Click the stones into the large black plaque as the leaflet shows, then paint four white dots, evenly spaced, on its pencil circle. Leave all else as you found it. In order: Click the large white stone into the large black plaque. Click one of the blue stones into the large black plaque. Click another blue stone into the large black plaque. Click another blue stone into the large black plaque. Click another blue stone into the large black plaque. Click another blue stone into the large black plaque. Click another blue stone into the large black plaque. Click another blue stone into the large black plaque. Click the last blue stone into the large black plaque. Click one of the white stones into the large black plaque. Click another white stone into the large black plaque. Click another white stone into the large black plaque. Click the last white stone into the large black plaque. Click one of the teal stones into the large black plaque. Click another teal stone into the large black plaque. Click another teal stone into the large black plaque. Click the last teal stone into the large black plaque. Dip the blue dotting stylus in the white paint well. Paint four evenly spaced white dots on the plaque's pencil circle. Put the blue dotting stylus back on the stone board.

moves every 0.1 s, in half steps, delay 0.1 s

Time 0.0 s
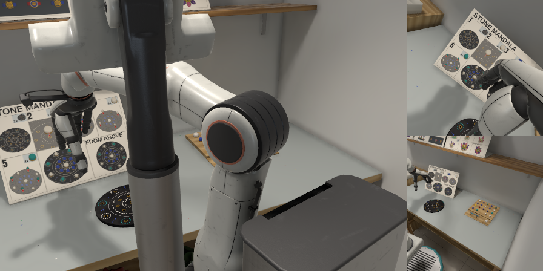C524 R412603450500600499442500581136t521485675i530648677m506649678r482650673l460647646e516550363

hold
Ri499500500m500498500
Ri497500500m500473498r500485502l500497502
Ri494500500m501437479r501441491l502469509
Ri493500499m502422446r502416458l509424494
Rm503444439r503429424l511413455
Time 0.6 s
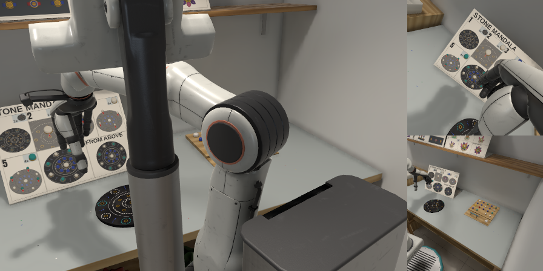C524 R412603450500600499442500581119t521485675i525648677m506601667r483609671l461627653e516550363

Rm502476456r501467433l506445432
Rm501495483r501494465l502484451
R502500501m500498491l501501481
Rm500500493r501500497l501502495
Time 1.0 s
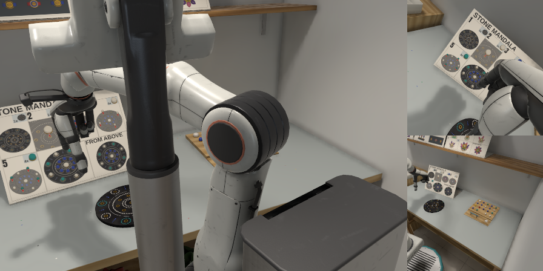C524 R412603450500600499442500581097t521484675i522643678m509562612r485557596l469554590e516550363

Rr501500498l500502495 B499497500
Rl500501496 B498488499
R503498500 B496477498
B494465497
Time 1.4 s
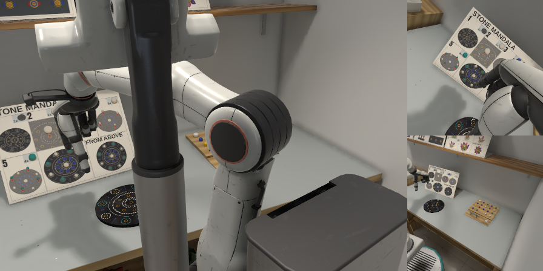C524 R415604452500600500442500581097t521484675i522643678m509562605r486557594l469556585e518550364

B491456496
B490447495
B489442495
B488437495
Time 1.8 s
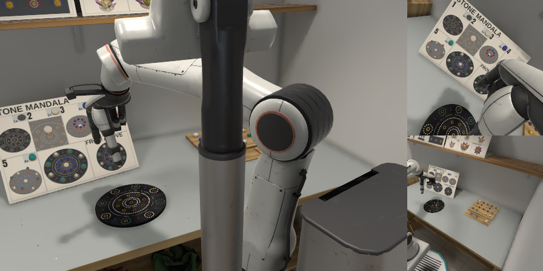C524 R435603461500600500443500582097t521484675i522643678m509562605r486557594l470556585e535550371

B488436495
B488436495
B488438495
B489442495
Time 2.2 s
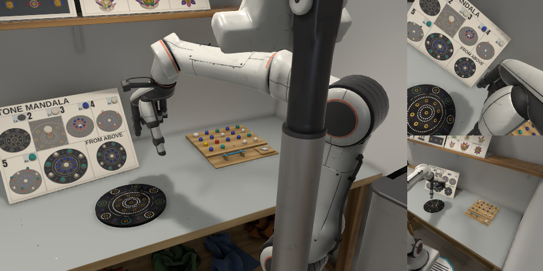C524 R459603473500600499444500583097t521484675i522643678m509562605r486557594l470556585e560550383

B490449495
B492457496
B494468497
B496478498
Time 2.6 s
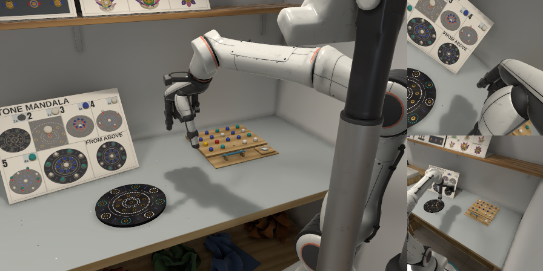C524 R483603484499600499445500584097t521484675i522643678m509562605r486557594l470556585e581550391

B498490499
hold
hold
hold
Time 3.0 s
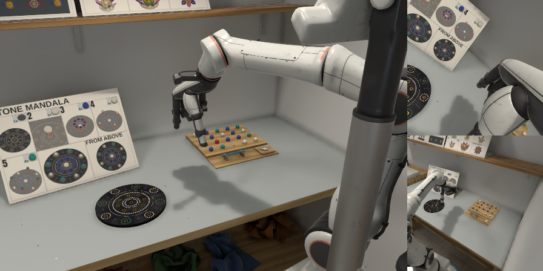C524 R487603486499600499445500584097t521484675i522643678m509562605r486557594l470556585e587550394

hold
R502502520t500501501i499500500
R503508541t500507501i499495500
R502512558500504500500t500512501i500490500
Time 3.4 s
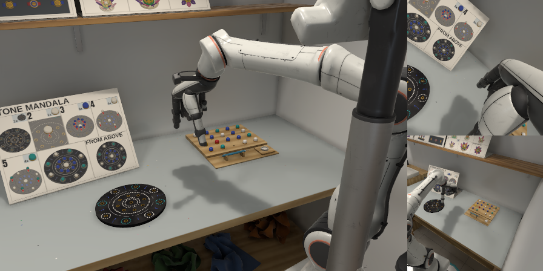C524 R487603487500600500445500584097t521485675i522643678m509562605r486557594l470556585e586550394

R503512567502506501500t500515501i500489500
R503512569502508501500t500513500i500490499
R503512572502510501500t500513500i500489500
R503512569503512500500t500512500i500489500
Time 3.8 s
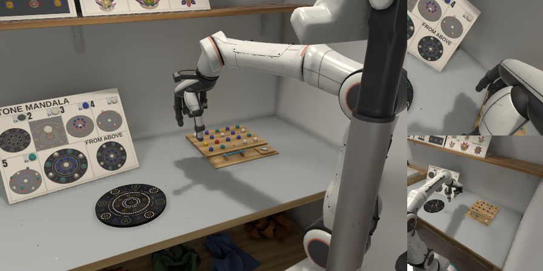C524 R487606500500600499448500586074t522501677i521630678m509562605r486557594l470556585e579549400

R503512569503514500500t500512500i500487500
R503512569504514501500t500511500i500488496
R503512569504514501500t500510497i500488489
R503512569504516501500t500509492i502488480
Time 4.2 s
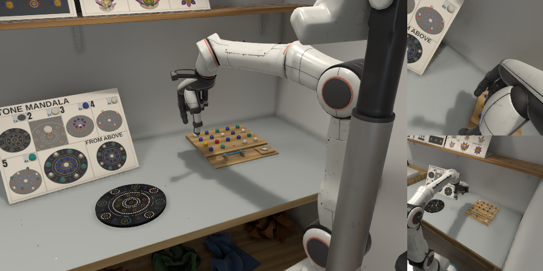C524 R487610518500600500458500591049t522517677i521612676m509562605r486557594l470556585e571549409

R503512569504516501500t500510484i502489483
R503512569504516501500t501507485i502491490
R503510567504516501500t500504491i500497497
R502512568504518501500t501506493i500497500
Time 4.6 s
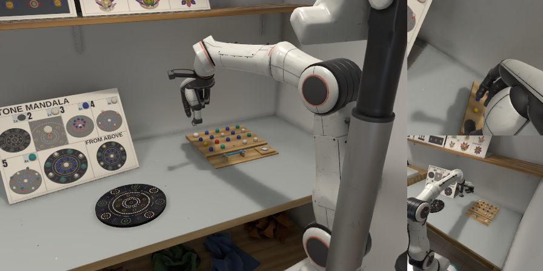C524 R487612533499600501469499595029t523529660i524598657m509562605r486557594l470556585e565550418

R502512568503518500500t501505495
R503512569503518500500
R504512568504516501500t501502499
R502510568504516501500t500502500
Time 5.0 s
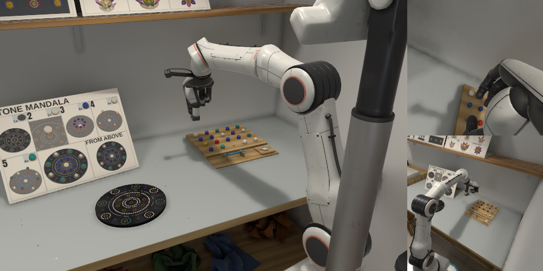C524 R487615548500600501482499598024t524534655i524596657m509562605r486557594l470556585e558554429

R502510568506516499500t500503500
R503514567506516499500
R504520565504514501500
R504528562503514500500
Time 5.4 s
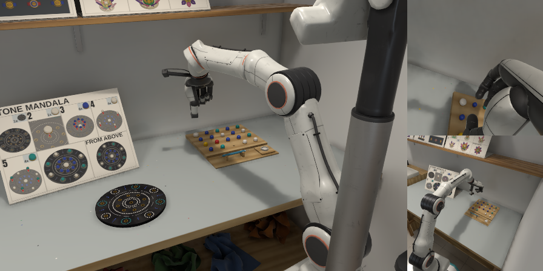C524 R487619563500600503493497600021t524537655i524596657m509562605r486557594l470556585e551560440

R502536555503514500500
R499546548504512501500
R503556538504510501500
R501562527503510500500
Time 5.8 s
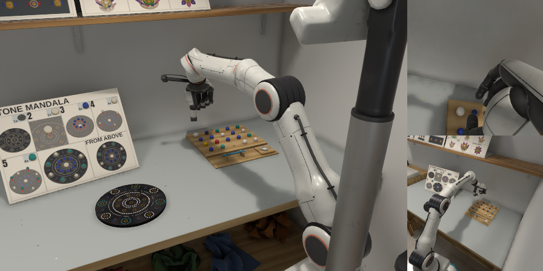C524 R487628575500600504503496600021t524537655i524596657m509562605r486557594l470556585e546567451

R500562516502508501500
R499556507
R502544501
R501524498
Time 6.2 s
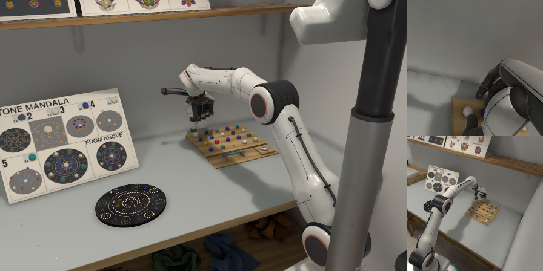C524 R487641579500600504508496600021t524537655i524596657m509562605r486557594l470556585e544571455

hold
hold
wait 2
R503498497
R503496497
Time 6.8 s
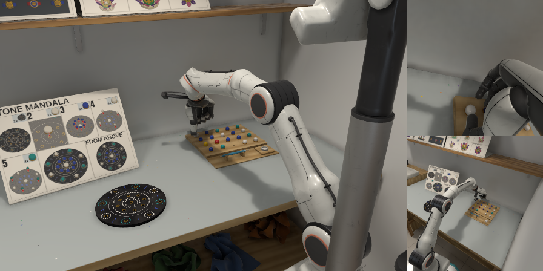C524 R487643578500600505508495600021t524537655i524596657m509562605r486557594l470556585e544571455

hold
hold
hold
R506510505
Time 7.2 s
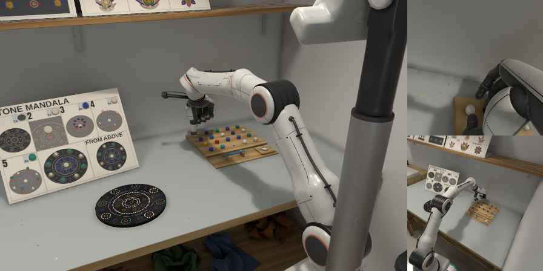C524 R487643578500600505508495600021t524537655i524596657m509562605r486557594l470556585e544571454

R510520510
R509526508
R503522500
R501518498
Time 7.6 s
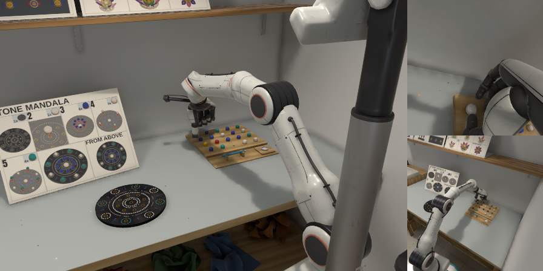C524 R489647580500600504507496600021t524537655i524596657m509562605r486557594l470556585e544572456

R501514498
R501510498
R501508498
R501506498
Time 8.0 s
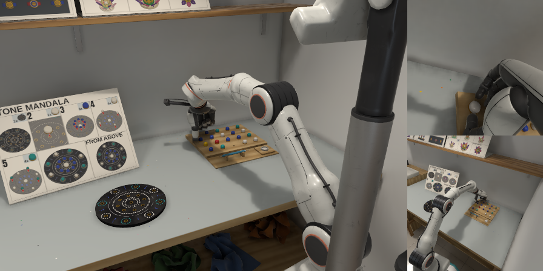C524 R489650580500600505508495600020t523537655i524596657m509562605r486557594l470556585e544572456

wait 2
R501500498i500500499
R500496500t501501500i501496499
Rt501504501
Rt500502499m500500499r500500499l501500499
Rt501506498i501494498m500500496r500500496l501500496
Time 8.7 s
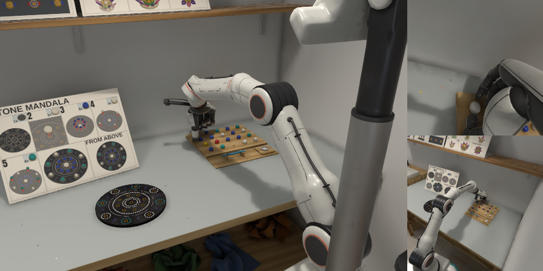C524 R489650580500600504508496600019t524538654i524594656m509562605r486557594l470556585e544572456

Rt501508497i501491497m500500495r500500496
R503496500t501508498m500500495r500500496l501501496
Rt499497502i499501502m500500504r500500503l500500503
Rt499497502i499501502
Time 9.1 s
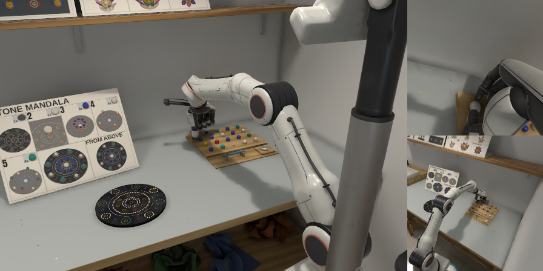C524 R489650580500600505508495600008t525545653i525587654m509561600r486557590l470556581e544572456

R501498498t500499500i500500501m500500502r499501501l500500501
Rt501504499i501495499m500501497r500501497l500501497
R501496498t501505498i501494498m500500495r500500496
R501480498t500501501i500501501m500500503r500500503l500499502
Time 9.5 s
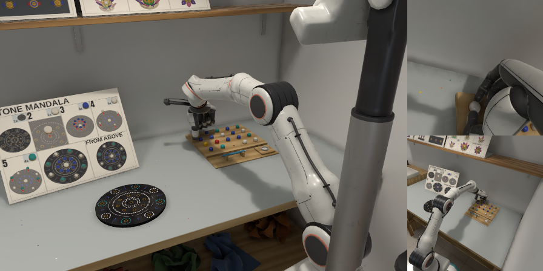C524 R489650580500600505508495600010t524543654i525588656m509561603r486557592l470556583e544572456

R501462496t500503500i500499500m500500504r500500503l501499502
R494450482500496500500m500501501r500501500l501500500
R486448466500492500500t500504499i500496499m500500496r500501496l501501497
R480462442501490498500t500504499i500496499m500500495r500500496l500500496
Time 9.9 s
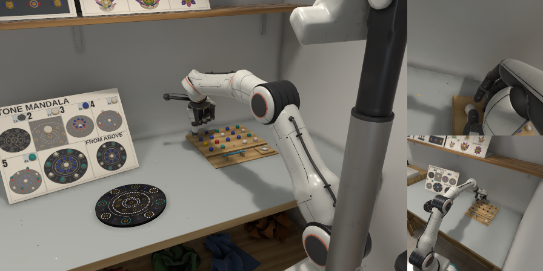C524 R488643579500600505506495600006t525547654i525586656m509561604r486557592l470556583e545570454

R474476427500488500500t500502501i500498501m500500504r500499503l500499503
R470490419500484500500t500501500i500498500m500500504r500500504l500499503
R470496419500482500500t500499501i500501501m500501505r499500504l500500504
R480500448497488500500t500501500i501498499m500501501l500500501
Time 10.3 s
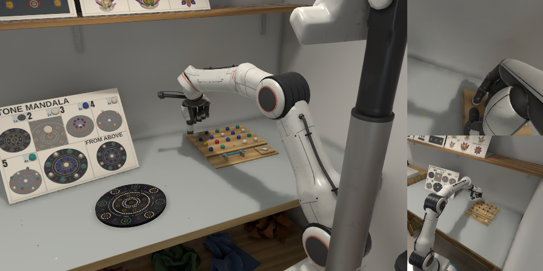C524 R483638564500600506497494600001t525550654i526583656m509561604r486557592l470555583e547563444

R494498479t500500501i500501500m500501502r500500501
hold
R501498498500500500500t499499501
R505500507t500493500i499506500
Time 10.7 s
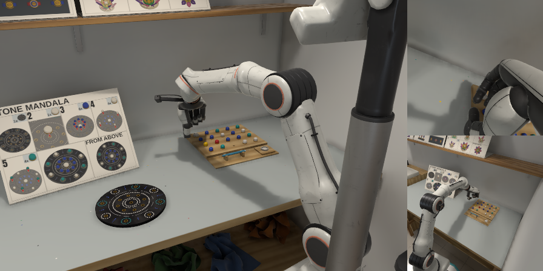C524 R480638558500600505492495600002t525550654i526584656m509562606r486557594l469555584e549560440

R511502522t500491500i499508500
R520508542500506500500t500493500
R526514557499514502500
R530516565499520502500
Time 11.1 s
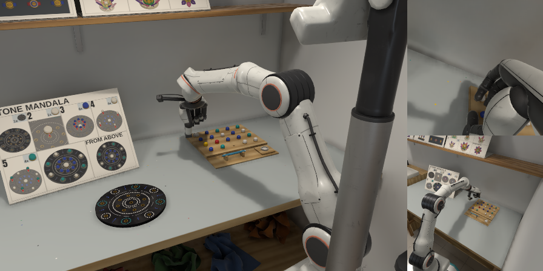C524 R482639562500600506493494600013t525542655i525591656m509562606r486557594l469555584e548562443

R530516568500524500500
R526512560503518500500
R520508545503508500500
R513502526
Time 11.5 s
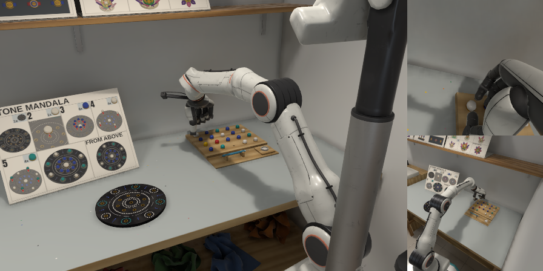C524 R488643576500600504508496600015t524541655i525592656m509562606r486557594l469555584e544570453

hold
hold
hold
R501500498
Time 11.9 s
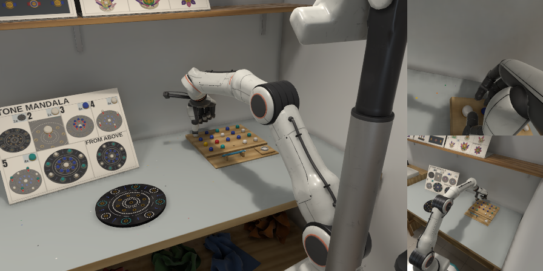C524 R489643580500600505509495600015t524541655i525592656m509562606r486557594l469555584e544571455

R498510499500500500500
R497522497
R497526497
R500522497
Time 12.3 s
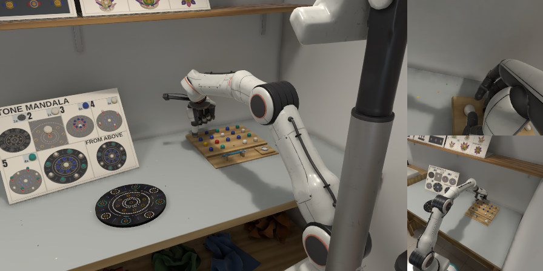C524 R489645580500600505509495600015t524541655i525592656m509562606r486557594l469555584e544572456

R501514498
R503508500
R503502500
hold
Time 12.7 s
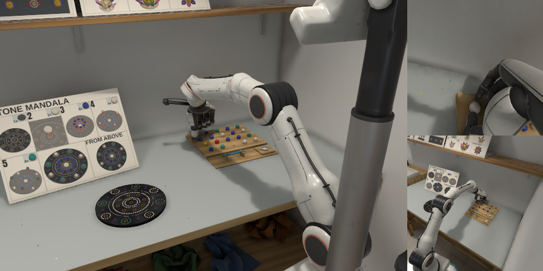C524 R488649580500600505509495599015t524541655i525592656m509562606r486557594l469555584e543572456

hold
Rt500507500i500495500
hold
hold
Rt500498500i500499500
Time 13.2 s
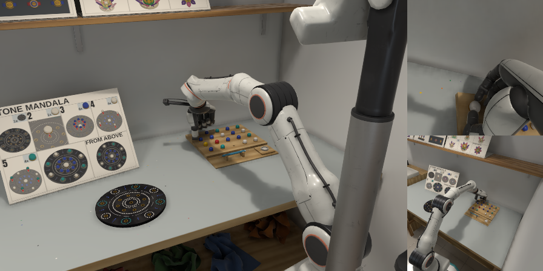C524 R489650580500600505509495599008t524546655i525589656m509562606r486557594l469555584e543572456

Rt500501498i500497498m500500498r500500499l501500499
Rt501505497i501493497m500499495r500500496l501501496
Rt501509496i502491496
Rm500500495r500500496l501501496
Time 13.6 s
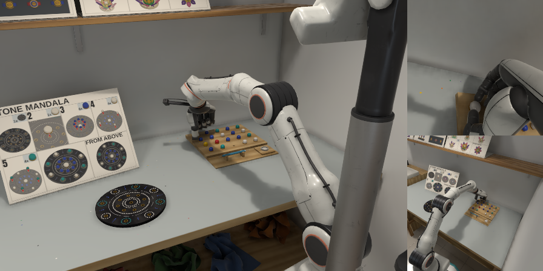C524 R489650580500600505509495599007t524546654i525587656m509562604r486557592l470556583e543572456

R501488498t501509497i502492497m500500495r500500496l501501496
R501472498t500506498i500494498r500500496
R498454490500498500500t500503499i500497499m500500496r500501496l500501497
R490448474500496500500m500500496r499501496l500501497
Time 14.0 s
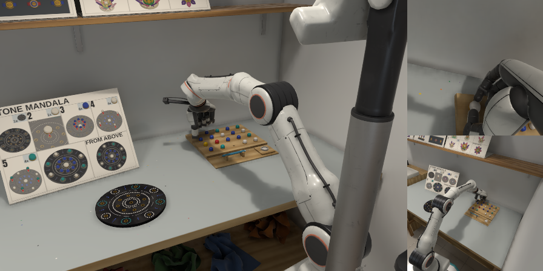C524 R489647580500600505509495599006t525547654i526587656m509562597r486557587l470557578e544572456

R482454452500492500500m500500496r499501496l500501497
R476472434500488500500t500504499i500496499m500500496r499501496l500501497
R472484423500484500500i501495498m500501496l500501497
R469494418498482499500r500502498
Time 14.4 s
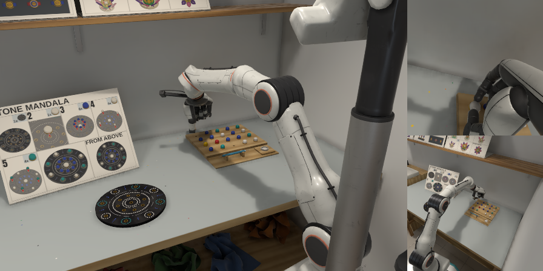C524 R485639571500600506503494600007t525546654i525587656m509562592r486558582l469558574e546566448

R470496419497480500500t501506498i501494498m500502498
R470498419497480500500t501507497i501493497r500502499
R470498419499478502500t501508497r499502499
R470498419499478502500t501509496i502491496
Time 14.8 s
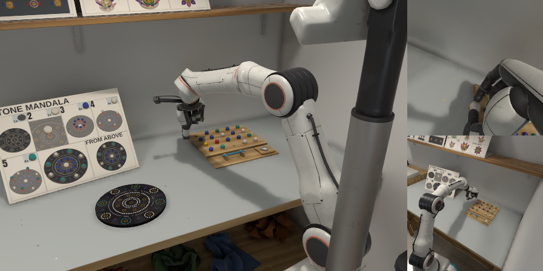C524 R478638553500600506489494599008t525546655i525587657m509564589r486560580l469559572e550559437

R472498421497478500500t501510496
R472498421497476500500
R470498422497474500500
R469498418497474500500i501490495
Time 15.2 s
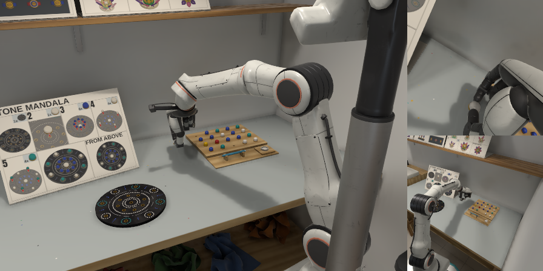C524 R472638536499600506472494596007t525547655i526587657m509564589r485561580l469559572e554554427

R472498421497476500500
R470498419497474500500
R470498422499474502500
R470498422499476502500
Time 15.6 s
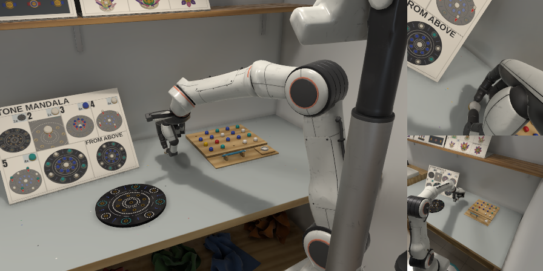C524 R465638519498600505454494589007t525547655i525587657m509564589r485561580l469559572e559551419

R470498419496476502500
R470498419496476502500
R469498421497476500500
R469498421497476500500
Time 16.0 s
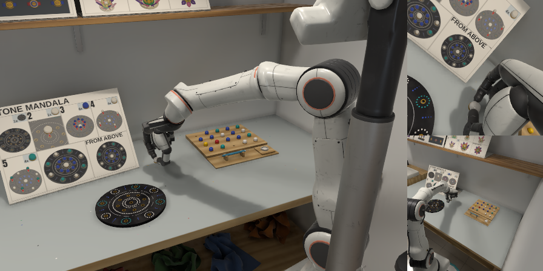C524 R458638501497600505439494579007t525547655i525587657m509564589r485561580l469559572e563550414

R467498420497478500500
R469498421497480500500
R469498421499482502500
R470502422499482502500
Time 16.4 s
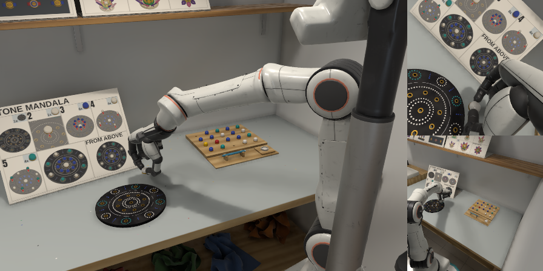C524 R451638484497600504427495568007t525547655i525587657m509564589r485561580l469559572e566549410

R470508422497484500500t501508497i502492496
R472516426497488500500t501509496i502491495
R478528441496490502500i502490495
R490534468
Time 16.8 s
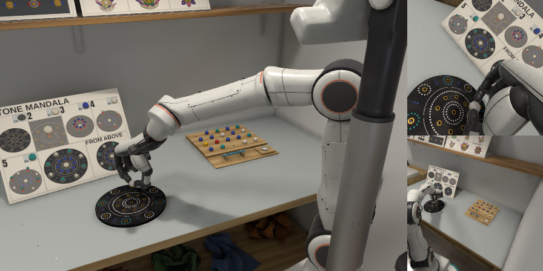C524 R446639469497600504420495560007t525547655i525587657m509564589r485561580l469559572e567549408

R499530492
R501514498t500508497i501492496
Rt500507497i501493496
Rt500504499i501495498
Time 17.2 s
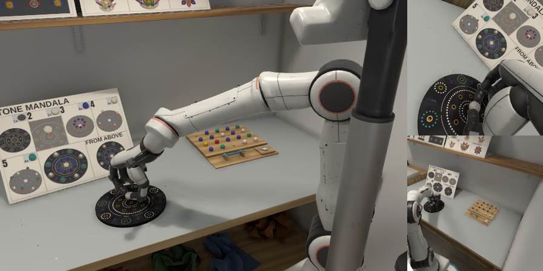C524 R443646463496600503418495557008t525547655i525586657m509564589r485561580l469559572e565549408

hold
hold
Rt500504498
R503498503
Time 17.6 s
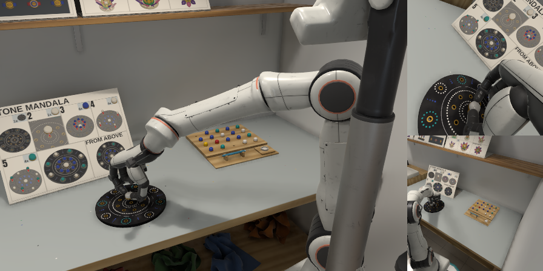C524 R443646463496600502418495557008t525546655i525586657m509564589r485561580l469559572e565549408

hold
hold
hold
R503506503
R506512505
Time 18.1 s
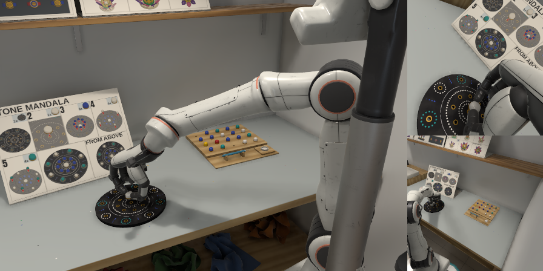C524 R443646463496600502418495557008t525546655i525586657m509564589r485561580l469559572e565549408

R506514502
R503512500
R503510500
R503510500
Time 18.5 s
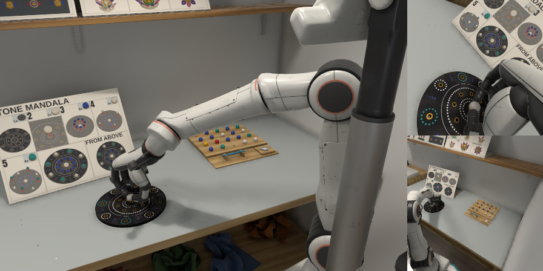C524 R444649464496600502418495557008t525546655i525586657m509564589r485561580l469559572e565549409

R502508501
R502510501
R503510500t500505498i501494497
R503502500t500504499i501495498
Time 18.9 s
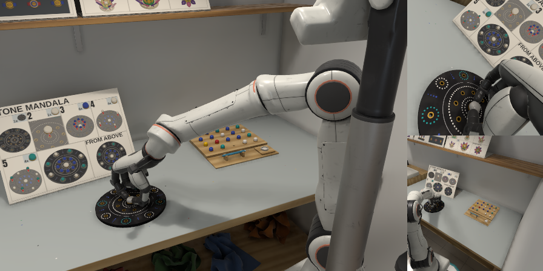C524 R444651464496600502418495557008t525546655i525586657m509564589r485561580l469559572e564550409

Rt500506498i501494497
Rt500507498
R503502500t500508497i501492496
R503508500t501509497i502491496
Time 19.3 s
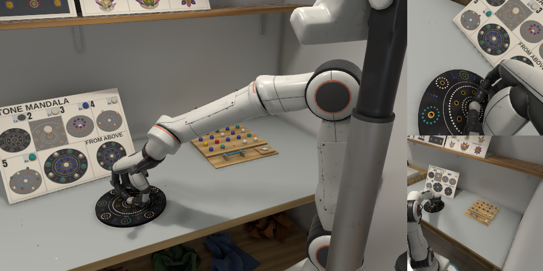C524 R444651464495600503418495557008t525546655i525586656m509564589r485561580l469559572e564550409

R503512500t501510497
R503516500
R503520500i501491496
R504522498
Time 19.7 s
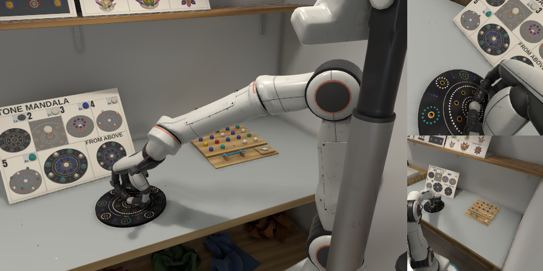C524 R444651464495600503418494557008t525546655i526586656m509564589r485561580l469559572e564549409

hold
R504512501
R504502501
R504496501
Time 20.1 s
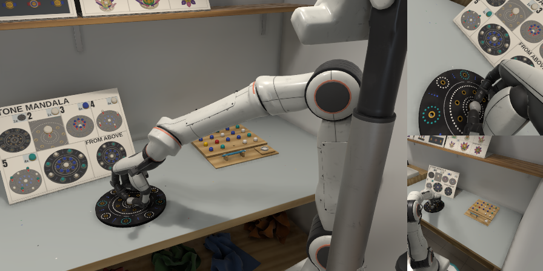C524 R443652464495600503418494557008t524546654i525586655m509564589r485561580l469559572e564550409

R504492501
hold
hold
R502496501t500507497i501492497
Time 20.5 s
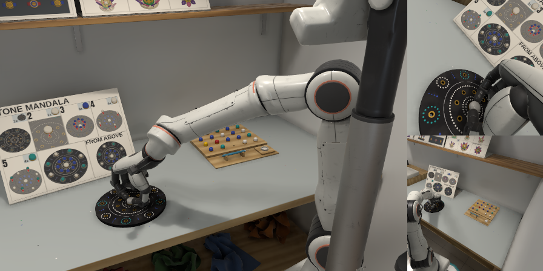C524 R444651464496600502418495557007t525547655i525587656m509564589r485561580l469559572e564550409

R502498501t500502499i500497499
R502496501t500499500i500501500
R503492500t500500499i500501500
R503474500t500499500i500502500
R505456504i500501500
R513444516500502500500t500499500m500498507r501497504l501498505
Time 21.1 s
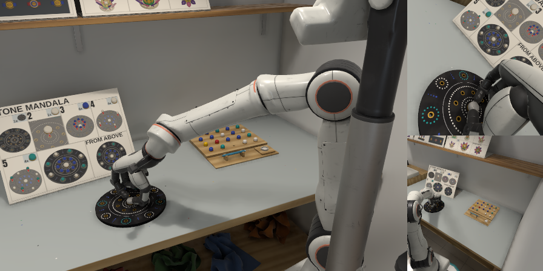C524 R444649464496600502418495557009t525546655i525588657m509564589r485561580l469559572e565549409

R523444532500504500500m500499508r500497509l500498504
R542460557500504500500m500499508r500499507l501497508
R559478576501506498500m500500509r500499504
R569490589500508500500t499500500m499499508r500500503l500500505
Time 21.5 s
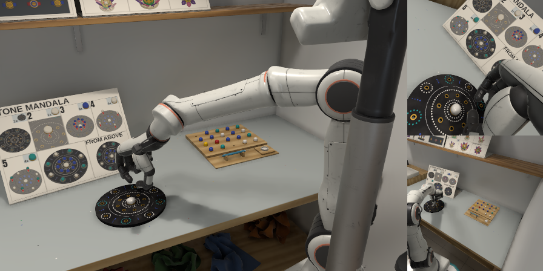C524 R448638471495600503419495559009t525545655i525588657m509563597r486558587l469557577e569549407

R569498589500508500500m500499505r500500503l500500502
R569500589501508498500m500500503r500500503l501500503
R569500589501510498500r500500503l501500502
R568500588501510498500r500500503l501500502
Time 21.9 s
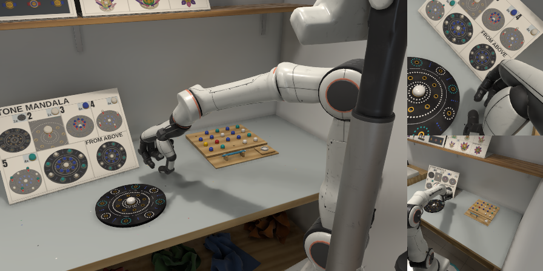C524 R463637490495600503423495563008t524545655i525589657m509561604r486558590l469556582e571549407

R571500591501510498500r500499502
R569500589501510498500
R569498589501510498500r500499501
R570500588501510498500
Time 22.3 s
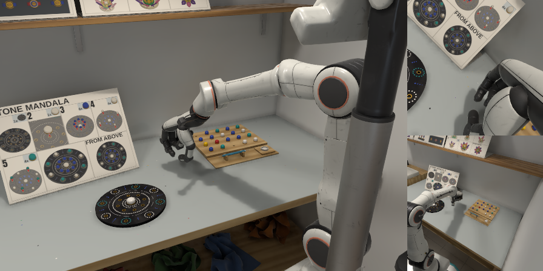C524 R477637509495600503427495568009t524545655i525589657m509562605r486557593l470556584e569549411

R569500589501510498500
R568502588501508498500
R566502587501508498500
R566506584
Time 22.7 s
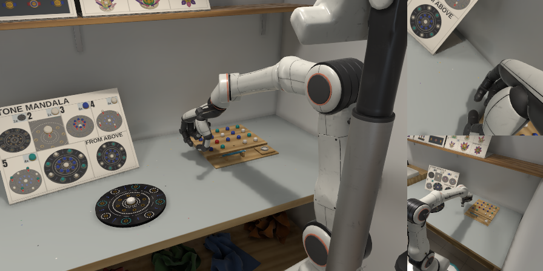C524 R491638529496600502431495573009t524545655i525589657m509562605r486557594l470556584e567550419

R561514575504504498500
R544524554504504498500
R525528530
R508516512
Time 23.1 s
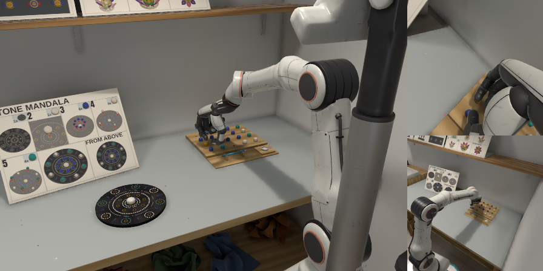C524 R503641545496600503434495575009t524545655i525589657m509562605r486557594l470556584e566552428

R503504503
hold
hold
R500498497500500500500
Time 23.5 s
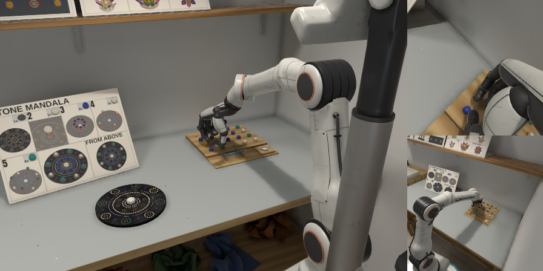C524 R504643547497600504434495575009t524545655i525589657m509562605r486557594l470556584e566553430

hold
R500502497
R497512495
R494520495
R497522495
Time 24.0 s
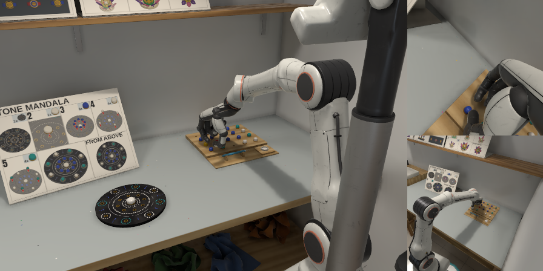C524 R504644547497600504434495575009t524545655i525589657m509562605r486557594l470556584e565553430

R500518497
R501512498
R501506498
hold
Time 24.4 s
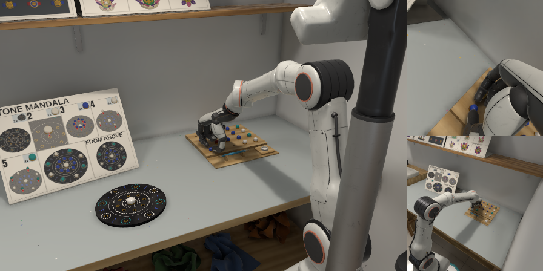C524 R503649546497600504434495575009t524545655i525589657m509562605r486557594l470556584e565553431

hold
Rt500503500i500497500
Rt500505500i500495500
hold
Rt500504500i500495500
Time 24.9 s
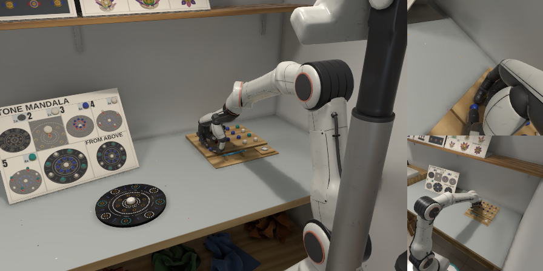C524 R503649546497600504434495575004t524549655i525585657m509562605r486557594l470556584e565553431

Ri501495500
Rt500503500i501495500
Rt500500499i500499499
Rt501502497i501497497m500500497r500501497l500500498
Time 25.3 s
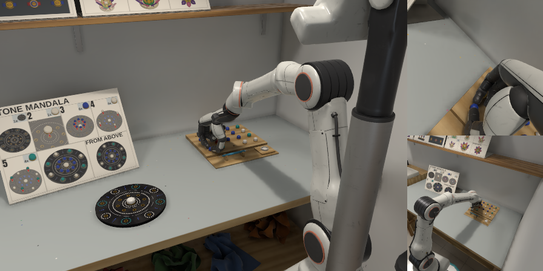C524 R503649546497600504434495575000t524550656i526582658m509562605r486557594l470556584e565553431

R501498498t501503497i501496497m500499495r500500496l501500496
R500482500t501505498i501495498r500500496
R500462497m500500495r500500496l501501496
R489450486500498500500m500500495r500500496l501501496
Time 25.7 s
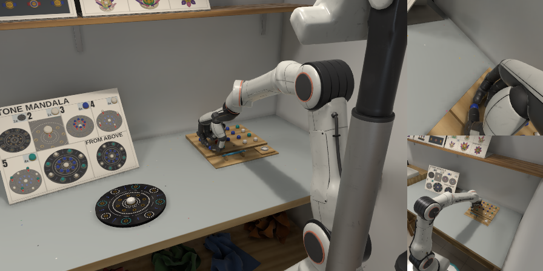C524 R503647546497600504434495575000t525550655i526582657m509561601r486557590l470556581e565553431

R476448473500496500500r500501496
R460462455500494500500m500500496r500501496l500501497
R450478441500492500500m500500496r500501496l500501497
R445492435500490500500
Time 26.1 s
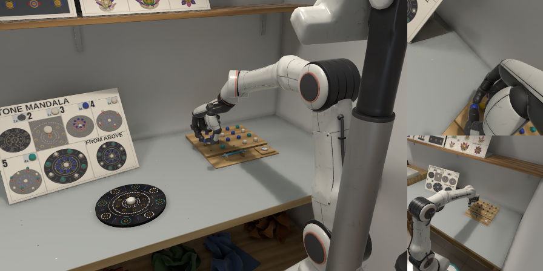C524 R497638539497600504432495573000t525550655i526582657m509561595r486558585l470557576e566552425

R443494434499490502500m500501496r499501497l500501497
R445498435499490502500
R445498438500488500500r499502498
R442498435499486502500m500502498r500502498l500501499
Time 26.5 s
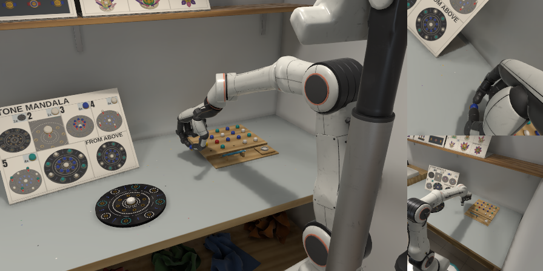C524 R485637525496600504426495568001t525550655i526582657m509562590r486558581l469559573e566550419

R443498436499486502500
R445498435497488500500
R445498435497488500500
R443498436499486502500
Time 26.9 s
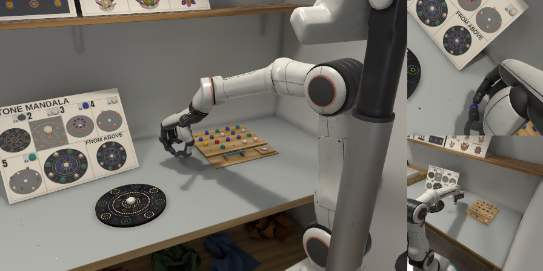C524 R472637511497600503420495560002t525550655i526582657m509564589r486560580l469560572e566550415

R443498436499486502500
R443498436499488502500
R443498436499488502500
R443498434499488502500
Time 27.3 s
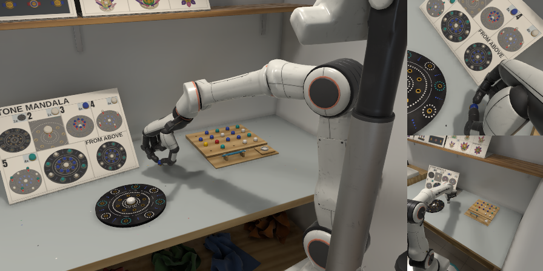C524 R462637499497600503416495553002t525550655i526582657m509564589r486560580l469560572e566550413

R445498435499488502500
R443500436499490502500
R445504438499490502500
R447512439500492503500
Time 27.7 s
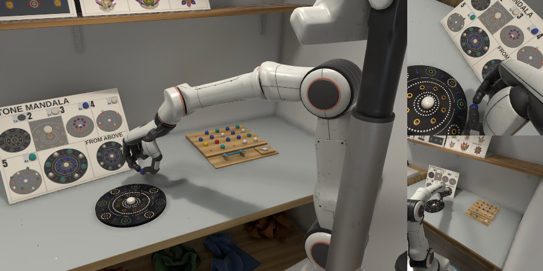C524 R448637483497600503411496546002t525550655i526582657m509564589r486560580l469560572e564550413

R453520444499494504500
R470530463497496503500
R490532487
R500522497
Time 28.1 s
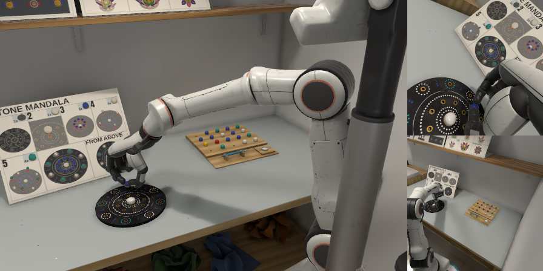C524 R439643473496600502409495542002t525550655i526582657m509564589r486560580l469560572e560550413

hold
hold
hold
R503506500t501506497r499501500
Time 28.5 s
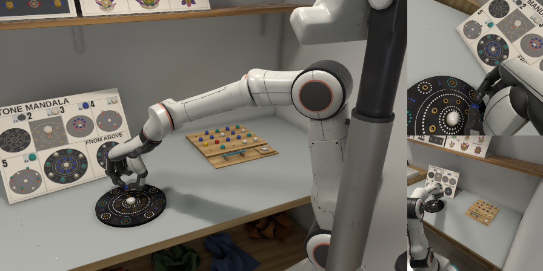C524 R439645473495600502409495542002t525550655i526582657m509564589r486560580l469560572e559551414

R501512498t501508497i501493497
R503514497t501508496
R503512500r500501499
R503510500t501508496i501492496
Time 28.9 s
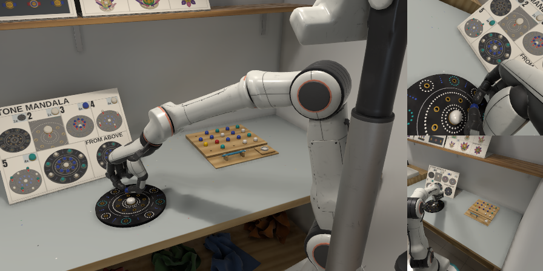C524 R439647473495600502409495542002t525550655i526582657m509564589r485560580l469560572e558551414

R503510500
R503508500
R503510500
hold
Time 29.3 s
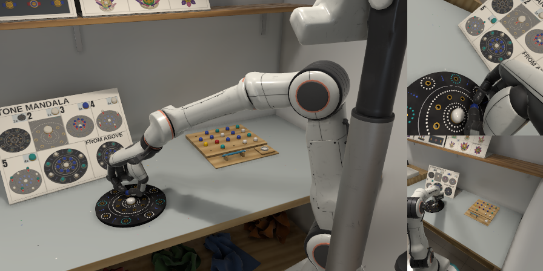C524 R439650473495600502409495542002t525550655i526582657m509564589r486561579l469560572e558551414

hold
R503508500t501510496i502491496m500500501
R503512500t501515493i503486493r500500501
R503516500t501516492i503485492r499500500
R503520500
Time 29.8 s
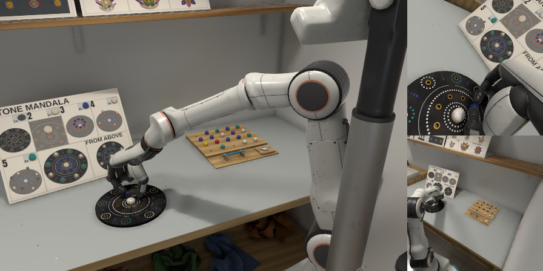C524 R439650473495600502409494542002t525550654i526582657m509564590r486561580l469560572e558551414

R503522500t501516493m500500499r500501499
R503520500
R503512500
R503504500
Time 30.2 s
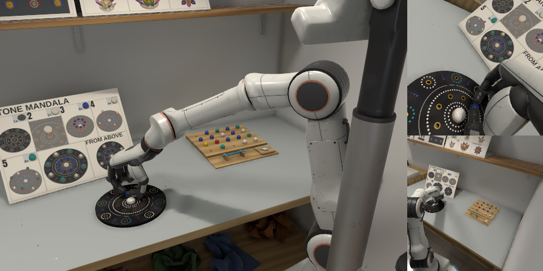C524 R439651473495600502409494542002t525550654i526582656m509564589r486561580l469560572e557551414

R503498500
R503494500
R503492500
hold
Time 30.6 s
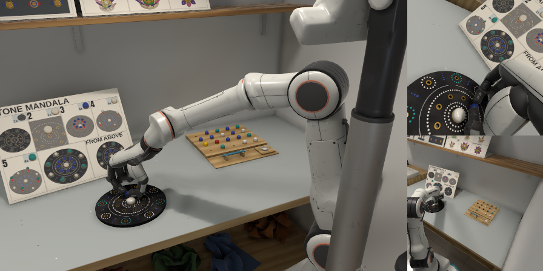C524 R439650473496600502409495542002t525550655i526582657m509564589r486561579l469560572e558551414

R502494501
Rt502516492i503484491
Rt501512494i502488493
R502496501t501504498i501496498
R502498501t500499500i500501500
Ri500502500
R503492500t500498500i500503500
R503476500t500497500i500503500
R503458503t500495500i499505500m500499504r500499502l500499502
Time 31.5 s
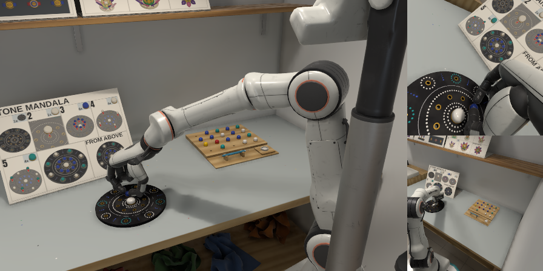C524 R439650473495600502409495542004t525549655i526584657m509564589r486561579l469560572e558551414

R511450514t500497500m500499508r500500505l501497507
R520448532500502500500m500499508r500498506l500498505
R535462559500506500500i500500499m499500509r500497509l501498507
R548478580500506500500m499499508r500497507l501499506
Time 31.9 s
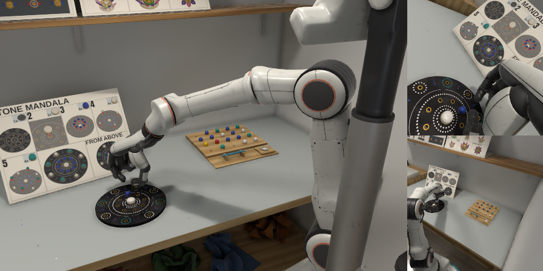C524 R441640476495600502410495543009t525545655i525588657m509563596r486561584l469557578e561550413

R555492591498506499500m500498506r500498506
R555496594500508497500t500500499m500500503r500500503
R554500592501510498500m500500502r500500502l501499502
R555500591503510500500m500501502r500500502
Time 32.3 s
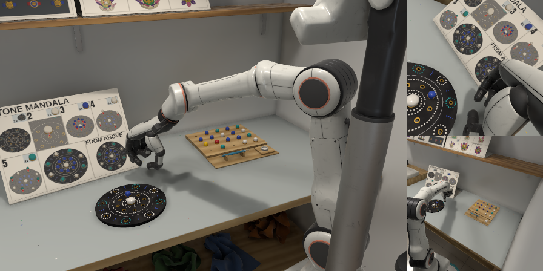C524 R451637495495600502412495547008t525545655i525588657m509561604r486557592l470556583e561551417

R555498594503510500500
R557498592501510498500
R555498591500512500500
R555500594500512500500
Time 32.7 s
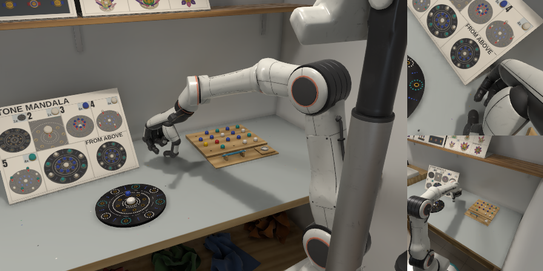C524 R463637515496600502415495553009t525545654i525588656m509562605r486557594l470555585e560552423

R555500591501510498500
R555500591503510500500
R555498591503510500500
R555498594503510500500
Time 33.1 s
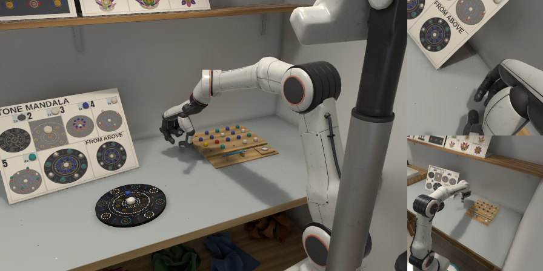C524 R474637535496600502420495560009t525545654i525588656m509562605r486557594l470555585e558555432

R554500592503508500500
R554502592503508500500
R552506586501508498500
R548512580
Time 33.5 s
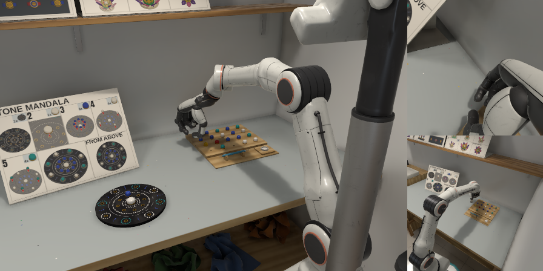C524 R484638554496600502423495564009t525545654i525588656m509562605r486557594l470555585e557560444

R534522556
R519526531502502501500
R507516511
hold
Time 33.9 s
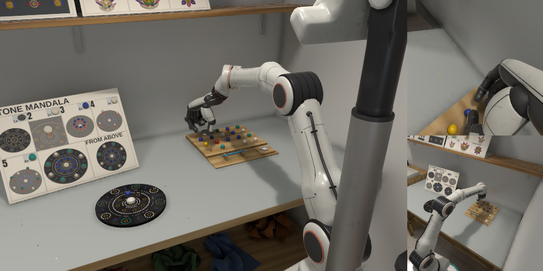C524 R492642569496600502425496566009t525545654i525588656m509562605r486557594l470555585e557565453

R503498497503500500500
hold
R500498497
hold
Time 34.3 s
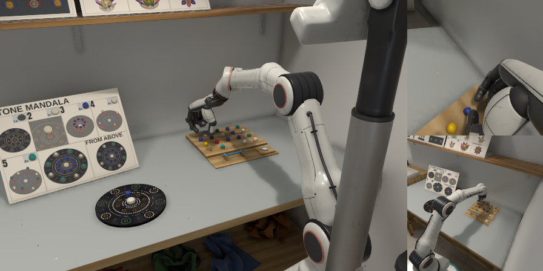C524 R493643569496600503425495566009t525545654i525588656m509562605r486557594l470555585e558565453

hold
R500498497
hold
R500498497
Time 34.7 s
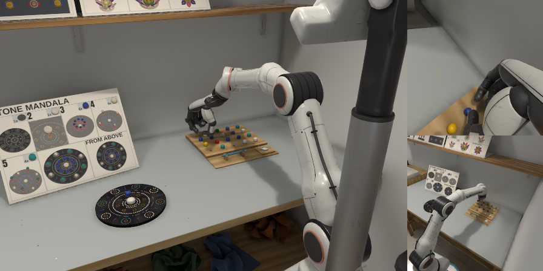C524 R493643569496600503425495566009t525545654i525588656m509562605r486557594l470555585e558565453

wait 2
R503508497
R503520497
R503524497
R500520497
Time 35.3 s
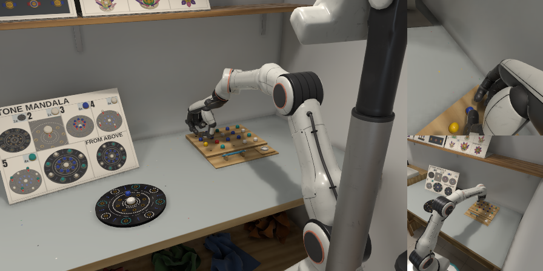C524 R493645569496600503425495566009t525545654i525588656m509562605r486557594l470555585e557565453

R501514498
R501512498
hold
hold
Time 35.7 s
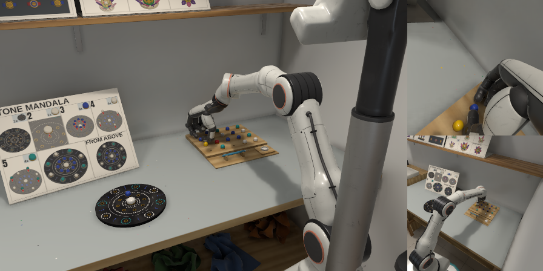C524 R493649569496600503425495566009t525545654i525588656m509562605r486557594l470555585e557566454

hold
Rt500505500i501495500
hold
Ri500495500
Rt500503500i500495500
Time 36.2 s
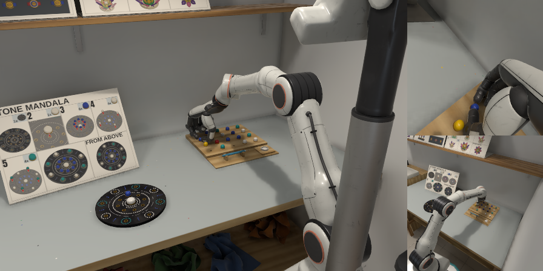C524 R493649569496600503425495566004t525549654i526585657m509562605r486557594l470555585e557566454

Ri500495500
Rt500499500i500499499
Rt500501499i500498498m500500497r500500497l500501497
Rt501503498i501497498m500499495r500500496l501500496
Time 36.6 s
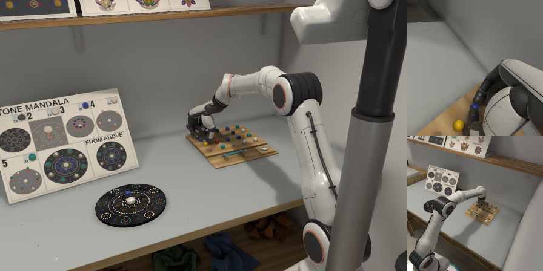C524 R493649569496600503425495566001t524549655i526582657m509562605r486557594l470555585e557566454

R501490498r500500496l501501496
R501472498t501505498i501496498m500500495r500500496l501501496
R498454490m500500495r500500496l501501496
R490446474500502500500t500505498r500500496
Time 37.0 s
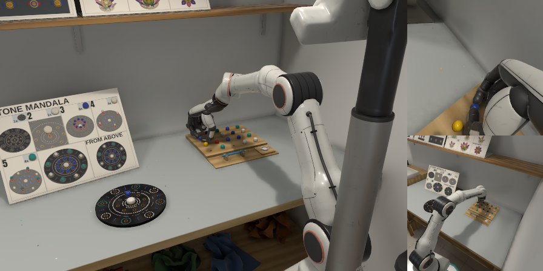C524 R493647569496600503425495566001t525549654i526582656m509561600r486557589l470556580e557565453

R482452452t500503499i500497499m500500496r500501496l500501497
R477470433500504500500m500501497l500501497
R472484423500504500500r499502498
R469492418500504500500t500504498m500501498r499502498l500501499
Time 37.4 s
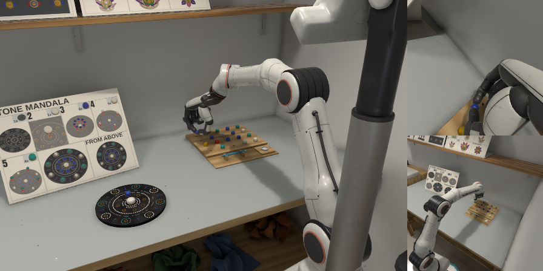C524 R489638560496600503427495568001t524549655i526582656m509562594r486558584l470557576e558560444

R470496419498504499500i501496499l500501499
R471498418498504499500t501505498i501496498m500501497r500502498l500501498
R470498419500506500500r500501497
R469498418500506500500i501495498m500501498r500501497
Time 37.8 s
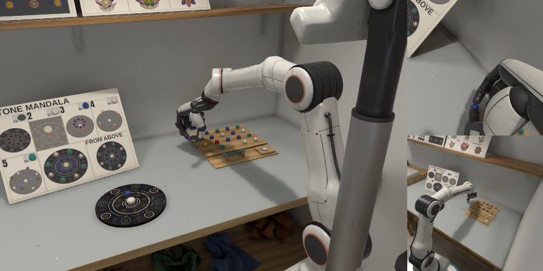C524 R483637542496600504429495570002t524549655i526582657m509563592r486560582l469559574e560554431

R470496419498506499500m500501498l500501499
R470498419498506499500
R470498419500506500500
R471498418497506500500
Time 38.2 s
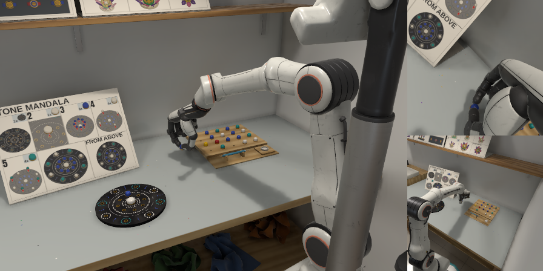C524 R477637525497600504433494574002t525549655i526581657m509564589r486560580l469560573e564551420

R470496419497506500500
R470498419
R470498419500504500500
R471498418498506499500
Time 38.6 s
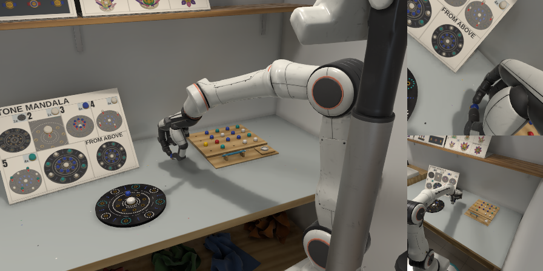C524 R470637507497600504437494577003t525549655i526581657m509564589r486561580l469560572e568549411

R470498416497506500500
R470498419497506500500
R470498419497506500500
R470498419500504500500
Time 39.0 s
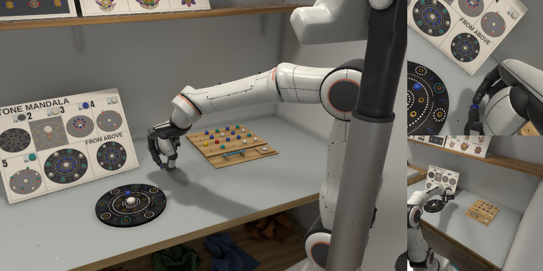C524 R465637492497600505440494580003t525549655i526581657m509564589r486561580l469560572e572549406

R472500421498504499500
R472502421497504500500
R470508422497504500500
R472516423
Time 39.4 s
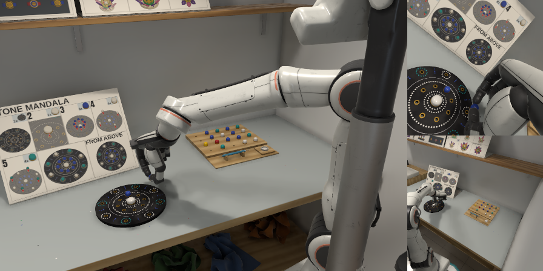C524 R458637473497600505444494583003t525549655i526581657m509564589r486561580l469560572e574549405

R480526442
R491534467497500500500
R499532489
hold
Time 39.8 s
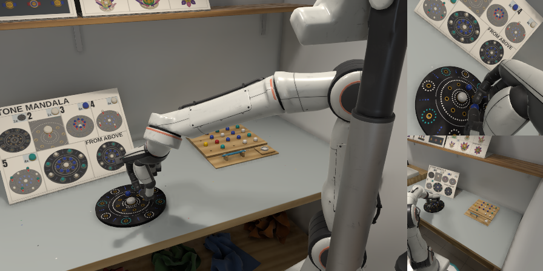C524 R453643460497600505445494584003t525549655i526581657m509564589r486561580l469560572e572549405

Rt501504498i500497499m500499501l501499500
Ri500498499m500499503r500500502l501499502
Rt501503499m500499505r500499504l501498503
Rm500499505r500499504l501498504
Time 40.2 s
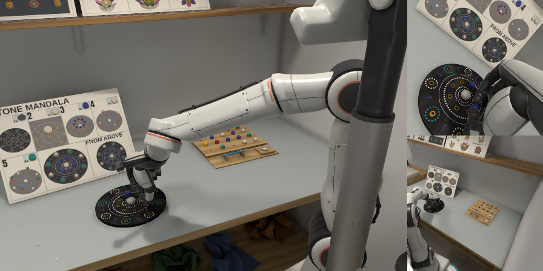C524 R453645460497600504445495584002t525549655i526581657m509564590r486560580l469559573e571549405

Rm500499504r500499503
R503500503
hold
hold
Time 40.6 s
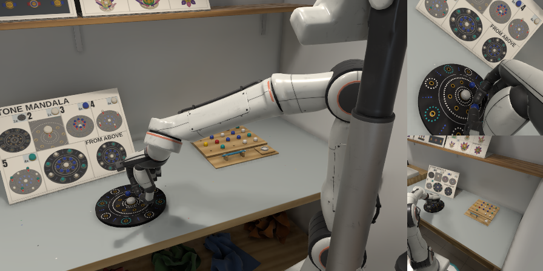C524 R453645460497600504445495584002t525549655i526582657m509562595r486559584l469557577e571549405

hold
R502508501t500504498i500497499
R503518503m500500499
R503520503t500505498m500501498r499500499l500501499
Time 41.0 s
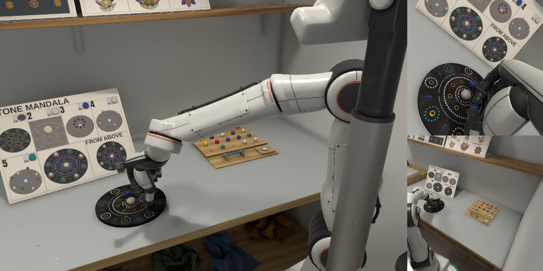C524 R453646460497600504445495584001t525549655i526582657m509562596r486559585l469557577e571549406

R502514501i501496498r499501498
R502508501
R503508500m500500499l501500499
R503510500
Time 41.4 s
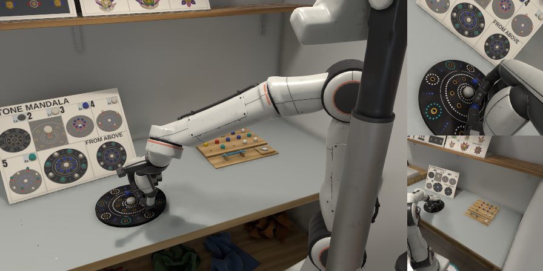C524 R453649461497600504445495584002t525550655i526582657m509563594r485560583l469558576e569549406

R503510500
R503506500
R503502500t501505498m500500499r500500499
Rt501506498i501494498m500500498r500501498l500501498
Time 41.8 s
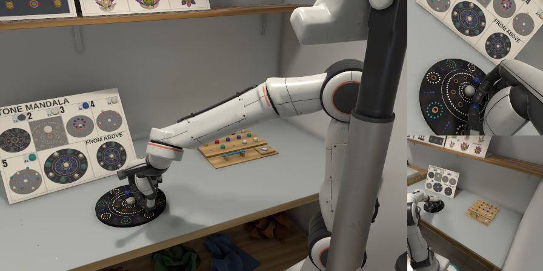C524 R453651460497600504445495584002t525550654i526582657m509563593r485560583l469558575e569549406

Rt501506497i501494497m500501497r500501497
R503504500t501508496i501492496
R503508500t502513494i502487493m500500499r500500499
R503514500t503516493i503485492
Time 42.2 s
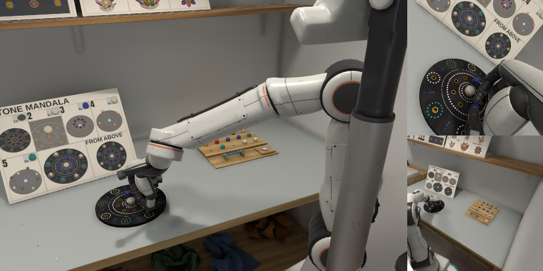C524 R453651460497600504445495584002t524550654i526582657m509564590r486560580l469559573e569549406

R503518500r500501499
R503520500m500500499
R503520500t502516493i503484491l501501499
hold
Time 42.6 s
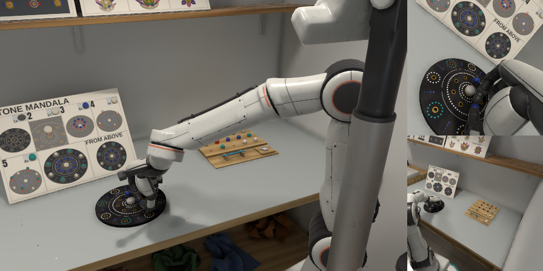C524 R453651461496600504445494584002t524550654i526582657m509563590r486561580l469559573e569549406

R503514500
R501504498
R501498498
R503494500
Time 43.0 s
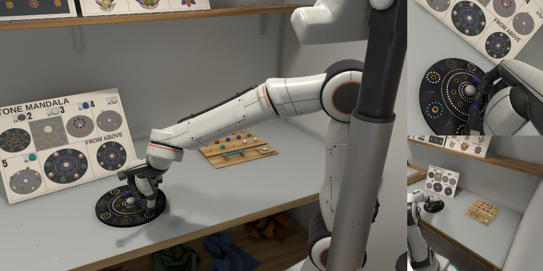C524 R453651461497600504445495584001t524550654i528582657m509563589r486561580l469560572e569549406

R503494500
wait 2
Rt501508497i500491496
R501498498t500500499i500499500
R503496500t500499500i500501500
R503492500t501498500i501502500
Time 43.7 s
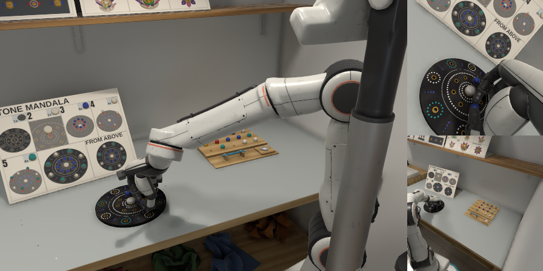C524 R453651460497600504445495584001t524550655i527582658m509563589r486561580l469560572e569549406

R502476501t500497500i500503499
R502458504t500496500i500504500m500500501r500500501l500500501
R509446518i498505500m500499507r500500504l500499502
R518446535500498500500t500498500i498503500m500499508r500496508l501497507
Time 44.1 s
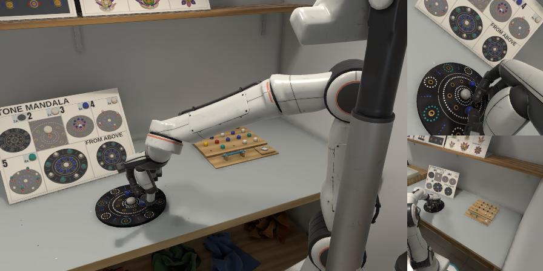C524 R453644461497600504445495584007t524547654i528586657m509563590r486561580l469560573e571549406

R529460562500496500500m500500508r500498505l501498505
R541476587500496500500i499500499m499500508r500496506l501498507
R549490599500496500500m499499508r500498505l501499506
R551496603500494500500l501498504
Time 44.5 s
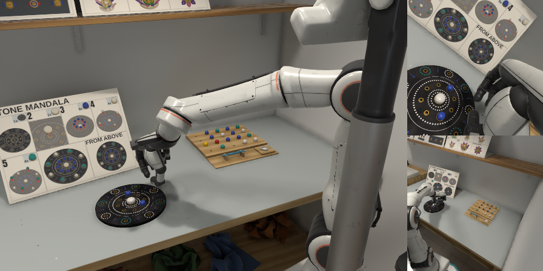C524 R460637476497600504443495582009t524545654i525588657m509562601r486557588l469557580e574549405

R549500601502494501500m500500503r500500503l500500502
R548500600503494500500r500501502l500500502
R549500601503494500500r500501502
R550500600503492500500
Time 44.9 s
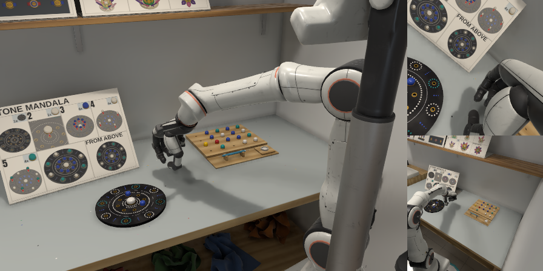C524 R470637498497600503438496579009t524545654i525588657m509562605r486557592l469556584e572549407

R549500599503492500500r500500501
R549498601503494500500
R549500601502494501500
R550500597502492501500
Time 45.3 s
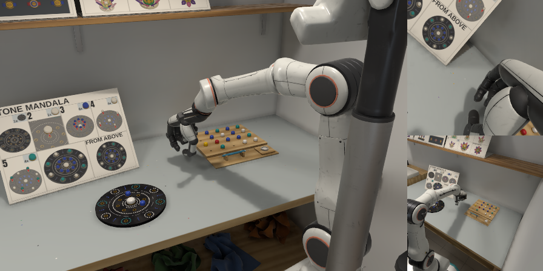C524 R479637519497600503434496575009t524545654i525588657m509562605r486557594l470556585e567550414

R549500599501492498500
R549500599501494498500
R549500599503494500500
R549500599502494501500
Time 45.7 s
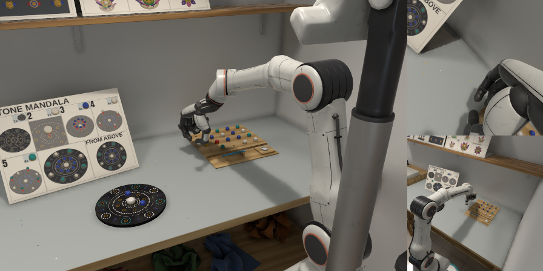C524 R489637541497600502429496570009t524545654i525588657m509562605r486557594l470556585e563553427

R549500599502494501500
R546502596502496501500
R544506592503496500500
R543514586
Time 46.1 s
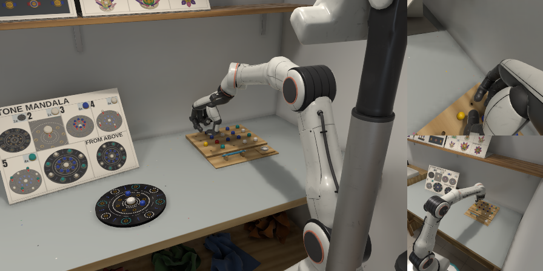C524 R499638563496600502426496567009t524545654i525588657m509562605r486557594l470556585e561559444

R531524561
R516526534502500501500
R506516512
hold
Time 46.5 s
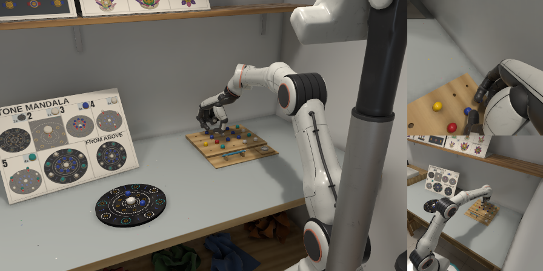C524 R504643575496600502425496566009t524545654i525588657m509562605r486557594l470556585e561567456

hold
hold
R501498498
hold
R501498496
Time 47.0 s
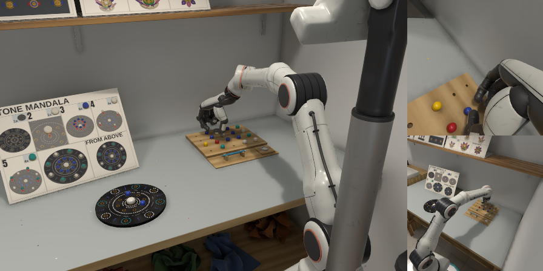C524 R504643575496600503425495566009t524545654i525588657m509562605r486557594l470556585e561566456

hold
hold
hold
R498508499
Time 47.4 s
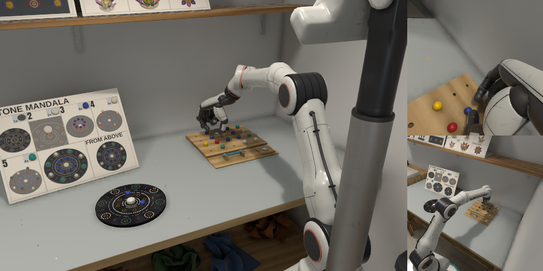C524 R504643574496600503425495566009t524545654i525588657m509562605r486557594l470556585e561566456

R500518497
R500524497
R500520497
R501514498
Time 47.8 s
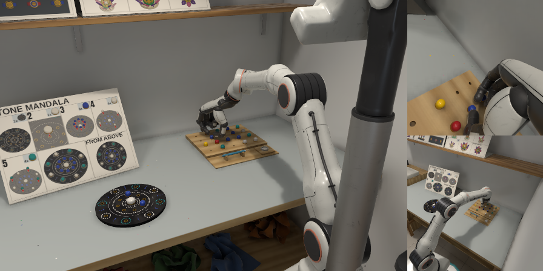C524 R504647574496600503425495566009t524545654i525588657m509562605r486557594l470556585e561567456

R501508498
R501504498
hold
hold
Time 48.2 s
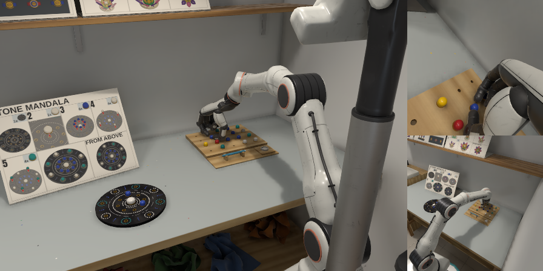C524 R504649574496600503425495566009t524545654i525588657m509562605r486557594l470556585e561567457

Rt501503500i500497500
Rt500505500i500495500
Rt500504500
Rt500503500i500495500
Rt500502500i500495500
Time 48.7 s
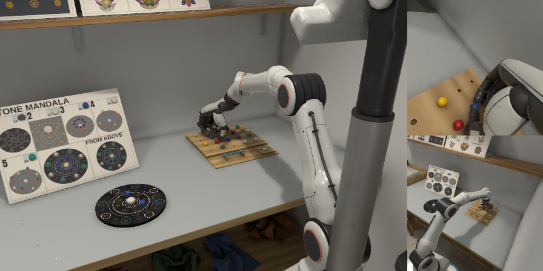C524 R504649574496600503425495566002t524550654i525584657m509562605r486557594l470556585e561567457

Rt500502500i500495500
Rt500500499i500498498l501500499
Rt501502498i501497497m500500496r500501497l501500497
R501496498t501503498i501497497r500500496l501500496
R501482498t501505498i501496499m500500495r500500496
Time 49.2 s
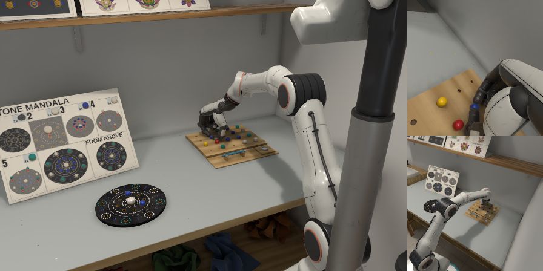C524 R504649574496600503425495566001t524549654i526582656m509562604r486557593l470556584e561567457

R500466497m500500495r500500496l501501496
R493452487r500500496
R481448472500502500500m500500496r500500496l501501497
R468458454500504500500i500496498m500500496r500501496l500500497
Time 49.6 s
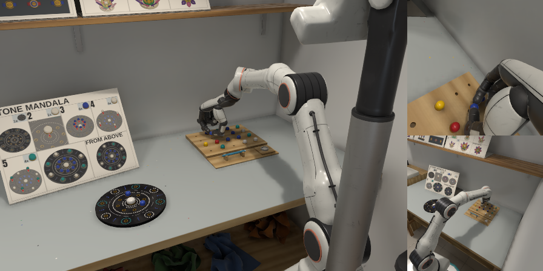C524 R504643573496600503425495566001t524550654i526582657m509562598r486557588l471557579e561566455

R461476440501506498500
R457488432500506500500m500500496r499501496l500501497
R456494431500506500500m500500496r499501496l500501497
R456496431500506500500
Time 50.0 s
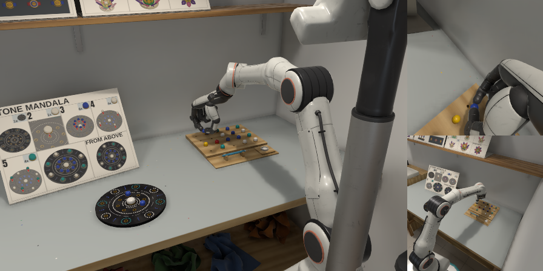C524 R496637561496600504428495569000t524550654i526581657m509562593r486558583l470557576e560559444

R454498430500506500500m500501497r500502498l500501498
R456498431500506500500
R454498430498506499500
R454496430498506499500m500501500r499502499l500501499
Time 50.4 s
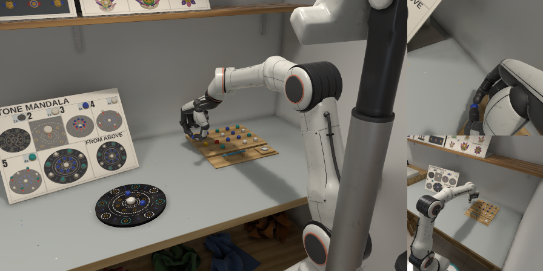C524 R487637548496600504431494572001t525550654i526581657m509563590r486559580l469559573e560555433

R456496431500508500500
R456496431500508500500
R456498431499506502500
R457498432499506502500
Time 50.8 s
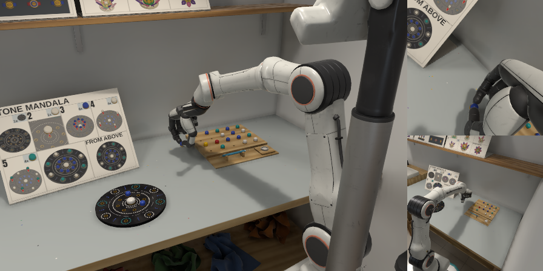C524 R476637531497600504436495577001t525550654i526582657m509564589r485561579l468560572e561552424

R454498430497508500500
R456496431498508499500
R454498430500508500500
R456498431499508502500
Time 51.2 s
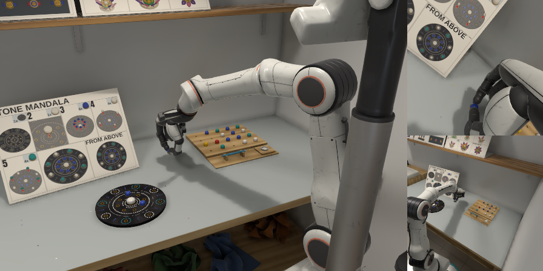C524 R467637516497600504441495581002t524550654i526582657m509564589r485561579l468560572e562551418

R456498431499508502500
R456498431498508499500
R456498431498508499500
R456498431499506502500
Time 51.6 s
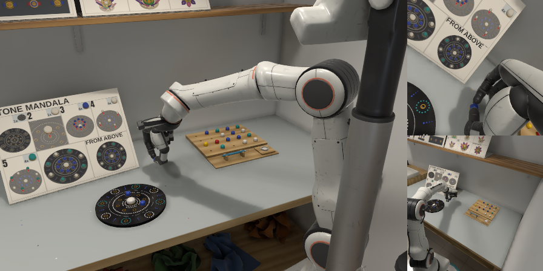C524 R458637503497600505446495584002t524550654i526582657m509564589r485561579l468560572e561550414

R456500431499506502500
R456500431498506499500
R456500431498506499500
R456502431500504500500
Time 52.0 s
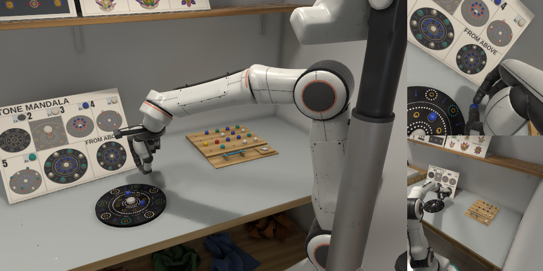C524 R448637488497600505451495587002t524550654i526582657m509564589r485561579l468560572e559550412

R456504434499504502500
R459514436497504500500
R466524444
R479530465
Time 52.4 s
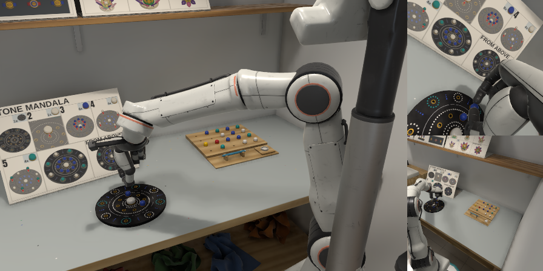C524 R438639472498600505455495589002t524550654i526582657m509564589r485561579l468560572e554551411

R494532488499500502500
R503522497
Rt500504498i500497499m500500501r500500501l501499501
R503498500t500503499m500499503r500499502l501499502
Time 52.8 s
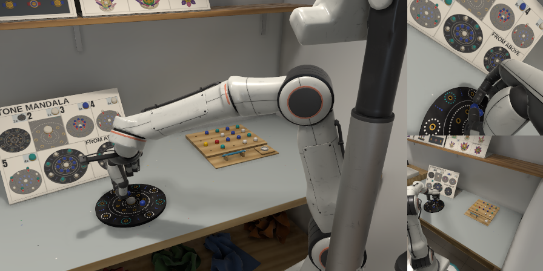C524 R435645467498600504456495589002t524550654i526582657m509564589r485561579l468560572e551552411

R502498501500500500500i500498500m500499504r500499504l501498504
R502500501i500498499m500499505r500499504
R503506500r500499503l501499503
R503512500
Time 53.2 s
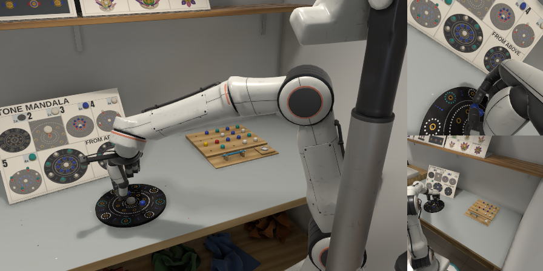C524 R435645467498600504456495589001t524550655i525582657m509563592r486560582l469558575e550552411

R501514498
R501512498
R503510500
R502508501
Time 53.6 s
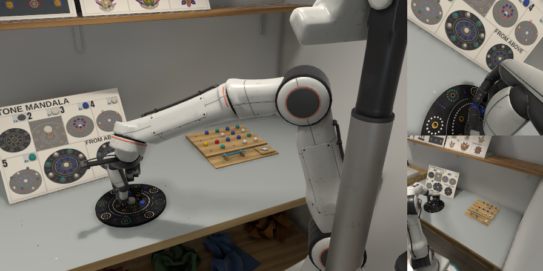C524 R435648467498600504456495589001t524550655i526582657m509562595r486559585l469557577e550553411

R502506501
R503504500
hold
Ri501497499
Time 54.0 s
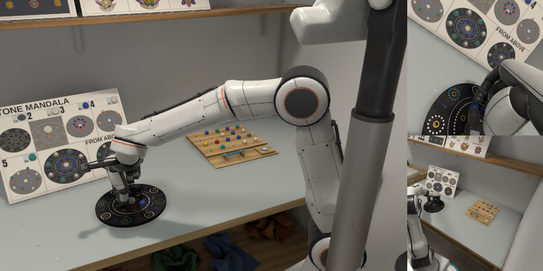C524 R434650467498600504456495589001t524550655i526582657m509562595r486559585l469557577e549553411

hold
Rl501500500
Rt501504498i501496498
R503502500t501508497i501492497m500500499r500500499l501500499
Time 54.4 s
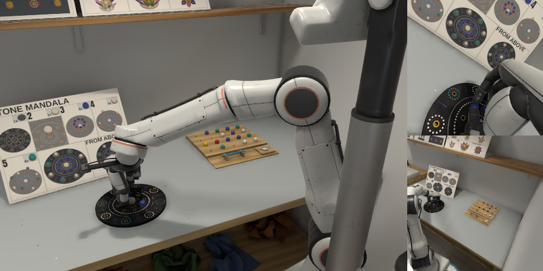C524 R435650467498600504456495589001t524550655i526582657m509562595r486559585l469557577e549553411

R501506498t502511495i502489495m500501498r500501498l500501498
R501510498i502488494m500501496r500501497l500501497
R503514500t502513494i502487493m500501496r500501497
R503518500t503515493i502486492r500501497l500501498
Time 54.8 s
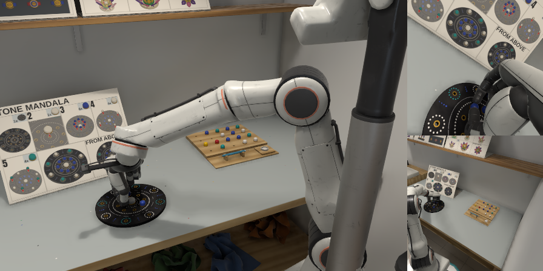C524 R435651467497600505456495589001t524550654i526582657m509563593r486560583l469558575e549553411

R503522500i502485492m500500498
Rt503516493l500501499
Ri503484492r499501499
R503514500
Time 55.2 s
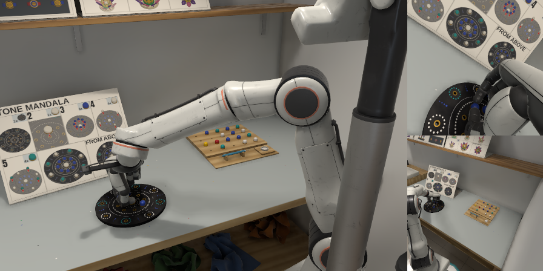C524 R434651467497600505455494589002t524550654i526582656m509564590r486561580l469559573e549553412

R503504500
R503498500
R501494498
R501494498
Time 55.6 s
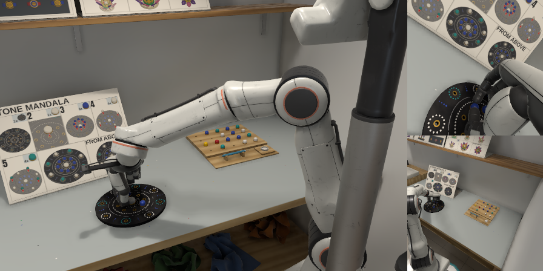C524 R435651467498600504456495589001t524550654i526582657m509563589r485561580l468560573e549553412

Rt502511495i502487493m500501499r500500499l501500499
Rt502512494
R503494500t502513493i502485491
Rt502511495i502488494
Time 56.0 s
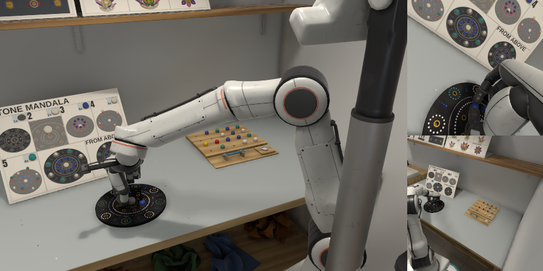C524 R434651467498600504456495589001t524551655i525582657m509564589r485561579l469560572e549553412

R503496500t501504498i501496498
R503498500t500499500i500501500l500500501
Rt500498500i500502500
R503492500t500497500i500502500
R503476500t500497500i500503500
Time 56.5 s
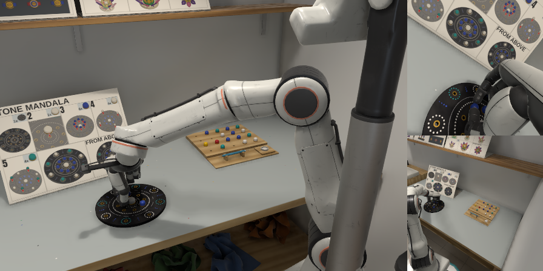C524 R435650467498600504456495589004t524550655i525584658m509564589r486561579l468560572e549553412

R503458503t500496500i499505500m500499503r500499502l501499501
R511446512i499504499m500498509l500499502
R523446526m500497510r500497509l501498504
R544460548500498500500i500500499m500498511r500498506l501497508
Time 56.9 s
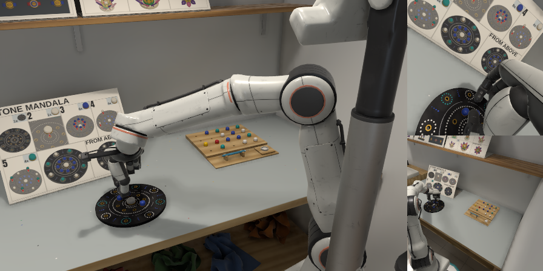C524 R436642469497600504456495589009t524546655i525588657m509563594r486560581l468559574e552552411

R563474569500496500500m500500508l501499505
R572490579500494500500m500500503r500500503l501500502
R572496579500494500500m500501503l501500502
R574498580500494500500r500500503
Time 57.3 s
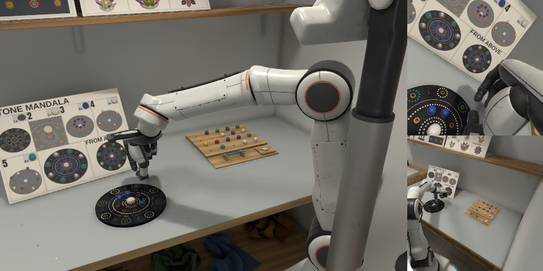C524 R449637484497600504452495588009t524545655i525589657m509561603r486558588l469557580e560550411

R573498582501494498500t501500500r500500503l500500502
R574498583501496498500r500500503l500500503
R574498580502496501500r500500503
R574498580502494501500
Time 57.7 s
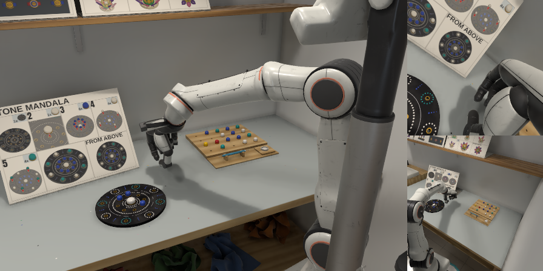C524 R464637501497600503448496585009t524545655i525589657m509562605r486558592l469556583e565550412

R576498582501494498500r500499501l501499501
R574498580501494498500
R572498579503494500500
R574500580503494500500
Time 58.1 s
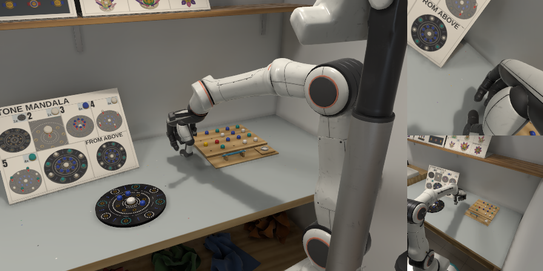C524 R479637519497600503443496582009t525545655i525589657m509562605r486557594l470555585e566550414

R574500580501494498500
R574500580501494498500
R574500583500494500500
R572500579500494500500
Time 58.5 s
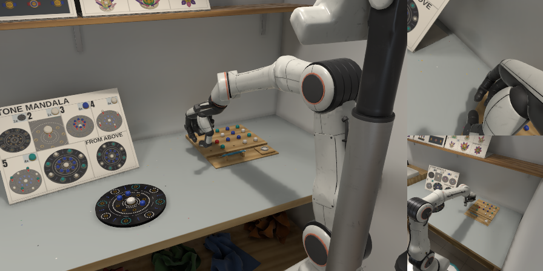C524 R494637537497600503439496579009t525545655i525589657m509562605r486557594l470555585e566551421

R574500580503494500500
R572500579503494500500
R571502578
R569508577500498500500
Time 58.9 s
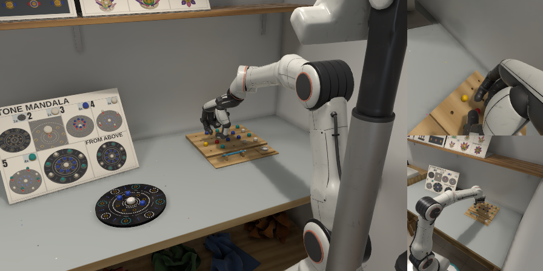C524 R509637555496600503435495576009t525545655i525589657m509562605r486557594l470555585e566554432

R564514567500498500500
R546522548
R525526526503500500500
R508516509
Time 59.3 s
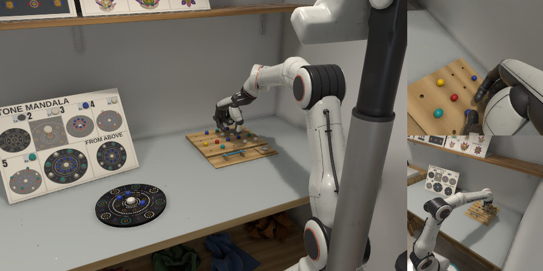C524 R520641567496600502434496575009t525545655i525589657m509562605r486557594l470555585e567559445

hold
hold
hold
R500508497
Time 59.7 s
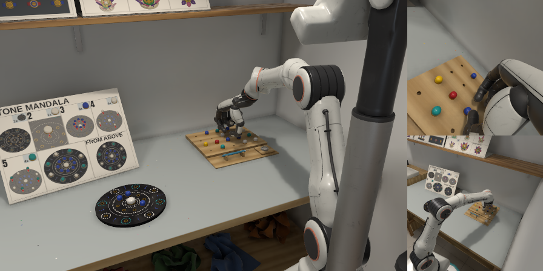C524 R521643568496600504434495575009t525545655i525589657m509562605r486557594l470555585e567559446

R498518496
R498524496
R500522497
R503514497
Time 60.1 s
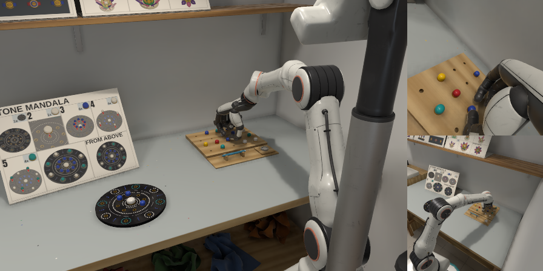C524 R521647568497600504434495575009t525545655i525589657m509562605r486557594l470555585e567559446

R500508497
R501504498
hold
hold
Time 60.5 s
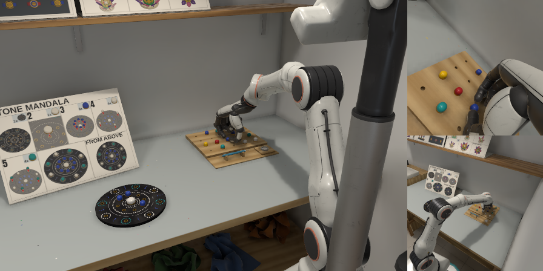C524 R521649568496600504434495575009t525545655i525589657m509562605r486557594l470555585e567560447

Rt500503500i501497500
Rt500505500i501495500
hold
Rt500503500i500495500
Rt500502500i500495500
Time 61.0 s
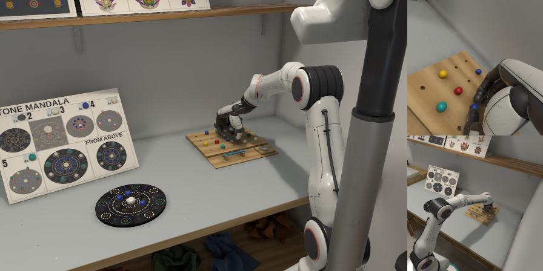C524 R521649568496600504434495575003t525549655i526585657m509562605r486557594l470555585e567560447

Ri500495500
Rt500499499i500499499
Rt500502498i500498498m500500498r500501498l500501498
R500496497t501503498i501497498m500499495r500500496l501501496
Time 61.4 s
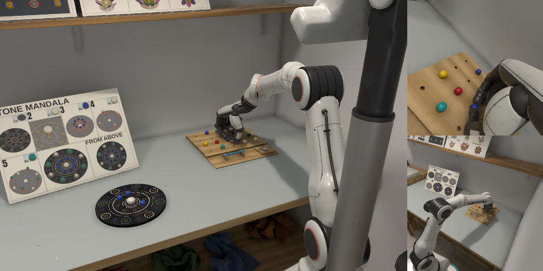C524 R521649568496600504434495575001t525549655i526582657m509562605r486557594l470555585e567560447

R500482497t500504498r500500496
R498464496t501505498i501496498m500500495r500500496l501501496
R490450487m500500495r500500496l501501497
R480448474500498500500r500501496l501501497
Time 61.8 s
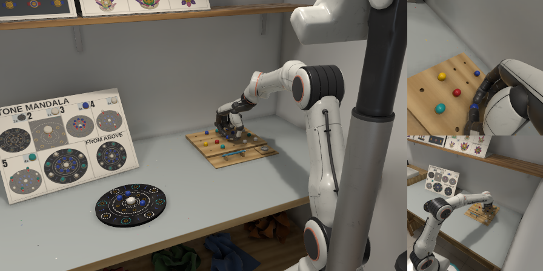C524 R521645568496600504434495575001t525549654i526581656m509561600r486557589l470556580e567559445

R466458457500496500500m500500496r500501496l500501497
R454478442m500500496r500501496l500501497
R449490436500496500500
R448494434m500501496r500501496l500501497
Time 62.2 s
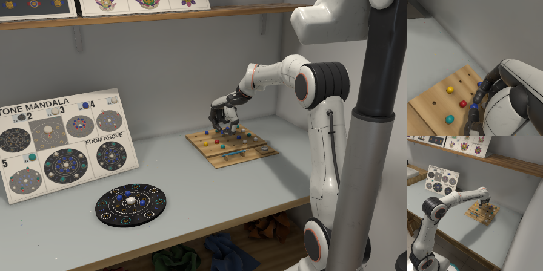C524 R515638561496600504433495574001t525549654i526581656m509562595r486558585l470558577e567556438

R448496434498494499500
R448498434498494499500
R448498434499494502500m500502498r499502498l500501499
R450498434499494502500
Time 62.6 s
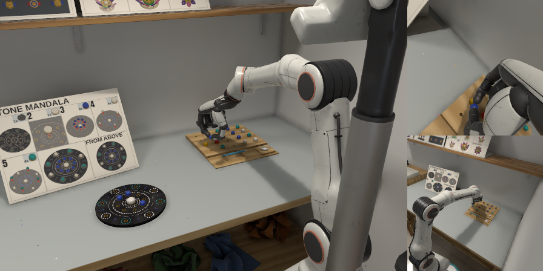C524 R502637545497600504430495572002t525549654i526581656m509563590r486559581l469559573e566552428

R450498434499494502500
R449498436499494502500
R449496436500494500500
R449496436500494500500
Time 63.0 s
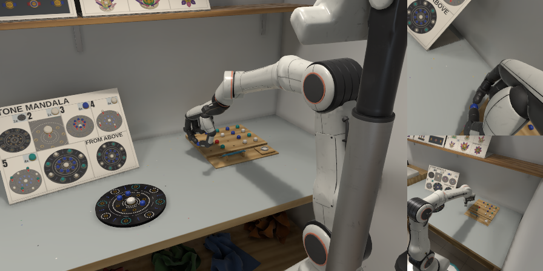C524 R493637533496600504428495569003t525549654i526581656m509564589r486560580l469560573e567551420

R448498434499494502500
R448498434499494502500
R449498436497494500500
R449498436499494502500
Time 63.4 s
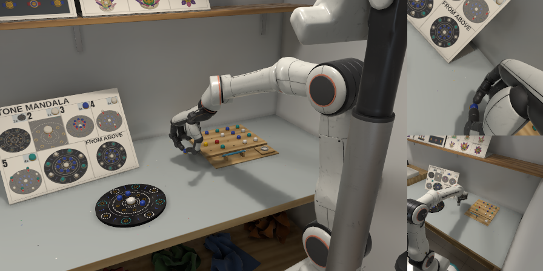C524 R481637519496600504425495566003t525549654i526581656m509564589r486560579l469560573e568550415

R449498436499492502500
R450498434499492502500
R449498433499494502500
R448498434499494502500
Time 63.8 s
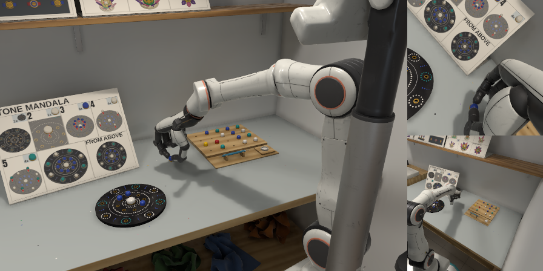C524 R469637503496600504422495562003t525549654i526581656m509564589r486560579l469560573e568549411

R448498434499494502500
R448498434499494502500
R449498436499494502500
R449498436499494502500
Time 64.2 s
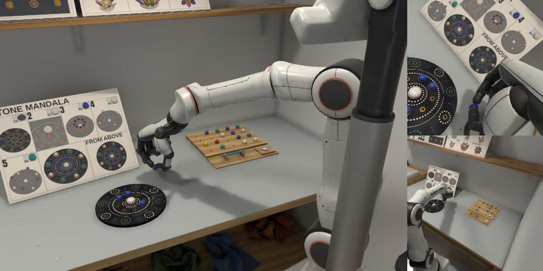C524 R457637488496600503419495559003t525549654i526581656m509564589r486560579l469560573e568549409

R451498437
R449498436499496502500
R448500434499494502500
R450504434
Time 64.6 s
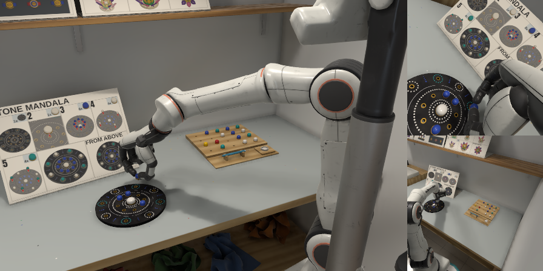C524 R446637475496600503418495556003t525549654i526581656m509564589r486560579l469560573e566549409

R452514438499496502500
R459522446499496502500
R474530466
R491532485
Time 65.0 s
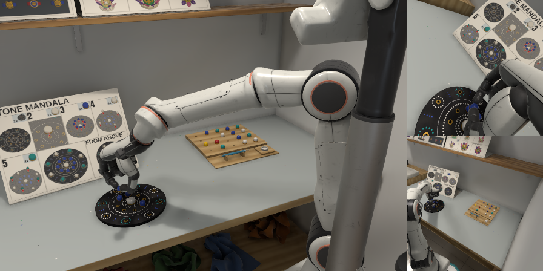C524 R437639463496600503416495554003t525549654i526581656m509564589r486560579l469560573e561550410

R501522496
R503506500
hold
hold
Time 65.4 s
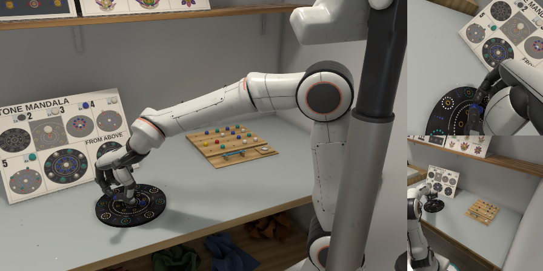C524 R434645459496600503416495554003t525549654i526581656m509564589r486560579l469560573e559550410

hold
hold
R503498503
hold
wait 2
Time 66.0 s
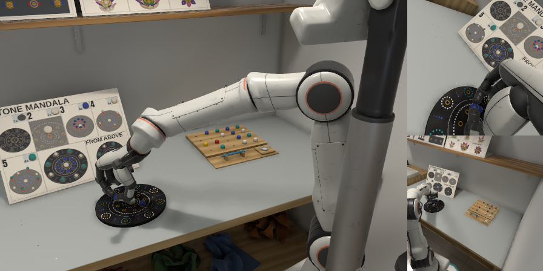C524 R434645460496600503416495554003t525549654i526581656m509564589r486560579l469560573e560550410

R503506500
R503514500
R503518500
R502514501
R502510501
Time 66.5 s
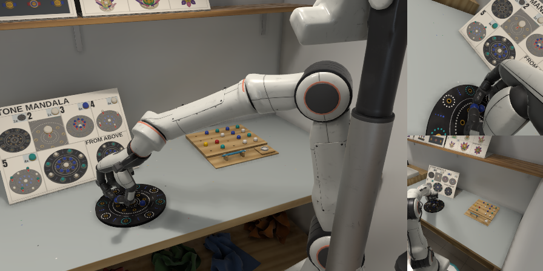C524 R434647460496600503416495554003t525549654i526581656m509564589r486560579l469560573e559550410

R503506500
R503504500
R503504500
hold
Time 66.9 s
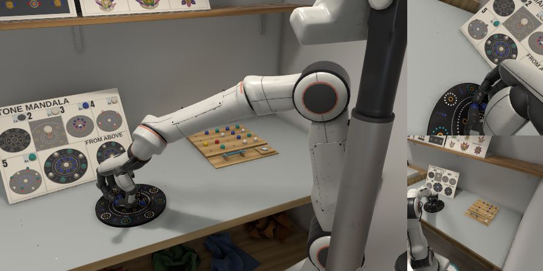C524 R434650460496600503416495554003t525549654i526581656m509564589r486560579l469560573e558551411

hold
hold
R503502500t501508497i501492497m500499502r500500501l501499501
R503506500t502514494i502487494
R503510500t502516493i503485492
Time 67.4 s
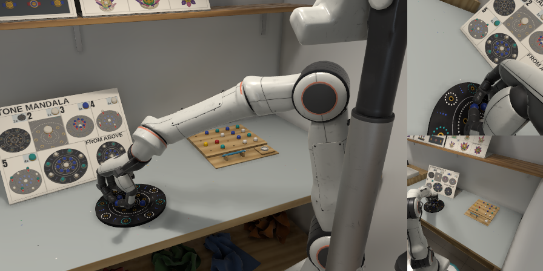C524 R434650460496600503416495554002t525549654i526582656m509564589r486560580l469560573e558551411

R503514500m500500499r500501499l500500499
R503518500
R503522500
hold
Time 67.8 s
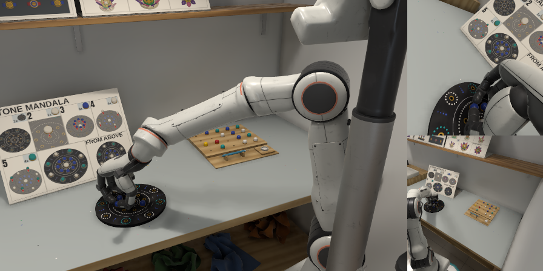C524 R434651460495600503416494554002t525549654i527581656m509563590r486561580l469559573e558551411

hold
R503514500
R503506500
R503498500
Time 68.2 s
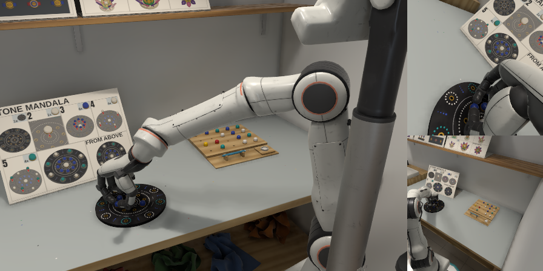C524 R434651460495600503416494554002t525549654i527581656m509563589r486561580l469559572e558551411

R503494500
R503494500
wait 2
R503496500t501508497i501492496
R503498500t500499500i500499500
Ri500501500
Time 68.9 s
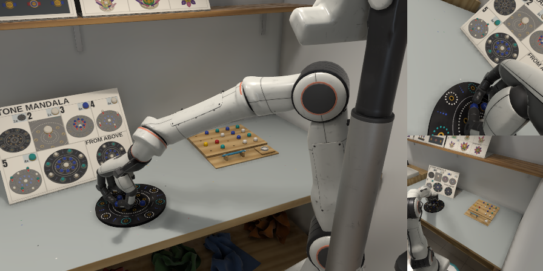C524 R434651460496600503416495554001t525550655i527582657m509563589r486561580l469559572e558551411

R503492500t500498500i500502500
R503474500t500497500i500503500
R503454503t500496500i500504500m500500501r500500501l500500501
R509444518500502500500i499505500m500499507r500498506l500500504
R520448536500504500500m500499508r500498505l501497507
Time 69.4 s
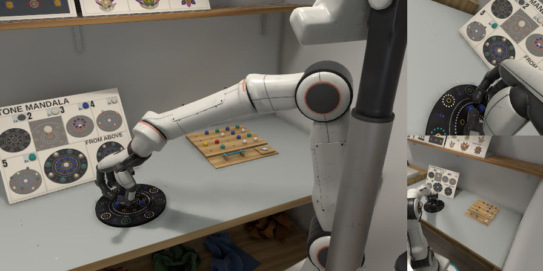C524 R435645460495600503416495554006t525547655i527585657m509563589r486561580l468559573e560550410

R535462565500506500500i499501499m500500509r500498509l501498504
R549476589500508500500i499500499m499500508l501497506
R555492601498510499500m499499507r500499507l501499505
R553496600500512500500i499500500m500499505r500500503l501499505
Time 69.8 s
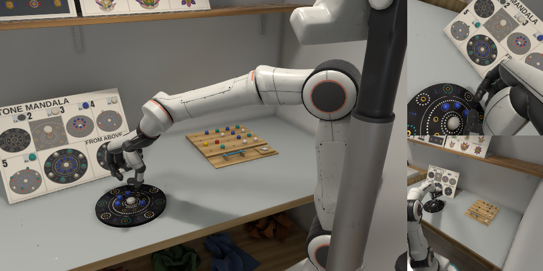C524 R440638470495600503418494556009t525545655i526588657m509563599r486558588l469557578e563550410

R555500601501514498500r500500503
R556498602501514498500r500499502l500500502
R555500598501514498500
R555500598503514500500
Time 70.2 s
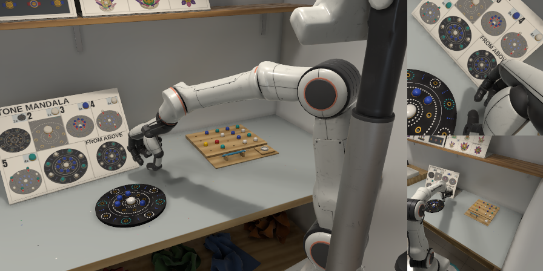C524 R452637495496600502424496564009t525545655i525588657m509561605r486558593l470556584e562550414

R555500598503516500500
R555498598503516500500l501500500
R556498599503516500500
R555500598501516498500
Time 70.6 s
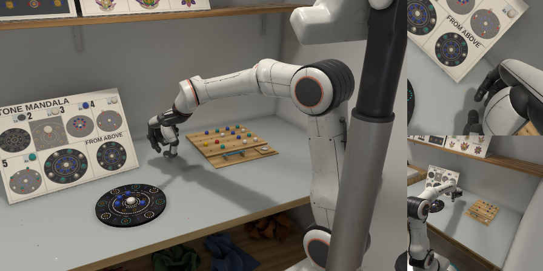C524 R464637517496600503431495572009t525545655i525588657m509561605r486557594l469556585e560551420

R555500598501516498500
R555498598503514500500
R553498600503514500500
R553498600504514498500
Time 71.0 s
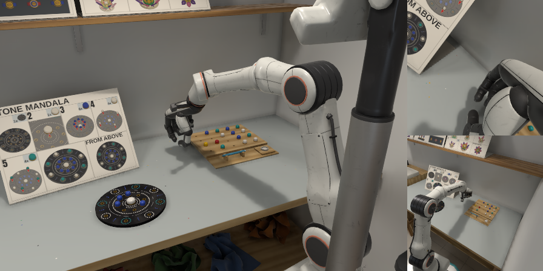C524 R475637538496600502439496579009t525545655i525588657m509561605r486557594l470556585e558554430

R553500597504514498500
R553498597503514500500
R553500600503512500500
R553502597503510500500
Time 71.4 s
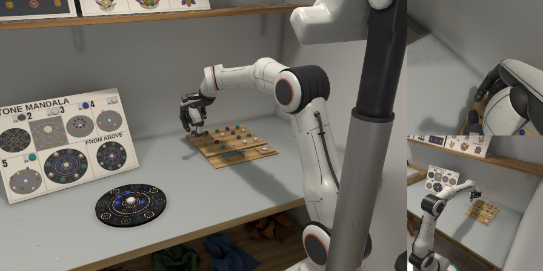C524 R486637560497600503448496585009t525545655i525588657m509561605r486557594l470556585e556559442

R551506593503510500500
R546512586503508500500
R532522562
R518528535
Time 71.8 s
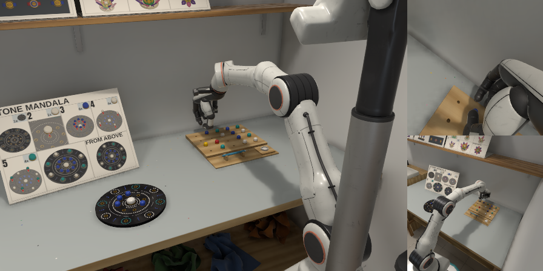C524 R497639581498600503453496588009t525545655i525588657m509561605r486557594l470556585e555568456

R507518513
hold
hold
hold
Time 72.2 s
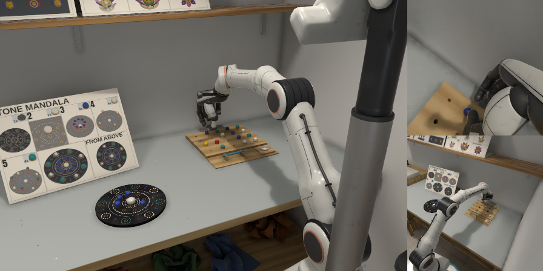C524 R499643586498600504454496589009t525545655i525588657m509561605r486557594l470556585e555571459

hold
hold
R498498499
R498498496
hold
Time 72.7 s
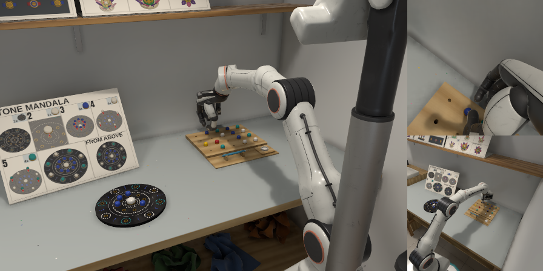C524 R499643586498600504454495589009t525545655i525588657m509561605r486557594l470556585e555570459

hold
hold
R501508498
R501518498
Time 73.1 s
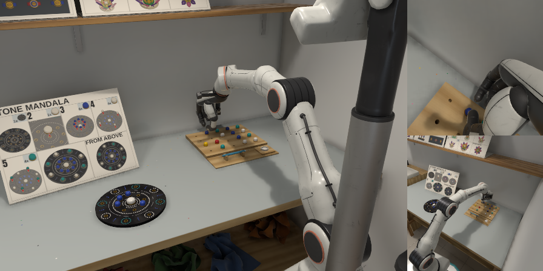C524 R499643585498600504454495589009t525545655i525588657m509561605r486557594l470556585e555570459

R501524498
R501520498
R501516498
R501510498
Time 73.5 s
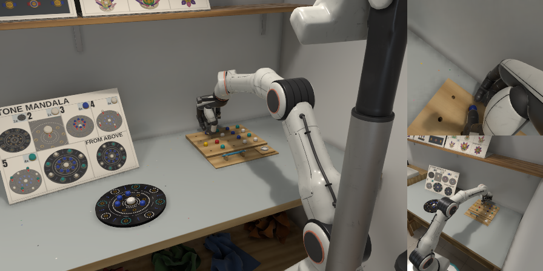C524 R499648585498600504454495589009t525545655i525588657m509561605r486557594l470556585e555571459

hold
hold
R501498498t500503500i501497500
Rt500505500i501495500
hold
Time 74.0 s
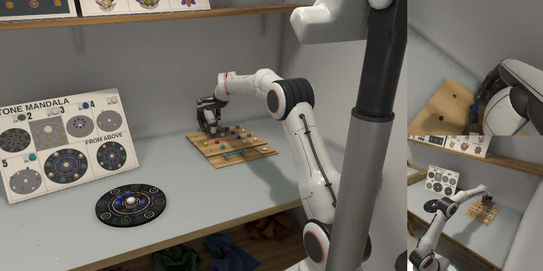C524 R499649585498600504454495589008t525546655i525588657m509561605r486557594l470556585e555571460

Rt500503500i500495500
Rt500502500i500495500
Rt499502500i500495500
Rt500500499i500499499
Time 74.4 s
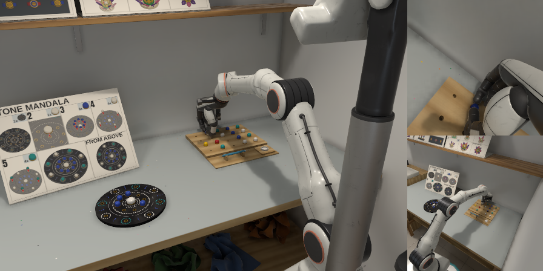C524 R499649585498600504454495589001t525550655i526582657m509561605r486557594l470556585e555571460

Rt500502498i500497498m500500498r500501497l500500498
R501496498t501504497i501496497m500499495r500500496l501500496
R501480498r500500496
R500464497t501505498i501495498m500500495r500500496l501501496
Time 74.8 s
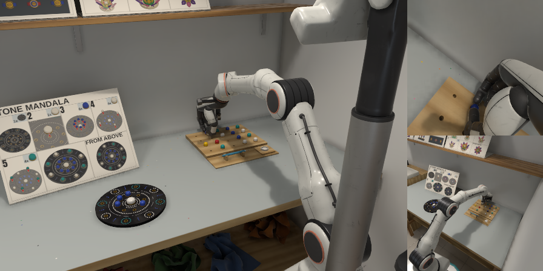C524 R499649585498600504454495589001t524549655i526582657m509561603r486557592l470556583e555571460

R493450484m500500495r500500496l501501496
R485448465500498500500r500500496
R476460444500496500500m500500496r500501496l500501497
R467478430500494500500m500500496r499501496l500500497
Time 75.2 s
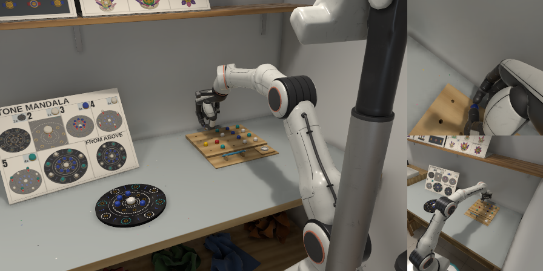C524 R498640582498600505453495588001t525549655i526582657m509561596r486557587l471557578e555568456

R465490423500494500500m500500496r499501496l500501497
R465494423500492500500m500501496r499501496l500501497
R465498423497492500500
R463498421497492500500m500502498r500502498l500501498
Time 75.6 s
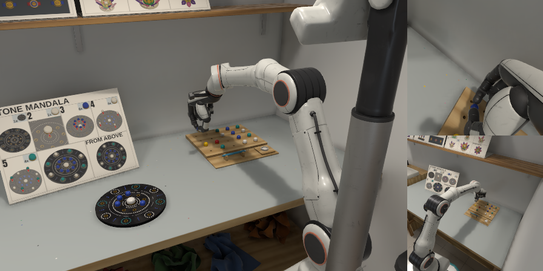C524 R490637566497600506449494586001t525549655i526582657m509561592r486558582l470558574e556560444

R465498423497492500500
R465498423497492500500
R465498423498490499500m500501499r499502499
R463498421498490499500
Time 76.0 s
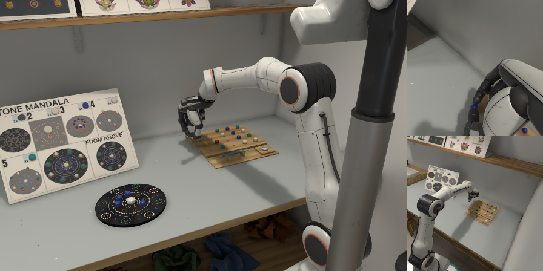C524 R483637549497600505445494583002t525549655i526582657m509563590r486559580l469559573e558556434

R463498421497490500500
R465498425497490500500
R465496425499490502500
R465496423499492502500
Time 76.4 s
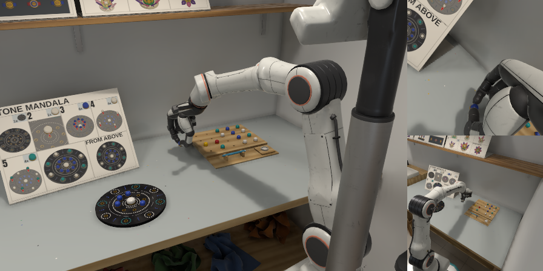C524 R475637533497600505439495579002t525549655i526582657m509564589r485561580l469559572e560553425

R466498421497490500500
R465500423497490500500
R465498423497490500500
R465498423498490499500
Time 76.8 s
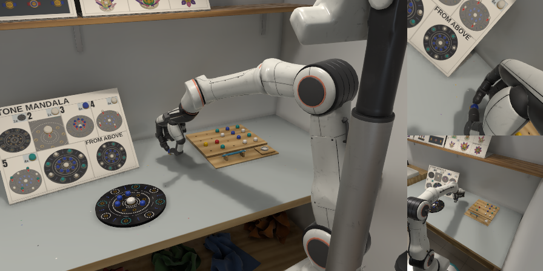C524 R467637516496600504434494575002t525549655i526582657m509564589r485561580l469559572e562551418

R465496423500492500500
R465498423499492502500
R463498421497492500500
R465498423497492500500
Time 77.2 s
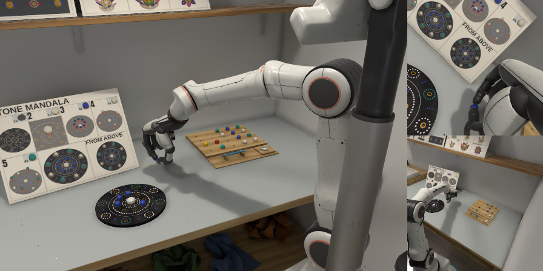C524 R460637501497600505430494571002t525549655i526582657m509564589r485561580l469559572e565550412

R465500423499492502500
R466504424499494502500
R467512427497494500500
R470520435
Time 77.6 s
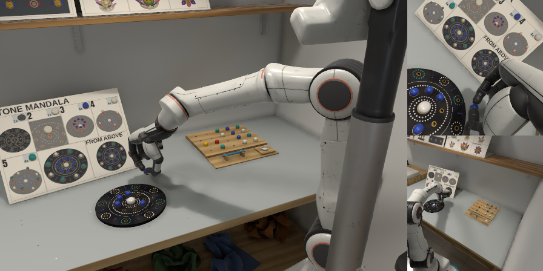C524 R452638483496600504426494567002t525549655i526582657m509564589r485561580l469559572e567549409

R481530459
R494534482499498502500
R501522496
hold
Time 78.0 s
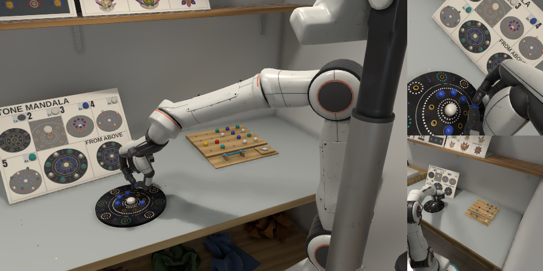C524 R447644473497600504424495565002t525549655i526582657m509564589r485561580l469559572e565549409

hold
hold
hold
hold
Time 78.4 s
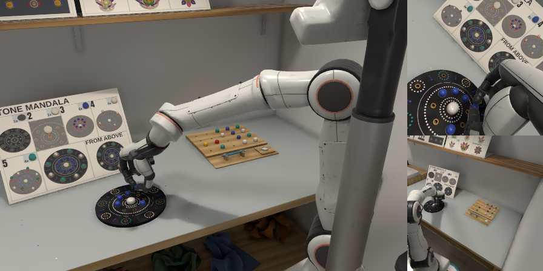C524 R447645473496600503424495565002t525549655i526582657m509564589r485561580l469559572e565549409

R502500501
R503500503
hold
R503498500
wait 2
R502506501
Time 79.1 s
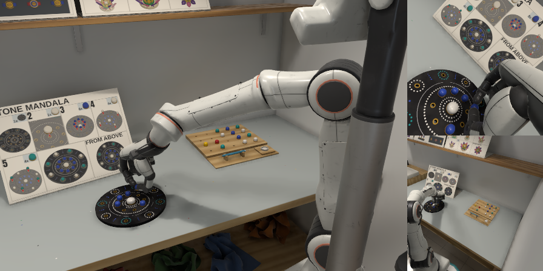C524 R447645473496600503424495565002t525549655i526582657m509564589r485561580l469559572e565549409

R502516501
R500518500
R500512500
R503508500
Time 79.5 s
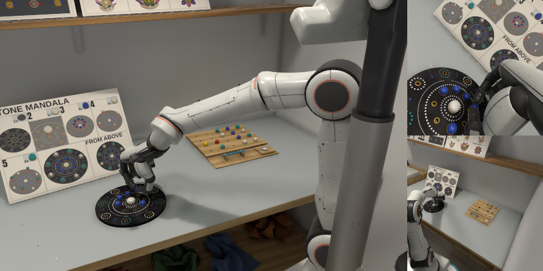C524 R447648473496600503424495565002t525549655i526582657m509564589r485561580l469559572e564550410

R503508500
R503506500
R503506500
hold
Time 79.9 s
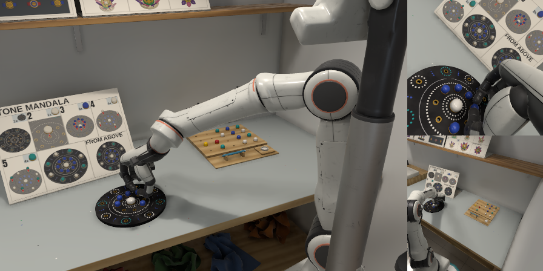C524 R447650473496600503424495565002t525549655i526582657m509564589r485561580l469559572e563550410

hold
Rt500504499
Rt500502499i501497498m500499502r500500501l501500501
Rt500503499i501496498m500499505r500499503l501499503
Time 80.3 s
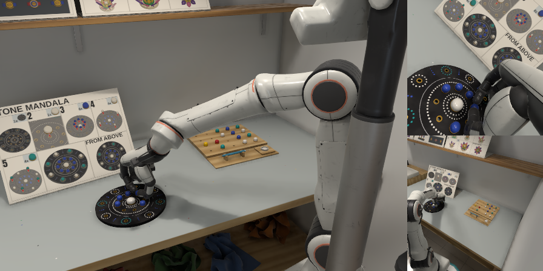C524 R447650473496600503424495565002t525549655i526582657m509564589r485561580l469559572e563550410

R502502501t500505498i501494497
R503506500t500507497i501493496m500500501r500500501l501500501
R503510500i501492496m500501498r500501498l500501499
R503514500t501509496i502491495m500501497l500501498
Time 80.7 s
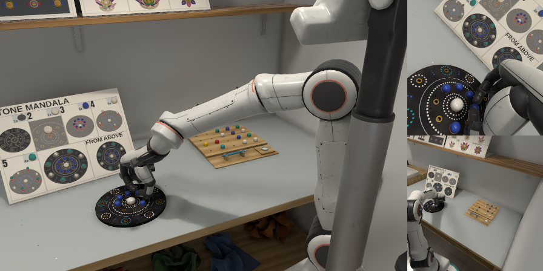C524 R447650473496600503424495565002t525549655i526582657m509563593r486560583l469558575e563550410

R503518500t501511496i502489495m500501497r500501498
R503520500t502513495i502488494r500501498
R501518498t502514494i502487493
Rt503516494i503485493l500500499
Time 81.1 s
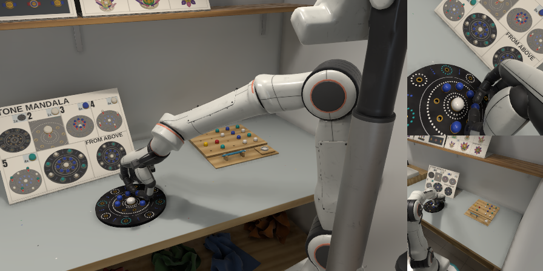C524 R447651474495600504424494565003t524549654i526581656m509564589r486561580l469559573e563550411

R503508500i503485492
R503500500
R501494498l501500500
R503490500
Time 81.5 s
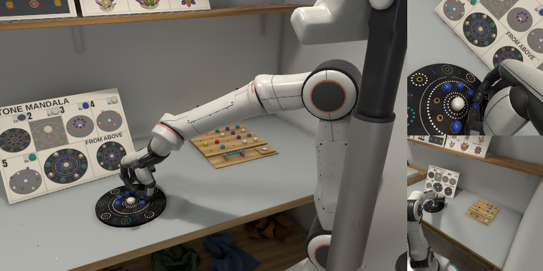C524 R447652473496600503424494565002t524550654i526582657m509564589r486561579l468559572e563550410

R503488500
hold
hold
R500492500
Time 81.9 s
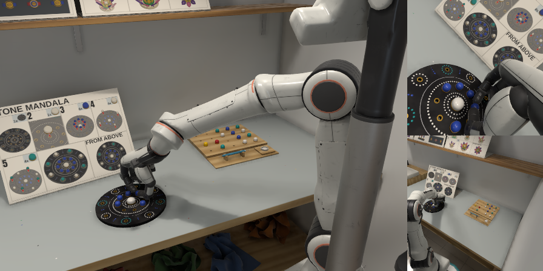C524 R447651473496600503424495565002t525550655i526582657m509564589r486561579l469559572e563550410

Rt502512494i503488493
R502496501t501504498i501496498
R503498500t500499500i500501500
R503496500t500498500
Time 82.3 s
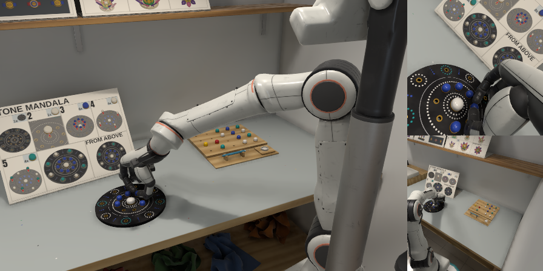C524 R447651474496600503424495565002t525550655i526582657m509564589r486561579l469559572e563550410

R503492500t500497500i499503500
R503478500t500497500i499503500
R504460501t500496500i499505500m500499505r500499502l500499502
R511448512m500498510r500497509l501497507
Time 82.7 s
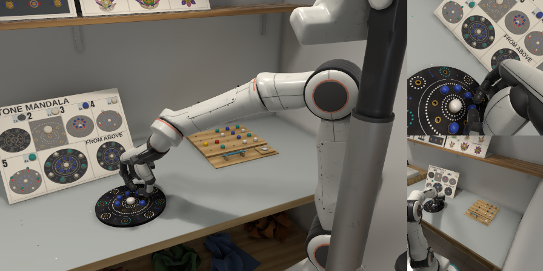C524 R447649473496600503424495565006t525547655i525585657m509564589r486561579l469559572e564550410

R523446526i500502499m500497511r500498506l501498505
R545458549t500500499m499499510r500496506l502497505
R563476569r500497505l501498504
R571490581498502499500l501498504
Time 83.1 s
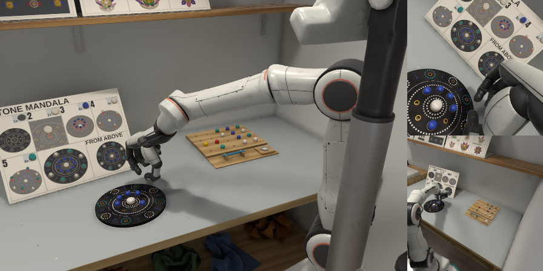C524 R454638481496600503424495565009t525545655i525588657m509561602r486557587l470556579e568549408

R571496581m500500502r500500503
R573500582501502498500r500501502l500500502
R574500580r500501502
R572500579501502498500r500501502l500501502
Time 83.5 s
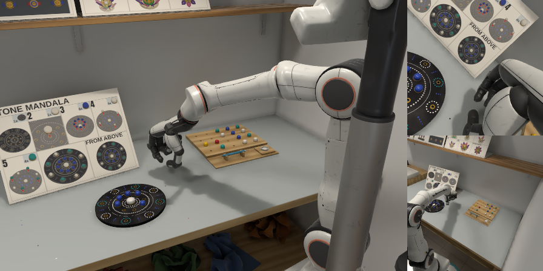C524 R468637498496600503424495565008t525545654i525588657m509561605r486556592l470554583e570549409

R573500582m500501501
R572500579501502498500
R571500578
R571500578501502498500
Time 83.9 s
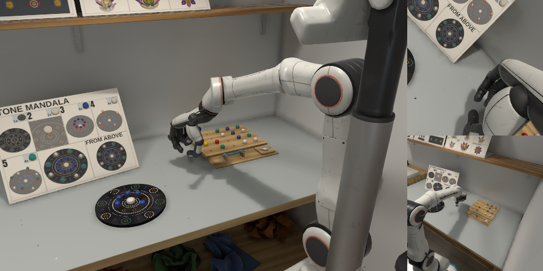C524 R483637516496600503425495566009t525545654i525588657m509562605r486557593l470555584e569549412

R572500579
R572500579501502498500
R571500578
R571500581501502498500
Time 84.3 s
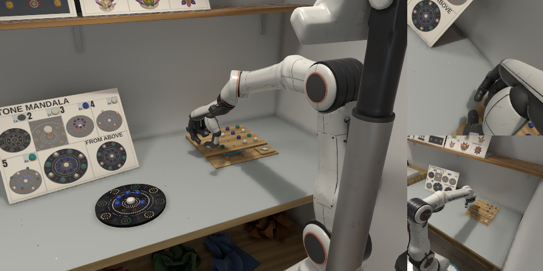C524 R498637534496600503425495566009t525545654i525588657m509562605r486557593l470555584e568550420

R570500579
R571500578500502500500
R571500578
R572500579
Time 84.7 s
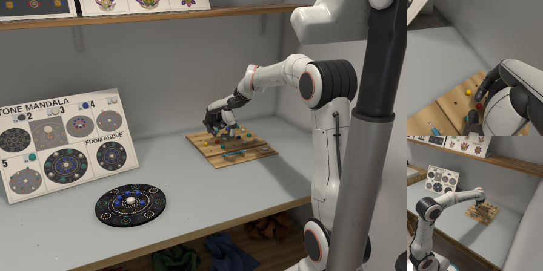C524 R513637551496600502426495567009t525545654i525588657m509562605r486557593l470555584e568553432

R569502577501502498500
R566506574
R563514569503502500500
R543522545
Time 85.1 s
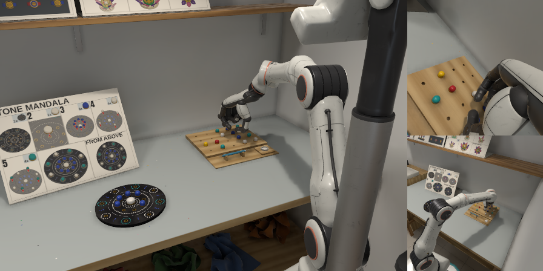C524 R528639568496600502426496567009t525545654i525588657m509562605r486557593l470555584e569559446

R524526524
R508516509
hold
hold
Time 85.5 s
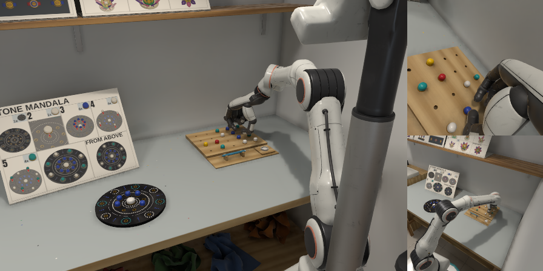C524 R533643574496600503426495568009t525545654i525588657m509562605r486557593l470555584e571563452

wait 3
R500498497
hold
R500498497
R500498497
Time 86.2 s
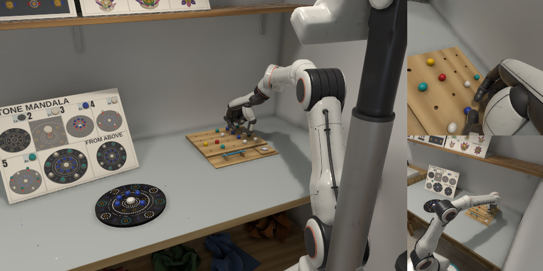C524 R532643574496600503427495568009t525545654i525588657m509562605r486557593l470555584e571563452

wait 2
R500506497
R498516496
R498522496
R500522497
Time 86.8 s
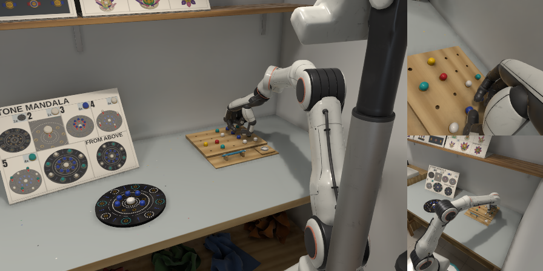C524 R532645573496600503427495568009t525545654i525588657m509562605r486557593l470555584e571563452

R500516497
R500508497
hold
hold
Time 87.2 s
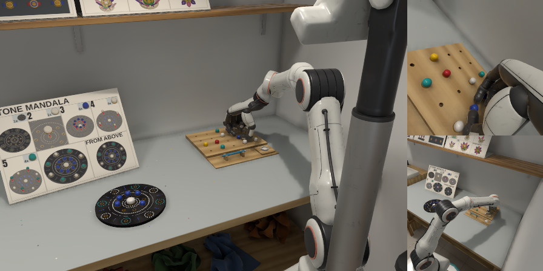C524 R532649573496600503427495568009t525545654i525588657m509562605r486557593l470555584e571563453

R501498498t500502500i500497500
Rt499505500i500495500
hold
Rt500503500i501495500
Rt500502500i500495500
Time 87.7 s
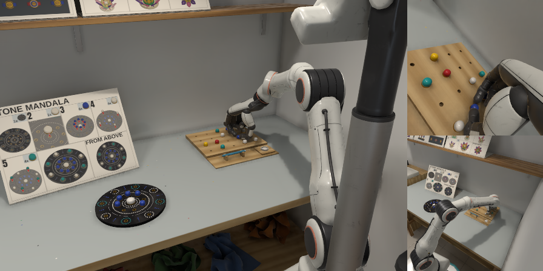C524 R532649573496600503427495568004t524548654i525585657m509562605r486557593l470555584e571563453

Rt500502500i500495500
Rt500499500i500499499
Rt501501498i501497497m500500497r500500498l501501498
R501496498t501503498i501496497m500499495r500500496l501501496
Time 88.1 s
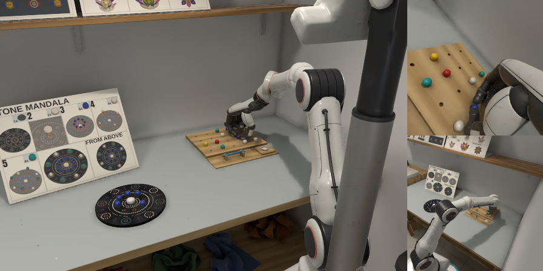C524 R532649573496600504427495568001t524550655i525582658m509562605r486557593l470555584e571563453

R501482498i501497498r500500496
R498464496t500505498i500496499m500500495r500500496l501501496
R489450486500498500500t500504499i500498500m500500495r500500496l501501497
R477448471500496500500t500503499r500500496l500501497
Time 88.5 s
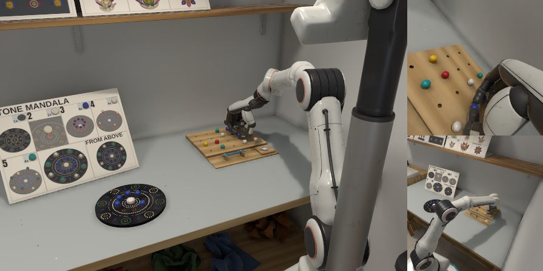C524 R532645573496600504427495568001t524549654i526581656m509561600r486557589l470556580e571562452

R465460451500494500500m500501497r499501497l500501498
R455478438500492500500r499502498l500500499
R447490432498490499500m500501500
R447496432498490499500
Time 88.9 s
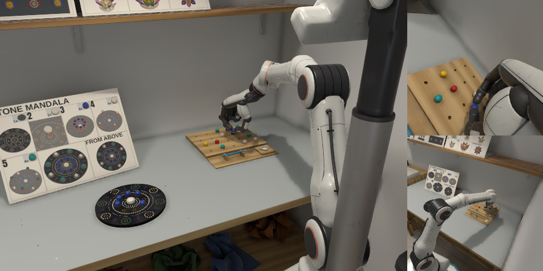C524 R526638566496600504424494565001t524549654i526582657m509562596r486557585l470558577e570558443

R449498433499490502500t501503499i501497499m500500499r500501499l500500499
R450496431499488502500t501504498i501496498m500500498r500501498
R450498431497488500500m500501496r500501497l500501498
R447498432497488500500r500501497l500501497
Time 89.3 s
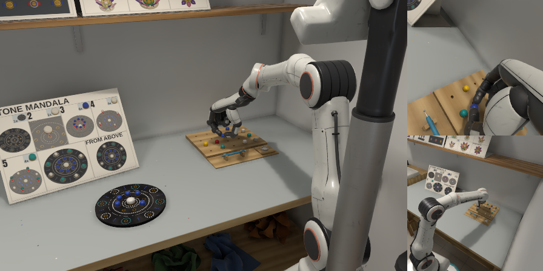C524 R514637549496600504419494558001t524549654i526581657m509563595r486559584l469558576e568554433

R447498432499486502500m500501497r500501497
R449498433499486502500m500501497r500502498
R450498434499486502500
R450498434497486500500m500500499
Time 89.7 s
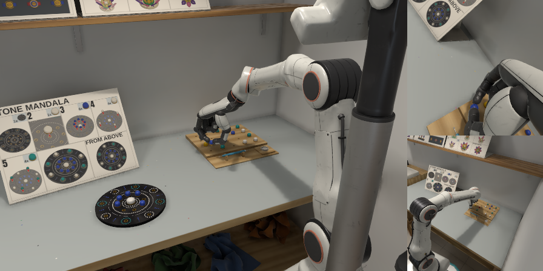C524 R502637534496600503414495550002t524549654i526581657m509564591r486560580l469559573e568551425

R450498431497484500500
R450498431499484502500t500503499i500497499m500499502r499499500
R450496434499486502500i500498499m500499503r500499502l501500502
R449498433499486502500i500497499m500499503l501499502
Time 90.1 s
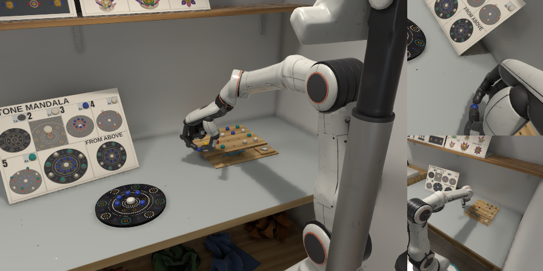C524 R491637520496600502409495541002t524549654i526581657m509564590r486561580l469559573e568550419

R449498433499486502500t501504498
R449498433499486502500i501496498l501500500
R449498433499486502500t501505498m500501498r499500498l500501499
R449498433499488502500r499501498l500501498
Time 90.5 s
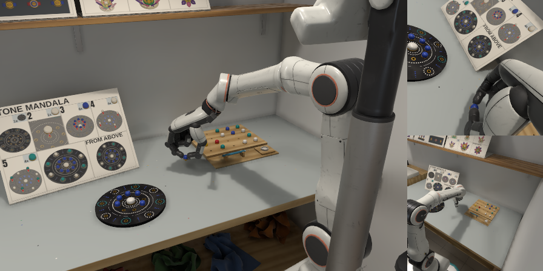C524 R482637507495600502405495532002t524549654i526581657m509563593r486560582l469558575e569549414

R449498433499488502500i500495498m500501497r499501498l500501498
R450498431499488502500i500496498
R450498434499488502500t500504498m500500501l501500500
R449498433499490502500t500504499r500499501l501499501
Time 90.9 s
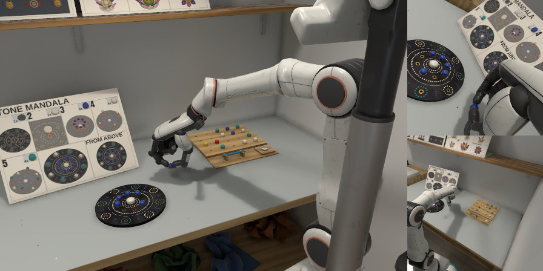C524 R469637491495600502403495522002t525549654i526581657m509564590r485561580l469559573e569549411

R450500434499490502500t500503499i500497499m500499504r500499503l501499503
R452504435499490502500i501497499
R453512437499492502500t501504498i501496498
R458522443499494502500t501505498m500500499l501500500
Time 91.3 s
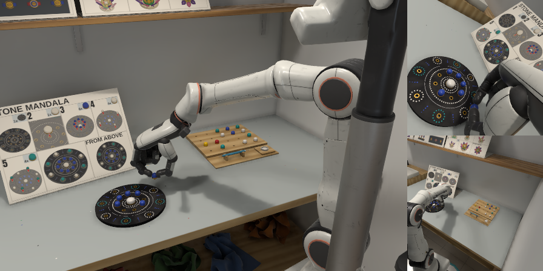C524 R458637476496600501401496514002t524549655i526581657m509563593r485560583l469558575e569549410

R475532464r500500498l501500498
R491536485i500495498m500501497r500501497l500501498
R501522498l500501498
Ri500496498r500501498
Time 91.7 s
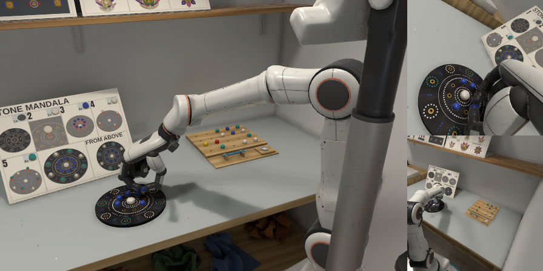C524 R452644468496600501401496512002t524549655i526581657m509563592r485560582l469558574e567549410

Rr500499500l501500500
Rt500503499i500498499m500499502r500499502l501499502
Rm500499504r500499503l501499503
Rm500499505r500499503l501499503
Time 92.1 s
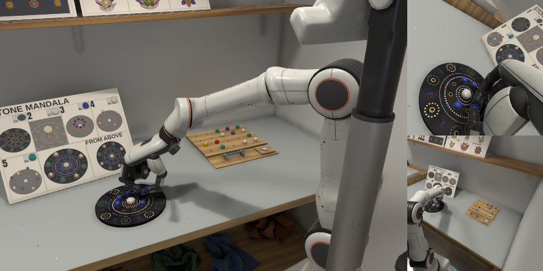C524 R452645468495600500401495512002t524549655i526581657m509564590r486560581l469559573e567549410

R502498501r500499503l501499502
hold
hold
hold
R500506500
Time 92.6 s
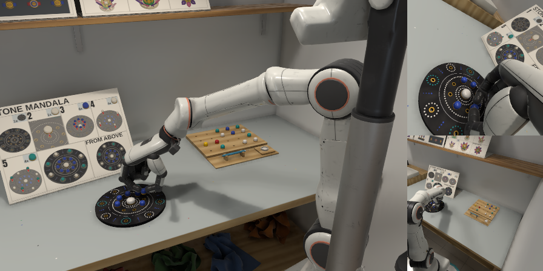C524 R452645468495600500401495512001t524550655i526582657m509562595r486559585l469557577e567549410

R498512499
R498516499
R501512498
R503510500
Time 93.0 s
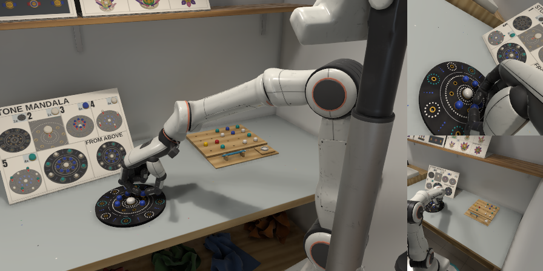C524 R451647468495600500401495512001t524550655i526582657m509562595r486559585l469557577e566549411

R503508500
R503508500
R503506500
hold
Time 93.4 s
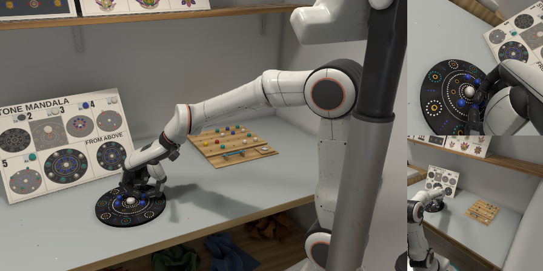C524 R452650468495600500401495512001t524550655i526582657m509562595r486559585l469557577e565550412

hold
hold
R502502501t501505498i501495498m500500501l501500501
R502506501t501507497i502493497m500500499r500501498l501501499
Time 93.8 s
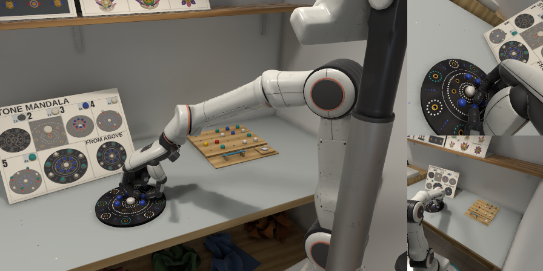C524 R452650468495600500401495512001t524550655i526582657m509562595r486559585l469557577e565550412

R503510500t501509496i502492496m500501496r500501497l500501497
R503514500t501510495i502490495m500500496r500501496l500501497
R501518498t501512495i501489495m500501496r500501496l500501497
R501522498t501514494i501488494m500501497
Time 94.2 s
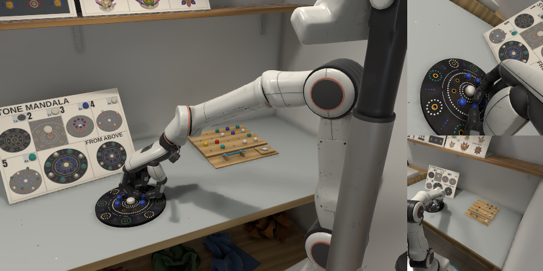C524 R451650468495600501401495512002t524549654i526581657m509563592r486560582l469558574e565550412

R503520500t502516494i502487494
Rt503517493i503485492r499501499l500501499
R503512500
R503504500
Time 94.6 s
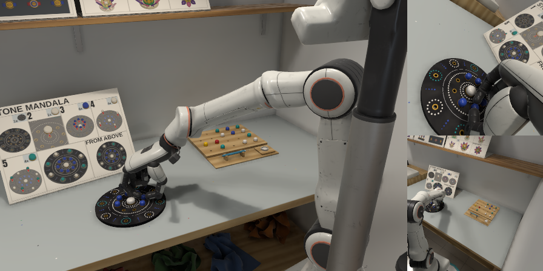C524 R451651468494600501401494512003t524549654i526581656m509564589r486561580l469559573e565550412

R503498500
R503492500
hold
Rt502515493i503485492m500500499
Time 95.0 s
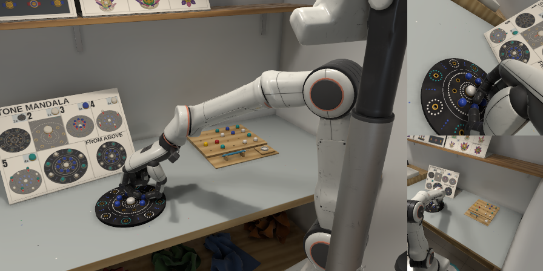C524 R452650468495600500401495512002t524550655i526581657m509564589r485561580l468560572e565550412

Rt502516492i503484491
hold
Rt501512494i502488493
R502496501t501504498i501496498
R502498501t500499500i500501500
R502496501i500502500
R503492500t500498500i500503500
R503476500t500497500i500503500
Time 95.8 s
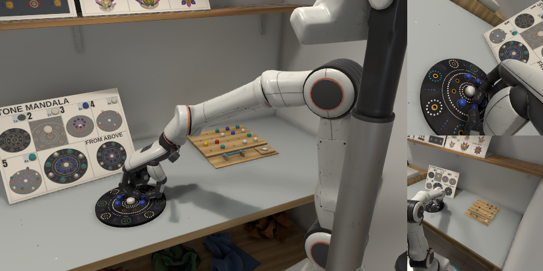C524 R451650468495600501401495512003t524549655i526582657m509564589r485561580l468560572e565550412

R503458503t500495500i499506500m500499504r500499502l500499502
R511446514500502500500t500497500i499504500m500499508r500500505l501497507
R525448533500506500500m500499508r500498505l501498505
R542462560500508500500m499500509r501495506l502498507
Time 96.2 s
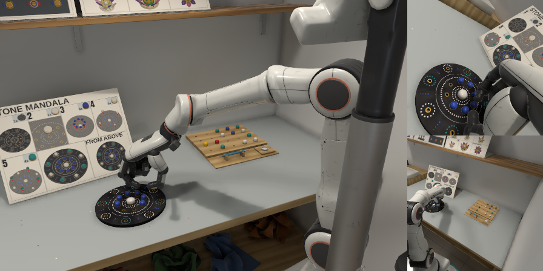C524 R452642469495600501401495513009t524545655i525588657m509563592r485560582l468558575e567549410

R553478581498512499500m499500508r501497506l501499506
R561492593498514499500t500501499m500499507r500498505
R562498591500516500500
R562500591501518498500m500500503r500500503l501499502
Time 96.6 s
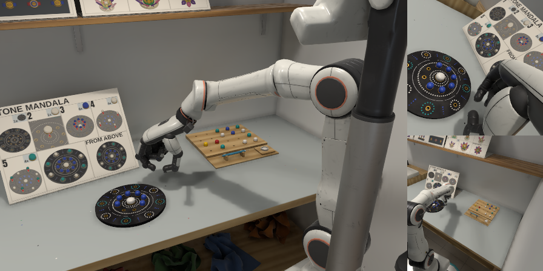C524 R464637488494600500403494522009t524545655i525588657m509562604r486556590l469556583e568549411

R564500593501518498500
R562502591501518498500r500501502
R564500593501520498500r500501502
R562500589501520498500
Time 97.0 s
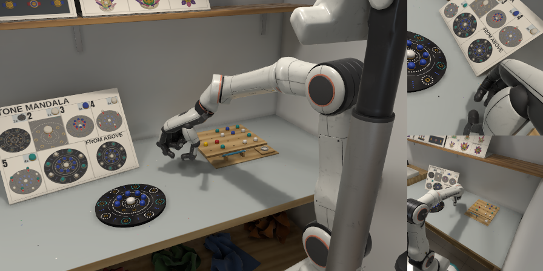C524 R476637506494600501406494534009t524545654i525588657m509562605r486557593l470555585e567550416

R562500591503522497500
R562500591503522497500
R563498594503522500500
R562500591503520500500
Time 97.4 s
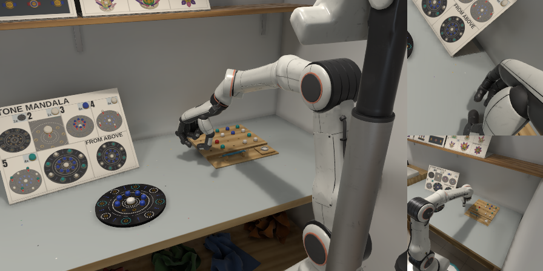C524 R490637528495600501413495550009t524545654i525588657m509562605r486557594l470555585e566551423

R562500591503520500500
R561500590501520498500
R562498591501520498500
R561500590504518498500
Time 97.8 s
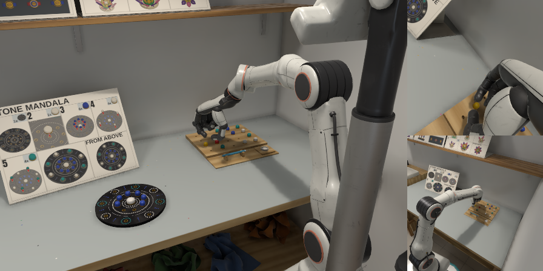C524 R502637546495600502421495561009t524545654i525588657m509562605r486557594l470555585e565554433

R561498590504518498500
R561500590503516500500
R559502589503514500500
R558506588503512500500
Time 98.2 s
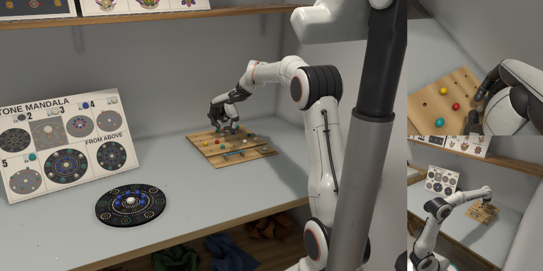C524 R517637569496600502430496571009t524545654i525588657m509562605r486557594l470555585e566559446

R553512581503510500500
R539522557
R522526530
R508518512
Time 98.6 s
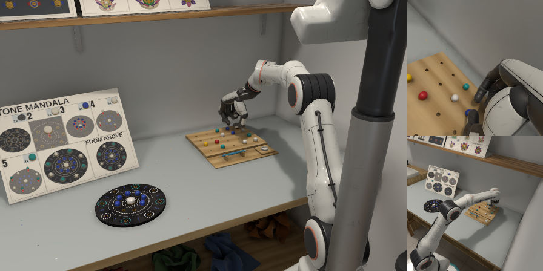C524 R526641584496600502434496575009t524545654i525588657m509562605r486557594l470555585e568567459

R500504503503502500500
hold
hold
hold
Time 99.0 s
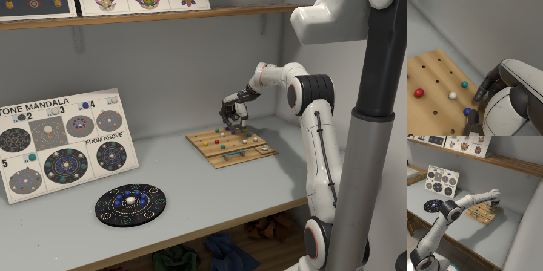C524 R527643585496600503435495575009t524545654i525588657m509562605r486557594l470555585e568568460

R500498497
R501504496
R501514496
R501520496
R501522496
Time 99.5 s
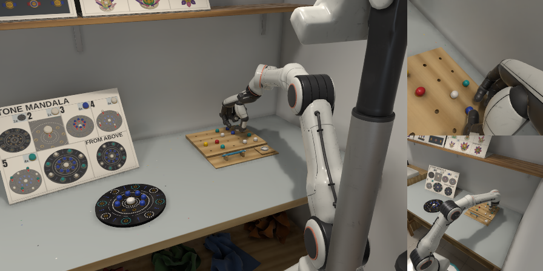C524 R527645585496600503435495576009t524545654i525588657m509562605r486557594l470555585e568568460

R500518497
R500514497
hold
R501500498
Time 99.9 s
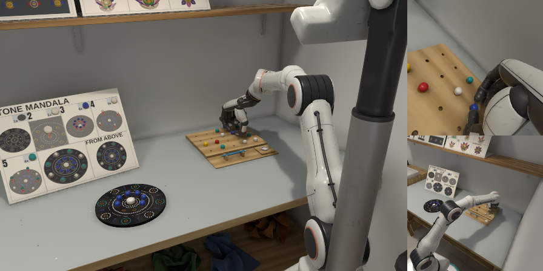C524 R527649585496600503435495575009t524545654i525588657m509562605r486557594l470555585e568569460

hold
Rt500504500i501494499
hold
hold
Rt500503500i500495500
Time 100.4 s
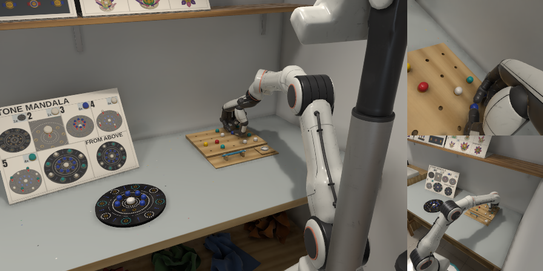C524 R527649585496600504435495576003t524549654i526583656m509562605r486557594l470555585e568569460

hold
Rt500498500i500499500
Rt500500499i500499499m500500499r500500499l500501499
Rt501503498i501497497m500500495r500500496l500500497
R500490497l501500496
R498474499t501504499i501496499m500500495r500500496l501501496
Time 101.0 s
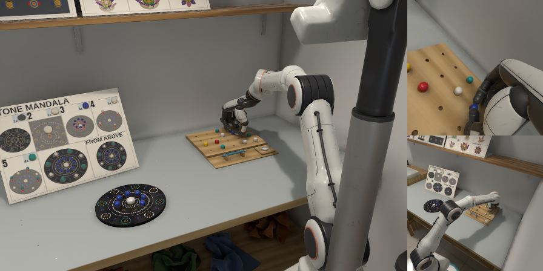C524 R527649585496600504435495576002t524549654i526581656m509562604r486557593l470556584e568569460

R495456493500498500500m500500496r500500496l501501496
R486446479500496500500m500500496r499500496l501501496
R476452460501494498500t500505498i500495498m500500496r499500496
R463470444500494500500m500500496r500501496l500501497
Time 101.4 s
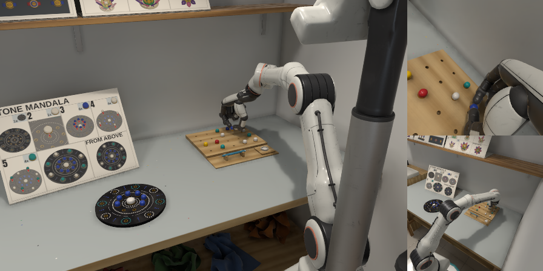C524 R526641583496600504434495575001t525549655i526581657m509562598r486557587l470556579e568567458

R455486435500492500500m500500496r500501496l500501497
R453492428498490499500m500500496r500501496l500501497
R454496430498488499500m500501496l500501497
R454498430499488502500r499502498l500501498
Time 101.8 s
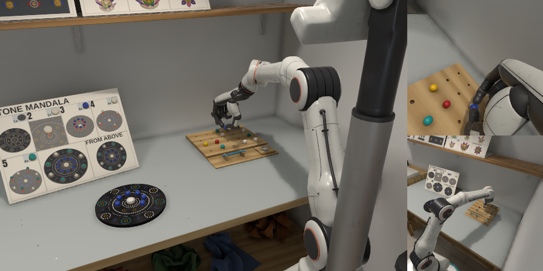C524 R517637570497600504429495571001t524549655i526581657m509562593r486558583l470558575e566560447

R454498432499488502500
R454498430497486500500m500501499r499502498l500501499
R454498430497486500500
R453498431497486500500
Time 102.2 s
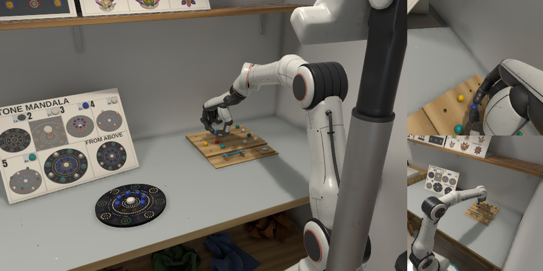C524 R507637554496600504423495564002t524549655i526581657m509563590r486560580l469559573e565556437

R453496431497486500500
R454498432499486502500
R454498430499484502500
R454498430497484500500
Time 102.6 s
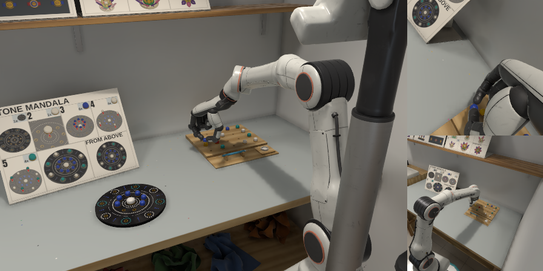C524 R497637540496600503417495556002t524549655i526581657m509564589r485560580l469559572e565553429

R456496431498484499500
R454498432499484502500
R453498431499484502500
R453498431499484502500
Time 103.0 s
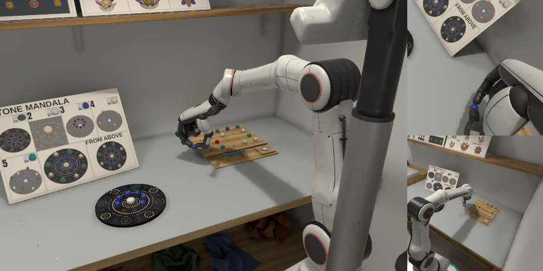C524 R486637524496600503411495545002t524549655i526581657m509564589r485560579l469559572e566551423

R456498431499484502500
R454498430499484502500
R454498430497484500500
R454498432497484500500
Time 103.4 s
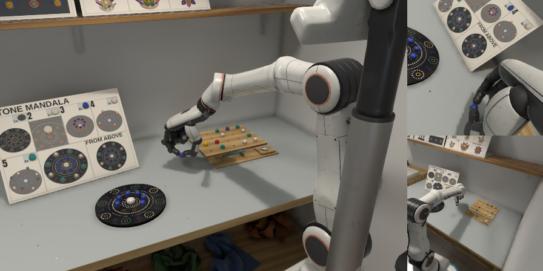C524 R478637511495600503407495536002t524549655i526581657m509564589r485560579l469559572e566550417

R456498434499484502500
R453498431499484502500
R454498432499486502500
R456498431499488502500
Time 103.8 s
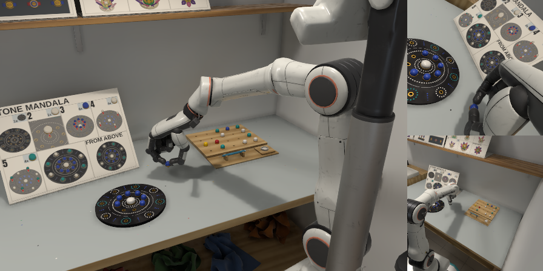C524 R466637494495600502403495523002t524549655i526581657m509564589r485560579l469559572e567550414

R454498430499488502500
R454498432499486502500
R454498432499488502500
R456498434499488502500
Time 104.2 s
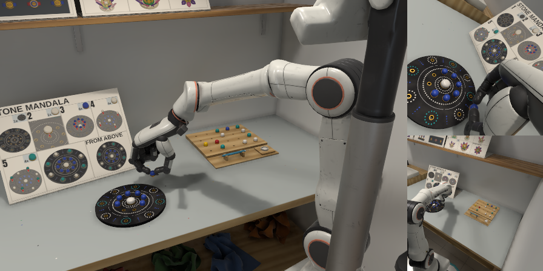C524 R456637479495600501401495513002t524549655i526581657m509564589r485560579l469559572e566549412

R454498432499490502500
R453502431499490502500
R454508432499492502500
R461516437499492502500
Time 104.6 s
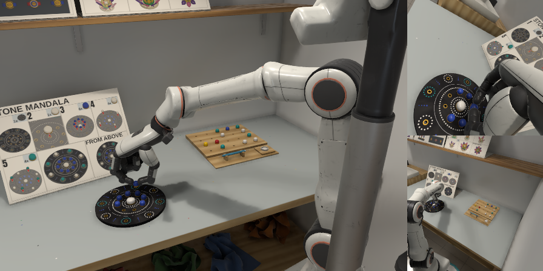C524 R446637464496600501400496505002t524549655i526581657m509564589r485560579l469559572e565550411

R471524453
R486532476497498503500
R496528492
hold
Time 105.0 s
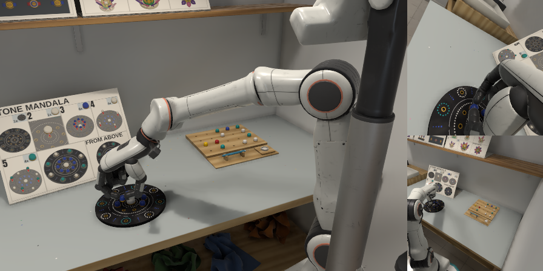C524 R439643454496600501400496502002t524549655i526581657m509564589r485560579l469559572e562550411

hold
R504498501
hold
R502502501
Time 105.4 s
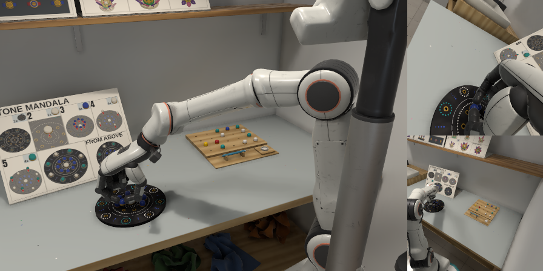C524 R439644454495600500400495502002t524549655i526581657m509564589r485560579l469559572e561550412

R502508501
R502514501
R503514500
R503512500
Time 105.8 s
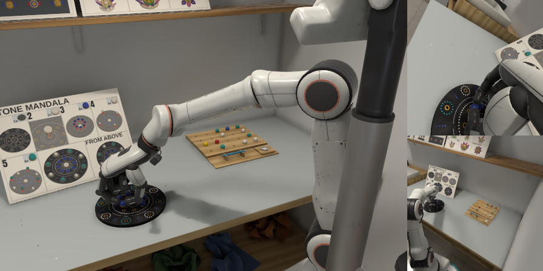C524 R439646454495600500400495502002t524549655i526581657m509564589r485560579l469559572e561550412

R503510500
R503508500
R503506500
R502504501
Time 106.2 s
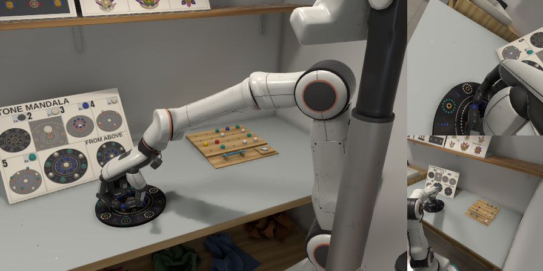C524 R439649454495600500400495502002t524549655i526581657m509564589r485560579l469559572e560550412

Ri501496498r500501500
Rt501504499m500500501r500501501l501499501
Rm500499502r500500502l501499502
Rt500504499m500499503
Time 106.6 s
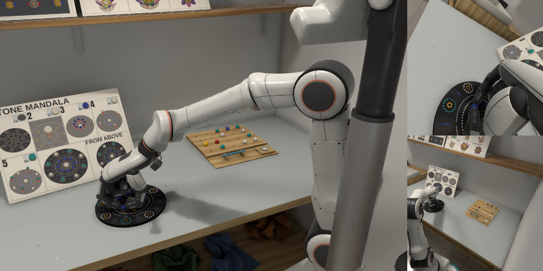C524 R439650454495600500400495502002t524549655i526581657m509564589r485560580l469559572e560550413

R503500500t500507497i501494497m500499503r500499502l501499502
R503504500t501510495i502491495r500500501l501500501
R503508500t502512495i502489495m500501499r500501499l501500500
R503512500t502512494i502488494m500501497r500501498l500501498
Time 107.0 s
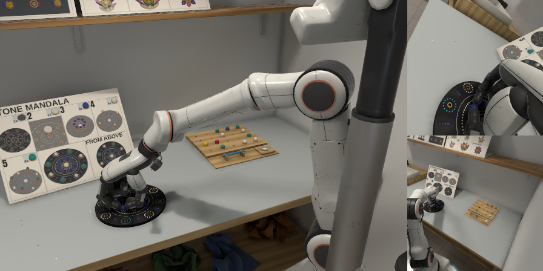C524 R439650454495600500400495502001t524549655i526581657m509563593r486560582l469558575e560550413

R503516500t502514494i502487493r500501497
R503520500t502515493i502485492
R504520498t502517493m500500499
R503520500
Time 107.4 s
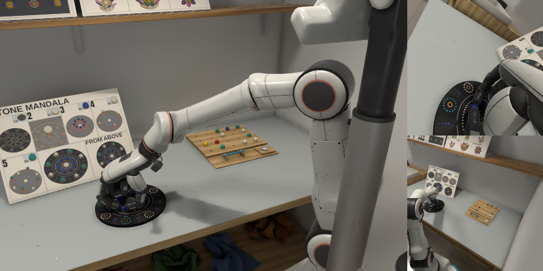C524 R439650454494600500400494502002t524549654i526581656m509564590r486561580l469559573e560550413

R503516500t503516493
R503508500
R503502500
R503496500
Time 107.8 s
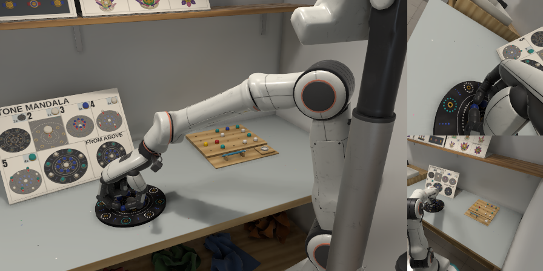C524 R439650454494600500400494502002t524549654i526581656m509564589r486561580l469559573e560550413

R503492500
Rt502514494i503486493l500501499
Rt502515493i503485492
Rt502516492i503484491
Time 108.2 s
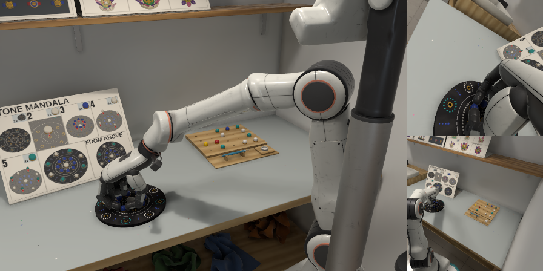C524 R439650454495600500400495502002t524549655i526581657m509564589r486561580l468560572e560550413

Rl501500500
R503496500t501508496i502492495
R503498500t501500500i501500500l500500501
Rt500499500i500501500l499500500
R503496500t500498500i500502500
R503484500t500497500i500503500
R502466501t500496500i500504500m500500501r500500501l501500500
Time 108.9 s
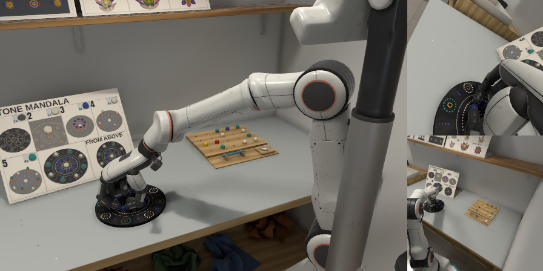C524 R439650454495600500400495502002t524549655i526582658m509564589r486561580l468560572e560550413

R507450511500502500500t500496500i499506500m500499507r500499502l502498505
R517446527500504500500t500498500i499504499m500499508r500497509l502497508
R533452552500508500500m500500508r500498506l502496507
R548472575500512500500m500500508r500496506l501498506
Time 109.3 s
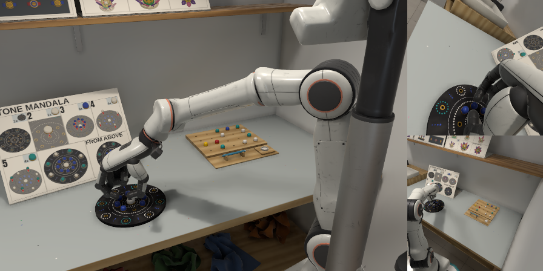C524 R440641457494600500400494503010t524545655i525588657m509563595r486559583l469558576e563550411

R556486589500516500500m500499507r500498505l500500502
R559496596500518497500m500500503l500500503
R559500596500520497500m500500503r500500503l501500503
R560500597501522498500r500501502l501500502
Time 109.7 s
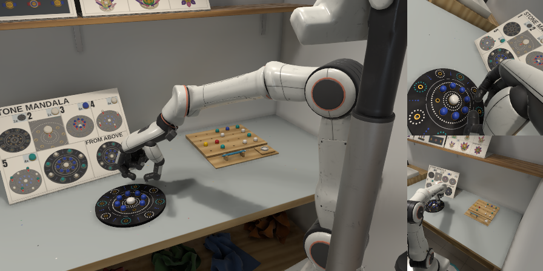C524 R450637472494600500401494512010t524544655i525588657m509562603r486556590l469556581e565550412

R561500596501522498500r500501502l501500502
R560500597501522498500
R559500596501524498500
R559500596504526498500
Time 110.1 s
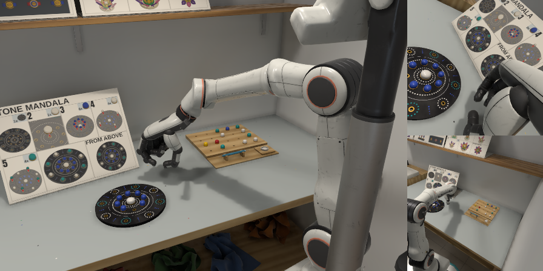C524 R463637496494600500405495530010t524545655i525588657m509562605r486557593l470556585e565550415

R559500596504526498500
R558500593501526498500
R558500593501526498500
R559500596504526498500
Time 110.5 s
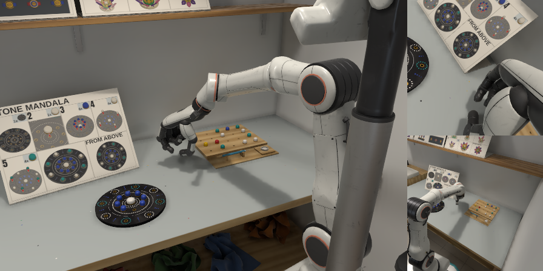C524 R474637514495600501411495545010t524545655i525588657m509562605r486557593l470556585e564551420

R559500596504526498500
R559500596503526500500
R559500596503526500500
R559500596501526498500
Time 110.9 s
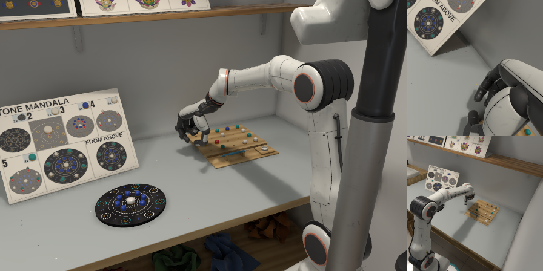C524 R486637535495600502421495561010t524545655i525588657m509562605r486557593l470556585e563553428

R558500593501526498500
R558500593504524498500
R557498595504522498500
R556498596503522500500
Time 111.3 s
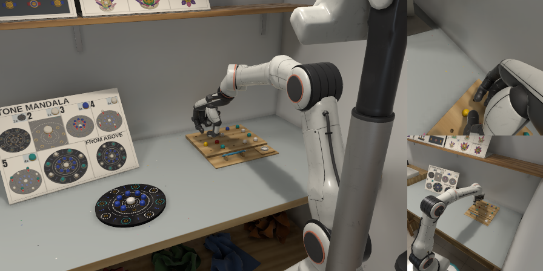C524 R500637558496600502436496577010t524545655i525588657m509562605r486557593l470556585e562557439

R557500598503520500500
R559502596504518498500
R554504592504516498500
R554510590503514500500
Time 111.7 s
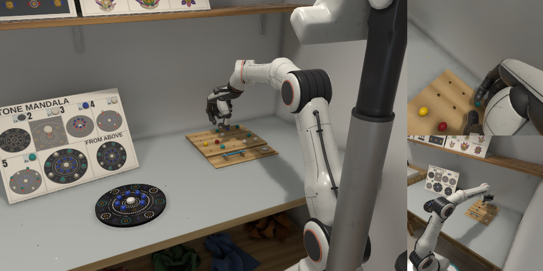C524 R512637579497600503448496585010t524545655i525588657m509562605r486557593l470556585e562564453

R545520575503510500500
R526528547
R512524523
hold
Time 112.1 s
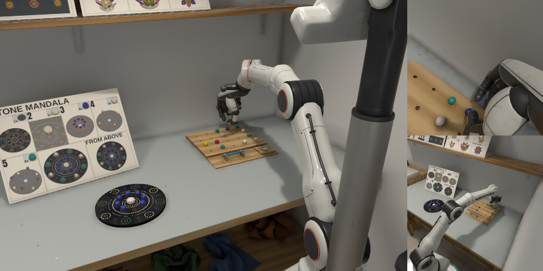C524 R522641595497600503454496589010t524545655i525588657m509562605r486557593l470556585e563574465

hold
hold
hold
hold
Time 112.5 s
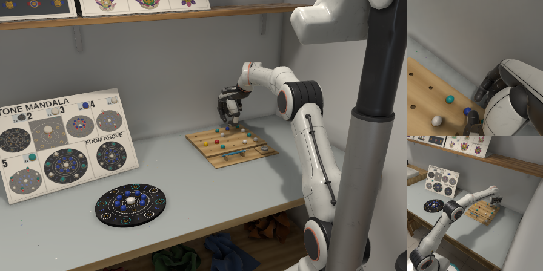C524 R522643596498600504454495589010t524545655i525588657m509562605r486557593l470556585e563574466

hold
R498498496
hold
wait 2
R500508497
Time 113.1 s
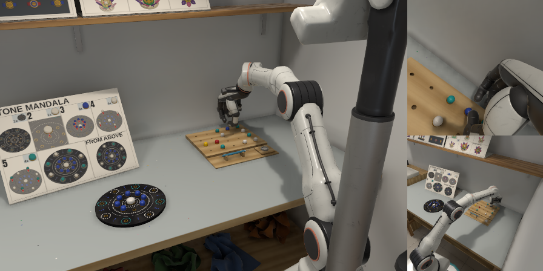C524 R522643596498600504454495589010t524545655i525588657m509562605r486557593l470556585e563574465

R501520496
R501524496
R501520498
R501514498
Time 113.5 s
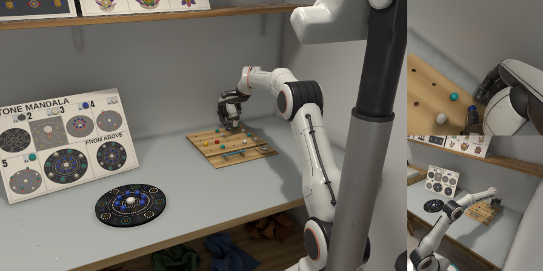C524 R522647595498600504454495589010t524545655i525588657m509562605r486557593l470556585e563574465

R501510498
hold
hold
hold
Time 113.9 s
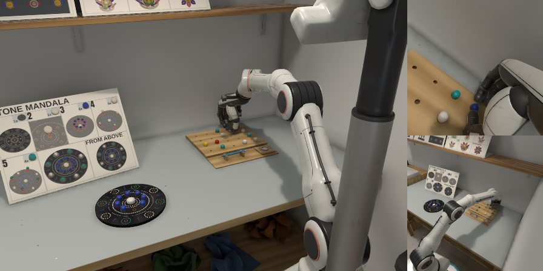C524 R522649596498600504454495589010t524545655i525588657m509562605r486557593l470556585e563574466

Rt500505500i500495500
hold
Rt500505500i500495500
Rt501503500i501495500
Rt501503500i501495500
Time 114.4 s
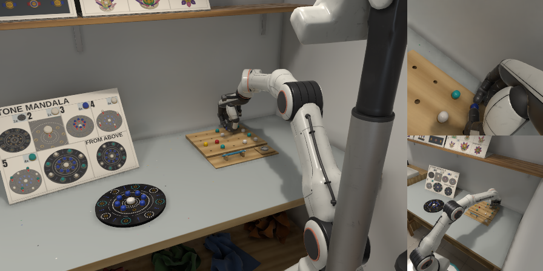C524 R522649596498600504454495589003t524549655i525584657m509562605r486557594l470556585e563574465

Rt500498499i500499499
Rt500501498i500498498m500500499r500500499l500500499
Rt500503497i500496497m500499495r500500496l500500496
R498490499i501497498l501500496
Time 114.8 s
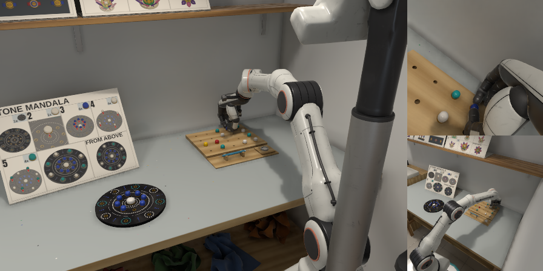C524 R522649596498600504454495589002t524549654i526582656m509562605r486557593l470556584e563574465

R500472500t501505499i501496499m500500495r500500496l501501496
R496456492t501504499m500500495r500500496l501501496
R489446476t500502499i500498499r500500496
R477452456500498500500t500502499i500498499m500500496r500501497l500501497
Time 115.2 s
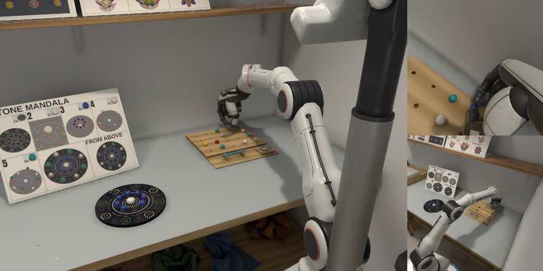C524 R521643595497600504454495589001t525550655i526582657m509562598r486557587l470557579e563573465

R468468438500494500500m500501498r499502498
R463484429500494500500
R462492426500494500500t500503499i500497499
R459496423498492499500m500500499r500501498l500500499
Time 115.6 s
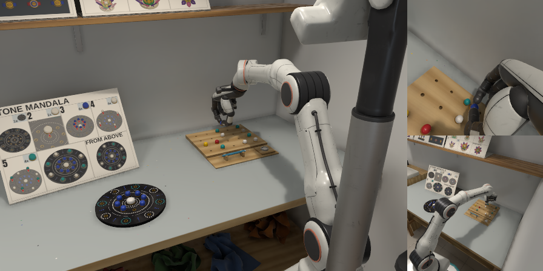C524 R514637581497600505451494587002t524549654i526582657m509562595r486558585l470558577e562565454

R459498423498492499500t501504498i501496498m500501498l500501498
R461498425497492500500m500501497r500501497l500501497
R461498425497492500500m500501497r500501497
R462498426497492500500t500505498i501495498m500501497r500501497l500501498
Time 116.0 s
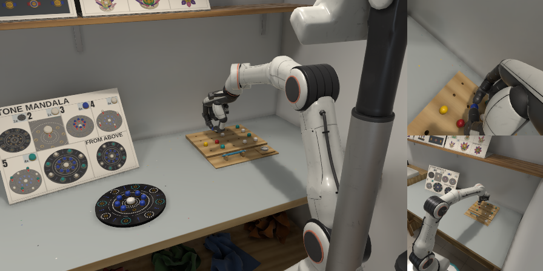C524 R506637565497600505446494584002t525549654i526582657m510563592r486559582l469559574e562558442

R461498425497492500500r499502498
R461496425499492502500
R461498425500490500500
R461498425498490499500
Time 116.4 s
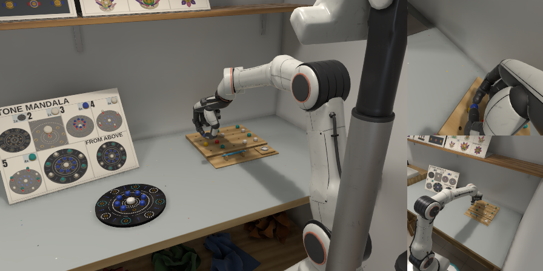C524 R497637549497600505442494581002t524549654i526581657m510564590r485561580l469560573e563554431

R459498423497490500500
R461498425497490500500
R462498426497490500500
R462498426499490502500
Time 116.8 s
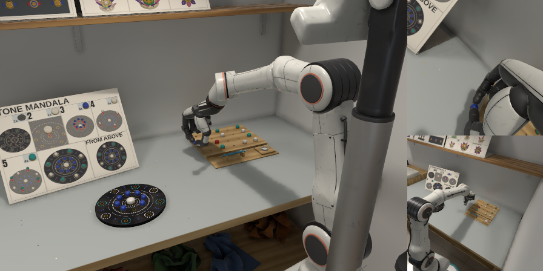C524 R490637535497600505436495577002t524549654i526581657m510564590r485561580l468560573e565551422

R461496425499490502500
R462498426497490500500
R459498423497490500500
R461498425499490502500
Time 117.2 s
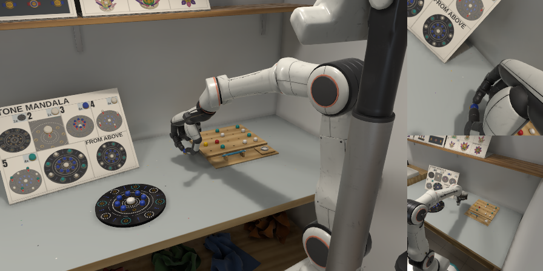C524 R480637516497600504430495572002t524549654i526581657m510564590r485561580l468560573e568550414

R461498427499490502500
R461498425497490500500
R461498425497490500500
R461498427499492502500
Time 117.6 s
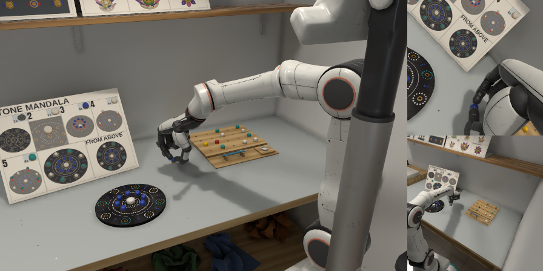C524 R473637502496600504426495567002t524549654i526581657m510564590r485561580l468560573e571549408

R461498425499492502500
R461498425497492500500
R462498426497492500500
R461498427499492502500
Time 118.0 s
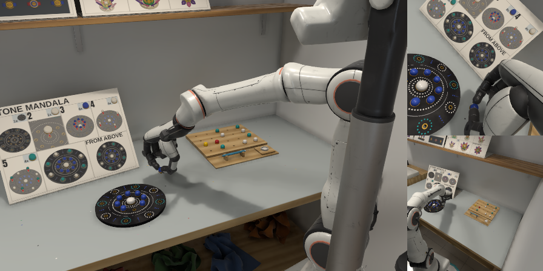C524 R463637484496600504422495562002t524549654i526581657m510564590r485561580l468560573e574549405

R461498425499492502500
R461500425497492500500
R461502425497492500500
R461508427499494502500
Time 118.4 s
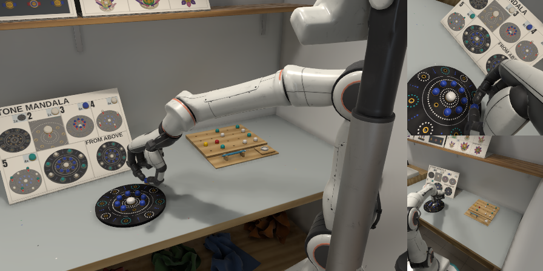C524 R456637470496600503419495559002t524549654i526581657m510564590r485561580l468560573e575549404

R464516430499496502500
R473526445499496502500
R487532472
R498528490
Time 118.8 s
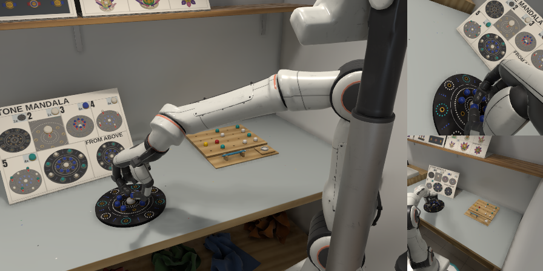C524 R448641455496600504417495556002t524549654i526581657m510564590r485561580l468560573e574549405

R501514498
Rt501503499i500496498
Rt501502500i500497499m500499502r500499502l501499502
Rm500498504r500499504l501498503
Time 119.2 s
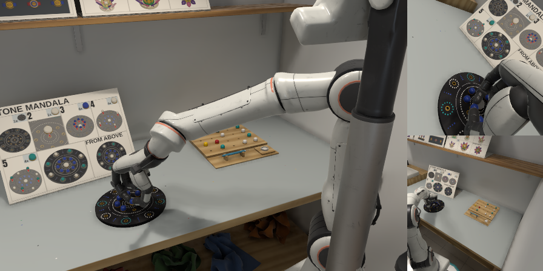C524 R447644454496600503417495556002t525549655i526581657m510564590r485561580l468560573e572549405

Rm500499505r500499504l501498503
Rt500503499r500499503l501499503
R503498503
Rm499500502
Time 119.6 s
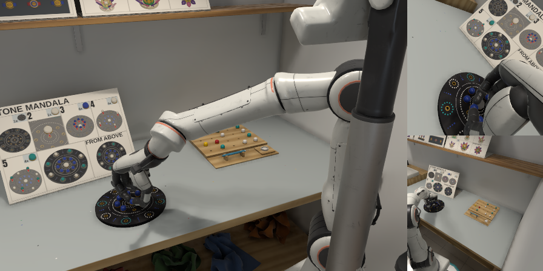C524 R447644454495600503417495556002t525549655i526581657m510563595r485559584l469557576e572549405

R503498503
hold
hold
R503508503
R503516503
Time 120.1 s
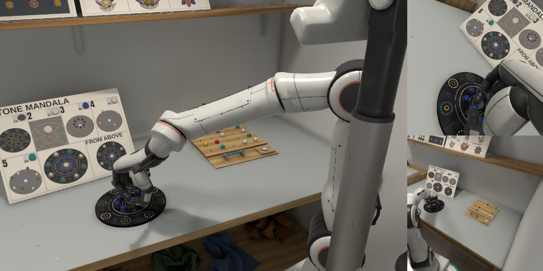C524 R447644455495600503417495555002t525549655i526581657m509562596r486559585l469557577e572549405

R503518503
R503514503
R502512501
R503508500
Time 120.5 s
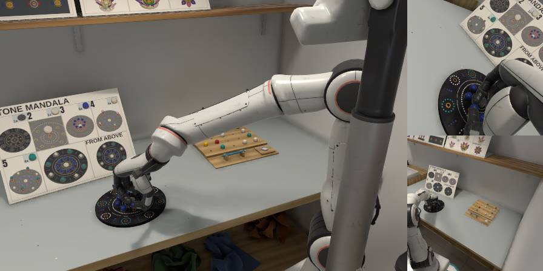C524 R448648455496600503417495555002t525549655i526581657m509562596r486559585l469557577e571549406

R503506500
R503504500
hold
hold
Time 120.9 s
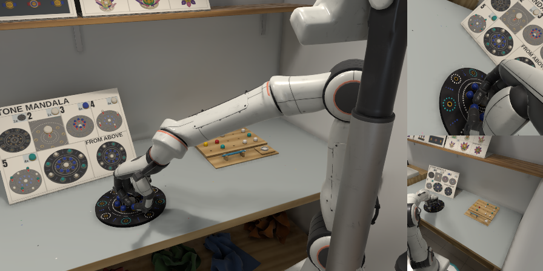C524 R448650455496600503417495556001t525549655i526581657m509563596r486559585l469557577e571549406

hold
R502504501t500504498i501495497r500500501
R502508501t500507497i501492496m500500498r500500499l501500499
R503510500t501509496i502490495m500500496r500501497l501501497
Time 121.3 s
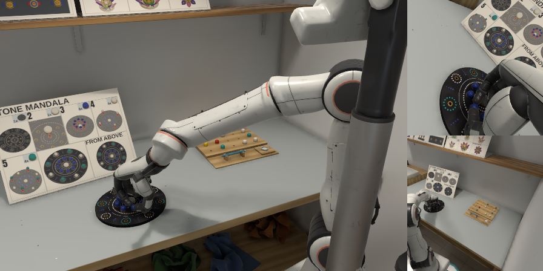C524 R448651455496600503417495556001t525550655i526581657m509563596r486559586l469557578e570549406

R503512500t501511495i502489494r500501496
R503516500t501512495i502488493m500501496r500501496l500501497
R503520500t502514494i503486492m500501497r500501497l500501498
R503520500t502515494i503485492l500501498
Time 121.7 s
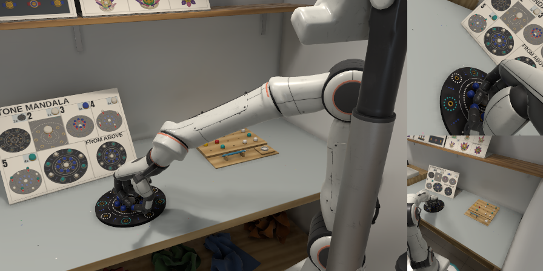C524 R447651455495600503417494556002t525549654i526581656m509563591r486560581l469559574e570549406

Rt502516493m500501498r500501498
R503512500
R503504500
R503496500
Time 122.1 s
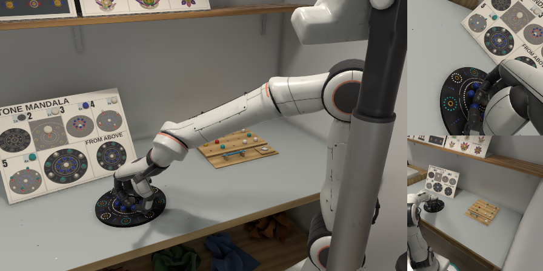C524 R447651455495600503417494555002t525549654i526582656m509564589r486561579l469559572e570549406

R503492500
R503492500
hold
hold
R503494500t501508496i502492496
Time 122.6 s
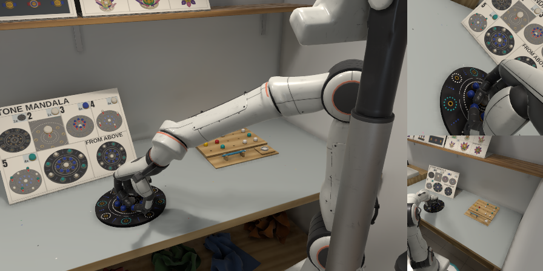C524 R448651455496600503417495556002t525550655i526582657m509564589r486561579l469559572e570549406

R503496500t500500499i500499500
Rt500499500i500501500
R503490500t500498500i500502500
R502474501t500497500i500503499
R503456503t500496500i499505499m500499502r500499501l500499501
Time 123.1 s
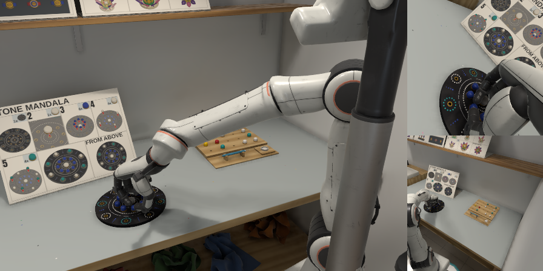C524 R448649455495600503417495556004t525549655i526583657m509564589r486561579l469559572e571549406

R514446514498502499500i499505500m500499507r500500505l501498505
R529448531498504499500i499503500m500497511r500498505l500498504
R547462556500506500500i500501500m500498511r500497509l501498508
R565480576501508498500m500499508r500499506l500499505
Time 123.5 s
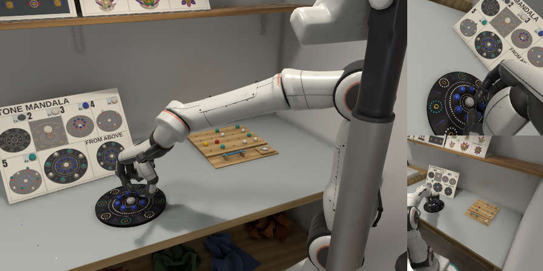C524 R452639460495600503418495557008t525546655i525588657m509562598r486559584l469557576e575549404

R575490586501510498500m500500503r500500505l500500504
R577498586500512500500m500500503r500500503l501500502
R576500584500512500500m500501503r500500503l501500502
R576500587501514498500l501500502
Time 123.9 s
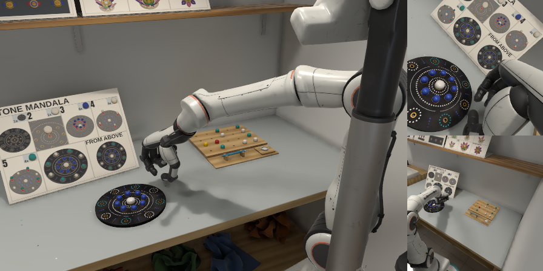C524 R467637478495600502423494563008t525545655i525588657m509561603r486558591l469556582e580549401

R575500586503514497500r500499502l500499502
R576500584503514497500
R577502586501516498500
R577502586501516498500
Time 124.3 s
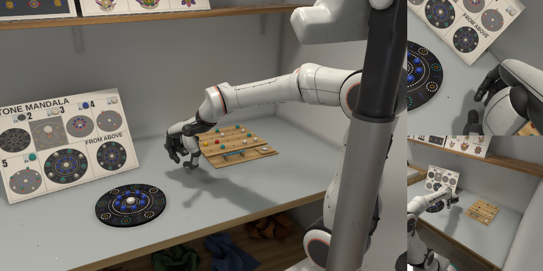C524 R480637494495600503428495569009t525545655i525588657m509562605r486557593l469556584e579549400

R576502587503516497500
R573500585503516497500l501500500
R575500586503516497500
R576500587501516498500
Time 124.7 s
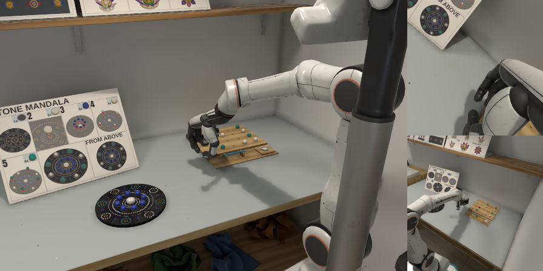C524 R498637515496600503438495578009t525545655i525588657m509562605r486557593l470555584e575549403

R574500583501514498500
R574500583503514497500
R576500584503514497500
R576502584501514498500
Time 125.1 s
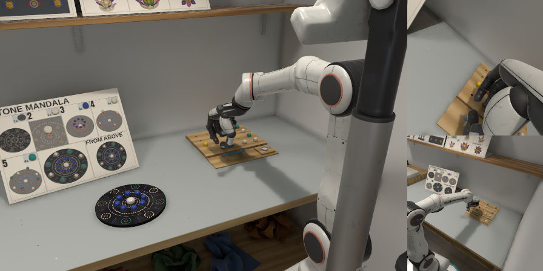C524 R512637531496600503445495583009t525545655i525588657m509562605r486557593l470555584e572549411

R575502586501512498500
R573502585501510498500
R570506579504510498500
R566514574504508498500
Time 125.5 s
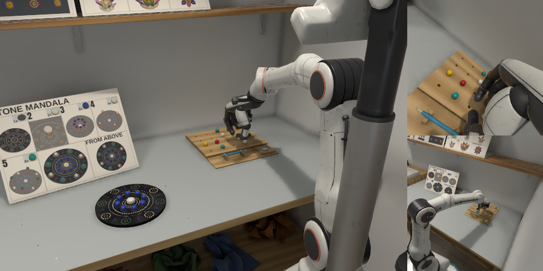C524 R529637552497600503453496588009t525545655i525588657m509562605r486557593l470555584e571551423

R548524555
R527528530
R510518510
hold
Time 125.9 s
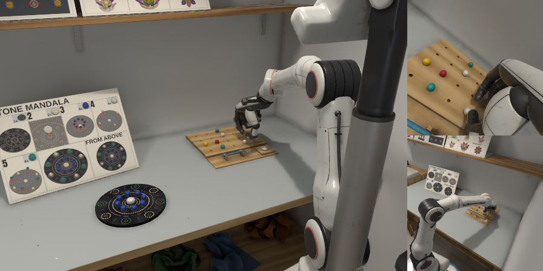C524 R538642562497600504455496589009t525545655i525588657m509562605r486557593l470555584e571554433

hold
hold
hold
hold
R500498497
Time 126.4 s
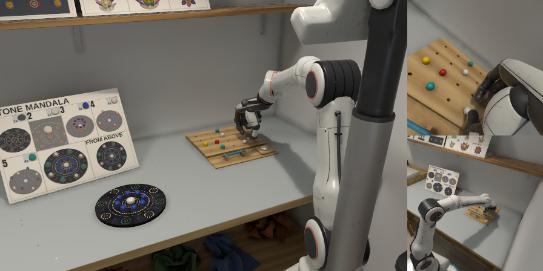C524 R538643562498600505455495589009t525545655i525588657m509562605r486557593l470555584e571554433

R498498496
hold
hold
hold
R500508497
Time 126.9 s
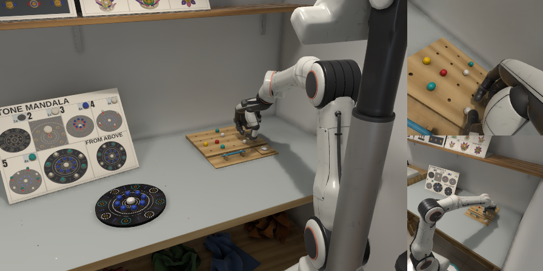C524 R538643562498600505455495589009t525545655i525588657m509562605r486557593l470555584e571554433

R498518496
R498524496
R500522497
R500516497
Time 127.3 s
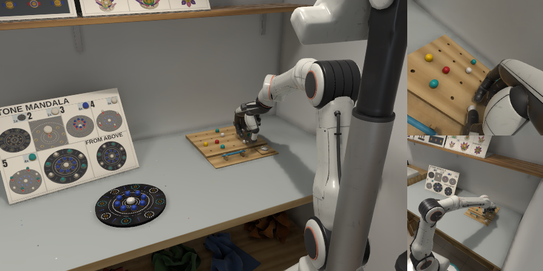C524 R538647562498600505455495589009t525545655i525588657m509562605r486557593l470555584e571554434

R501510498
hold
hold
hold
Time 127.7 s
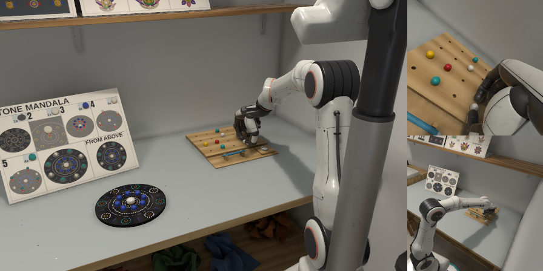C524 R538649562498600505455495589009t525545655i525588657m509562605r486557593l470555584e571554435

Rt499505500i500495500
hold
Ri501495500
Rt500503500i501494500
hold
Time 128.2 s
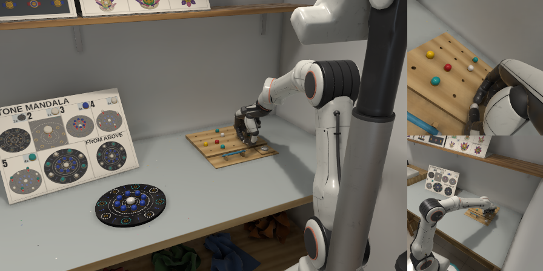C524 R538649562498600505455495589002t524550655i526584657m509562605r486557593l470555584e571554435

Rt500499500i500498500
Rt501500499i500498498m500500499
Rt501503498i501496497m500500495r500500496l500501497
R498490499t501504498l501501496
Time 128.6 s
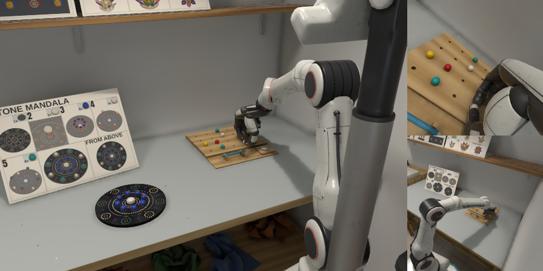C524 R538649562498600505455495589001t524549655i526582657m509562605r486557593l470555584e571554435

R498474499t500505498i500495498m500500495r500500496
R495456493m500500496r500500496l501501496
R484446482m500500496r500500496
R468452466500496500500i501496498m500500496r500501496l500501497
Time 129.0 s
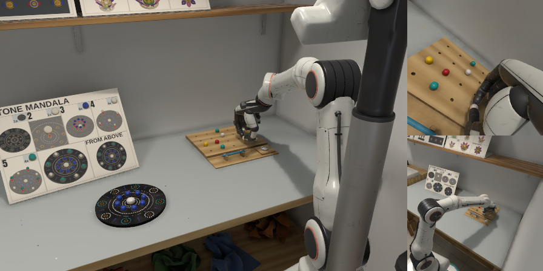C524 R537643561498600505455495589001t524549655i526581657m509562598r486557588l470557579e571554433

R453470449500494500500t501504498i501497498m500500496r499501496l500501497
R445484440500494500500i501496498m500500496l500501497
R442492438498492499500t501505498m500501496r499501497l500501497
R442496441497492500500t500505498m500501497r500502497l500501497
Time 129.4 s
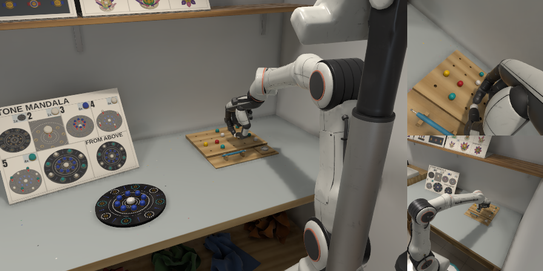C524 R526637550498600505452494587001t525549655i526581657m509562593r486558583l470558575e571551424

R442498441499492502500m500501497
R442498441499492502500m500501498r500502498
R441498439499490502500r499502498
R441498439499490502500
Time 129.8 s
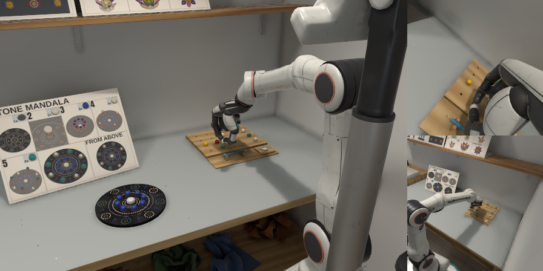C524 R514637537498600505447495584002t524550655i526581657m509564590r486560580l469559573e571550416

R444498439499490502500
R444498439499490502500
R441498439497490500500
R441498439497488500500
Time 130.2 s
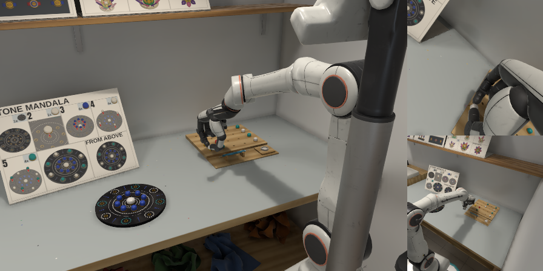C524 R503637525497600505442494581002t524550655i526581657m509564589r485561580l469559572e572549409

R442500441499488502500
R442498441499488502500
R442498441499488502500
R442498438499490502500
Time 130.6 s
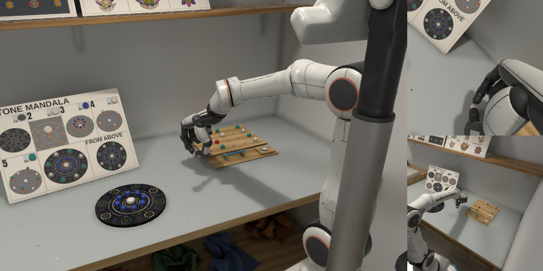C524 R489637511497600504434495575002t524550655i526581657m509564589r485561580l469559572e574549406

R444498439499490502500
R442498441499488502500
R442500441499488502500
R441500439499488502500
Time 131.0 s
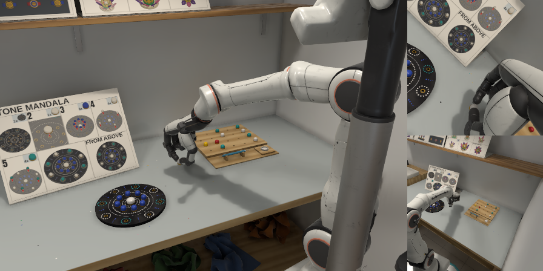C524 R476637497497600504428495570002t524550655i526581657m509564589r485561580l469559572e575549404

R442498441499488502500
R442498441499490502500
R442498438499490502500
R445498440499490502500
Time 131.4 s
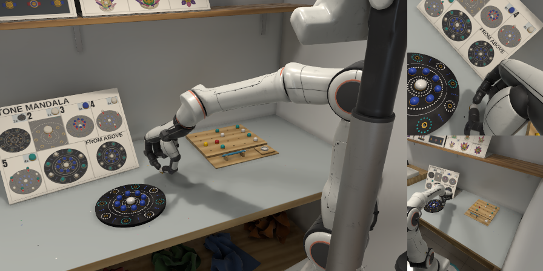C524 R463637484497600504423495564002t524550655i526581657m509564589r485561580l469559572e574549405

R444498442497490503500
R442498441497490503500
R442500438499490502500
R444498439499492502500
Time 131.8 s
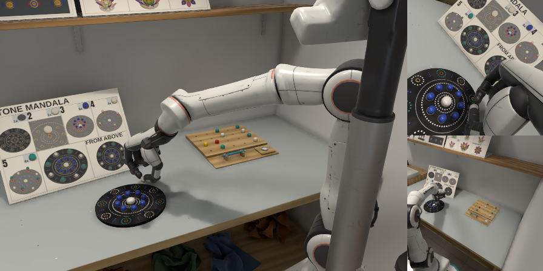C524 R451637471496600503419495558002t524550655i526581657m509564589r485561580l469559572e571549406

R444498439499492502500
R442500441499492502500
R444504442499492502500
R447508444499494502500
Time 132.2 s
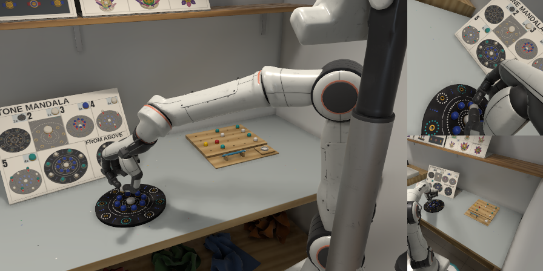C524 R438637458497600503415495553002t524550655i526581657m509564589r485561580l469559572e566549408

R452516445497494503500
R464526458
R482534481
R495528493
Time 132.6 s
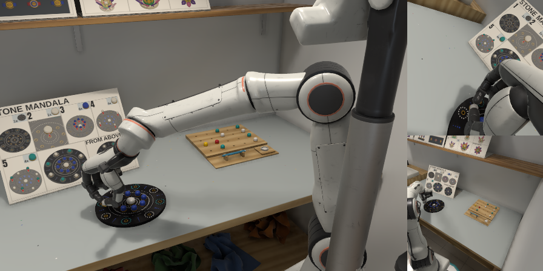C524 R429642448496600503414495551002t524550655i526581657m509564589r485561580l469559572e559550409

R501514498
hold
hold
R503498503
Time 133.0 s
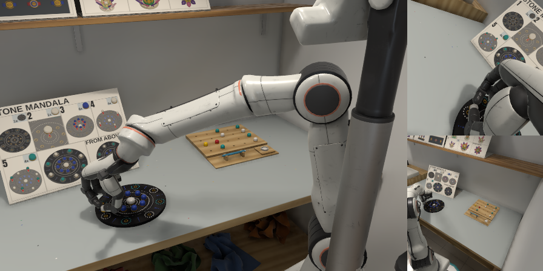C524 R428645447496600502414495551002t524550655i526581657m509564589r485561580l469559572e557551409

R503502503
R503508503
R503514503
R503514503
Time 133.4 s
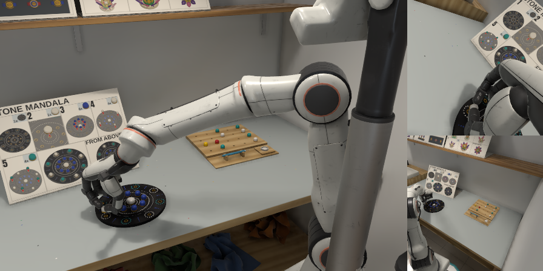C524 R429646448496600502414495551002t524550655i526581657m509564589r485561580l469559572e557551409

R504512501
R503508500
R503506500
R503506500
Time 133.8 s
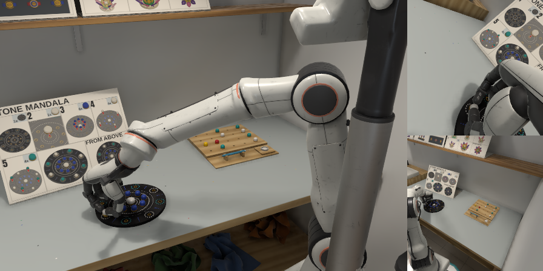C524 R429649448495600502414495551002t524550655i526581657m509564589r485561580l469559572e556551409

R503504500
hold
hold
hold
Rt500503499r500500501
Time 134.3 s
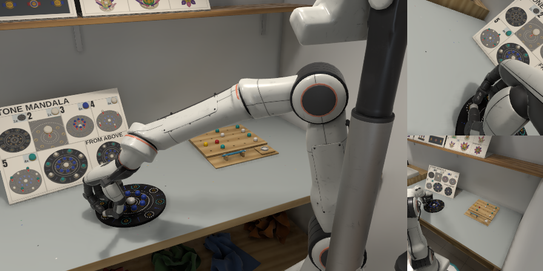C524 R429650448496600502414495551002t524550655i526582657m509564589r485561580l469559572e556551409

Rt499502499i500497498m500499503r500499502l501499502
R504500501m500499505r500499504l501499503
Rt500502499m500499505r500499504l501498504
Rm500499504
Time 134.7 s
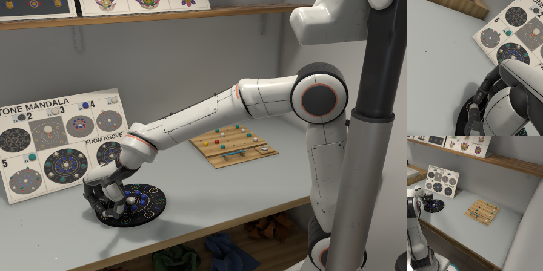C524 R429650448496600502414495551001t524550654i526582657m509563593r486559583l469558575e556551409

hold
Rt500502499i501496498m500500501
Rt500506498i501493497m500500499
R502504501t501511495i502488494m500501498r500500499l501501499
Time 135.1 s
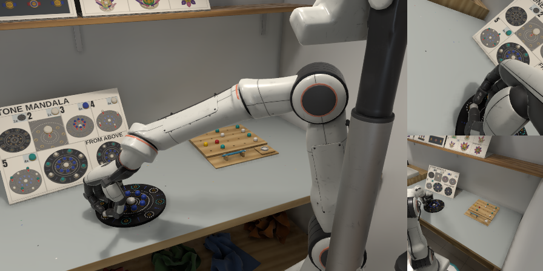C524 R429650448496600502414495551001t524550654i526582657m509562596r486559585l469557577e556551409

R503508500t502515493i503484491m500501497r500501497l500501498
R503512500m500501496l500501497
R503516500r500501497l500501497
R503520500m500501497r500501497
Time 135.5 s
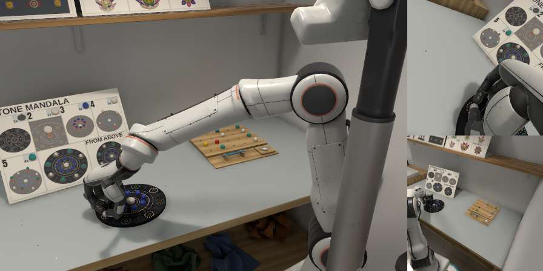C524 R429650448495600502414494551001t524550654i526582657m509563592r486560582l469558574e556551409

R503522500
R503522500
R504518501
R504508501
R504502501
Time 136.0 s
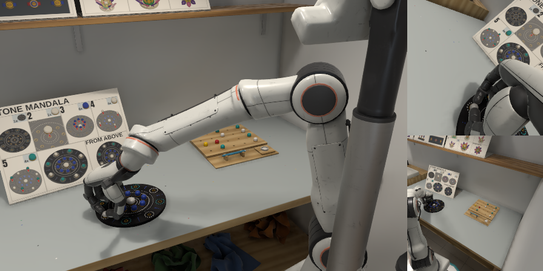C524 R429651448495600503414494551002t524550653i526582656m509564590r486560580l469559573e556551410

R503496500
R503494500
R503494500
Rt502513494i503485492m500500499r499501499l500501499
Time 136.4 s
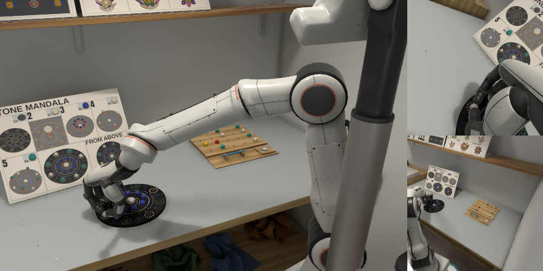C524 R429650448496600502414495551001t524551654i525582657m509564590r486560580l469559573e556551409

Rt502515493i503484491
hold
Rt501508497i501492496
R503498500t500500499i500500499m500500501r501500500l500499501
Rt500499500i500501500
R502496501t500498500i500502500
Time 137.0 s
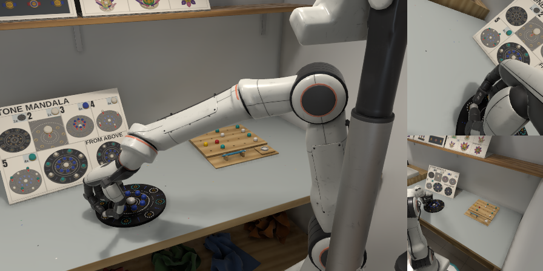C524 R429650448496600502414495551001t524551654i525582657m509564589r486561579l468559572e556551409

R502484501t500497500i500503500l501500500
R503468500t500496500i499505500m500499501r500499502l501500501
R509452508t500496500m500499507r500498506l502498504
R516446521t501497500i500503499m500499508r499498505l502496506
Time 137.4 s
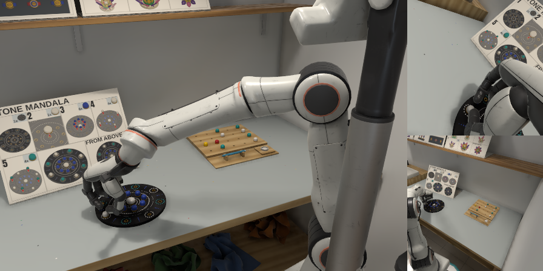C524 R429646448495600502414495551007t524547654i525586657m509564590r486560581l469559573e557551409

R529450544500502500500i500501499m500500509r499498509l501498507
R546470568501504498500m499500508l500499504
R557484585500506500500m500498506r500499507l500500503
R562494589500506500500m500499505r500500503l500500502
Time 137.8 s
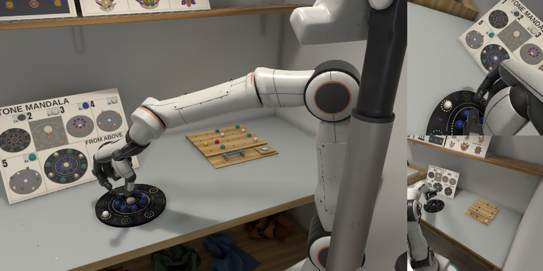C524 R435637457495600503415495552010t524545654i525588656m509563600r486558589l469556580e563550409

R564498590500506500500r500500503l501500502
R562500589501506498500l501500503
R562500591501506498500
R564498590501508498500
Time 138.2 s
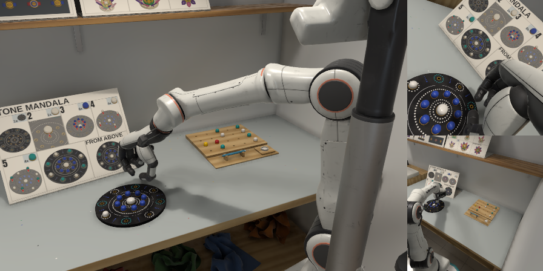C524 R449637479495600502417495555009t524545654i525589656m509562605r486558594l470555584e567549409

R564498590501508498500
R562498589501508498500
R564500590501508498500
R562500589501508498500
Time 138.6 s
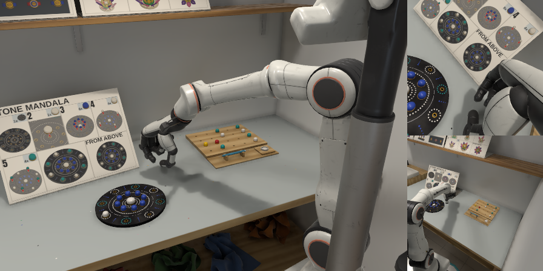C524 R462637498495600502420495560009t524545654i525589656m509562605r486558594l470556584e567549412

R564500590501508498500
R562500589501508498500
R562500589503508500500
R562500586503508500500
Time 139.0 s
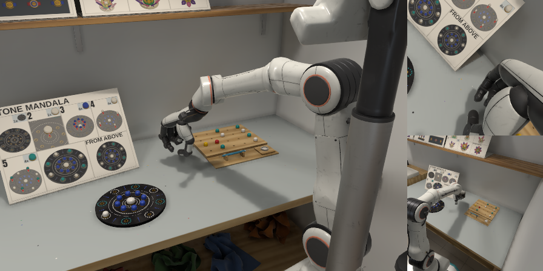C524 R475637518496600502423495564009t524545654i525589656m509562605r486558594l470556584e565550417

R562500589501510498500
R562498589501508498500
R562498586501508498500
R562498586503508500500
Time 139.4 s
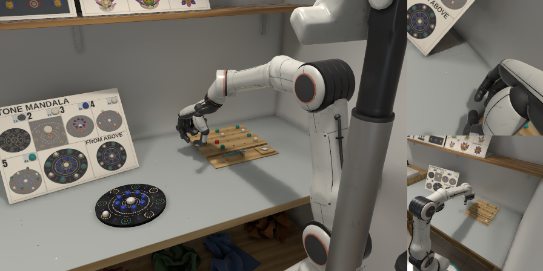C524 R488637537496600502427495568009t524545654i525589656m509562605r486558594l470556584e563552426

R564500590503508500500
R562500589501506498500
R560500587501506498500
R560500587503506500500
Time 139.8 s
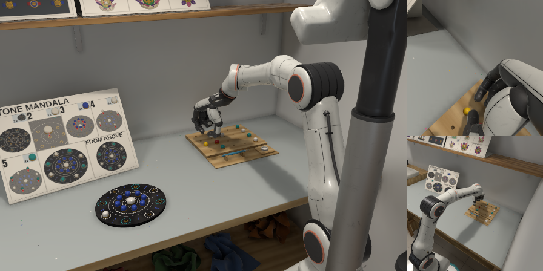C524 R501637557497600503430496572009t524545654i525589656m509562605r486558594l470556584e563556438

R559504583
R557508582503504500500
R547518566
R530526542
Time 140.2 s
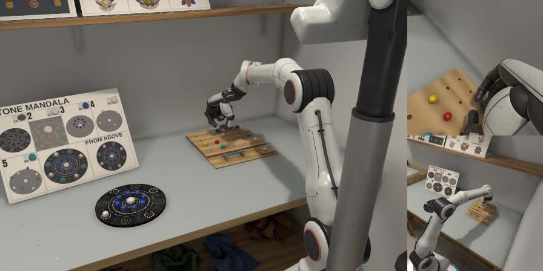C524 R513639575497600503433496574009t524545654i525589656m509562605r486558594l470556584e564563451

R513522518502502501500
R506510505
R501500498
hold
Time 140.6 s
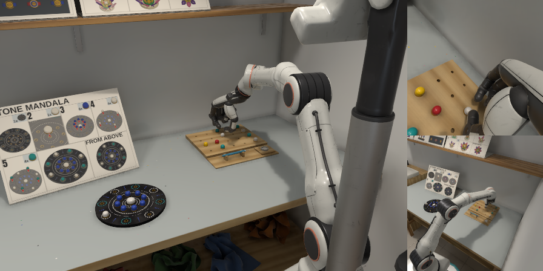C524 R516643580496600503433495574009t524545654i525589656m509562605r486558594l470556584e564566457

hold
hold
hold
R498498496
hold
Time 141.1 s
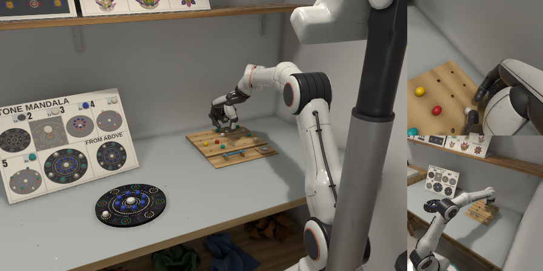C524 R516643580496600503433495574009t524545654i525589656m509562605r486558594l470556584e564566456

hold
hold
R501508498
R501518498
R501524498
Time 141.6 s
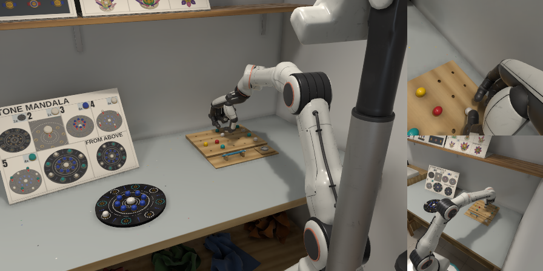C524 R515643579496600503433495574009t524545654i525589656m509562605r486558594l470556584e564566456

R501520498
R501514498
R501510498
hold
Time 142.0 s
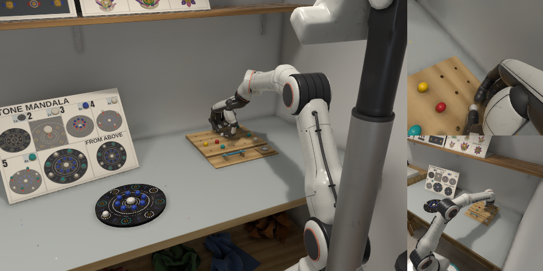C524 R516648579496600503433495574009t524545654i525589656m509562605r486558594l470556584e564567457

hold
hold
Rt500505500i501495500
hold
hold
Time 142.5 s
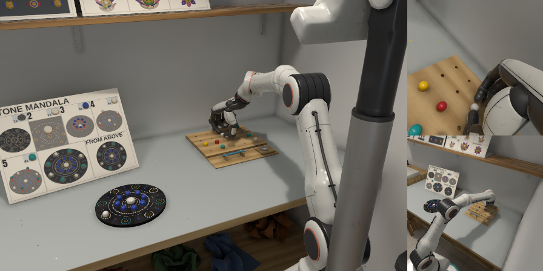C524 R516649579496600503433495574008t525546654i525588657m509562605r486558594l470556584e564567457

Rt500503500i500495500
Ri500495500
Rt500498500i500498500
Rt500500499i500499498m500500499r500500499
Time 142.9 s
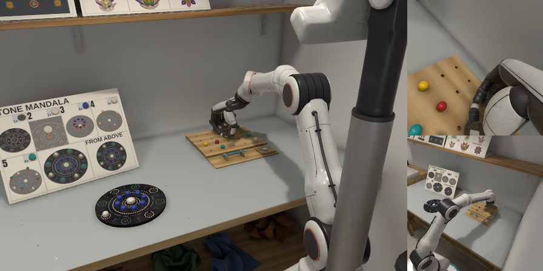C524 R516649579496600503433495574001t524550655i526582657m509562605r486558594l470556584e564567457

Rt501503498i501497497m500500496r500500496l500501497
R501490498m500499495l501501496
R501472498t500505498i500496499m500500495r500500496
R495454491m500500495r500500496l501501496
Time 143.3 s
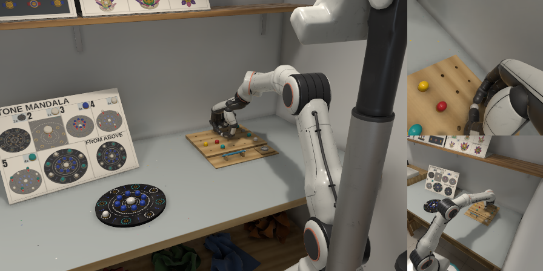C524 R516649579496600503433495574001t525549654i526581656m509562602r486558591l470556582e564567457

R486446476m500500496r500500496
R476454457501498498500m500500496r500501496l500501497
R467470440m500500496r500501496l500501497
R458484428500496500500
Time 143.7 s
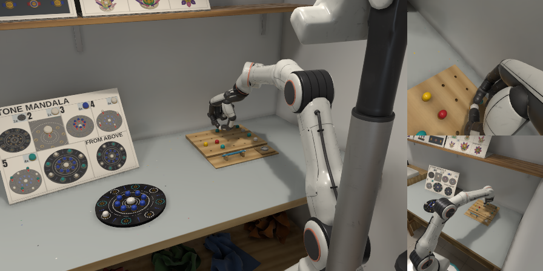C524 R513639575496600504433495574001t524549654i526581656m509561596r486558586l470557578e564563451

R457492426m500500496r500501496l500501497
R457498426498496499500
R458498425m500501497r500501497l500501497
R458498425497496500500
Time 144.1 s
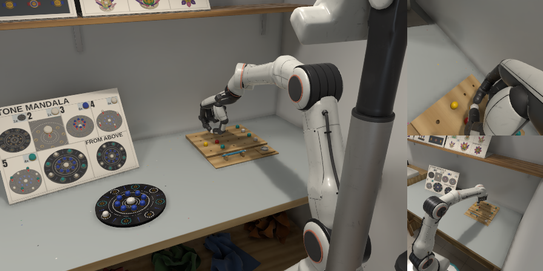C524 R504637559497600504431494573001t524549654i526581656m509562591r486559582l469559574e563557439

R458496425499496502500m500502498r499502498
R457498426499496502500
R458498425498496499500
R458498425498494499500
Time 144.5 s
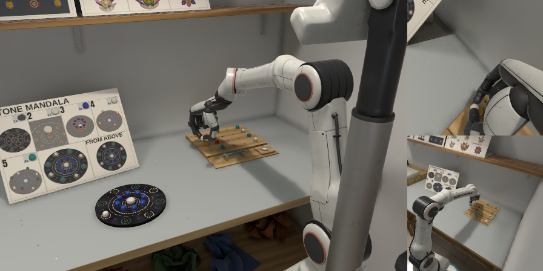C524 R494637543496600504430494571002t524549654i526581656m509564589r486560580l469559572e564553428

R457496426
R458496425499496502500
R459498426499496502500
R459498426499494502500
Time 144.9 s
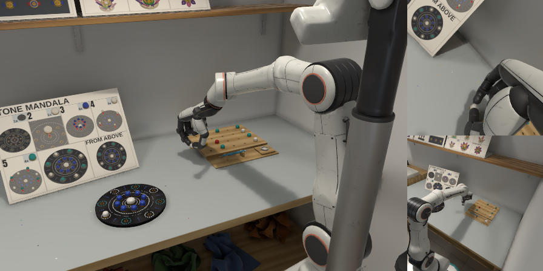C524 R485637527497600504428495569002t524549654i526581656m509564589r485561580l469559572e566550419

R458498428
R457498426497496500500
R457498426497496500500
R457498426500496500500
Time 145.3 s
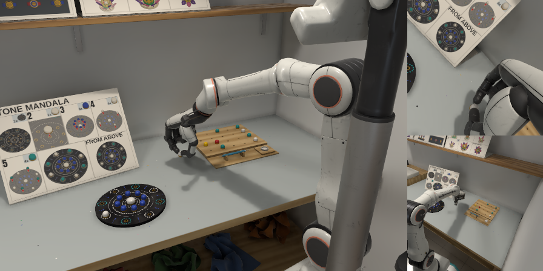C524 R476637511496600504426495567002t524549654i526581656m509564589r485561580l469559572e569549412

R458496428500496500500
R459500426499496502500
R458502425499496502500
R458508428
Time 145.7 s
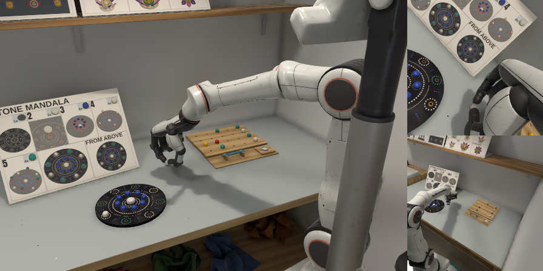C524 R467637495496600504424494565002t524549654i526581656m509564589r485561580l469559572e571549407

R462514433497498500500
R472526446497498500500
R485534470499498502500
R495530491
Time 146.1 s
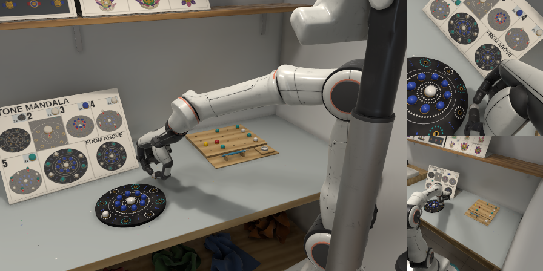C524 R459641481497600504423495564002t524549654i526581656m509564589r485561580l469559572e572549406

hold
hold
hold
hold
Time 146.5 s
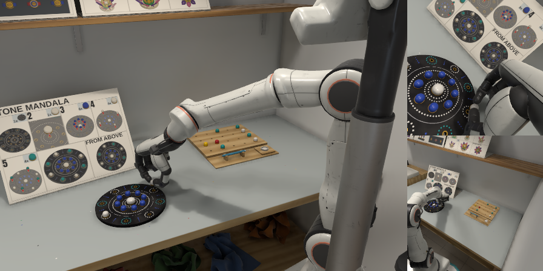C524 R458645480496600503423495564002t524549654i526581656m509564589r485561580l469559572e571549407

hold
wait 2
R503498503
hold
hold
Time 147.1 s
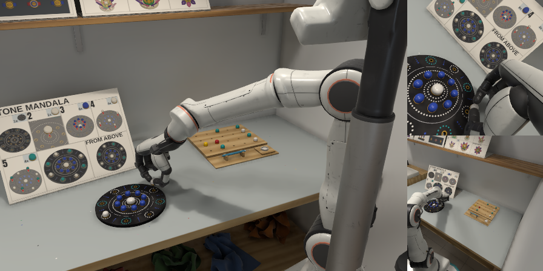C524 R458644480496600503423495564002t524549654i526581656m509564589r485561580l469559572e571549407

R501500498
hold
R501508498
R502516501
R502518501
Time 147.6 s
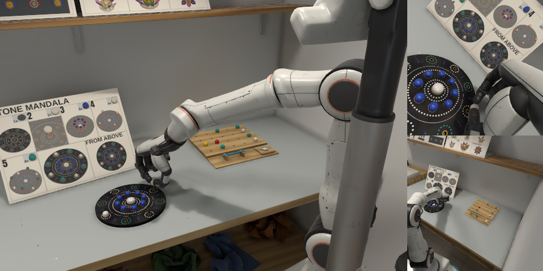C524 R458646480496600503423495564002t524549654i526581656m509564589r485561580l469559572e571549407

R503516500
R503512500t502505498
R501508498
R500506500
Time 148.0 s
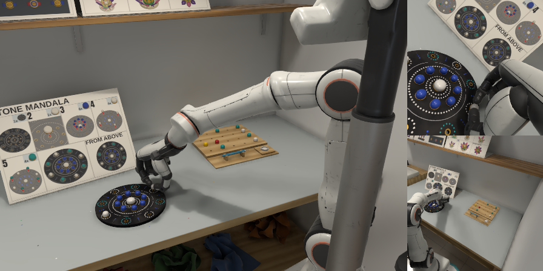C524 R458649480496600503423495564002t525549654i526581656m509564589r485561580l469559572e569549408

R502504501
R503502500
hold
hold
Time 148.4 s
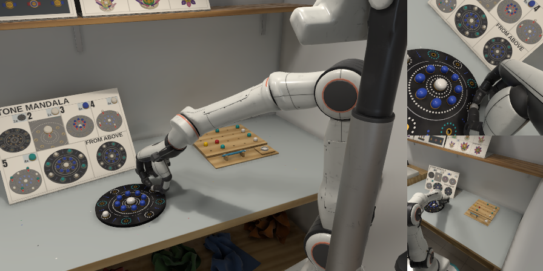C524 R458650480496600503423495564002t525550654i526582657m509564589r485561580l469559572e569549408

hold
R503502500t500508497i501492497m500500502r500500501l501499501
R503506500t501513494i502488493l501499502
R503510500t501515493i503486492m500500501l501500501
R503514500t502516493i503485492r500501499
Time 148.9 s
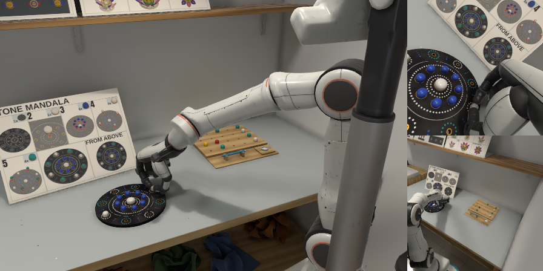C524 R458651480496600504423494564002t525550654i526582657m509564590r486560581l469559573e569549408

R503518500m500500499l500501499
R501522498
R501522498
hold
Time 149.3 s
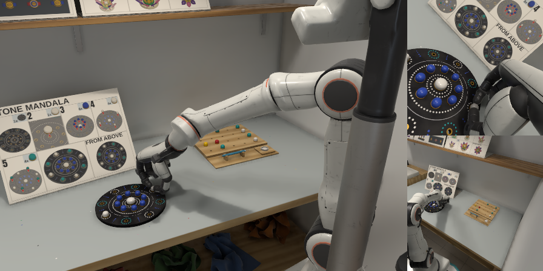C524 R458651480495600504423494564002t525549654i526582656m509564590r486561580l469560572e569549408

R503514500
R503506500
R503500500
R503496500
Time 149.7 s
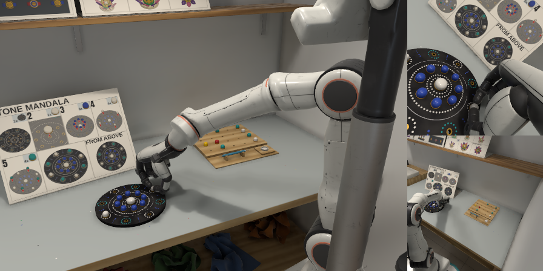C524 R458651480496600503423495564002t525550654i526582657m509564590r486561580l469560572e569549408

R503496500
hold
hold
Rt501508497i502491496
R501500498t500499500i500499500
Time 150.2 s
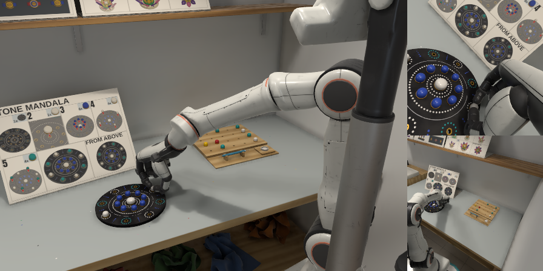C524 R458651480496600503423495564001t525550655i526582657m509564590r486561580l469560572e569549408

R501498498i500501500
R501494498t500498500i500502500
R503476500t500497500i500503500
R505456504t500496500i499503500
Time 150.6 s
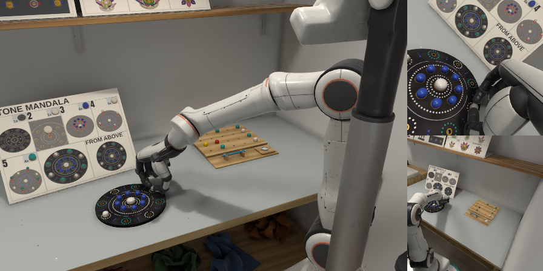C524 R458650480496600503423495564003t525549655i526583658m509564590r486561580l469560572e569549408

R514444514500502500500i499505499m500499506r500497504l501497503
R528446525498506499500i499503499m500498510r500496505l500498504
R552458547500510500500m500497511r500497509l501497508
R572476566500514500500t499500500m499500508r500499507l501499505
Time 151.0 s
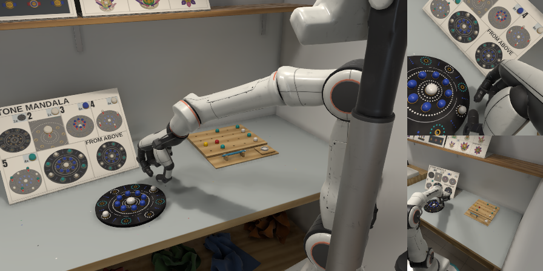C524 R461640483496600503424495565008t525546655i525588657m509562595r486558583l469557575e573549406

R582492577500516500500m499500503r500500506
R582498577498516499500m500500503l501500502
R583502575500518497500m500500503r500500503l500500502
R583500575501520498500r500500503l500500502
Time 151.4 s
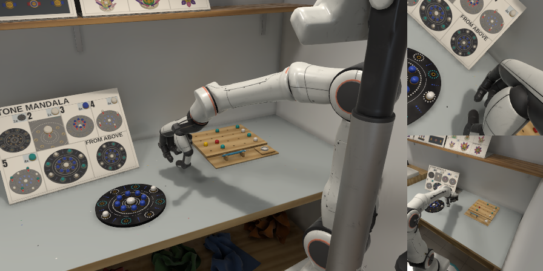C524 R477637498495600503432495573008t524546655i525588657m509561602r486557591l470556580e575549404

R583500575501522498500l500500503
R585500576503524497500
R583502575503524497500
R582502577503522497500l501499501
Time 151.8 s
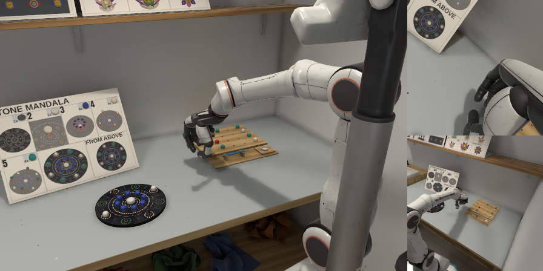C524 R494637514496600503444495583008t524546655i525588657m509561605r486557594l469556584e574549405

R584500578501522498500
R582500577501524498500
R584500578503524497500
R583500575503522497500
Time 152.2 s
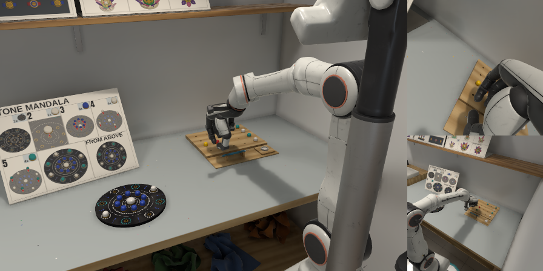C524 R512637531496600503459495591008t524546655i525588657m509561605r486557594l470555585e572549410

R583500575503520497500
R582500577503518497500
R581502575503518497500
R583504575501518498500
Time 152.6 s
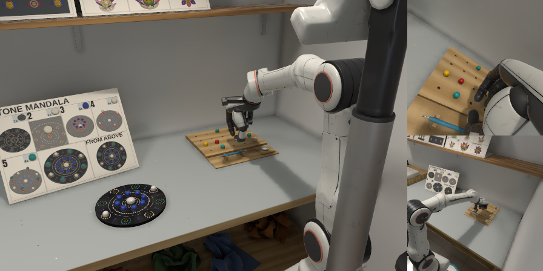C524 R529637548498600504472496596008t524546655i525588657m509561605r486557594l470555585e571550418

R582508574503514500500
R574514568504512498500
R553524548
R530528527
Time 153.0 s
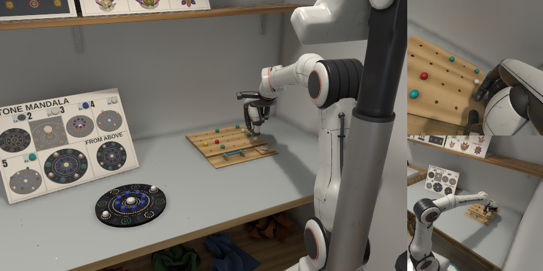C524 R546639563498600504483496598008t524546655i525588657m509561605r486557594l470555585e571553430

R512518510
R503506503
hold
hold
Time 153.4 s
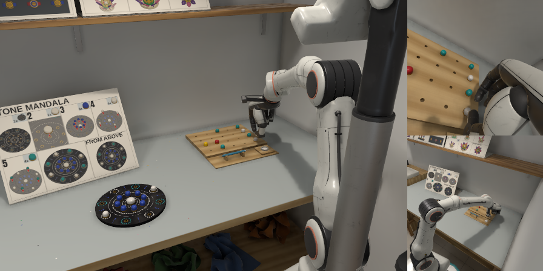C524 R550643567499600505484495599008t524546655i525588657m509561605r486557594l470555585e572554434

hold
hold
R500498497
R498498496
hold
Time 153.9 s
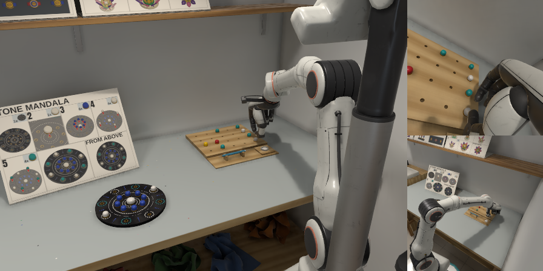C524 R550643567499600505484495599008t524546655i525588657m509561605r486557594l470555585e571554433

hold
hold
R500508497
R501520496
R501524496
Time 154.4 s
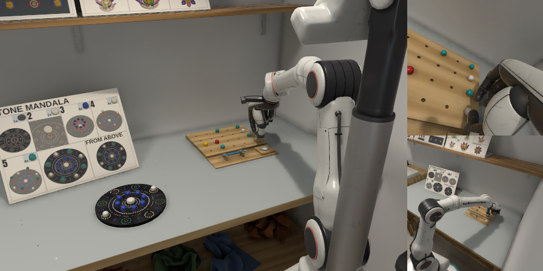C524 R549643567499600505484495599008t524546655i525588657m509561605r486557594l470555585e571554433

R500522497
R500516497
R501510498
hold
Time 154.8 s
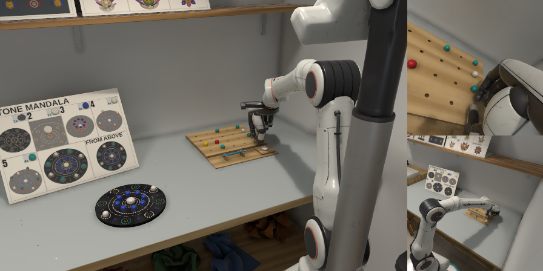C524 R549648567499600505484495599008t524546655i525588657m509561605r486557594l470555585e571554434

hold
hold
Rt500505500i500495500
hold
Ri501495500
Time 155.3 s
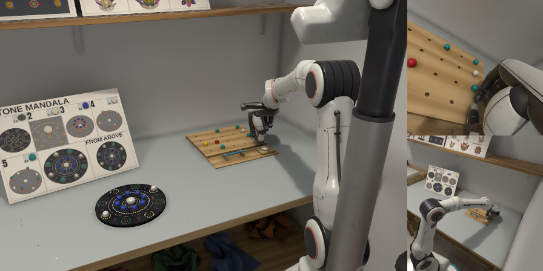C524 R549649567499600505484495599005t524548655i525586657m509561605r486557594l470555585e571554435

Rt500503500i501494500
hold
Rt500498500i500499500
Rt501501499i500498498r500500499l500500499
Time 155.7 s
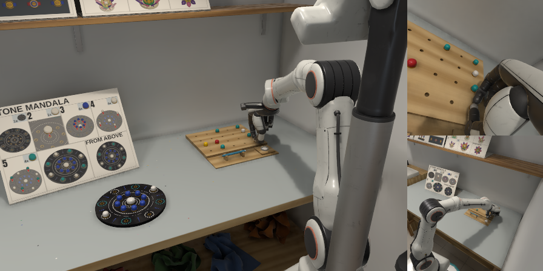C524 R549649567499600505484495599000t524550655i526582658m509561605r486557594l470555585e571554435

Rt501503498i501496497m500500496r500500496l501500496
R498490499
R498474499t501505498i501495498m500500495r500500496l501501496
R492456494500498500500m500500495r500500496l501501496
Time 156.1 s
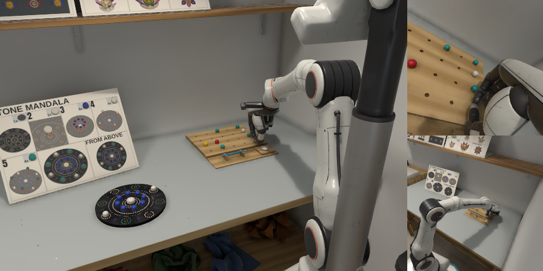C524 R549648567499600505484495599000t524550655i526582657m509561601r486557590l470555581e571554434

R480448484500494500500r500500496
R463454470500490500500t500505498m500500496r500501496l500501497
R446470459500488500500m500500496r500501496l500501497
R435484453498486499500
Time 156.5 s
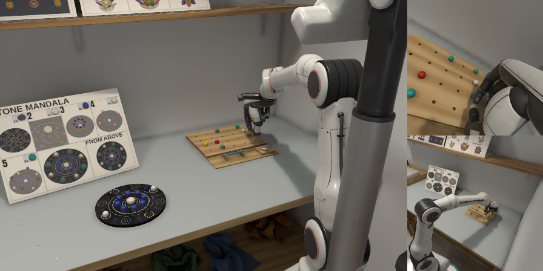C524 R543638562499600505479494598000t524550655i526581657m509562596r486557586l470557577e571552430

R432494450497482500500m500500496r499501496l500501497
R431498449499480502500
R432498450499480502500m500501497r499501497l500501498
R431498449499478502500
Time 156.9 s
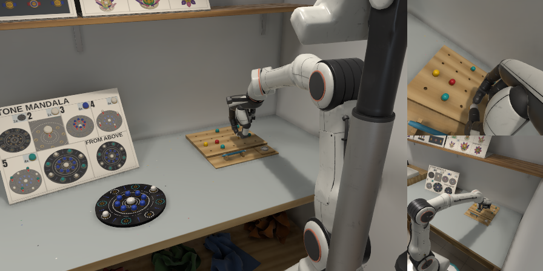C524 R528637552499600505466495594000t524550655i526581657m509562591r486558581l469558574e570551423

R432498450499476502500m500502498r500502498l500501499
R431500449499476502500
R429498451499476502500
R432498450497476503500r500502499
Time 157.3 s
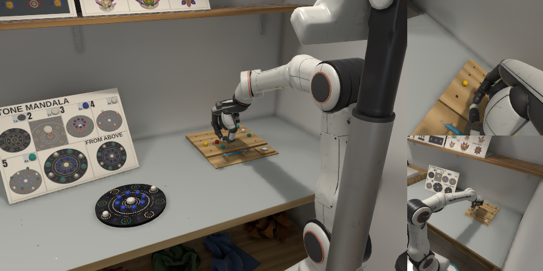C524 R513637541499600505450495586002t524550655i526581657m509564589r486560580l469559573e570550418

R432500450497474503500
R431500452499472502500
R431498452499472502500
R432498450497472503500
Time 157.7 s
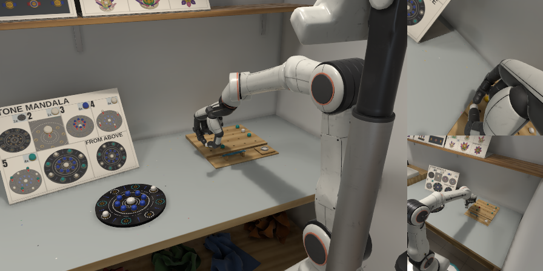C524 R498637530498600505434495575002t524550655i526581657m509564589r486561579l469559572e569550416

R434498452497474503500
R431498452499474502500
R431500452499472502500
R432500450499472502500
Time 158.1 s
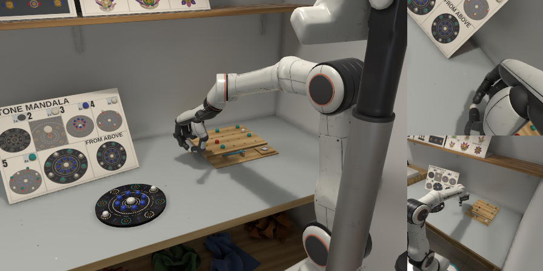C524 R483637519497600504420496560002t524550655i526581657m509564589r486561579l469559572e568550416

R432498450497474503500
R431498449497474503500
R432498453499474502500
R432500453499474502500
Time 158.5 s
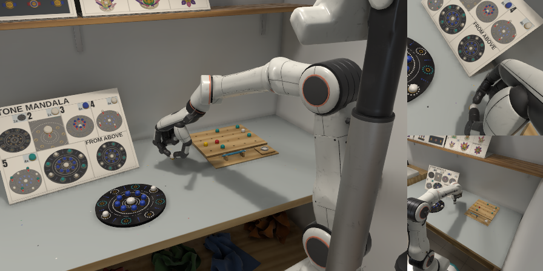C524 R468637508496600503410496543002t524550655i526581657m509564589r486561579l469559572e565550418

R431500452497476503500
R432498450497478503500
R434498452500478503500
R434498452500478503500
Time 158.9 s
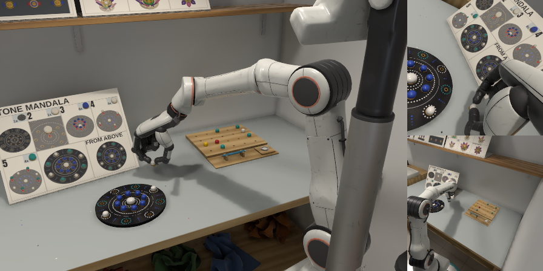C524 R454637498496600502404496526002t524550655i526581657m509564589r486561579l469559572e560551420

R431500452499480502500
R431500452499482502500
R432502450497482503500
R435508453497486503500
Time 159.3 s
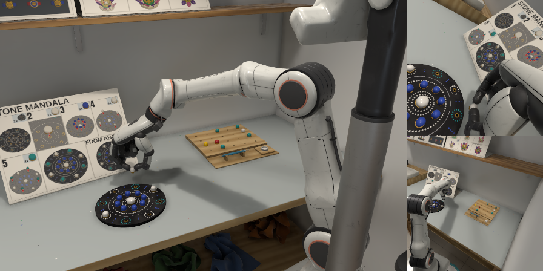C524 R438637487496600501401496511002t524550655i526581657m509564589r486561579l469559572e553553423

R438516455500488503500
R454526465500492503500
R477534481
R495528496
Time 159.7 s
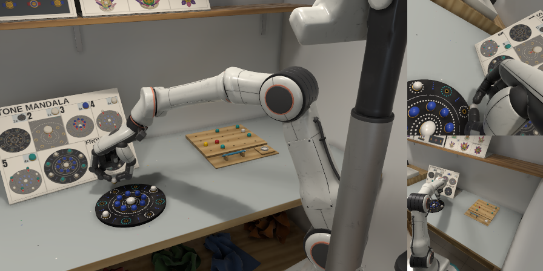C524 R427642478496600501400496503002t524550655i526581657m509564589r486561579l469559572e546556425

hold
hold
hold
R503498500
hold
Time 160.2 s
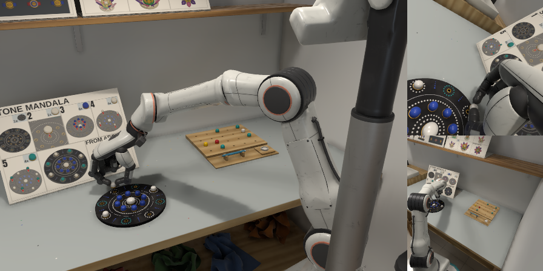C524 R426645478495600500400495504002t524550655i526581657m509564589r486561579l469559572e545556425

R504498501500498500500
hold
hold
hold
R503502500
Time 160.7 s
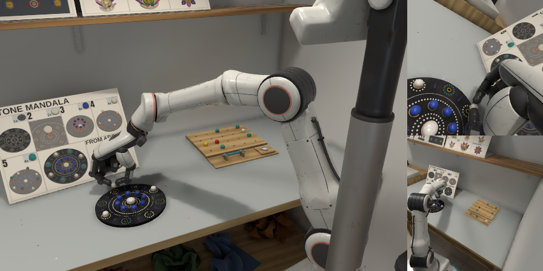C524 R427645478495600500400495503002t524550655i526581657m509564589r486561579l469559572e545557425

R501506498
R501510498
R503510500
R503510500
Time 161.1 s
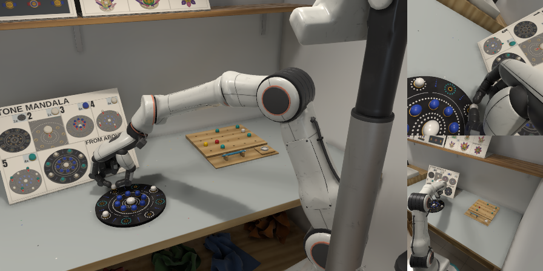C524 R427647478495600500400495503002t524550655i526581657m509564589r486561579l469559572e544557426

R503508500t502505497i500496498
R503506500
R503504500
hold
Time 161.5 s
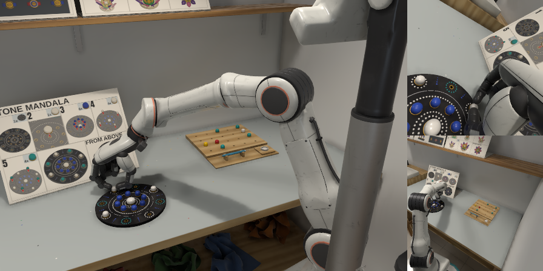C524 R427649478495600500400495503002t525550654i526582657m509564589r486561579l469559572e544557426

Rt500504498i500497499m500500501r499500501
Rt500503499i501498499m500499503r500499503l501499502
Rm500499505r500498504l501499503
R503498500i501497499m500499505r500498504l501498504
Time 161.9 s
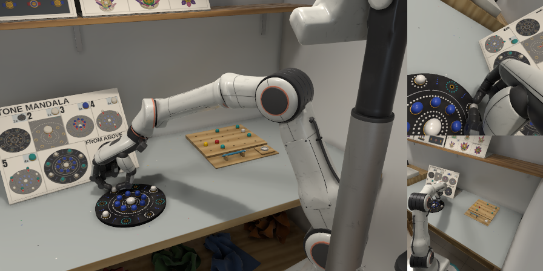C524 R427649478495600500400495503002t525550654i526582657m509564590r486561580l469559573e544557426

R503502500t500506498i500495498m500500502r500499502l501499502
R503506500t501507497i501493497m500500498r500501499l500500499
R503508500m500501496r500501497l500501497
R503514500t501509496i502492496
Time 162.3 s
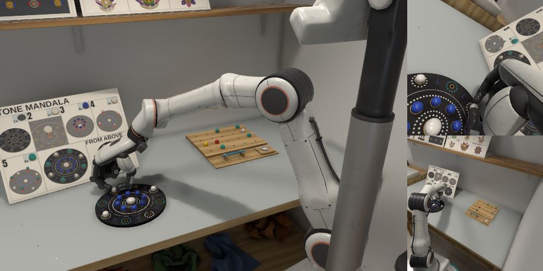C524 R426650478495600500400495503001t525550654i526582657m509563593r486560583l469558575e544557426

R504518498t501511495i502490495m500501498r499501497l500501498
R503520497t501512495i502489495m500500498
R503518497t502514494i502487494
Rt502516493i502486493m500500499r500501499
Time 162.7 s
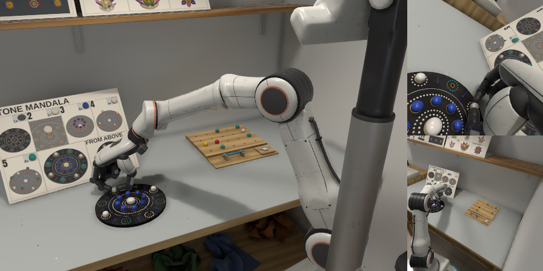C524 R426651479495600500400495503002t524550654i527582657m509564590r485561580l468559573e543557426

R504506498i502485493
R503496497
R501490498t503516493
R501486498
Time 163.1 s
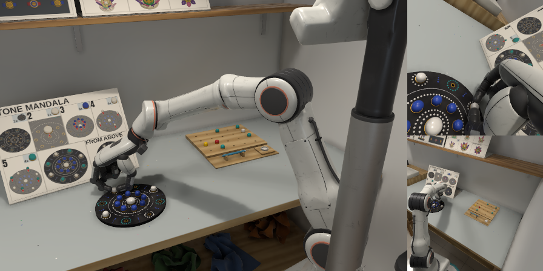C524 R427651478495600500400495503001t524550655i526582657m509564589r486561580l468559573e543557426

hold
R503488500
hold
hold
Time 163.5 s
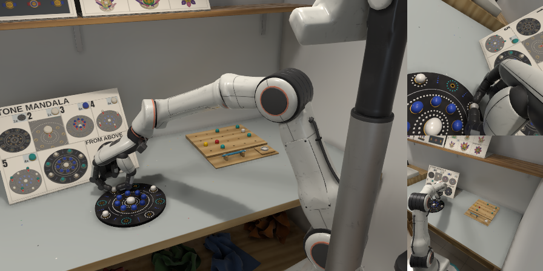C524 R426650478495600500400495503001t524550655i526582658m509564589r486561580l468559573e544557426

R503496500t502512494i501488494
R503498500t501504498i501496498
R503496500t500499500i500501500
R501490498t500499500i501502500
R501474498t500497500i500503500
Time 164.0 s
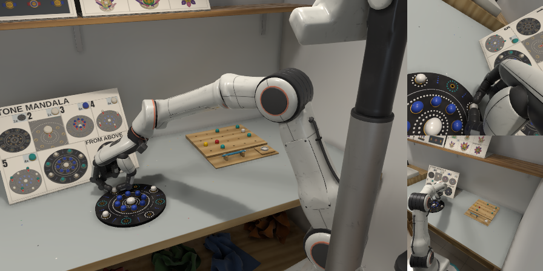C524 R427650478495600500400495503001t524550655i526581658m509564589r486561580l468559573e544557426

R504458501t500497500i500503500
R517448514500502500500t500495500i499506500m500499506r500497504l501498503
R533450529500506500500t501497500i499504499m500499508r500496505l501496505
R554464551500508500500m500499508r500497509l501498508
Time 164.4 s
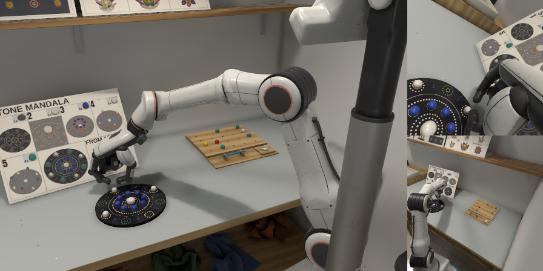C524 R428642479495600500400495503007t524547655i526586658m509563590r486560580l469558573e546556425

R570480567500508500500i499500499m500500509r500499506l501499505
R579492574498510499500m500500508l501500503
R579496574498512499500t500501500m500500506r500500503l501500502
R581498575500514500500r500500503l501500502
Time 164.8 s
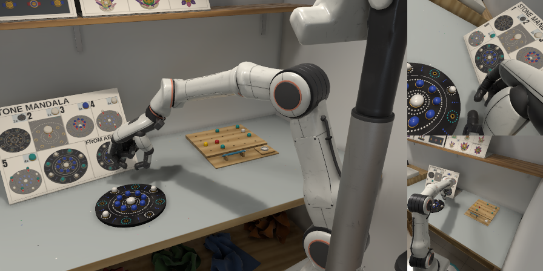C524 R441637493494600500401494510009t525545655i525588657m509562602r486557589l469556580e552554426

R579500574501514498500r500500503l501500503
R579500574500516497500m500500501r500500503
R579498574500516497500l500500502
R577498573501516498500
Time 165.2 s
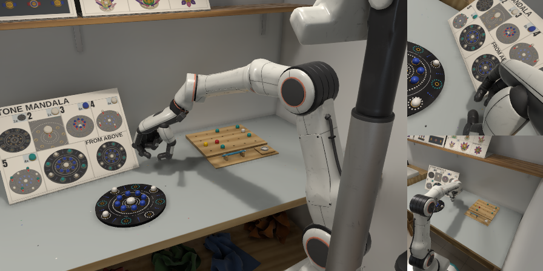C524 R455637507494600501402494519009t525545655i525588657m509562604r486557592l470555583e556554428

R577498573501516498500
R579498574501518498500
R577500573501518498500
R579500574501518498500
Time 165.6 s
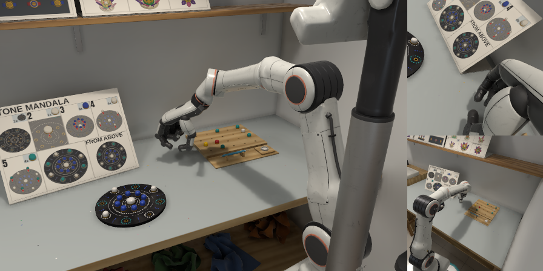C524 R474637526494600501406494533008t525545655i525588657m509562605r486557593l470555585e560554431

R579500574501516498500
R579498574501518498500
R577500573501518498500
R577498573501516498500
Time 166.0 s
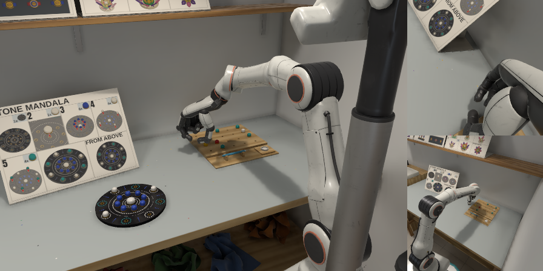C524 R491637542495600501411495545008t525545655i525588657m509562605r486557593l470555585e562556437

R577498573501516498500
R576498572501516498500
R579498574501516498500
R577500573503514500500
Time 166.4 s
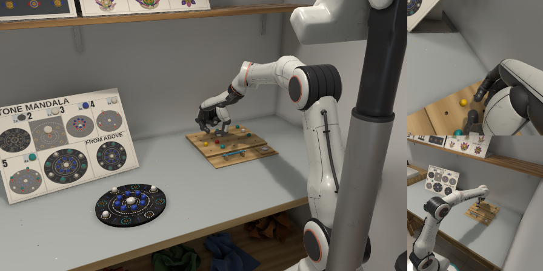C524 R507637559495600502417495555008t525545655i525588657m509562605r486557593l470555585e565559445

R575500573503514500500
R576500574501512498500
R576502574501512498500
R574508570503510500500
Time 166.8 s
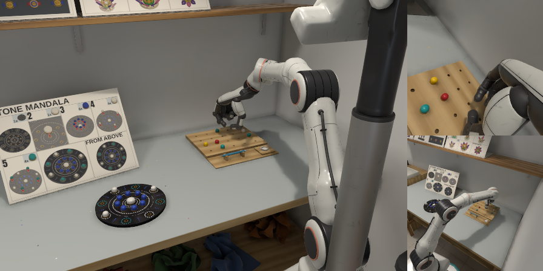C524 R523637575496600502423495563008t525545655i525588657m509562605r486557593l470555585e568565455

R568512562503508500500
R549522545
R524526524
R508516509
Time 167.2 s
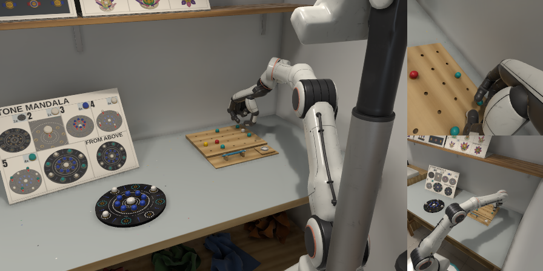C524 R537641589496600502426495568008t525545655i525588657m509562605r486557593l470555585e572573466

hold
hold
hold
R500500497
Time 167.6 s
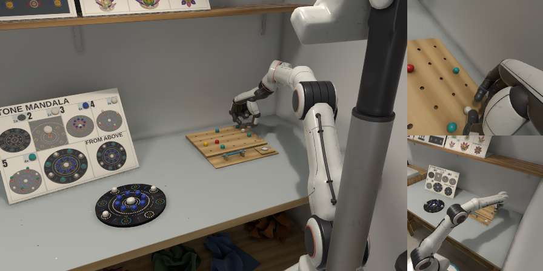C524 R539643590496600503426495568008t525545655i525588657m509562605r486557593l470555585e573574467

hold
R500504497
R498512496
R495518496
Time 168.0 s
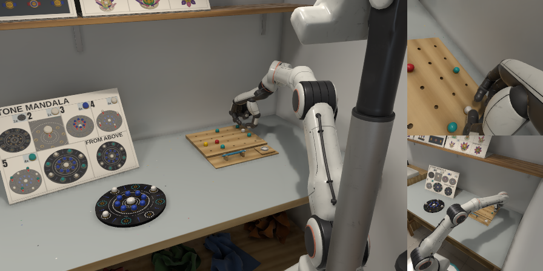C524 R539643590496600503427495568008t525545655i525588657m509562605r486557593l470555585e573574467

R497520497
R500518497
R500514497
R501506498
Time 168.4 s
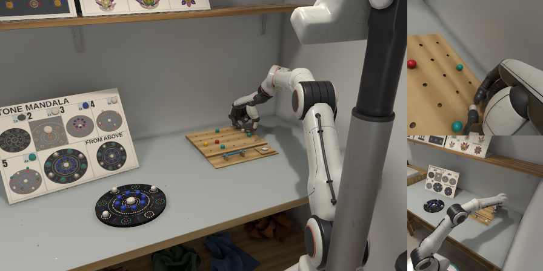C524 R538647590496600503427495568008t525545655i525588657m509562605r486557593l470555585e572575467

hold
hold
Rt499503500i500497500
Rt500505500i501495500
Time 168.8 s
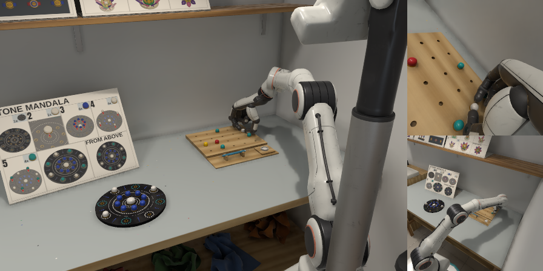C524 R538649590496600503427495568008t525546655i525588657m509562605r486557593l470555585e572575467

hold
Rt500504500i501495500
Ri500498500
Rt500500499i500498499
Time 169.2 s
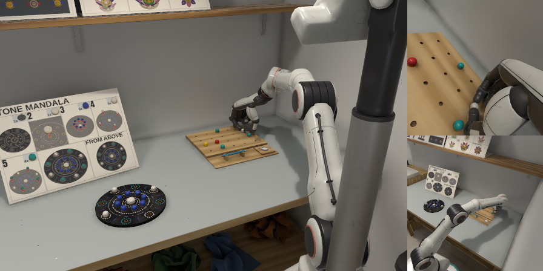C524 R538649590496600503427495568002t525550655i526584657m509562605r486557593l470555585e572575467

Rt500502497i500497497m500500496r500501496l501501497
Rt501502497i501496497r500500496l501501496
R500496497t501504498i501495498m500500495r500500496
R500480497m500500495r500500496l501501496
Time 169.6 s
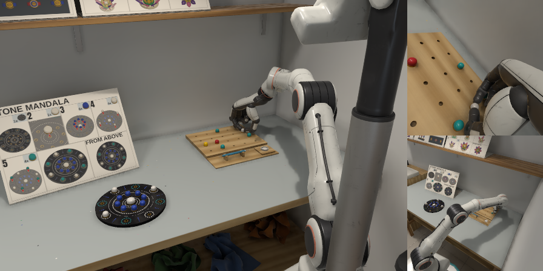C524 R538649590496600503427495568001t524550654i526582655m509562602r486558590l470556581e572575467

R498462496r500500496
R491450485i500497499m500500496r500501496l501501497
R481448466m500500496r500501496l500501497
R470460445
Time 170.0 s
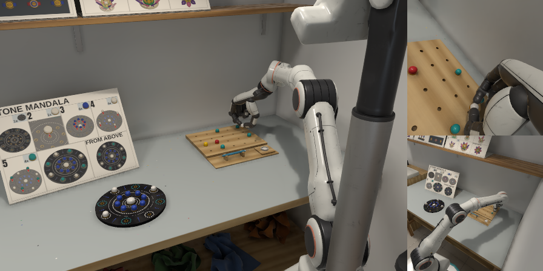C524 R537641588496600503427495568001t525549654i526582656m509562596r486558586l470557577e572573465

R463476431t501505498m500500496r500501496l500501497
R458490425m500500496r499501496l500501497
R458494425
R459496423m500501497r499502498l500501498
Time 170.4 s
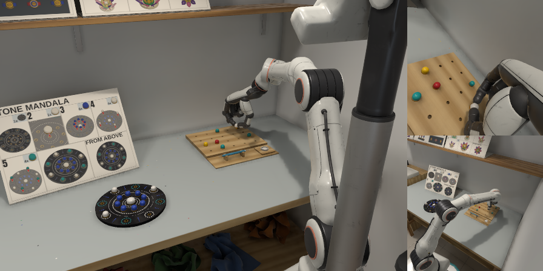C524 R529637574496600504427494568001t525550654i526582656m509562591r486559581l469559574e570563453

R458496425
R459498426
R458498425
R456496424
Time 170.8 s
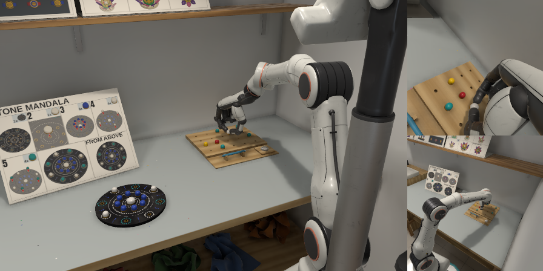C524 R520637558496600504427494568002t525550654i526582656m509563589r485560580l469560572e569556439

R459496423
R459498423
R459498426
R458498425
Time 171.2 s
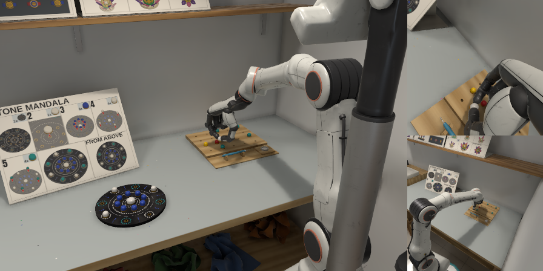C524 R511637541496600504427495568002t525550654i526582656m509563589r485560580l469560572e569551425

R458496425500498500500
R459496426
R458498425
R458498425
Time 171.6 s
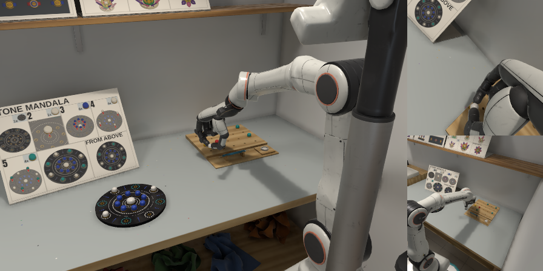C524 R502637525496600504427494568002t525550654i526582656m509563589r485560580l469560572e571549414

R459498426
R459498426
R458498425
R458498425499498502500
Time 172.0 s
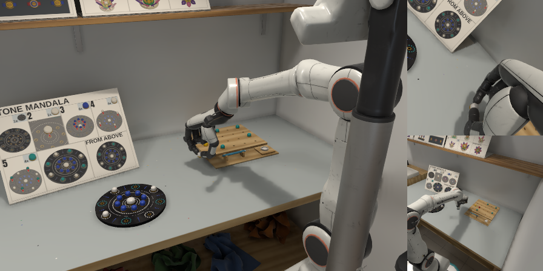C524 R494637511496600504427495568002t525550654i526582656m509563589r485560580l469560572e575549404

R458498428
R458498425
R458498425
R458496425
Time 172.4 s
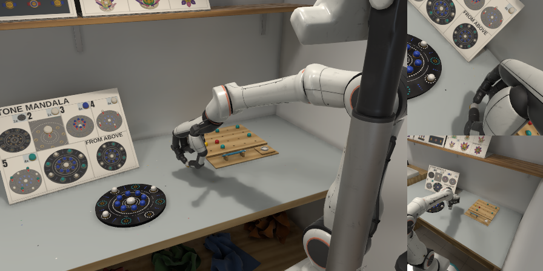C524 R485637495496600504426495567002t525550654i526582656m509563589r485560580l469560572e580549398

R458498425
R458498428499498502500
R459500426
R458500425
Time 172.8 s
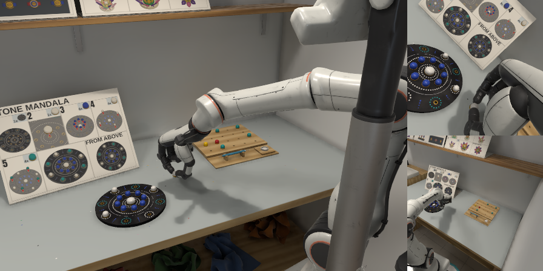C524 R475637477496600505426494567002t525550654i526582656m509563589r485560580l469560572e585550396

R458500425
R458500425497498500500
R459504426
R458512428
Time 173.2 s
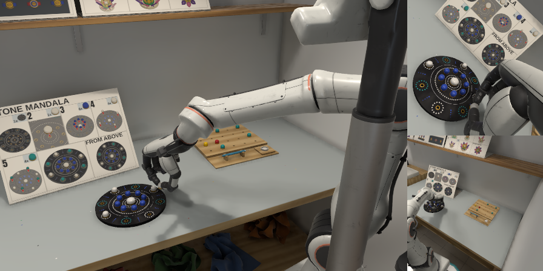C524 R467637463496600504426494567002t525550654i526582656m509563589r485560580l469560572e588550398

R465522435
R479530460
R493534484
R500524497
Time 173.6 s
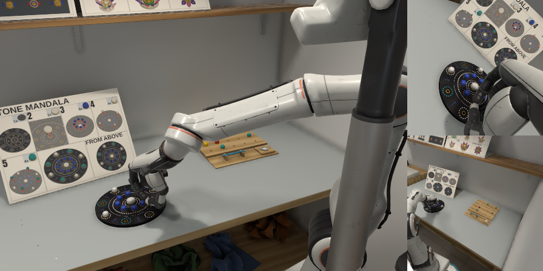C524 R460642449497600504426495567002t525550654i526582656m509563589r485560580l469560572e585549401

R501508498
hold
hold
R503510503
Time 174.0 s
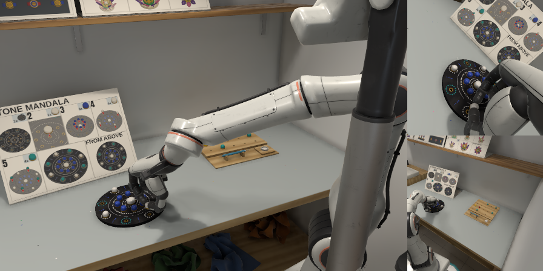C524 R460644449496600504426495567002t525550654i526582656m509563589r485560580l469560572e584549402

R505520504
R503520503
R502514501
R503512500
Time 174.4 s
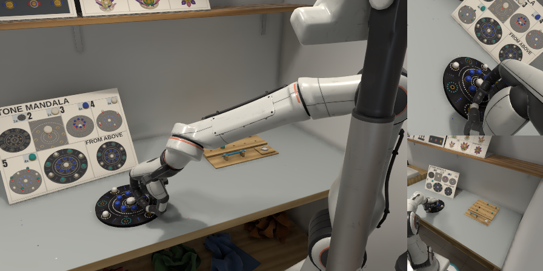C524 R460648449496600503426495567002t525550654i526582656m509563589r485560580l469560572e583549402

R503510500
R502506501
R502504501
hold
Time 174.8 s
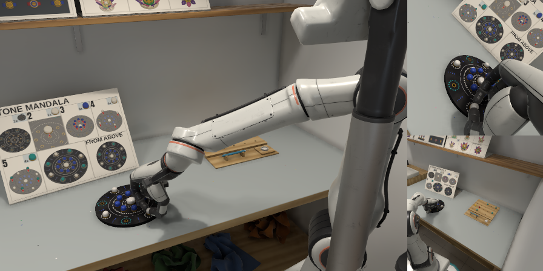C524 R460650449496600504426495567002t525550654i526582656m509563589r485560580l469560572e582549402

hold
R502498501
R502490501
R502482501
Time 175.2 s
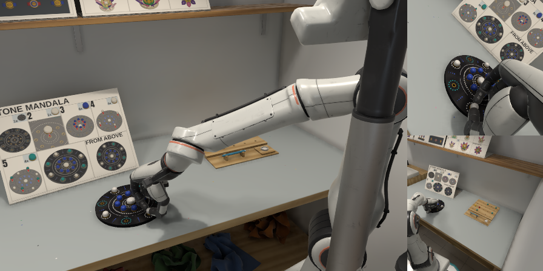C524 R460650449496600504426495567002t525550654i526582656m509563589r485560580l469560572e582549402

R500478500
R502484501
hold
hold
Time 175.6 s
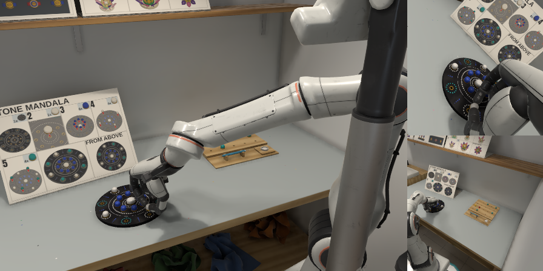C524 R460646449496600504426495567002t525550654i526582656m509563589r485560580l469560572e584549402

hold
hold
hold
R500500500
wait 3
R502502501t500507498i501494498
R502508501t500507497i501493497m500501500
R502512501
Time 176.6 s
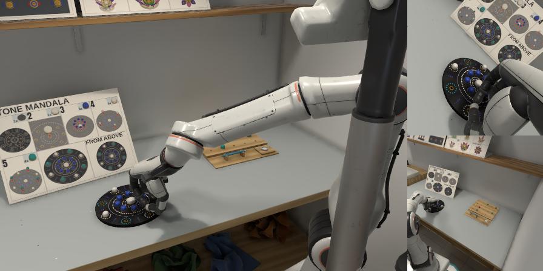C524 R460646449496600503426495567002t525550654i526582656m509563589r485560580l469560572e583549402

R503512500t501505498i501495498
R503510500t501503499i501497499m500500501
R502510501m500499502r500500501l501499501
R502510501r500500502l501499502
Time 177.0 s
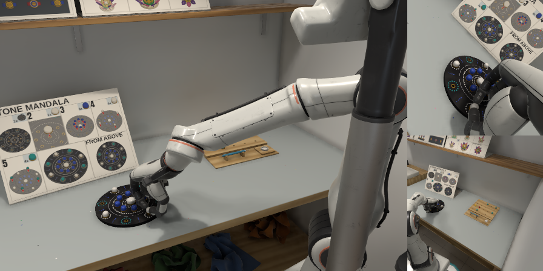C524 R460649449496600503426495567002t524550655i526582657m509564589r485560580l469560572e582549402

R502510501m500499502
R503506500
R503502500
Rt500504498i500496498
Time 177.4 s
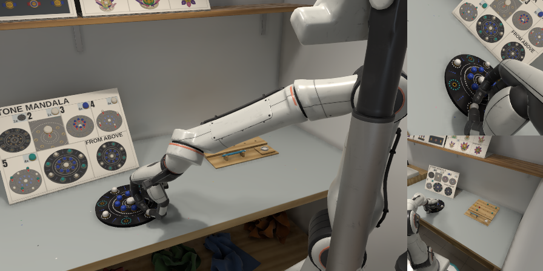C524 R460651450496600504426495567001t525550655i526582657m509563591r486560582l469559574e582549402

Rt500505498i500495498m500501499r500500499l500500499
Rt501507497i501493497
R503508500t502512495i502489495
R503514500t502516493i503485492
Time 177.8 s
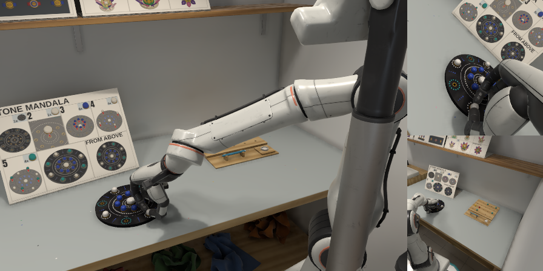C524 R460651450496600504426495567002t524550655i526582657m509564591r486560581l469559574e582549402

R503518500m500500499r500501499
R503520500l501500499
R503522500m500500499
Rm500500499r500501499
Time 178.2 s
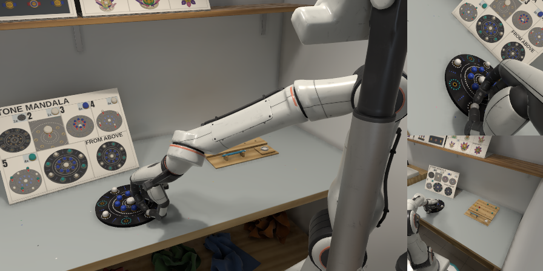C524 R460651450496600504426494567002t524550654i526582656m509564590r486561580l469559573e581549402

R503514500
R503504500
R503498500
R503494500
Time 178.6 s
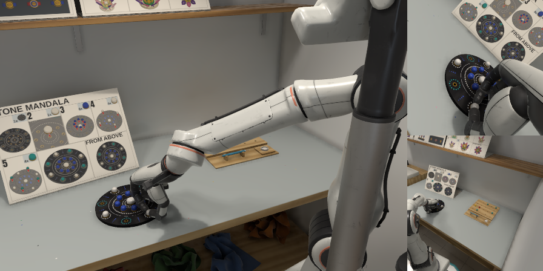C524 R460651450496600503426495567002t524550654i526582656m509564589r486561580l469559572e581549402

R503494500
Rt502514493i503486492l500501500
Rt502515492i503484491
hold
Rt501511494i502488493
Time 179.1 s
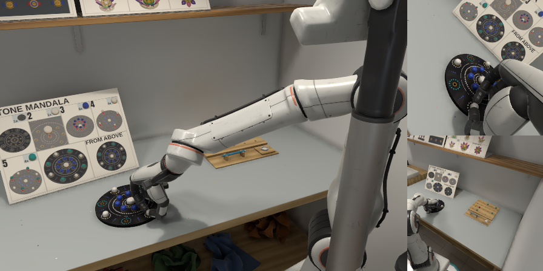C524 R460651450497600503426495567001t524551655i526582657m509564589r486561580l469560572e582549402

R502496501t501504498i501496498
R502498501t500499500i501500500
Rt500499500i500502500
R503494500t500498500i500503500
R503476500t500497500i499503500
R503456503t500495500i499504500m500499502r500499502l500499502
R509444515t500497500m500499508r500500505l501498505
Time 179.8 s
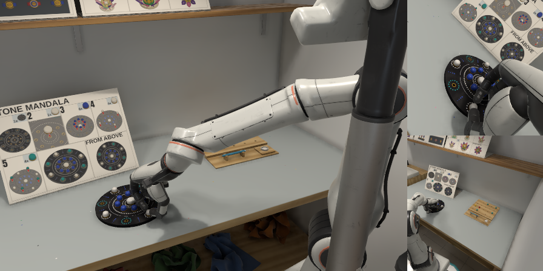C524 R460649450496600504426495567005t524548655i526585657m509564589r486561580l469560572e583549402

R519444534m500497510r500497508l501497507
R535458565500502500500m499498510r500499504l501499504
R549478586500504500500m499500508r500496506l501497505
R555490598500504500500r500497505l501498504
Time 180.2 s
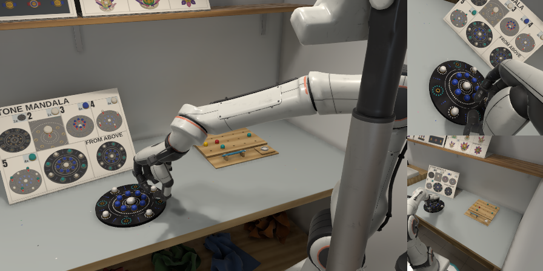C524 R464638457496600503426495567008t524545655i525588657m509561599r486559587l469557579e587550399

R558496601500504500500m500501503l501498504
R558500601501504498500m500501502r500500503l501500502
R558500601501504498500r500501502l500501502
R556502599501506498500r500501502
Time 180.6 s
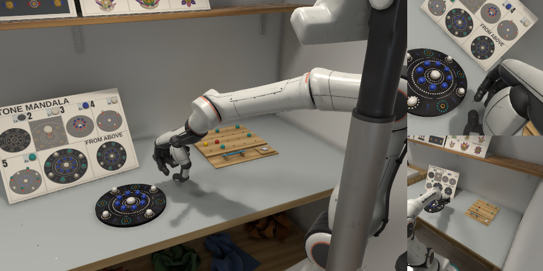C524 R475637478496600502428495569009t524545655i525589657m509562604r486556592l470555583e585550397

R558502601503506500500m500500501
R559500599504506498500
R557500598
R557502598501504498500
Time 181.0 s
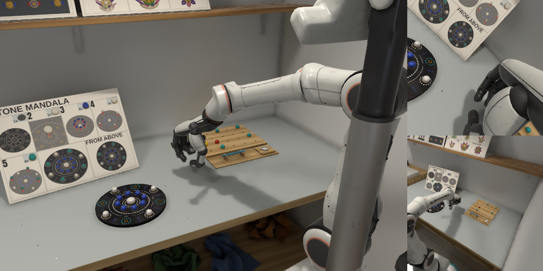C524 R487637499496600502430495571009t524545655i525589657m509562605r486557594l470556584e578549400

R557502598501506498500
R556500599
R556500599503504500500
R557502598503506500500
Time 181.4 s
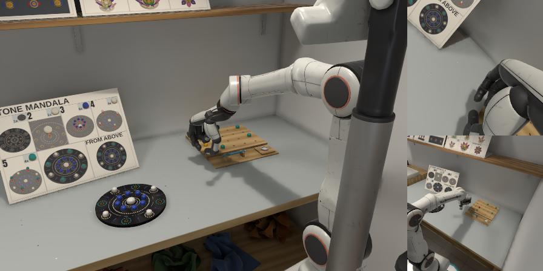C524 R498637521496600502432496573009t524545655i525589657m509562605r486557594l470556584e572549410

R557502595
R552506591
R549514586501504498500
R535524562
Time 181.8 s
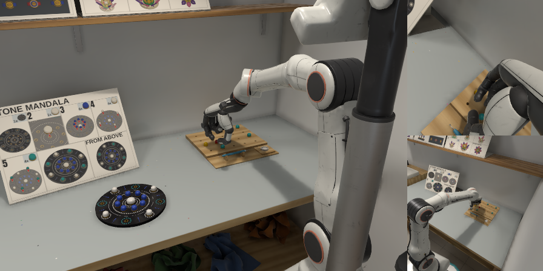C524 R510638542496600503433495574009t524545655i525589657m509562605r486557594l470556584e569551424

R519528534
R508518512
hold
R500496497503500500500
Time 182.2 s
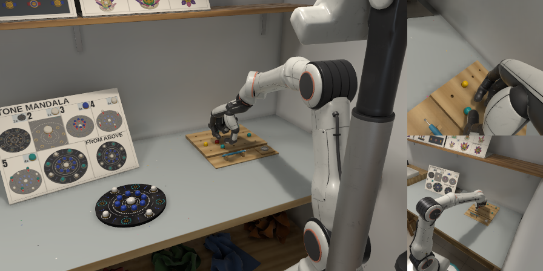C524 R515643552496600502434496575009t524545655i525589657m509562605r486557594l470556584e568554432

hold
R500502497
R500510497
R497518497
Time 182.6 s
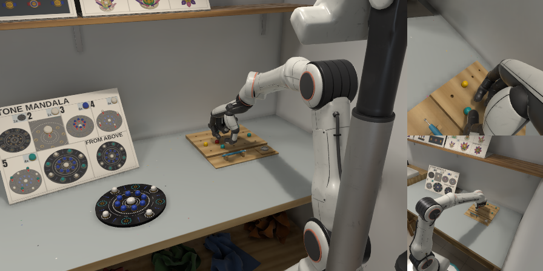C524 R515643552497600504434495575009t524545655i525589657m509562605r486557594l470556584e568553432

R498522499
R501522498
R501516498
R500510497
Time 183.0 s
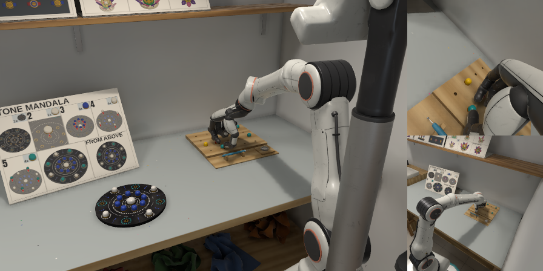C524 R515648552497600503434495575009t524545655i525589657m509562605r486557594l470556584e567554433

hold
hold
R501498498
Rt500505500i500494500
hold
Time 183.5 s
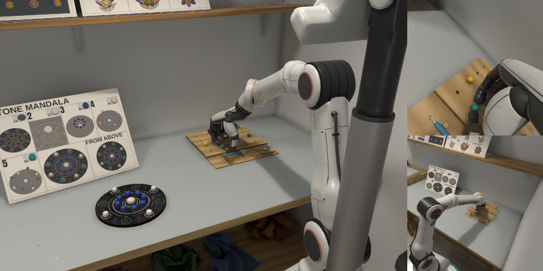C524 R515649552497600504434495575009t524545655i525589657m509562605r486557594l470556584e567554433

Ri501494499
Rt500503499i501494499
Ri501494499
Rt500499499i500498499
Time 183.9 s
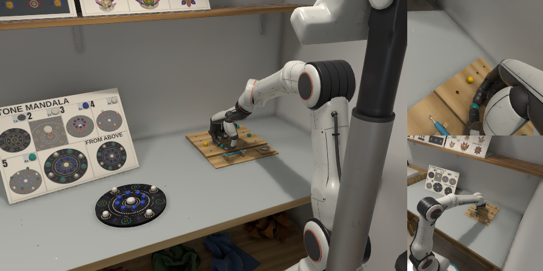C524 R515649552497600504434495575001t524550655i526582657m509562605r486557594l470556584e567554433

Rt501502498i501497498m500500497r500500497l501500497
Rt501503497i500497497m500499495r500500496l501501496
R501490498t501505498i501496498r500500496
R501474498m500500495r500500496l501501496
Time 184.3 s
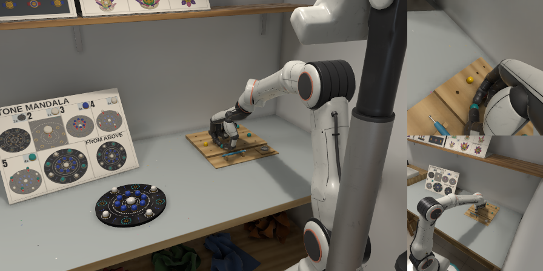C524 R515649551497600503434495575001t524549654i526581656m509561602r486557590l470556581e567554433

R496456492m500500495r500500496
R488448480500498500500r500500496l500501497
R475452461m500500496r499501496l500501497
R464468443500496500500m500500496r499501496l500501497
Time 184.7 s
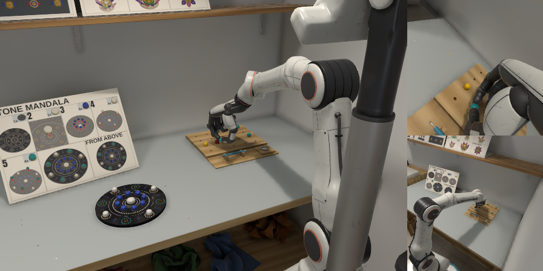C524 R513640549496600504434495575001t524549654i526581657m509561596r486557586l470557577e568553430

R457482432500494500500
R454492430500494500500m500501496r500501497l500501497
R456498431500494500500
R456498431499494502500
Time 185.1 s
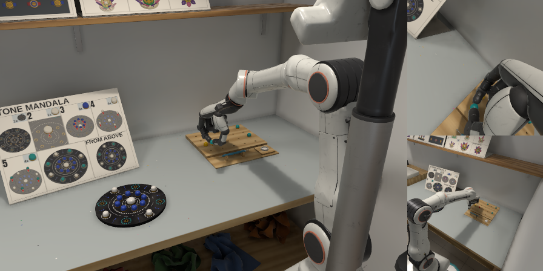C524 R503637534496600504431494572001t524549654i526581657m509562591r486558582l469559574e569550419

R456498431497494500500m500502498r500502498l500501499
R454498430497494500500
R454498430499492502500
R455498428499492502500
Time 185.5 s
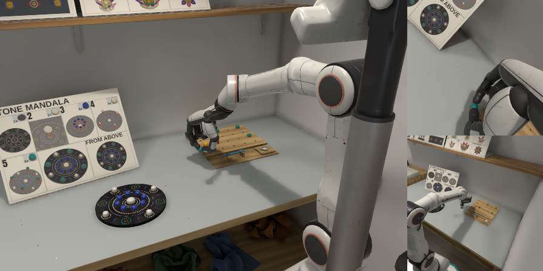C524 R494637519496600504428495569002t524549654i526581657m509564589r486560580l469560573e571549411

R455498428500492500500
R456498431499492502500
R454498430497492500500
R454498432497492500500
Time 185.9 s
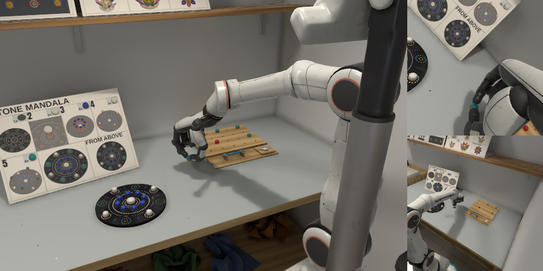C524 R484637504496600504424494565002t524549654i526581657m509564589r486560580l469560573e575549405

R454500430499492502500
R456498431499492502500
R454498430499492502500
R456498431499492502500
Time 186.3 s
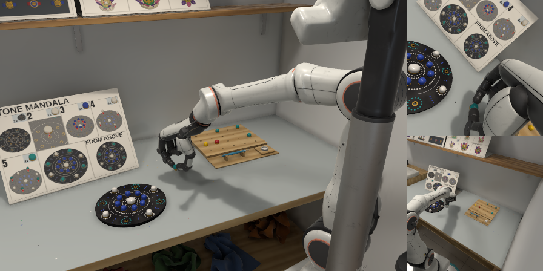C524 R474637489496600504421495561002t524549654i526581657m509564589r486560580l469560573e578549401

R454498430499492502500
R456498431497492500500
R454498430497492500500
R454498430499492502500
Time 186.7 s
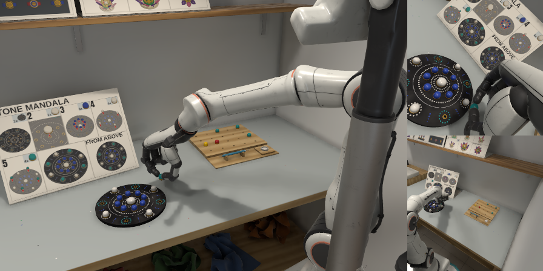C524 R466637475496600504418495557002t524549654i526581657m509564589r486560580l469560573e580549401

R456500431499494502500
R456500431499494502500
R454500430499494502500
R456502431499494502500
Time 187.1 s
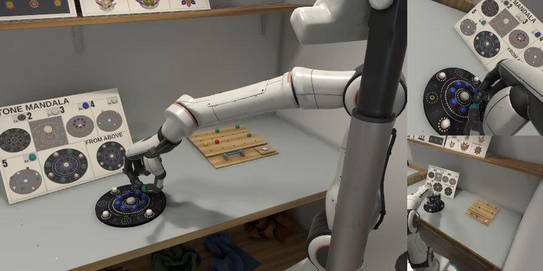C524 R455637458496600504415495553002t524549654i526581657m509564589r486560580l469560573e579549402

R457508432496494502500
R461518437
R472528452499498502500
R487534474499498502500
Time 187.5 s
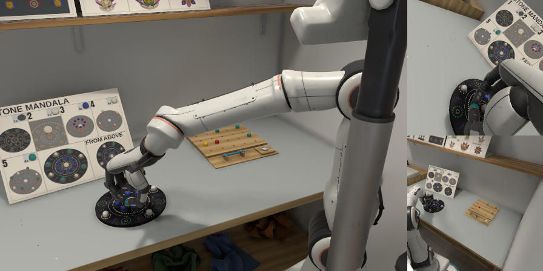C524 R446639446496600503414495551002t524549654i526581657m509564589r486560580l469560573e575549404

R499530494
hold
hold
hold
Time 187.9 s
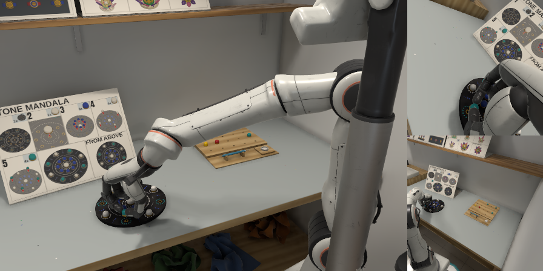C524 R444645442496600502413495550002t524549654i526581657m509564589r486560580l469560573e573549405

hold
R503506503
R506514505
R505516504
R503514503
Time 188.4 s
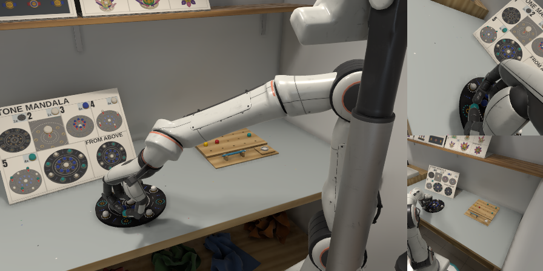C524 R445647443496600502413495550002t524549654i526581657m509564589r486560580l469560573e573549405

R502512501
R503508500
R501504498
R501506498
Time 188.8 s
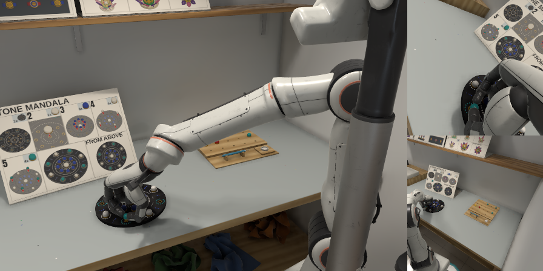C524 R445649443496600502413495550002t524549654i526581657m509564589r486560580l469560573e572549405

R500508497
R501510496
hold
hold
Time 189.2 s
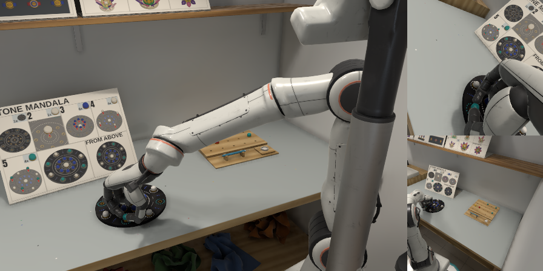C524 R444650442495600502413495550003t524549654i526582656m509564589r486560580l469560573e571549405

Rt502505499r499501499
hold
R503504500
R503498500
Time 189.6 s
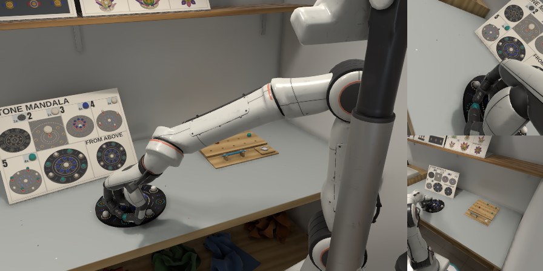C524 R444650442495600502413495550003t525549654i526582656m509564589r486561579l469560572e571549405

R503488500
R503478500
R500474500
hold
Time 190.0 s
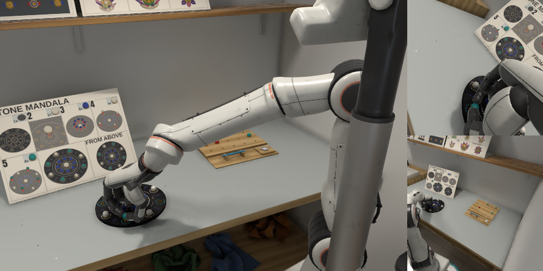C524 R445648442496600502414495550002t525549655i526582657m509564589r485561579l469560572e572549405

R502494501
hold
hold
R501506498
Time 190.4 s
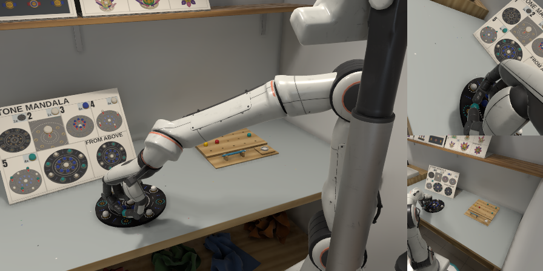C524 R445646442496600502413495550002t525549655i526582657m509564589r485561579l469560572e573549405

R501512498
R501514498
R503512500
R503510500
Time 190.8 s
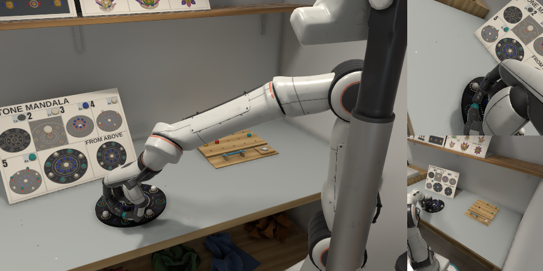C524 R444648442496600502413495550002t525549655i526582657m509564589r485561579l469560572e572549405

R502508501
R502506501
R505506504
R505506504
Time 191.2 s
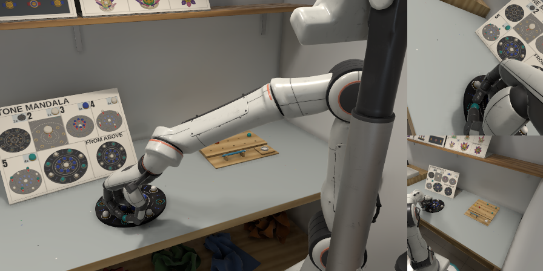C524 R444650442496600502413495550002t525549655i526582657m509564589r485561579l469560572e571549405

R505506504
hold
hold
Rt500503499i500496499
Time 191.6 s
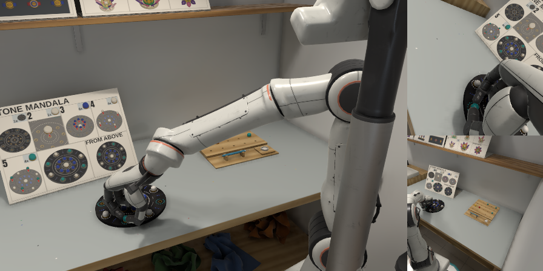C524 R445651442495600502413495550002t526550655i526582657m509564589r485561579l469560572e571549405

Rt500501500i500499500
Rt500499500i500501500
Rt500498500
Rt500497500i500502500
Rt500497500i500503500
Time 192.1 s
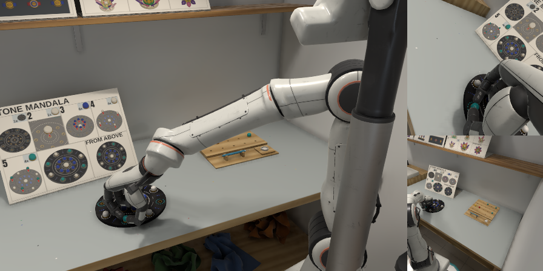C524 R445651443496600502413495550004t526548655i526583657m509564589r485561579l469560572e571549405

Rt500497500i499504500
Rt500499500i499504500
Rt500499500m500499503r500499502l500499502
Rt499500500m500499508r501496504l500500504
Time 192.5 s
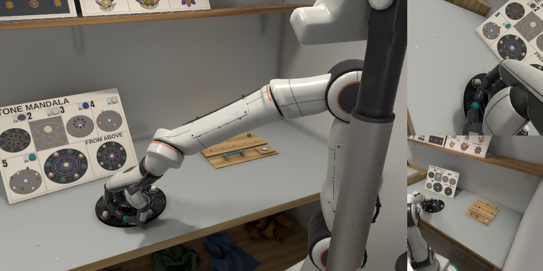C524 R445652443496600502414495550009t526546655i525588657m509564589r485561579l469560572e571549405

R502496501m500499508r500497509l500498505
R498492499m500500509r500499506l502497508
R498488496m500500508r500500504l501498505
Rm500498506r500500503
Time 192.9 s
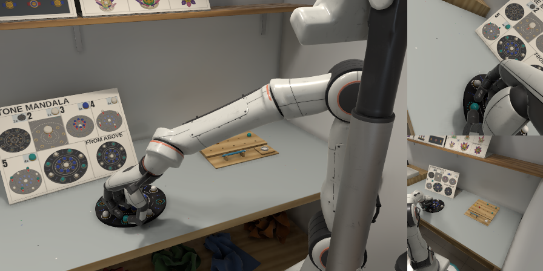C524 R444651442496600502413495550009t525545655i525588657m509563599r486557587l469557580e571549405

Rm500499505r500500503l500500502
Rr500500503
Rt499505500i500495500r500500504l501498503
hold
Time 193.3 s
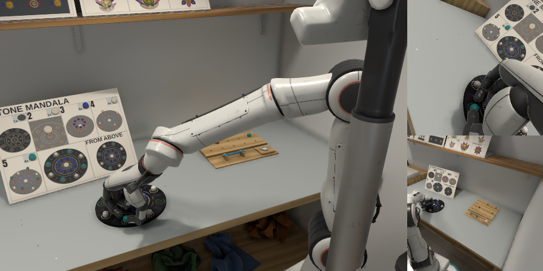C524 R444650442496600502414495550008t525545655i525589657m509561605r486557590l469557582e571549405

Rt500504500i501495500
Rt500503500i501495500
Ri500495500
Rt500498500i500495500
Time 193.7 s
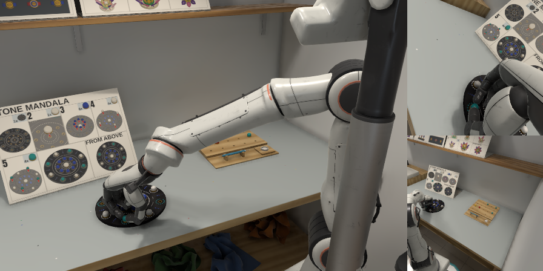C524 R444650442496600502413495550001t524550655i526583657m509562605r486557593l470555584e571549405

Rt501503498i501495497m500500499r500500499l500501499
Rt502510495i502490494m500500496r500500496l501501497
Rt502516492i503486491m500499495l501501496
Rm500500495r500500496l501501496
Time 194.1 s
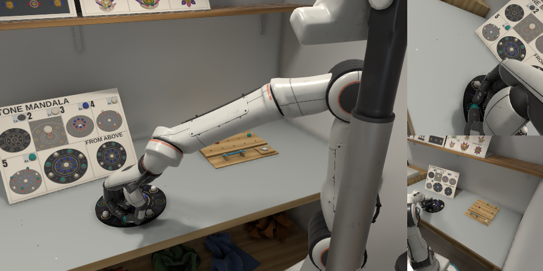C524 R444650442496600502413495550001t524549655i526581657m509562603r486557591l470556582e571549405

Rt502517492i503484491m500500495r500500496l501501496
R502502501t502514494i502487493m500500495r500500496
R502506501m500500496r500501496l500501497
R503512500t502515493i503486492m500500496r500501496l500501497
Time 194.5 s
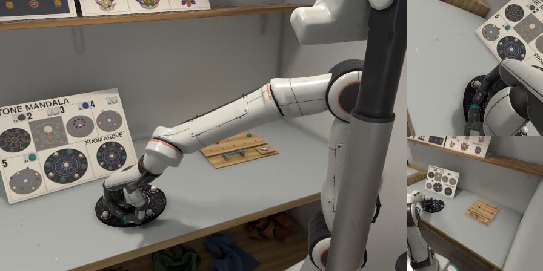C524 R444650442496600502413495550001t524549655i526581657m509561596r486557586l470557578e571549405

R503516500t502517492i503484491m500500496r500501496l500501497
R503520500m500500496r499501496l500501497
R503522500m500501497l500501497
R503522500t503517493m500502498r499502498
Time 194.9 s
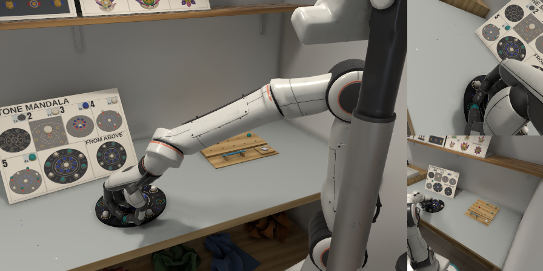C524 R444651442495600503414494550001t523549654i526581657m509561591r486558581l469559574e571549405

R503518500
R503510500m500502498r500502499
R503502500
R503496500
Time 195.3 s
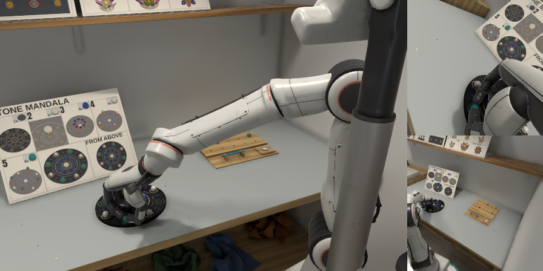C524 R444651442495600503414495550002t523549654i526581657m509564589r486560580l469559573e571549405

R503494500
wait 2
R502496501t502508496i502491495
R502498501t500500499i500499500
Rt500499500i500501500
R503492500t500498500i500502500
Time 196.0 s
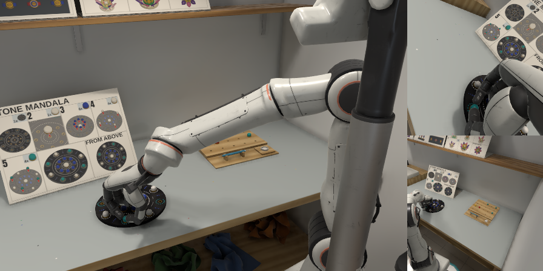C524 R444650442496600502413495550002t523549655i526581658m509564589r486560580l469559572e571549405

R503474500t500497500i500503500
R503456505t500495500i499506500m500499503r500499502l500499502
R509446520500502500500t500497500i499505499m500498509r500499505l500498505
R518448538500504500500t501499500m500497510r500499505l500498504
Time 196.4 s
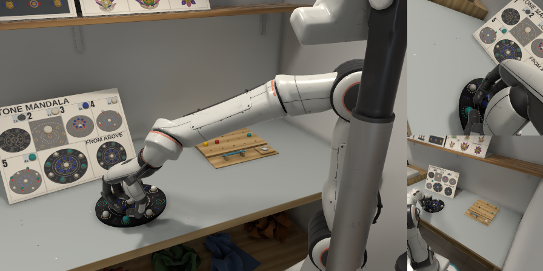C524 R445644443495600502414495550008t523546655i525586658m509564590r486560581l469558573e573549405

R531460566500506500500t501500500m500498511r500498509l501498507
R544480589500508500500m499500508l501500505
R548492600500510500500r500499507
R548498603501510498500m500501503r500500503l500500502
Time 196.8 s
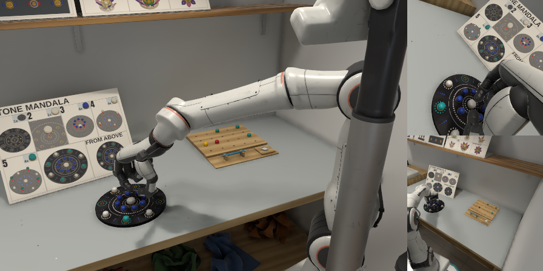C524 R452637458495600502416495554009t524545655i525589657m509561603r486557590l469557581e576549404

R548500600501510498500r500500503l500500502
R548500600501512498500
R548498603503514500500l501499502
R548500600503514500500
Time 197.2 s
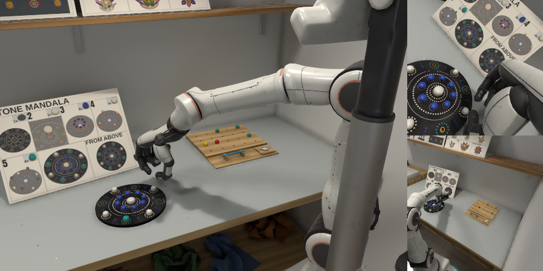C524 R461637480496600502421495561009t524545655i525589657m509562605r486557594l469557583e575549404

R549500601503514500500
R549500601501514498500
R549500601501516498500
R548500603504516498500
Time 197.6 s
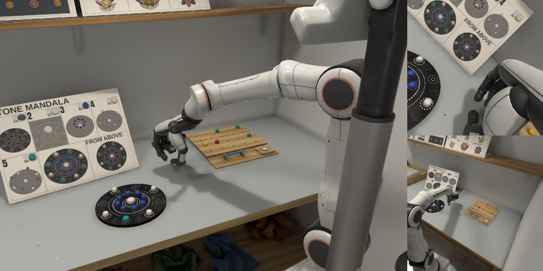C524 R469637499496600502426495567009t524545655i525589657m509562605r486557594l470556584e571549409

R549500601504516498500
R549500601503514500500
R548502600503514500500
R548502600503516500500
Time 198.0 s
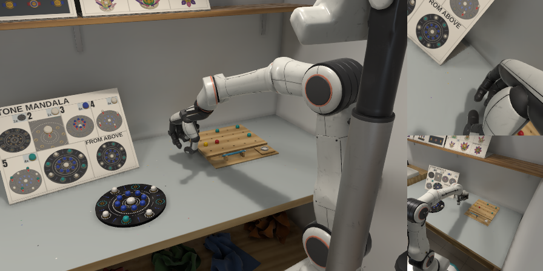C524 R481637524496600503435495576009t524545655i525589657m509562605r486557594l470556584e566550417

R548500600501516498500
R548498600503514500500
R548500600503512500500
R548500600503512500500
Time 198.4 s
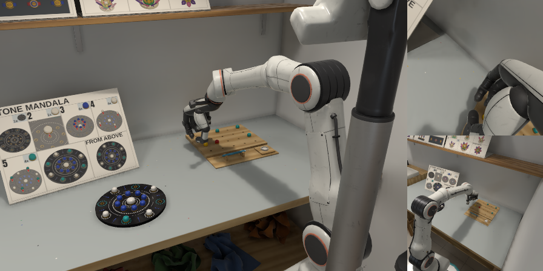C524 R490637546496600503443496582009t524545655i525589657m509562605r486557594l470556584e562553428

R546500602503514500500
R545500600504512498500
R546500599503510500500
R546500596503510500500
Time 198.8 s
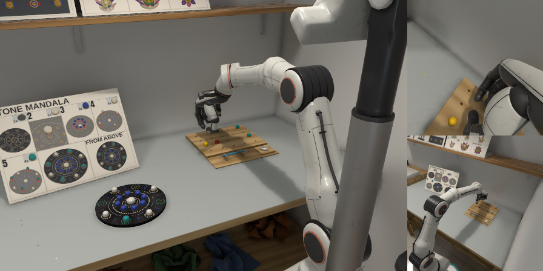C524 R499637566497600503449496586009t524545655i525589657m509562605r486557594l470556584e560559443

R546506596503510500500
R539514588503508500500
R528524561
R515528535
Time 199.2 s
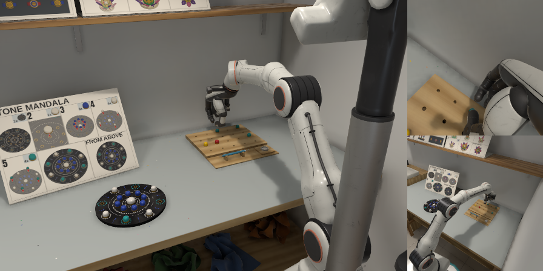C524 R509640588498600503455496589009t524545655i525589657m509562605r486557594l470556584e559569458

R506516512
R500504503
hold
hold
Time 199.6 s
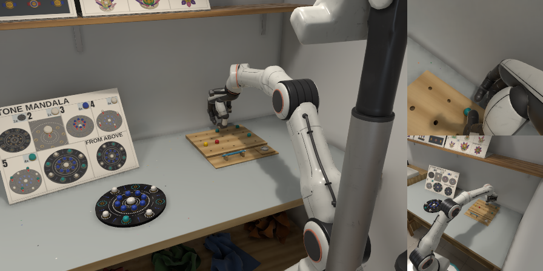C524 R511643591498600504455496589009t524545655i525589657m509562605r486557594l470556584e559572462

hold
hold
R500498497
R499498494
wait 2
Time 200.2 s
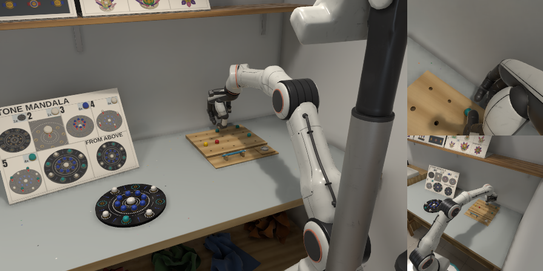C524 R510643591498600504455495589009t524545655i525589657m509562605r486557594l470556584e559572462

hold
R503508497
R504518495
R503522497
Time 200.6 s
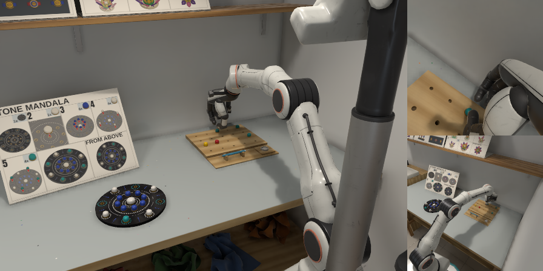C524 R510644591498600504455495589009t524545655i525589657m509562605r486557594l470556584e559571462

R501518498
R501516498
R501510498
hold
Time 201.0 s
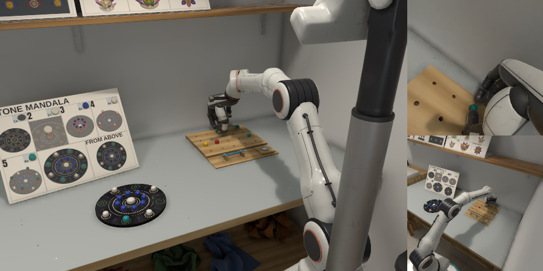C524 R511648590498600504455495589009t524545655i525589657m509562605r486557594l470556584e559572462

hold
Rt500503500i500497500
Rt500505500i501495500
Ri501495500
Rt500503500i501494500
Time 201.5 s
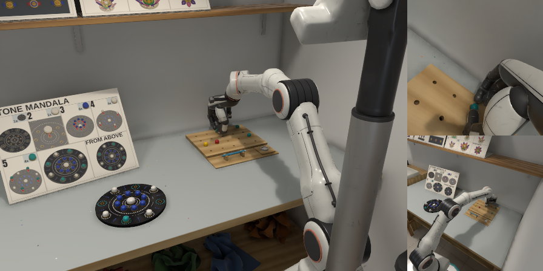C524 R511649590498600504455495589006t524547655i525587657m509562605r486557594l470556584e559572462

Rt500502500i500495500
Rt500502500i500494500
Rt500500499i500498499r500500499
Rt501502498i501497497m500500497r500500496l500500497
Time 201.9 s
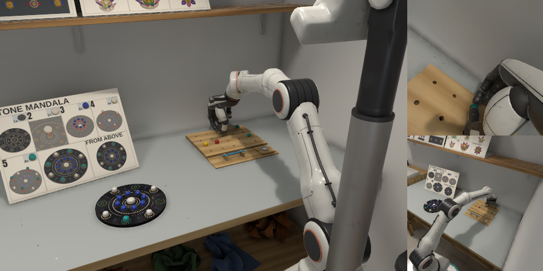C524 R511649590498600504455495589001t524550655i525582658m509562605r486557594l470556584e559572462

R500496497t501503497i501497496m500499495l501501496
R500480500t501506498i501495498r500500496
R498462496t500504499i500496499m500500495r500500496l501501496
R490450484t500503499i500497499m500500495r500500496
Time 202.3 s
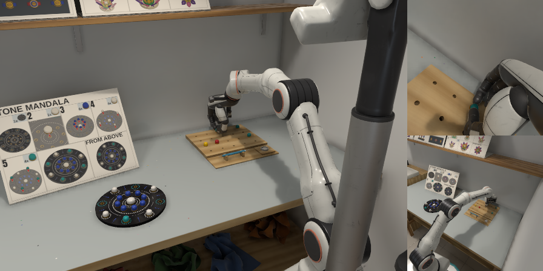C524 R510648590498600504455495589001t525549654i526581656m509561601r486557590l470556581e559572462

R480448468500498500500r500501496l500501497
R467462448500496500500m500501498
R459478433500494500500r499502499
R453490428500494500500
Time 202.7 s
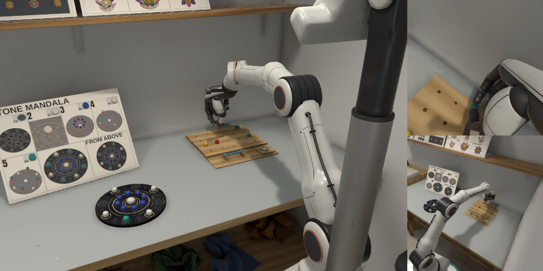C524 R506638584497600505454495589001t525549655i526581657m509562596r486558586l470558577e559567456

R453494428500492500500
R455498428498492499500t500504499i501496499
R455498428498492499500t500504498m500500499r500500499l500500499
R452498425497492500500t500505498i501496498m500500498r500501497l500500498
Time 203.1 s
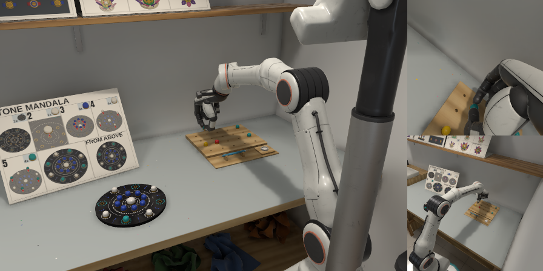C524 R496637569497600505450494586002t525549655i526581657m509562595r486559585l470558577e558560445

R454498427497492500500i500495498m500501497l500501498
R454498427497492500500i501495497m500501496r500501497l500501497
R453496428499492502500r500501497
R453498428500490500500m500500497
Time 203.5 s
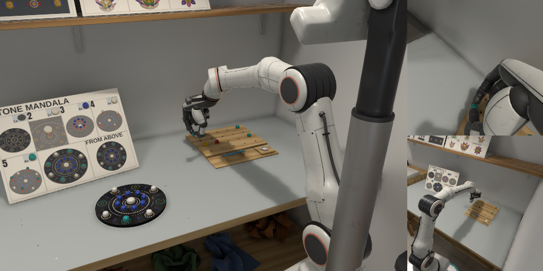C524 R486637553497600505445495583002t524549655i526581657m510563592r486560583l469559575e558556436

R454498427498490499500
R454498427497490500500r499501499l501501499
R454498427499490502500
R454498427499492502500
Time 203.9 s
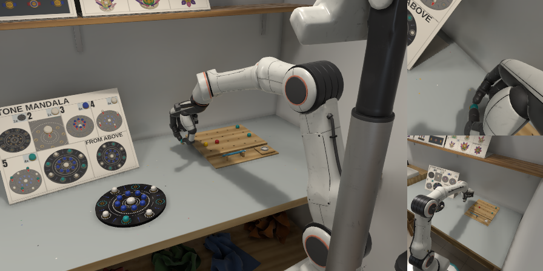C524 R476637537497600505439495579002t524549655i526581657m510563589r486560580l469559573e559553428

R455498428497492500500
R453496428497490500500
R454498430499490502500
R455498428499492502500
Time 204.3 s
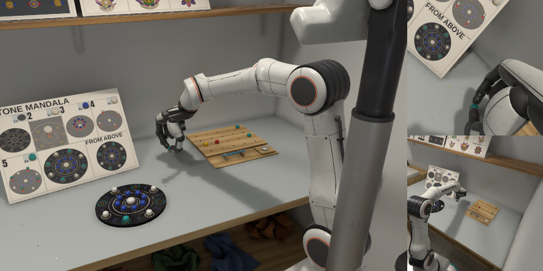C524 R466637521497600504434495575002t524549655i526581657m510563589r485561580l469560572e560552422

R454498427499492502500
R454496427499492502500
R455498428498494499500
R455502428498494499500
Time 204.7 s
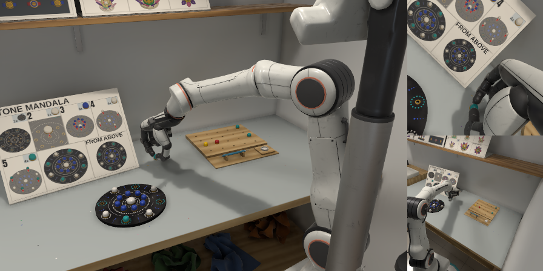C524 R456637506496600504430494571002t524549655i526581657m510563589r485561580l469560572e560551417

R454504430499494502500
R457510432499494502500
R461520437499494502500
R477530461
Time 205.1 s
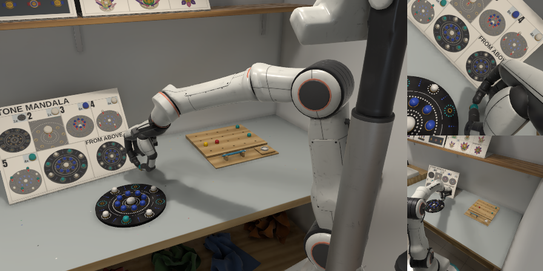C524 R446638491497600504427495568002t524549655i526581657m510563589r485561580l469560572e559551414

R493534484
R500522497
Rt501504498i500496498m500500501l500499501
Rt501503499i500497499m500500503r500499502l501499502
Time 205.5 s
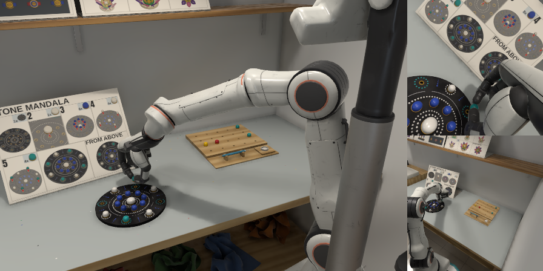C524 R442645485497600504426495567002t524549655i526581657m510563589r485561580l469560572e557551415

Rm500499504r500499503l501498503
R503498500m500499505r500499504l501498503
Rr500499503l501499503
R504498501
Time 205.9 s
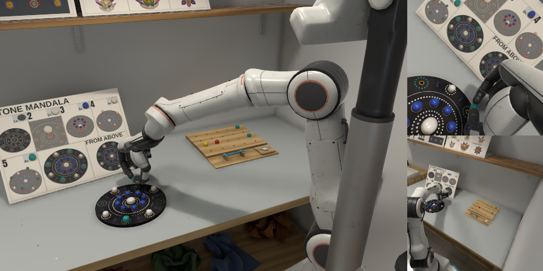C524 R442645485496600504426495567002t525549655i526581657m510563593r485560583l469558575e557551415

hold
hold
hold
R502506501
R502514501m499500501r500500501l501500501
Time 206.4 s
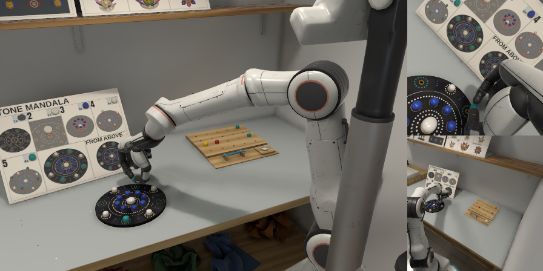C524 R443645485496600503426495567001t525549655i526581657m510562595r485559585l469557577e558551415

R502516501
R502512501
R503508500
R503508500
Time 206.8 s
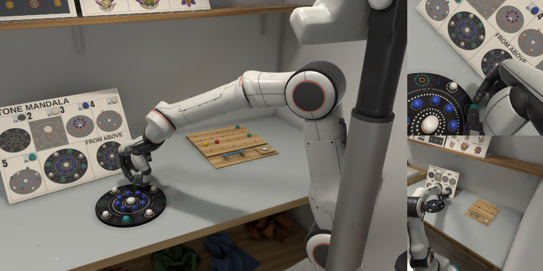C524 R442648486496600503426495567001t525549655i526581657m509562596r486559586l470557578e556551415

R503506500
R503506500
hold
hold
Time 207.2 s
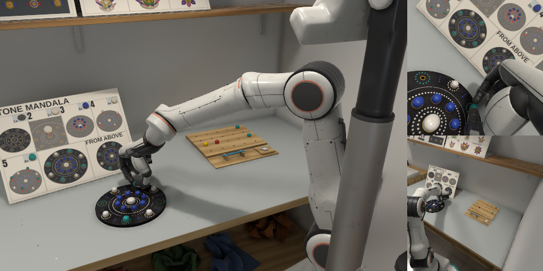C524 R443650486496600504426495567001t525550655i526581657m509562596r486559586l470557578e556551416

hold
R503502500i501496498m500500501
R501506498t500506498i501494497m500500499r500500499l500500499
R503510500t500507497i501492496m500501497r500501496l500501497
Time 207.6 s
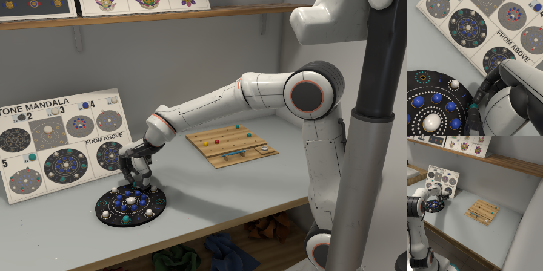C524 R443650486496600504426495567001t525550655i526581657m509562596r486559586l470557578e556551416

R503514500t500509496i501491495m500500496
R504518498t501511495i502489494m500501496r500501496l501501497
R504520498t501513495i502488494m500501497r500501497l500501497
R504520498t501514494i502486493m500501497r500501497
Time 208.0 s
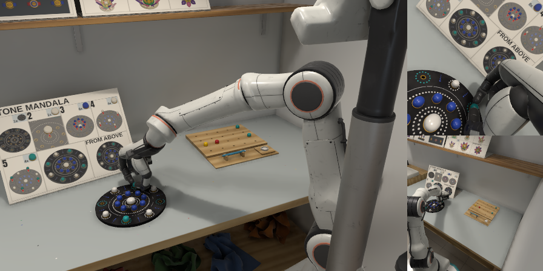C524 R442651486496600504426494567001t525550654i526582657m509562592r486560582l469558575e556551416

Rt501515494i503485492
R503512500t502516494i503484492
R503504500
R503498500t502516493
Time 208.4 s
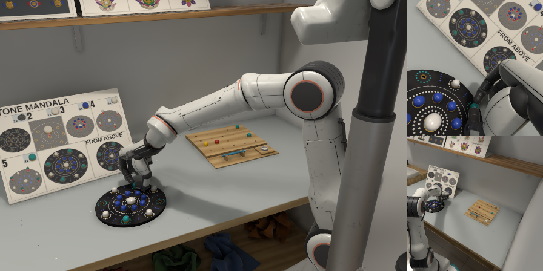C524 R442651486496600504426494567002t525550654i526582657m509563589r486561580l469559572e556552416

R503494500
R503492500
Rt501514493i503485492
Rt501516492i503483491
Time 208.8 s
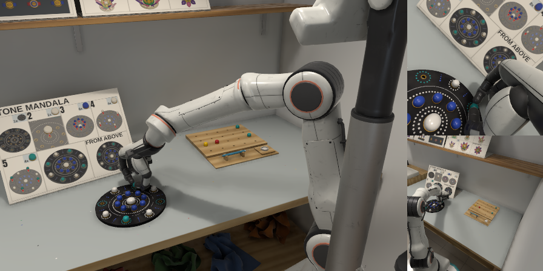C524 R443651486496600503426495567001t525550655i525582657m509563589r486561580l469559572e556552416

Rm500501500
Rt501512494i502488493
R503496500t501504498i501496498m501500500
R503498500t500499500i500501500m500499500
Ri500502500
R503492500t500498500i500503500
R503476500t500497500i500503500
R504456501t500495500i499506500m500499504r500499502l500499502
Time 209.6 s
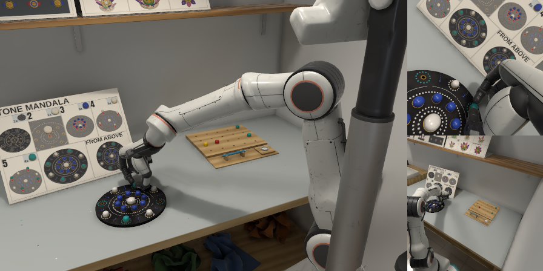C524 R443650486496600504426495567003t525549655i525583658m509563589r486561580l469559572e556551416

R516446513500502500500t500497500i499504499m500499508r500498506l502496504
R530446527500504500500m500499508r500498505l501499506
R555462547498504499500m500500509r500498509l501499504
R572478563498506499500m500500503l500499503
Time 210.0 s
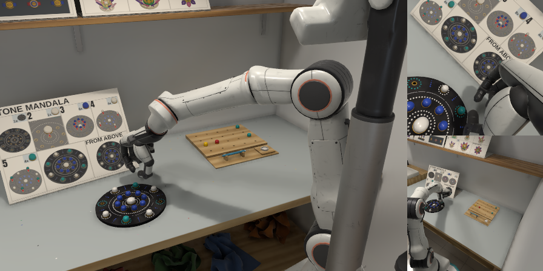C524 R445641488496600504427494568009t525545655i525588657m509562595r486559583l469556575e560551414

R583492572500508500500m500500503r500499506l500500504
R586498575500510500500m500500503l500501504
R585500573500510500500m500499505r500500503l500501504
R583500572501510498500m500500503
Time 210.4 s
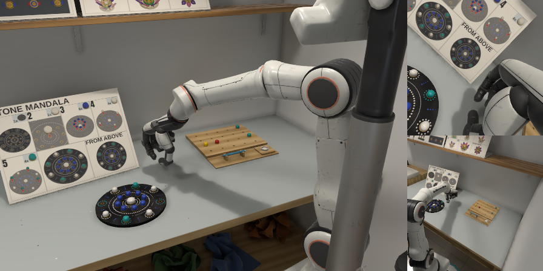C524 R462637503496600503431495572009t525545655i525588657m509562601r486557592l469557581e565550414

R583498572501510498500m500501503l501499501
R585498573501512498500l501499501
R585500573501512498500
R585500573501512498500
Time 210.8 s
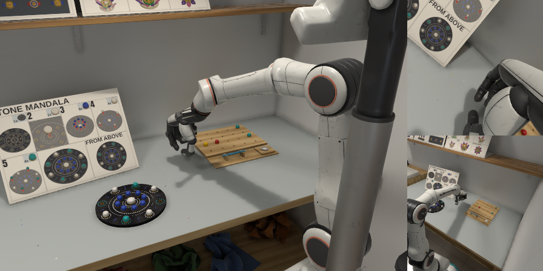C524 R479637520496600503437495577009t525545655i525589657m509562605r486557594l470556584e567550415

R583500572501512498500
R583500572501512498500
R583500572501512498500
R583498572501512498500
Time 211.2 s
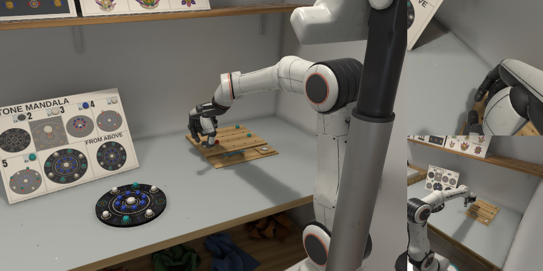C524 R497637536496600503443495582009t525545655i525589657m509562605r486557594l470556584e567550420

R583498572503512497500
R583500572503510497500
R582500571501510498500
R583500572501510498500
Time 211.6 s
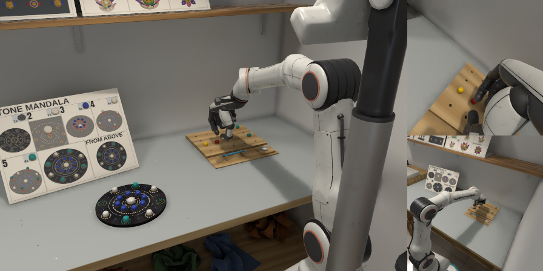C524 R515637552497600504450495586009t525545655i525589657m509562605r486557594l470556584e567552428

R584500571501510498500
R584500571501508498500
R578506568503506500500
R572514563503506500500
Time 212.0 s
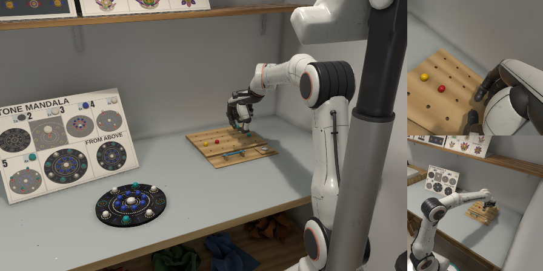C524 R533637568497600503456496590009t525545655i525589657m509562605r486557594l470556584e569556439

R552522544
R528526523
R512518507
hold
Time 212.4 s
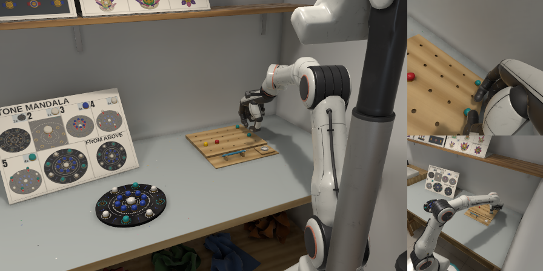C524 R544642579497600504458496591009t525545655i525589657m509562605r486557594l470556584e572560447

hold
hold
hold
hold
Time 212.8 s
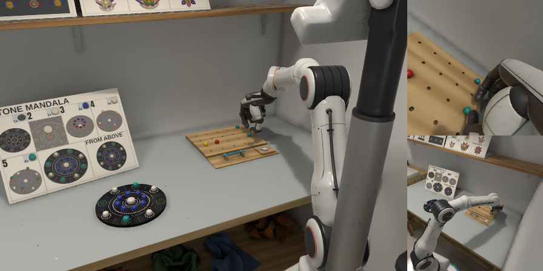C524 R544643579497600504458495591009t525545655i525589657m509562605r486557594l470556584e572560447

R497498497
hold
R498498496
hold
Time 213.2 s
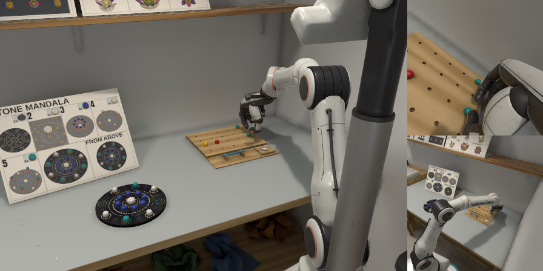C524 R544643579498600504458495591009t525545655i525589657m509562605r486557594l470556584e572560447

hold
hold
R500506497
R498516496
R500522497
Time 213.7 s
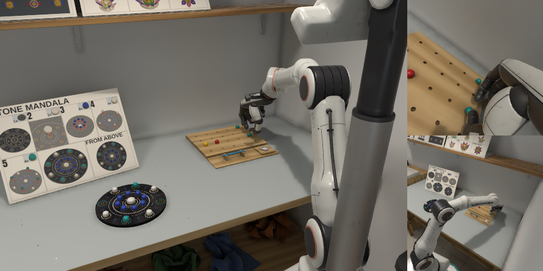C524 R544644578498600504458495591009t525545655i525589657m509562605r486557594l470556584e571560447

R500520497
R501514498
R500508497
hold
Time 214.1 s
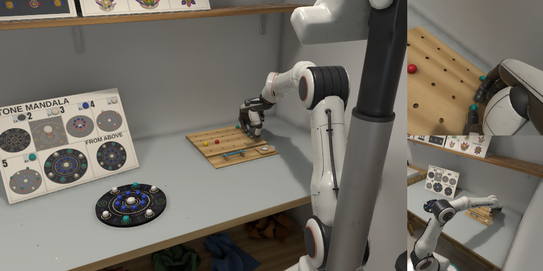C524 R544648579498600504458495591009t525545655i525589657m509562605r486557594l470556584e571560448

R501500498
R501498498
Rt500505500i501494500
hold
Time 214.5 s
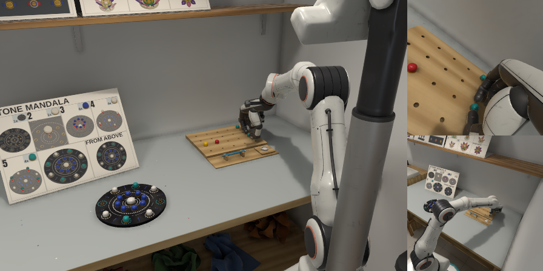C524 R544649578498600504458495591009t525545655i525588657m509562605r486557594l470556584e571560448

Ri501494500
Rt500503500i501494500
Ri501494500
Rt500499499i500499499
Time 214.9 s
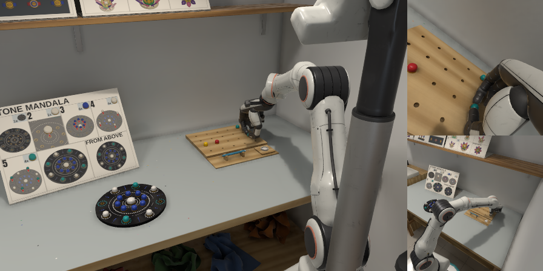C524 R544649578498600504458495591001t525550655i526582657m509562605r486557594l470556584e571560448

Rt500502497i500497497m500500497r500500497l500500498
Rt500503497m500499495r500500496l501500496
R501488498t500505498i500495498r500500496l501501496
R501472498t500504499i500496499m500500495r500500496l501501496
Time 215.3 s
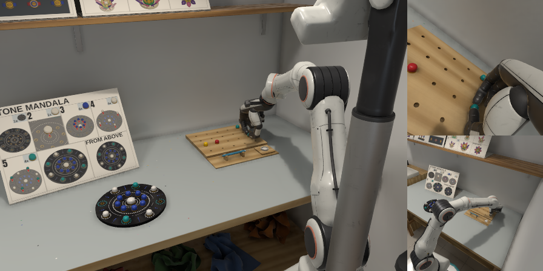C524 R544649578498600504458495591002t524549654i526581657m509562602r486557591l470556581e571560448

R493456492t500503499i500497499m500500495r500500496l500501497
R479448481t501503499r500501496l500501497
R464454465500498500500m500501497
R451468453500496500500m500501499r499502499
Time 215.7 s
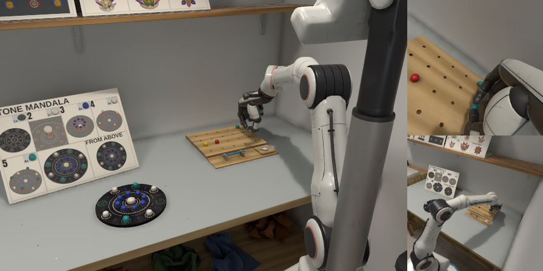C524 R542641577497600505458495591001t524549655i526581657m509562597r486557587l470557578e571559445

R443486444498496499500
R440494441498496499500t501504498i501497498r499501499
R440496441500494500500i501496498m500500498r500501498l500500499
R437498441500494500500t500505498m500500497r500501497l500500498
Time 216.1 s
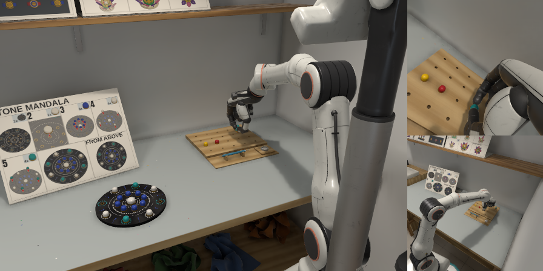C524 R528637564498600505455495589002t525549655i526581657m509563596r486559585l469558577e569555436

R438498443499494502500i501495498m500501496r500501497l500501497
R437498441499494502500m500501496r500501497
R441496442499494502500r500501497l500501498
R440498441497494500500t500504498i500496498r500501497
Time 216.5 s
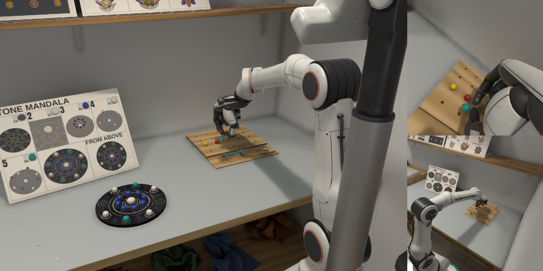C524 R515637551498600505452494587000t525552653i527577656m509564591r486560582l469559574e568552427

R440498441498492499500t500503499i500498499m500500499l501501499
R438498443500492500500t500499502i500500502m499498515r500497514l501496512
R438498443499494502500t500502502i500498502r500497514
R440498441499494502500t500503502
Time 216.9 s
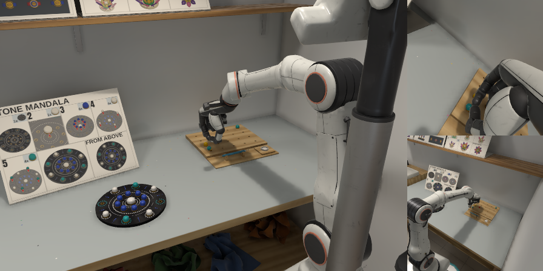C524 R502637539498600505448495585000t525554654i527576656m509561598r486558587l469556579e567550420

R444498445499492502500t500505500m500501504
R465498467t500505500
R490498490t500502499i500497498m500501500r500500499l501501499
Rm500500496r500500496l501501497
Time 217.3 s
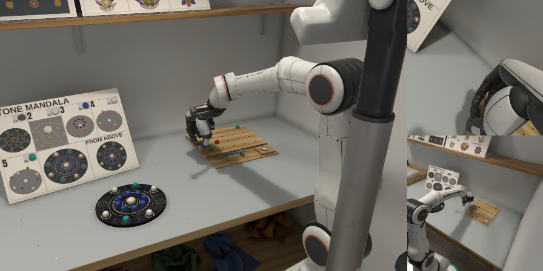C524 R492637530498600505445495583000t524557655i526575657m509562605r486557594l469555585e568550416

R503498500500500500500m500500497r500500497
R508498512t500499499i500500499r500500498
R517498529t500494500i499507500m500500501r500500501l500500501
R531500551t500489502i498512500m500500503r500500503l500500502
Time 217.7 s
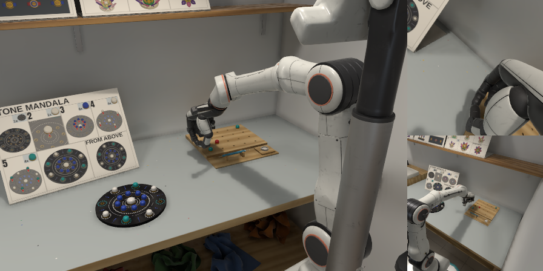C524 R493637531498600505444495583000t524556654i526575656m509562602r486557591l470556582e568550417

R543500571500502500500t500490500i498512500
R551500583500506500500t500494500m500500502
R552500586500506500500
R553500587502506501500i500501500
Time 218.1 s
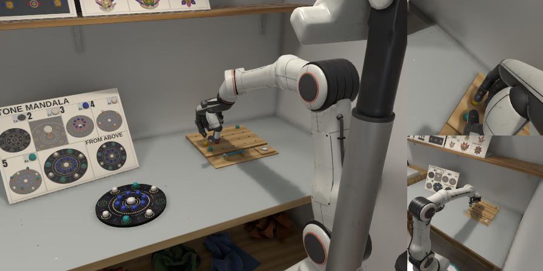C524 R502637547498600504446496584008t524546655i525587656m509562605r486557593l470556584e565552425

R555498588502508501500
R553498587503508500500
R555498588503508500500
R552498586503508500500
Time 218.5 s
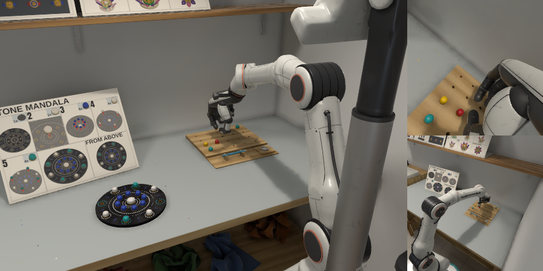C524 R513637566498600504450496587008t524545655i525588656m509562605r486557593l470556584e564556439

R552498586503508500500
R553500587503508500500
R552502586503508500500
R550506581503506500500
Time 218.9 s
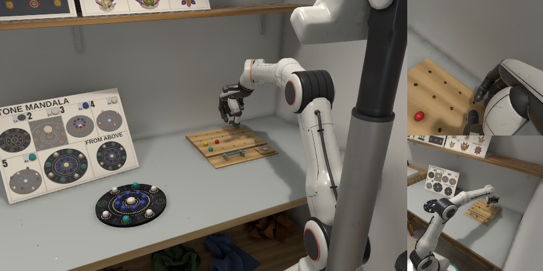C524 R524637586498600503455496589008t524545655i525588656m509562605r486557593l470556584e565564453

R545514575
R533520558503502500500
R519524534
R507516513
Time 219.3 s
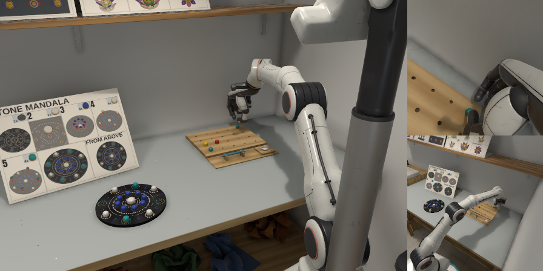C524 R533641600498600503457496590008t524545655i525588656m509562605r486557593l470556584e566575467

hold
hold
hold
R499510494
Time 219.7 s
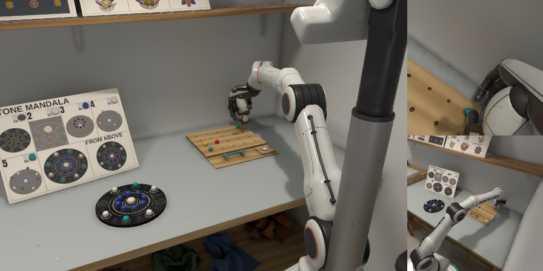C524 R533643602498600504457495590008t524545655i525588656m509562605r486557593l470556584e567577469

R499520494
R499522494
R500518497
R500514497
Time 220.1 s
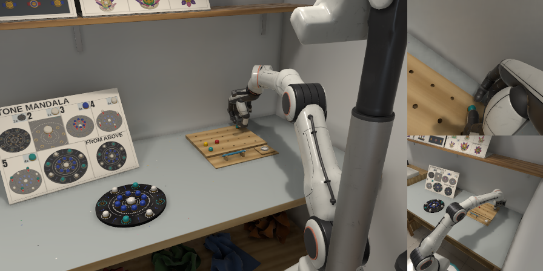C524 R533647601498600504457495590008t524545655i525588656m509562605r486557593l470556584e566576468

R498510499
hold
hold
Rt500503500i500497500
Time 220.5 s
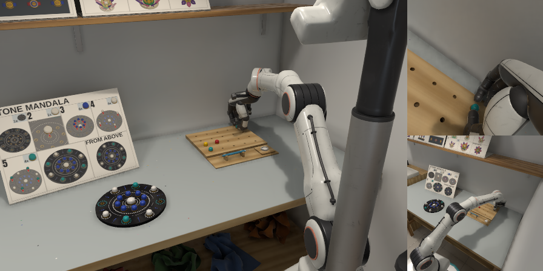C524 R533649601498600505457495590008t524545655i525588656m509562605r486557593l470556584e566577469

Rt500505500i500495500
Rt500505500
R501498498t500504500i501495500
Ri501495500
Rt500498500i500499500
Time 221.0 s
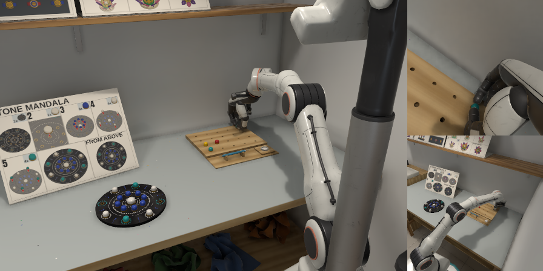C524 R533649601498600505457495590001t524550655i525583657m509562605r486557593l470556584e566577469

Rt500500498i500498498m500500499r500500499
Rt501503497i501497497m500500496r500500496l501500496
R500496497t500503498i500497498m500500495
R500480497t500503499i500497499m500500495r500500496
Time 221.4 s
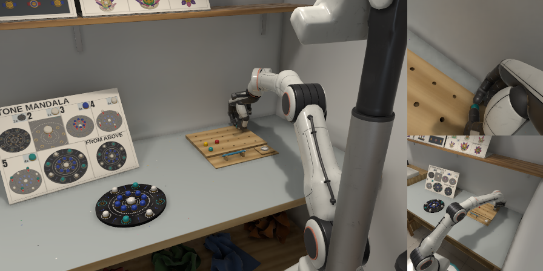C524 R533649601498600505457495590002t524549654i526582656m509562604r486557592l470556583e566577469

R499462494m500500495r500500496l500501497
R493448484m500500496r500500496l500501497
R484448466500498500500m500500496r500501496l500501497
R473460445500496500500t501504499m500501496r500501497l500501497
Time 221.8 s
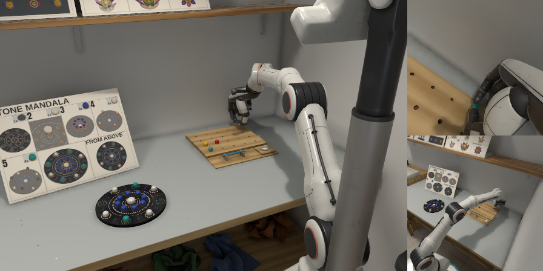C524 R532643600498600505457495590002t524549654i526582656m509562597r486557587l470557578e566575467

R464476430500494500500r499501497
R462490426498494499500m500501497r499501498l500501498
R462496423497494500500i501496498r499502498l500501498
R462496420497492500500t501505498m500501497r500502498l500501498
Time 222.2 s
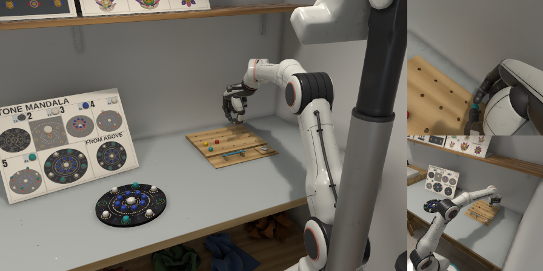C524 R527637588498600505455494589002t524549655i526582656m509563593r486558583l469558576e565565455

R462496423500492500500t500505498r500502497l500501498
R462498423498492499500
R462498423497492500500m500500499
R462498426497490500500
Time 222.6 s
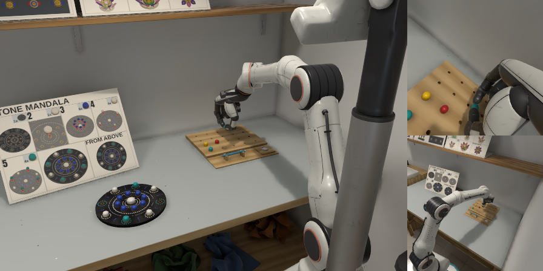C524 R517637569498600505449494586002t524550655i526582656m509564590r486560580l469559573e565557442

R462498423497490500500
R462498423497490500500
R462498423497490500500
R462498423497490500500
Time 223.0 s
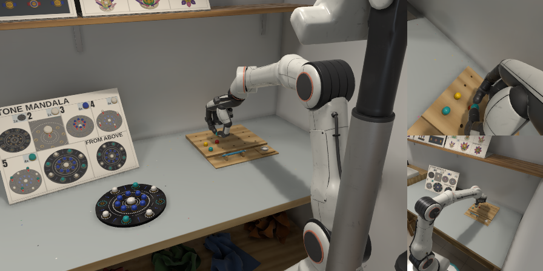C524 R509637553498600505444494582002t524550655i526582656m509564589r486560580l469559573e566553430

R462496423499490502500
R462496423499490502500
R462498423497490500500
R462498423497490500500
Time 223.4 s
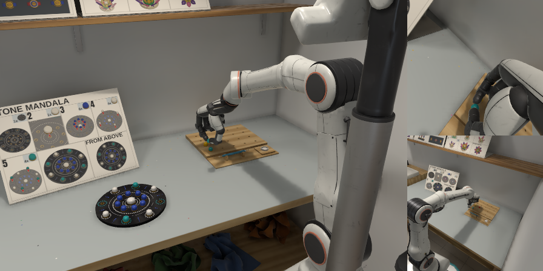C524 R502637538497600505439494579002t524550655i526582656m509564589r486560580l469559573e568550419

R462498426497490500500
R462498426497490500500
R461498425497490500500
R462498423499490502500
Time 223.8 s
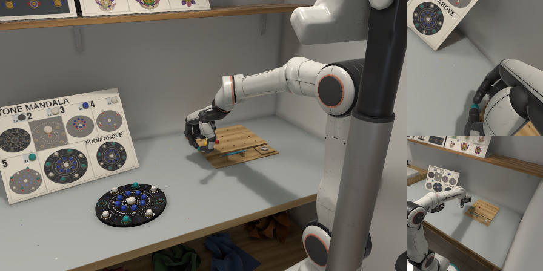C524 R494637522497600504433495574002t524550655i526582656m509564589r486560580l469559573e571549410

R463498424499490502500
R462498423497490500500
R461498425497490500500
R462498426499492502500
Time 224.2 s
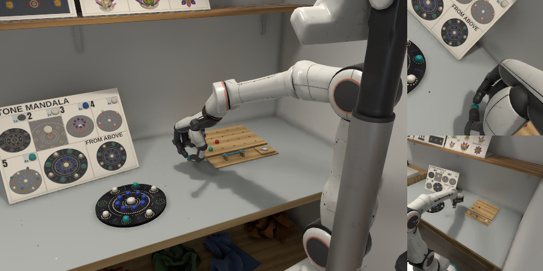C524 R484637503497600504427495569002t524550655i526582656m509564589r486560580l469559573e576549403

R461498425499492502500
R462498423499492502500
R462500426497492500500
R462500423497492500500
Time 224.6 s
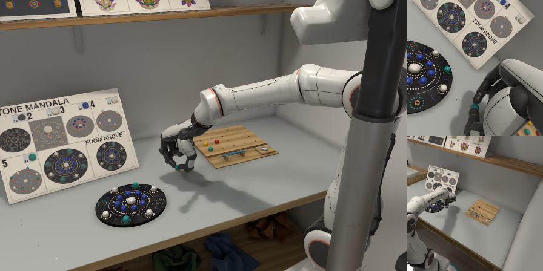C524 R477637489496600504424494565002t524550655i526582656m509564589r486560580l469559573e580549399

R462504426497494500500
R464512427499496502500
R466522434499496502500
R480532458
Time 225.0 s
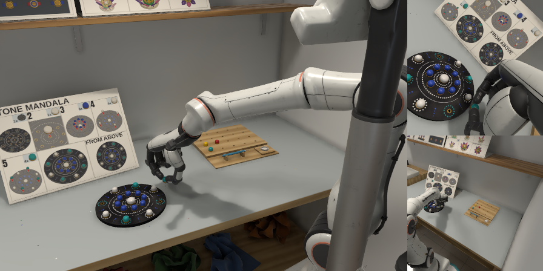C524 R468638470496600504421495561002t524550655i526582656m509564589r486560580l469559573e584549399

R494536482497498500500
R500522497
hold
hold
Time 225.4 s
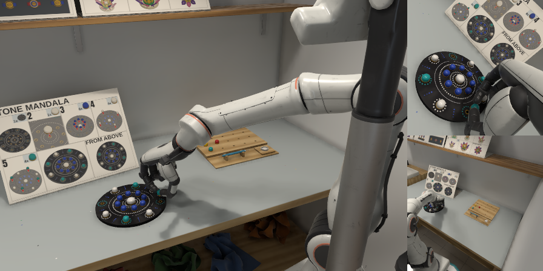C524 R465645465497600503420495560002t524550655i526582656m509564589r486560580l469559573e582549400

hold
hold
hold
R503500503
hold
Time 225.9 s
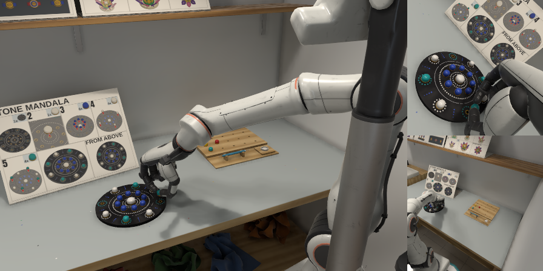C524 R465645465496600503420495560002t524550655i526582656m509564589r486560580l469559573e582549400

hold
hold
R501508498
R501516496
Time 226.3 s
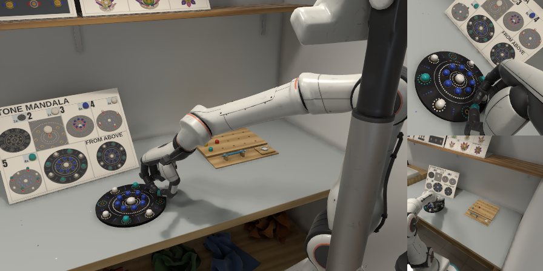C524 R465645465496600503420495560002t524550655i526582656m509564589r486560580l469559573e582549400

R501518496
R501514498
R502512501
R502508501
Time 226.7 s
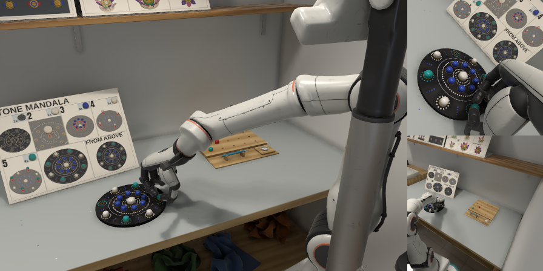C524 R465649464496600503420495560002t524550655i526582656m509564589r486560580l469559573e581549401

R502506501
R501504498
hold
R503500500
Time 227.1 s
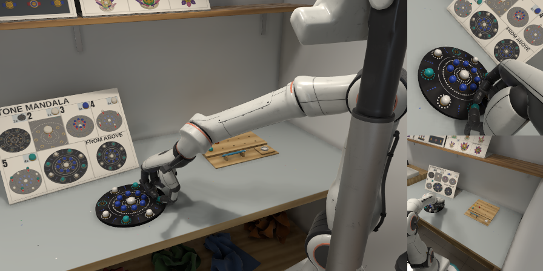C524 R465650465496600503420495560002t524550655i526582656m509564589r486560580l469559573e581549401

hold
hold
R502502501t502506498i501494498
R502506501t503511495i502489495m500500502r500500501l501499501
R503510500t503516493i503485493m500500501
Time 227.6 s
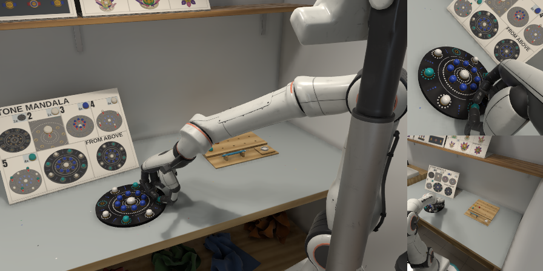C524 R465651465496600503420495560002t524550655i526582657m509564589r486560580l469559573e581549401

R501514498r500501500l501500500
R501518498i502485492m500500499r500501499
R501522498
R503524500m500500499r499500499l500500499
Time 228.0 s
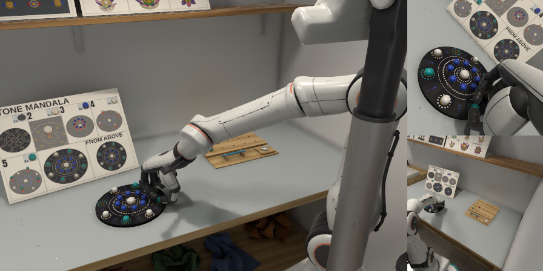C524 R465651465496600503420495560002t524550654i527582657m509564590r486561581l469559573e580549401

hold
R503514500
R503506500
R503500500
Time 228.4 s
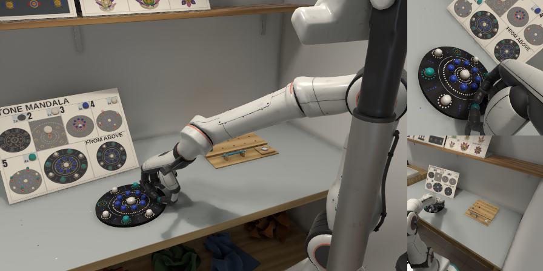C524 R465651465496600503420495560002t523550654i526582656m509564590r485561580l469559572e580549401

R503496500
R503494500
Rt503514493i503486492m500500499r500501499
Rt502515492i503485491
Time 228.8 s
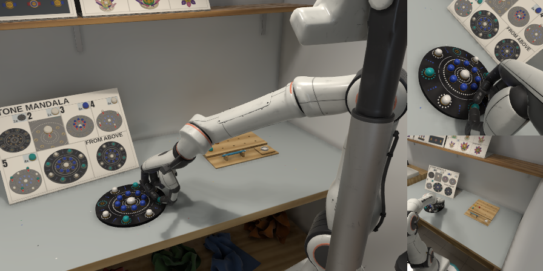C524 R465651464497600503420496560001t524551655i525582657m509564589r485561580l469559572e581549401

Ri503484491
R502496501t502512494i503488493
R502498501t501504498i501496498
R502500501t500499500i500501500
R502498501t500498500i499502500
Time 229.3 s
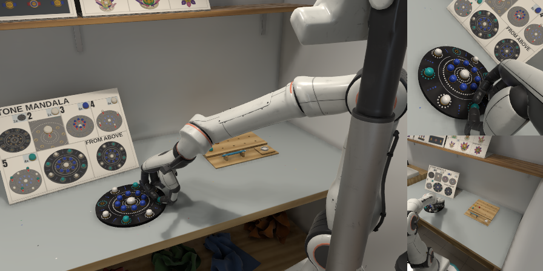C524 R465651465496600503420495560002t524550655i526582657m510564589r485561579l469559572e580549401

R503494500t500498500i500503500
R503476500t500497500i500503500
R503456503t500496500i499504500m500499506r500498505l501498505
R507444516m500499508
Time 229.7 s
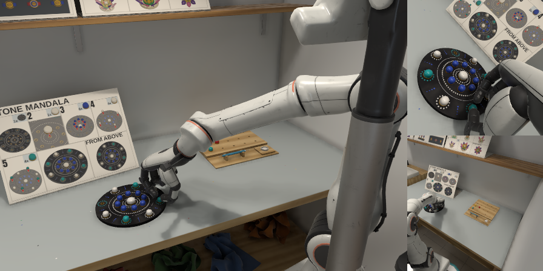C524 R465647465496600503420495560006t524548655i526586657m510564589r485561579l469559572e581549401

R518448535500502500500m499501510r500497510l501497508
R531462564500504500500m499500509r500499506l500499505
R542476588500506500500i500500499m500499507r500500505l500500504
R550492600498508499500m500498506r500500503l501500502
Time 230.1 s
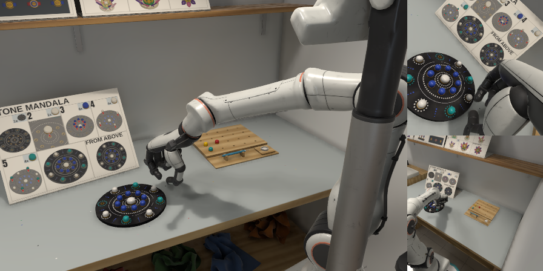C524 R470638474496600503421495561010t524545655i525589657m509563601r486558589l469556580e583549399

R552498601501510498500m500500503r500499504l501500502
R552500601501510498500m500500502r500500502l501500502
R554500602501510498500r500499502l501500502
R550502600503510500500
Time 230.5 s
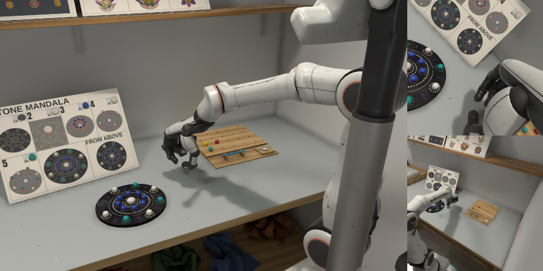C524 R480637496496600502425496566009t524545655i525588656m509562605r486558593l469556583e578549401

R550502600503510500500
R550500600501510498500
R552500601501508498500
R550502600503508500500
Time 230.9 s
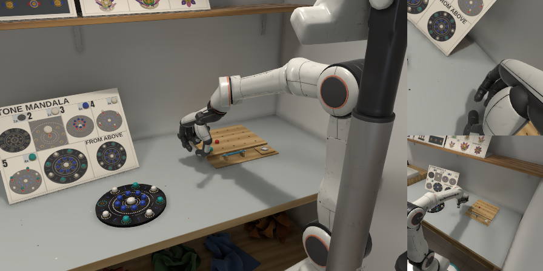C524 R490637518496600502430496571009t524545655i525588656m509561605r486557594l470556584e571549410

R550502597504508498500
R550508597504508498500
R545514588503506500500
R531524561
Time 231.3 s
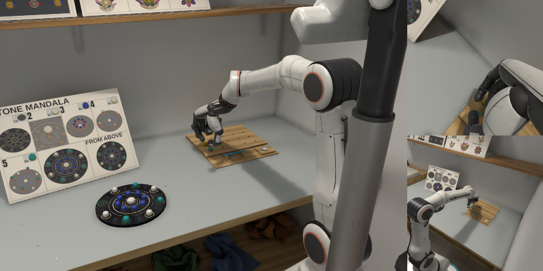C524 R501638539497600503433496574009t524545655i525588656m509561605r486557594l470556584e567551422

R518526535
R508518512
hold
hold
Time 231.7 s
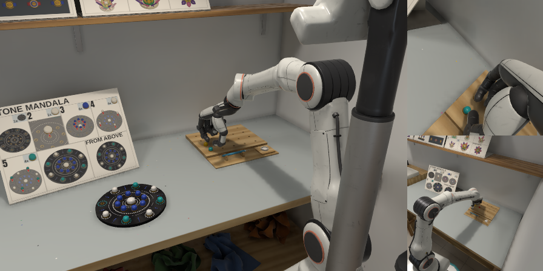C524 R504643547496600503434495575009t524545655i525588656m509561605r486557594l470556584e566553430

hold
hold
hold
R500498497
hold
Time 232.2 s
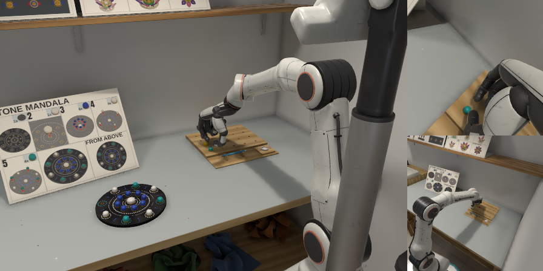C524 R504643547497600504434495575009t524545655i525588656m509561605r486557594l470556584e566553429

hold
hold
R498508496
R495518496
R495524496
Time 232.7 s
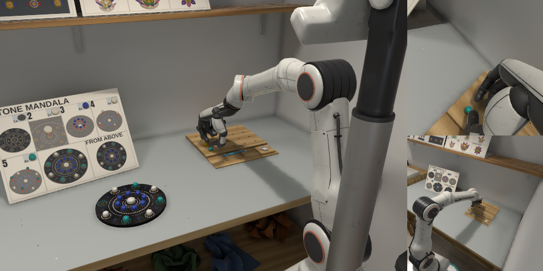C524 R503644546497600504434495575009t524545655i525588656m509561605r486557594l470556584e566553429

R500522497
R501516498
R501508498
R501504498
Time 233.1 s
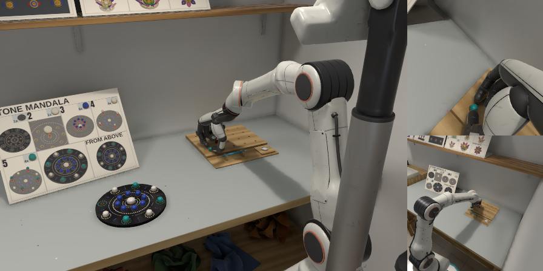C524 R503648546497600504434495575009t524545655i525588656m509561605r486557594l470556584e565553431

hold
hold
Rt500503500i500497500
Rt500505500i500495500
hold
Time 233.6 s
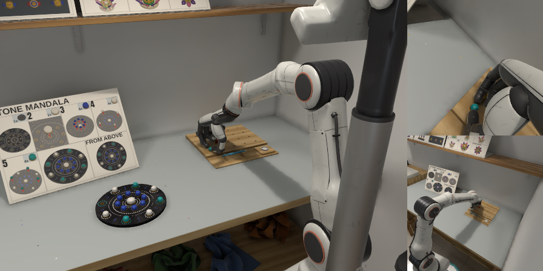C524 R503649546497600504434495575007t524546655i525587657m509561605r486557594l470556584e565553431

Rt500504500i500495500
Ri500495500
Rt500502500i500495500
Rt500499499i500499499
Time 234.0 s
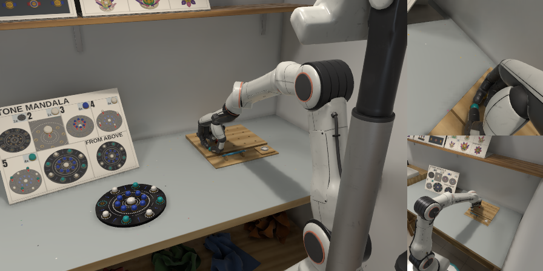C524 R503649546497600504434495575000t524550655i525582657m509561605r486557594l470556584e565553431

Rt501502498i501497498m500500498r500500498l500500499
R501496498t501504497i501496497m500499495r500500496l500500496
R501480498i501497498r500500496l501501496
R498462496t501505498i501496498m500500495r500500496l501501496
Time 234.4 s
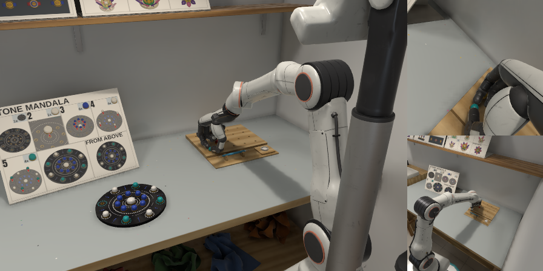C524 R503648546497600504434495575001t524550654i526582657m509561602r486557591l470556582e565553431

R489450486m500500495r500500496l501501497
R473448473t500503499i500497499r500501496l500501497
R457460458i500498499m500501497r500501496l500501497
R447480444500498500500r500502498l500500499
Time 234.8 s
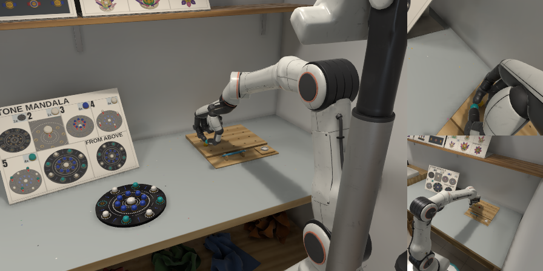C524 R499639542496600504434495575000t524550655i526582657m509561596r486557586l470558577e566552427

R442492438i500497499
R439494438500498500500t501504499m500501499r499502499
R438498437i501496498m500501498r499501498l500500499
R441498439499496502500t501505498m500501497r500501497l500501498
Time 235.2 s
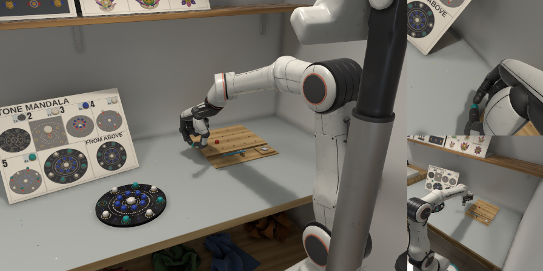C524 R486637529497600504433495574001t524550655i526582657m509562594r486559584l469557577e566551420

R439498438i501495498m500501497r500501497l501501497
R439496438499496502500m500501497r500501497l501501497
R441498437r500501497l500501498
R442498438500496500500
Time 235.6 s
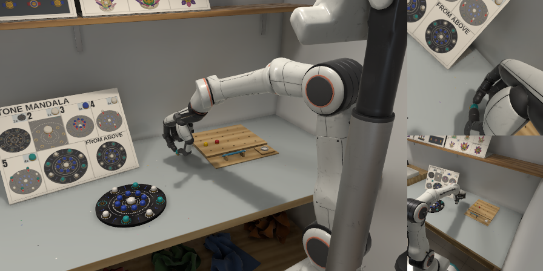C524 R473637515497600504432495573002t524550655i526582657m509564591r486560581l469559573e566550416

R439498438
R439498438499498502500
R439498438499496502500
R439498438
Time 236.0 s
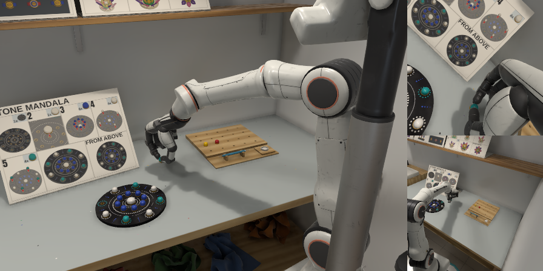C524 R462637504497600504431495572002t524550655i526582657m509564590r486560580l469559573e564550414

R439498438
R441500437499498502500
R441498437499496502500
R442498441499496502500
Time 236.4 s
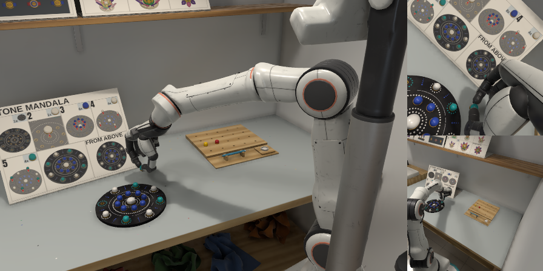C524 R447637489497600504429495571002t524550655i526582657m509564590r486560580l469559573e561550413

R439498438
R442500438499498502500
R442500438499496502500
R442504438
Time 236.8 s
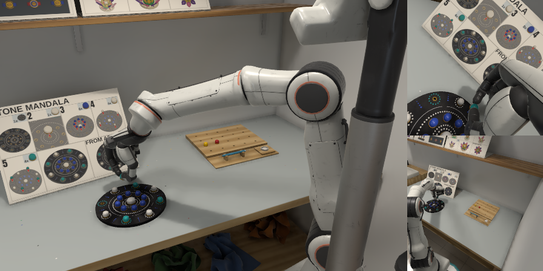C524 R434637475497600504428495570002t524550655i526582657m509564590r486560580l469559573e556551413

R444512442
R452522448
R471532469499498502500
R490532487
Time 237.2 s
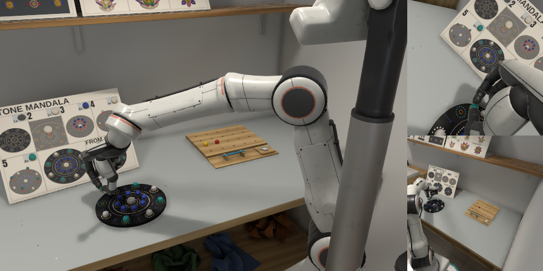C524 R423641463497600504428496569002t524550655i526582657m509564590r486560580l469559573e548553413

R500522497
Rt501503498i501497498r499500500
Ri500498499m500499502r500500502l501499502
Rt500502499m500499504r500499504l501498503
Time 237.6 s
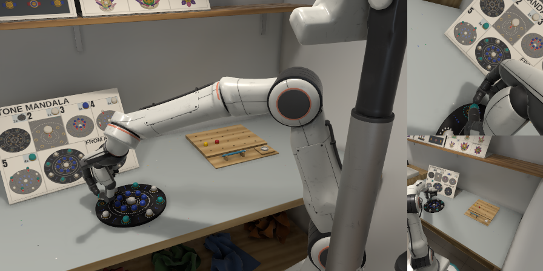C524 R422645463497600503427495568002t525550655i526582657m509564590r486560580l469559573e546554413

Rm500499505r500499504l501498504
R503498500r500499503
R504498501
hold
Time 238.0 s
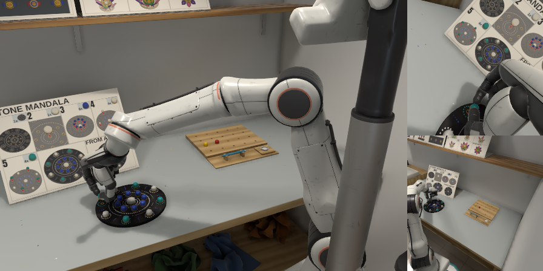C524 R422645463496600503427495568002t524550655i526582657m509563595r486559584l469557577e547554413

hold
hold
R503504500
R503510500m500500501r500500501l501500501
R503514500
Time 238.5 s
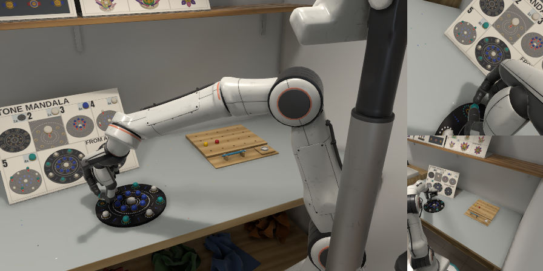C524 R422646463496600503427495568002t524550655i526582657m509563595r486559585l469557577e547554413

R501512498
R501510498
R502506501
R502506501
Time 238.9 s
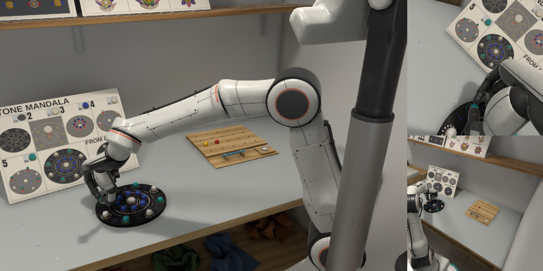C524 R422649463497600503427495568001t524550655i526582657m509563596r486559586l470557578e546554413

R503504500
R503502500
hold
hold
R503502500t501504498i501495498
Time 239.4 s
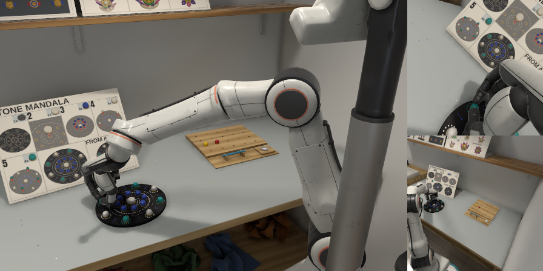C524 R422650463496600503427495568001t524550655i526582657m509563596r486559586l470557578e545554413

R503506500t501507497i501493496m500500498r499500498l500501498
R503510500m500500496r499501496l500501497
R504514498t501508497i501492496
R504516498t501510497i502491496m500501496r500501497l500501497
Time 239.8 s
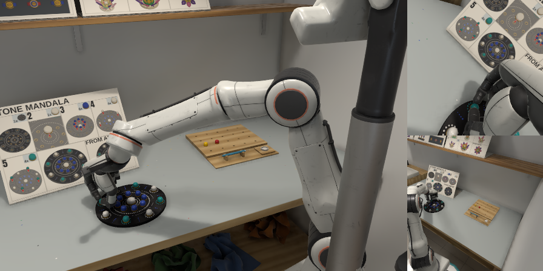C524 R422650463496600503427495568002t524550654i526582656m510563593r485559583l469558575e545554414

R503520500t502511496i502489495r500501497
R503520500t502513495i502488494m500501498l500501498
Rt502514494i503486494r500501498
R504512498t502516493i503485493m500500499
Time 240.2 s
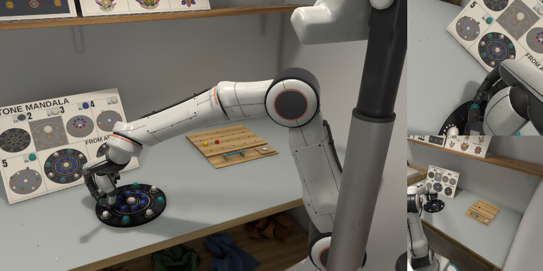C524 R422651463496600503427495568002t524550654i526582656m510564590r486560580l468559573e545554414

R504502498
R503496500
R503492500i502484492
R503492500
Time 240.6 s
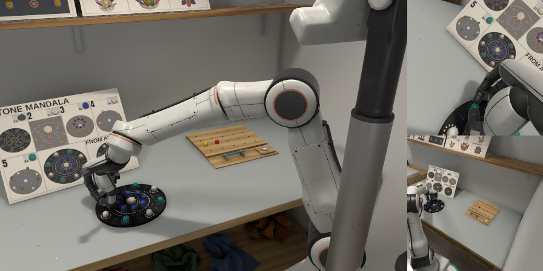C524 R422651463497600503427495568002t524550655i526582657m510564589r486561579l468559572e545554414

Rt502514493i502486493
Rt503516492i503484491
hold
Rt502512494i502488494
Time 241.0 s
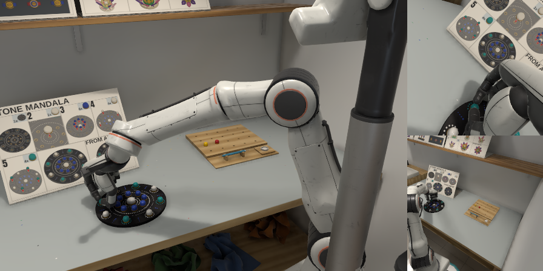C524 R422651463497600503427495568002t524550655i526582657m510564589r486561579l468559572e545554414

R503494500t501504498i501496498
R503496500t500499500i500501500
Rt500498500
R503490500t500497500i500503500
R503474500t500497500
R503458500t500496500i499505500m500499502r500499502l500499502
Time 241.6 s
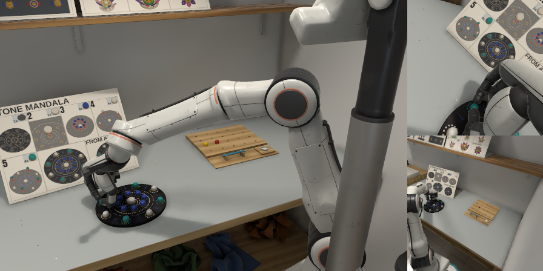C524 R422650463497600503427495568004t524548655i526583657m510564589r486561579l468559572e545554413

R507442503499502502500m500499508r500496505l500500504
R517434511r500497508l501499505
R541446528497504503500m499500509r500499505l502497508
R566466546496506505500t501500500m499500508r500500503
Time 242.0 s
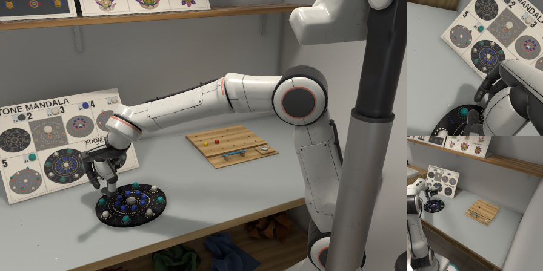C524 R423641463496600503428495569009t524545655i525588657m510562594r486558583l468559575e550553413

R583482557495508506500m499499507r500500503l500499503
R587492560494508508500l500500503
R592498561494508508500m500500503r500500503
R592498561494510508500i500499499r500500503
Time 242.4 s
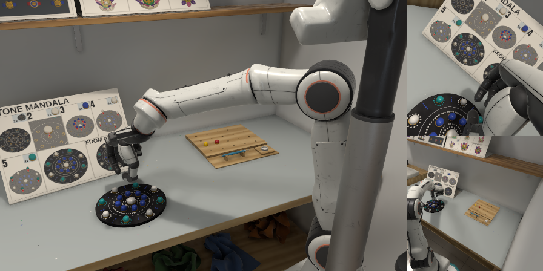C524 R439634475491600499432494573009t525545655i525589657m509561604r486557589l469556582e562550411

R592498561494510508500r500500503
R592498561494510508500t500501500r500500503l501500501
R593500563494512508500
R592500561494512508500
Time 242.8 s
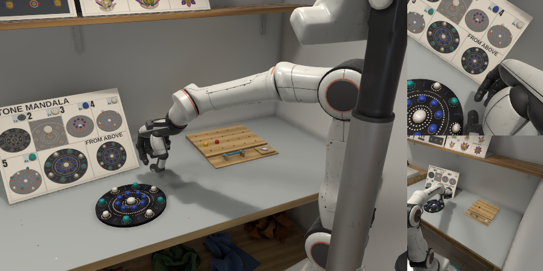C524 R458634488483598495437493577009t525545655i525588657m509561605r486557593l469556584e571549407

R592500561494512508500
R592500561494512508500
R590502560492512507500
R592502561492512507500
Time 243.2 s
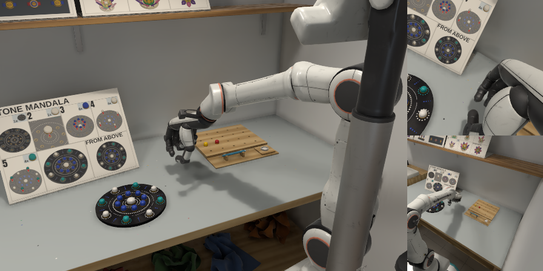C524 R476634501475597491444493583008t525546655i525588657m509561605r486557594l470556585e575549404

R590500560494510508500
R589502559494510508500
R589502559493510505500
R589502559493508505500
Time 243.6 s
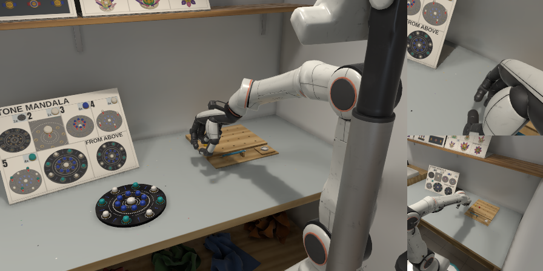C524 R495634514468594488451494587008t525546655i525588657m509561605r486557594l470556585e574549405

R589502559495508506500
R589506559496508505500
R586510556495506503500
R575518550496506502500
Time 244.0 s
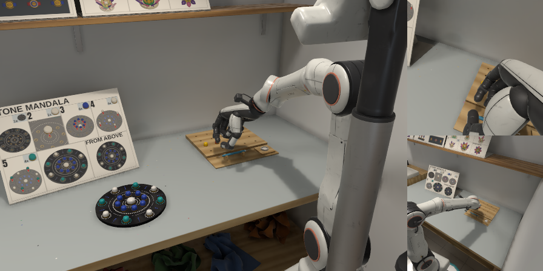C524 R514635528462592487457495590008t525546655i525588657m509561605r486557594l470556585e573549412

R550528533
R524530514
R507520503
hold
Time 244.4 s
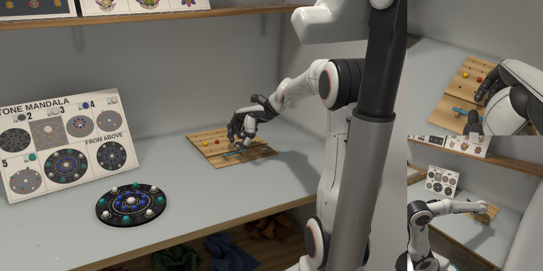C524 R525640536460591485459497591008t525546655i525588657m509561605r486557594l470556585e574550420

hold
R500500497500500500500
hold
R501506498
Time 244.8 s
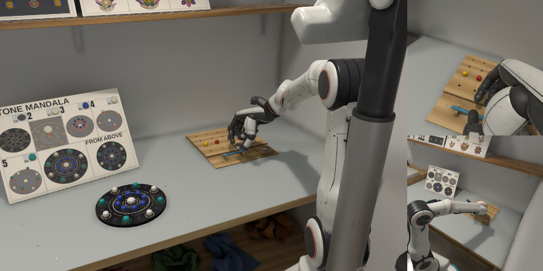C524 R525641536461591486459497591008t525546655i525588657m509561605r486557594l470556585e574550420

R500516497
R500524497
R500524497
R501520498
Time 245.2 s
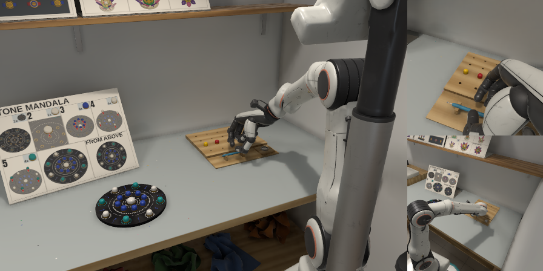C524 R525644535461591486459497591008t525546655i525588657m509561605r486557594l470556585e574550421

R500514500
R500506500
hold
hold
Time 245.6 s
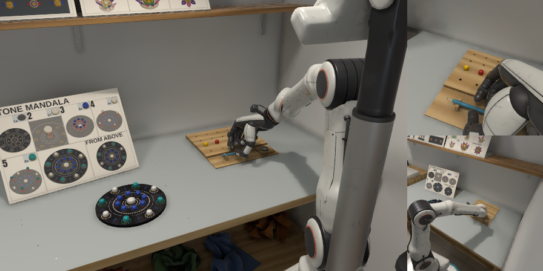C524 R525647536461591486459497591008t525546655i525588657m509561605r486557594l470556585e574551423

Rt499502500i500497500
Rt500504500i501495500
Rt500504500
Rt500504500i501495500
Rt500503500i500495500
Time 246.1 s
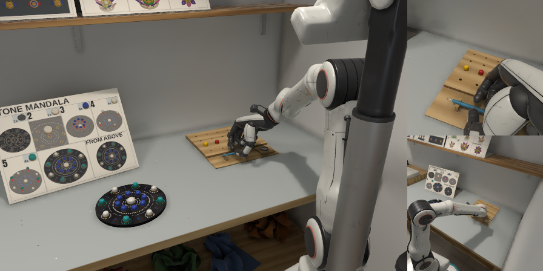C524 R525647535461591486459497591003t525549655i526585657m509561605r486557594l470556585e574551423

Rt500503500i500495500
Rt500503500i500495500
Rt500504500i501495500
Rt500504500i501494500
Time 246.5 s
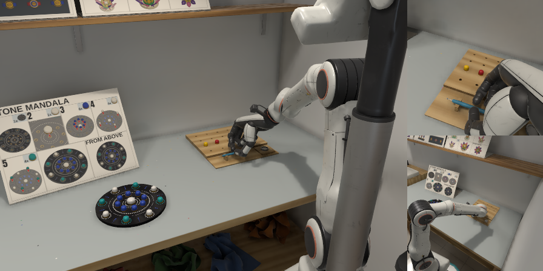C524 R525647536461591486459497591000t525552655i526580657m509561605r486557594l470556585e574551423

Rt500504499
Rt500501498i500498498
Rt500504497i500496497m500500497r500500497l500500497
R501498498t501505497i501494496m500499495r500500496l501500496
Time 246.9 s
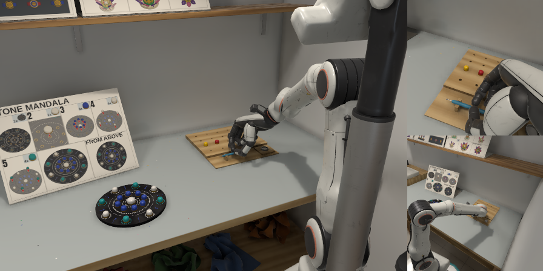C524 R525647536461591486459496591000t525554656i526577658m509562605r486557594l470556585e574551423

R503482500r500500496
R506464502501500498500m500500495r500500496l501501496
R521454509499498489500t500506497m500500495r500500496
R535454518498498477500r500501496l501501497
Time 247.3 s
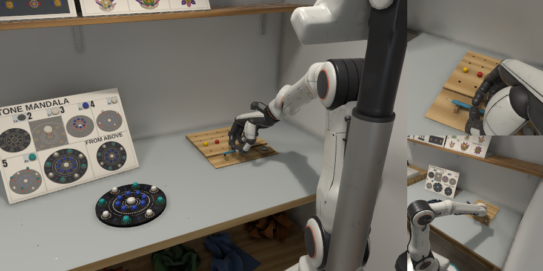C524 R526644536461591486459496591000t525553655i526577657m509561600r486557589l470556580e574550421

R541458523497498469500m500500496r500501496l500501497
R536466522499500463500t501506497m500500496r500501496l500501497
R532474521499502460500
R527476517499502460500m500501496r499501496l500501497
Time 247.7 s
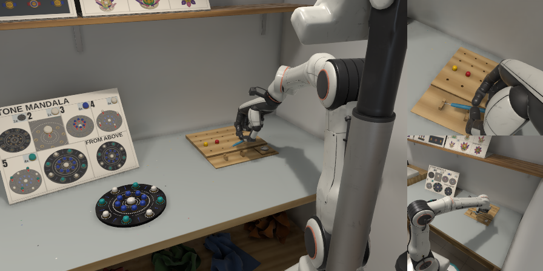C524 R534636540480597485459506591000t523554655i526577657m509561594r486558584l470558576e573550422

R524478514500502462500
R523478513503502461500
R521480512506504461500m500502498r500502499l500501498
R520482511509504461500
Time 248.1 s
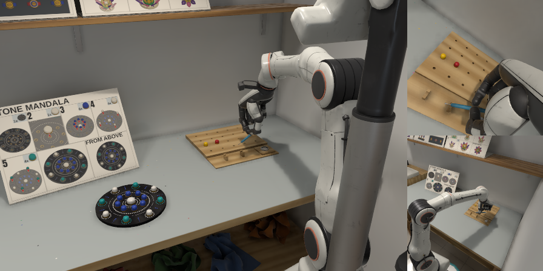C524 R541631543507599485465517592000t524554655i526577657m509562591r486559580l469559573e571551424

R518482509510504462500
R519482508513502464500
R518484507516502464500
R516484505519502464500
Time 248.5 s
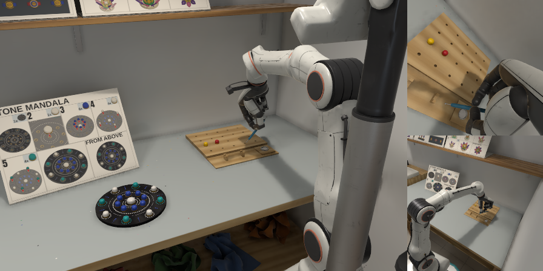C524 R547627546532594491473518595000t524554655i526577657m509564589r486560580l469560572e569551423

R515486504520500465500
R517490504522496466500
R520494504522494469500
R522498505522494469500
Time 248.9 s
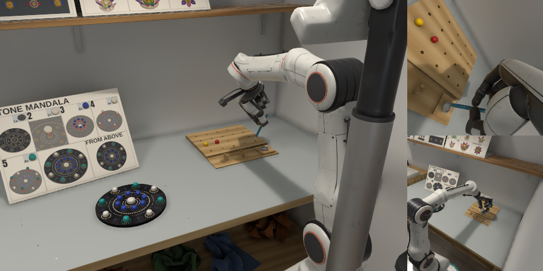C524 R553624548554584504478509597000t524554655i526577657m509564589r486560580l469560572e568550420

R528504507522494469500
R529512508520494472500
R523526506512494482500
R515534504
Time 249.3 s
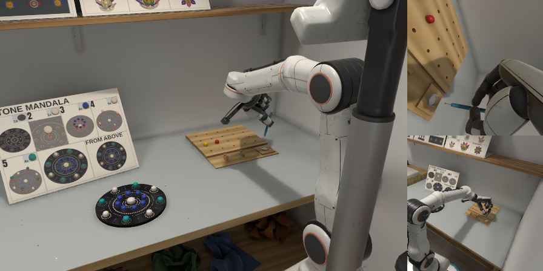C524 R559624551570569519475499597000t524554655i526577657m509564589r486560580l469560572e569550417

R507522503
R504508501
hold
Rt503506498r499501499
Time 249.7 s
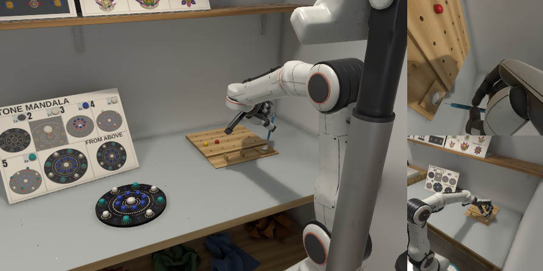C524 R562629552572566521474498596000t524554655i526577657m509564589r486560580l469560572e568550418

hold
hold
R500498497
hold
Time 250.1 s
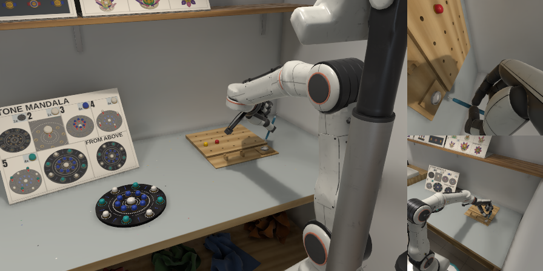C524 R562629552572566521473498596000t526554656i526577657m509564589r485561579l469560572e568550418

hold
hold
R498478499499500502500
R497456497496502505500
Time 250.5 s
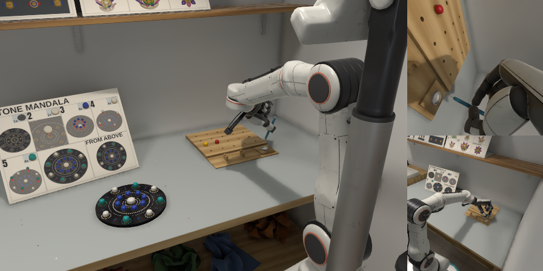C524 R561629552572566522473498596000t526554656i526577657m509564589r485561579l469560572e568550418

R489454494490504512500
R481470492482504522500
R475484493477504525500
R477492494475502528500
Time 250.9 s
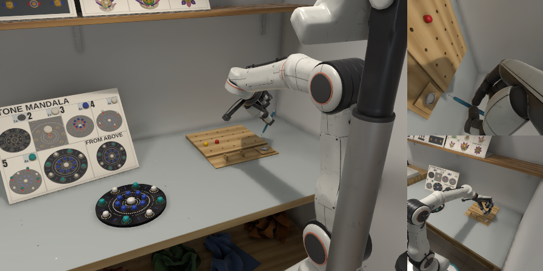C524 R558621550566573515475503597000t526554656i526577657m509564589r485561579l469560572e569550417

R479502494476500530500t499504498i501496498
R484504495476500530500
R483508492478498531500
R484510495480496531500
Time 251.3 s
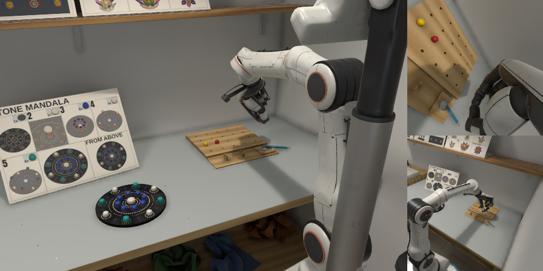C524 R552622548550587500473516595000t526557654i527574656m509564589r485561579l469560572e568551422

R485514493482494532500
R483516492484494533500
R483516489487494536500t499501500i499499500r500500501l501499501
R482516488488492537500m500499503r500499503l501498503
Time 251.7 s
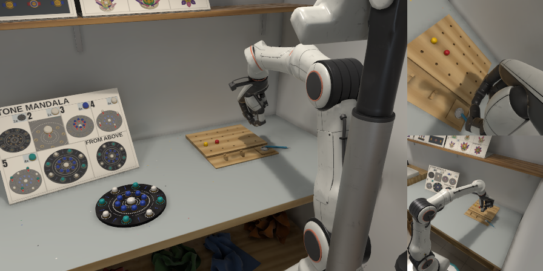C524 R547625546529595489464522591000t525557654i527574656m509564589r485561579l469560572e569551425

R482518488491492537500t499500500i500499500m500499505r501499504l501498504
R480518486494494536500t500501499m500499506r501499504l501499504
R478520482495494537500
R477522481497496539500m500500503r500499502l500499502
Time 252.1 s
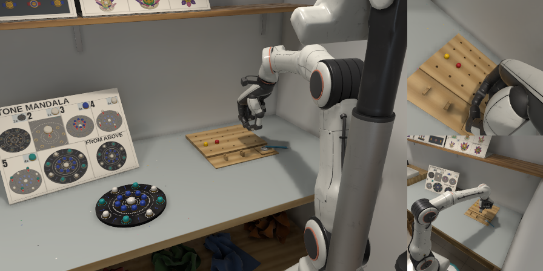C524 R541628544508598484454518587000t525556655i527575657m509563593r486560583l469558575e572551426

R472526480499496540500
R469528478498498537500t500502499i500498499l501500501
R462532474500500536500r499500501
R459538472499500530500
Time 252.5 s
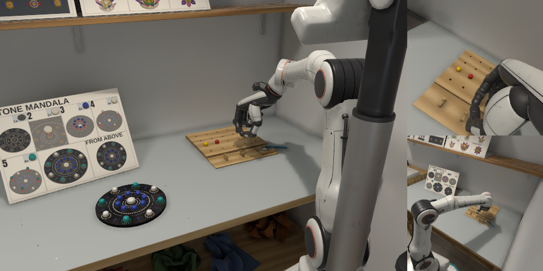C524 R533634540479596482446504584000t525556654i527575657m509563596r486559585l469557577e574551425

R469540478499500517500
R484538487
R495524493
R501510496
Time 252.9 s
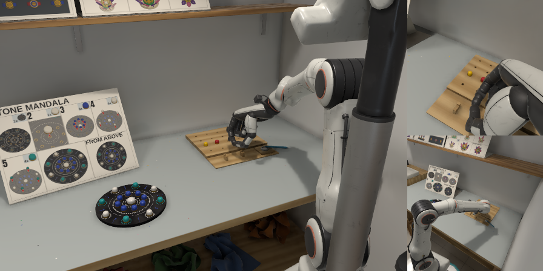C524 R525641536466592481446497584000t525556654i527574656m509563596r486559586l470557578e574551426

hold
hold
R515494504
R534488512502502501500t500499500i500502500m500500502r500499502l501499502
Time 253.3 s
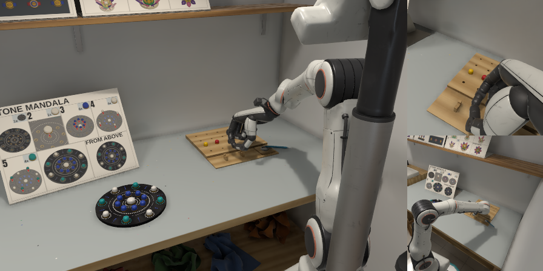C524 R526642536466592481446497584000t525556654i527574656m509563596r486559586l470557578e574551426

R559490522498508506500t500493501i499508500m500498505r500498504l500499502
R578494527495514509500t499489502i498513500m500498506r500499507l500500504
R589498530494520513500t499491500m500498505l500500504
R587500529493526515500m500500503r500500503l500500502
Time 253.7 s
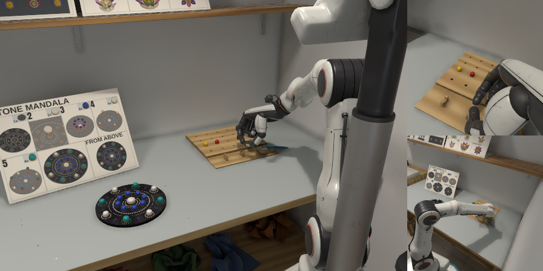C524 R537641540461591482451496587000t525550655i526582656m509561601r486557590l469556580e576552428

R584502529493528515500m499501503r500500501l500499502
R584504529493528515500r500500501
R583506528494524513500
R578512527497520510500m500501501l501500501
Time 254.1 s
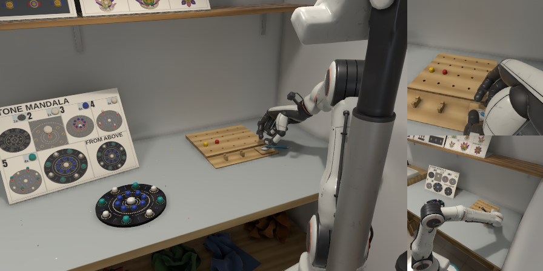C524 R555641548448584487470496595008t524545655i525588657m509561605r486557593l469556584e581554433

R559516522499512504500
R534518512
R513512503
hold
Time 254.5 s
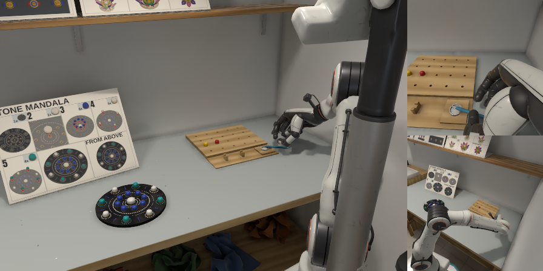C524 R567644553442581490479497598008t524545655i525588657m509562605r486557594l470556584e586556438

hold
hold
hold
hold
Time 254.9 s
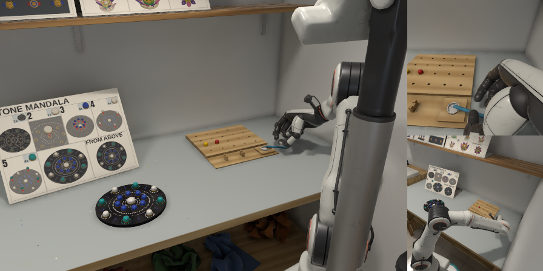C524 R568644553443581491479497598008t524545655i525588657m509562605r486557594l470556584e586556438

R497498497
hold
hold
hold
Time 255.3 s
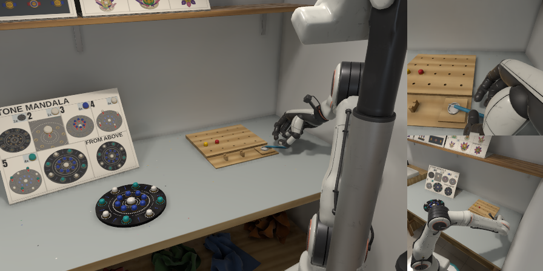C524 R568644553443581491479497598008t524545655i525588657m509562605r486557594l470556584e586556438

R500510500
R499520502
R497524500
R498520499
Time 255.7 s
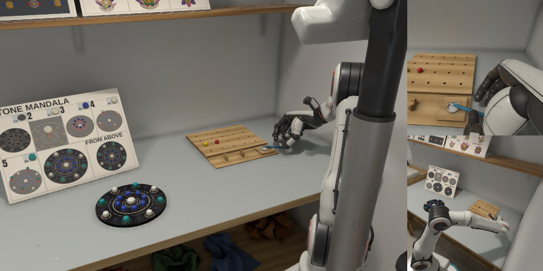C524 R568646553443581490479497598008t524545655i525588657m509562605r486557594l470556584e586556439

R500516497500500500500
R500510497
hold
R500500500
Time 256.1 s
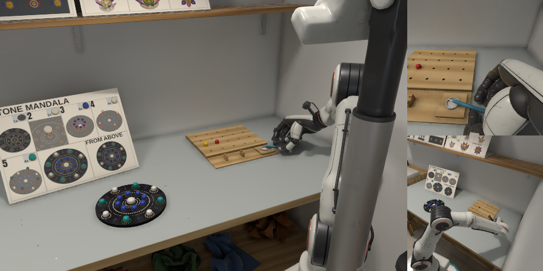C524 R567650553443581490479497598008t524545655i525588657m509562605r486557594l470556584e587557440

hold
hold
Rt500503500i500497500
Rt501505500i501495500
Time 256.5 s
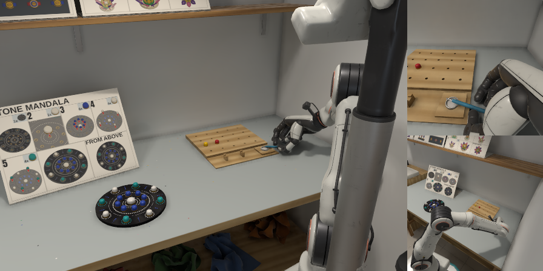C524 R568651553443581490479497598008t524545655i525588657m509562605r486557594l470556584e587557441

Ri501495500
Rt500503500i500495500
Rt500502500i500495500
Rt500502500i501495500
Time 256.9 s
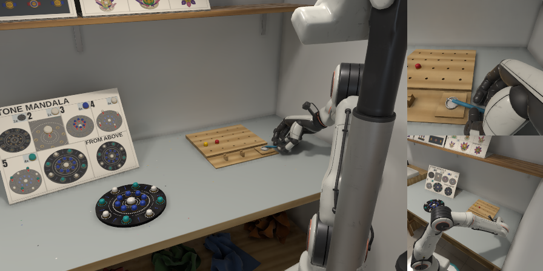C524 R568651553443581490479497598001t525550655i526584657m509562605r486557594l470556584e587557441

Rt500503500i501494500
Rt500504500i501494500
Rt500504500i500495500
Rt500499500i500499499
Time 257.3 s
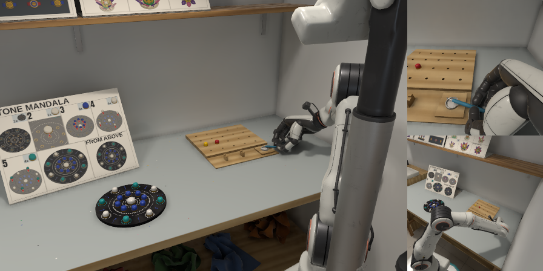C524 R568651553443581490479497598000t524553655i526577657m509562605r486557594l470556584e587557441

Rt500501499i500497498m500500499r500500499l500500499
Rt501503498i501496497m500500496r500500496l500500497
Rm500499495l501500496
R500496497t500504498m500500495r500500496l501501496
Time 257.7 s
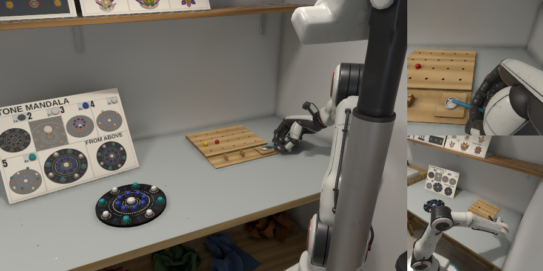C524 R568651553443581490479497598000t525553655i527576657m509562604r486557593l470556583e587557441

R500490497t500505498i500496498m500500495r500500496l501501496
R498484499t500504498i500497499m500500496r500500496
R500480500500500497500t500503499i500498499m500500496r500501496l500501497
R500476500503500487500m500501497
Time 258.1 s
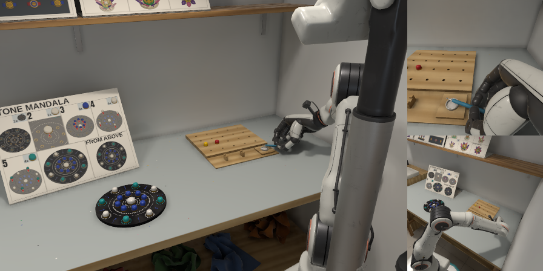C524 R567649553443581490479497598000t524553655i526576657m509562597r486557587l470557578e586557440

R498472499506500477500r500502498
R497470497508498468500m500501500
R497470497509498466500i500497498
R494470498509500466500t501504498i501496498m500500499r499501499l500500499
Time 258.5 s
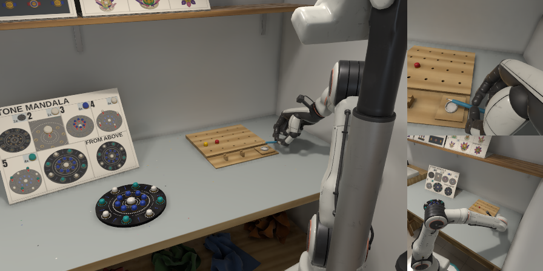C524 R568644553456589493478497598000t524553655i526576657m509563595r486559585l469558576e583554434

R494472498508500465500m500500497r499501497l500501498
R493470499508500465500t501505498m500501496l500501497
R493472499508500465500t500506497i500495498m500501496r500501497
R491474498509498466500r500501497
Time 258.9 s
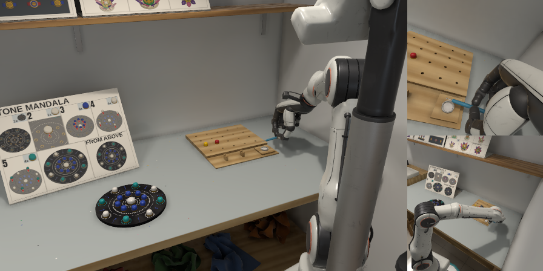C524 R568639553479598499478497597000t525553655i527576657m509563592r485560582l469559574e578551425

R490476497510498465500l500501499
R488480496509498463500i501495497m500500499r500501498
R485482496508498465500
R485484496508500465500
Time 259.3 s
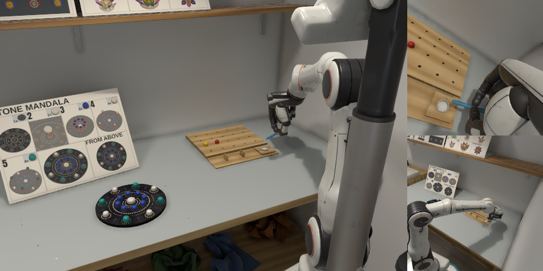C524 R568635553501600505477496597000t524554655i526576657m509564590r486560580l469559573e575550418

R484486495508500465500
R483488496508498465500
R483490496508498465500
R481492495507498462500
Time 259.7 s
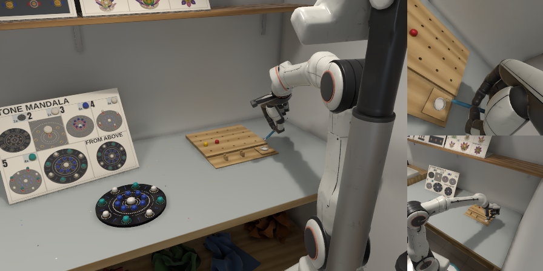C524 R566632553530595511476496597000t524553655i526576657m509564589r486561580l468560573e573549415

R481494492507500462500
R481496492507500462500
R481496495507500462500
R481500495507498462500
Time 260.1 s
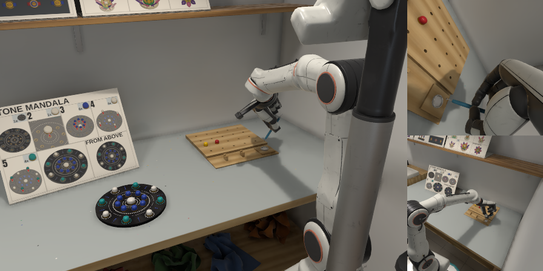C524 R564630552554582517475497597000t524553655i526576657m509564589r486561579l468560573e571549415

R481502495509498463500
R490500497506500477500
R497500497
hold
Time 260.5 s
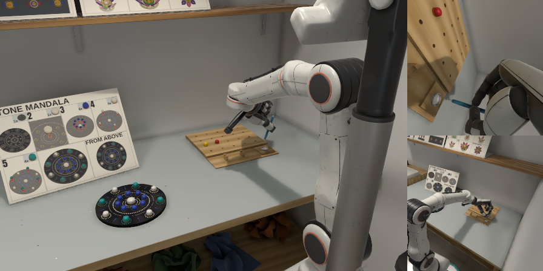C524 R561629552571567522474497596000t524553655i526576657m509564589r486561579l468560573e568550418

R504500498498500499500t501504498i501497499
Rt500503498i500498499m500500502r500499502l501499501
Rm500499504r500499503l502498503
Rm500499505r500499504
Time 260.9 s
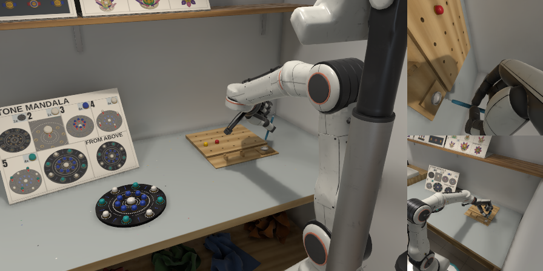C524 R561629551572566521474498596000t524553655i527576657m509564590r486561580l468560573e568550418

Rm500499504r500499503l501499503
hold
hold
hold
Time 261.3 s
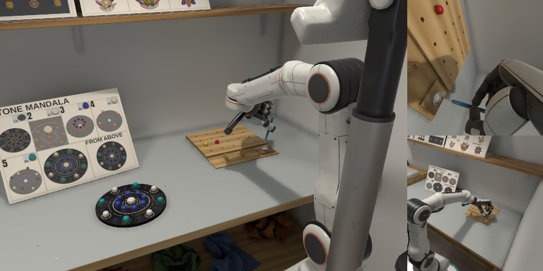C524 R561629551572566521474498596000t524553654i526576657m509562595r486559584l469558576e568550418

R503512500
R506526499
R506530499m500500501r500500501l501500501
R501524498
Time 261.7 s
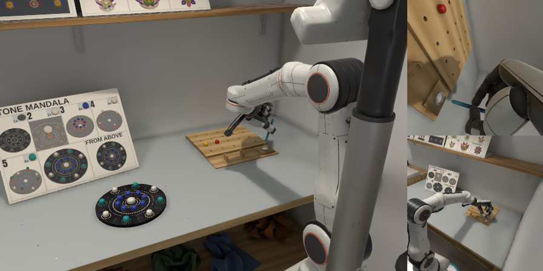C524 R562631552572566521474498597000t524553654i526576657m509562595r486559584l469558577e568550419

R498518499
R500512500
R501506498
hold
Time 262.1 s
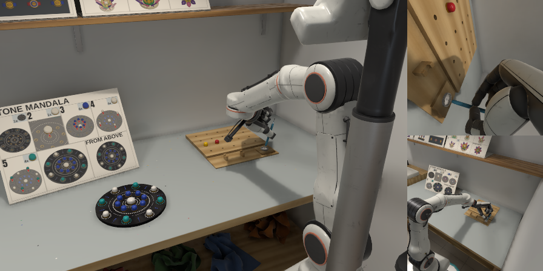C524 R562636552572566521474498596000t524553654i526576657m509562595r486559585l470557577e567551421

R501492498
R501482498
R501462498
R500446497500498500500
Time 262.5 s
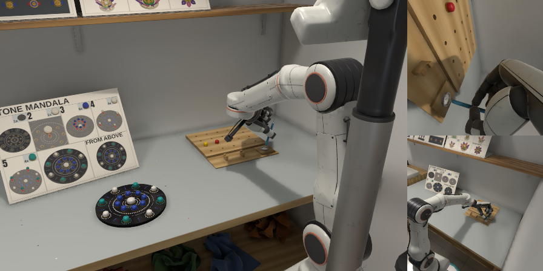C524 R562635552572566521474498596000t524553654i526576657m509562595r486559585l470557577e567550420

R484442485500496500500
R465448467500492500500
R442464448500488500500t501504498r500500499l500500499
R426482432500486500500i501497499m500501499r500500498
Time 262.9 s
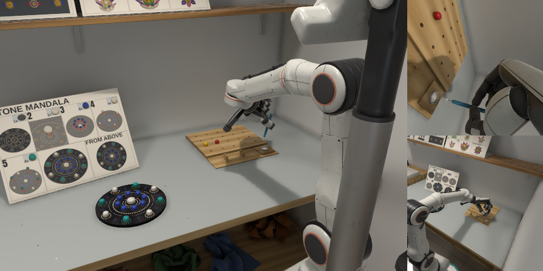C524 R559625549572566523471498596000t524553654i526576657m509562595r486559585l470557577e570549414

R419494425500484500500t501505498i501496499m500501497r499501497l500501498
R418498423499482502500i501496498m500501496r499501497l500501497
R418500423497482500500t501506497i501495498m500501496r500501497
R417502425497480500500r500501497l500501498
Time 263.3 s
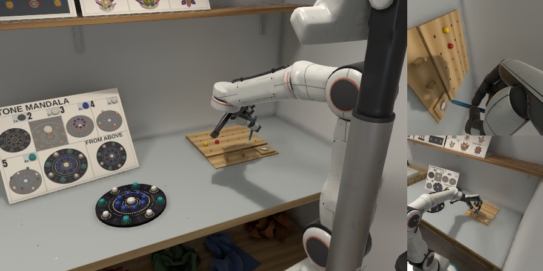C524 R541621533568565534458496591000t524553655i527576657m510563593r485560583l469558575e575549404

R417502425497480500500m500500498l500501498
R418500423499478502500
R418500423497478500500
R418500426496478502500
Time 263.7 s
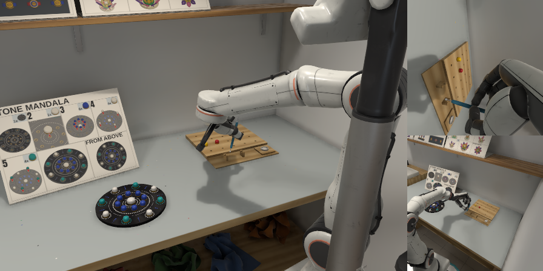C524 R525621520563565543446497584000t525553655i527576657m510564590r486561580l468559573e580549400

R418502426496476502500
R418502426497476500500
R418502426497478500500
R417502425496478502500
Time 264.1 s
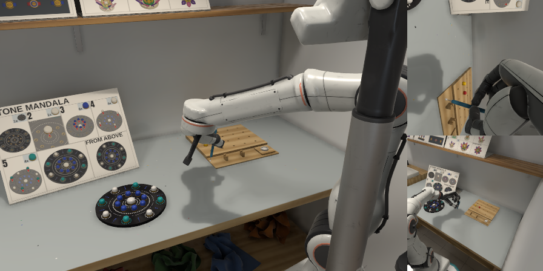C524 R505621502553565554431497572000t525553655i527576657m510563589r486561580l468559572e584549399

R420500427497478503500
R420500427499478502500
R418500426497480500500
R418502426497480500500
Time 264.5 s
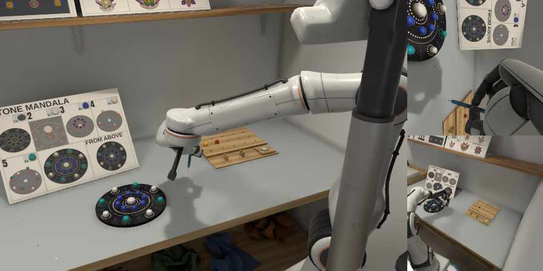C524 R487621486544565562420497559000t525553655i527576657m510563589r486561580l468559572e583549402

R417504425499482502500
R421508429499484502500
R431518436496486502500
R446530449497490500500
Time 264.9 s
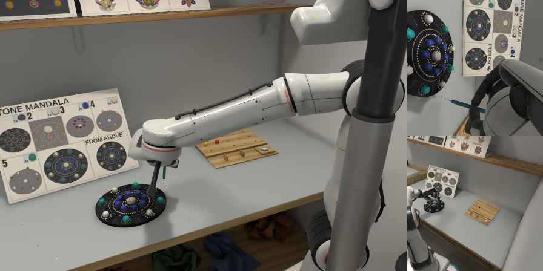C524 R469622470535565567413497548000t525553655i527576657m510563589r486561580l468559572e575549404

R470538470499494502500
R492540491499496502500
R500526500
Rt501504497i500497498l501500500
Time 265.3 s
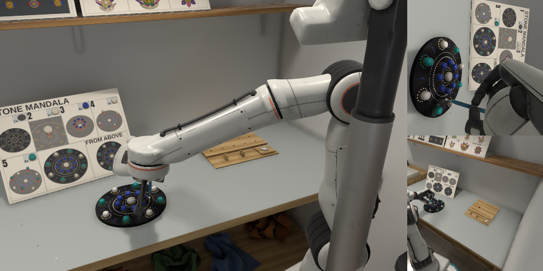C524 R461629463532565569410498544000t525553655i527576657m510563589r486561580l468559572e569549405

Rt501504498i500498499m500500502r500500501l501499501
Rt501503498m500500503r500499503l501499503
Rm500499504r500499504l501498503
Rm500499504r500499503l501499503
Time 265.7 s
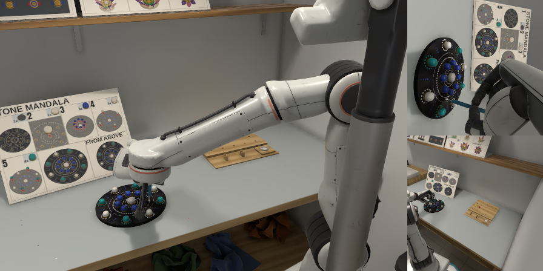C524 R461630463531566569410497544000t525553654i527576657m510563591r486560581l469559574e568549405

R503500503r500499502l501499502
hold
hold
R502498501
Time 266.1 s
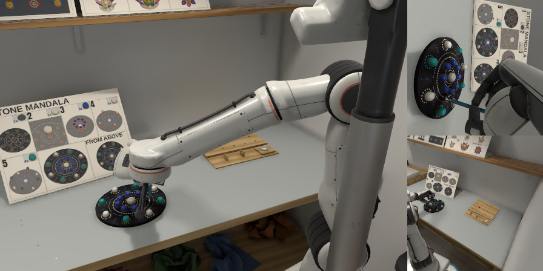C524 R461631463531566569410498544000t525553654i527576657m510562595r486559585l469557577e569549405

hold
hold
R505510504
R506520505m499500501r500500501l501500501
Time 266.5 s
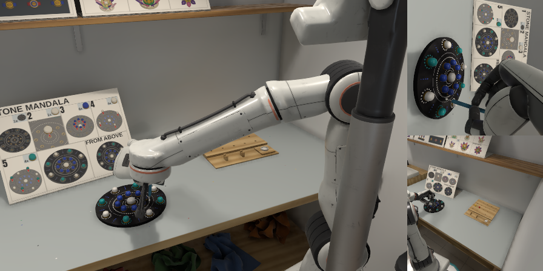C524 R461631464531566569410497544000t525553654i527576657m510562595r486559585l469557577e568549405

R506522502
R504514498
R503510497
R501508498
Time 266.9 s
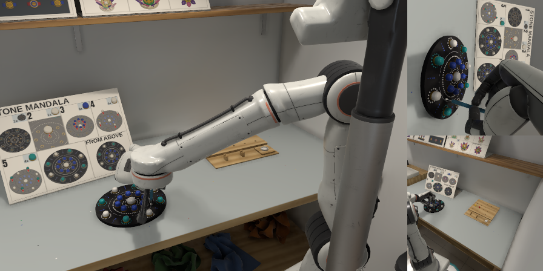C524 R461635464531566569410497544000t525553654i527576657m509562596r486559586l470557578e567549405

R500506500
R501504498
R503498500
R502488501
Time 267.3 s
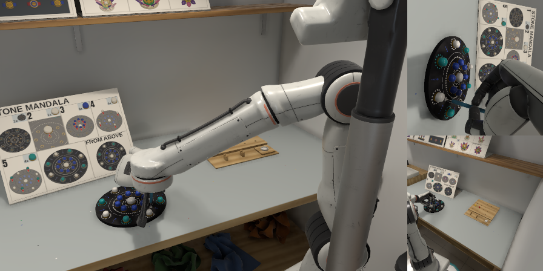C524 R461636463531566569410497544000t525553654i527576657m509562596r486559586l470557578e567549405

R497472500
R488460496
R463460483
R437472473
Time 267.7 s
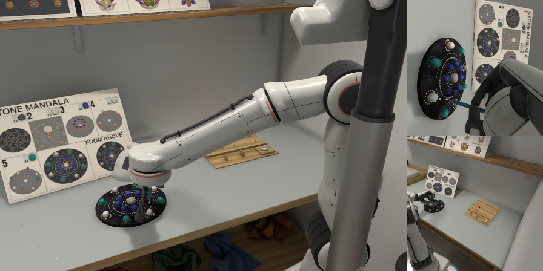C524 R460631463531566569410497543000t525553654i527576657m509562596r486559586l470557578e567549405

R422488466r500500499
R425502468t500503499
R443510475t500504498m500500499l500501499
R466516485i500497498m500501498r499500498l500501498
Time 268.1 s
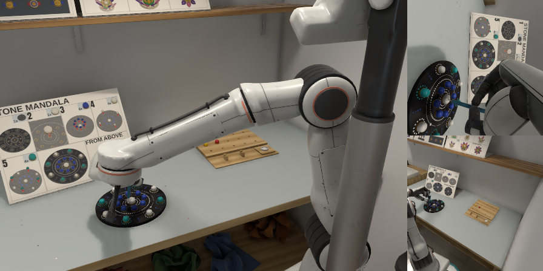C524 R447628457532566568410498544000t525553654i527576657m509562596r486559585l470557578e554551404

R485510493t500505498i500496498m500501497r499501497l500501497
Rt500503499i500498499
Rm500499500r500501500l501500500
Rm500499502r500499502l501499502
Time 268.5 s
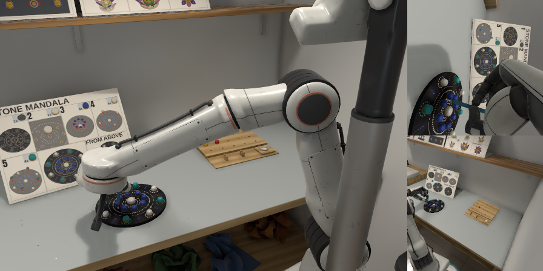C524 R440630454532566568410498544000t524553654i526576657m509563593r485560583l469558575e549553403

R503502500
R502512501m500500502
R503520503
R502520501
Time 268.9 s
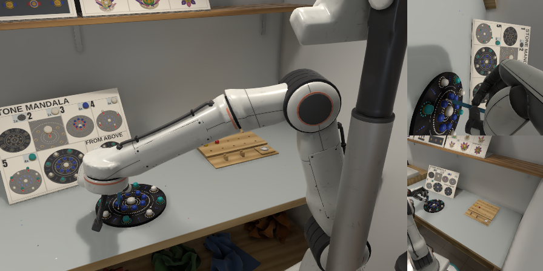C524 R440631454531566568410498544000t524554655i526576657m509562595r486559585l469557577e549553403

R501516498
R500510497
R501508496
R501506498
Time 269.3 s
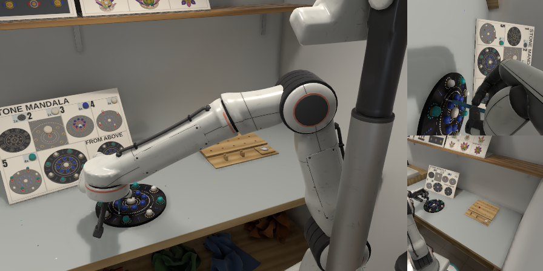C524 R440635454531566569410498544000t524554655i526576657m509562595r486559585l469557577e547553403

R503504500
R502496501
R503488503
R503468503
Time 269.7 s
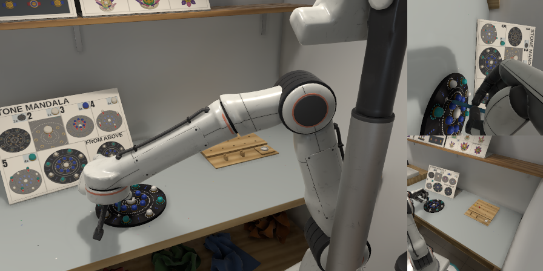C524 R440636454531566568410498544000t524554655i526576657m509562595r486559585l469557577e547553403

R505448504
R514440511500504500500r500500501
R531446525500508500500m500500501l501500501
R553460546500510500500
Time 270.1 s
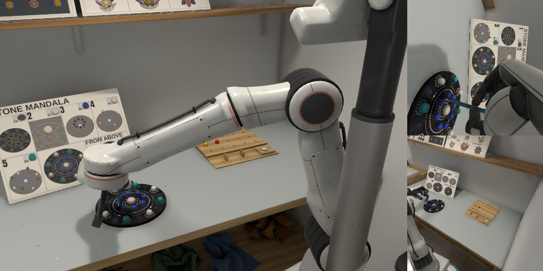C524 R441627455532566568410498544000t524554655i526576657m509562595r486559585l469557577e551552403

R573476562500512500500
R586490569500514500500
R584496568500514500500t501503498i501497498m500501499r500500499l500500499
R586498569500516500500t501504498i501496498m500501498r500501498l500501498
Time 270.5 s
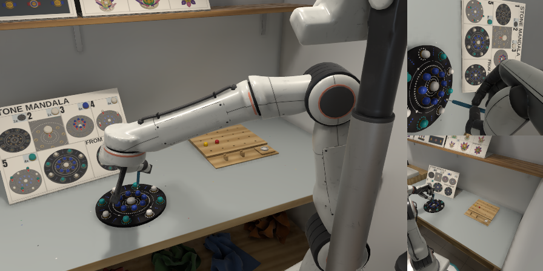C524 R455622467537566565414498552000t524554655i526576657m509562596r486559586l470557578e561550405

R583498569501518498500m500501497r500501497l500501497
R583498569501518498500t501505498i501495498m500501496r500501496
R583498569501518498500i501495497m500501496l500501497
R586498569503520500500r500501497
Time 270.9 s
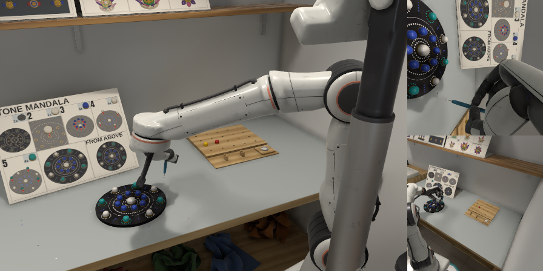C524 R473622481545567560421498562000t524554654i527576657m509563593r486560583l469558575e570549405

R587498570503520500500m500500498l500501498
R586498569501520498500
R586500569501520498500
R583500569501520498500
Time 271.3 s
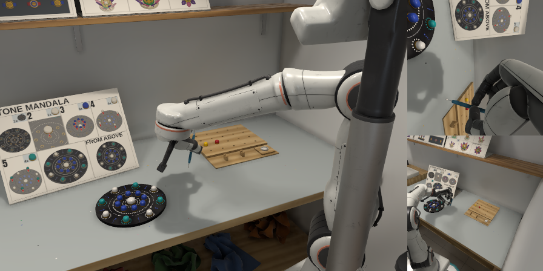C524 R490621494552567554430497571000t525554655i527576657m509564590r486560580l469559573e576549404

R583498569501522498500
R584498568503522500500
R587500570503520500500
R586500569501518498500
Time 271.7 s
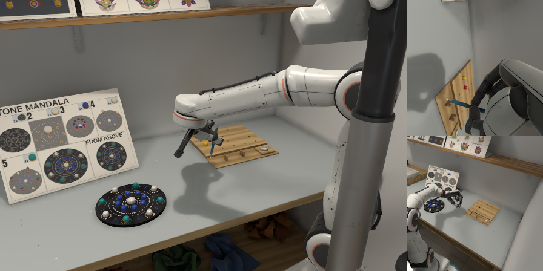C524 R510622511561567543444498583000t525554655i527576657m509564589r486561580l468559572e576549403

R584498571501518498500
R584498571503518500500
R584500571504518498500
R583500569503516497500
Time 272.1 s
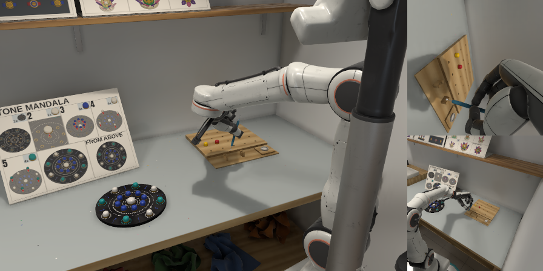C524 R529621525566567534456498590000t525554655i527576657m509564589r486561580l468559572e574549405

R583498569503514500500
R584500568503514500500
R582504567503512500500
R578512566503510497500
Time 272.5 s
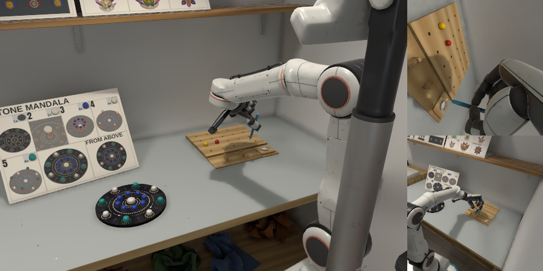C524 R547622540570567525467498594000t525554655i527576657m509564589r486561580l468559572e571549410

R567520557503508497500
R542528537503504500500
R520532516503502500500
R505520504
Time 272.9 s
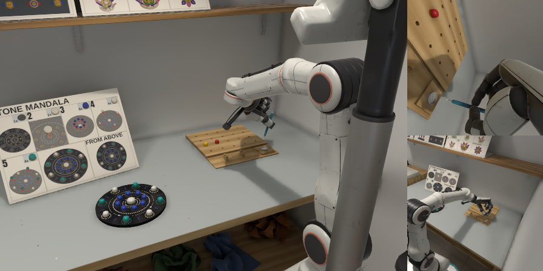C524 R560625551572566521474499596000t525554655i527576657m509564589r486561580l468559572e568550418

Ri500496498r499501499
Rt501503498i500497498m500500501r499500500l501500501
Rt501503499i500498499m500499503r500499503l501499502
Rm500499505r500499504l501499504
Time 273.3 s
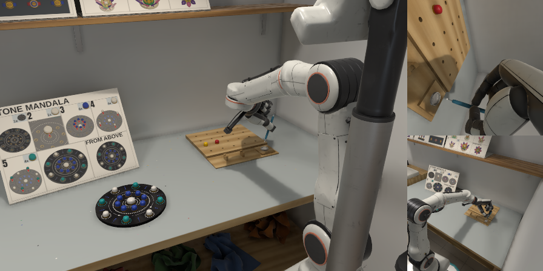C524 R561628552572566521474498597000t524554655i526576657m509564589r485561579l468559572e568550419

Rm500499505r500499504l501499503
Rl501499503
hold
hold
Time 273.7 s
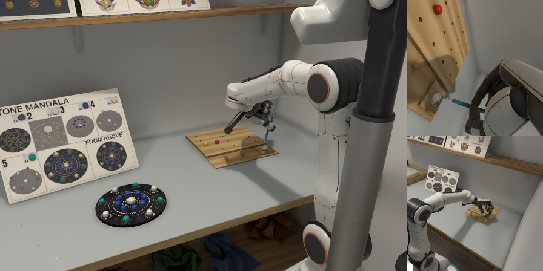C524 R561629552572566521474498596000t525554655i526576657m509562595r486559584l469558576e568550419

R500514490
R498530483
R500532487m500500501r500500501
R501524496t501503498i501497498r500499500l501500500
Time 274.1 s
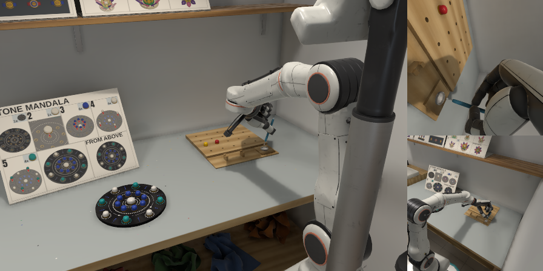C524 R561632550572566521474498597000t525554655i526576657m509562595r486559585l469557577e568550419

R501518498t501504498i501496498m500501499r500500499l501501499
R500514497t501502499i500498499
Rm500500499
Rm500499501r500500501l500499501
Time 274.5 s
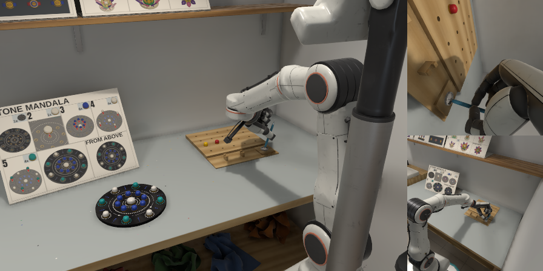C524 R561636550572566521474498597000t525554655i527576657m509563594r486559584l470558576e567550420

R501492498
R503482500
R502464501
R498450499500498500500
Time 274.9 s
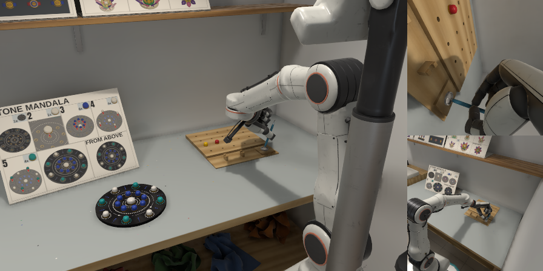C524 R561635550572566521474498596000t525554655i526576657m509562595r486559585l469557577e568550419

R483444489500496500500
R465446477500494500500i500497499
R441464462500492500500m500500501
R421480452500490500500t500503498
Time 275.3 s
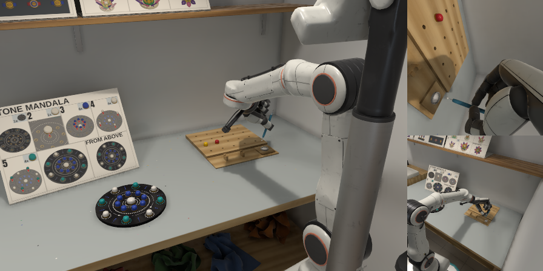C524 R557624548571566523471498596000t525554655i526576657m509562595r486559585l469557577e570549414

R412492447500488500500t500504498i501497498m500501499r500500499l501501499
R410498446500486500500i501496498m500501498r500501498l501501498
R409500444500484500500t500505498i501496497m500501497r500501496l501501497
R409500444497482500500i501495497m500501496l500501497
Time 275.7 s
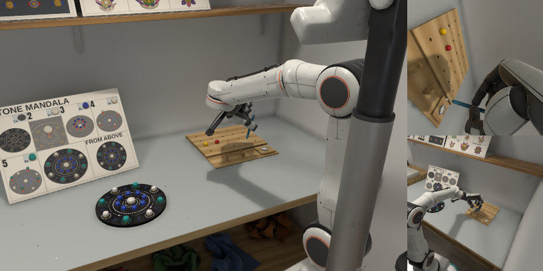C524 R539621537569566531462497592000t525554655i526576657m509563595r486559584l469558576e571549409

R409500444497482500500r499501497
R407500446499482502500m500501497r499501498l500501498
R410502446499482502500
R410502446497480500500
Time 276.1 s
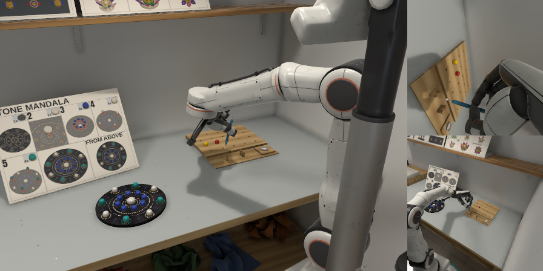C524 R521621527565565539451497587000t525554655i527576657m509564591r486560581l469559574e571549407

R410502446497480500500
R410500446499480502500
R411500448499480502500
R409500447497480503500
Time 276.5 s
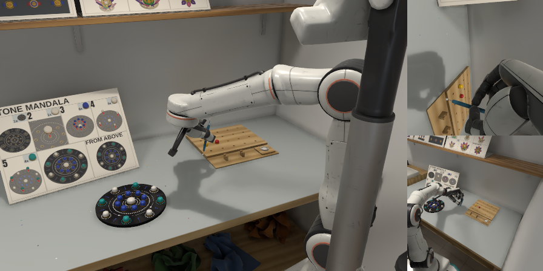C524 R501622515559565548439497579000t525554655i527576657m509564590r485561580l469559573e570549407

R412502447497480503500
R412500447499480502500
R410500446499480502500
R409500447499480502500
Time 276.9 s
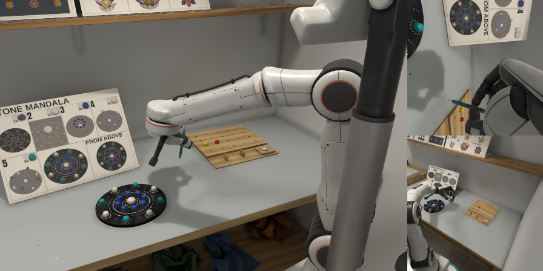C524 R479622503550565557426497568000t525554655i527576657m509564590r485561580l469559573e565549408

R409500447499480502500
R410500446499482502500
R409500444499482502500
R412502447499484502500m500500499r500501499
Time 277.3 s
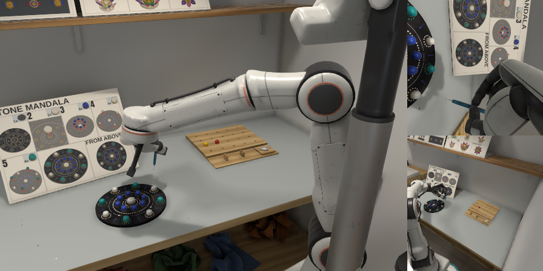C524 R459621491542565563418498557000t525554655i527576657m509564590r485561580l469559573e558550409

R410504446499484502500t501506497
R413508448499486502500
R426518455499488502500
R445530466500490503500
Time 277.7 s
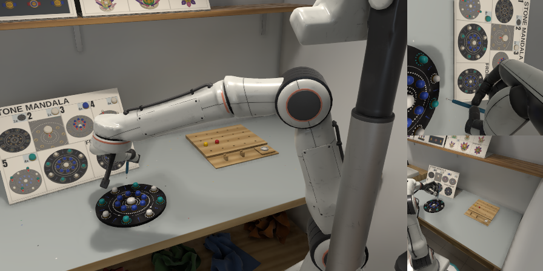C524 R441622481535566567413498549000t525554655i527576657m509564589r486561580l469559572e547553409

R471536482
R492536494499496502500
R500524500
Rt500505497
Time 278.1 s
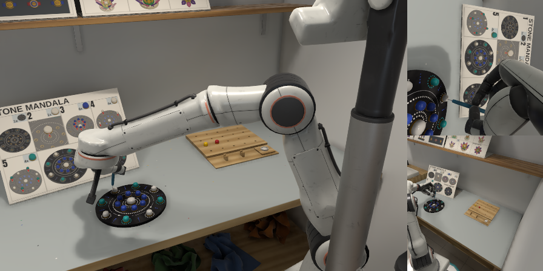C524 R431629475532566568410498544000t525554655i527576657m509564589r486561580l469559572e541556408

Rt500503498i500497499m500500501
Ri500498499m500499504r500499502l501499502
Rm500499505r500498504l501499503
R503498500m500499505r500498504l501499504
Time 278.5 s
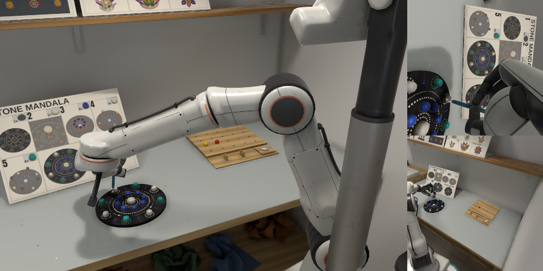C524 R431631475531566568410498543000t525553654i526576657m509564590r486561580l469559573e540556408

R504498501r500499503l501499503
hold
hold
hold
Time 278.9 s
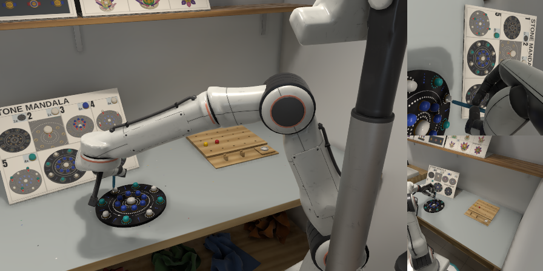C524 R431631475531566568410498543000t524554654i526576657m509563595r486559585l469557577e541556408

R499508502m500500502r500500501
R497518503
R499520502
R500514497
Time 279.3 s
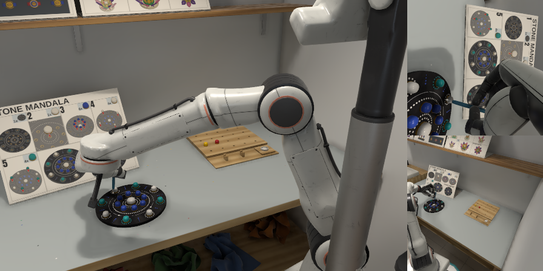C524 R430633475531566568410498543000t524554654i526576657m509562596r486559585l469557577e540556409

R501510496
R503508497
R501506498
R501504498
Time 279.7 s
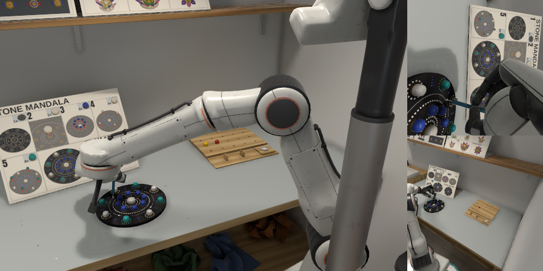C524 R430636475531566568410498543000t524554654i526576657m509562596r486559585l469557577e539556409

R503496500
R504488501
R509472505
R517460508
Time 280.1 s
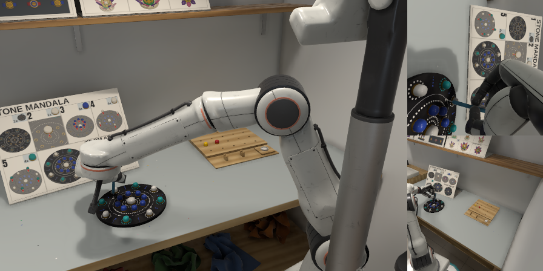C524 R430635475531566568410498543000t524554654i526576657m509562596r486559585l469557577e539556409

R542460518
R567470528
R580486534
R582498533t501502499
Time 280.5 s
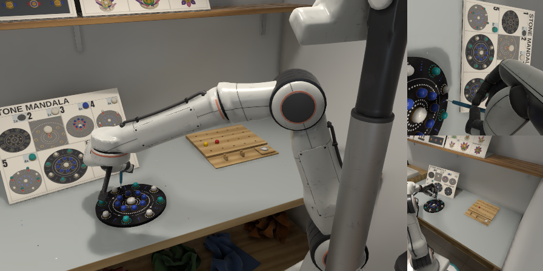C524 R438628479531566568410498543000t524554654i526576657m509562596r486559585l469557577e548553409

R561510523
R537516515i501497498
R518512507m500500499
hold
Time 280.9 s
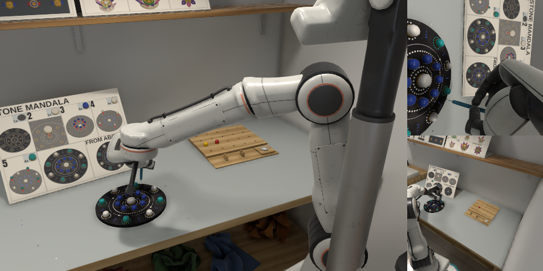C524 R451630484530566568410497543000t524554654i526576657m509562596r486559585l469557577e558550408

Ri500497499
hold
R502500501m500500501
R502510504
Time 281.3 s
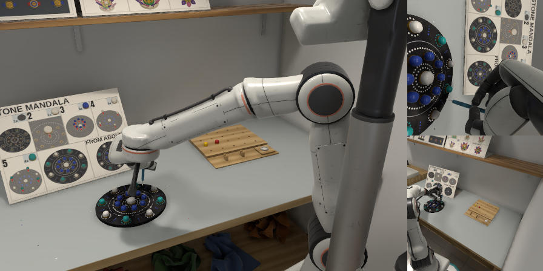C524 R452631485531566568410497543000t525553654i526576657m510562595r486559585l469557577e558550408

R502520504
R503522503
R503514500
R501510498
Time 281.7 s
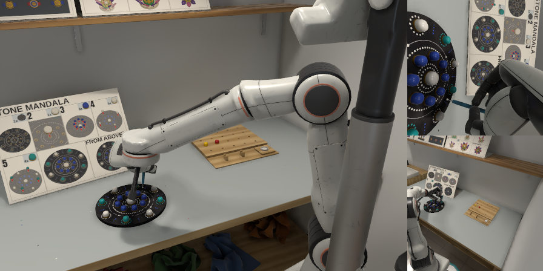C524 R452634485531566568410498543000t524553654i526576657m510562596r486559585l469557577e556551409

R501508496
R501506496
R501504498
R502498501
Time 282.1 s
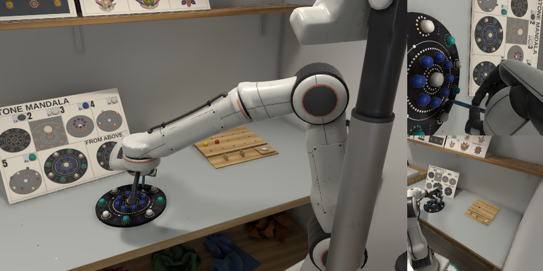C524 R451636485531566569410497543000t524553654i526576657m510562596r486559585l469557577e556551409

R503488503t500503499m499500500
R503466503499502502500
R506444505496504502500
R514434514491510505500
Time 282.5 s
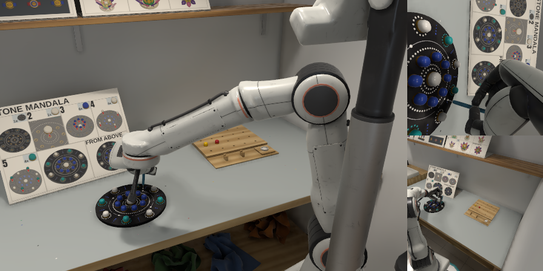C524 R451634485531566568410497544000t524553654i526576657m509562596r486559585l469557577e557551409

R527434527484516510500
R547456543477520512500r500500499
R564474554474522513500t501504498i501497498m500500498
R569492558473522514500i501496498m500501497r500501497l500501498
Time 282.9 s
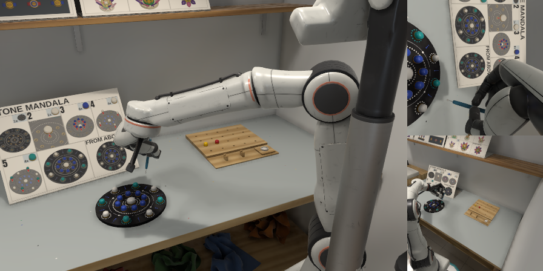C524 R456623488533574559414497551000t524553655i526576657m509562596r486559585l469557577e562550408

R567498557475522515500t501505498m500501496r500501497l500501497
R567504554475522515500i500495497m500501496r500501496
R567506551475520518500r499501497l500501498
R568508550474518520500i501495497m500500498l500501498
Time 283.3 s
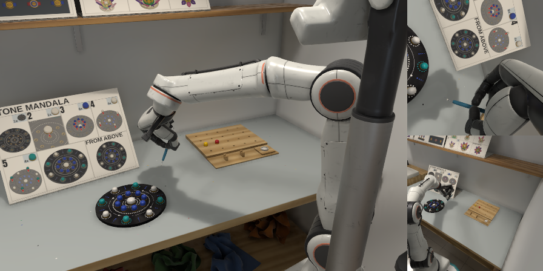C524 R469622499532587537423501564000t525553655i527576657m509563593r486560583l469558575e567549409

R568512547475518521500t501506497m500500498
R569512545477518522500
R569514545478516524500
R569514542479516526500
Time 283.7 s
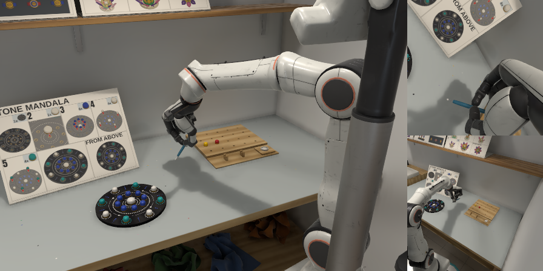C524 R484626510520597512434504575000t525553655i527576657m509564589r485561580l468559573e570549409

R570516541480518528500
R568516540483516527500
R569518538485516529500
R572518538488518531500
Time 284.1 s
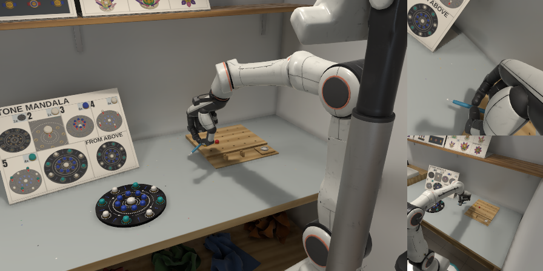C524 R498629518500600496442504581000t525553655i527576657m509564589r485561580l468559573e572549409

R574520536489520530500
R574520539489520530500
R577524542492520529500
R580530544494518526500
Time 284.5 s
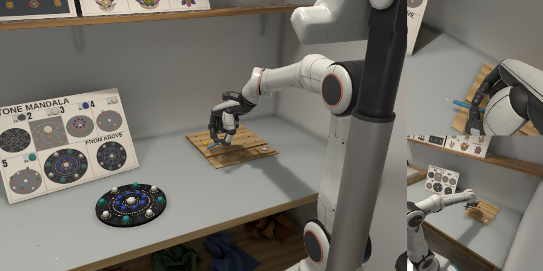C524 R511633526476596488452499588000t525553655i527576657m509564589r485561580l468559573e573549411

R573536541494514521500
R545538526496510512500
R520536511
R504522501
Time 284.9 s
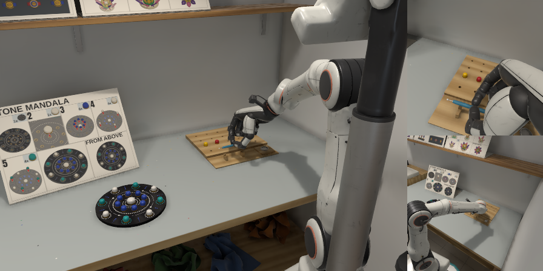C524 R525640535459590487462497593000t525553655i527576657m509564589r485561580l468559573e574550419

R501508498
Rt500505498r500501499
R498498499501500498500t500503498i500497498m500500501l501500500
R498500499t500503499i500498499m500500503r500499502l501499502
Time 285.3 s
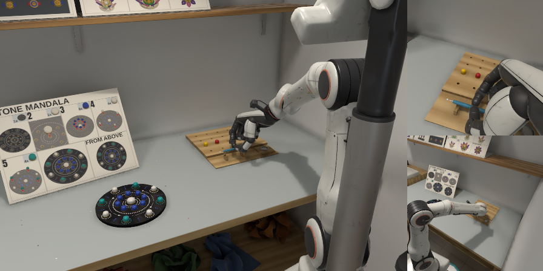C524 R525643536459591487463497593000t525553655i527576657m509564589r485561580l468559573e574550420

R496506499501498498500m500499505r500498504l501499503
R494512498m500499505l501498504
R494514498r500499503
R498514499501500498500
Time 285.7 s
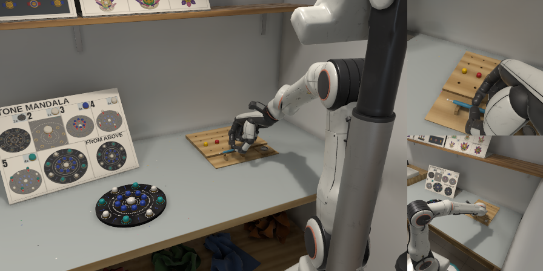C524 R525644536461591487462496592000t524554655i526576657m509563593r486559583l469558575e574550420

R501512498
R501510498500500500500t500502499m500500501
Rt500501500i500499500
Rt500499500i500501500m500500499
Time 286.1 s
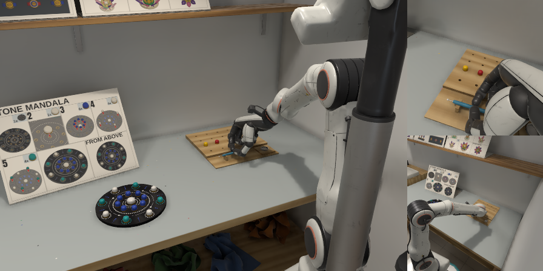C524 R524648536461591488462496592000t524554655i526576657m509562595r486559585l469557577e573550421

Rt500498500i500502500m500500499
Rt500497500i500503500
Rt500495500i499507500m500500503r500499502l500499502
Rt500492500i498510500m500498505r500500503l501498504
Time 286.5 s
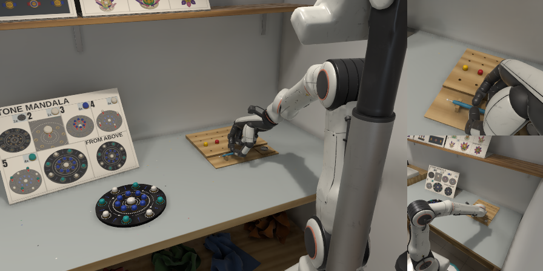C524 R524648536461591488462496592000t524552655i526578657m509562594r486559585l469557577e573550421

Rt500494499i499508499m500497506r500500503
Rt500497500m500498505r500500503l501499503
Rm500500503r500500503l501500503
R500496497m500501503r500500503
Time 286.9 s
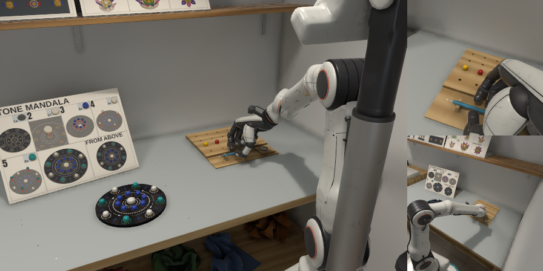C524 R524648536461591488462496592008t524545654i525588657m509559600r486558588l470555581e573550421

R501480498r500500503l501500502
R501458498m500501502l500501502
R502430494m500501502r500499502
R507410485
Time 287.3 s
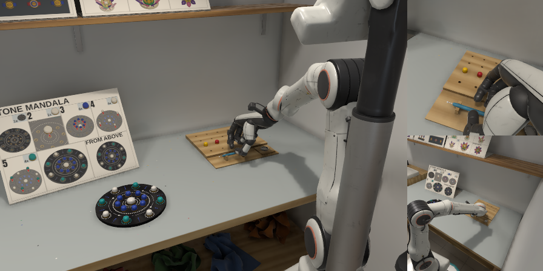C524 R524644535461591488462496592008t524545655i525588656m509560603r486558592l470555584e573550420

R516408467m500501502r500499501
R523420452
R522440454
R516460467
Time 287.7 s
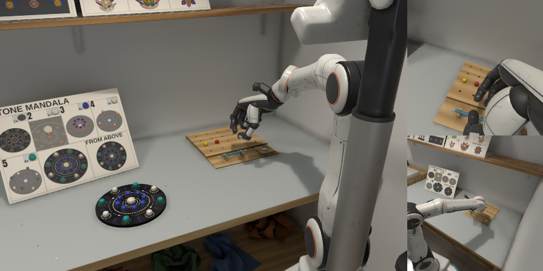C524 R527627530461591488462496592009t524545655i525588656m509561605r486557593l469556585e574549407

R509480482
hold
hold
R500500500
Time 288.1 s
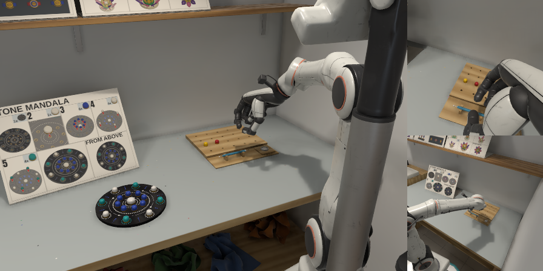C524 R530620524461591488462496592009t524545655i525588656m509561605r486557594l469556585e575549402

hold
hold
R498500499
hold
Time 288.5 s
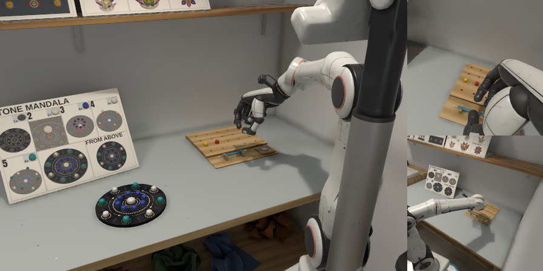C524 R530620524461591488462496592009t524545655i525588656m509561605r486557594l469556585e575549402

hold
hold
hold
hold
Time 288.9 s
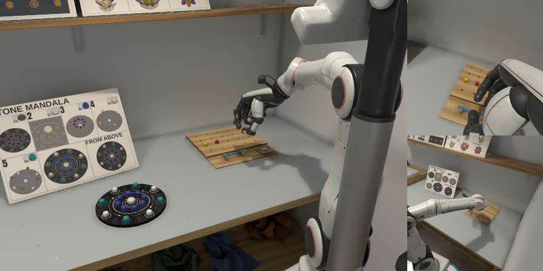C524 R530620524461591487462496592009t524545655i525588656m509561605r486557594l469556585e575549402

hold
hold
hold
hold
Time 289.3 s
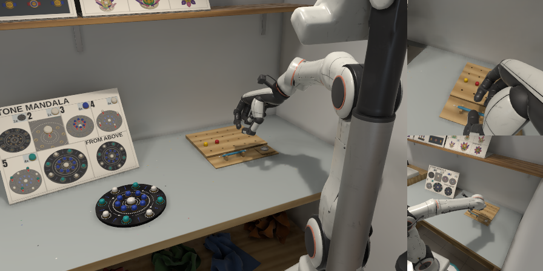C524 R530620524461591487462496592009t524545655i525588656m509561605r486557594l469556585e575549402

hold
hold
hold
hold
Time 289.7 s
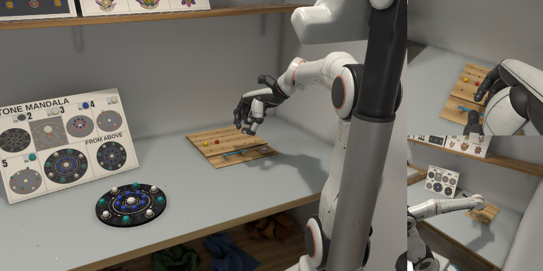C524 R530620524461591487462496592009t524545655i525588656m509561605r486557594l469556585e575549402

hold
hold
hold
hold
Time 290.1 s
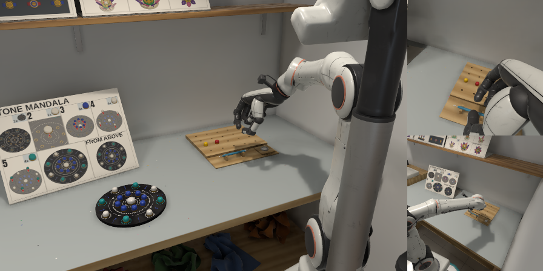C524 R530620524461591487462496592009t524545655i525588656m509561605r486557594l469556585e575549402

done
